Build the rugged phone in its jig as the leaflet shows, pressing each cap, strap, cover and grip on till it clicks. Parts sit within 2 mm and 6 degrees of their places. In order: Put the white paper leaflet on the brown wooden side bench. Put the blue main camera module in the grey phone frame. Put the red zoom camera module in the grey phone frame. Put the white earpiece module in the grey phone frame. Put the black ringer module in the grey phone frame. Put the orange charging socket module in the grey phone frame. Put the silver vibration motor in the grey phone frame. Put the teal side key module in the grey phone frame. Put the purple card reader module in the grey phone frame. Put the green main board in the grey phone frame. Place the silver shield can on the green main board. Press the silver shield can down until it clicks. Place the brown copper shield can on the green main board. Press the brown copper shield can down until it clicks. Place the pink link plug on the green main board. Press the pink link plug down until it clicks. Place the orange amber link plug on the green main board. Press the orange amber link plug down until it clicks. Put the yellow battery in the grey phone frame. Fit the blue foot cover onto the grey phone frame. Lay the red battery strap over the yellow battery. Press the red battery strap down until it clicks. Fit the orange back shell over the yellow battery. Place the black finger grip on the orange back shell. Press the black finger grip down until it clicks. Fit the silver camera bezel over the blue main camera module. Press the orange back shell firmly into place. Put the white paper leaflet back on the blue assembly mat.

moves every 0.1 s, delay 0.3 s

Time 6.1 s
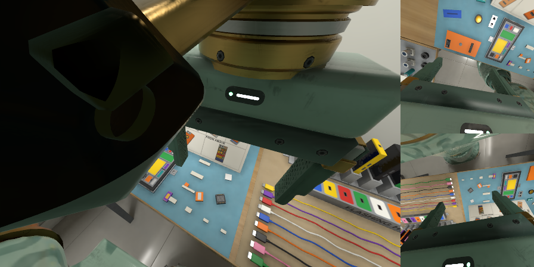C544 R508539269500600499407500537110e579493259 L416559327500600500592500462110e378502265 E523543

hold
L500500499
L499501499500500499500
R500499499 L499503498500500498500
L499506496499500496500e493512498
L500510494499501495500e490518498
L501513494499502494500e489521498
L504515494498503493500e488524499
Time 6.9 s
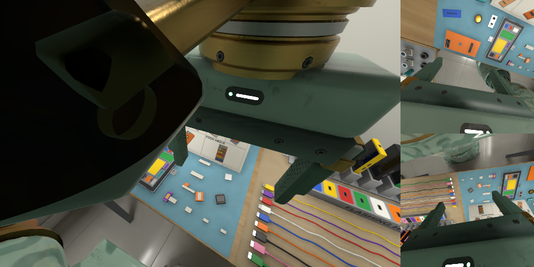C544 R508538269500600499407500537110e579493259 L415561326503600499592497462110e376504264 E523543

L508517493498504492500e489529502
L513519494498505491500e490532505
L519519494498507491500e492534509
L524518494498510491500e495536514
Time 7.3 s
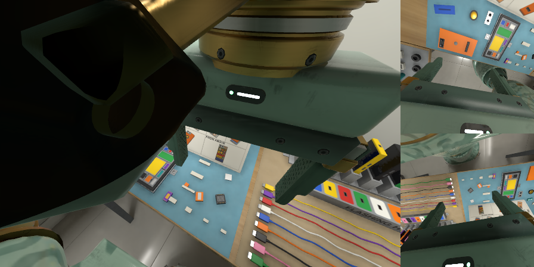C544 R508538269500600499407500537110e579494259 L417566324512599497590488459110e372515264 E523543

L530517495499513491500e498534517
L535515496499515492500e502531522
L538511495500516494500e506526526
L539507495501518496500e509521529
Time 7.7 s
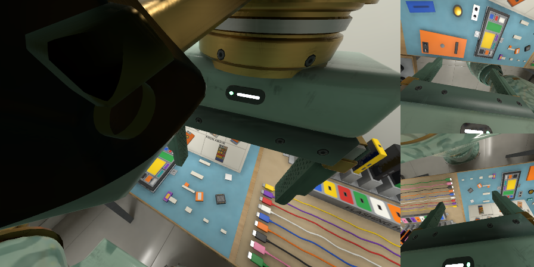C544 R508538269500600499407500537110e579493259 L426574322525596492582475449110e369530269 E523543

L540503494503519497500
L538501494504520499500e516513533
L534498494505520501500e519507533
L531496494506519503500e520497531
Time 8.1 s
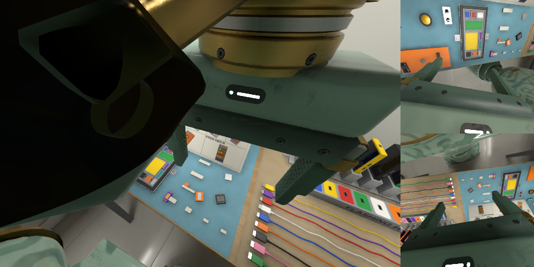C544 R508538268500600499407500537110e579493259 L442579320530594486564469430110e373539282 E523543

L526495494507518505500e519486527
L521494496507516506500e519481523
L516493496507514507500e517480519
L511493497507512507500e516480515
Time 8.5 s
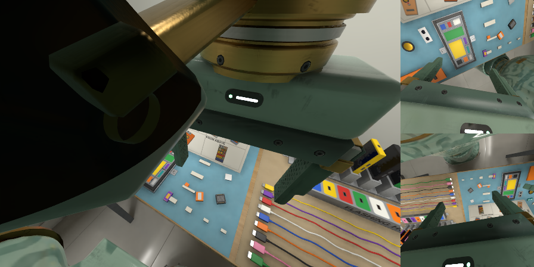C544 R508539269500600499407500537110e579494259 L456578318523596485541477412110e382539295 E523543

L507493498507511507500e515481512
Re500500500 L505494499506509507500e513483509
L503495499505507506500e510486506
L502496500504505504500e508489504
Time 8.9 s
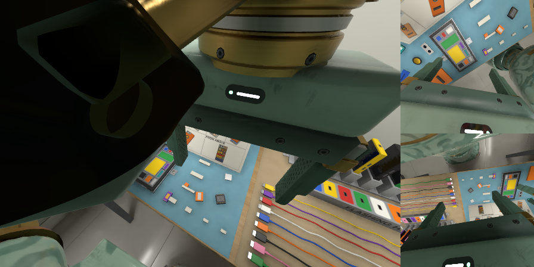C544 R508538269500600499407500537110e579493259 L463575316508599493522492403110e389530302 E523543

L501497500503503503500e505491502
hold
hold
R500500500 L500499500500500500500
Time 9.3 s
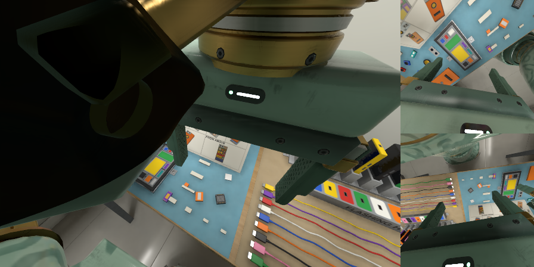C544 R508538269500600499407500537110e579493259 L464574316501600499515499401110e392525304 E523543

hold
hold
hold
R506501497498502502460
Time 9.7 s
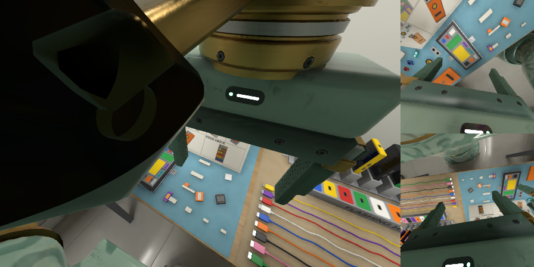C544 R508539269500600499407500537110e579493259 L464574316500600500514500401110e393525304 E523543

R514502494495505505460
R527503489490510510460
R538504484486515515464
R547505481482519518500
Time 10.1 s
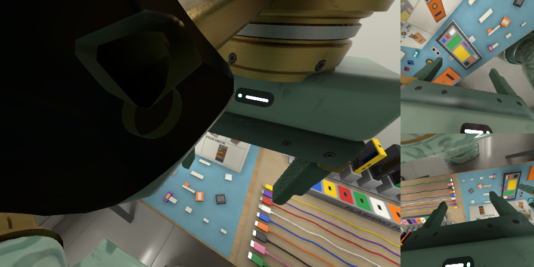C544 R511539268497600496409499540070e584496259 L464574316500600500514500401110e393525304 E523543

R554505479480521520500 L500500499
R556505479479522520500
R557505479479522520500
R557504480479522520500
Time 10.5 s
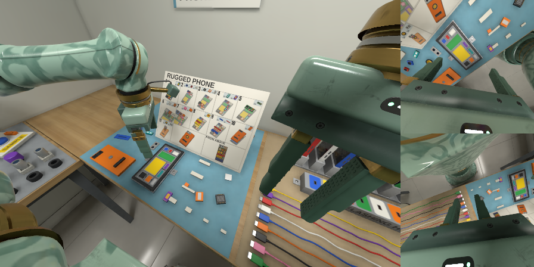C544 R530541260468592477424490564034e611515250 L464574316500600500514500401110e392525304 E523543

R557504481480522519500
R557504482481523518500e518524416
R557504483482524517500e507515418
R558504484483524516500
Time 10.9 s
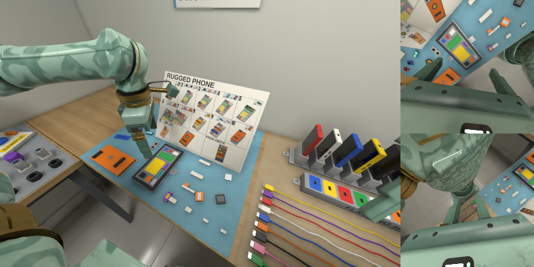C544 R554543253434568469452494588034e631536219 L463574316500600500514500401110e392525304 E523543

R559504485484524515500
R560504486485525514500
R560505486485525513500
R560506486486525511500
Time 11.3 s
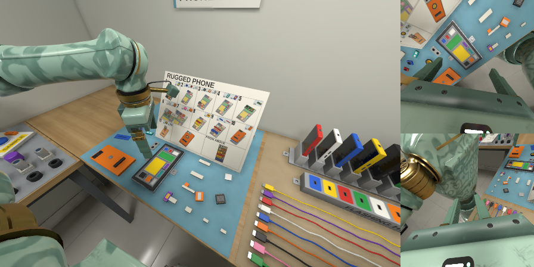C544 R582545246409539486491513599034e632540186 L464574316500600500514500401110e392525304 E523543

R561507487487526509500
R563507488488527507500e490498478
R563508488489526506500e493500486
R564508488490526504500
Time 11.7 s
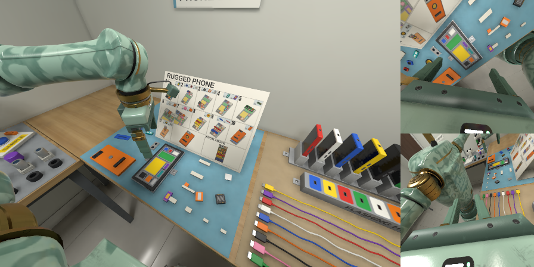C544 R605547241404525512520531593034e627538170 L464574316500600500514500401110e392525304 E523543

R564509487490526501500
R562509487490524499500
R558509488491523497500
R549509491493519496500
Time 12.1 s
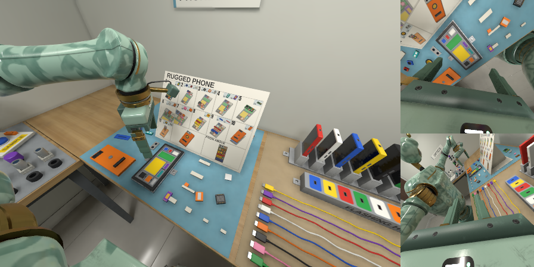C544 R636551236416525548554548570034e625538166 L464574316500600500514500401110e392525304 E523543

R539506492495514496500
R527504494496509497500
R516503497498506498500
R507501499
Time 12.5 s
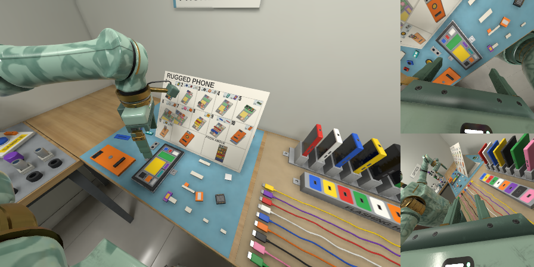C544 R655554232431533565571550549034e626538168 L463574316500600500514500401110e392525304 E523543

hold
hold
R500500500 B500501501
B502506507
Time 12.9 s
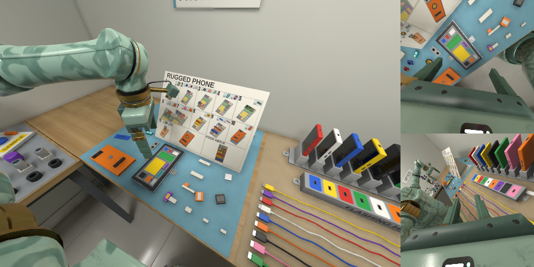C544 R658554232434535567573550546034e627538170 L464574316500600500514500401110e392525304 E523543

B506516519
B510528533
B513540546
B515549556
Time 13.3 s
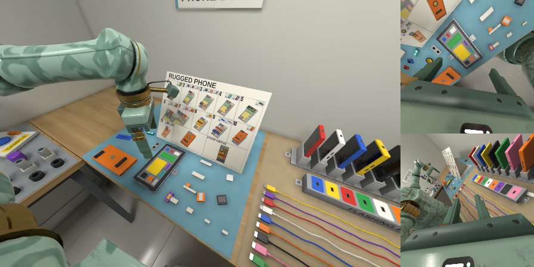C543 R658555232434534567573550546034e626538171 L463573316500600500514500401110e391525305 E523543

B517555563
B518560569
B518562571
B518562571
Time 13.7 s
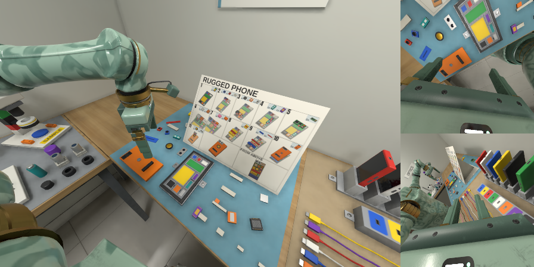C544 R658554232434535567573550546034e628538164 L463574316500600500514500401110e397525304 E523543

B517558566
B516552560
B514544552
B512534540
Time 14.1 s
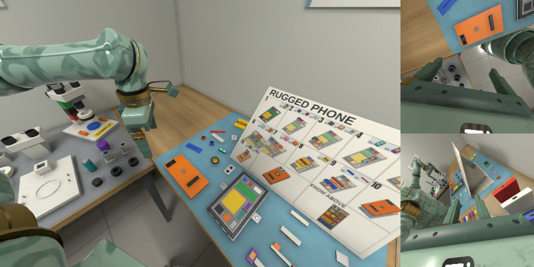C544 R658554232434535567573550546034e627538170 L464574316500600499514499401110e393525304 E523543

B508524527
B504512514
hold
hold
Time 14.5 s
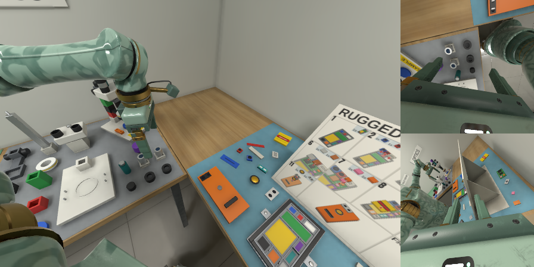C544 R658554232434535566573550546034e627538169 L464574316501600499514499401110e393525303 E523543

hold
hold
hold
hold
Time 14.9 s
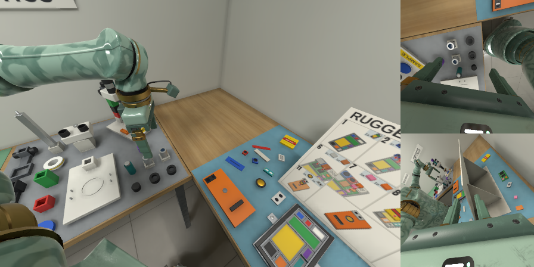C544 R658554232434535567573550546034e627538170 L463574316500600500514500401110e392525304 E523543

R497502502
R492504506
R488506511500501500500
R486507514
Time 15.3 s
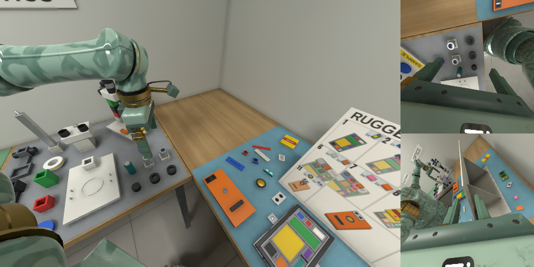C544 R658555232434535567573550546034e626538170 L463574316500600500514500401110e392525304 E523543

R485508515
R485508514
R486507513
R488505511
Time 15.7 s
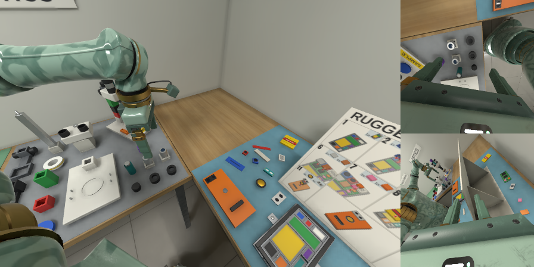C544 R651558239434535567573550546034e625537166 L463574316500600500514500401110e392525304 E523543

R492504508
R495502505
hold
hold
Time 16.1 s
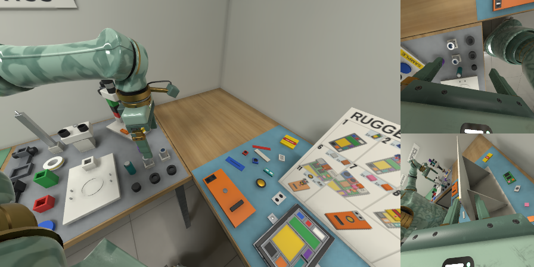C544 R647560243434535567573550546034e624537164 L464574316500600500514500401110e392525304 E523543

hold
R500500500500500500466
hold
hold
R499499499
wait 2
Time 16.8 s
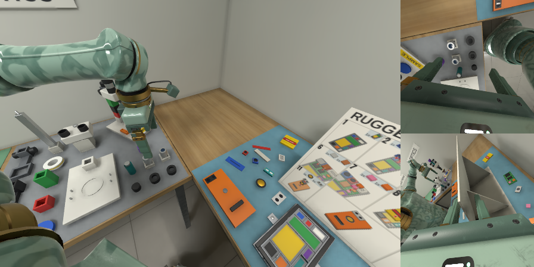C544 R646561243434535567573550546025e624537164 L463574316500600500514500401110e392525304 E523543

hold
hold
R500498500
R500495500
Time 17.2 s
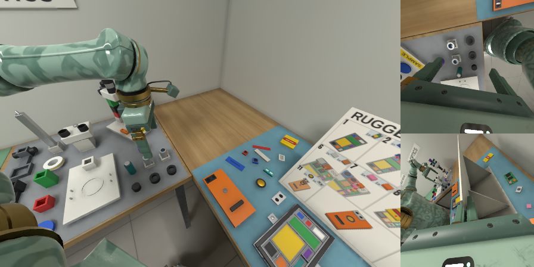C544 R646561243434534567573550546003e624537164 L464574316500600500514500401110e392525304 E523543

R500489501
R500481500
R496475505
R489473512
R479477522
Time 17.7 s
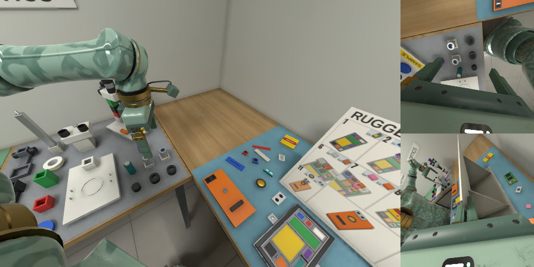C544 R646558243435537566574550545003e624537164 L463574316500600500514500401110e392525304 E523543

R470487531
R464495537
R460498541
R458498543
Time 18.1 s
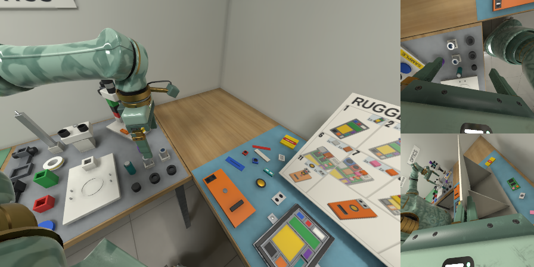C544 R640549250436536567574550544003e624536164 L464574316500600500514500401110e392525304 E523543

R457499543
R457499544
R458499544
R457499544502499501500
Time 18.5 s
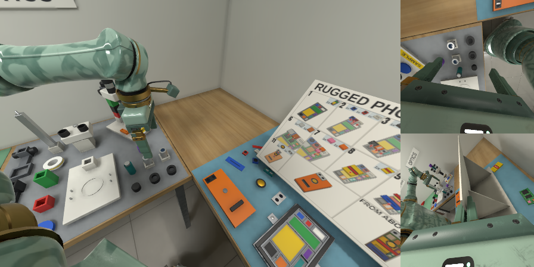C544 R623548268436536567575550544003e626537168 L464574316500600500514500401110e392525304 E523543

R457498544
R457498543
R457498544e509506546
R458498544e506503548
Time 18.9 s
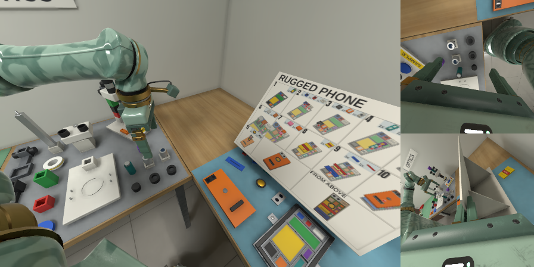C544 R602549289436537567575550544003e631541181 L464574316500600500514500401110e392525304 E523543

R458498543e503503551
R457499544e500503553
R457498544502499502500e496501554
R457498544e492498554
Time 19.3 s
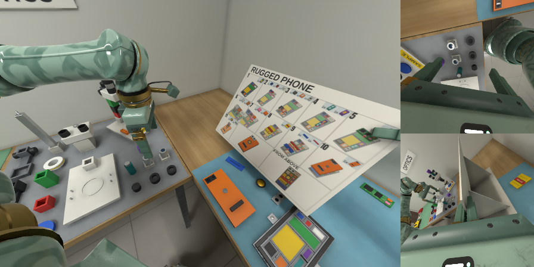C544 R587549306436537567575550544003e634543202 L464574317500600500514500401110e392525304 E523543

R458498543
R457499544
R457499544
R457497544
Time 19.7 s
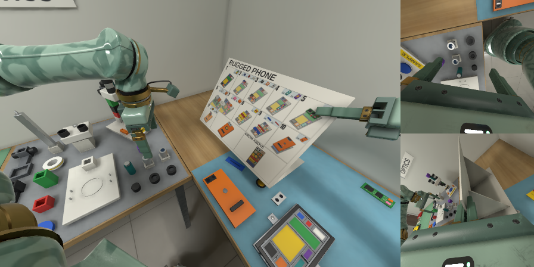C544 R568548324435536567574550545003e630541225 L463574316500600500514500401110e392525304 E523543

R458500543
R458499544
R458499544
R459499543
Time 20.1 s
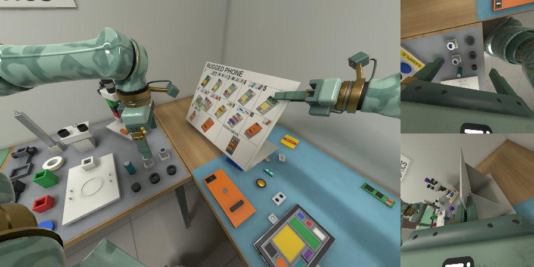C544 R548548345435536567574551545003e619539247 L463574316500600500514500401110e392525304 E523543

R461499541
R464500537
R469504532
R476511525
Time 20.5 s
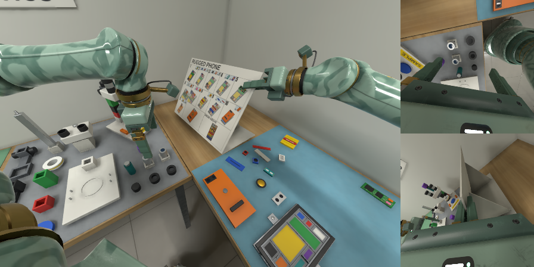C544 R530548364435536566574551545003e601538265 L463574316500600500514500401110e392525304 E523543

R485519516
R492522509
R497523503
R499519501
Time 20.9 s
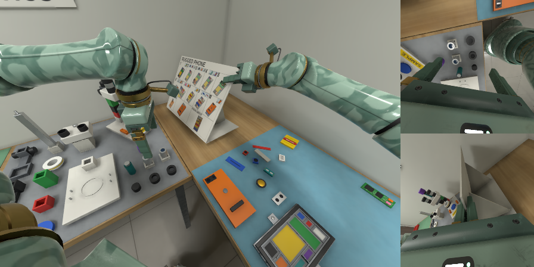C544 R520552374435535567573551545003e587542273 L464574316500600500514500401110e392525304 E523543

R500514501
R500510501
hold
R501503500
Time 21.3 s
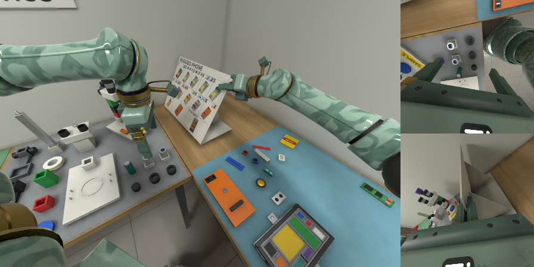C544 R519559376433531568572551547003e586548274 L463574316500600500514500401110e392525304 E523543

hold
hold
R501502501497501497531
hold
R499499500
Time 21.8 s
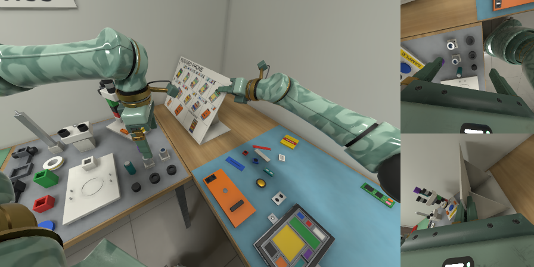C544 R519560376433532567572551547003e586548274 L463574316500600500514500401110e392525304 E523543

hold
R501498498
R504497495500500500500
R509495490
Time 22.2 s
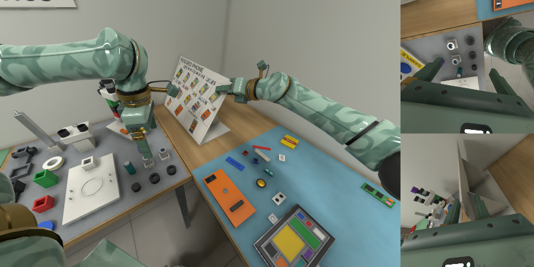C544 R519561376434535567573551546034e585547274 L463574316500600500514500401110e392525304 E523543

R514492485
R520489479
R525487474500499499500
R525500470499494490500
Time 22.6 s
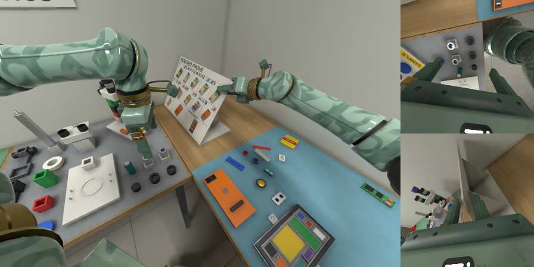C544 R522560373435535567573550545034e591545271 L463574316500600500514500401110e392525304 E523543

R522524468498486475500
R521543467496479464500
R522551465494475460500
R524552463492474460500
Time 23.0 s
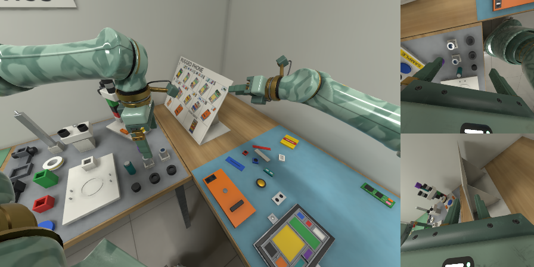C544 R533561360436546561577538552034e603541264 L463574316500600500514500401110e392525304 E523543

R526553462490473461500e490475504
R527553461488472462500e484478509
R528550462485473464500
R526544465485477469500
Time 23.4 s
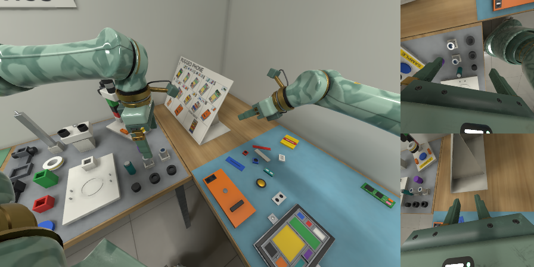C544 R541580347452579538567505574034e602532264 L463574316500600500514500401110e392525304 E523543

R522536471486482476500
R515526479489487484500
R508516488493493491500
R503508495497497496500
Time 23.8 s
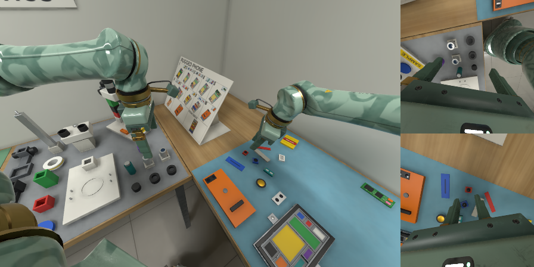C544 R554603331491599506533497594034e595528268 L464574316500600500514500401110e392525304 E523543

R500504498
R499502499
hold
hold
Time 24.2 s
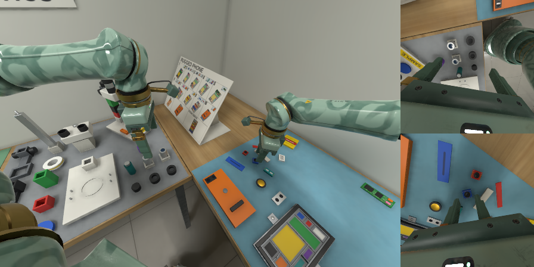C544 R556608328499600500527500596034e592529270 L464574316500600500514500401110e392525304 E523543

hold
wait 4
R499503500500500500497
R498508501
R498511501500500499500
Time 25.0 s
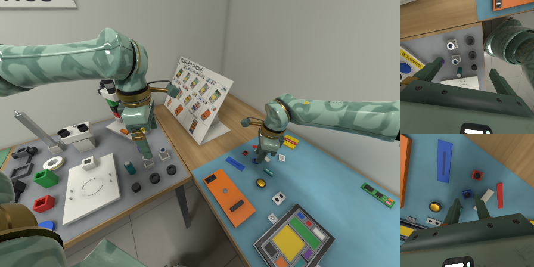C544 R556608328499600500527500596034e592529270 L463574316500600500514500401110e392525304 E523543

R499512501
R500510500
R500506499
hold
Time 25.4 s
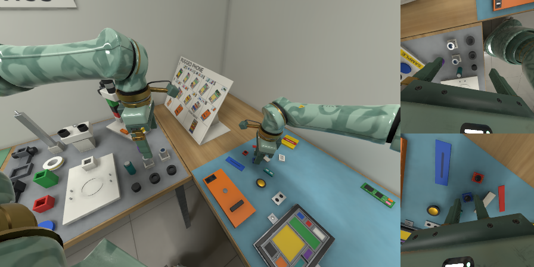C544 R555612329499600500527500596031e590531271 L464574316500600500514500401110e392525304 E523543

hold
R500500500
hold
R500499500500500500485
hold
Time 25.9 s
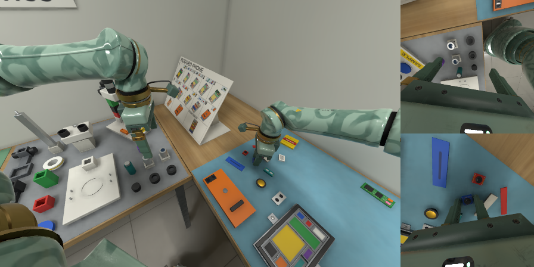C544 R555614329500600500527500596031e590533271 L464574316500600500514500401110e392525304 E523543

R499499499
hold
hold
R500496500500500500492
R501492499
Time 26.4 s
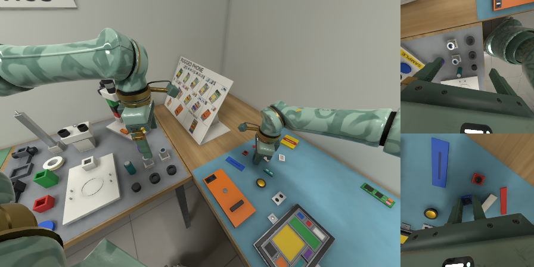C544 R555614329500600500527500596022e590533271 L464574316500600500514500401110e392525304 E523543

R501486497500498500500
R503481493500496500500
R507482481499491500500
R511487469499486500500
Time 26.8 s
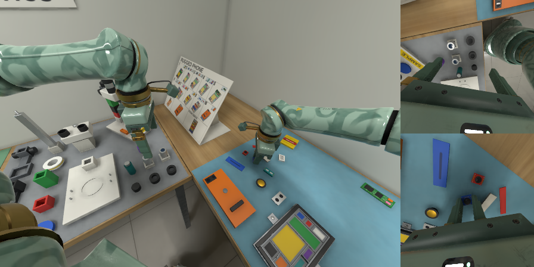C544 R555612328500600500526500596022e591530271 L464574316500600500514500401110e392525304 E523543

R515493458500481500500
R518497450500477500500
R520499446499475500500
R520499444498474500500
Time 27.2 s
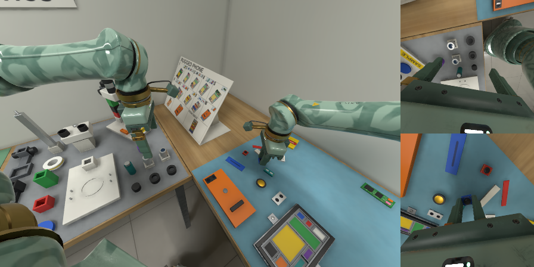C544 R559606319500600500510500599022e601524263 L464574316500600500514500401110e392525304 E523543

R519500446499475500500
R518501449499476500500
R515503457499480500500
R511504466499485500500
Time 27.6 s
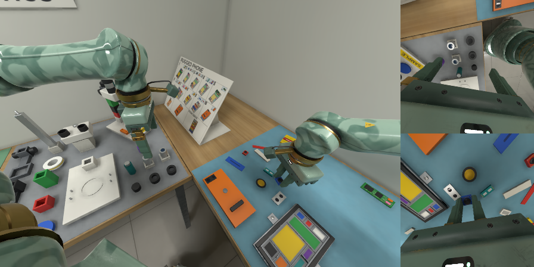C544 R568605296500600500473500596022e615519247 L463574316500600500514499401110e392525304 E523543

R507506480499491500500e510507485
R503506492499496500500e506512495
R501505498
R500503499
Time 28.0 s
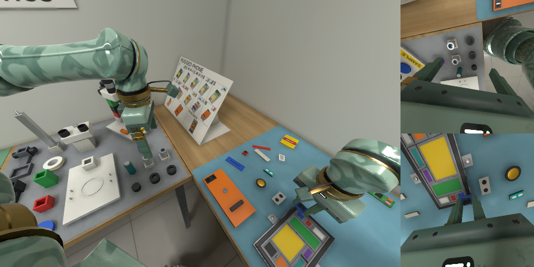C544 R573606280499600500449499586022e622520236 L463574316500600500514500401110e392525304 E523543

hold
hold
hold
R499500500500500499500
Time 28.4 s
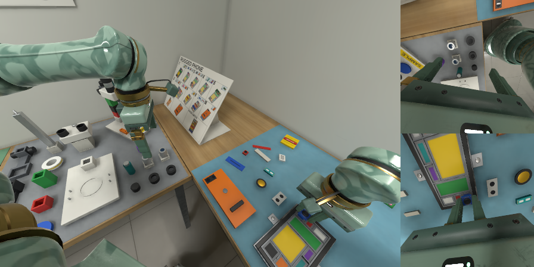C544 R574608279499600499447500585022e623521236 L463573316500600500514500401110e392525304 E523543

R499501499501500499500
R499503499
R500505499
R500505500
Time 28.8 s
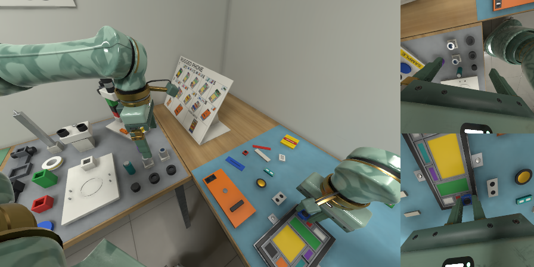C544 R574608279500600500448500585022e623521236 L463573316500600500514500401110e392525304 E523543

R500504500
R500503499
hold
hold
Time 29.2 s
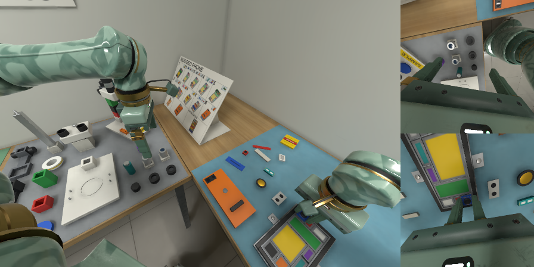C544 R574610279500600500448500585022e623523237 L463573316500600500514500401110e392525304 E523543

hold
R500500500500500500510
R500500500500500500508
hold
hold
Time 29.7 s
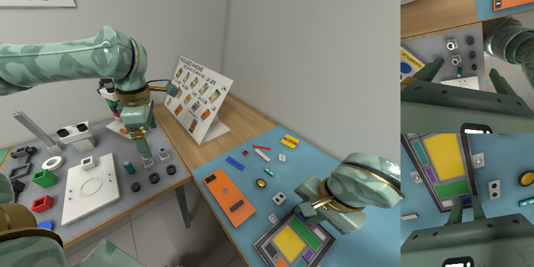C544 R574611278500600500448500585022e623523237 L463573316500600500514500401110e392525304 E523543

R499497499
R499493499
R498489503500502500500
R496485509500506500500
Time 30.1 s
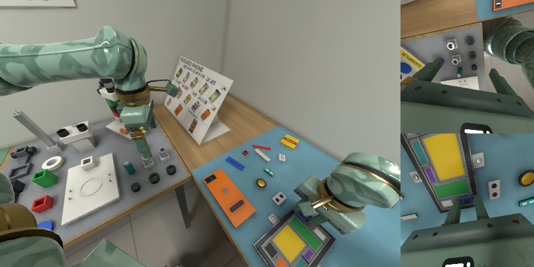C544 R574611278500600500448500585030e623523237 L463573316500600500514500401110e392525304 E523543

R492486520500513500500
R486491533500521500500
R481496545500529500500
R477499553500535500500
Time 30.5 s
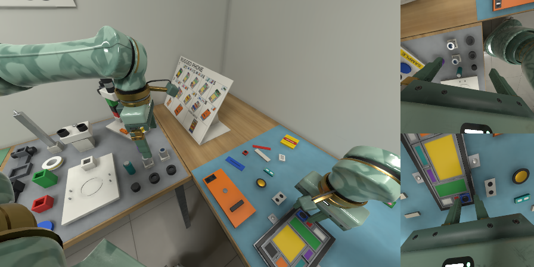C544 R572606281500600500453500588030e621520239 L463573316500600500514500401110e392525304 E523543

R474500559501539500500
R473500563501540501500
R473499563501541501500
R474500561501540500500
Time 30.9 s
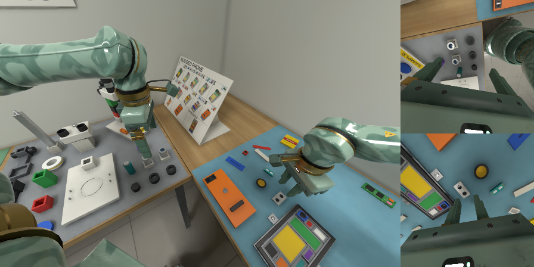C544 R562604305500600499504501600030e608524256 L463573316500600500514500401110e392525304 E523543

R477501553502535500500
R482502543502528500500
R488503530502519500500
R494505516502510500500
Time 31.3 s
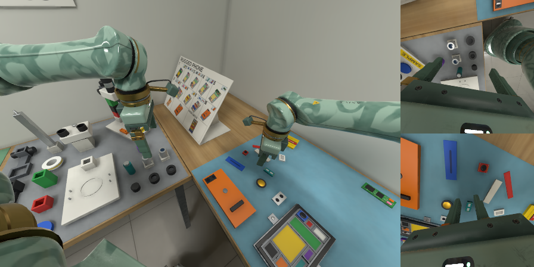C544 R551604330499600498558502582030e588530272 L463573316500600500514500401110e392524304 E523543

R498506506501504500500
R500504502
hold
hold
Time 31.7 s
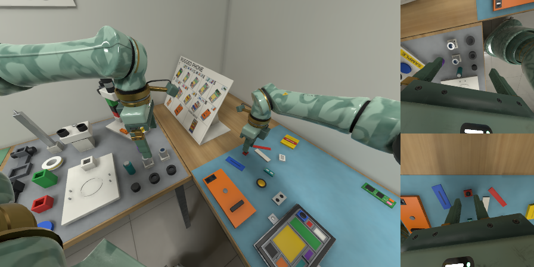C544 R547606338498600499572502569030e579535276 L463573316500600500514500401110e392525304 E523543

R501500499
hold
hold
hold
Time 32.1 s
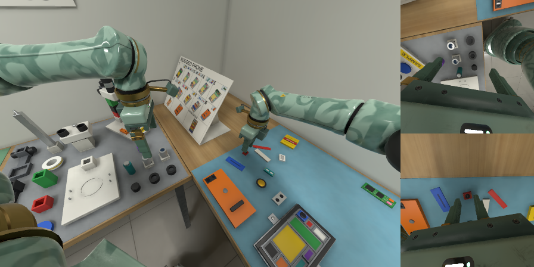C544 R547607339499600500572501569030e579535276 L463573316500600500514500401110e392525304 E523543

R500504499
R501509499
R501513499501500499500
R501513500
R500510500
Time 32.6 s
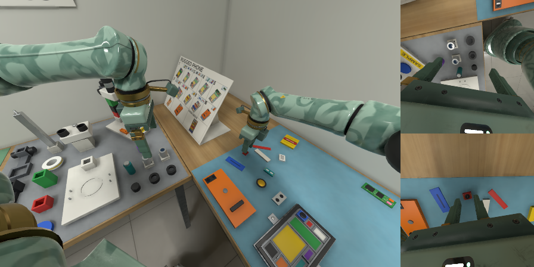C544 R548609339498600499572501569030e579536276 L463573316500600500514500401110e392525304 E523543

R500506499
hold
hold
hold
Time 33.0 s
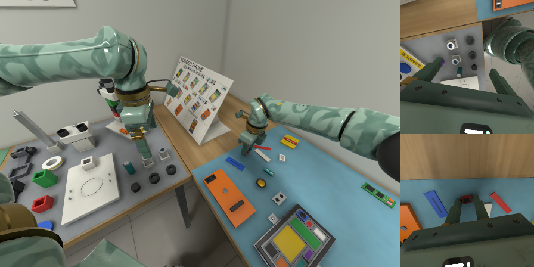C544 R548614339499600500572500569030e579539276 L463573316500600500514500401110e392525304 E523543

R500500500500500500484
hold
hold
hold
R499497499
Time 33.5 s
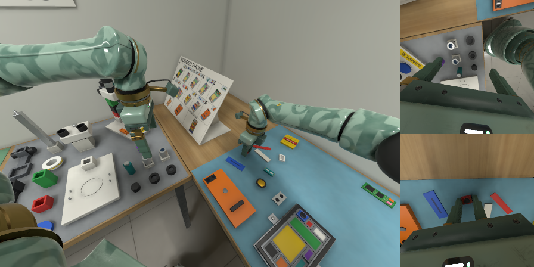C544 R548614339499600500572500569021e579539276 L463573316500600500514500401110e392525304 E523543

R499494499500500500492
R501487498500501500500
R502480496
R506479488500501500500
R511481475500502500500
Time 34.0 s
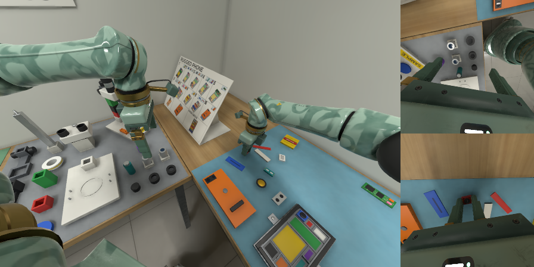C544 R548611338499600500573500569021e580537276 L463573316500600500514500401110e392525304 E523543

R517486461499504500500
R521493450499505501500
R524498444499505501500
R525499441499505500500e543486462
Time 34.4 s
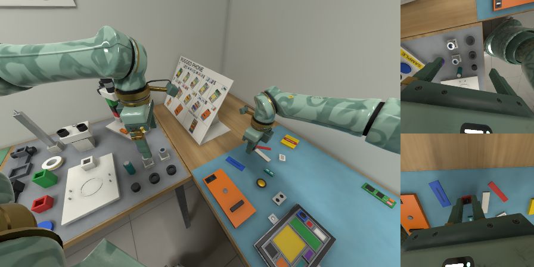C544 R552603329500600501575500566021e591529270 L463573316500600500514500401110e392525304 E523543

R526499439499505500500
R526500438499505500500
R526502440498505500500
R525501444498505500500
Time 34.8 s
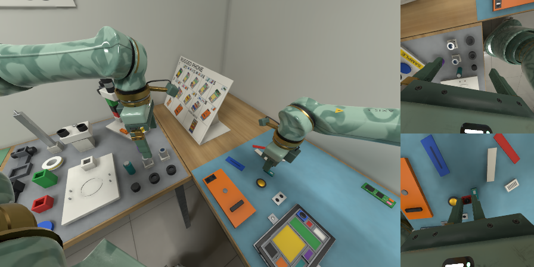C544 R562603308500600501579500561021e610524254 L463574316500600499514499401110e392525304 E523543

R521503450499505500500
R517507459499504500500
R511510473
R506510487499501500500
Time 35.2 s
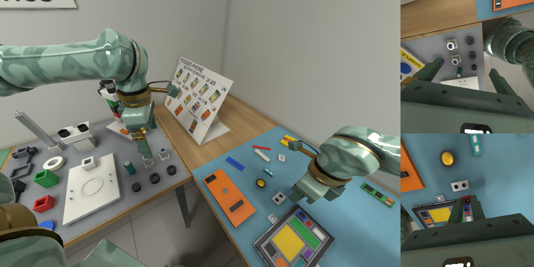C544 R574604281499600501584500555021e624525235 L464574316500600500514499401110e392525304 E523543

R502507496
R500504499
R500502500
hold
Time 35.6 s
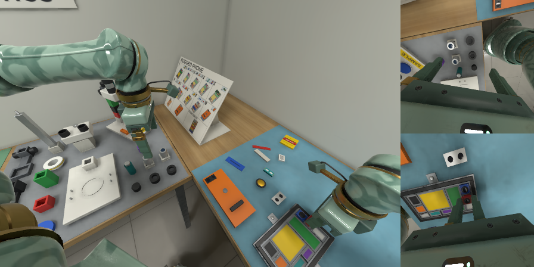C544 R577608274499600500585501553021e627527229 L464574316500600500514500401110e392525304 E523543

hold
hold
R499500499
R499501499500501499500
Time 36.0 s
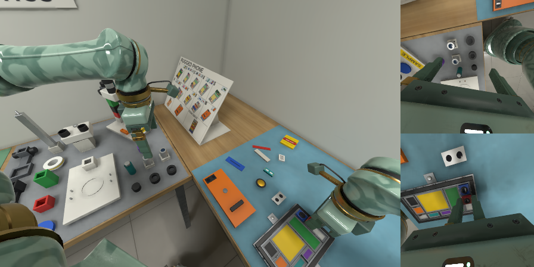C544 R577609274499600500585501553021e627527229 L464574316500600500514500401110e392525304 E523543

R500503499
R500505499
R500505500
R500504500
R500503500
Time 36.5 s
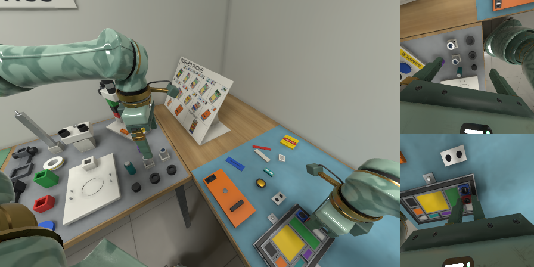C544 R577610274500600499585500552021e627528230 L464574316500600500514500401110e392525304 E523543

hold
hold
hold
R500500499501500500510
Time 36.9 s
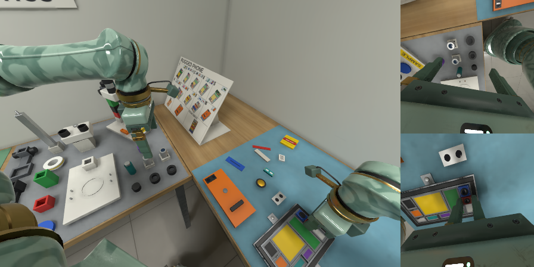C544 R577612274500600499585500552021e627529230 L464574316500600500514500401110e392525304 E523543

R500500499501500500509
R499500500500500500500
hold
R500497500
R500494499
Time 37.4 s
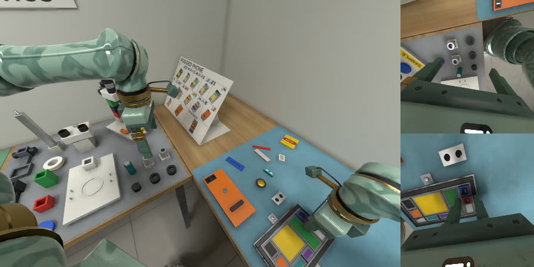C544 R577612274500600500585500552030e627529230 L464574316500600500514500401110e392525304 E523543

R500489502500501500500
R501485507500504500500
R503485518500509500500
R504490531500514500500
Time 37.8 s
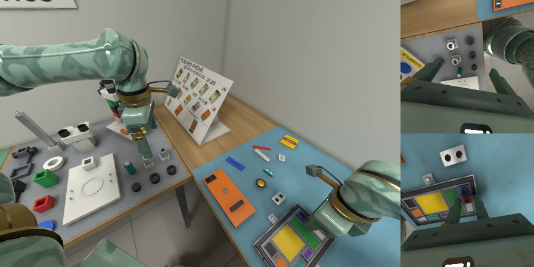C544 R577609274500600500586500551030e627528230 L464574316500600500514500401110e392525304 E523543

R505495543500520500500e488498526
R507498552500524500500e484501532
R508499558501527500500e480504536
R508500561501529500500
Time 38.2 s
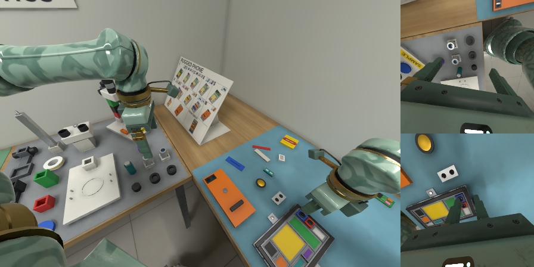C544 R579605287500600499594501533030e624526236 L463574316500600500514500401110e392525304 E523543

R508500561501529500500
R507500559501528500500
R507501552501525499500
R506502542501520499500
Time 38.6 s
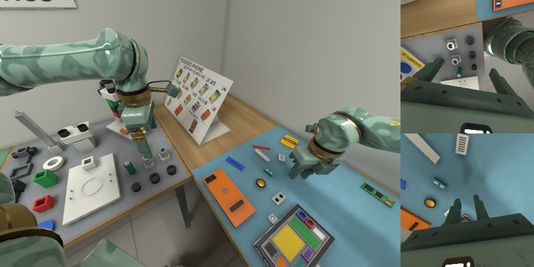C544 R582605313499600499600501492030e614529252 L463574316500600500514500401110e392525304 E523543

R504504529502514499500
R502506515502507500500
R502506505501502500500
R501503501
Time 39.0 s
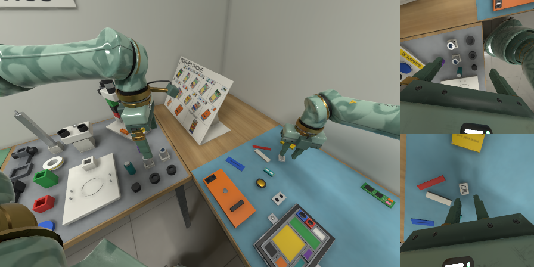C544 R584606331499600499593501462030e602533264 L464574316500600500514500401110e392525304 E523543

hold
R500500499
hold
hold
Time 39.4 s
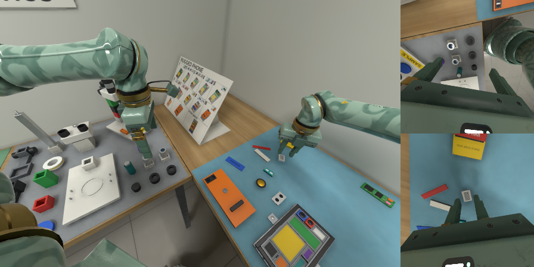C544 R584608333499600500592501461030e601535265 L463574316500600500514500401110e392525304 E523543

hold
R500504499
R500509499
R499513499
R499513499500500499500
R500509499
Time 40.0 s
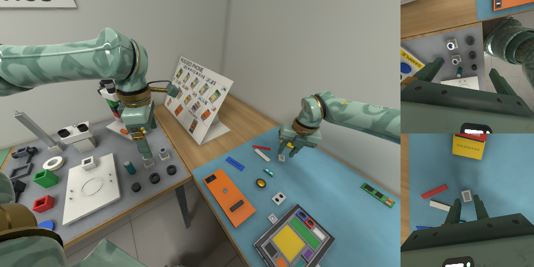C544 R584609332499600500592501461030e602536265 L464574316500600500514500401110e392525304 E523543

R500506499
hold
R500500500
hold
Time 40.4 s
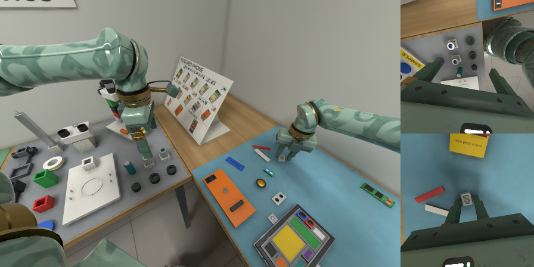C544 R584614332500600500592500461030e601539265 L463574316500600500514500401110e392525304 E523543

hold
R500499500500500500484
hold
hold
hold
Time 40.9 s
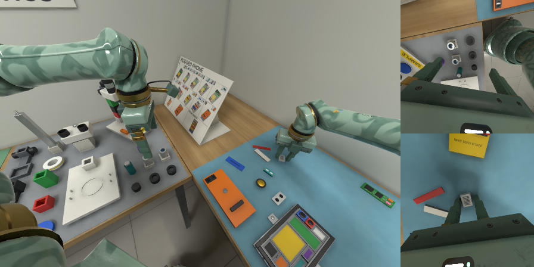C544 R584614332500600500592500461030e601539265 L463574316500600500514500401110e392525304 E523543

hold
R500496499500500500492
R500492499
R500485497500499500500
R499480494500497500500
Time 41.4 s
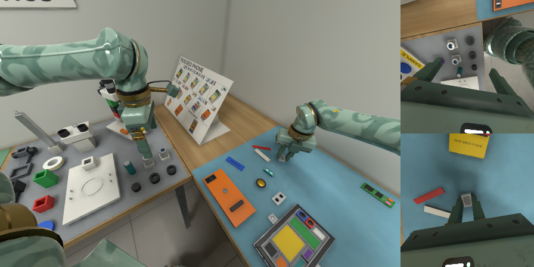C544 R584614332500600500592500461021e601539265 L463574316500600500514500401110e392525304 E523543

R498480482500492500500
R498484469500487501500
R498489456499482501500
R497494448499478500500
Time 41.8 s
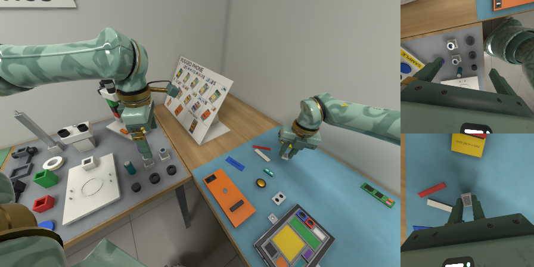C544 R583606327500600501595500469021e604533262 L464574316500600500514499401110e392525304 E523543

R496498443499476500500
R496499440499475500500
R497500439499475500500
R496500440499475501500
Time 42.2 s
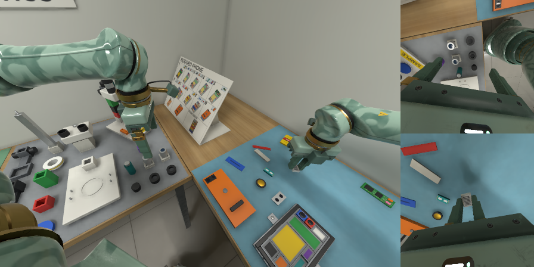C544 R583604308500600501600500496021e617528248 L463574316500600500514499401110e392525304 E523543

R496501443499476501500
R496502446499477500500e513496465
R497506455499481500500
R498509466499486500500
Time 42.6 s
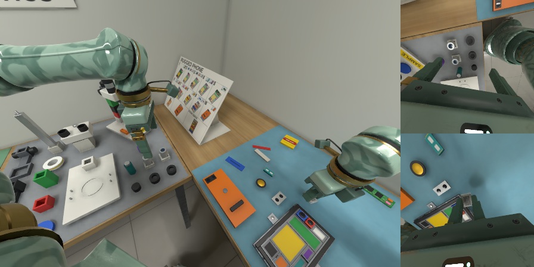C544 R581604280499600501593500536021e626526231 L463574316500600500514499401110e392525304 E523543

R499510481499492500500
R499508493
R499505499
R500503500
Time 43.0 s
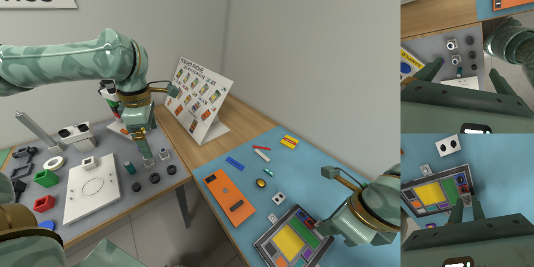C544 R581608268499600500585501552021e630527222 L463574316500600500514500401110e392525304 E523543

hold
hold
hold
R500500499500499500500
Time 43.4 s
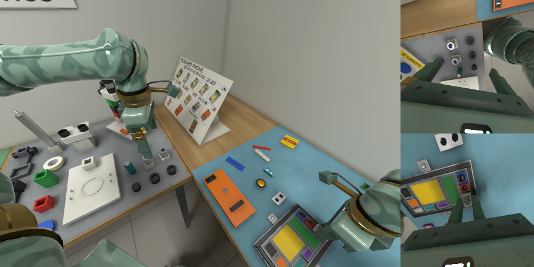C544 R581609268499600500585501552021e630528222 L464574316500600500514500401110e392525304 E523543

R500501499
R500503499501500500500
R500505499
R500505499
R500504500
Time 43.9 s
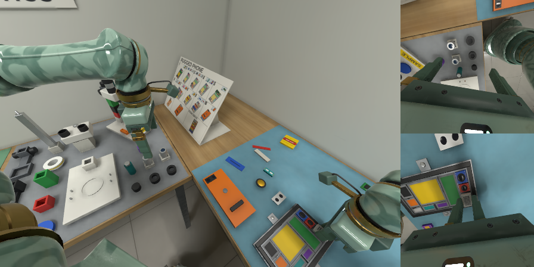C544 R581610268499600501585500553021e630528222 L464574316500600500514500401110e392525304 E523543

hold
R500502500
hold
hold
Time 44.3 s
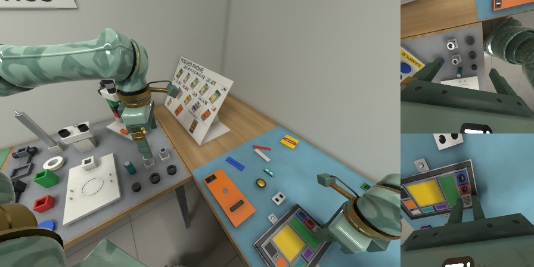C544 R581612268499600501585500552021e630529222 L464574316500600500514500401110e392525304 E523543

R500501499500500500516
hold
hold
hold
R499497500
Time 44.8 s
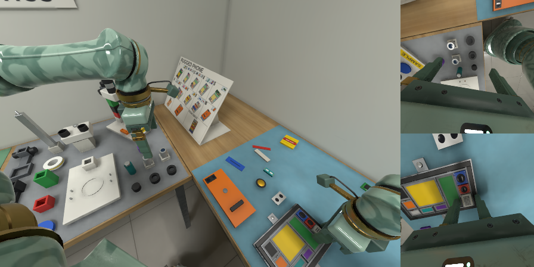C544 R581612268500600501585500552037e630529222 L464574316500600500514500401110e392525304 E523543

R500494500
R502490499500498500500
R504484496500496500500
R511483490500492500500
R521486483500485500500e506506464
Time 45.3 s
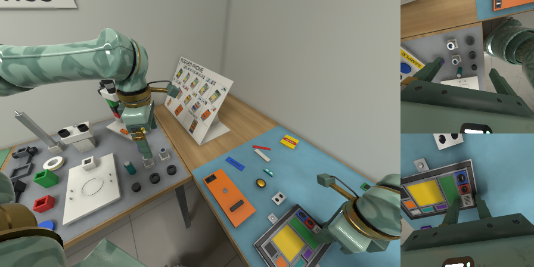C544 R581610268499600501585500553037e630528221 L464574316500600500514500401110e392525304 E523543

R530490476499479500500e508517450
R536492471499474499500e504524443
R535493471499474499500
R529495474499478499500
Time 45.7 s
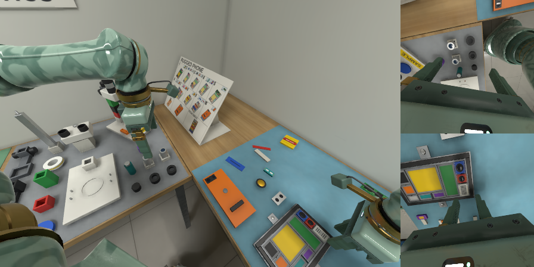C544 R587604263499600501575500566037e633530206 L464574316500600500514499401110e392525304 E523543

R522497481499484499500
R515498488499490499500
R508499493499494499500
R503499497
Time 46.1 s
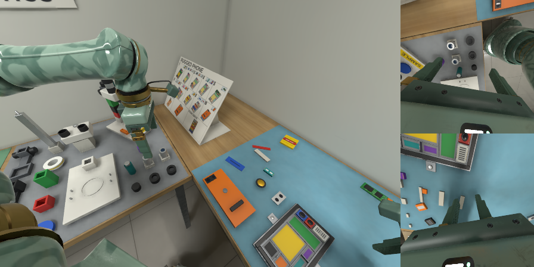C544 R601602252499600501548500588037e632539186 L464574316500600500514500401110e392525304 E523543

hold
hold
hold
hold
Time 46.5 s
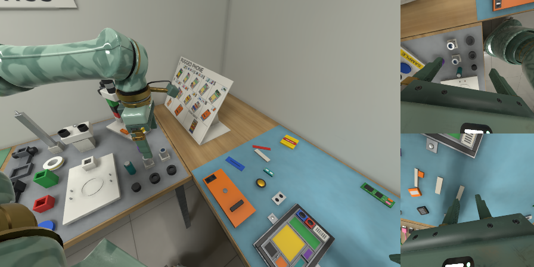C544 R604601250500600500541500591037e631540183 L463574316500600500514500401110e392525304 E523543

hold
B492499500
B478496500
B463494500
B452492500
B445491499
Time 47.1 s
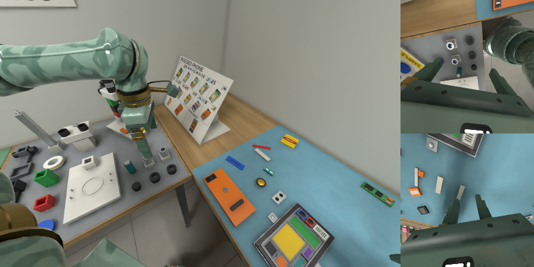C544 R604601249500600499541501591037e631540182 L463574316500600499514499401110e392525303 E523543

B444491499
B447492499
B456493500
B468495500
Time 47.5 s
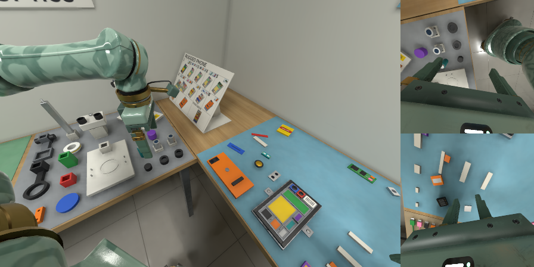C544 R604601250500600500541500591037e631540183 L463574316500600500514500401110e392525304 E523543

B483497500
hold
hold
hold
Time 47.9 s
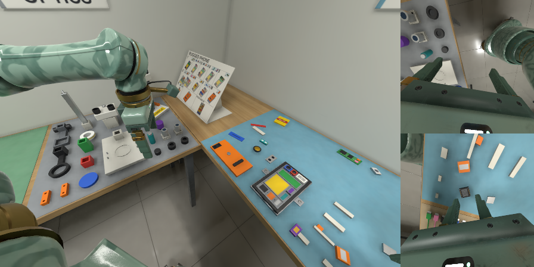C543 R604601250500600500541500591037e632540184 L464574316500600500514500401110e393525305 E523543

hold
hold
hold
hold
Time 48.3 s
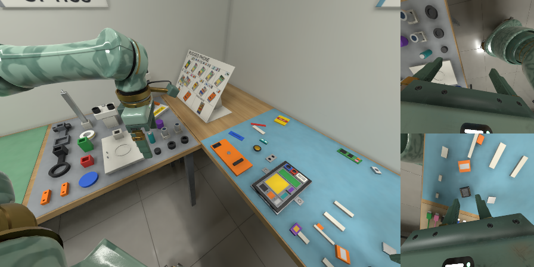C544 R604601250500600500541500591037e631540183 L463574316500600500514500401110e392525304 E523543

E490507
E464523
E432543
E406559
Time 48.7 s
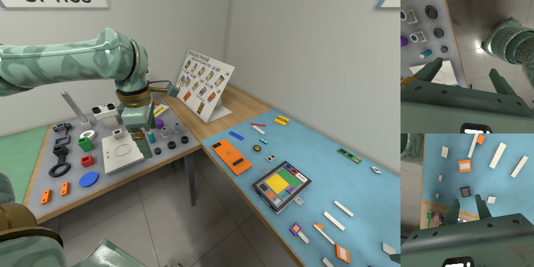C544 R604601250500600500540500592037e632540184 L463574316500600500515500401110e392525303 E522544

E398565
E412556
E442537
hold
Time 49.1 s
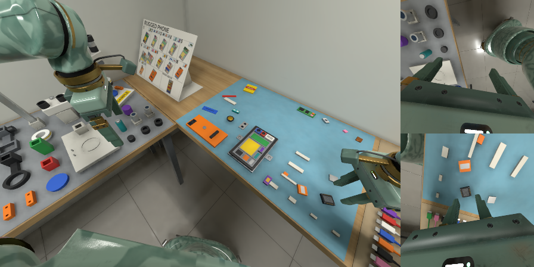C556 R590597286500600500508500600037e639535233 L436569301500600500547500411110e373520266 E503556

hold
hold
hold
hold
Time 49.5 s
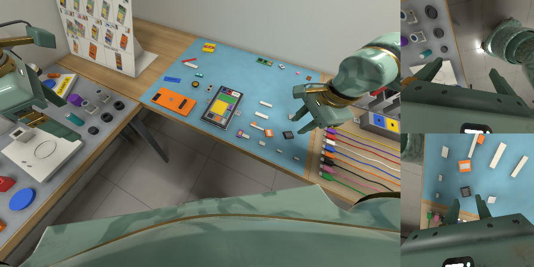C563 R578594304500600500488500599037e636533262 L423567289500600500563500422110e368518242 E492563

hold
R500504499
R500509498
R501513498
R501515498
R501516498500501501500
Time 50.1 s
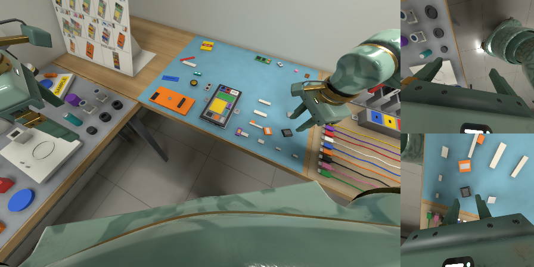C563 R578596304500600500488500599037e635533262 L423567289500600500563500423110e368518241 E491563

R500516498
R500515498
R500513498
R500510499
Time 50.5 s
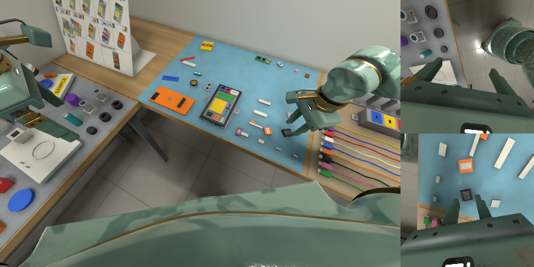C563 R578603304499600499489501599037e635534262 L423567289500600500563500423110e368518241 E491563

R500506500
hold
hold
hold
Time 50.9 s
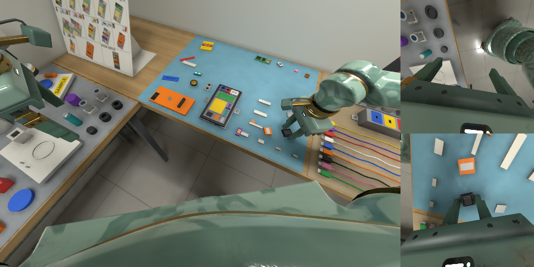C563 R578608303499600499488501599037e635535263 L423567289500600500563500423110e368518241 E491563

R500499500500500500484
hold
hold
hold
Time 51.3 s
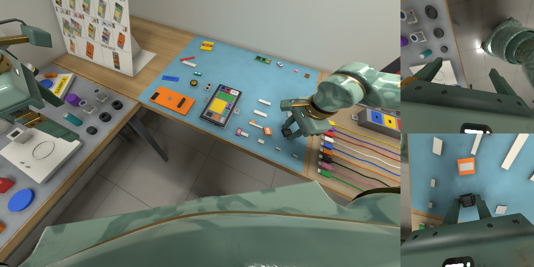C563 R578608304499600499489501599028e635535263 L423567289500600500563500423110e368518241 E491563

R500498499500500500493
R500494499
R499488500
R496481501500501500500
R486480504500504500500
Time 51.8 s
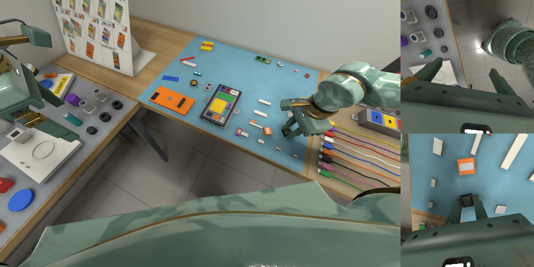C563 R578607303499600499489501599027e635535263 L423567289500600500563500423110e368518241 E491563

R472483507500507500500e489489529
R459489511500509500500e480488545
R448494514500512500500e470487556
R441498516500514501500e459489560
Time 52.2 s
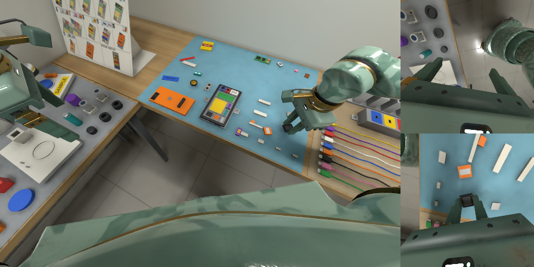C563 R572599305500600500494500600027e633532269 L423567289500600500563500423110e368518242 E491563

R438500517500515501500
R437500517501515501500
R436500517501515501500
R438500517501515501500
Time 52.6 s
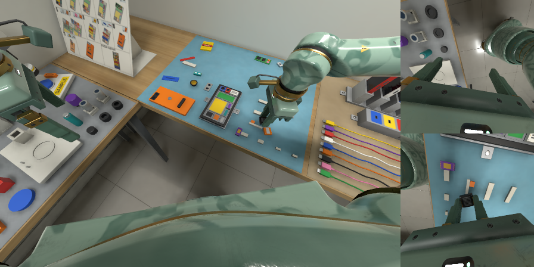C563 R548598312500600499514501599027e616527294 L423567289500600500563500423110e368518242 E491563

R440501516500514501500
R448503514500513501500
R458505512501511500500
R472507508501507500500
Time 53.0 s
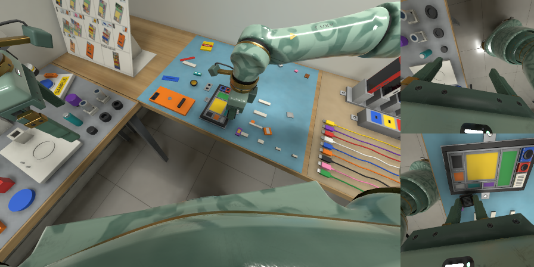C563 R521598318500600499535501594027e591529310 L423567289500600500563500423110e368518241 E491563

R487508504
R497507502501501501500
R501505501
hold
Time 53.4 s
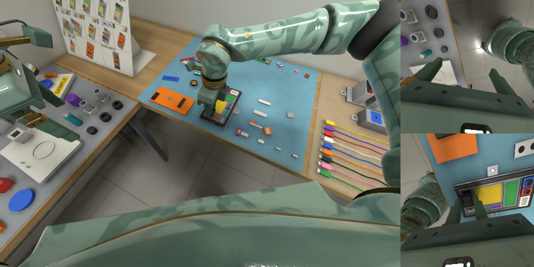C563 R508601322501600499545501589027e578532315 L423567289500600500563500423110e369518241 E491563

hold
hold
hold
hold
R500500499
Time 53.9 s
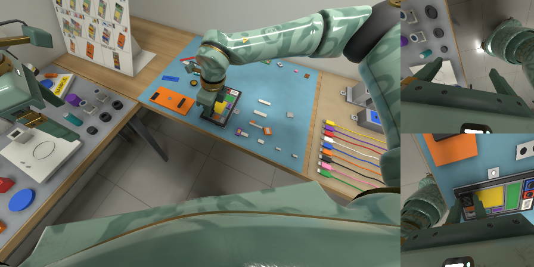C563 R508602322500600499545501589027e579533315 L423567289500600500563500423110e368518241 E491563

R501501499
R501503500
R500504500
R500504499
R500503499
R500502499
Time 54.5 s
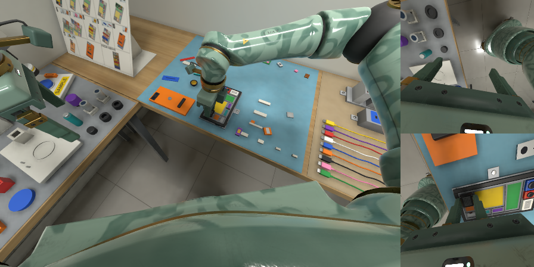C563 R508604322500600499545501589027e579534315 L423567289500600500563500423110e368518241 E491563

R500501500
hold
hold
hold
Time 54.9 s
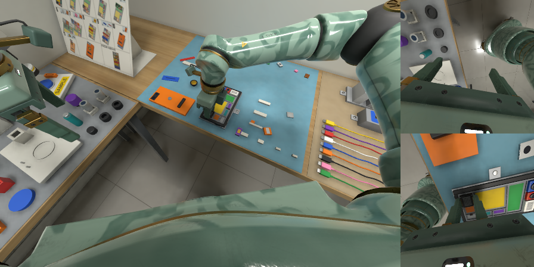C563 R508605322500600499545501589027e578534315 L423567289500600500563500423110e368518241 E491563

R500500499500500500510
R500500499500500500509
hold
hold
R500497500
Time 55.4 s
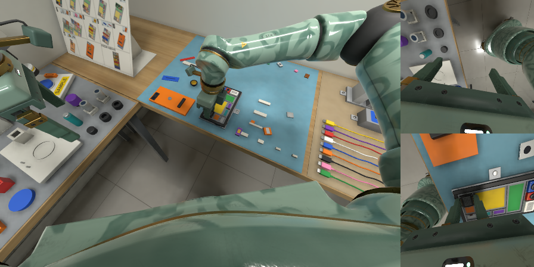C563 R508605322500600499545501589036e578534315 L423567289500600500563500423110e368518241 E491563

R500494500
R503490499
R508487497500499500500
R517487494500496500500
R528491490500492500500
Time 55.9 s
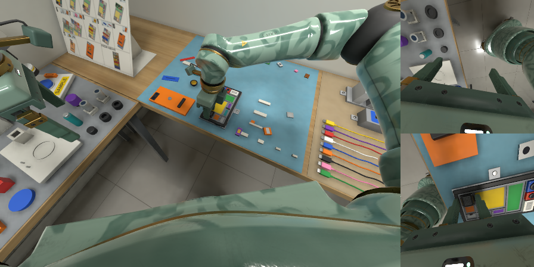C563 R508603322500600499545501589036e579533315 L423567289500600500563500423110e368518241 E491563

R539496487500490500500
R547498484500488500500
R553499482499486499500
R556499481499486499500
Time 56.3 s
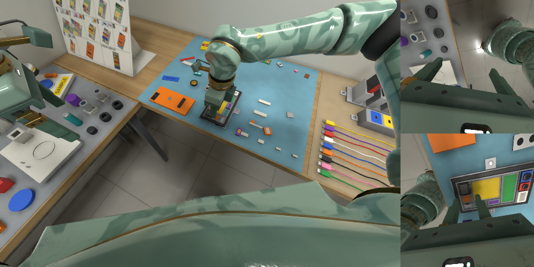C563 R518599319500600500538500593036e591530311 L423567289500600500563500423110e368518241 E491563

R556500481500486499500
R554500482500486499500
R548500484500487499500
R539501487499490500500
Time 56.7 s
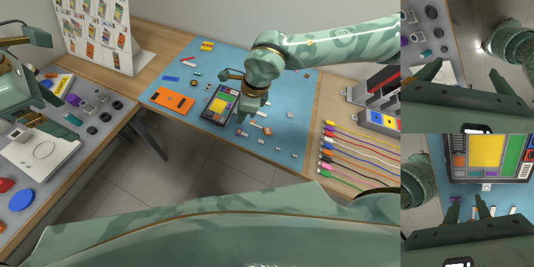C563 R540599312499600500519501598036e613528297 L423567289501600500563499423110e368518241 E491563

R527503491499493499500
R514505495
R505505498500499499500
R501504500
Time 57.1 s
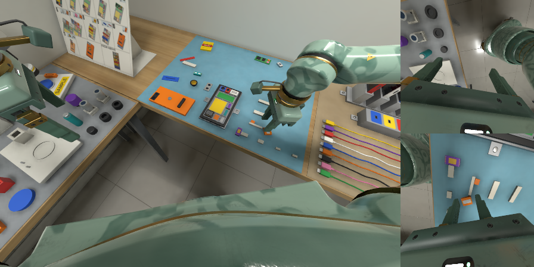C563 R560600306499600499501501600036e626530281 L423567289500600500563500423110e368518242 E491563

hold
hold
hold
hold
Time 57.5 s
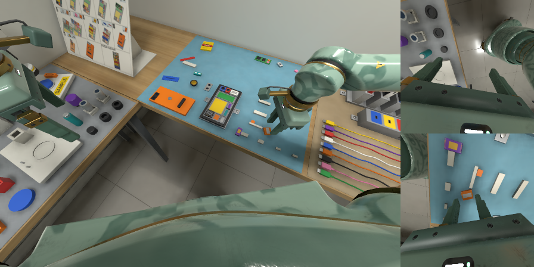C563 R561601305500600499500501600036e627531280 L423567289500600500563500423110e368518241 E491563

R500505499
R500509499500500501500
R500512499
R500513499
R499510499
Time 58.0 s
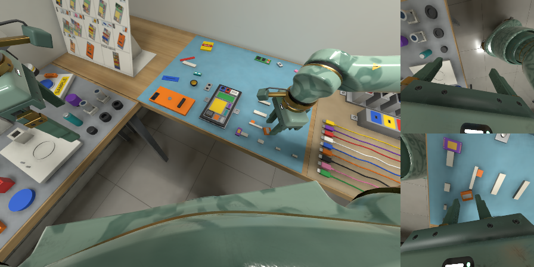C563 R561603305500600499500501600036e627531281 L423567289500600500563500423110e368518241 E491563

R499506500
hold
hold
hold
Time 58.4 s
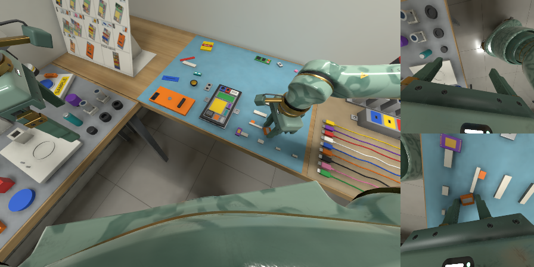C563 R561608305499600499500501600036e626533281 L423567289500600500563500423110e368518241 E491563

R500499500500500500485
hold
hold
hold
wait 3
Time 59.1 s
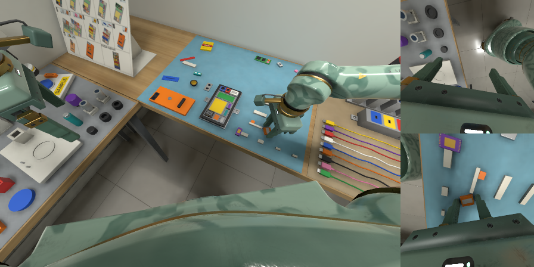C563 R561608305499600499500501600031e626533282 L423567289500600500563500423110e368518241 E491563

hold
R501498499500500500493
R501494499e502495498
R498487500500501500500e499492501
R494480502500502500500
R484480505500505500500
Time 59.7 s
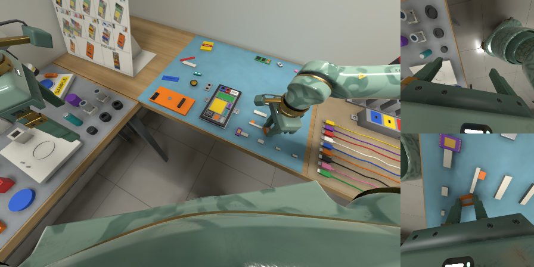C563 R561607305499600499500501600027e627532281 L423567289500600500563500423110e368518241 E491563

R470484509500509500500
R455490513500513500500
R444495517500516500500
R440498519500517500500
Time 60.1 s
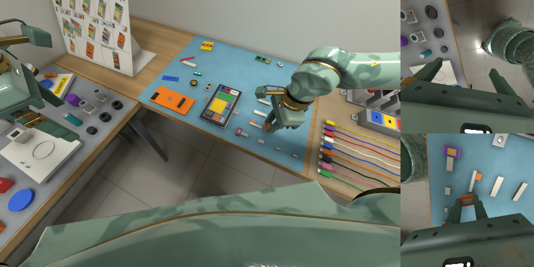C563 R556600307499600499506501600027e621528288 L423567289500600500563500423110e368518242 E491563

R439500518501517501500
R445502516501516501500e448503530
R455505513501513501500
R470507509501509501500
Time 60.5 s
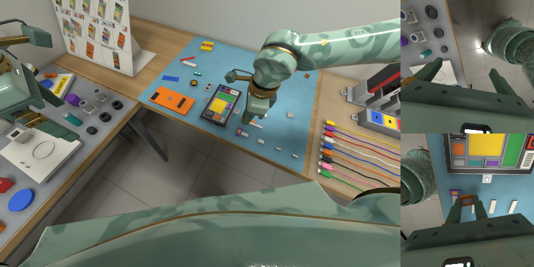C563 R529598314501600499532501595027e599528306 L423567289500600500563500423110e368518241 E491563

R486509505501505501500
R496508502
R500505500
R500502500500500500500
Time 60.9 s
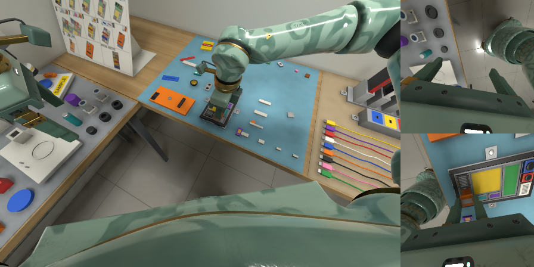C563 R516600318500600499544501590027e586530313 L423566289500600500563500423110e369518241 E491563

hold
hold
hold
hold
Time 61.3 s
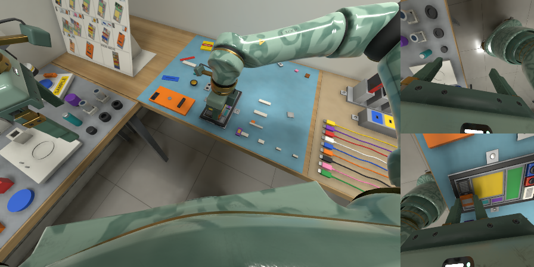C563 R515602318500600499545501589027e585531313 L423566289500600500563500423110e368518241 E491563

R501500499
R501501499
R500503499
R500504499
R501504499
R501504500
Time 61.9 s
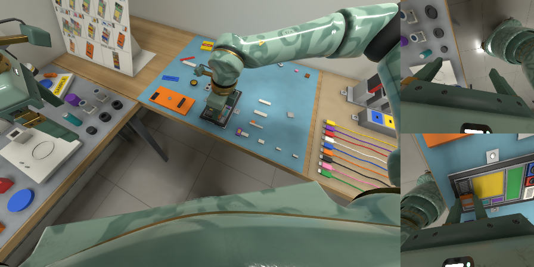C563 R515603318500600499545501589027e585531313 L423566289500600500563500423110e368518241 E491563

hold
R500501499
hold
hold
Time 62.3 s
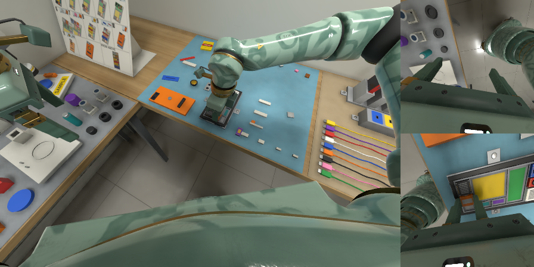C563 R515604318500600500545501589027e585532313 L423567289500600500563500423110e368518241 E491563

hold
R501500499499500500510
R501500499499500500509
R500500500500500500500
hold
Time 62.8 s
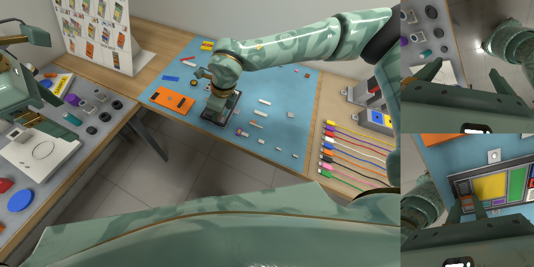C563 R515604318500600499545501589037e585532313 L423566289500600500563500423110e368518241 E491563

R500497500
R500494499
R502490501500499500500
R506486504500497499500
R515486510500493498500
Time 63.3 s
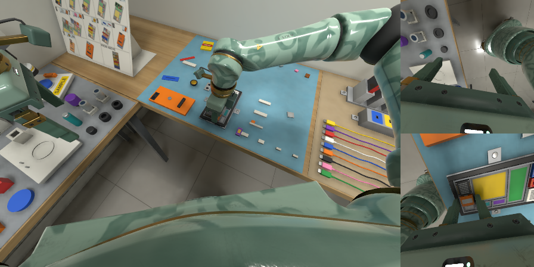C563 R515604318500600499545501589036e585532313 L423566289500600500563500423110e368518241 E491563

R525490516499488497500
R534493523499483496500
R542494528499480495500
R547495532499478494500
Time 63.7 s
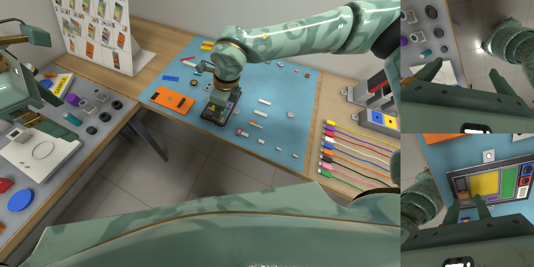C563 R520599321502600499538500592036e589527311 L423567289500600500563500423110e369518241 E491563

R549495534499476494500
R549495534500476494500
R547495533501477494500
R541495529501479495500
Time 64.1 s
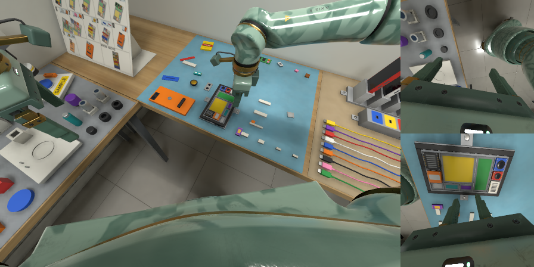C563 R538596334509600499509501600036e598522307 L423566289500600500563500423110e368518241 E491563

R534496524501483495500
R524497517501487496500
R515498511501492498500
R509498506501496499500
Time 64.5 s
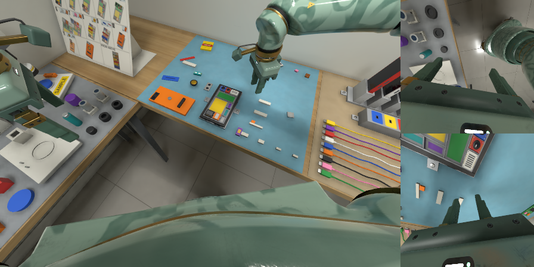C563 R558595349516599504474501596036e602520303 L423566289500600500563500423110e368518241 E491563

hold
hold
hold
B501499500
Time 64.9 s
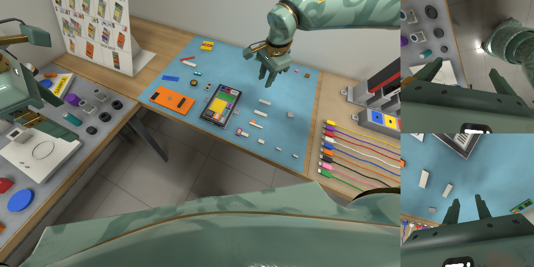C563 R562594352517598506466500594036e604519302 L423566289500600500563500423110e368518241 E491563

B504497500
B508495500
B511492500
B515489500
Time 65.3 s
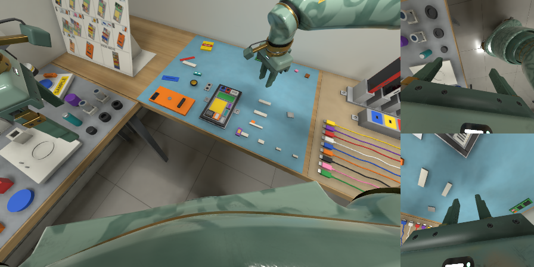C563 R562594352517598506466500594036e604519302 L423566289500600500563500423110e368518241 E491563

B518486499
B520485499
B522484499
B523483500
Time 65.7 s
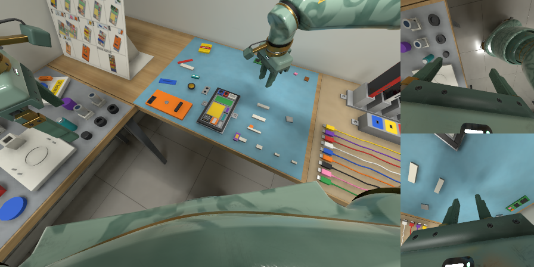C563 R562594352517598506466500594036e604519302 L423566289500600500563500423110e369518241 E491563

B523482500
B522483500
B521484499
B520486499
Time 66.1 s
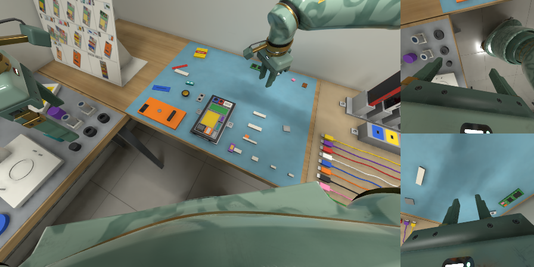C563 R562594352517598506466500594036e603519301 L423566289500600500563500423110e368518240 E491563

B517488500
B514490500
B510492500
B506495500
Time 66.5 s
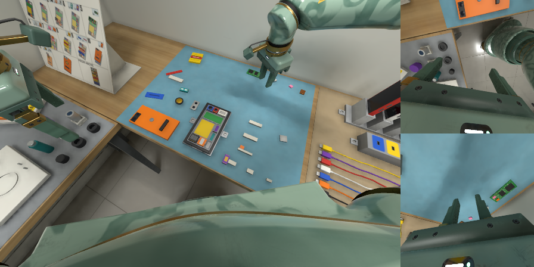C564 R562594352517598506466500594036e603519302 L423566289500600500563500423110e368518241 E491563

hold
hold
R500499500
R505501504
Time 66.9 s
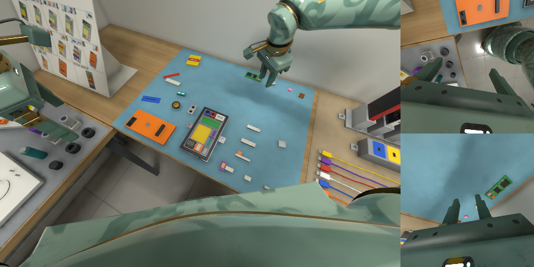C563 R562594352517598506466500594036e603519302 L423566289500600500563500423110e368518241 E491563

R511504509
R521506516
R528508523
R529509524
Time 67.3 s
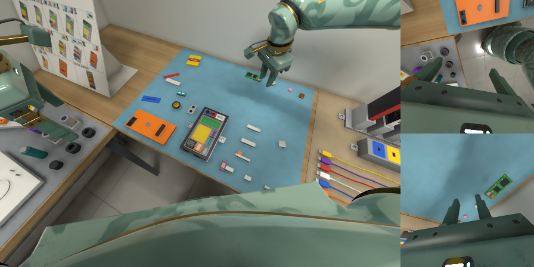C563 R565595355517598506466500594036e604520302 L423566289500600500563500423110e368518241 E491563

R526508521
R517506513
R508505506
R502503502
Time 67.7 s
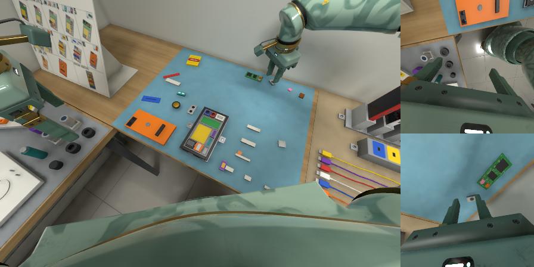C563 R576599364517598506466500594036e604523303 L423566289500600500563500423110e368518241 E491563

R500502500
hold
hold
hold
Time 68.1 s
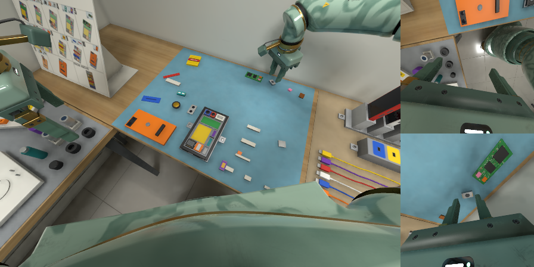C563 R578601366517598506466500594036e604525303 L423566289500600500563500423110e368518241 E491563

R501504500
R502509500
R503512501500500499500
R503512501
R502510500
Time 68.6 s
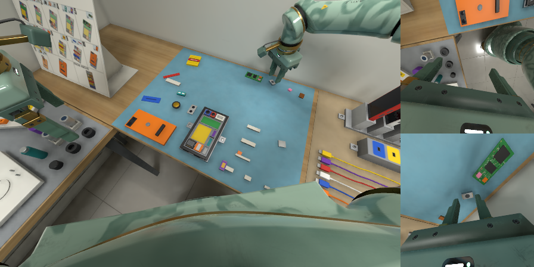C563 R578603366517598506466500594036e603526304 L423566289500600500563500423110e368518241 E491563

R501506500
hold
hold
hold
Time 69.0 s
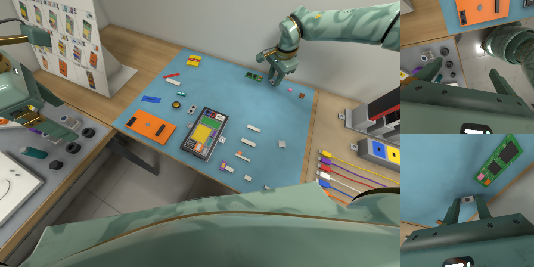C563 R579607366518598506466500594036e603528304 L423566289500600500563500423110e368518241 E491563

hold
hold
R501499500
hold
hold
hold
R500500499500500500485
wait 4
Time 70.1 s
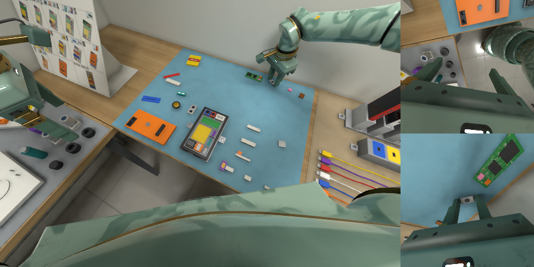C563 R579607366518598506466500594036e603528304 L423566289500600500563500423110e368518241 E491563

hold
R500497500
R499494500500500500493
R498488498
R496481496
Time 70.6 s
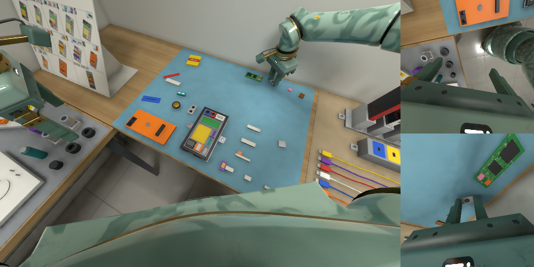C563 R579607366518598506466500594028e603528304 L423566289500600500563500423110e368518241 E491563

R491478490500503500500
R482481481500506500500
R473487471500509500500
R465492462500511500500
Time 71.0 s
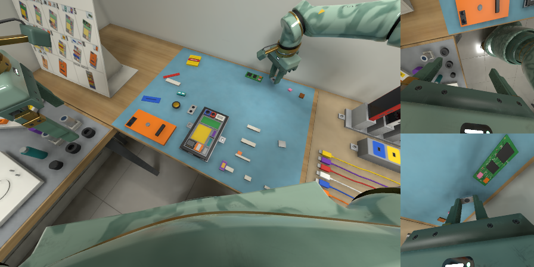C563 R578601365518598506467500594027e604524303 L423566289500600500563500423110e368518241 E491563

R460496457500512500500
R458499454499513501500
R457500453499514501500
R456501453499514501500
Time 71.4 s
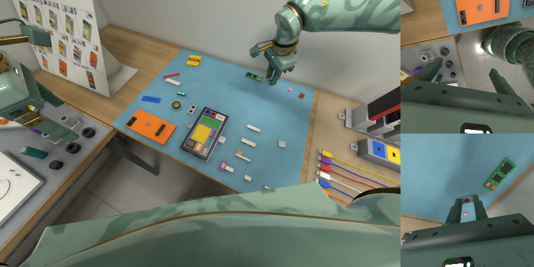C563 R563596349519598504482500598027e604521302 L423566289500600500563500423110e368518241 E491563

R456501453499513500500
R455500452500513500500
R455500452500514501500
R456500452499514501500
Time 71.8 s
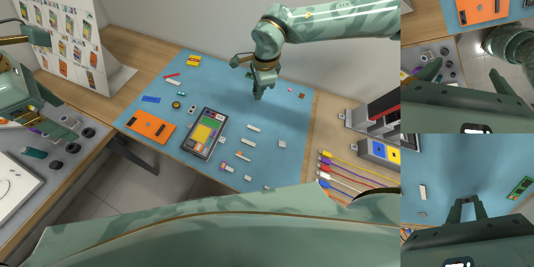C563 R548596332520598500500500600027e599521306 L423566289500600500563500423110e368518241 E491563

R456500452499513501500
R455500452499513501500
R456501453499514501500
R458502455499513500500
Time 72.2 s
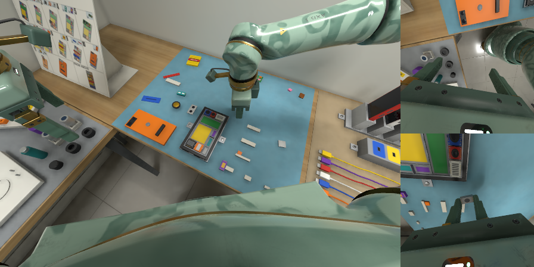C563 R529596312520598496520500598027e586524312 L423566289500600500563500423110e368518241 E491563

R463504460499511500500
R471507468499509501500
R480509478499506501500
R491509489500503501500
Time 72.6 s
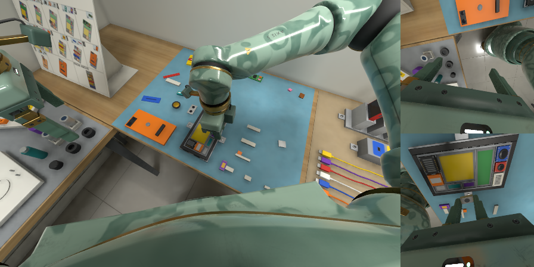C563 R512597292520598492537500593027e567530316 L423566289500600500563500423110e368518241 E491563

R498507496
R500504499
R500502500
hold
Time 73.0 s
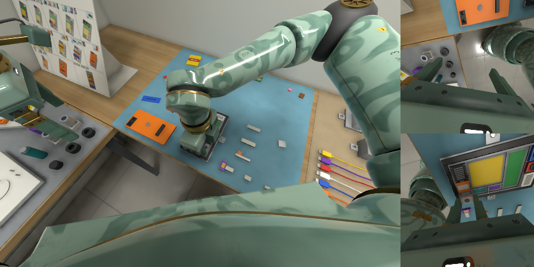C563 R505600285518598491544500590027e561535317 L423567289500600500563500423110e369518241 E491563

hold
hold
hold
R500500500499501499500
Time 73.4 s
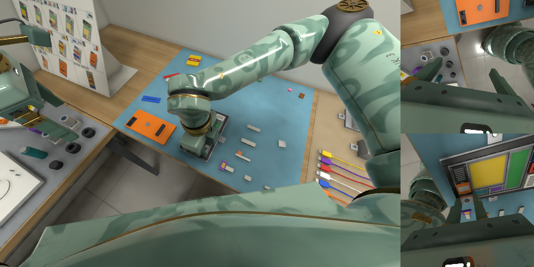C563 R505601285518598491544500590027e561535317 L423566289500600500563500423110e368518241 E491563

hold
R500501499
R500503499
R500505499
R500505500
R500505500
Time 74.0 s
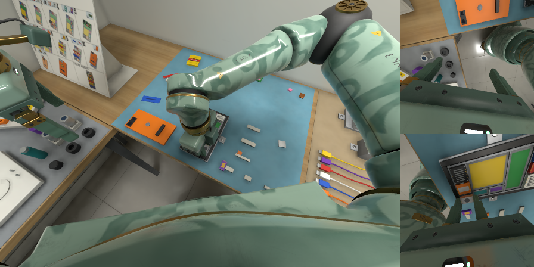C563 R505602285519598490545501589027e561536317 L423567289500600500563500423110e368518241 E491563

hold
R500502500
hold
hold
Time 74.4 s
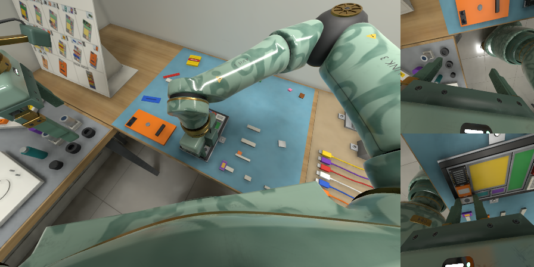C563 R505604285519598490545501589027e560537317 L423566289500600500563500423110e368518241 E491563

R500500500501500500510
R500500500501500500505
hold
hold
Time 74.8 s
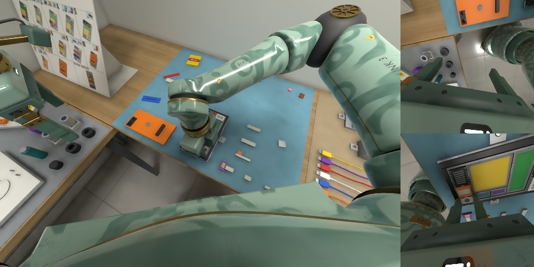C563 R505604285519598490545501589032e560537317 L423566289500600500563500423110e368518241 E491563

R501499501500500500500
R500496501
R499492503
R496487508
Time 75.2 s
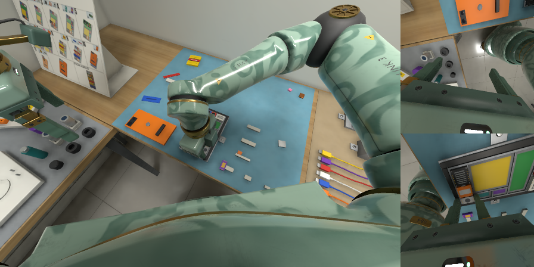C563 R505604285519598490545501589033e560537317 L423566289500600500563500423110e369518241 E491563

R493486516501499501500
R489490529501497503500
R485495541502497504500
R481498552503497504500
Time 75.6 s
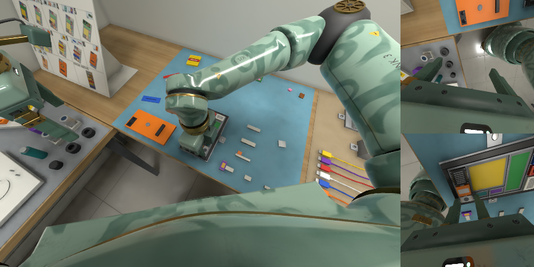C563 R503599289518598490544501590032e560533317 L423566289500600500563500423110e368518241 E491563

R478500560503496505500
R477500565503495506500
R476500567503495506500
R476500565503495506500
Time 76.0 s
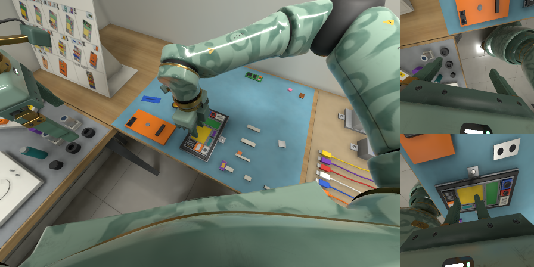C563 R495598310512599494540501592032e559530317 L423566289500600500563500423110e368518241 E491563

R477500561503495506500
R481501550503496505500
R486502539503497504500
R492504524
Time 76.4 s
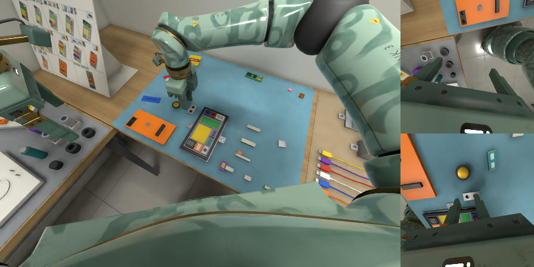C563 R485598334505600496534502594032e549531316 L423566289500600500563500423110e369518241 E491563

R496506511
R498505503501500501500
hold
R500501500
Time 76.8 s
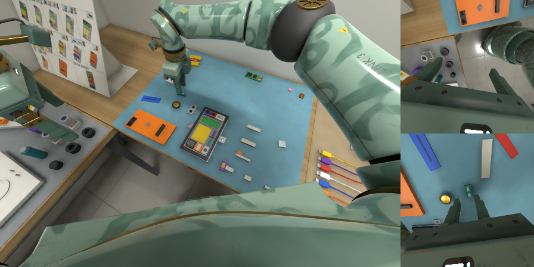C563 R480600348500600498530502595032e542534314 L423566289500600500563500423110e369518241 E491563

hold
hold
hold
R500504499500499500492
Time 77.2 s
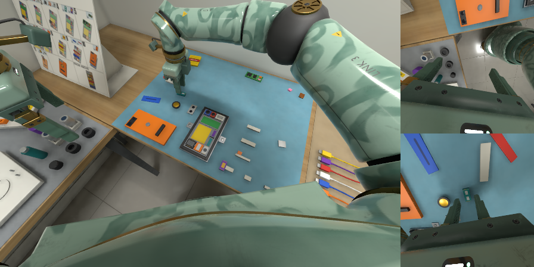C563 R480601349499600499530501595032e542534314 L423567289500600500563500423110e368518241 E491563

R500509499
R500512499
R500512500
R500510500
R500506499
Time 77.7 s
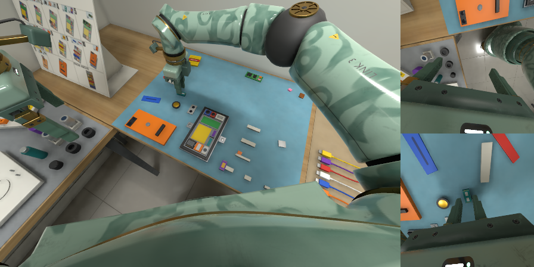C563 R480604349499600499530501595024e542536314 L423567289500600500563500423110e368518241 E491563

R500502499
hold
hold
R500499500500500500485
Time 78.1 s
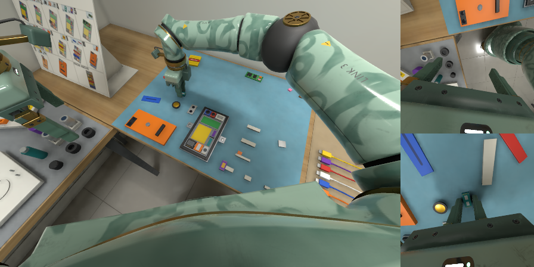C563 R479607349499600499530501596024e541538314 L423566289500600500563500423110e368518241 E491563

hold
hold
hold
R500499499500500500494
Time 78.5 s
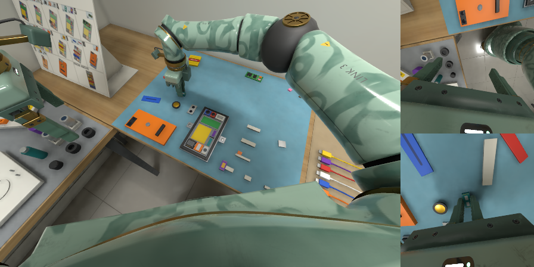C563 R479607349499600499530501596016e541538314 L423566289500600500563500423110e368518241 E491563

R500496499
R501491499
R502483497500498500500
R504477492500493500500
R511479479500484500500
R518484465500475500500
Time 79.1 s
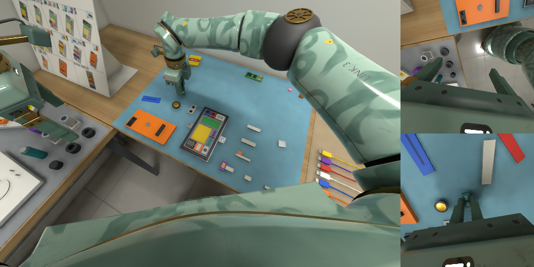C563 R480604348499600499529501596016e542536314 L423567289500600500563500423110e368518241 E491563

R524491452500467500500
R528496443499460499500
R531499437498457499500
R531500436498456499500
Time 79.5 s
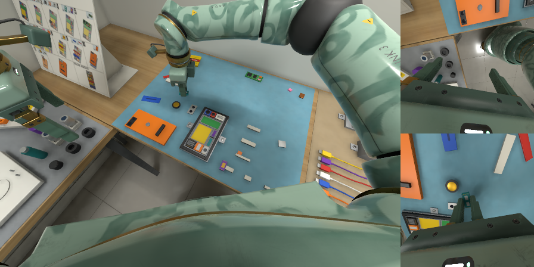C563 R488597332499600500487499599016e555528316 L423567289500600500563499423110e368518241 E491563

R531501437499456499500
R529502441499459499500
R524504451499466500500
R518508463499474500500e509504499
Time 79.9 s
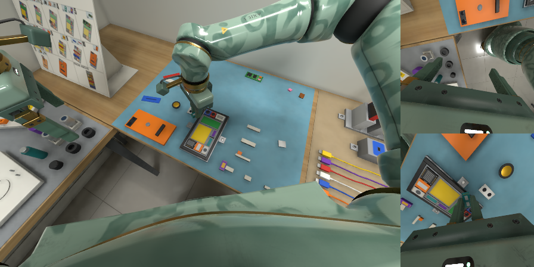C563 R500597309500600500435500576016e569524315 L423567289500600500563499423110e368518241 E491563

R511510478499485499500
R505510491499493499500
R501507498
R500503499
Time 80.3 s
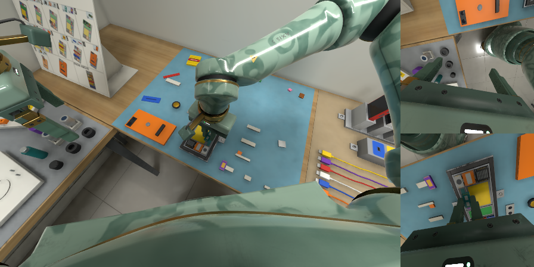C563 R508600293500600500411500546016e574524315 L423567289500600500563500423110e368518241 E491563

R500501499
hold
hold
hold
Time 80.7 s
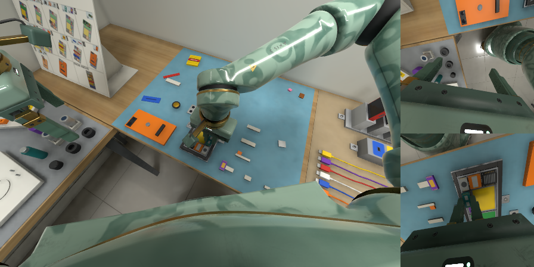C563 R509602293500600499410501544016e573525315 L423567289500600500563500423110e368518241 E491563

R500500500
R499501501
R500503501501500500500
R500505500
R500505499
R500504499
R500503500
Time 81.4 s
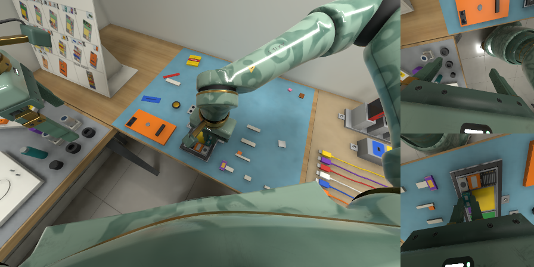C563 R508603293500600500410501545016e573526315 L423567289500600500563500423110e368518241 E491563

hold
hold
R500500500500500500525
hold
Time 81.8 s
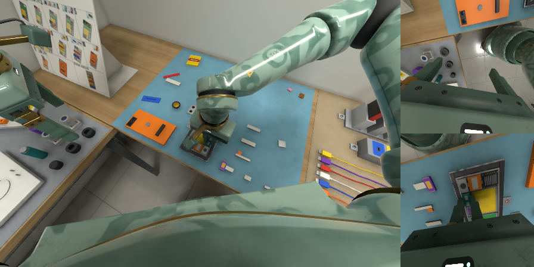C563 R508605293501600500410501545016e573527315 L423567289500600500563500423110e368518241 E491563

hold
hold
R501499499 L499499500
R501495499 L495499502
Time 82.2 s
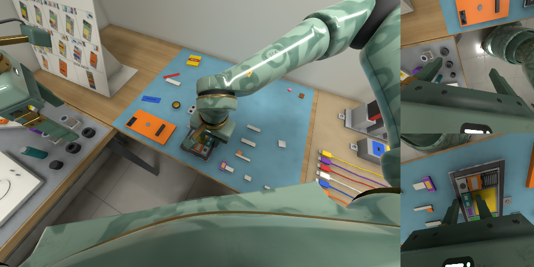C563 R508605293501600500410501545041e573527315 L423567289500600500563500423110e368518241 E491563

R500491499500501500500 L488500505
R498487498500506500500 L477500511
R497485496500512500500 L467500515
R494487493500521500500 L466500516
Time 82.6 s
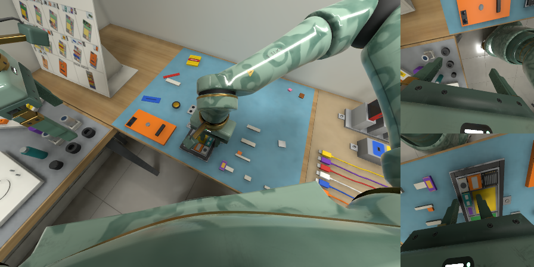C563 R508603293500600500411501545041e573526315 L420567290500600500563500423110e368519240 E491563

R491491489500529500500 L471500514
R488493486500536501500 L479499510
R487494484500541501500 L487499505
R487494484500544500500 L494499502
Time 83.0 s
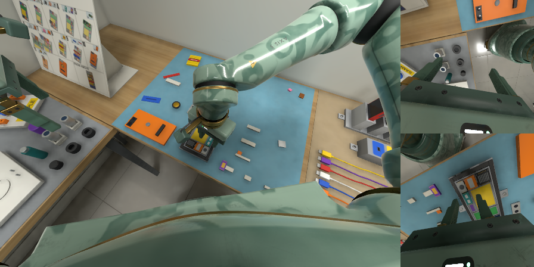C563 R505597289500600500433500574041e571525316 L406567297501600500563499423110e367522237 E491563

R487494484500543500500
R489495487500536500500
R492497490500528500500
R495498493500520500500
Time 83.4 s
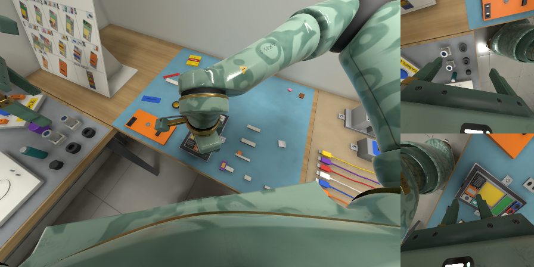C563 R500595283501600500482500598041e563530317 L403567298501600500563500423110e366522237 E491563

R496498495500512501500
hold
R500500499500501500500
hold
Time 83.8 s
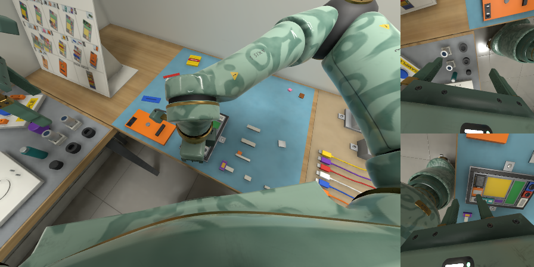C563 R498594280500600500514500599041e559533317 L404567298500600500563500423110e366522237 E491563

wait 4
L501499500
hold
hold
hold
B500500496
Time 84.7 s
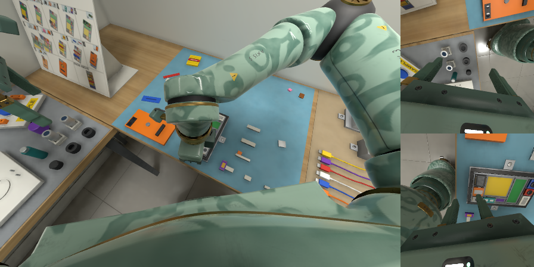C563 R498594280500600500515500599041e559533317 L404566298500600500563500423110e366522237 E491563

B498501483
B496502465
B494503450
B493503440
B493504436
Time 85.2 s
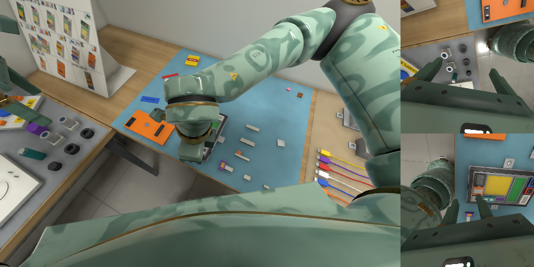C563 R498594280501600500515500599041e561533315 L404567298501600500563500423110e367522239 E491563

B493504439
L500500499 B494503447
B495502460
B497502478
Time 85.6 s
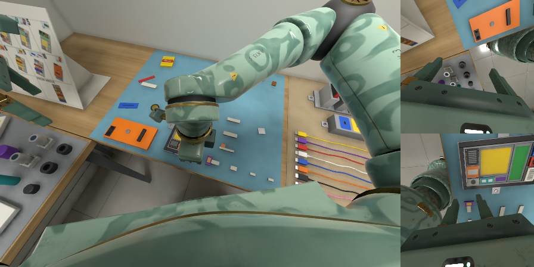C563 R498594280500600500515500599041e561533315 L404566298500600500563500423110e367522239 E491563

hold
hold
hold
hold
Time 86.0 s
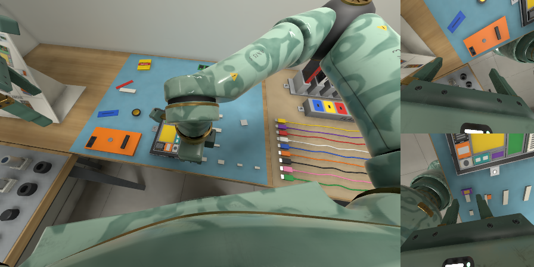C563 R498594280500600500515500599041e559533317 L404566298500600500563500423110e366522237 E491563

hold
hold
R500504500
R501509499
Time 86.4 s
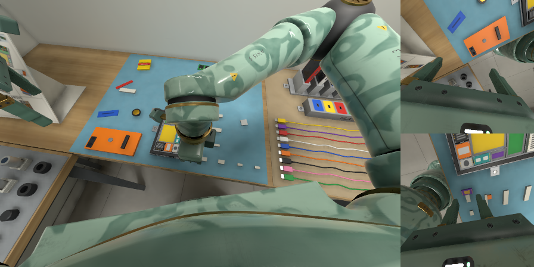C563 R498594280500600500515500599041e559533317 L404566298500600500563500423110e366522237 E491563

R501512499
R500514500
R500515500
R501515499
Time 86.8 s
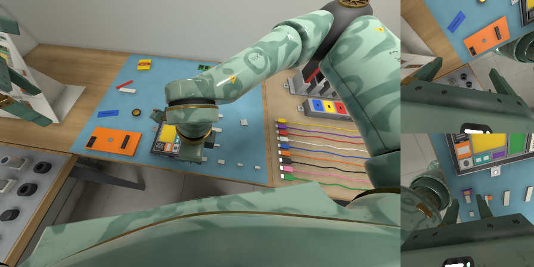C563 R498597280500600500515500599041e559535317 L404567298500600500563500423110e366522237 E491563

R501514499
R500513499
R500510499
R500506500
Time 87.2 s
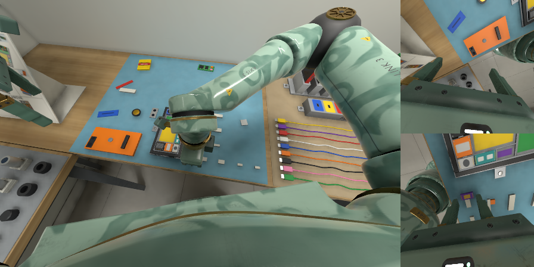C563 R498604280501600500515500599041e559539317 L404566298500600500563500423110e366522237 E491563

hold
hold
hold
R501499500500500500484
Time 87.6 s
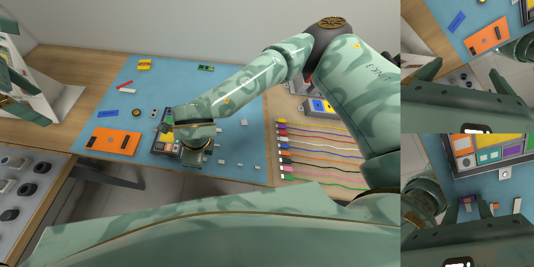C563 R498607280500600500515500599041e559541316 L404566298500600500563500423110e366522237 E491563

hold
hold
R500500499
R500498499500500500493
R500494499
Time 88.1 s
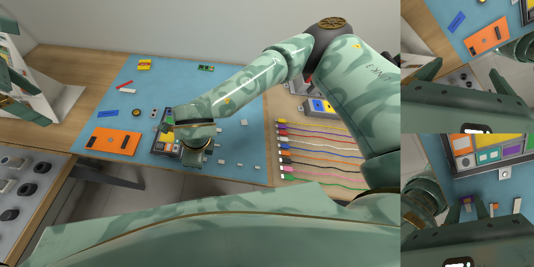C563 R498607280500600500515500599031e559541316 L404567298500600500563500423110e366522237 E491563

R499488501
R498481503
R494480511
R487483522
R480488533
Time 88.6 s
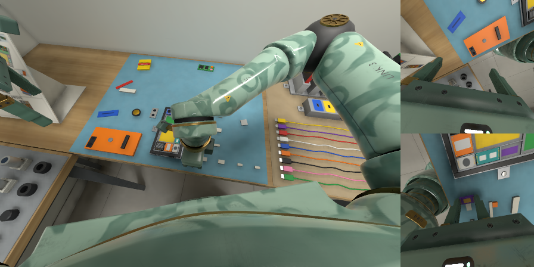C563 R498604280500600500515500599031e559538317 L404567298500600500563500423110e366522237 E491563

R475494541
R475501540
R479506534
R486508524
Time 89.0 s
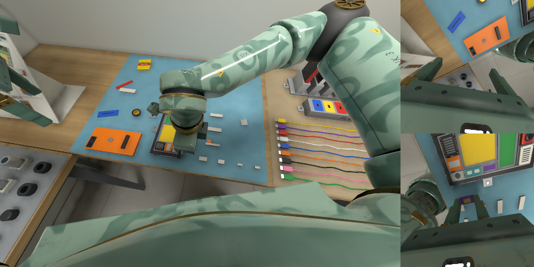C563 R491597291501600499515501599031e557533317 L404567298500600500563500423110e366522237 E491563

R494508511
R498507502
R500505500
hold
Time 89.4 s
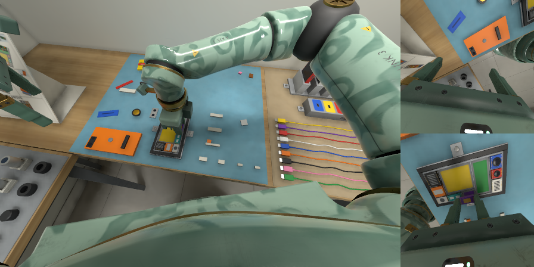C563 R483600304500600499515501599031e553534316 L404567298500600500563500423110e366522237 E491563

hold
hold
hold
R501500499500500499500
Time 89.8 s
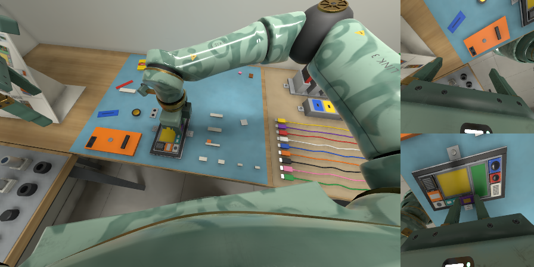C563 R483601304500600499515501599031e553535316 L404567298500600500563500423110e366522237 E491563

R501501498
R501502498
R501503499
R500503500
R500503500
hold
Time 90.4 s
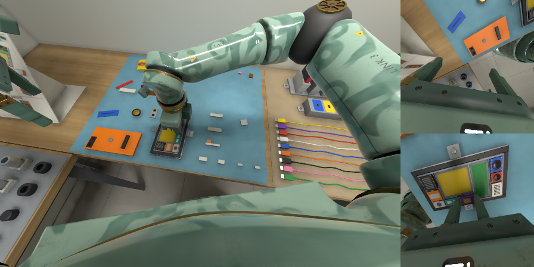C563 R483602304501600499515501599031e553535316 L404567298500600500563500423110e366522237 E491563

R500501499
hold
hold
hold
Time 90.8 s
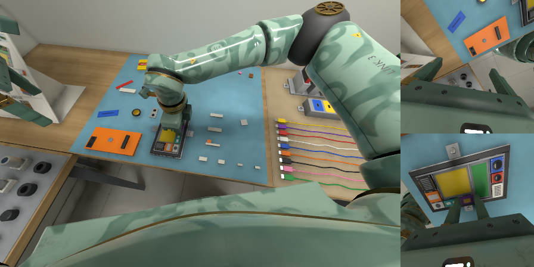C563 R483603304501600499515501599031e552536316 L404567298500600500563500423110e366522237 E491563

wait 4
R500500499500500500540
R500500499500500500540
R500500499500500500531
hold
R500498500
R500494500
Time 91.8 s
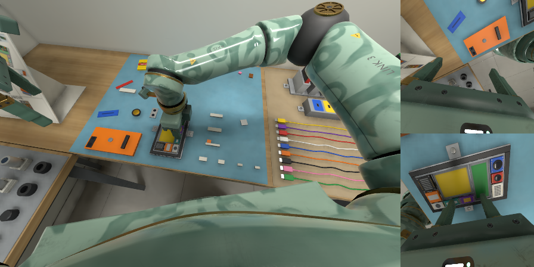C563 R483603304501600499515501599072e552536316 L404567298500600500563500423110e366522237 E491563

R502490503500498500500
R506486508500494500500
R513487516500486500500
R520491526500477500500
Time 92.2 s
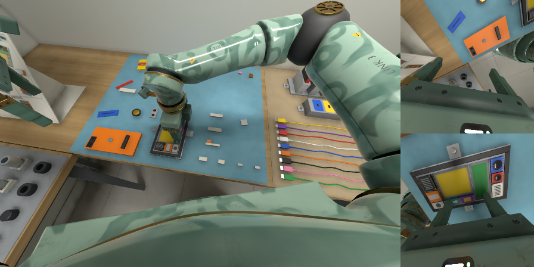C563 R483602304501600499515501599074e553534316 L404567298500600500563500423110e366522237 E491563

R527494536500469500500
R532495544501462500500
R536496548501458500500
R538495551500456500500e528492496
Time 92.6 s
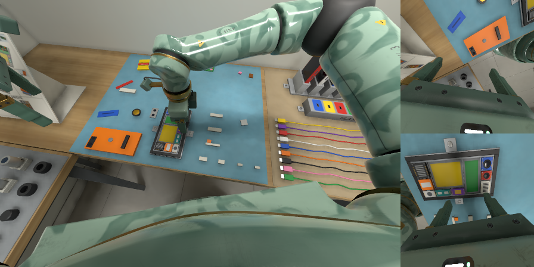C563 R489597313501600499488501599074e561529317 L404567298500600500563500423110e366522237 E491563

R538495551500456500500
R537496548500457500500
R532497542500462499500
R526497535500469499500
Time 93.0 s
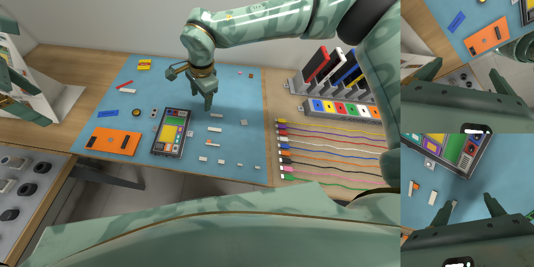C563 R506596337499600500427500568074e573525315 L404567298500600500563500423110e366522237 E491563

R519497525500477500500
R512498515500485500500
R506499508501492500500
R502499503
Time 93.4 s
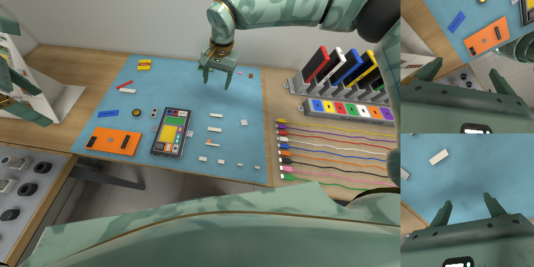C563 R517595352499600499405500531074e577523314 L404567298500600500563500423110e366522237 E491563

R501499500
hold
hold
B501500500
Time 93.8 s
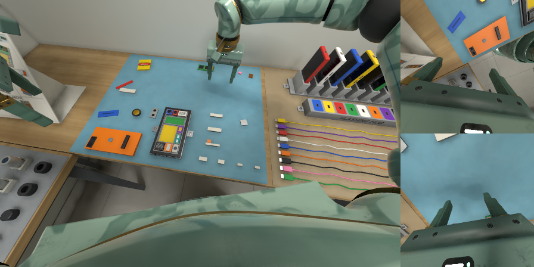C563 R519594355499600499402499521074e577523314 L404567298500600500563500423110e366522237 E491563

B504501500
B508503500
B512505500
B515506499
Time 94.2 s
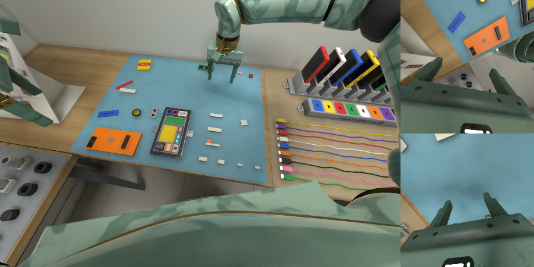C563 R519594355499600500402499521074e577523314 L404567298500600500563500423110e366522237 E491563

B518506499
B520507499
B521508500
B521508500
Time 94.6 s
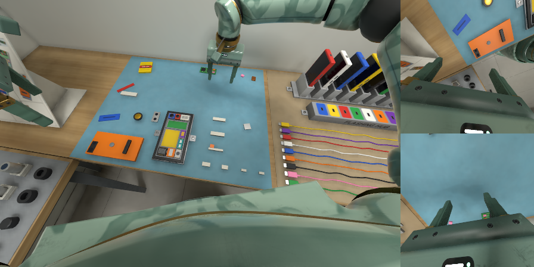C563 R519594355499600500402499521074e577523314 L404567298500600500563500423110e366522237 E491563

B520508500
B519507499
B517506499
B514505500
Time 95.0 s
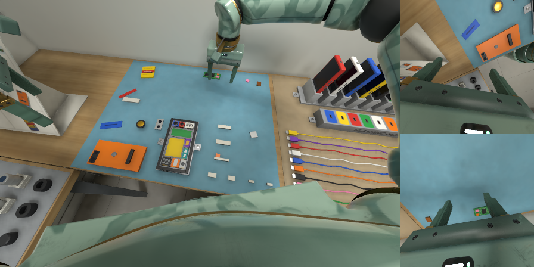C563 R519594355499600499402499521074e577523314 L404567298500600500563500423110e366522237 E491563

B510504500
B507502500
hold
hold
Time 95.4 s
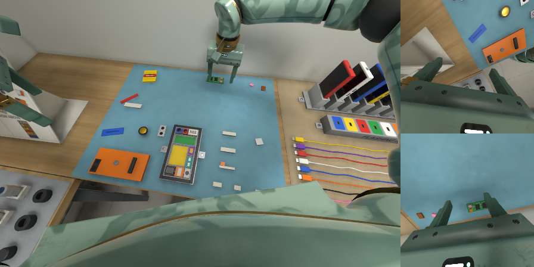C563 R519594355499600499402499521074e577523314 L404567298500600500563500423110e367522237 E491563

hold
hold
hold
R500500501
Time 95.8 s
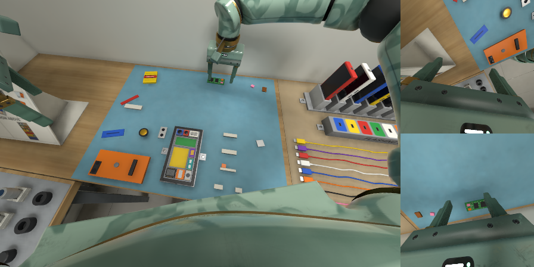C563 R519594355499600500402499521074e577523314 L404567298500600500563500423110e366522237 E491563

R500501504
R499503509
R497507519
R496510526
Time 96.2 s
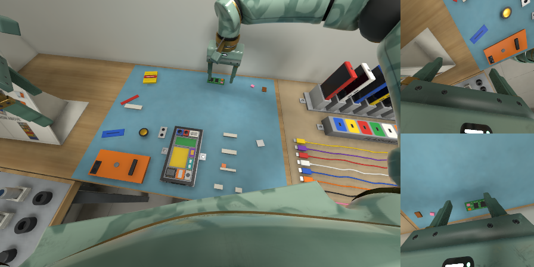C563 R519595356499600500402499521074e576524314 L404567298500600500563500423110e366522237 E491563

R496510527
R496508523
R498506515
R499505506
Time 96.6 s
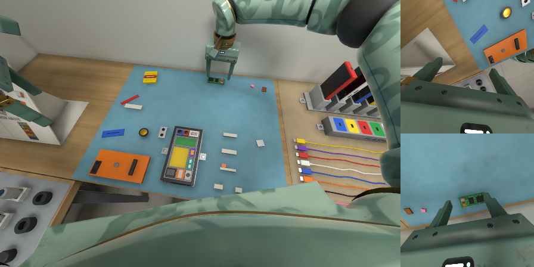C563 R517599367499600499402499521074e568528316 L404567298500600500563500423110e366522237 E491563

R500504501
R500502500
hold
hold
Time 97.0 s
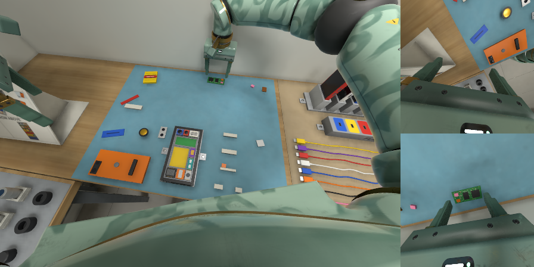C563 R517601369499600499402499521074e564531317 L404567298500600500563500423110e366522237 E491563

hold
R501504500
R501509500499499499500
R500513500
R499513500
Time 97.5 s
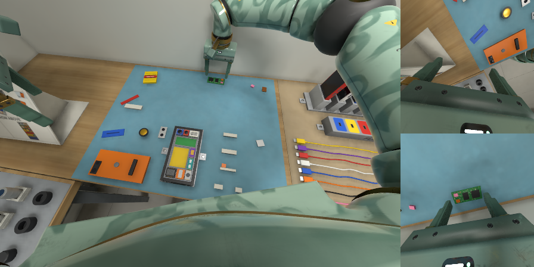C563 R517602370499600500402499521074e564531317 L404567298500600500563500423110e366522237 E491563

R500510499
R501505499
R501502500
hold
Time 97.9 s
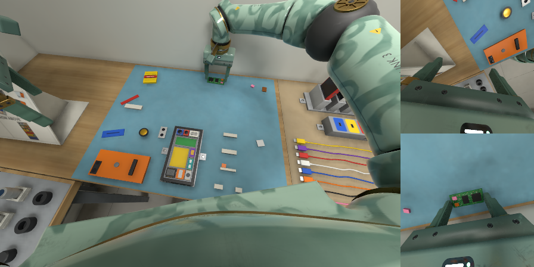C563 R517607370500600498402500520074e562534317 L404567298500600500563500423110e366522237 E491563

hold
hold
R500500500500500500484
hold
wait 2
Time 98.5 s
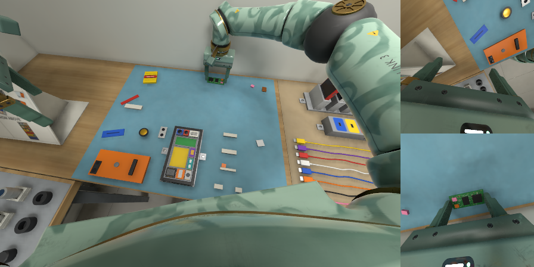C563 R517608370499600499402500520074e562535317 L404567298500600500563500423110e366522237 E491563

R500498499500500500492
R500495499
R500488499
R499480497
R496478488
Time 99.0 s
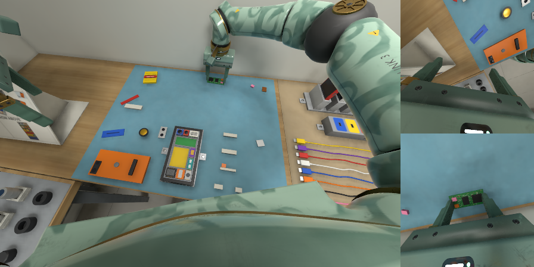C563 R517607370499600499402500520065e562534317 L404567298500600500563500423110e366522237 E491563

R491481475
R485487462500499500500
R481493452
R479497445499499500500
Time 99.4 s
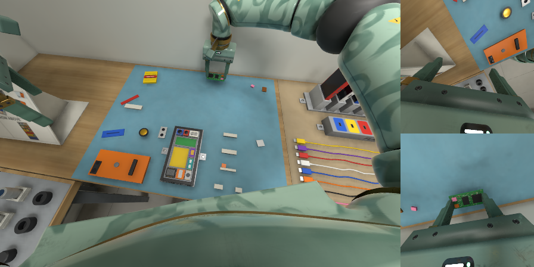C563 R514598362499600499402500520065e566528316 L404567298500600500563500423110e366522237 E491563

R477499442499499500500
R476499441
R476499440499499500500
R477500440499498501500
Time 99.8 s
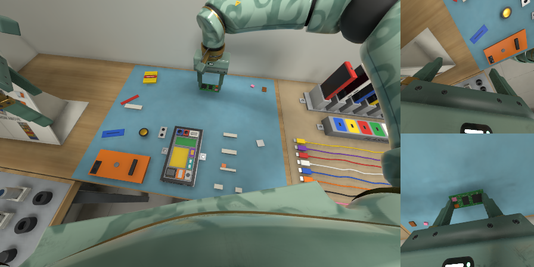C563 R506597342500600499402500518065e571524315 L404567298500600500563500423110e366522237 E491563

R477500440
R477500441500499500500
R477501443500499500500
R480504450499498500500
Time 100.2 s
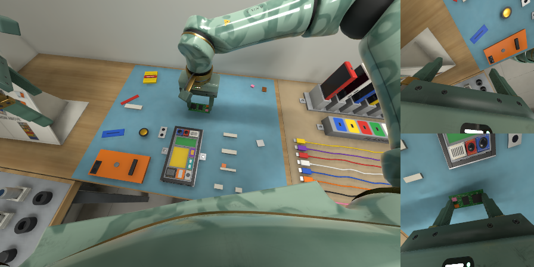C563 R497597317500600499401500517065e566523316 L404567298500600500563500423110e366522237 E491563

R485508461
R490509474
R496509487
R499507496
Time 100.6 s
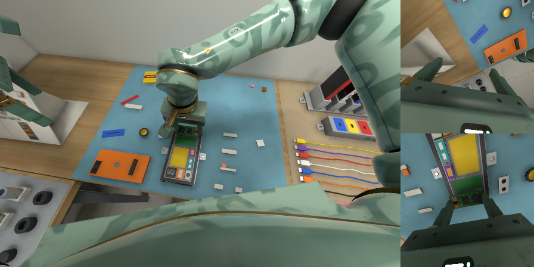C563 R489599296501600499401501515065e555524316 L404567298500600500563500423110e366522237 E491563

R500504500
hold
hold
hold
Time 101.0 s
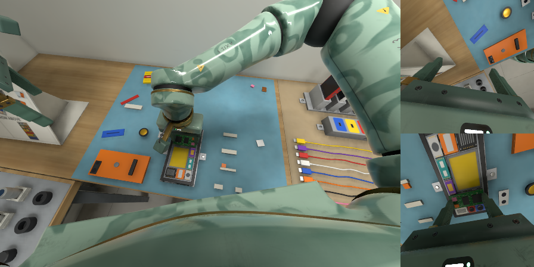C563 R488602293501600499401501515065e553527316 L404567298500600500563500423110e366522237 E491563

hold
R500501500
R500502500
R500503500
R500503500
R500503500
R500503499
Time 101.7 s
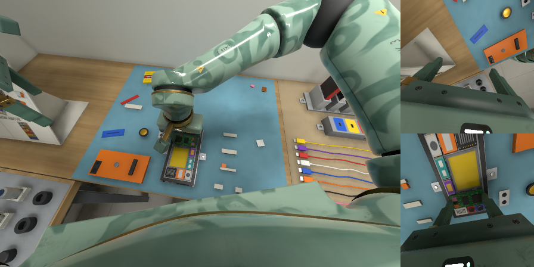C563 R488603293501600499401501515065e553527316 L404567298500600500563500423110e366522237 E491563

R501502499
R501501500
hold
R500500500
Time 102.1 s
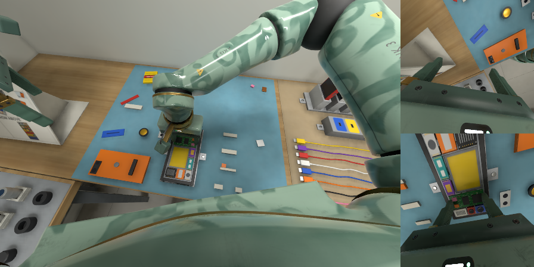C563 R488605293501600499401501515065e553528316 L404567298500600500563500423110e366522237 E491563

hold
hold
R500500499501500500510
R500500499501500500505
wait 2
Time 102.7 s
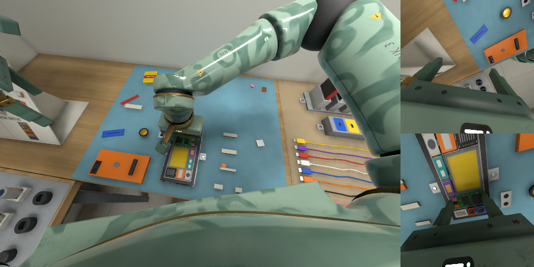C563 R488605293501600499401501515067e552528316 L404567298500600500563500423110e366522237 E491563

R500498500
R500494500
R503488501500498500500
R509484502500495500500
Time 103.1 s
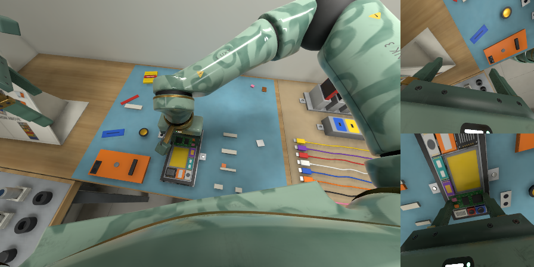C563 R488605293501600500401501515070e552528316 L404567298500600500563500423110e366522237 E491563

R520484505500490500500
R533487509500485500500
R545491513500480500500
R552493514499476500500e555489491
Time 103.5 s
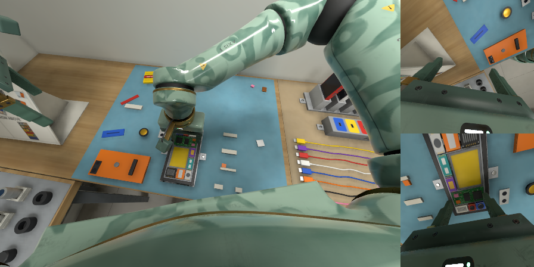C563 R491600294500600500400500509070e558523316 L404567298500600500563500423110e366522237 E491563

R551494513499476499500e554492488
R544495512500480499500
R533497509500485499500
R522498506500490499500
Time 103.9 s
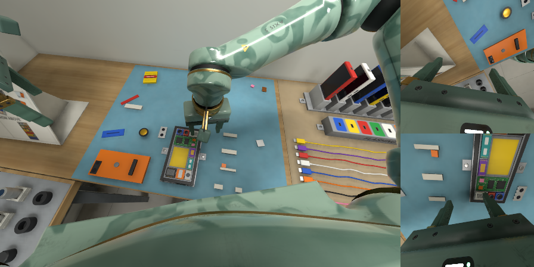C563 R510596300499600499402499479070e580519313 L404567298501600500563500423110e366522237 E491563

R512498503500494499500
hold
R501500500
hold
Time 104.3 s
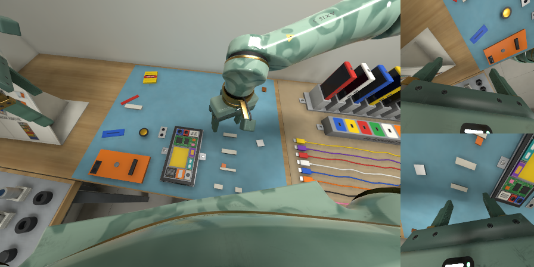C563 R522595303500600499409499459070e591517309 L404567298500600500563500423110e366522237 E491563

hold
B500500496
B500500483
B500500465
B500500450
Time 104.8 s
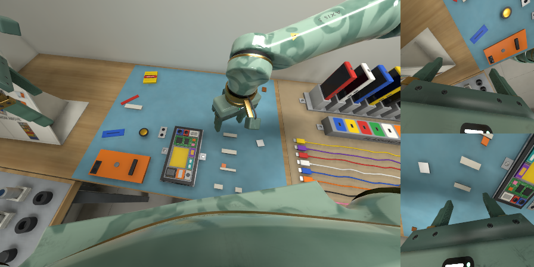C563 R523595303500600499409500458070e591517308 L404567298500600500563500423110e366522237 E491563

B500500440
B500501436
B500501439
B500500449
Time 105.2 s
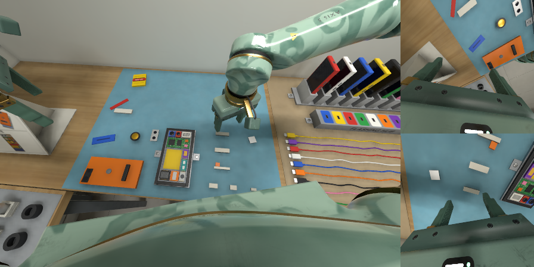C563 R523595303500600499409500458070e593517306 L404567298500600500563500423110e367522240 E491563

B500500463
B500500481
hold
hold
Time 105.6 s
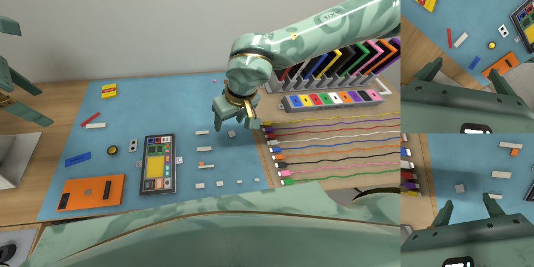C563 R523595303500600499409500458070e590517309 L404567298500600500563500423110e366522237 E491563

hold
hold
R500500500500500500462
hold
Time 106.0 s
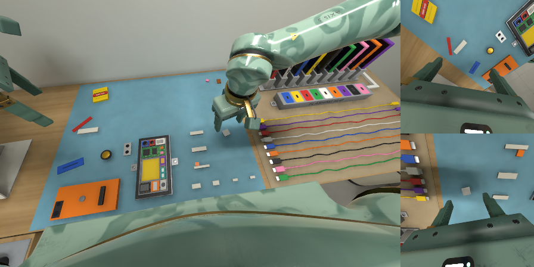C563 R523595303500600499409500458070e591517309 L404567298500600500563500423110e366522237 E491563

R500499499
hold
R501501499
R501505500
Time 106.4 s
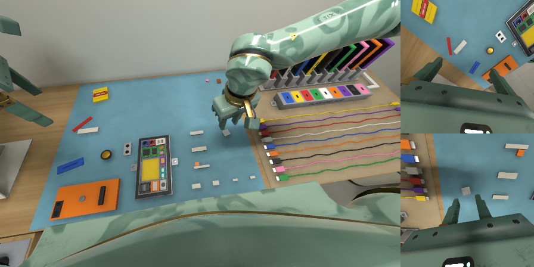C563 R523595303500600499409500458032e591517309 L404567298500600500563500423110e366522237 E491563

R501509499
R500513499
R500516499
R501517499
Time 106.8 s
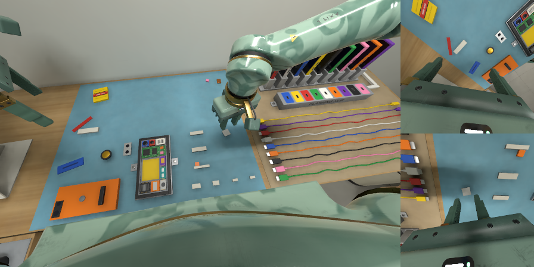C563 R523596303500600499409500458032e591518309 L404567298500600500563500423110e366522237 E491563

R501516499500501501500
R501514499
R501513499
R500509500
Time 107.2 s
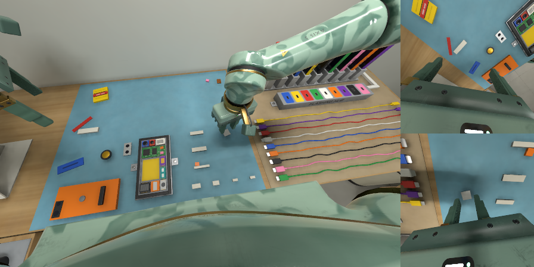C563 R523604303500600499409499459032e590522310 L404567298500600500563500423110e366522237 E491563

R500505500
hold
hold
R500499500500500500485
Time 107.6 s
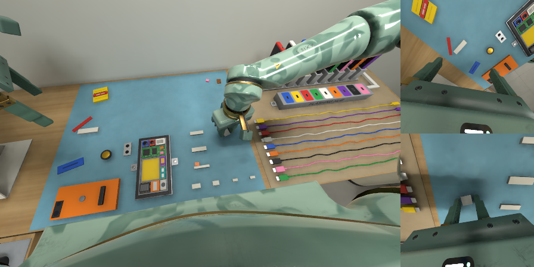C563 R523608303500600499409499459032e589525311 L404567298500600500563500423110e366522237 E491563

hold
hold
hold
R500500499500500500492
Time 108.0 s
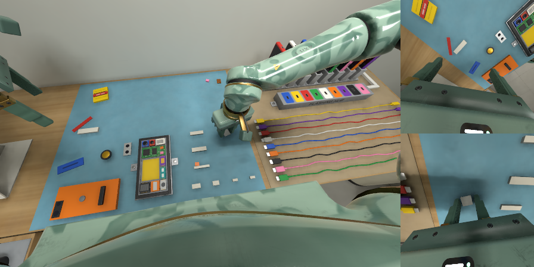C563 R523608303500600499409499459023e589525311 L404567298500600500563500423110e366522237 E491563

R500497499
R500493499
R499486499
R496480499
R485479496500502500500
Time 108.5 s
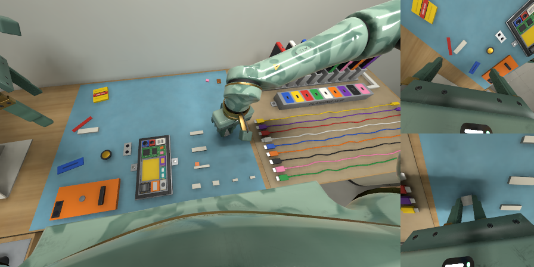C563 R523607303500600499409499459023e589524311 L404567298500600500563500423110e366522237 E491563

R472482491500504500500
R458489487500505499500
R449495484500505500500
R443498482500506501500
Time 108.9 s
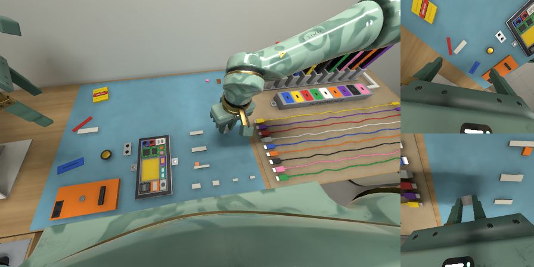C563 R517599301500600499408499462023e584520312 L404567298500600500563500423110e366522237 E491563

R440499482500507501500
R439500481500507501500
R439500481500507501500
R440500482500507501500
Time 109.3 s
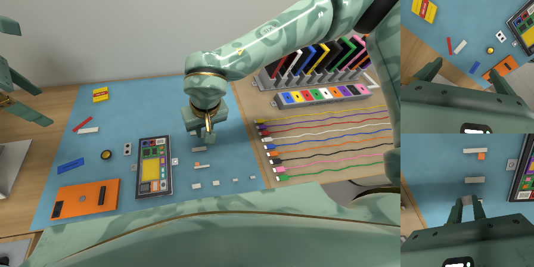C563 R497598295501600499405500469023e558521316 L404567298500600500563500423110e366522237 E491563

R443501483501506501500
R452503485501505501500
R462505488500504501500
R476507493500503501500
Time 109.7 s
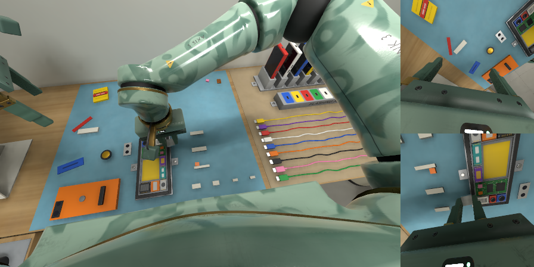C563 R471598287501600498402501479023e533524311 L404567298500600500563500423110e366522237 E491563

R490508498
R498507500
R500504500
hold
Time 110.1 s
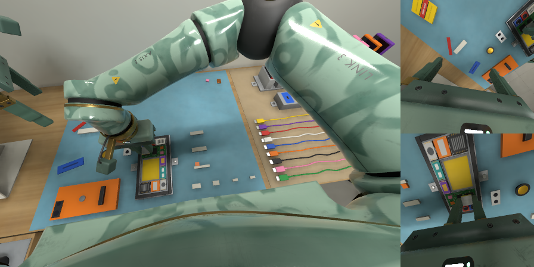C563 R457600282501600499401501484023e522527306 L404567298500600500563500423110e367522237 E491563

hold
hold
hold
hold
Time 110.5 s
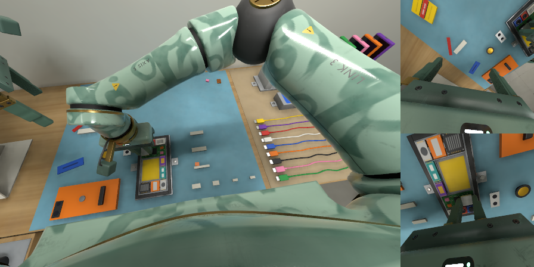C563 R457602282500600499401500484023e522528306 L404567298500600500563500423110e366522237 E491563

R500501501500501500500
R500502501
R500503501500501500500
R500504500
R500504500
R501504501
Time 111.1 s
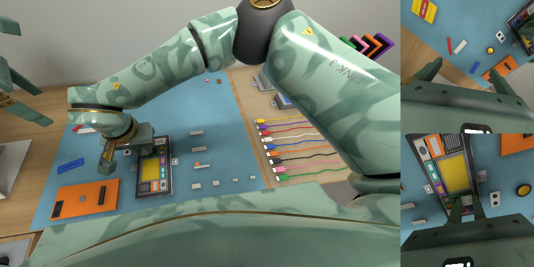C563 R457603283500600499401500486023e522529306 L404567298500600500563500423110e366522237 E491563

hold
R501501499
R500501499
hold
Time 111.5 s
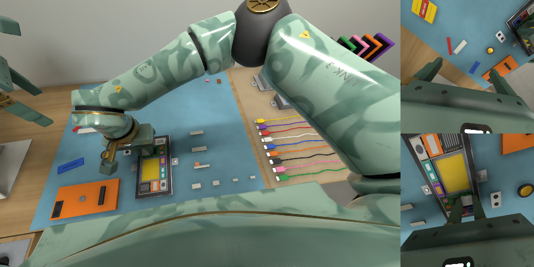C563 R457604283500600499401500486023e522530306 L404567298500600500563500423110e366522237 E491563

hold
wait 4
R500501500500500500510
R500501500500500500504
hold
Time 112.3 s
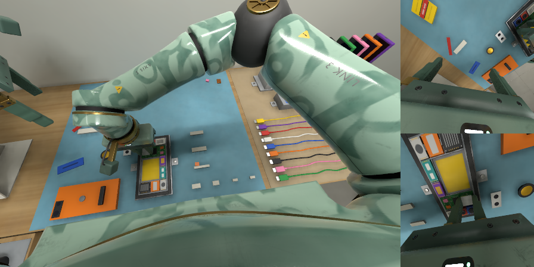C563 R457604283500600499401500486024e522530306 L404567298500600500563500423110e366522237 E491563

hold
R500498499
R500494499
R503493500
R508495500
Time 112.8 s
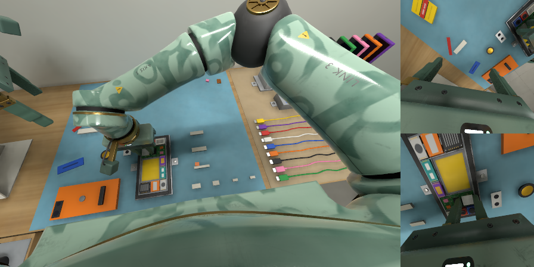C563 R457604283501600499401500486027e522530306 L404567298500600500563500423110e366522237 E491563

R511498500
R511500501
R508502501
R504504500
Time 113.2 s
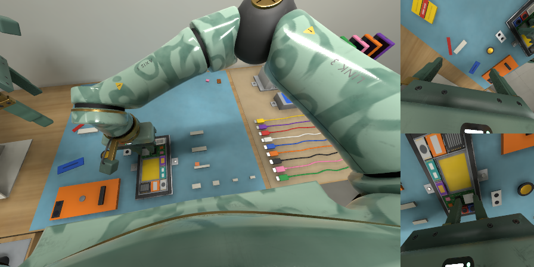C563 R459602283500600499401500486027e524528307 L404567298500600500563500423110e366522237 E491563

R501507500
R500508500
R500509500
R501511500
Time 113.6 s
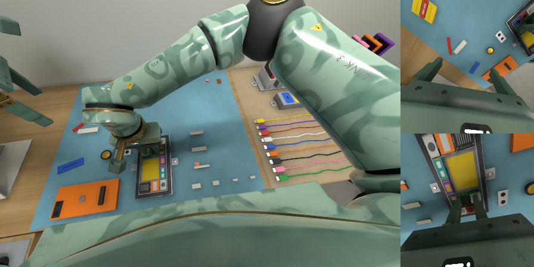C563 R461604284500600499401500486027e526529308 L404567298500600500563500423110e366522237 E491563

R501512500
hold
hold
hold
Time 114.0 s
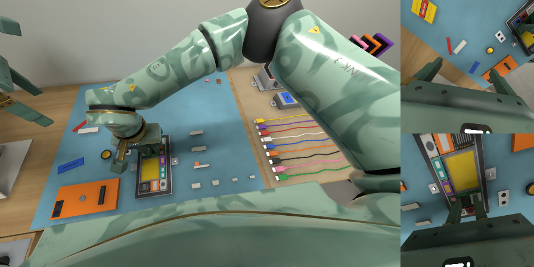C563 R461604284499600499401499486027e526529309 L404567298500600500563500423110e366522237 E491563

R501510500
R501506500
R501501500
R500497500
R500496500
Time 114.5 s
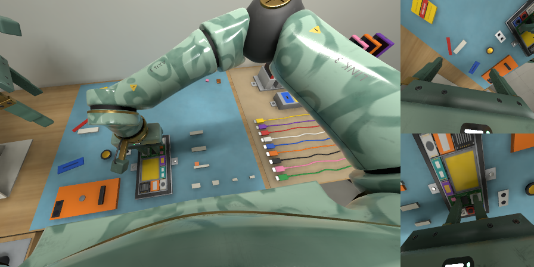C563 R461604284499600499401499486027e527529309 L404567298500600500563500423110e366522237 E491563

hold
hold
hold
R500496499500500500505
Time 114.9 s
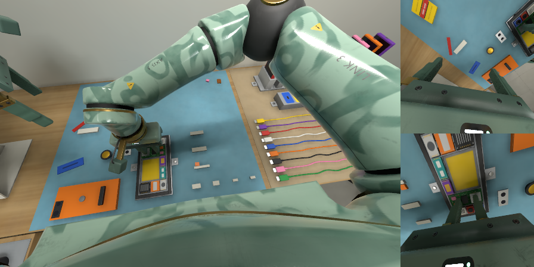C563 R461603284500600499401500486027e526528308 L404567298500600500563500423110e366522237 E491563

R501492500
R505489505500503500500e507497503
R509489512500507500500
R516493523500513500500
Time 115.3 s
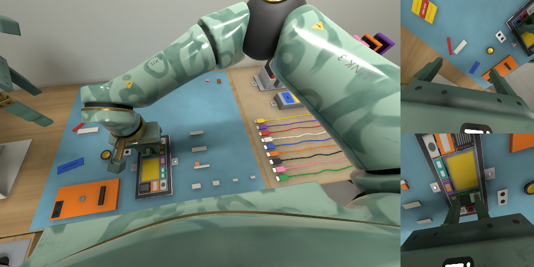C563 R461601284500600499401500486032e526527308 L404567298500600500563500423110e366522237 E491563

R523497532500518499500
R530499541500523499500
R534499547500527500500
R537500551500529500500
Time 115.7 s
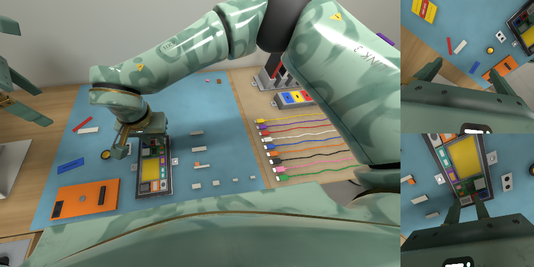C563 R468598293501600499400501504032e535526312 L404567298500600500563500423110e366522237 E491563

R538500552500530500500
R538500553500530500500
R538500553501530499500
R538500553501530499500
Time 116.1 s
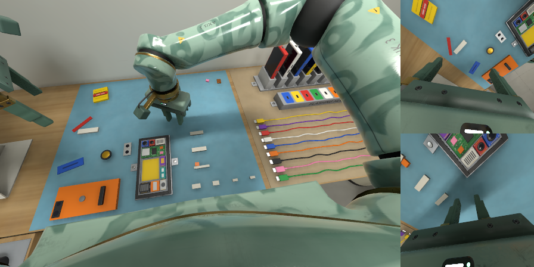C563 R483598315500600498411501545032e553526316 L404567298500600500563500423110e366522237 E491563

R538499553501530500500
R539500553500530500500
R538500552500529500500
R536500550501528499500
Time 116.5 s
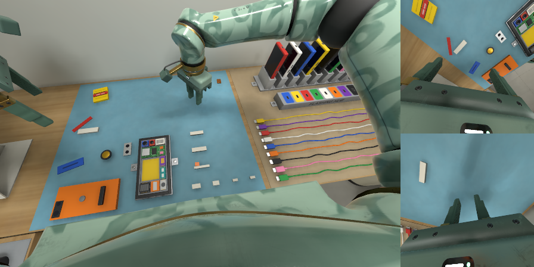C563 R501598341499600498444501583032e566528316 L404567298500600500563500423110e366522237 E491563

R534500547501527499500
R528502539501522500500
R522505530501517500500
R512506517501510499500
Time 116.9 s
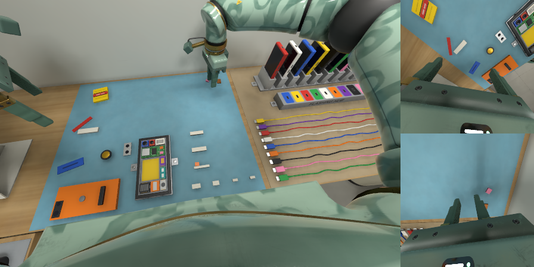C563 R516598362499600498482502598032e569530316 L404567298500600500563500423110e366522237 E491563

R504506507501504499500
R499505501
R499503500
hold
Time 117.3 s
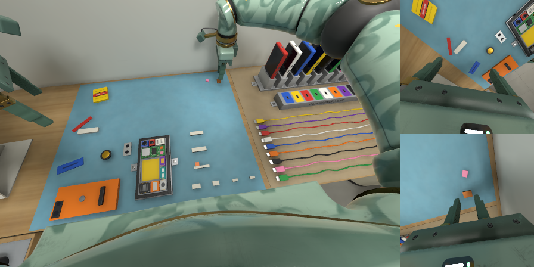C563 R520601369499600499496501600032e568532316 L404567298500600500563500423110e366522237 E491563

hold
hold
R500504499
R500509499
R499512499
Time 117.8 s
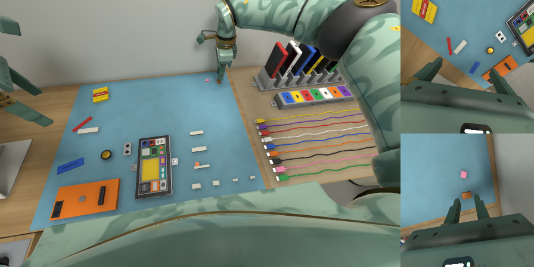C563 R520602369499600499495501600032e567533316 L404567298500600500563500423110e366522237 E491563

R499512499501500501500
R500510499
R501506500
R500502500
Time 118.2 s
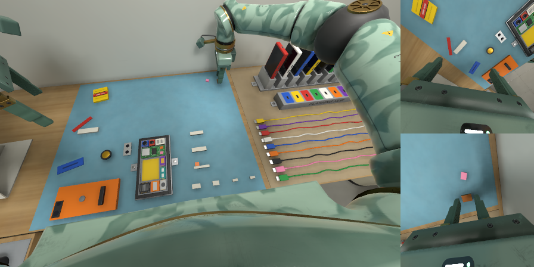C563 R520607369499600500495500600032e567536316 L404567298500600500563500423110e366522237 E491563

hold
hold
hold
R500500499500500500484
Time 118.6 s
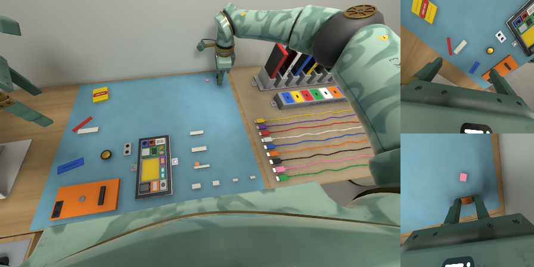C563 R520608369498600500495500600032e567537316 L404567298500600500563500423110e366522237 E491563

hold
hold
hold
R501497500500500500492
R501493500
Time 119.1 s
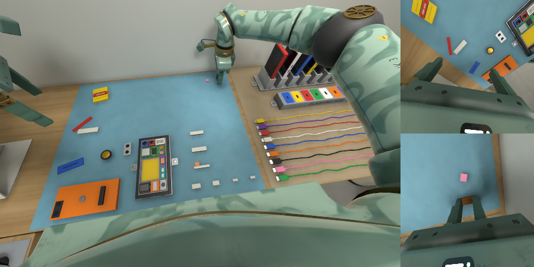C563 R520608369498600500495500600023e567537316 L404567298500600500563500423110e366522237 E491563

R499487498
R497480496
R492478488
R484481476499499500500
R475487464
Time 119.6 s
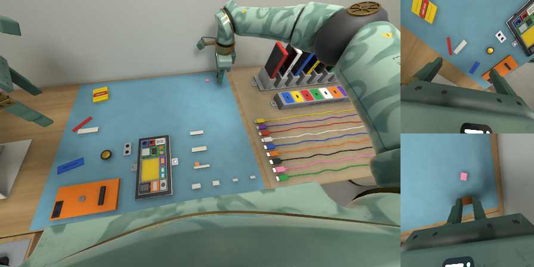C563 R520605369499600500495500600023e568534316 L404567298500600500563500423110e366522237 E491563

R469493455500498500500
R465498449500498500500e498500500
R462499446499498500500
R462499445499498500500
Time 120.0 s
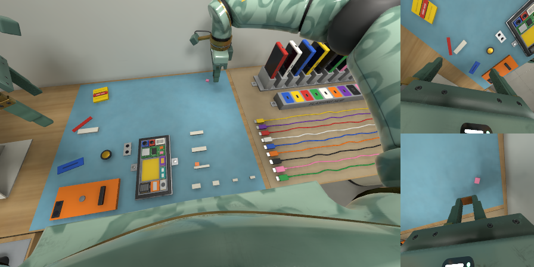C563 R510598354499600500493500600023e570529316 L404567298500600500563500423110e366522237 E491563

R461499444
R461500444499498500500
R462500444
R462500444500498500500
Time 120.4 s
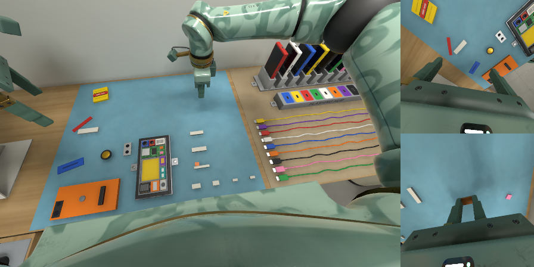C563 R494597331500600500491500600023e564529317 L404567298500600500563500423110e366522237 E491563

R462500444500498501500
R463500446500498501500
R464500448499498500500
R468502455499498500500
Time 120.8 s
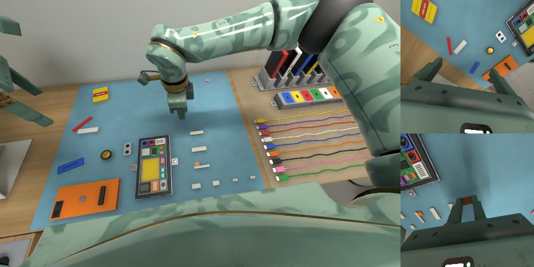C563 R480598310501600500488500599023e548530316 L404567298500600500563500423110e366522237 E491563

R475504463
R484506475500499501500
R493508488
R498507497
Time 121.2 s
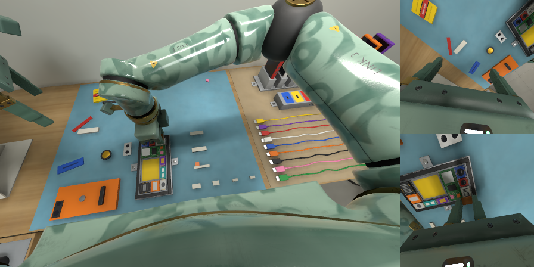C563 R466598289501600499486501599023e532532311 L404567298500600500563500423110e367522237 E491563

R500504500
R500502500
hold
hold
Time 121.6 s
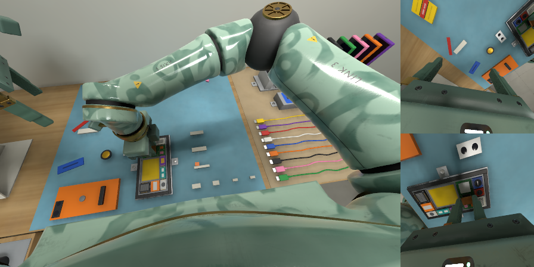C563 R463601284500600499485501599023e529534310 L404567298500600500563500423110e366522237 E491563

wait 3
R500500499
R499502499
R499503500
R500504500
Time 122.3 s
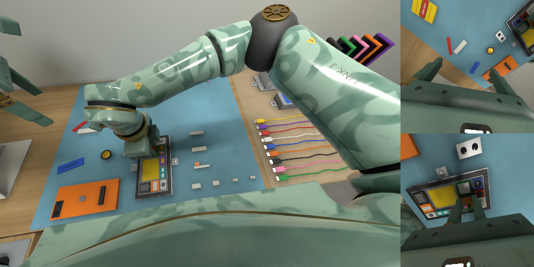C563 R463602284500600499485501599023e529535310 L404567298500600500563500423110e366522237 E491563

R501503499
R502503499
hold
R500500499
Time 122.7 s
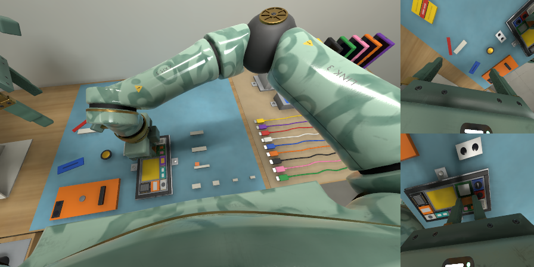C563 R463604284500600499485501599023e529536310 L404567298500600500563500423110e366522237 E491563

R500500500
R500500501
hold
R500499499
hold
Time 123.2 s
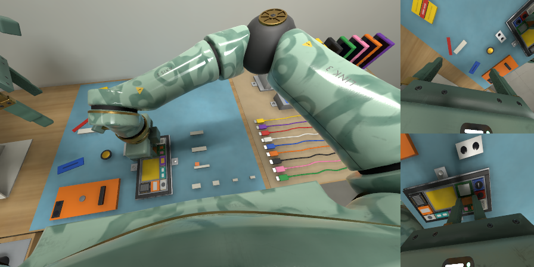C563 R463604284500600499485501599023e529536310 L404567298500600500563500423110e366522237 E491563

hold
hold
R501500500500500500510
R501500500500500500504
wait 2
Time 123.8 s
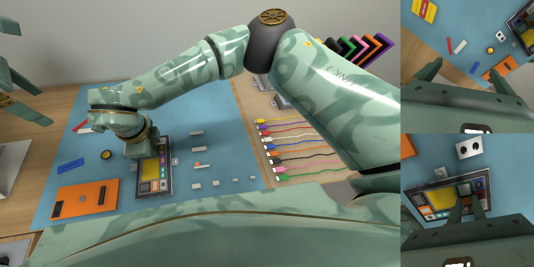C563 R463604284500600499485501599033e529536310 L404567298500600500563500423110e366522237 E491563

R500498499
R500495499
R501494497
R502496493
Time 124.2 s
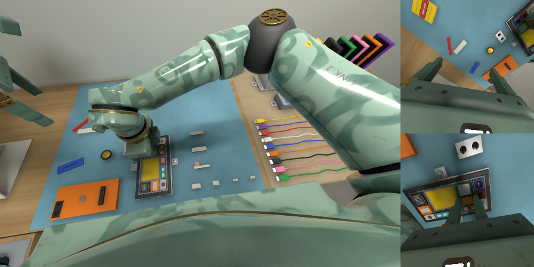C563 R463604284500600499485501599027e529536310 L404567298500600500563500423110e366522237 E491563

R502498489
R501500489
R501502492
R501505496
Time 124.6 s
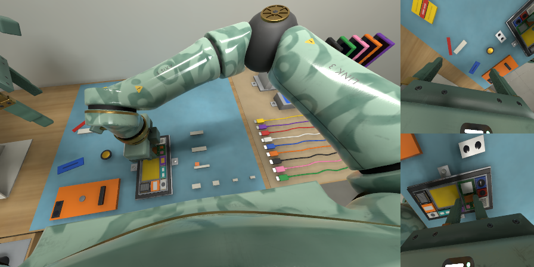C563 R463602282500600499485501599027e528535310 L404567298500600500563500423110e366522237 E491563

R501507498
R500508499e500509500
R500510499
R501511500
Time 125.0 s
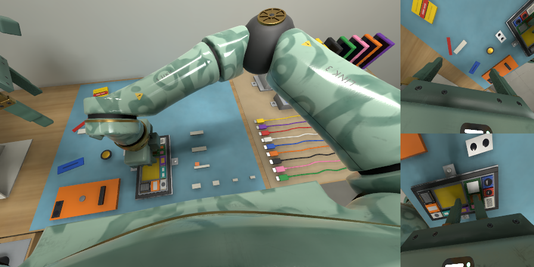C563 R464604280500600499485501599027e528536309 L404567298500600500563500423110e366522237 E491563

R501512500
hold
hold
hold
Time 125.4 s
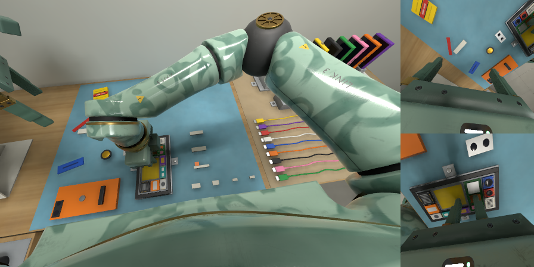C563 R463604280500600501485499599027e527537310 L404567298500600500563500423110e366522237 E491563

R501510500
R501505500
R501501500
R501497500498500499500
R500496499
R500497499
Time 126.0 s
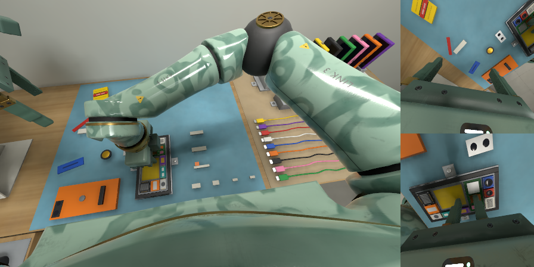C563 R464604280500600501485499599027e528536310 L404567298500600500563500423110e366522237 E491563

hold
hold
R500496500500500500493
R501492501
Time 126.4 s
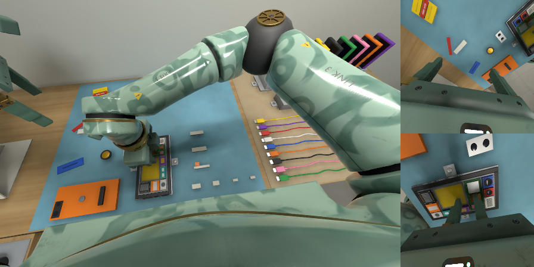C563 R464603279501600499485501599027e528536309 L404567298500600500563500423110e366522237 E491563

R503489505500501500500
R507489512500502501500
R513492523500504501500
R519497534500505501500
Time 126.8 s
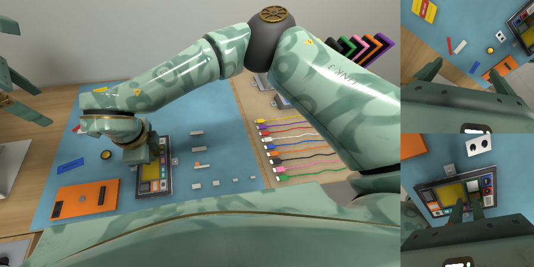C563 R464600280501600499485501599020e529534310 L404567298500600500563500423110e366522237 E491563

R524499543500507501500
R527500549500508502500
R529500553500509502500
R531500555500509501500
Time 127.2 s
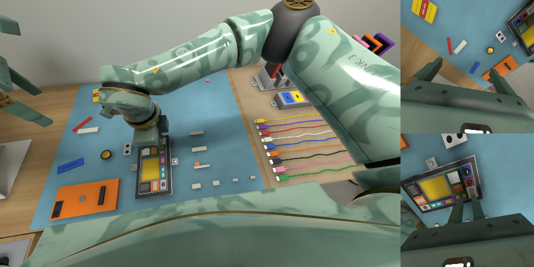C563 R471598294499600499493501600020e541532314 L404567298500600500563500423110e366522237 E491563

R531499556501509501500
R531500555501509502500
R531500555500509502500
R531500556501509502500
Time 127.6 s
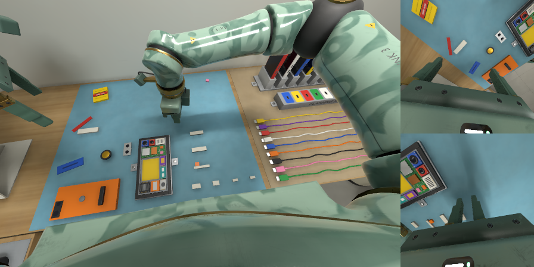C563 R485598321495600499508501600020e557532317 L404567298500600500563500423110e366522237 E491563

R530500555501509501500
R531500555501509501500
R530500553501508502500
R527500549501508502500
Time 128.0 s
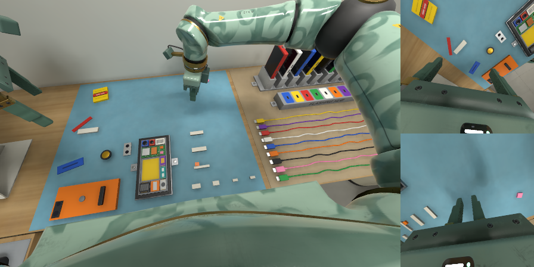C563 R497598342493600500520501598020e567532316 L404567298500600500563500423110e366522237 E491563

R522501541501507501500
R517503531501505500500
R509506518501503500500
R503507507
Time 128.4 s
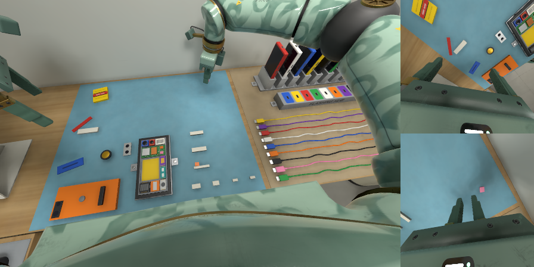C563 R508598363490599501531502595020e568534316 L404567298500600500563500423110e366522237 E491563

R500505501
R499502500
hold
hold
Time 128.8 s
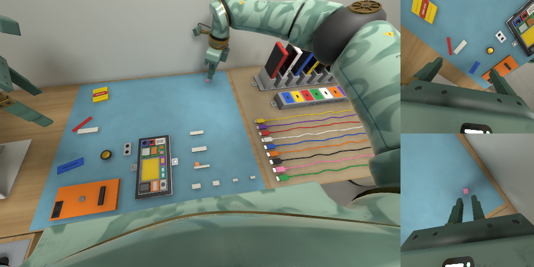C563 R511601369490599502534502594020e566536317 L404567298500600500563500423110e366522237 E491563

hold
R499504499
R499509499501500500500
R499512499
R499512500
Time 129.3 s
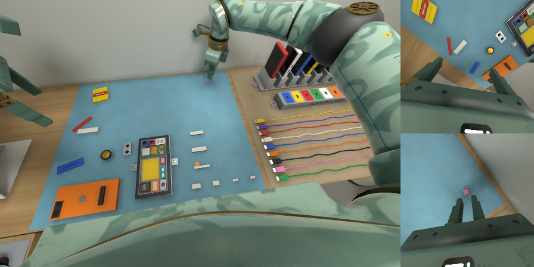C563 R510603369490599502534501594020e566536317 L404567298500600500563500423110e366522237 E491563

R499509500
R499506499
R499503499
hold
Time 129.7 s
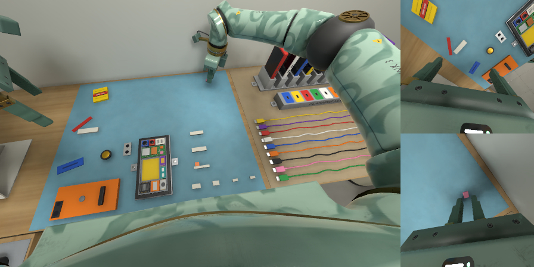C563 R510607369490599503534501594020e565539316 L404567298500600500563500423110e366522237 E491563

R500499500
hold
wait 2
R500499500500500500487
hold
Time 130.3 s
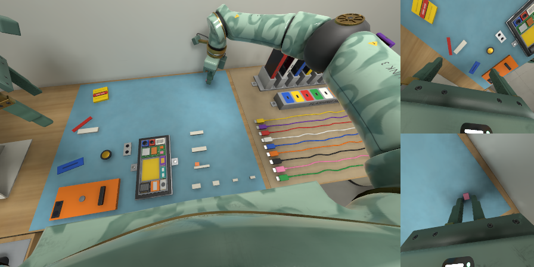C563 R509608369490599503534501594020e565540316 L404567298500600500563500423110e366522237 E491563

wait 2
R501498499
R501494499500500500495
R501487498
R499479495500499500500
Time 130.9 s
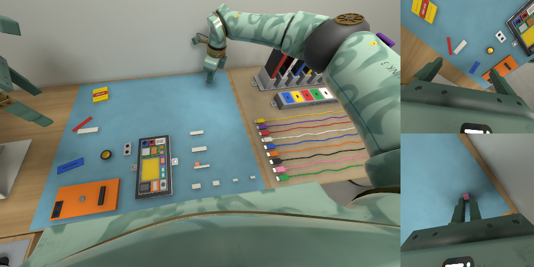C563 R509608369490599503534501594011e565540316 L404567298500600500563500423110e366522237 E491563

R494477485500497500500
R487480471500495500500
R481487458499493500500e512495498
R476494447499491500500
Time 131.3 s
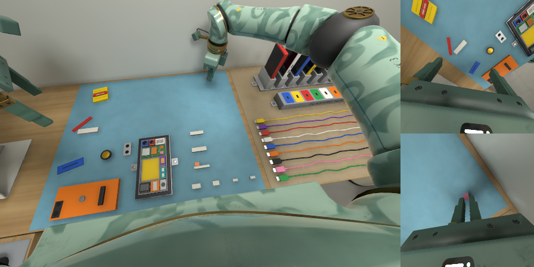C563 R509601367490599503533500595011e568535316 L404567298500600500563500423110e366522237 E491563

R472498440499490500500
R471499437499490500500
R470499435499489500500
R470500434499489500500
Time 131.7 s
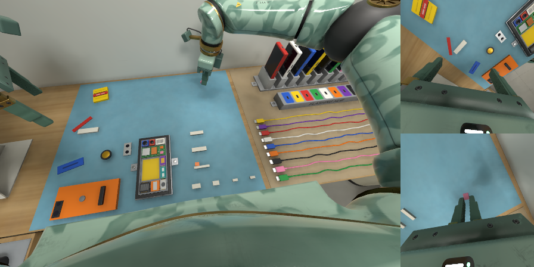C563 R501597348490599502522500598011e571533316 L404567298500600500563500423110e366522237 E491563

R470500434499489500500
R469500434499489500500
R470500436499489501500
R472501438499490501500
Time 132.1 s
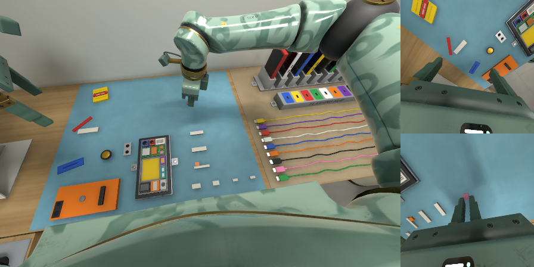C563 R487597317490600500504500600011e564533317 L404567298500600500563500423110e366522237 E491563

R475503446500491500500
R480505456500493500500
R487508471499495500500
R494509485
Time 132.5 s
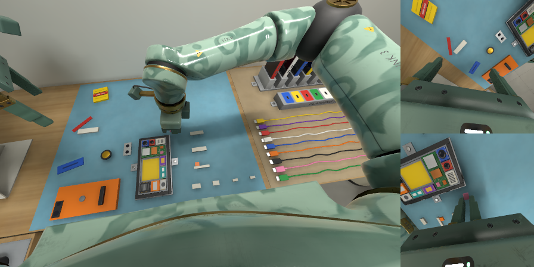C563 R476597291491600499489500599011e548534316 L404567298500600500563500423110e366522237 E491563

R498507495
R500504499
R500502500
hold
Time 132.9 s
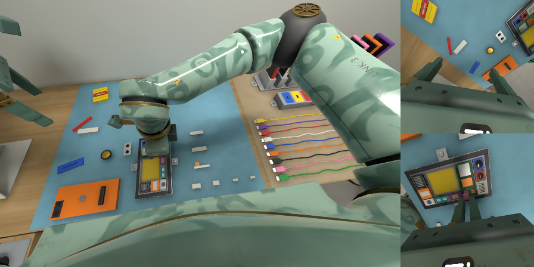C563 R472601283491600497485501599011e542537314 L404567298500600500563500423110e366522237 E491563

hold
hold
hold
hold
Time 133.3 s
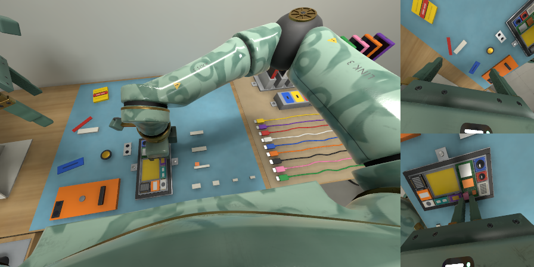C563 R472602283491600497485501599011e542537314 L404567298500600500563500423110e366522237 E491563

R499501500501500500500
R498502500501499501500
R499503500
R500504500500500500500
R501504499
R502503499
R501501499
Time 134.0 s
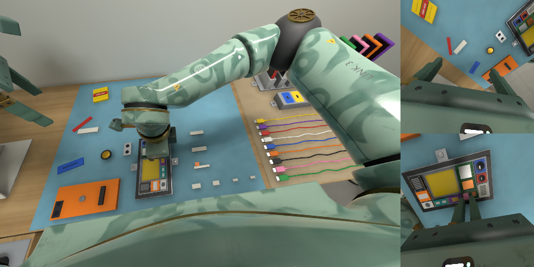C563 R471603283490599498484500599011e542538314 L404567298500600500563500423110e366522237 E491563

R499500499
R499500500
R500500501
hold
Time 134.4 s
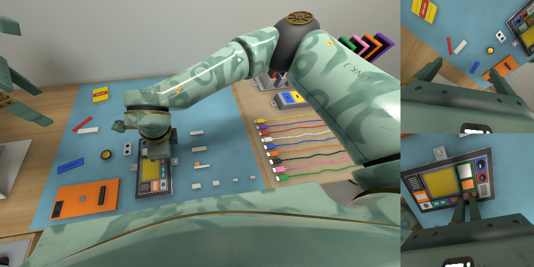C563 R472604283490600498484500599011e541538314 L404567298500600500563500423110e366522237 E491563

hold
R500500499
hold
hold
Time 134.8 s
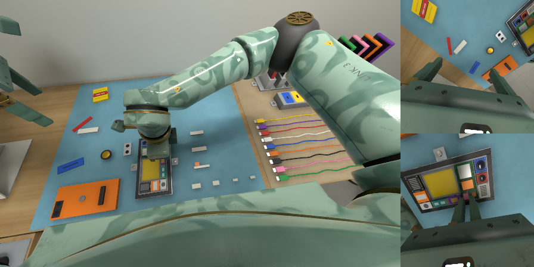C563 R472604284490600498484500599011e542538314 L404567298500600500563500423110e366522237 E491563

R501500499500500500510
R501500499500500500504
R500500500
hold
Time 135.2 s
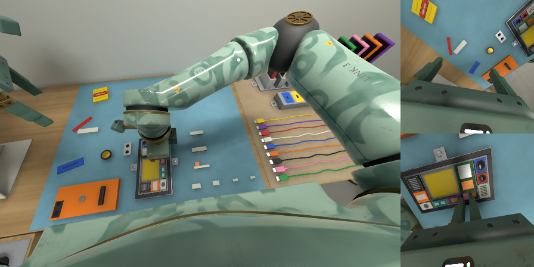C563 R472604283490600498484500599011e542538314 L404567298500600500563500423110e366522237 E491563

R500499500
R500496500
R500493500500500499500
R498495503501500494500
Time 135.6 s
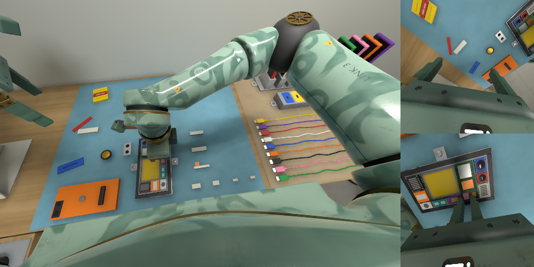C563 R472604283490600498484500599015e542538314 L404567298500600500563500423110e366522237 E491563

R495498506502500490500
R493499506501500493500
R493500505
R497503503
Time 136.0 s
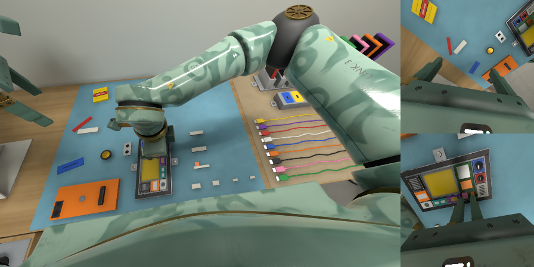C563 R470602285500600500484500599015e537535313 L404567298500600500563500423110e367522237 E491563

R499506501
R500508499
R500509499
R501510499
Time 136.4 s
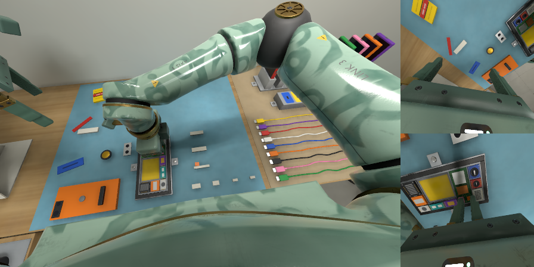C563 R469603286500600499484501599015e535535312 L404567298500600500563500423110e366522237 E491563

R500512499
hold
hold
hold
hold
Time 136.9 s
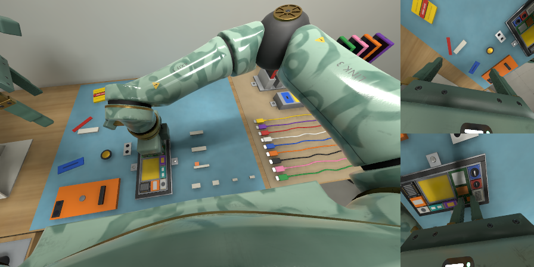C563 R468604287500600499484501599015e534536313 L404567298500600500563500423110e366522237 E491563

R501508500
R501503499
R500499499
R500496499
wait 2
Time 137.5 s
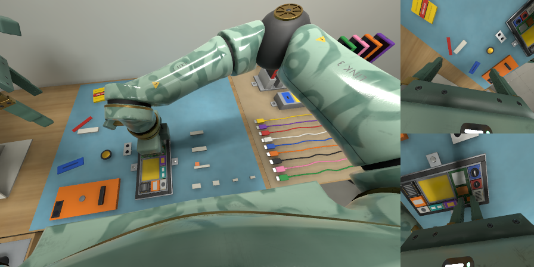C563 R469603286500600499484501599015e535535312 L404567298500600500563500423110e366522237 E491563

hold
R501496500500500500507
R501492500
R502490499500504500500
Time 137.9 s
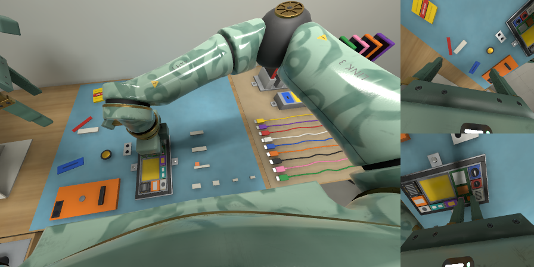C563 R469603286500600499484501599015e535534312 L404567298500600500563500423110e366522237 E491563

R505490498500509500500
R511493496500517500500
R516496495500524500500
R520499493500531500500e515511504
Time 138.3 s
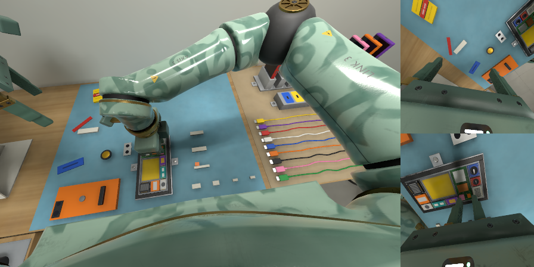C563 R470599286500600499494501600022e536533313 L404567298500600500563500423110e366522237 E491563

R522500492500536500500e517514504
R524500491500539500500e519514504
R525500491500541500500e520514503
R526500491500541500500e520515502
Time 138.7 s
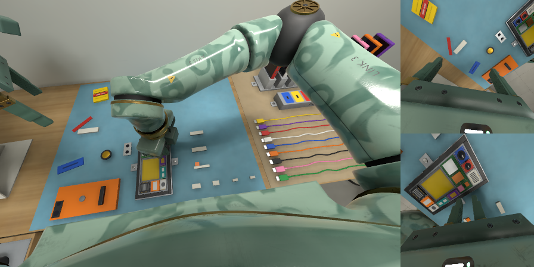C563 R479598283500600500541500591022e542536315 L404567298500600500563500423110e366522237 E491563

R526500491500541500500
R525501491499539499500
R523502492499537499500
R519503494500531499500
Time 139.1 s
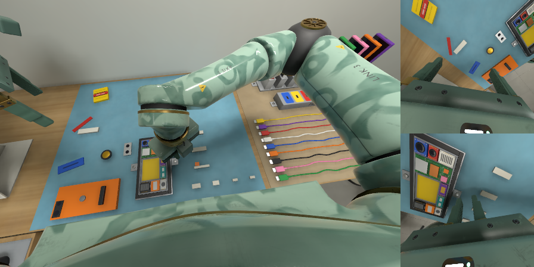C563 R489598280500600500582500558022e551543316 L404567298500600500563500423110e366522237 E491563

R515504495500524500500
R508505496500514500500
R504506498500506499500
R501505499
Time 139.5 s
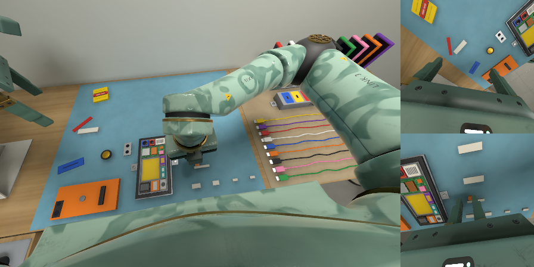C563 R497600277500600500599500515022e558549315 L404567298500600500563500423110e366522237 E491563

R500503500500500500500
hold
hold
hold
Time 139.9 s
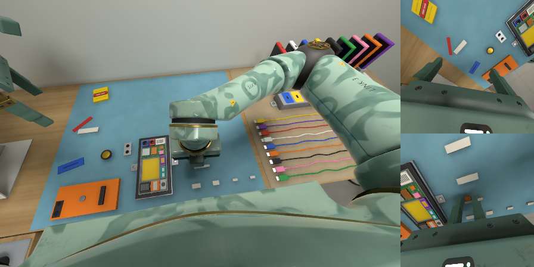C563 R498602277500600500600500509022e559550315 L404567298500600500563500423110e366522237 E491563

R500504499
R500509499
R500512500
R500513500
R501510499
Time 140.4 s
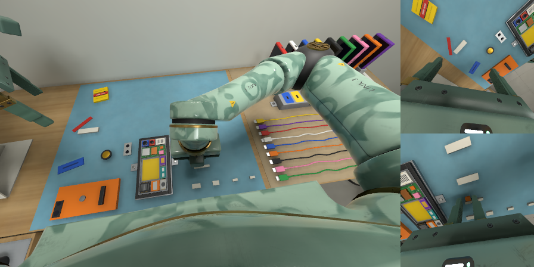C563 R498603277501600500600499509022e559552315 L404567298500600500563500423110e366522237 E491563

R501506500
R500502500
hold
hold
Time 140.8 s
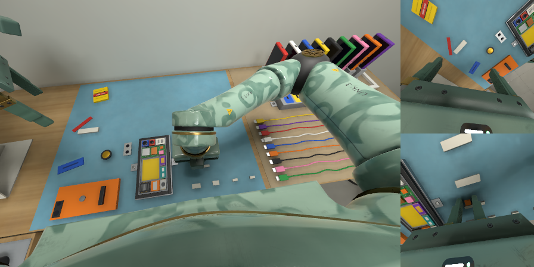C563 R498608277501600500600499509022e560554314 L404567298500600500563500423110e366522237 E491563

hold
R500500500500500500486
hold
hold
hold
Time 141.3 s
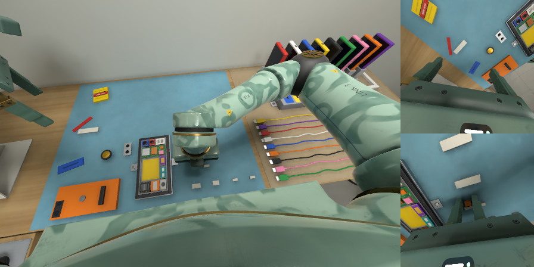C563 R498608277501600500600500509022e559554314 L404567298500600500563500423110e366522237 E491563

R501497499
R501493499500500500495
R498487500
R495480501
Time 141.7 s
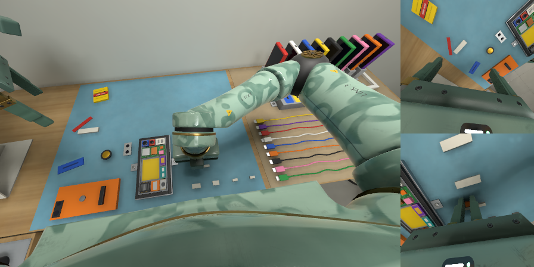C563 R498608277501600500600499509013e560554314 L404567298500600500563500423110e366522237 E491563

R486478506500499500500
R472482512500498500500
R460488517500498500500
R451494520500498500500
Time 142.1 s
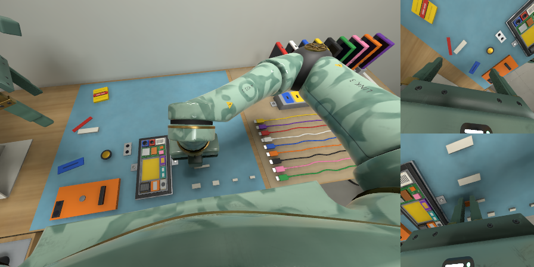C563 R495601278500600500600500510013e557549315 L404567298500600500563500423110e366522237 E491563

R452500520500498501500
R459505518501498501500
R472507513
R486508506
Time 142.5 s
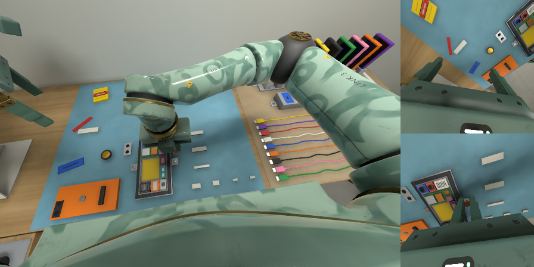C563 R476598286501600498599499513013e542545314 L404567298500600500563500423110e367522237 E491563

R495508502
R499505500
hold
hold
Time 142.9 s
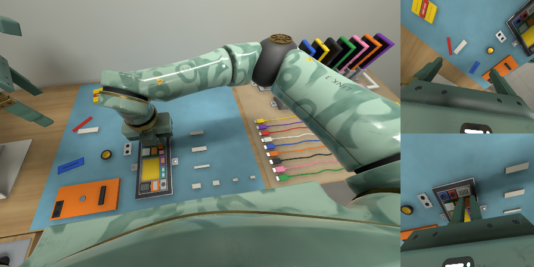C563 R468601289501600499599499514013e536546312 L404567298500600500563500423110e366522237 E491563

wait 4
R500501500500499500500
R500502501
R501504501
R501504500
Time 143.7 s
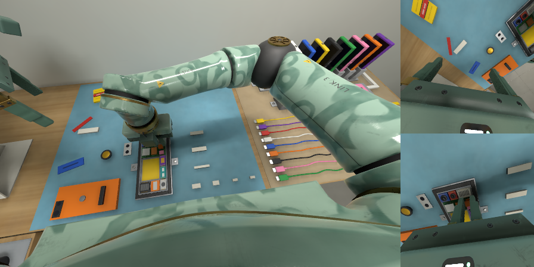C563 R468602289500600499599500514013e536547312 L404567298500600500563500423110e366522237 E491563

R500504499
R500503498
hold
R500500500
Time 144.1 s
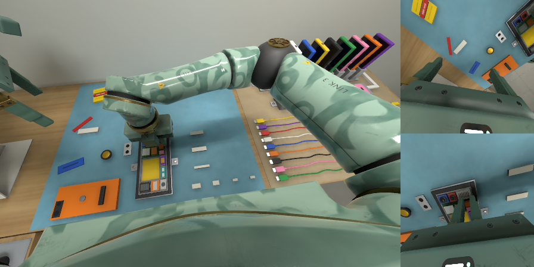C563 R468603290500600499599500515013e536548312 L404567298500600500563500423110e366522237 E491563

hold
R501500500
hold
hold
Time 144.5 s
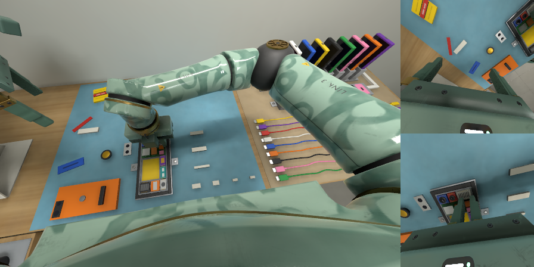C563 R468604290500600499599500515013e536548312 L404567298500600500563500423110e366522237 E491563

R500500499500499500500
hold
hold
R500500499500500500510
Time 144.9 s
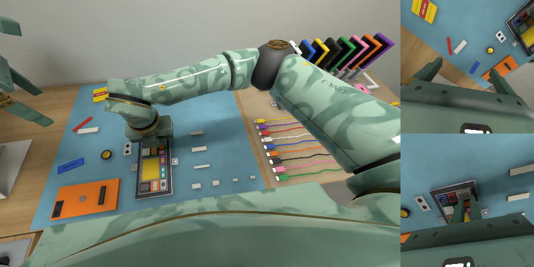C563 R468604290500600499599500516013e537548312 L404567298500600500563500423110e366522237 E491563

R500500500500500500504
hold
hold
R500498499
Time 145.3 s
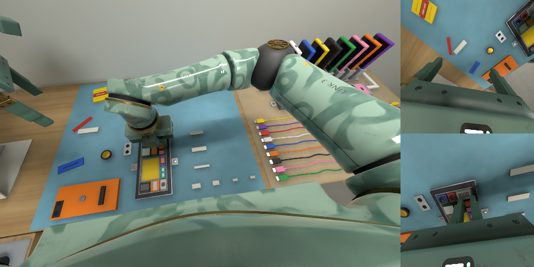C563 R468604290500600499599500516017e536548312 L404567298500600500563500423110e366522237 E491563

R500495499
R503494498
R507496497
R509498496
R508500496
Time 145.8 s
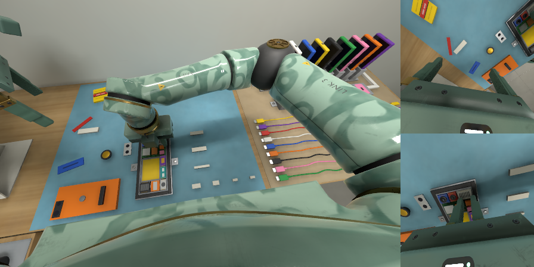C563 R468603289500600499599500516017e537547312 L404567298500600500563500423110e366522237 E491563

R506502497e505507501
R503504498e503508500
R501506499e501506499
R500508500e501504499
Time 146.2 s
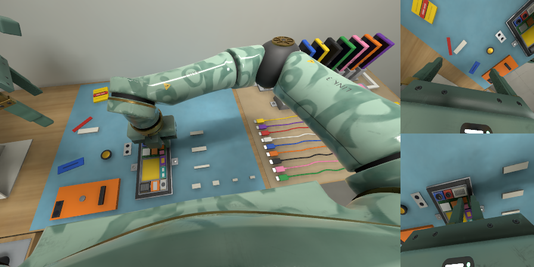C563 R471602288500600499599500516017e539548313 L404567298500600500563500423110e366522237 E491563

R501510500
R501511500
R501512500
hold
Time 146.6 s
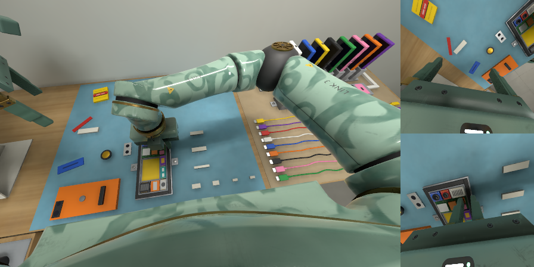C563 R472604288500600500599501516017e540549313 L404567298500600500563500423110e366522237 E491563

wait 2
R501510500
R501506500
R501502500
R501497500
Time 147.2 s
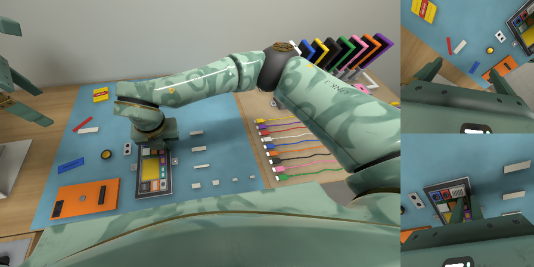C563 R472604288499600500599501516017e540550313 L404567298500600500563500423110e366522237 E491563

R501496500
hold
hold
R500499499
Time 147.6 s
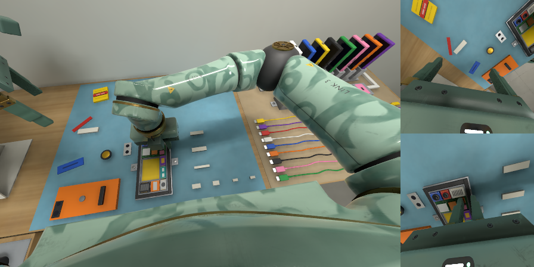C563 R472603288500600499599500516017e540548312 L404567298500600500563500423110e366522237 E491563

hold
R500497499 L500502502500498500460
R500494500 L499505508500494500460
R504490501 L497511517500488500460
R510486503 L496519528500480500489
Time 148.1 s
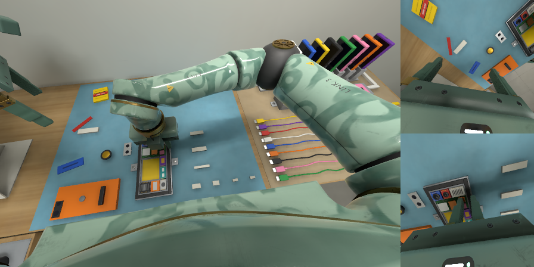C563 R472602288500600499599500516017e539548313 L404567299500600500564500423108e366522237 E491563

R520484505 L494526538500472500500
R531484508 L493530546500467500500
R542483511 L492533550501464501500
R551481513 L492534551501463501500
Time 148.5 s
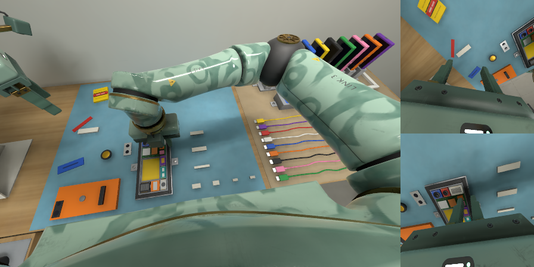C563 R475598289500600500599500516017e544544314 L402573308501600499580499439066e369523246 E491563

R556480514 L492533549501464501500
R559478515 L492531547502465501500
R562478515 L493527542502469501500
R562477516 L495522534501475500500
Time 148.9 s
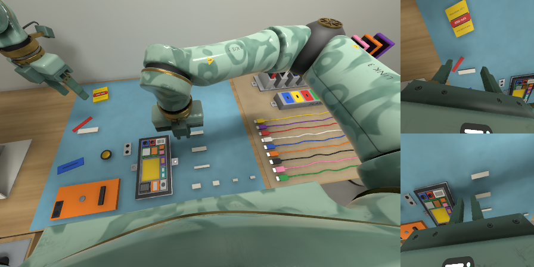C563 R494590294500600500599500516017e565539316 L398587329501600499599499488066e377527263 E491563

R562477516 L497516524501483500500
R562477515 L498511513502491501500
R561478514 L499506505502496501500
R558478514 L499503500
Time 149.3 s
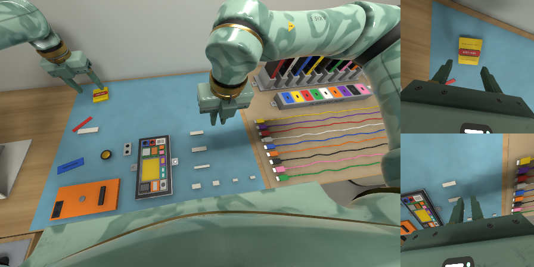C563 R523579302499600500599501516017e594531309 L396599346501600499595499531066e388532276 E491563

R551481513 L500501500500500500500
R542485511
R531489508 L500500500
R520492505
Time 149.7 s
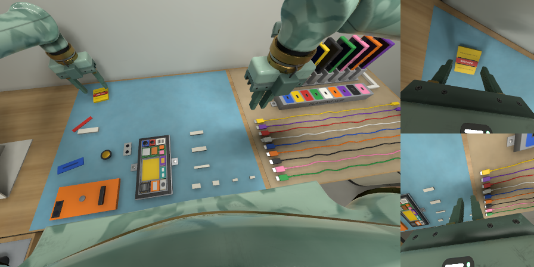C563 R544571307499600500599501516017e617527293 L395601348500600500594500535066e389533277 E491563

R511496502501500499500
R504498501
hold
hold
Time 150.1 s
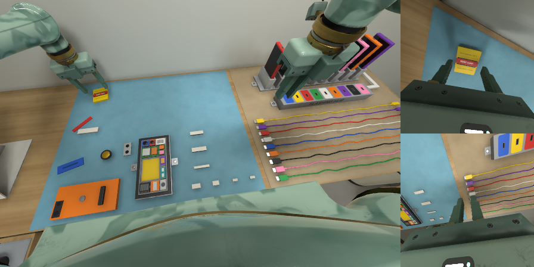C563 R556567310499600500599501516017e623526286 L395601348500600500594500534066e389533277 E491563

hold
hold
hold
L500499499
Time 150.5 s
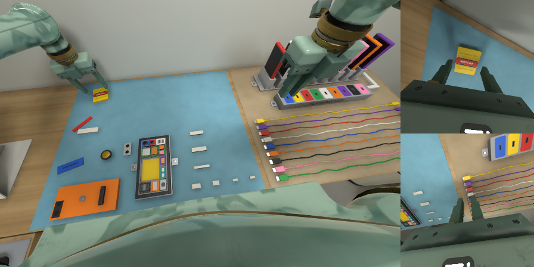C563 R556567310500600500599500516017e623526286 L395601348500600500594500534066e389533277 E491563

hold
hold
L500500499
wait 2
L500504499
L499509499
L499512499
L500512500e502503502
L501510500
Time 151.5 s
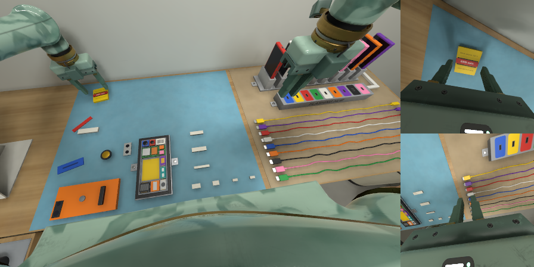C563 R556567310500600500599500516017e623526286 L395603348501600500594499534066e389534277 E491563

L501505500
L500502499
hold
hold
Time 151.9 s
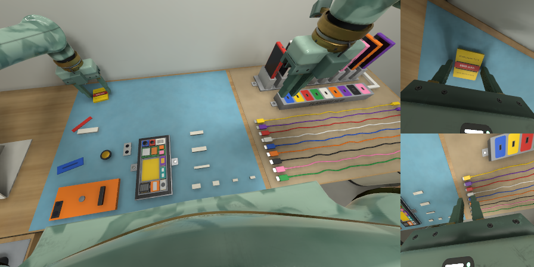C563 R556567310500600500599500516017e623525286 L395607347500600500594500534066e389535277 E491563

hold
L500500499500500500484
hold
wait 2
L500497500
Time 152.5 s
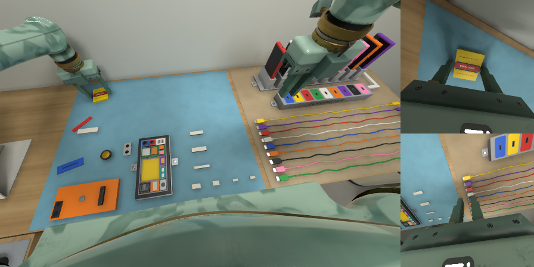C563 R556567310500600500599500516017e623526286 L395608347501600500594499534057e389536277 E491563

L500494500500500500492
L502487499
L504480497
L513478494500502500500
L526481488500503500500
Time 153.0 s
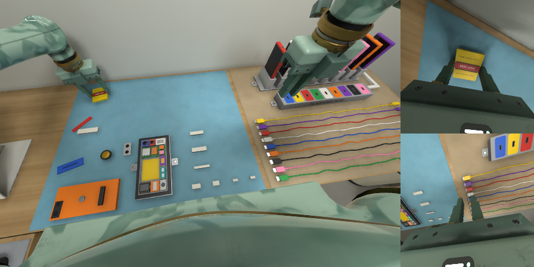C563 R556567310500600500599500516017e623525286 L395606347501600500594499534057e389534277 E491563

L539487482500505500500
L549492478500506499500
L556496475500507499500
L560497473499507499500e505489503
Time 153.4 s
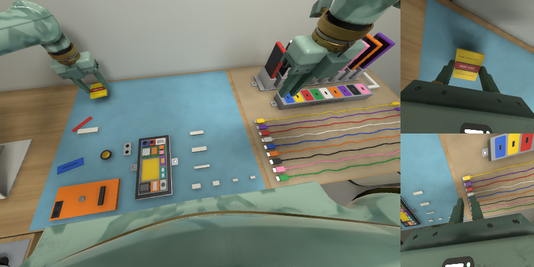C563 R556567310500600500599500516017e623526286 L406598343500600501595500530057e386529274 E491563

L561498472499507499500e510490508
L562498472500507499500e514491511
L562498472500508499500e518492514
L562498472500508499500e523492517
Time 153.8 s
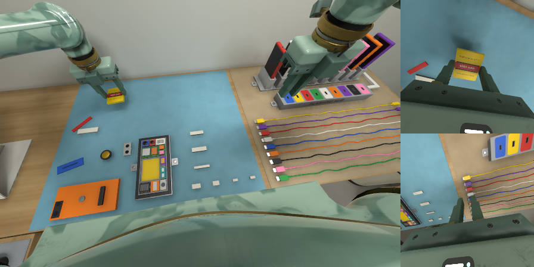C563 R556567310500600500599500516017e623526286 L427596333501600501598499522057e388525275 E491563

L563498472499508498500
L562498473499507498500
L562498472500507499500
L562498472500508499500
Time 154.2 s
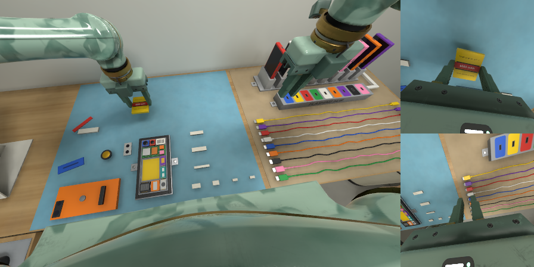C563 R556567311500600500599500516017e623526286 L456596320502600500600498509057e397522282 E491563

L561498472500508499500
L562498472500507499500
L560497473500507499500
L557497474500507498500
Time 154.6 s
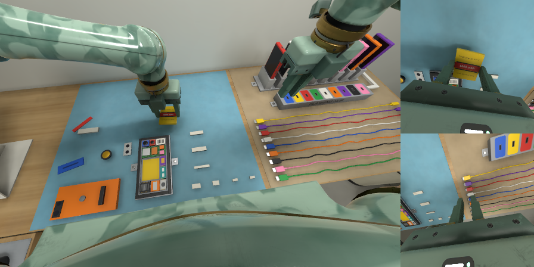C563 R556567311500600500599500516017e623526286 L479596310502600500600498499057e415519291 E491563

L550498476500506498500
L541498481500505499500
L530499487500504499500
L519499491
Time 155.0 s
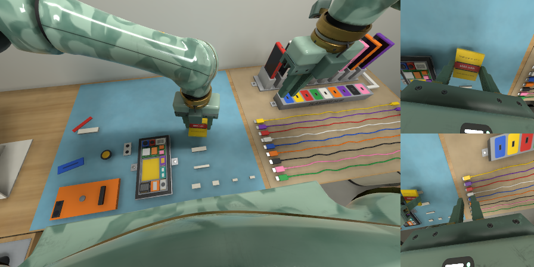C563 R556567311500600500599500516017e622526286 L507595298503600500599497488057e436517295 E491563

L510499495
hold
hold
hold
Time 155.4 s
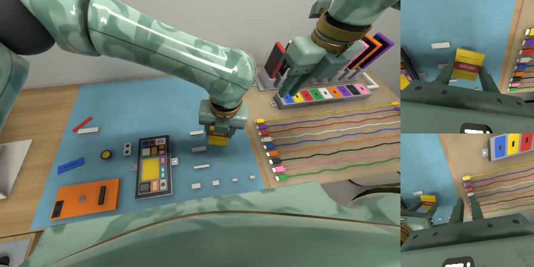C563 R556567310500600500599500516017e622526286 L516595294504600499599496485057e445518295 E491563

hold
B500501501
B497507509
B492518524
B486530540
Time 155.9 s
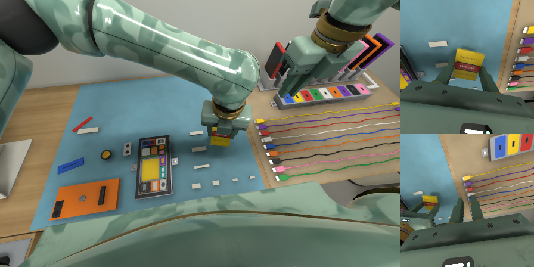C563 R556567310500600500599500516017e622526286 L516595294504600499599496485057e445518295 E491563

B482539553
B479544560
B478544561
B480541556
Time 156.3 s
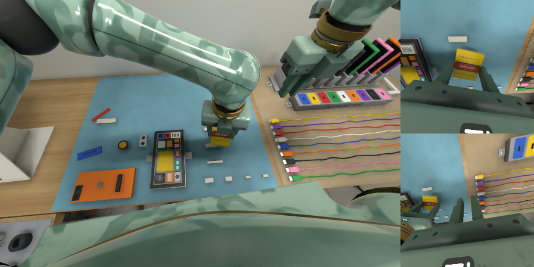C563 R556567310500600500599500516017e623526286 L516595294504600499599496485057e445518295 E491563

B484534547
B489524533
B495512516
hold
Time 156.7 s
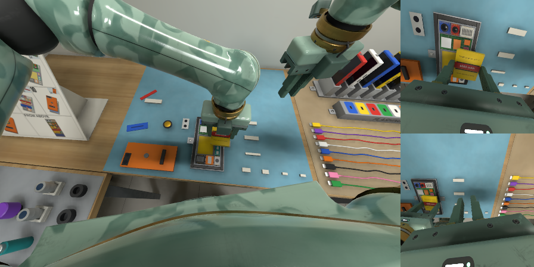C563 R556567311500600500599500516017e623526286 L516595294505600499599495485057e446518296 E491563

hold
hold
L499499499
hold
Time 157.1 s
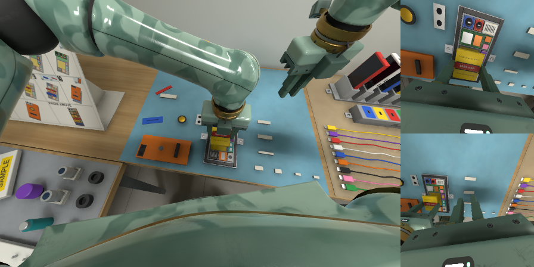C563 R556567310500600500599500516017e622526286 L516595294504600499599496485057e445518295 E491563

hold
L500503499
L500507499
L500512499
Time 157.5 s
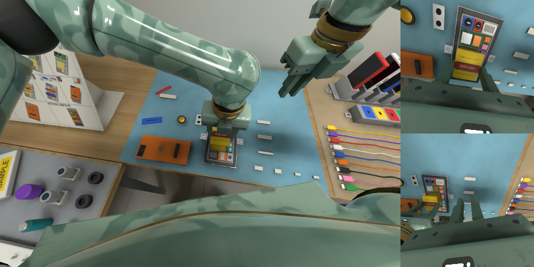C563 R556567310500600500599500516017e623526286 L516595294504600499599496485057e445518295 E491563

L500515499
L500512499
L500506500
L500503500
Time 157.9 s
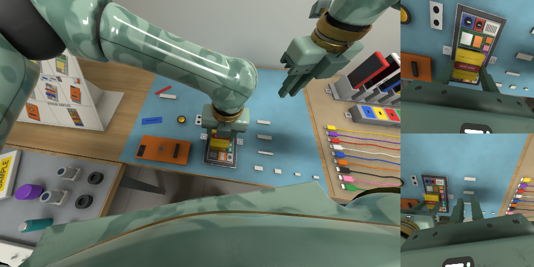C563 R556567310500600500599500516017e623526286 L516600293504600499599496485057e446521296 E491563

hold
L500501499
hold
hold
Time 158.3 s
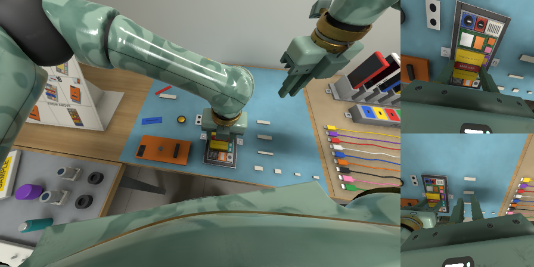C563 R556567310500600500599500516017e623526286 L516602293504600499599496485057e446522296 E491563

hold
L499499499
L499500498
L499500498
L500501498
L500502499
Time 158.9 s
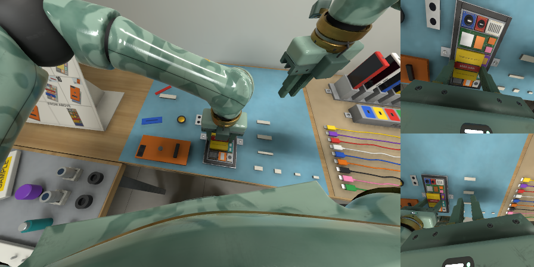C563 R556567311500600500599500516017e623526286 L516602293504600499599496485057e446522296 E491563

L500503499
L499504500
L499504500
L500502500
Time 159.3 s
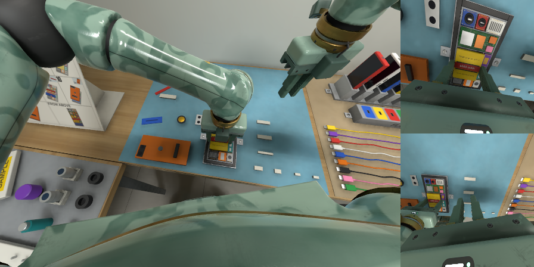C563 R556567310500600500599500516017e623526286 L516603293504600499599496485057e446523296 E491563

hold
L500500499
hold
hold
hold
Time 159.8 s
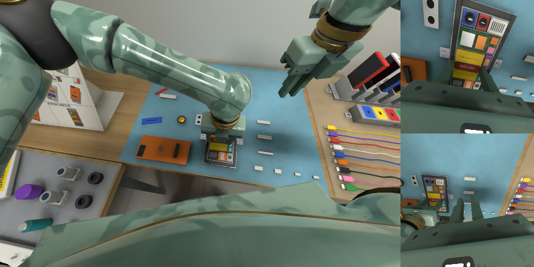C563 R556567311500600500599500516017e623526286 L516605293504600499599496485057e446524296 E491563

L500498500
L500497500
L500496499
L500495499
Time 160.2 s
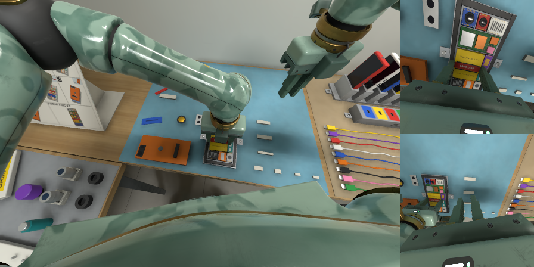C563 R556567311500600500599500516017e623526286 L516605293504600499599496485057e446524296 E491563

hold
L500498500
hold
hold
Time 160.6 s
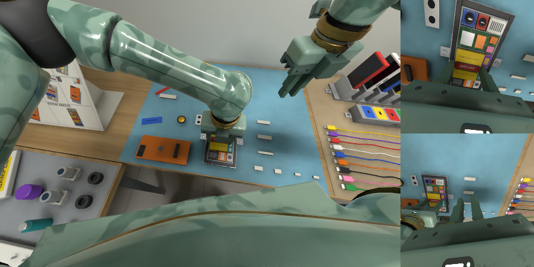C563 R556567311500600500599500516017e623526286 L516603293504600499599496485057e446523296 E491563

L500499499
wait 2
L499500500499501500500
L499501500
hold
L500502499
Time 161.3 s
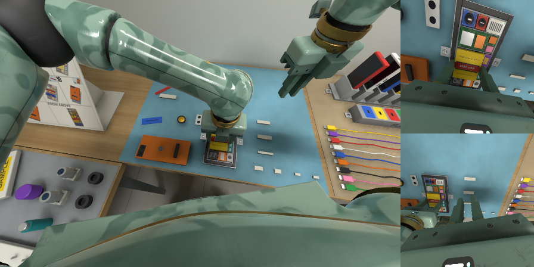C563 R556567311500600500599500516017e623526286 L516603293504600499599496484057e446523296 E491563

L500502499
L500502500
L500501500
hold
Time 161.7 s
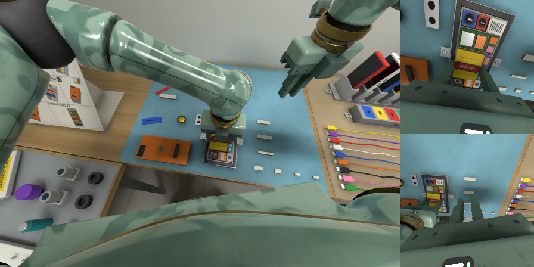C563 R556567311500600500599500516017e623526286 L516604293504600498599496484057e446524296 E491563

L500500499
hold
hold
hold
L500499500500500500528
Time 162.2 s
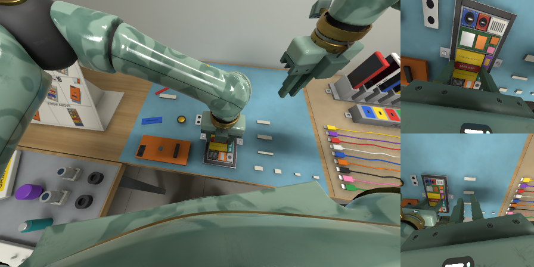C563 R556567310500600500599500516017e623526286 L516605293504600498599496484057e446524296 E491563

hold
hold
hold
L500498499
L499494499
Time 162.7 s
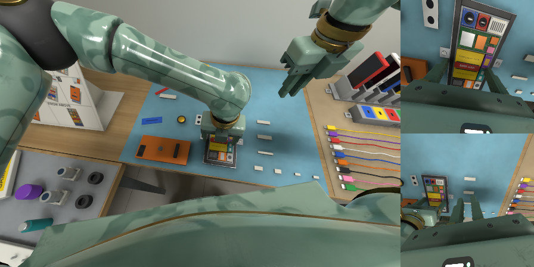C563 R556567311500600500599500516017e623526286 L516605293504600498599496484085e446524296 E491563

L496489501
L490486504500499500500
L478488507500497500500
L466492512500495500500
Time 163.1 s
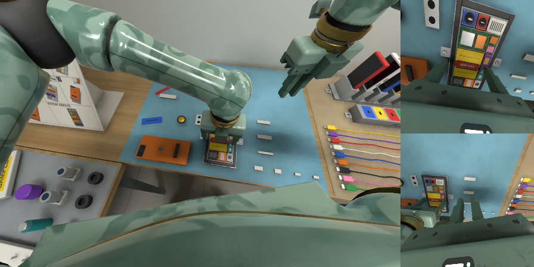C563 R556567311500600500599500516017e623526286 L515602293504600498599496484085e445522296 E491563

L454496517500494501500
L445499521500493501500
L439500523500492501500
L435500523500491502500
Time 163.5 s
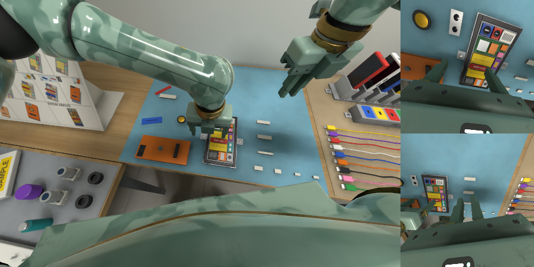C563 R556567311500600500599500516017e623526286 L502599298504600499599496490085e431519295 E491563

L435500523500491502500
L438500522500491502500
L445502520500493502500
L455505516500494502500
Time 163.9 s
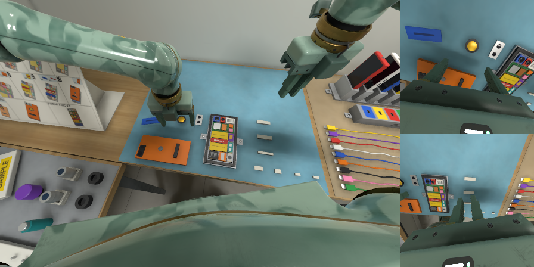C563 R556567310500600500599500516017e623526286 L475599308503600499600497503085e408519288 E491563

L470507511500496502500
L485508505500498501500
L495507501
L499504500
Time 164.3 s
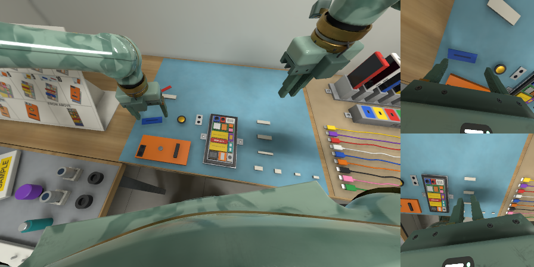C563 R556567310500600500599500516017e623526286 L455601315501600499599499512085e396521281 E491563

hold
hold
hold
hold
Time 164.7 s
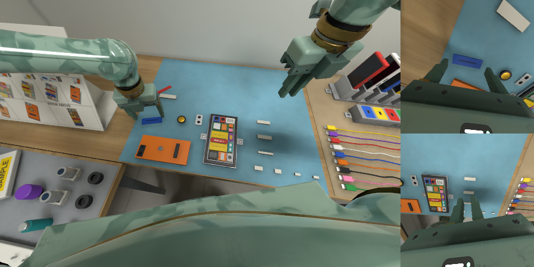C563 R556567311500600500599500516017e623526286 L454603316501600499599499513085e395522281 E491563

L500505500
L500510500501500500500
L501513500
L501512500
L500510499500500501500
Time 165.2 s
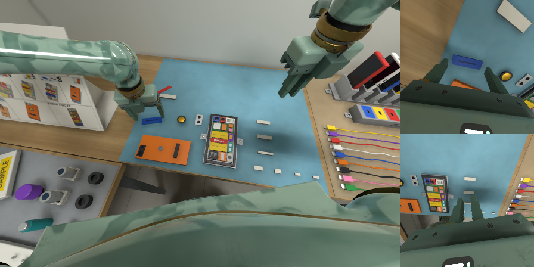C563 R556567311500600500599500516017e623526286 L454605316501600500599499513085e396524281 E491563

L500506499
L500502500
hold
hold
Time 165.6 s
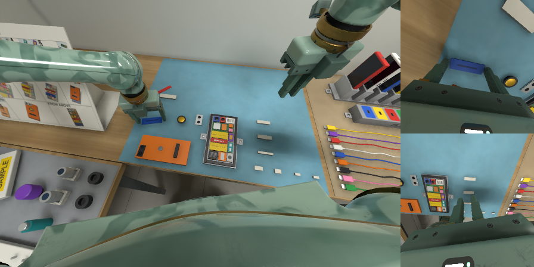C563 R556567311500600500599500516017e623526286 L454609316500600500599500513085e396526282 E491563

L500500500500500500478
hold
hold
hold
hold
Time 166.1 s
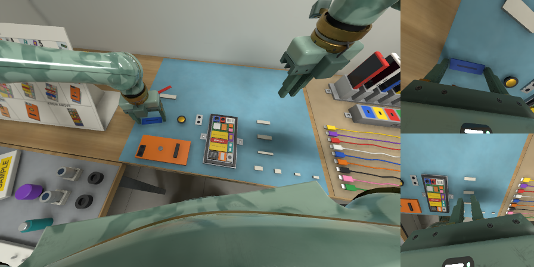C563 R556567311500600500599500516017e623526286 L454609316501600500599499513076e396526282 E491563

L500497499
L500492499
L502484499500504500500
L505479497500509500500
L510481493500518500500
L516485491500527500500
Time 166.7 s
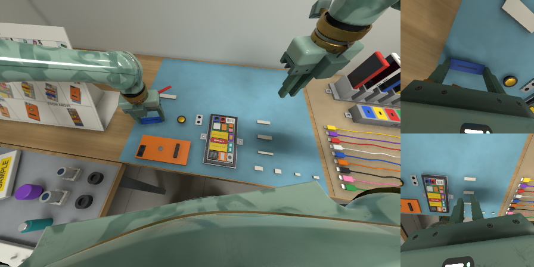C563 R556567310500600500599500516017e623526286 L455606316500600500599500510076e396524282 E491563

L522490488500534500500
L525494485500538500500
L527496484499541500500
L528498484500543500500
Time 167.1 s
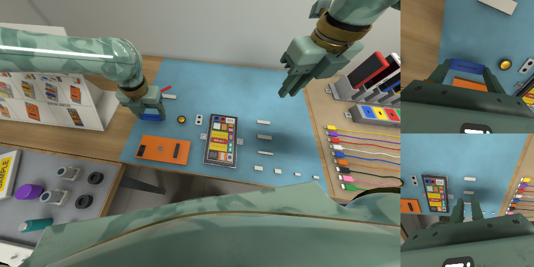C563 R556567311500600500599500516017e623526286 L460600313500600500598500480076e398522283 E491563

L528499483500544500500e517512511
L528500483500544500500e518513511
L528500483500544500500e521512511
L528500483500544500500e522511510
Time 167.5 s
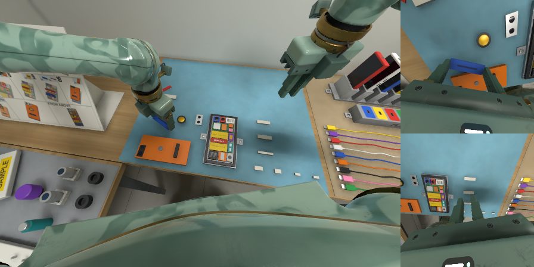C563 R556567310500600500599500516017e623526286 L471599306500600500568500426076e405525287 E491563

L528499483500544500500e524512510
L528499483500543500500
L528500484500543500500
L529500484500544499500
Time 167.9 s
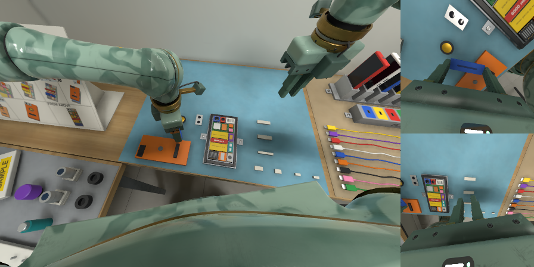C563 R556567311500600500599500516017e623526286 L484598299500600500507500400076e414531292 E491563

L528500483500544499500
L528500483500544500500
L528500483500544500500e529516503
L528500483500544500500e529517502
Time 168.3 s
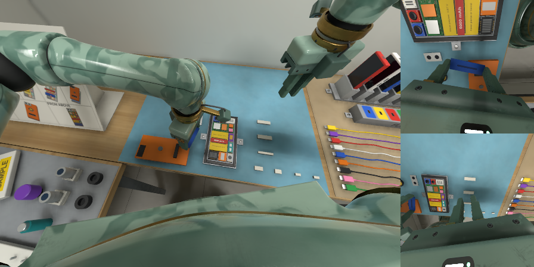C563 R556567310500600500599500516017e623526286 L496598292501600500445500417076e425535295 E491563

L527500483500542499500e529516500
L525501485500539499500e526515499
L521502488500533500500e521513499
L516503490500525500500e517511498
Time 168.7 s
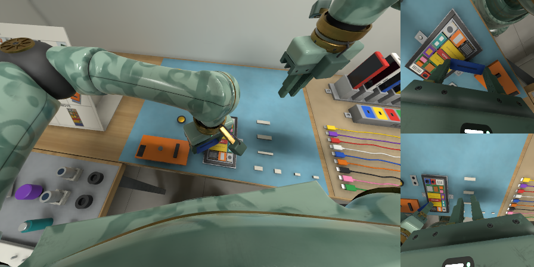C563 R556567311500600500599500516017e623526286 L509599284500600500403500475076e438542297 E491563

L509504494500515500500e510509498
L503505497500507499500
L501504498
L500502499
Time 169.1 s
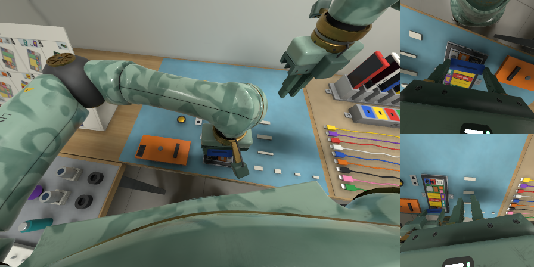C563 R556567311500600500599500516017e622526286 L516600280500600500401500512076e446547296 E491563

hold
hold
hold
L499500500501500501500
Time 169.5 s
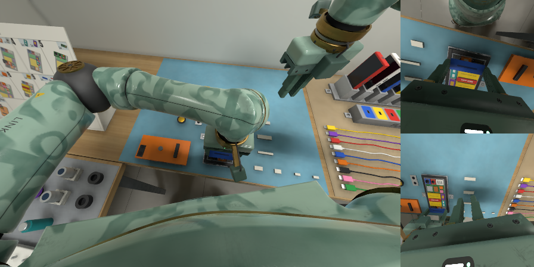C563 R556567311500600500599500516017e623526286 L517601280501600499401501516076e445549296 E491563

hold
L499500499
L499501499
L500505499
L500508499
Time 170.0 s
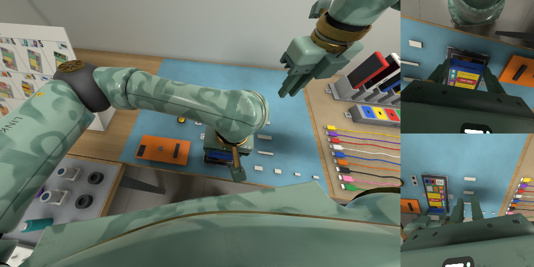C563 R556567311500600500599500516017e623526286 L516602280500600500401500516076e446548296 E491563

L500507500
L500506500
L500507500
L500509500
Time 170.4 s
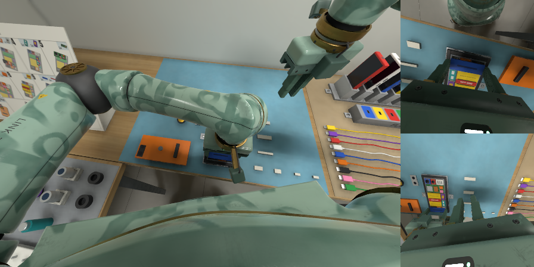C563 R556567311500600500599500516017e623526286 L516604280500600500401500516076e446550296 E491563

L499512500
L500513500
hold
hold
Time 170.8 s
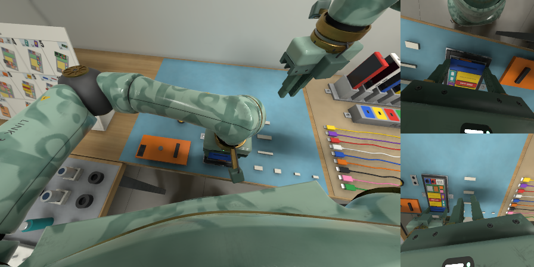C563 R556567311500600500599500516017e623526286 L517604280501600500401501515076e446551296 E491563

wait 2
L500510500
L500507500
L500504500
L500502500
hold
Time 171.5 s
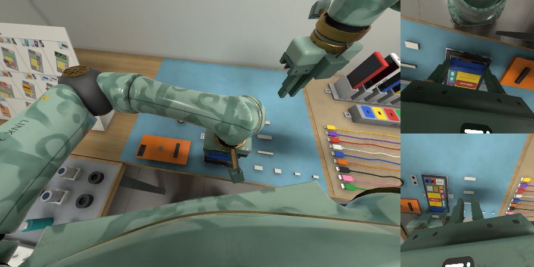C563 R556567311500600500599500516017e623526286 L517604280501600500401501515076e446550296 E491563

hold
L500502500500500500510
L500502500500500500505
hold
hold
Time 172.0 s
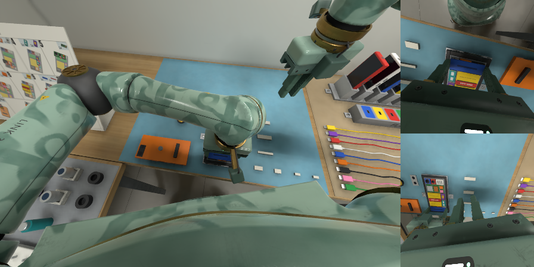C563 R556567311500600500599500516017e623526286 L516605280501600500401501515086e446550296 E491563

L500497499
L500494499
L498489502
L494485507500498500500
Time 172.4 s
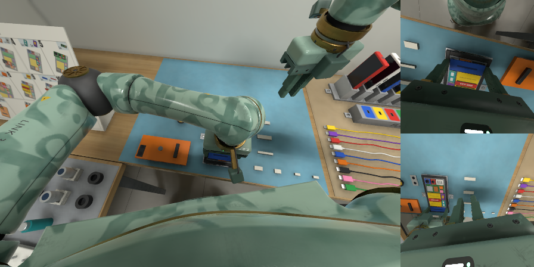C563 R556567311500600500599500516017e623526286 L516605280501600500401501515081e446550295 E491563

L487486517500494500500
L478491528500491500500e475496501
L471496538500489500500e467501499
L465499546500486500500e464501497
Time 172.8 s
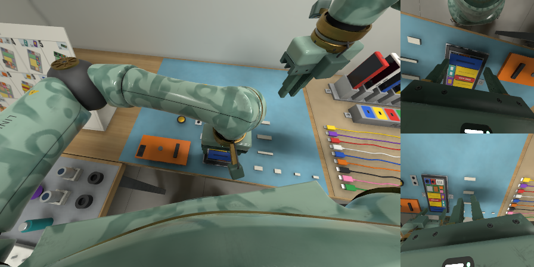C563 R556567311500600500599500516017e622526286 L514599284501600500401501511081e442546296 E491563

L461500551500484500500e464500495
L459500554500484500500e467501494
L459500555500484500500e473501494
L459500555500483501500e479501494
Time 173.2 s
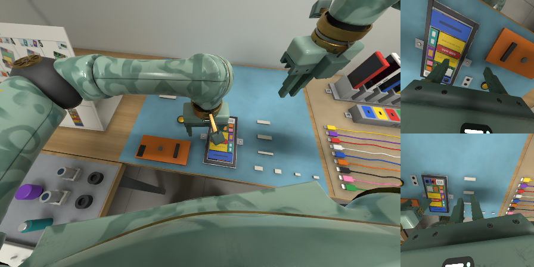C563 R556567310500600500599500516017e623526286 L499598303501600500400501491081e427546295 E491563

L458500555500483501500
L458500554501484500500
L459500554501484500500
L462500552501484500500
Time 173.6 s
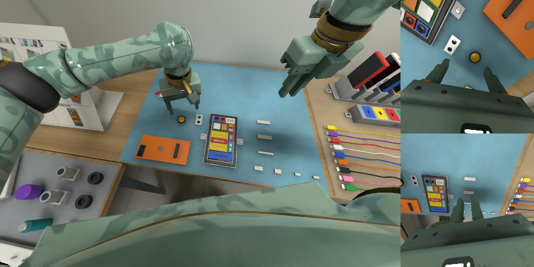C563 R556567311500600500599500516017e623526286 L481598327501600499406500467081e418546293 E491563

L467502545501486501500
L473506535501489501500
L482508523501493501500
L492509512501496500500
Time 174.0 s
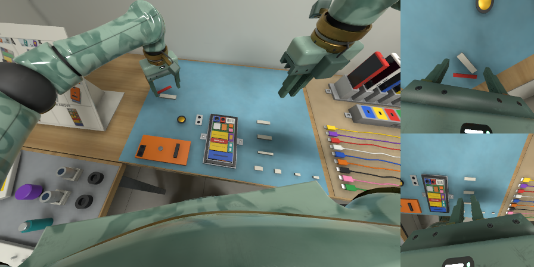C563 R556567311500600500599500516017e623526286 L465599348501600499416500446081e418546293 E491563

L499507504
L501504501
hold
L501501499
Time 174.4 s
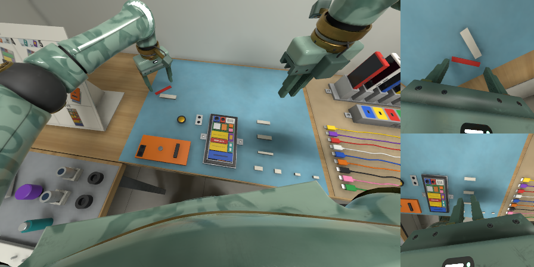C563 R556567311500600500599500516017e623526286 L460602355501600500420501440081e421548293 E491563

hold
hold
hold
L501504500500501500504
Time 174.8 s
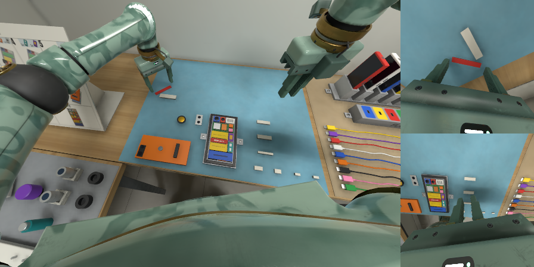C563 R556567311500600500599500516017e623526286 L460603355501600500420501440081e421548293 E491563

L501508500
L501511500501500501500
L500512500
L500510499
L500506499
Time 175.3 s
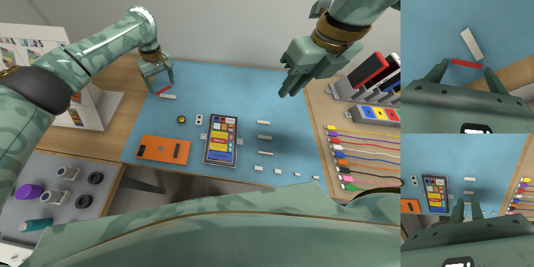C563 R556567311500600500599500516017e623526286 L460605355501600500419501441085e422550293 E491563

hold
hold
hold
hold
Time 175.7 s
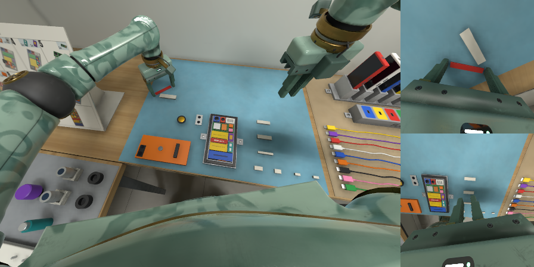C563 R556567311500600500599500516017e623526286 L460609355500600501419501441085e423551293 E491563

L500500500500500500478
hold
hold
hold
hold
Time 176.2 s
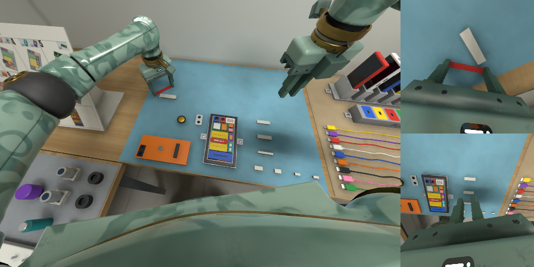C563 R556567311500600500599500516017e623526286 L460609355500600501419501441076e423551293 E491563

L500497500
L500492499
L501483498500501500500
L504478494500502500500
L514478485500506500500
L524482475500510500500
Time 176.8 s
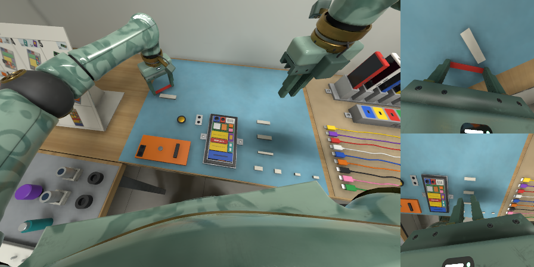C563 R556567311500600500599500516017e623526286 L461604355500600501419501442076e422550293 E491563

L532489465499512500500
L538495458499514500500
L543498454499516500500
L545499452499517499500
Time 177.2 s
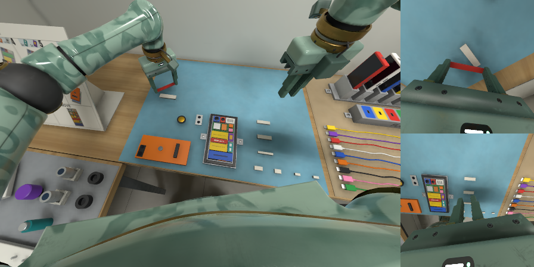C563 R556567311500600500599500516017e623526286 L470598345500600501412501452076e419547293 E491563

L546499451499518499500
L545500451499518500500
L545500451499517500500
L545500452499517500500
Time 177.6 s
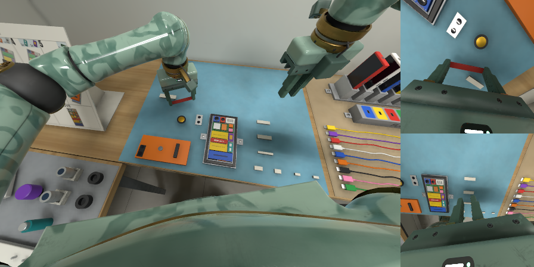C563 R556567311500600500599500516017e623526286 L488598325501600501403501475076e423547294 E491563

L543500454499516500500
L540501456500515500500
L534502463500513499500
L526504472499510499500
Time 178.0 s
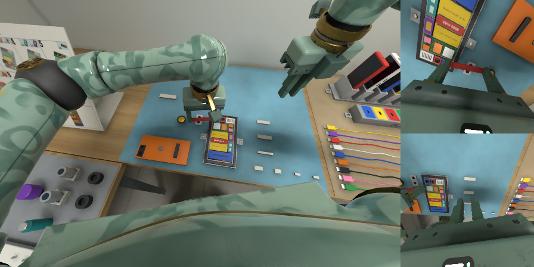C563 R556567311500600500599500516017e623526286 L507598305500600500400500500076e435547296 E491563

L515505483499506499500
L506506493
L501505498
L500503500
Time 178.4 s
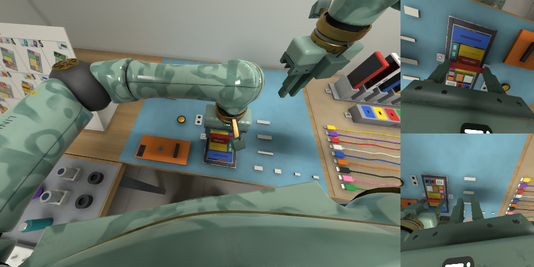C563 R556567311500600500599500516017e622526286 L519600293501600500401501515076e446548296 E491563

hold
hold
hold
L499500499
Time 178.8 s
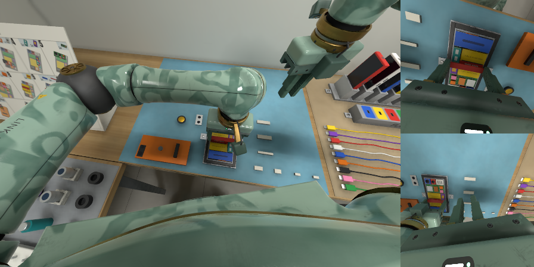C563 R556567311500600500599500516017e623526286 L519601293501600500401501515076e446550296 E491563

L499502499501501500500
L499504499
L500506500
L500505500
L500503499
L500503500
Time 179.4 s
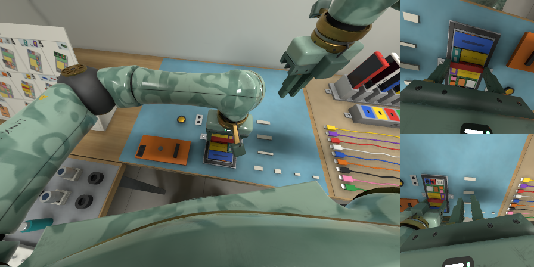C563 R556567311500600500599500516017e623526286 L518603293501600501401501516076e446551295 E491563

L500503500
hold
hold
L500503500499500500510
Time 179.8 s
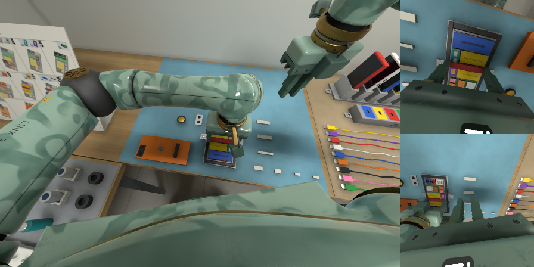C563 R556567311500600500599500516017e623526286 L519604293501600501401501516076e446552295 E491563

L500503500499500500505
L500501499500500500500
L500499499
L500496499
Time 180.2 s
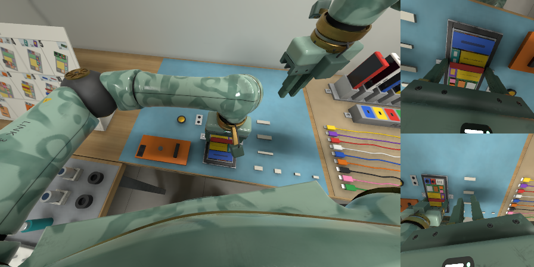C563 R556567310500600500599500516017e623526286 L519605293501600500401501516081e446552295 E491563

L500492500
L503491499
L508494498499500500500
L514497497
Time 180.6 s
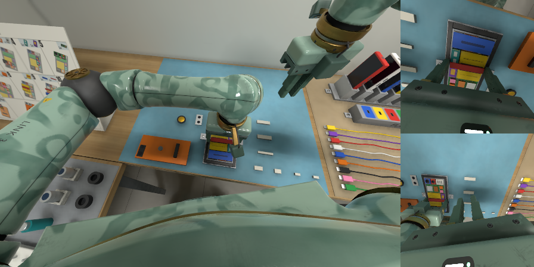C563 R556567311500600500599500516017e623526286 L519603293501600500401501516081e446551295 E491563

L520499497
L521500496
L518501497
L512502498
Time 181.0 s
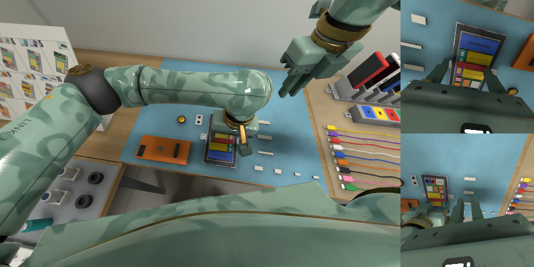C563 R556567311500600500599500516017e623526286 L524602292500600499401501516081e452549295 E491563

L506504499
L501506499
L500508499
L500511499
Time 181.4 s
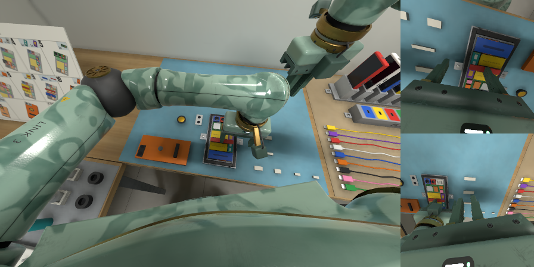C563 R556567311500600500599500516017e623526286 L530603291500600500401500516081e457550294 E491563

L499514499
L499515499
hold
L499514499498499497500
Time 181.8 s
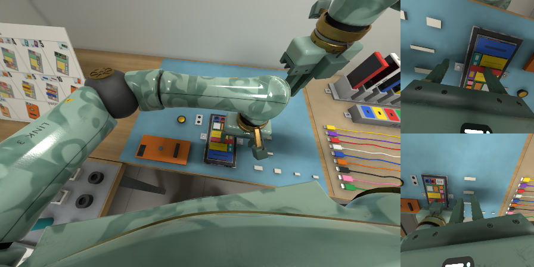C563 R556567311500600500599500516017e623526286 L530604292499600501401499516081e458550294 E491563

hold
L499511499
L499506499
L500501499
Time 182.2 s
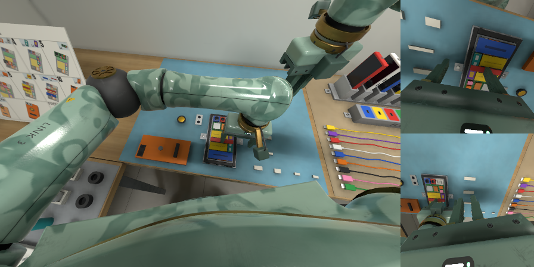C563 R556567311500600500599500516017e623526286 L530604292496600501401496516081e459549294 E491563

L500497499
L500496499
L500496499
hold
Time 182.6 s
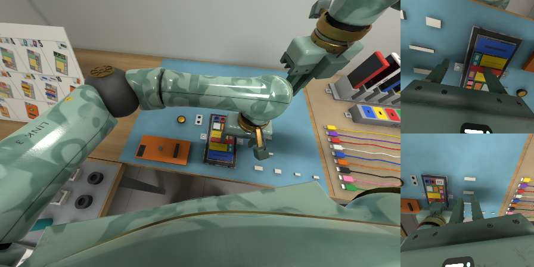C563 R556567310500600500599500516017e623526286 L530603291499600499401499516081e458549294 E491563

hold
hold
L500496500500500500511e500501500
L499492500500499500500
L492490499500495500500
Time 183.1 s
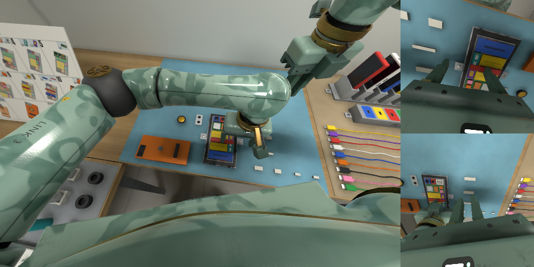C563 R556567310500600500599500516017e623526286 L530603291500600499401500516081e457549294 E491563

L484490498500489500500
L472494498500479500500
L461497497500470500500
L450499496500463500500
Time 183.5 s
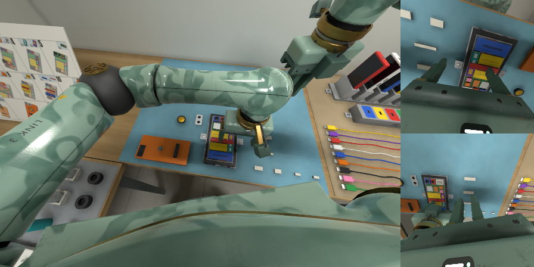C563 R556567310500600500599500516017e623526286 L527599291501600499400501508092e454547295 E491563

L443500495500458501500e445485500
L438500495500454501500e441485495
L436500495500453501500
L438500495499454500500
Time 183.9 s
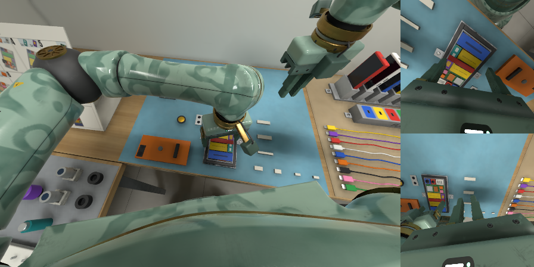C563 R556567310500600500599500516017e623526286 L510598290501600500407501464092e434540297 E491563

L442501495499456500500
L451503496499463501500
L462505496499472501500
L477507498499483501500
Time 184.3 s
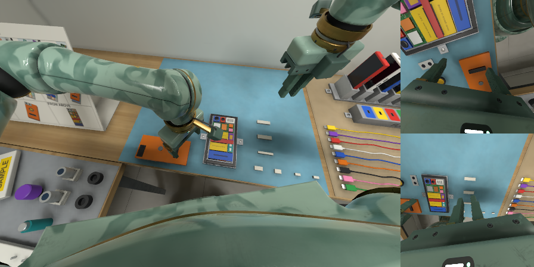C563 R556567310500600500599500516017e623526286 L481598287502600501458501409092e408534290 E491563

L490508499500492501500
L497506500
L499503500
hold
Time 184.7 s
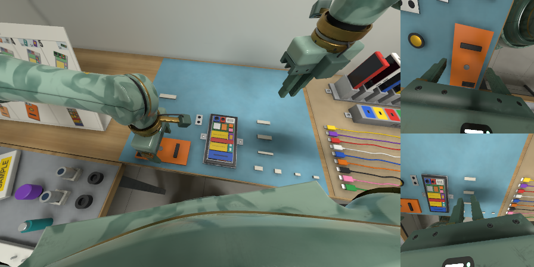C563 R556567310500600500599500516017e623526286 L470601286501600500484500401092e398533284 E491563

hold
L500500499
hold
hold
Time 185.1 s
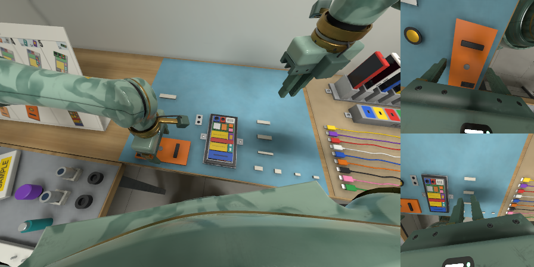C563 R556567310500600500599500516017e623526286 L469602286500600500485500401092e398534284 E491563

L500504499
L500509499
L500512499
L500512500
L500510500
L500506499
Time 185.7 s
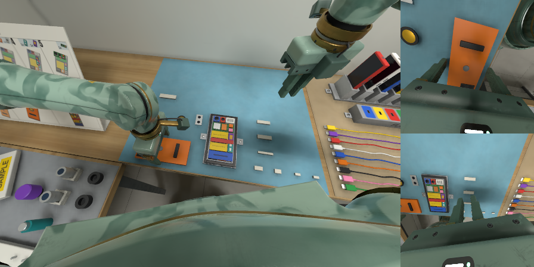C563 R556567310500600500599500516017e623526286 L469605286500600500485500401092e398537284 E491563

hold
hold
L500500500
hold
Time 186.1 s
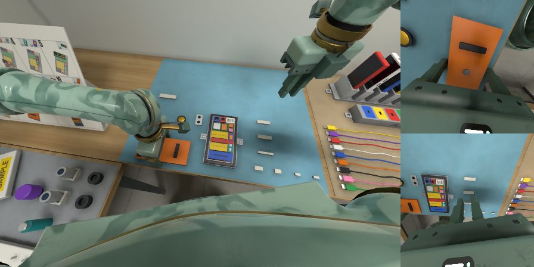C563 R556567310500600500599500516017e623526286 L469608286501600500485500401092e398539284 E491563

L500500500499500500500
hold
L500499499500501500478
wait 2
L500500500
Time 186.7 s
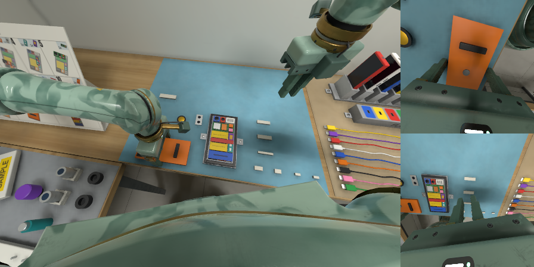C563 R556567310500600500599500516017e623526286 L469609286501600499485499401089e398539284 E491563

L500498500
L500494500
L502487500500502500500e501494501
L505479500500505500500
L514477502500513500500
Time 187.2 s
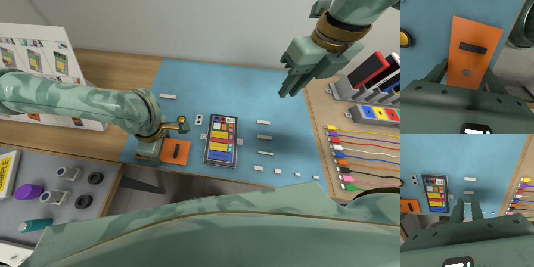C563 R556567310500600500599500516017e623526286 L469607286501600500484500401083e398538284 E491563

L527481505500524500500
L538487508500533500500
L546494509500540500500
L551498510501545500500
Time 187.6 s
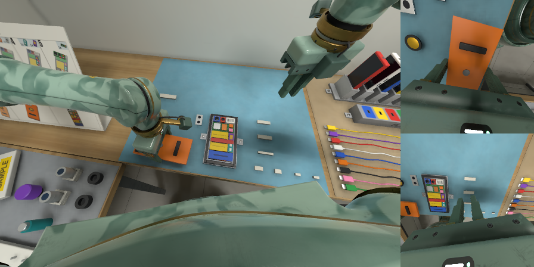C563 R556567310500600500599500516017e623526286 L474600287500600499470500405083e404533288 E491563

L553499510501547499500e550520513
L554500510500548499500
L551501510500546499500
L545503509501540499500
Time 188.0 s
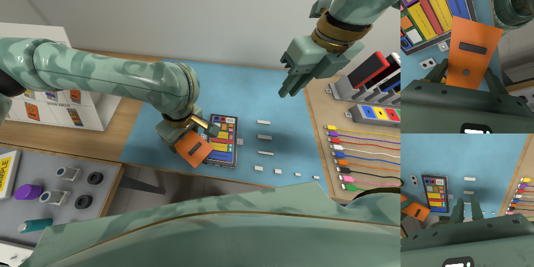C563 R556567310500600500599500516017e623526286 L496597292499600499415499447083e425538295 E491563

L537505507501533499500
L525507505501523499500
L512509503501512499500
L504508501
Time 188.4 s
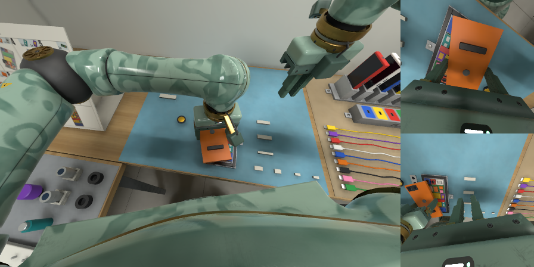C563 R556567310500600500599500516017e622526286 L514598296500600499400500499083e444545296 E491563

L500505500
L500502499500500500500
L500501500
hold
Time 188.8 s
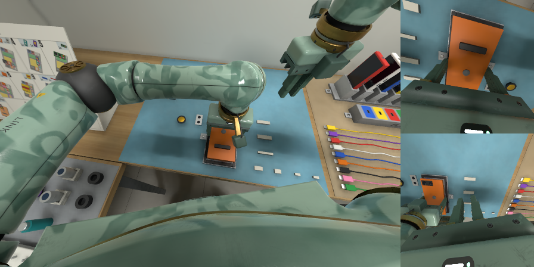C563 R556567310500600500599500516017e623526286 L519602297501600500401501515083e447549296 E491563

hold
hold
L499500499
L499501499
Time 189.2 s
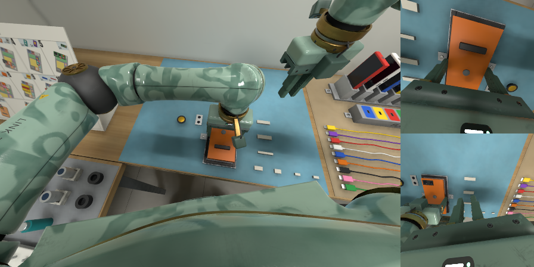C563 R556567311500600500599500516017e623526286 L519602297501600500401500516083e447549296 E491563

L499504499
L500506500
L500506500
L500505499
L500506499
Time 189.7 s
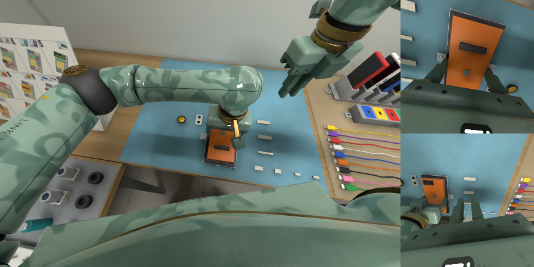C563 R556567311500600500599500516017e623526286 L519604297501600500401501515083e447551295 E491563

L500509499
L500511499e500513497
L500513499
L500513499
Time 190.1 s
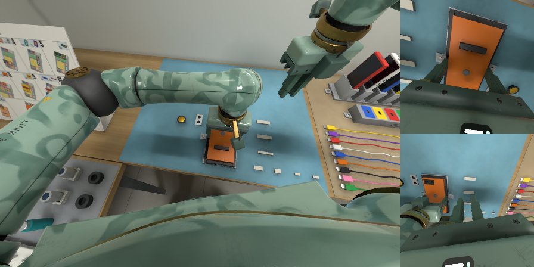C563 R556567311500600500599500516017e623526286 L519605297500600500401500516083e447551296 E491563

L500513499
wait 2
L500510499
L500506499
L500504499
L500502499
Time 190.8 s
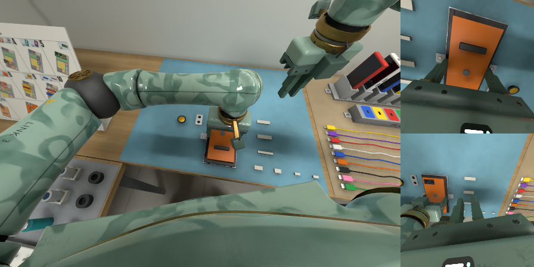C563 R556567311500600500599500516017e623526286 L519605297500600501401500516083e447552295 E491563

hold
hold
L500502499500500500510
L500502499500500500504
hold
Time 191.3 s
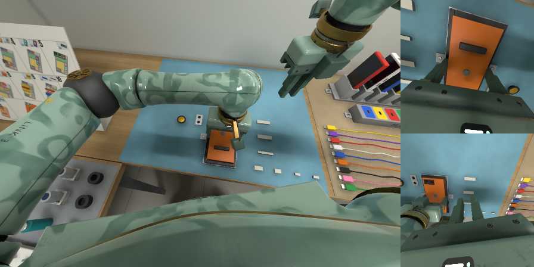C563 R556567311500600500599500516017e623526286 L519605297500600500401500515083e447552295 E491563

hold
L500497500
L500494500
L498488500500499500500
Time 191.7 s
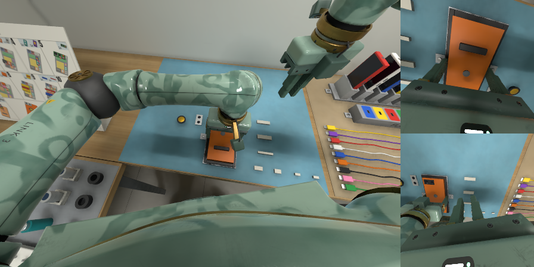C563 R556567311500600500599500516017e623526286 L519605297500600500401500515087e447552295 E491563

L496482501500496500500
L488480506500489500500
L476484513500480500500
L463489520500471499500
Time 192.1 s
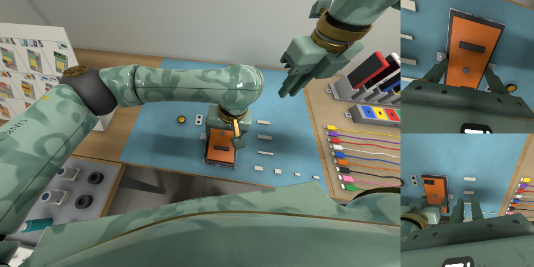C563 R556567311500600500599500516017e623526286 L518601297500600501401500513087e446548296 E491563

L454494524499464499500
L450498526499460500500
L451501525500460501500
L456505523500465501500
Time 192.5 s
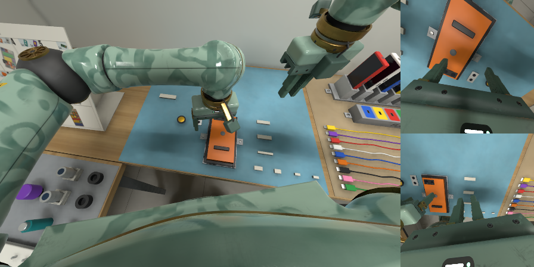C563 R556567311500600500599500516017e623526286 L504595305501600500404501473087e431541296 E491563

L465509518500472500500
L476511512500481500500e483507494
L489510505500491500500e493509497
L498507501
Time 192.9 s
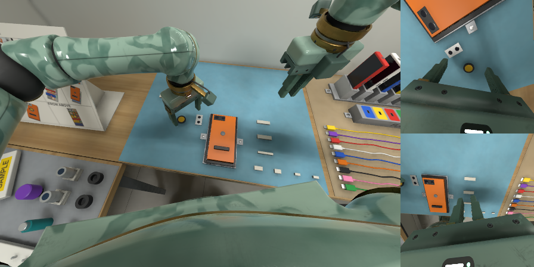C563 R556567311500600500599500516017e623526286 L484598315501600500433501426087e416539293 E491563

L500504500
hold
hold
hold
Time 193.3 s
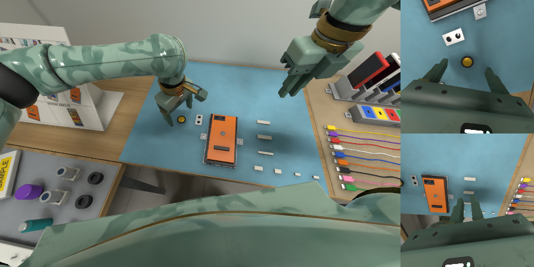C563 R556567310500600500599500516017e623526286 L482601316501600500437501423087e414542292 E491563

hold
L500500499500500500460
L500500499500500500460
L500500500500500500460
L500500500500500500485
hold
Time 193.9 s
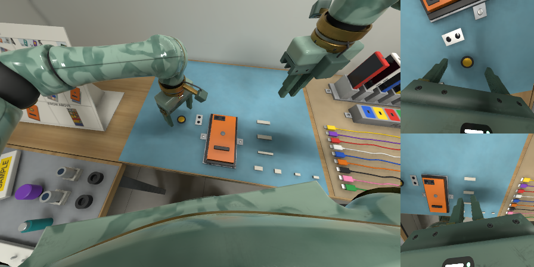C563 R556567310500600500599500516017e623526286 L482601316501600500437501423057e414542292 E491563

L500499499
L500502499
L500506499500500501500
L500510499
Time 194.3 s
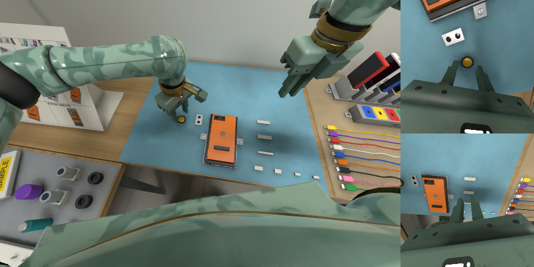C563 R556567310500600500599500516017e623526286 L482601316501600500437501423042e414542292 E491563

L500513499
L500512500
L500508500
L500504499
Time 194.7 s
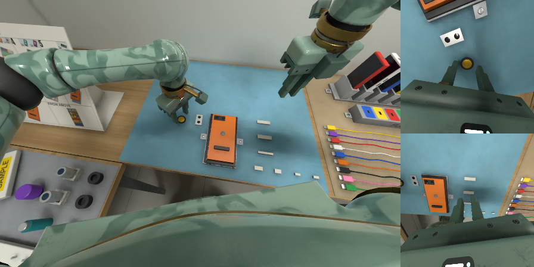C563 R556567310500600500599500516017e623526286 L482605316500600500437500423042e414544292 E491563

hold
hold
hold
L500500500500500500478
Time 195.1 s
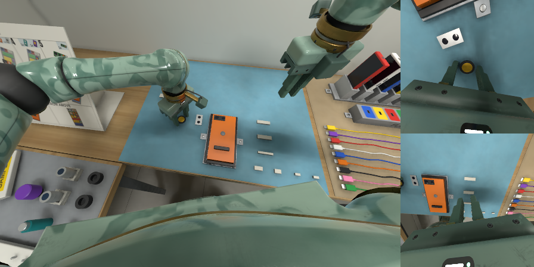C563 R556567310500600500599500516017e623526286 L483608316500600500437500423042e415546292 E491563

hold
hold
hold
L500498500
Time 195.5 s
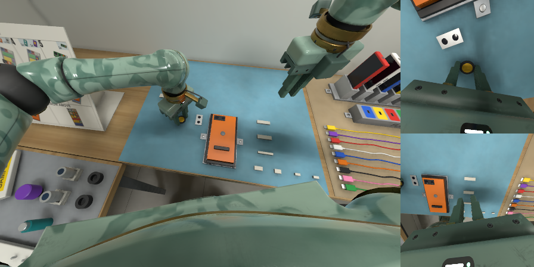C563 R556567311500600500599500516017e623526286 L482608316500600500437500423032e415546292 E491563

L500494500
L500487499
L502480498
L509476496
L521474491
L534478485
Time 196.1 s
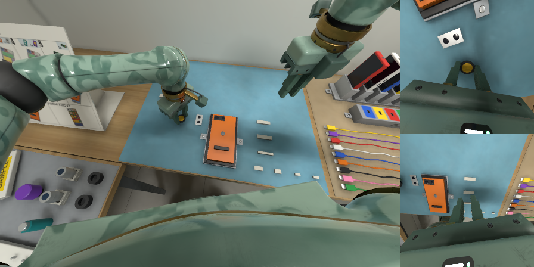C563 R556567310500600500599500516017e623526286 L482604316500600500437500423032e414542292 E491563

L545487479
L552495476
L553499475500500499500
L548502477
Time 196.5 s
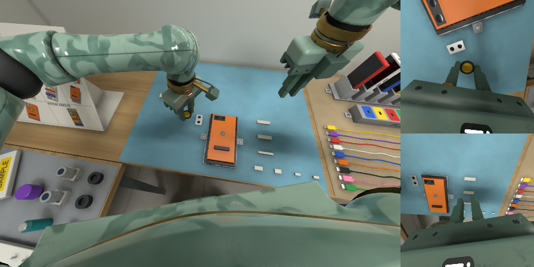C563 R556567311500600500599500516017e623526286 L493595311500600500437500423032e426535296 E491563

L539505482
L526508488
L512509494
L503507498
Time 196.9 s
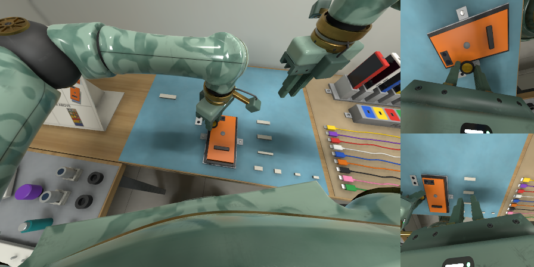C563 R556567311500600500599500516017e622526286 L515595301500600500437500423032e444534297 E491563

L500504499
hold
hold
L499500500
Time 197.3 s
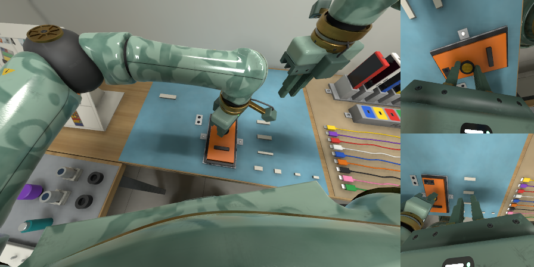C563 R556567310500600500599500516017e623526286 L520598299501600500437500423032e448536297 E491563

hold
hold
hold
L499500500
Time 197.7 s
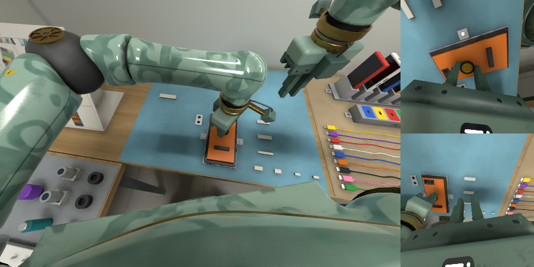C563 R556567310500600500599500516017e623526286 L520599299501600500437500423032e447536297 E491563

L498500500501500501500
hold
L500501499
L500504499
L500506500
L500506500
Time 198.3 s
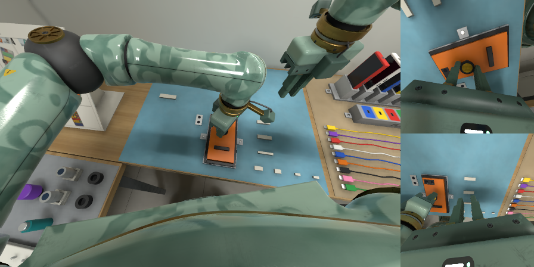C563 R556567310500600500599500516017e623526286 L519599299500600501437500423032e447536297 E491563

L500505499
L500507499e500509500
L500510499
L500512499
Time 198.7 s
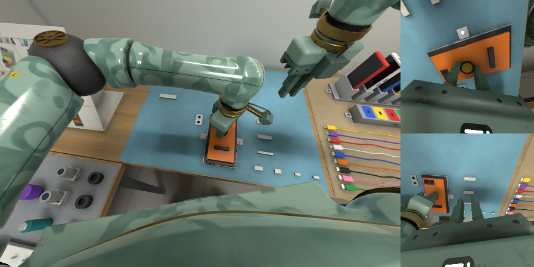C563 R556567311500600500599500516017e623526286 L519601300500600501437500423032e448538297 E491563

L501514498
hold
hold
L499509500
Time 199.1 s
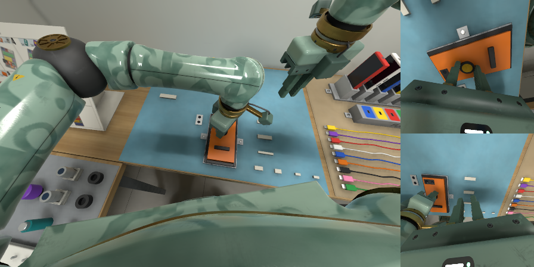C563 R556567311500600500599500516017e623526286 L519602300500600501436501423033e448539297 E491563

L499508500
L499505500
L499502500
L499499500
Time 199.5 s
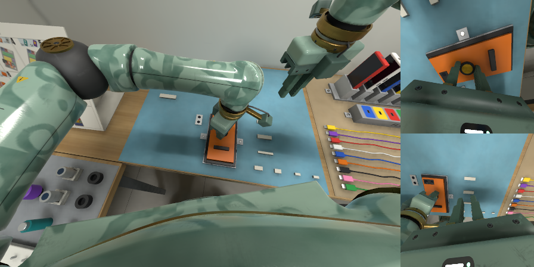C563 R556567310500600500599500516017e623526286 L520602300500600501437501423032e448540297 E491563

L499497500
hold
hold
hold
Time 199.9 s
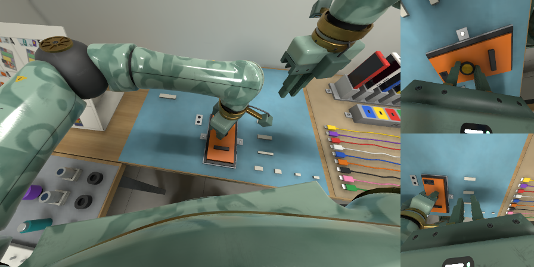C563 R556567310500600500599500516017e622526286 L519602299500600501437501423032e447539297 E491563

L499498500500500500510
L499498500500500501506
L499499499
hold
L500497499
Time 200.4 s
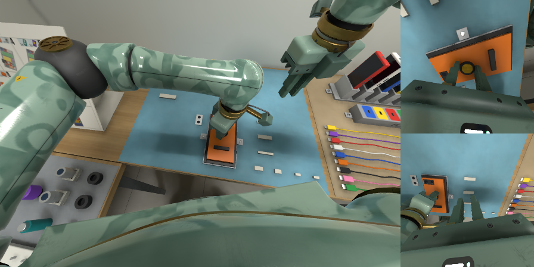C563 R556567310500600500599500516017e623526286 L519601299500600500437500423042e447539297 E491563

L500491499
L498490497500500499500
L495494492
L493498490
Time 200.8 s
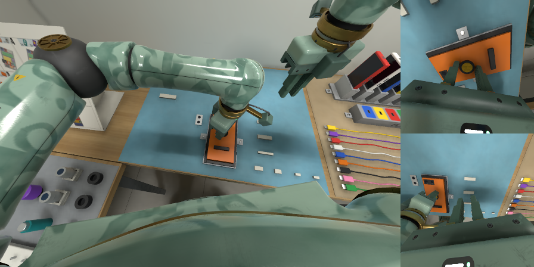C563 R556567310500600500599500516017e623526286 L519600299499600501437500423038e448537297 E491563

L492500490
L494502492
L497504496
L500507499
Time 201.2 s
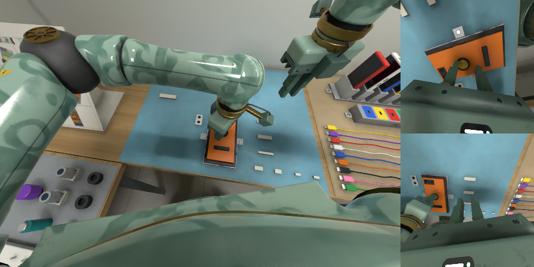C563 R556567310500600500599500516017e623526286 L517598296500600501437501423038e444536297 E491563

L500508499
L500510499
L500513499
L500515499498500501500
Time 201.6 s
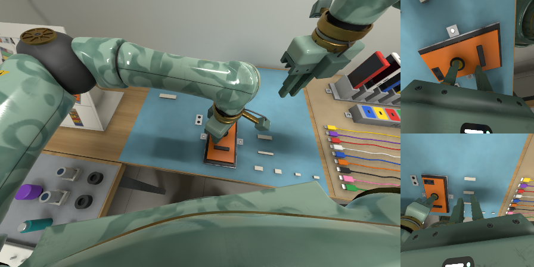C563 R556567310500600500599500516017e623526286 L516600295500600501437501423038e444537297 E491563

hold
hold
hold
L500512499
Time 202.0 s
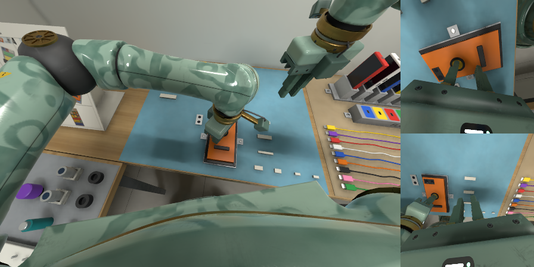C563 R556567311500600500599500516017e623526286 L516600296502600502437503423038e444538298 E491563

L500507499
L500502499
L500498499
L500496499
hold
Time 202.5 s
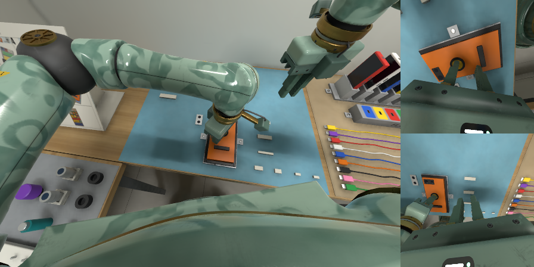C563 R556567310500600500599500516017e623526286 L516600295501600501437501423038e444537297 E491563

hold
hold
L500497500500500500516
L499493500500499500500
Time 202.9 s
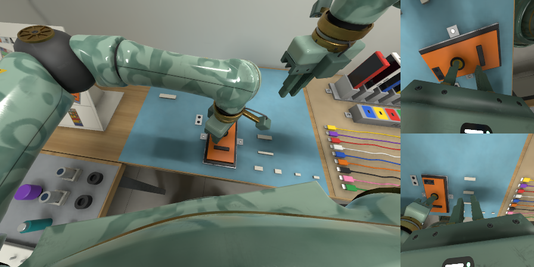C563 R556567310500600500599500516017e623526286 L516599295500600500437500423038e444536297 E491563

L496489504500496500500
L492489510500493500500
L485493520500487500500
L478498528500480500500
L473501535500475500500
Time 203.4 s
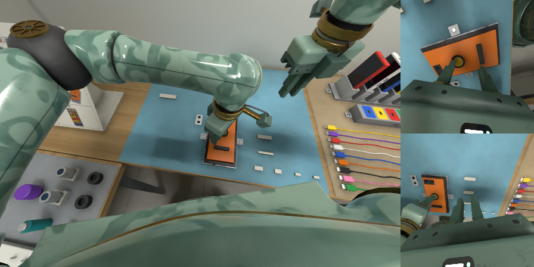C563 R556567310500600500599500516017e623526286 L514595297500600500441500419054e442533297 E491563

L471504537500474500500
L476511531500478500500
L483517521501484500500
L491515510501491500500
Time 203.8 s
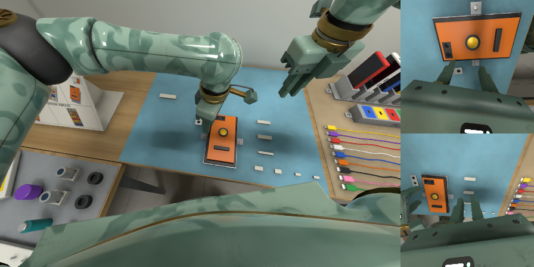C563 R556567310500600500599500516017e623526286 L505595309500600500467500406054e433531297 E491563

L497510503
L500506500e499508499
L501503499500500500500
L500501499
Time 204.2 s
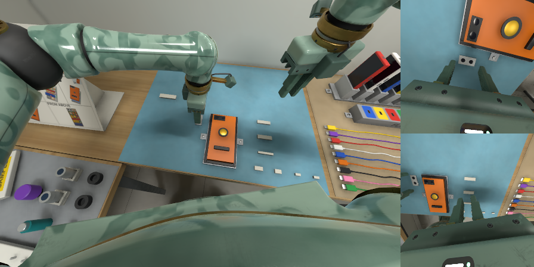C563 R556567310500600500599500516017e623526286 L499601317501600500487500401054e430535296 E491563

hold
hold
hold
L500504499
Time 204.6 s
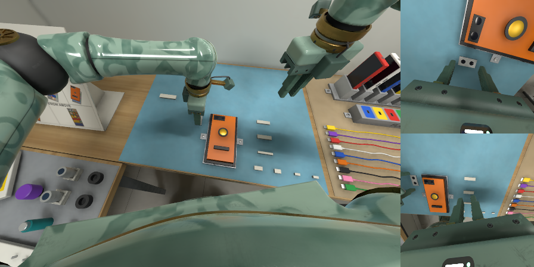C563 R556567311500600500599500516017e623526286 L499603317501600500487500401054e430537296 E491563

L500509499
L501513499
L501513499
L500510499
L500506499
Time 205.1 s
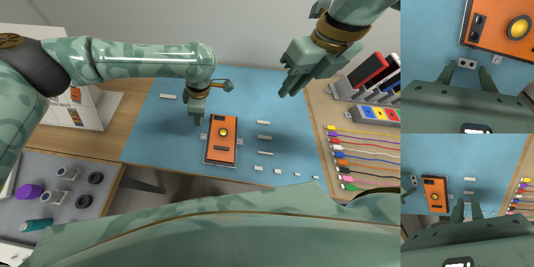C563 R556567311500600500599500516017e623526286 L499606317501600500487500401054e430539296 E491563

L500503499
hold
hold
L500500500500500500478
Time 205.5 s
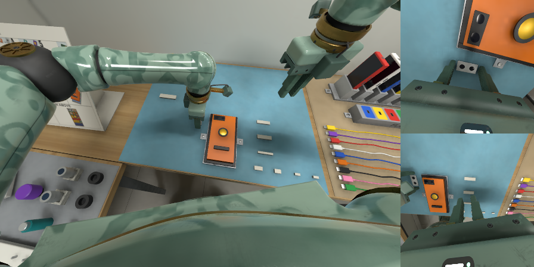C563 R556567311500600500599500516017e623526286 L499609317501600500487500401054e431541296 E491563

hold
hold
hold
L500498500
L500494499
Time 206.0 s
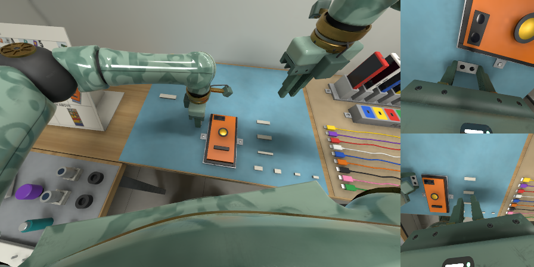C563 R556567311500600500599500516017e623526286 L499609317501600500487500401045e431541296 E491563

L500487499500503500500
L501479499500508500500
L503475500500516500500
L508476499500525500500
L513480498500533500500
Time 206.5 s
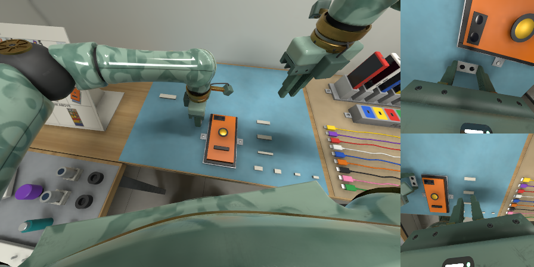C563 R556567311500600500599500516017e623526286 L499606317501600500484500401045e430538296 E491563

L517485498500540500500
L519491498500544500500
L521496498500547500500
L521500497501547500500
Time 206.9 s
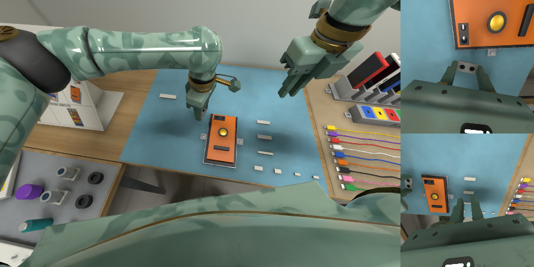C563 R556567311500600500599500516017e623526286 L504596316501600500439500421045e434537297 E491563

L521502497501545500500
L518505498500540500500
L514508498500533500500
L509509499501523499500
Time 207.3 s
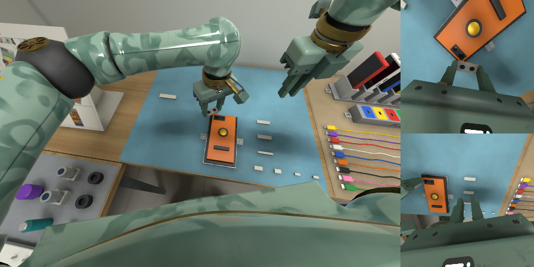C563 R556567311500600500599500516017e623526286 L512595316500600500404500470045e443542297 E491563

L504509499500512499500
L501507499500505500500
L500504499
hold
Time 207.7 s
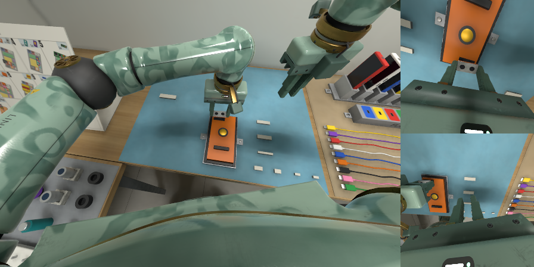C563 R556567311500600500599500516017e623526286 L518598315501600500401501513045e448548296 E491563

L500500500
hold
hold
hold
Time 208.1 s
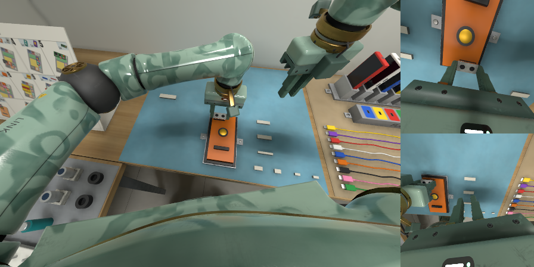C563 R556567311500600500599500516017e623526286 L518600315500600500401500515045e448549296 E491563

L500500499
L500502499
L500505499
L500507500
L500506500500500499500
L500505499
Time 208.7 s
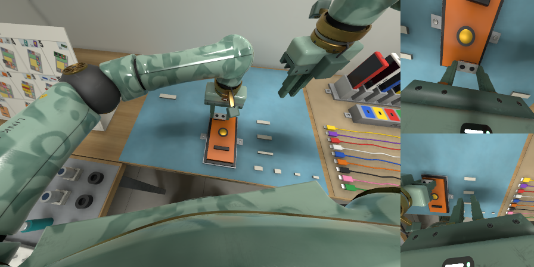C563 R556567311500600500599500516017e623526286 L518602315501600500401500515045e448550295 E491563

L499506499
L499509499
L499511500
L500512500
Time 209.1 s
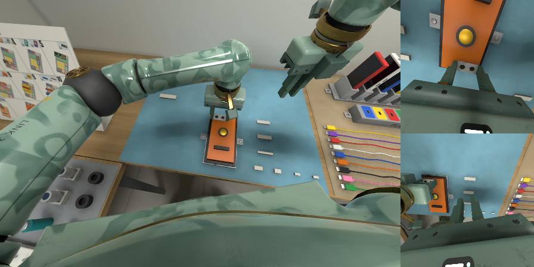C563 R556567311500600500599500516017e623526286 L518603316502600500401501515045e448551295 E491563

L500513500
hold
hold
L499512500
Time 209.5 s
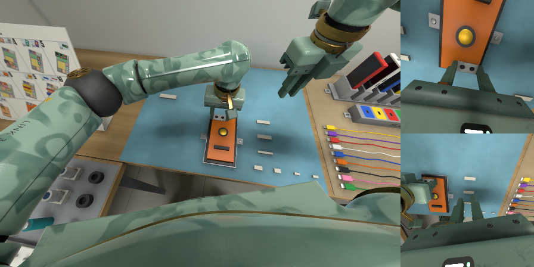C563 R556567311500600500599500516017e623526286 L518603316501600500401501515045e448551296 E491563

L499509500
L500506500
L500504500
L500502500
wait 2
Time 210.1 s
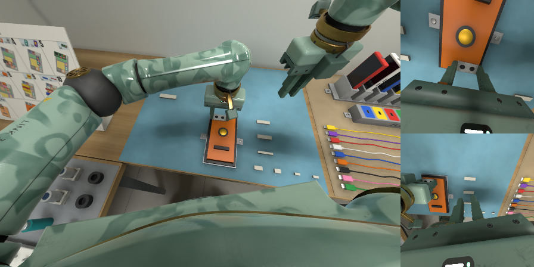C563 R556567311500600500599500516017e623526286 L518603315501600500401501515045e448551295 E491563

R500500500500500500517 L500502500500500500510
R500500500 L500502500500500500504
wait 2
L499500500
L499496499
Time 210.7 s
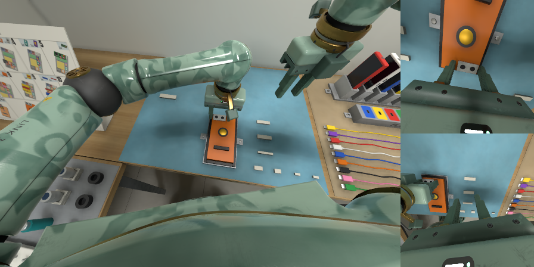C563 R556567311500600500599500516034e623526286 L518603315501600500401501515049e448551295 E491563

L498489499
L496482497500499500500
L490477493500497500500
L480476487500496500500
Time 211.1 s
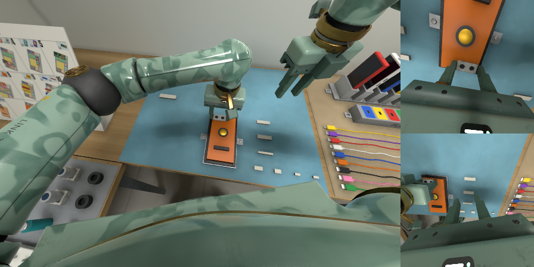C563 R556567311500600500599500516034e623526286 L517600315501600500401501515049e447549296 E491563

L469476481500495500500
L461476475500494500500e458482500
R496499500500499501500 L455476471499493500500
R488499501501496502500 L452476470499492501500
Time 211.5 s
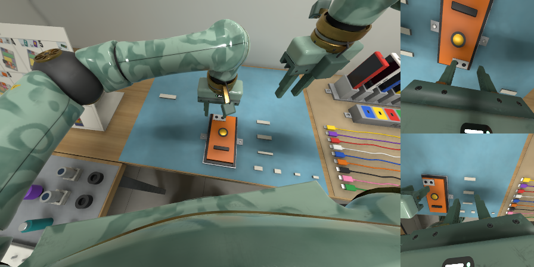C563 R556567311500600500599500516034e623526286 L507590309501600501400501509049e437542297 E491563

R474499504502492504500 L451475469499492501500
R459499507502487507500 L450475468499492501500
R444498509503483510500 L451476469499493501500
R434497511504480513500 L454477470498493501500
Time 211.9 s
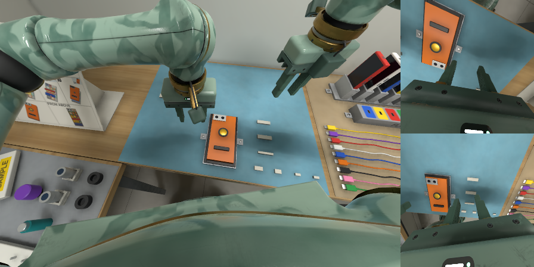C563 R550567311496600501597503522034e620526289 L489580297501600501400501499049e417531293 E491563

R428497511505479515500 L459479473498493501500
R426497511505480517500 L467482478499494501500
R426497511505481519500 L476488484499496501500
R426496511505481520500 L484492490
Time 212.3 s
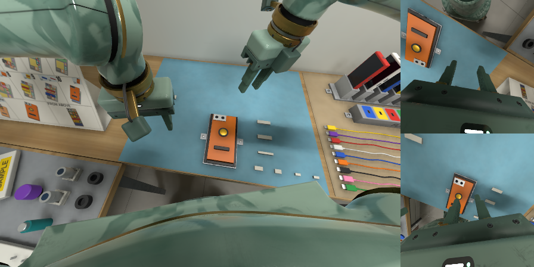C563 R524566316479598503586517549034e605528303 L470571285501600501401501488049e398521282 E491563

R426495511505483521500 L492496494499499500500e491500493
R426495511505485522500 L497498497e497503498
R426495511505487523500
R427494510505489524500
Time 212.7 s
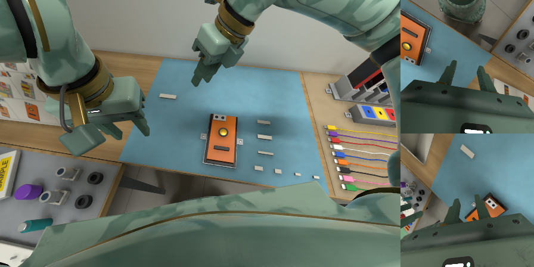C563 R488564321449586498558536573034e587536312 L463567280501600500401501484049e390518276 E491563

R427494510505491524500
R427493511505493524500
R429493511504496524500
R433493511504498523500
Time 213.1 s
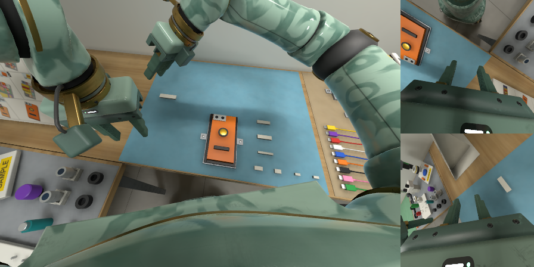C563 R460562325427568493535546582034e568548315 L462567280500600500401500484049e390519276 E491563

R442495509503500520500
R453498507502501514500
R467500504501502509500
R480502501
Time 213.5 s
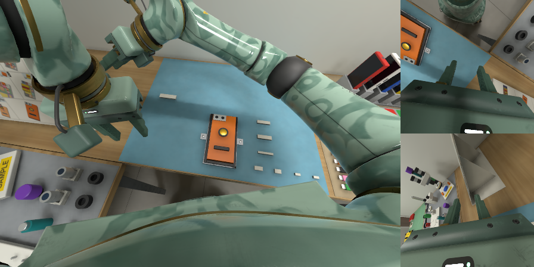C563 R432559329410542491515551585034e547558312 L462567280500600500401500484049e390519276 E491563

R491503500501501501500
R496502501
R498500500
hold
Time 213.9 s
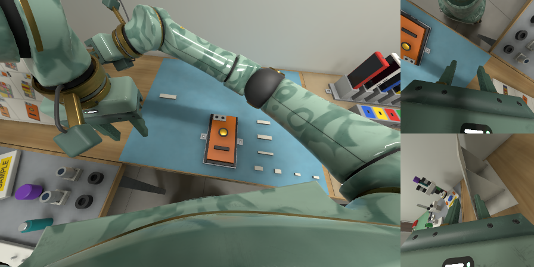C563 R422560330407535492512551585034e538560309 L462567280500600500401500484049e390519276 E491563

hold
hold
R496502501500499500500
R492504503500498500500
R486506503500497500500
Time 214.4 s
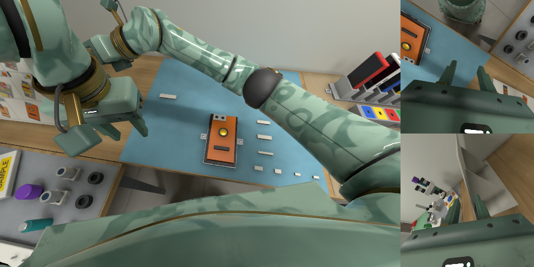C563 R421560330407535493512551585034e537560309 L462567280500600500401500484049e390519276 E491563

R482508502500497500500
R479509499
R479508498
R481506497500500500500
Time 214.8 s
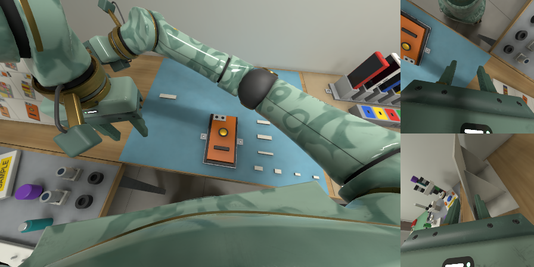C563 R416563331407535489509551586034e530559306 L462567280500600500401500484049e390519276 E491563

R484505498
R489504498
R494502499
R497500499
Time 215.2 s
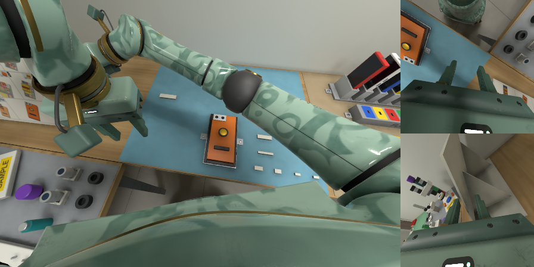C563 R407566330407535488508551585034e521557302 L462567280500600500401500484049e390519276 E491563

hold
R500500500
hold
R501499500500500500466
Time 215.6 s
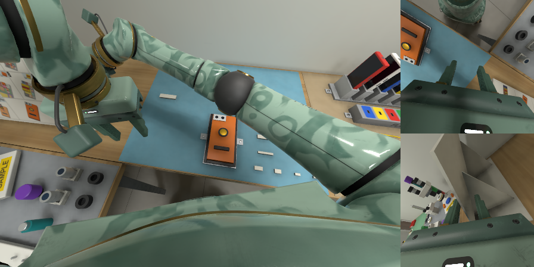C563 R405567330407535488508551585034e519556301 L462567280500600500401500484049e390519276 E491563

hold
hold
R500501500
R500500499
R500497499
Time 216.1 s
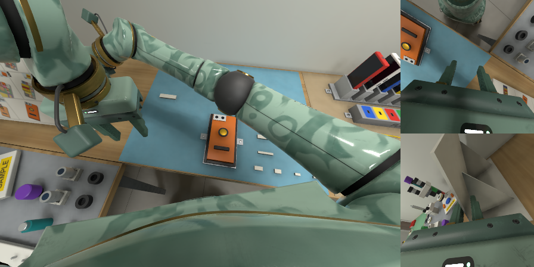C563 R405567330407535489508551586002e519556301 L462567280500600500401500484049e390519276 E491563

R500493499
R501484499
R503477499
R511473500
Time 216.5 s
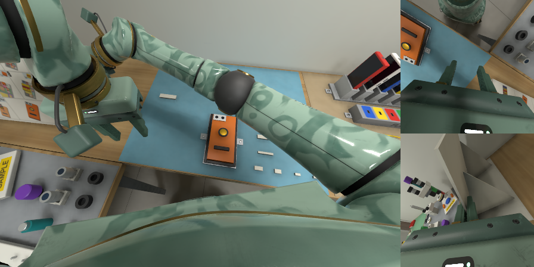C563 R405566330407536489509551586003e519555301 L462567280500600500401500484049e390519276 E491563

R522474501
R536482502
R548492502
R556497502500500503500
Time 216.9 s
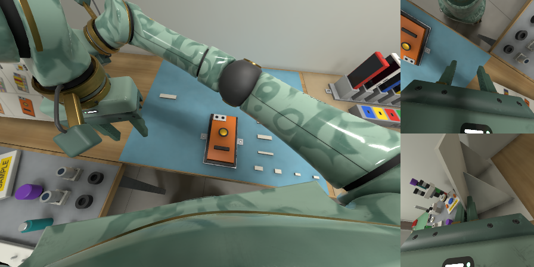C563 R410556330408537488510551585003e525552305 L462567280500600500401500484049e391519276 E491563

R559498502
R559499502
R560499503500501502500
R560499503e554515495
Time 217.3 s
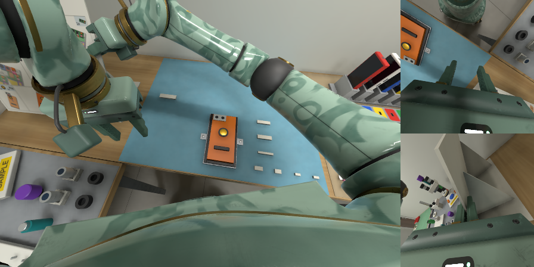C563 R436555332407536489509551586003e547558312 L462567280500600500401500484049e390519276 E491563

R561498502e552513491
R560499502
R560499503
R560499503501501502500
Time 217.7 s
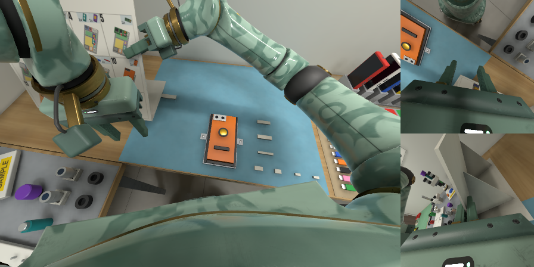C563 R462555333407536489510551585003e571562311 L462567280500600500401500484049e390519276 E491563

R560499503
R560499503
R560499503500501501500
R560499503
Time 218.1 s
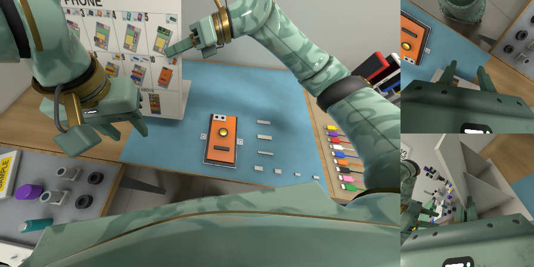C563 R488555335407535490510550586003e592563304 L462567280500600500401500484049e390519276 E491563

R560499503
R560499503
R561499503
R561499503
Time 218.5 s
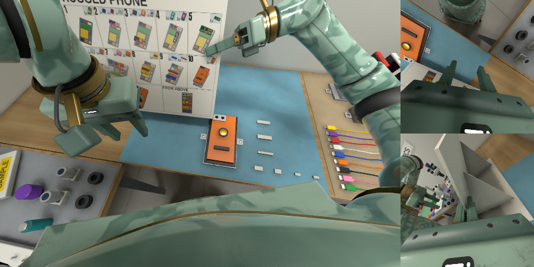C563 R510555336407536490510551586003e609561294 L462567280500600500401500484049e390519276 E491563

R561499504501502501500
R561499504
R560499503
R560499503500501502500
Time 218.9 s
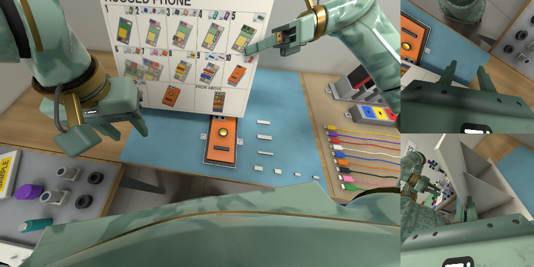C563 R539555338407536491511550586003e622556283 L462567280500600500401500484049e390519276 E491563

R560499503
R558499503
R555500503
R548502502501502502500
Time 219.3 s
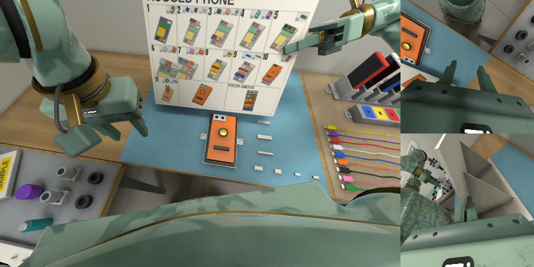C563 R562555339407536491511550586003e628550275 L462567280500600500401500484049e390519276 E491563

R541506502
R529515501
R517521501
R507522500
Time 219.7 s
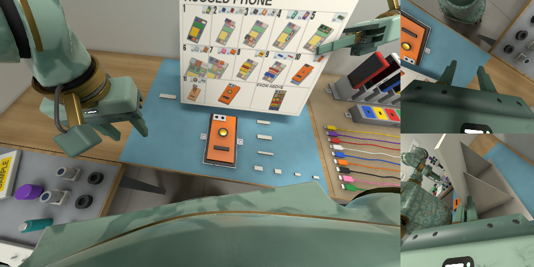C563 R582556340407536493512550586003e630547273 L462567280500600500401500484049e390519276 E491563

R502518499
R500512499
R500506500
R500504500
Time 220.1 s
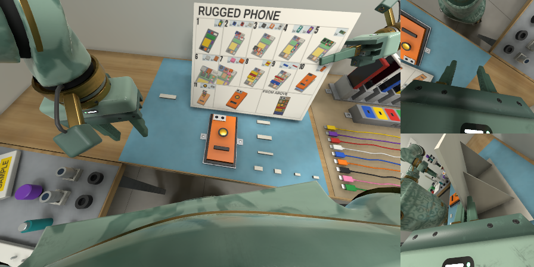C563 R587565341407535493513550586003e630549272 L462567280500600500401500484049e390519276 E491563

hold
hold
R500505500500500500531
hold
hold
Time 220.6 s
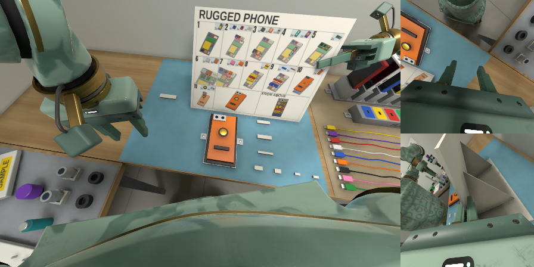C563 R587566341406534494512550586003e630549273 L462567280500600500401500484049e390519276 E491563

hold
R501498499
R504497499
R509496500
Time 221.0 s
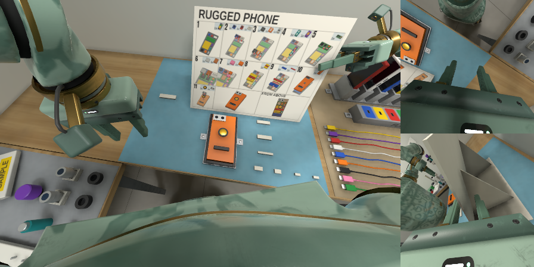C563 R587567341406534494512550586034e630550272 L462567280500600500401500484049e390519276 E491563

R514494500
R520492500
R526488499
R528484495
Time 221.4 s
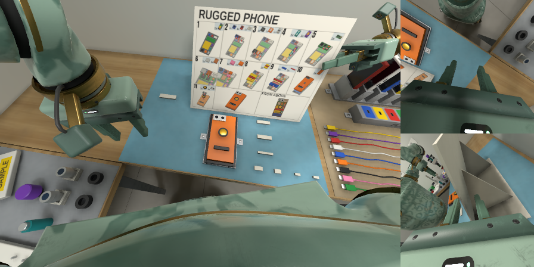C563 R592565341406534494512549586034e630549273 L462567280500600500401500484049e390519276 E491563

R528480489
R525478484
R520479482
R514484484499499500500
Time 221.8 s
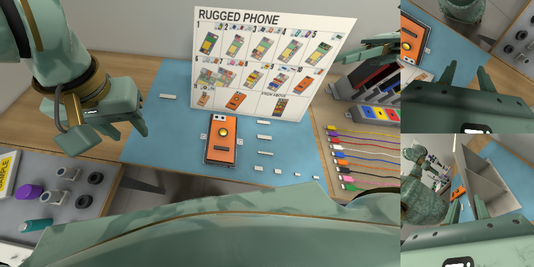C563 R604558338406534494512549586034e630545274 L462567280500600500401500484049e390519276 E491563

R509489489
R504494494
hold
R500499499
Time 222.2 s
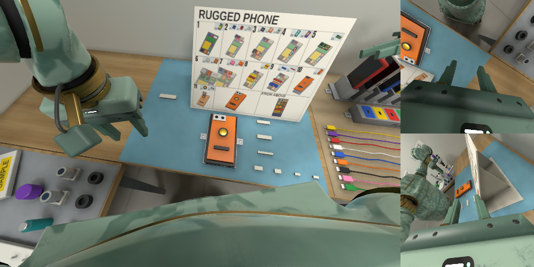C563 R610552333406534493512550586034e632541271 L462567280500600500401500484049e390519276 E491563

hold
hold
hold
hold
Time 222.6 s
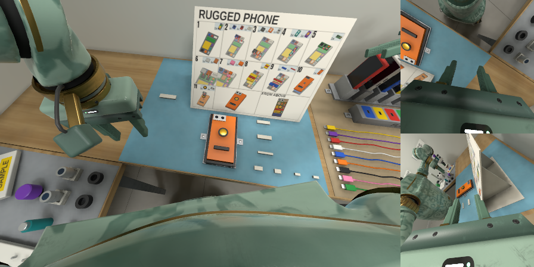C563 R610552332406534493512550586034e632541271 L462567280500600500401500484049e390519276 E491563

hold
hold
hold
hold
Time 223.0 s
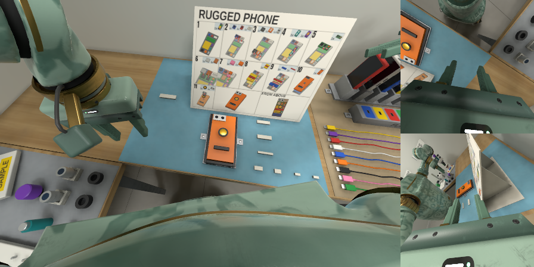C563 R610552332406534493512550586034e632541271 L462567280500600500401500484049e390519276 E491563

hold
hold
hold
hold
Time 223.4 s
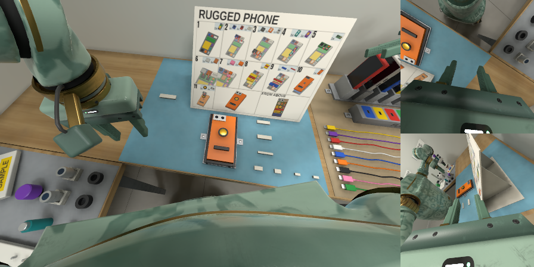C563 R610552332406534493512550586034e632541271 L462567280500600500401500484049e390519276 E491563

done
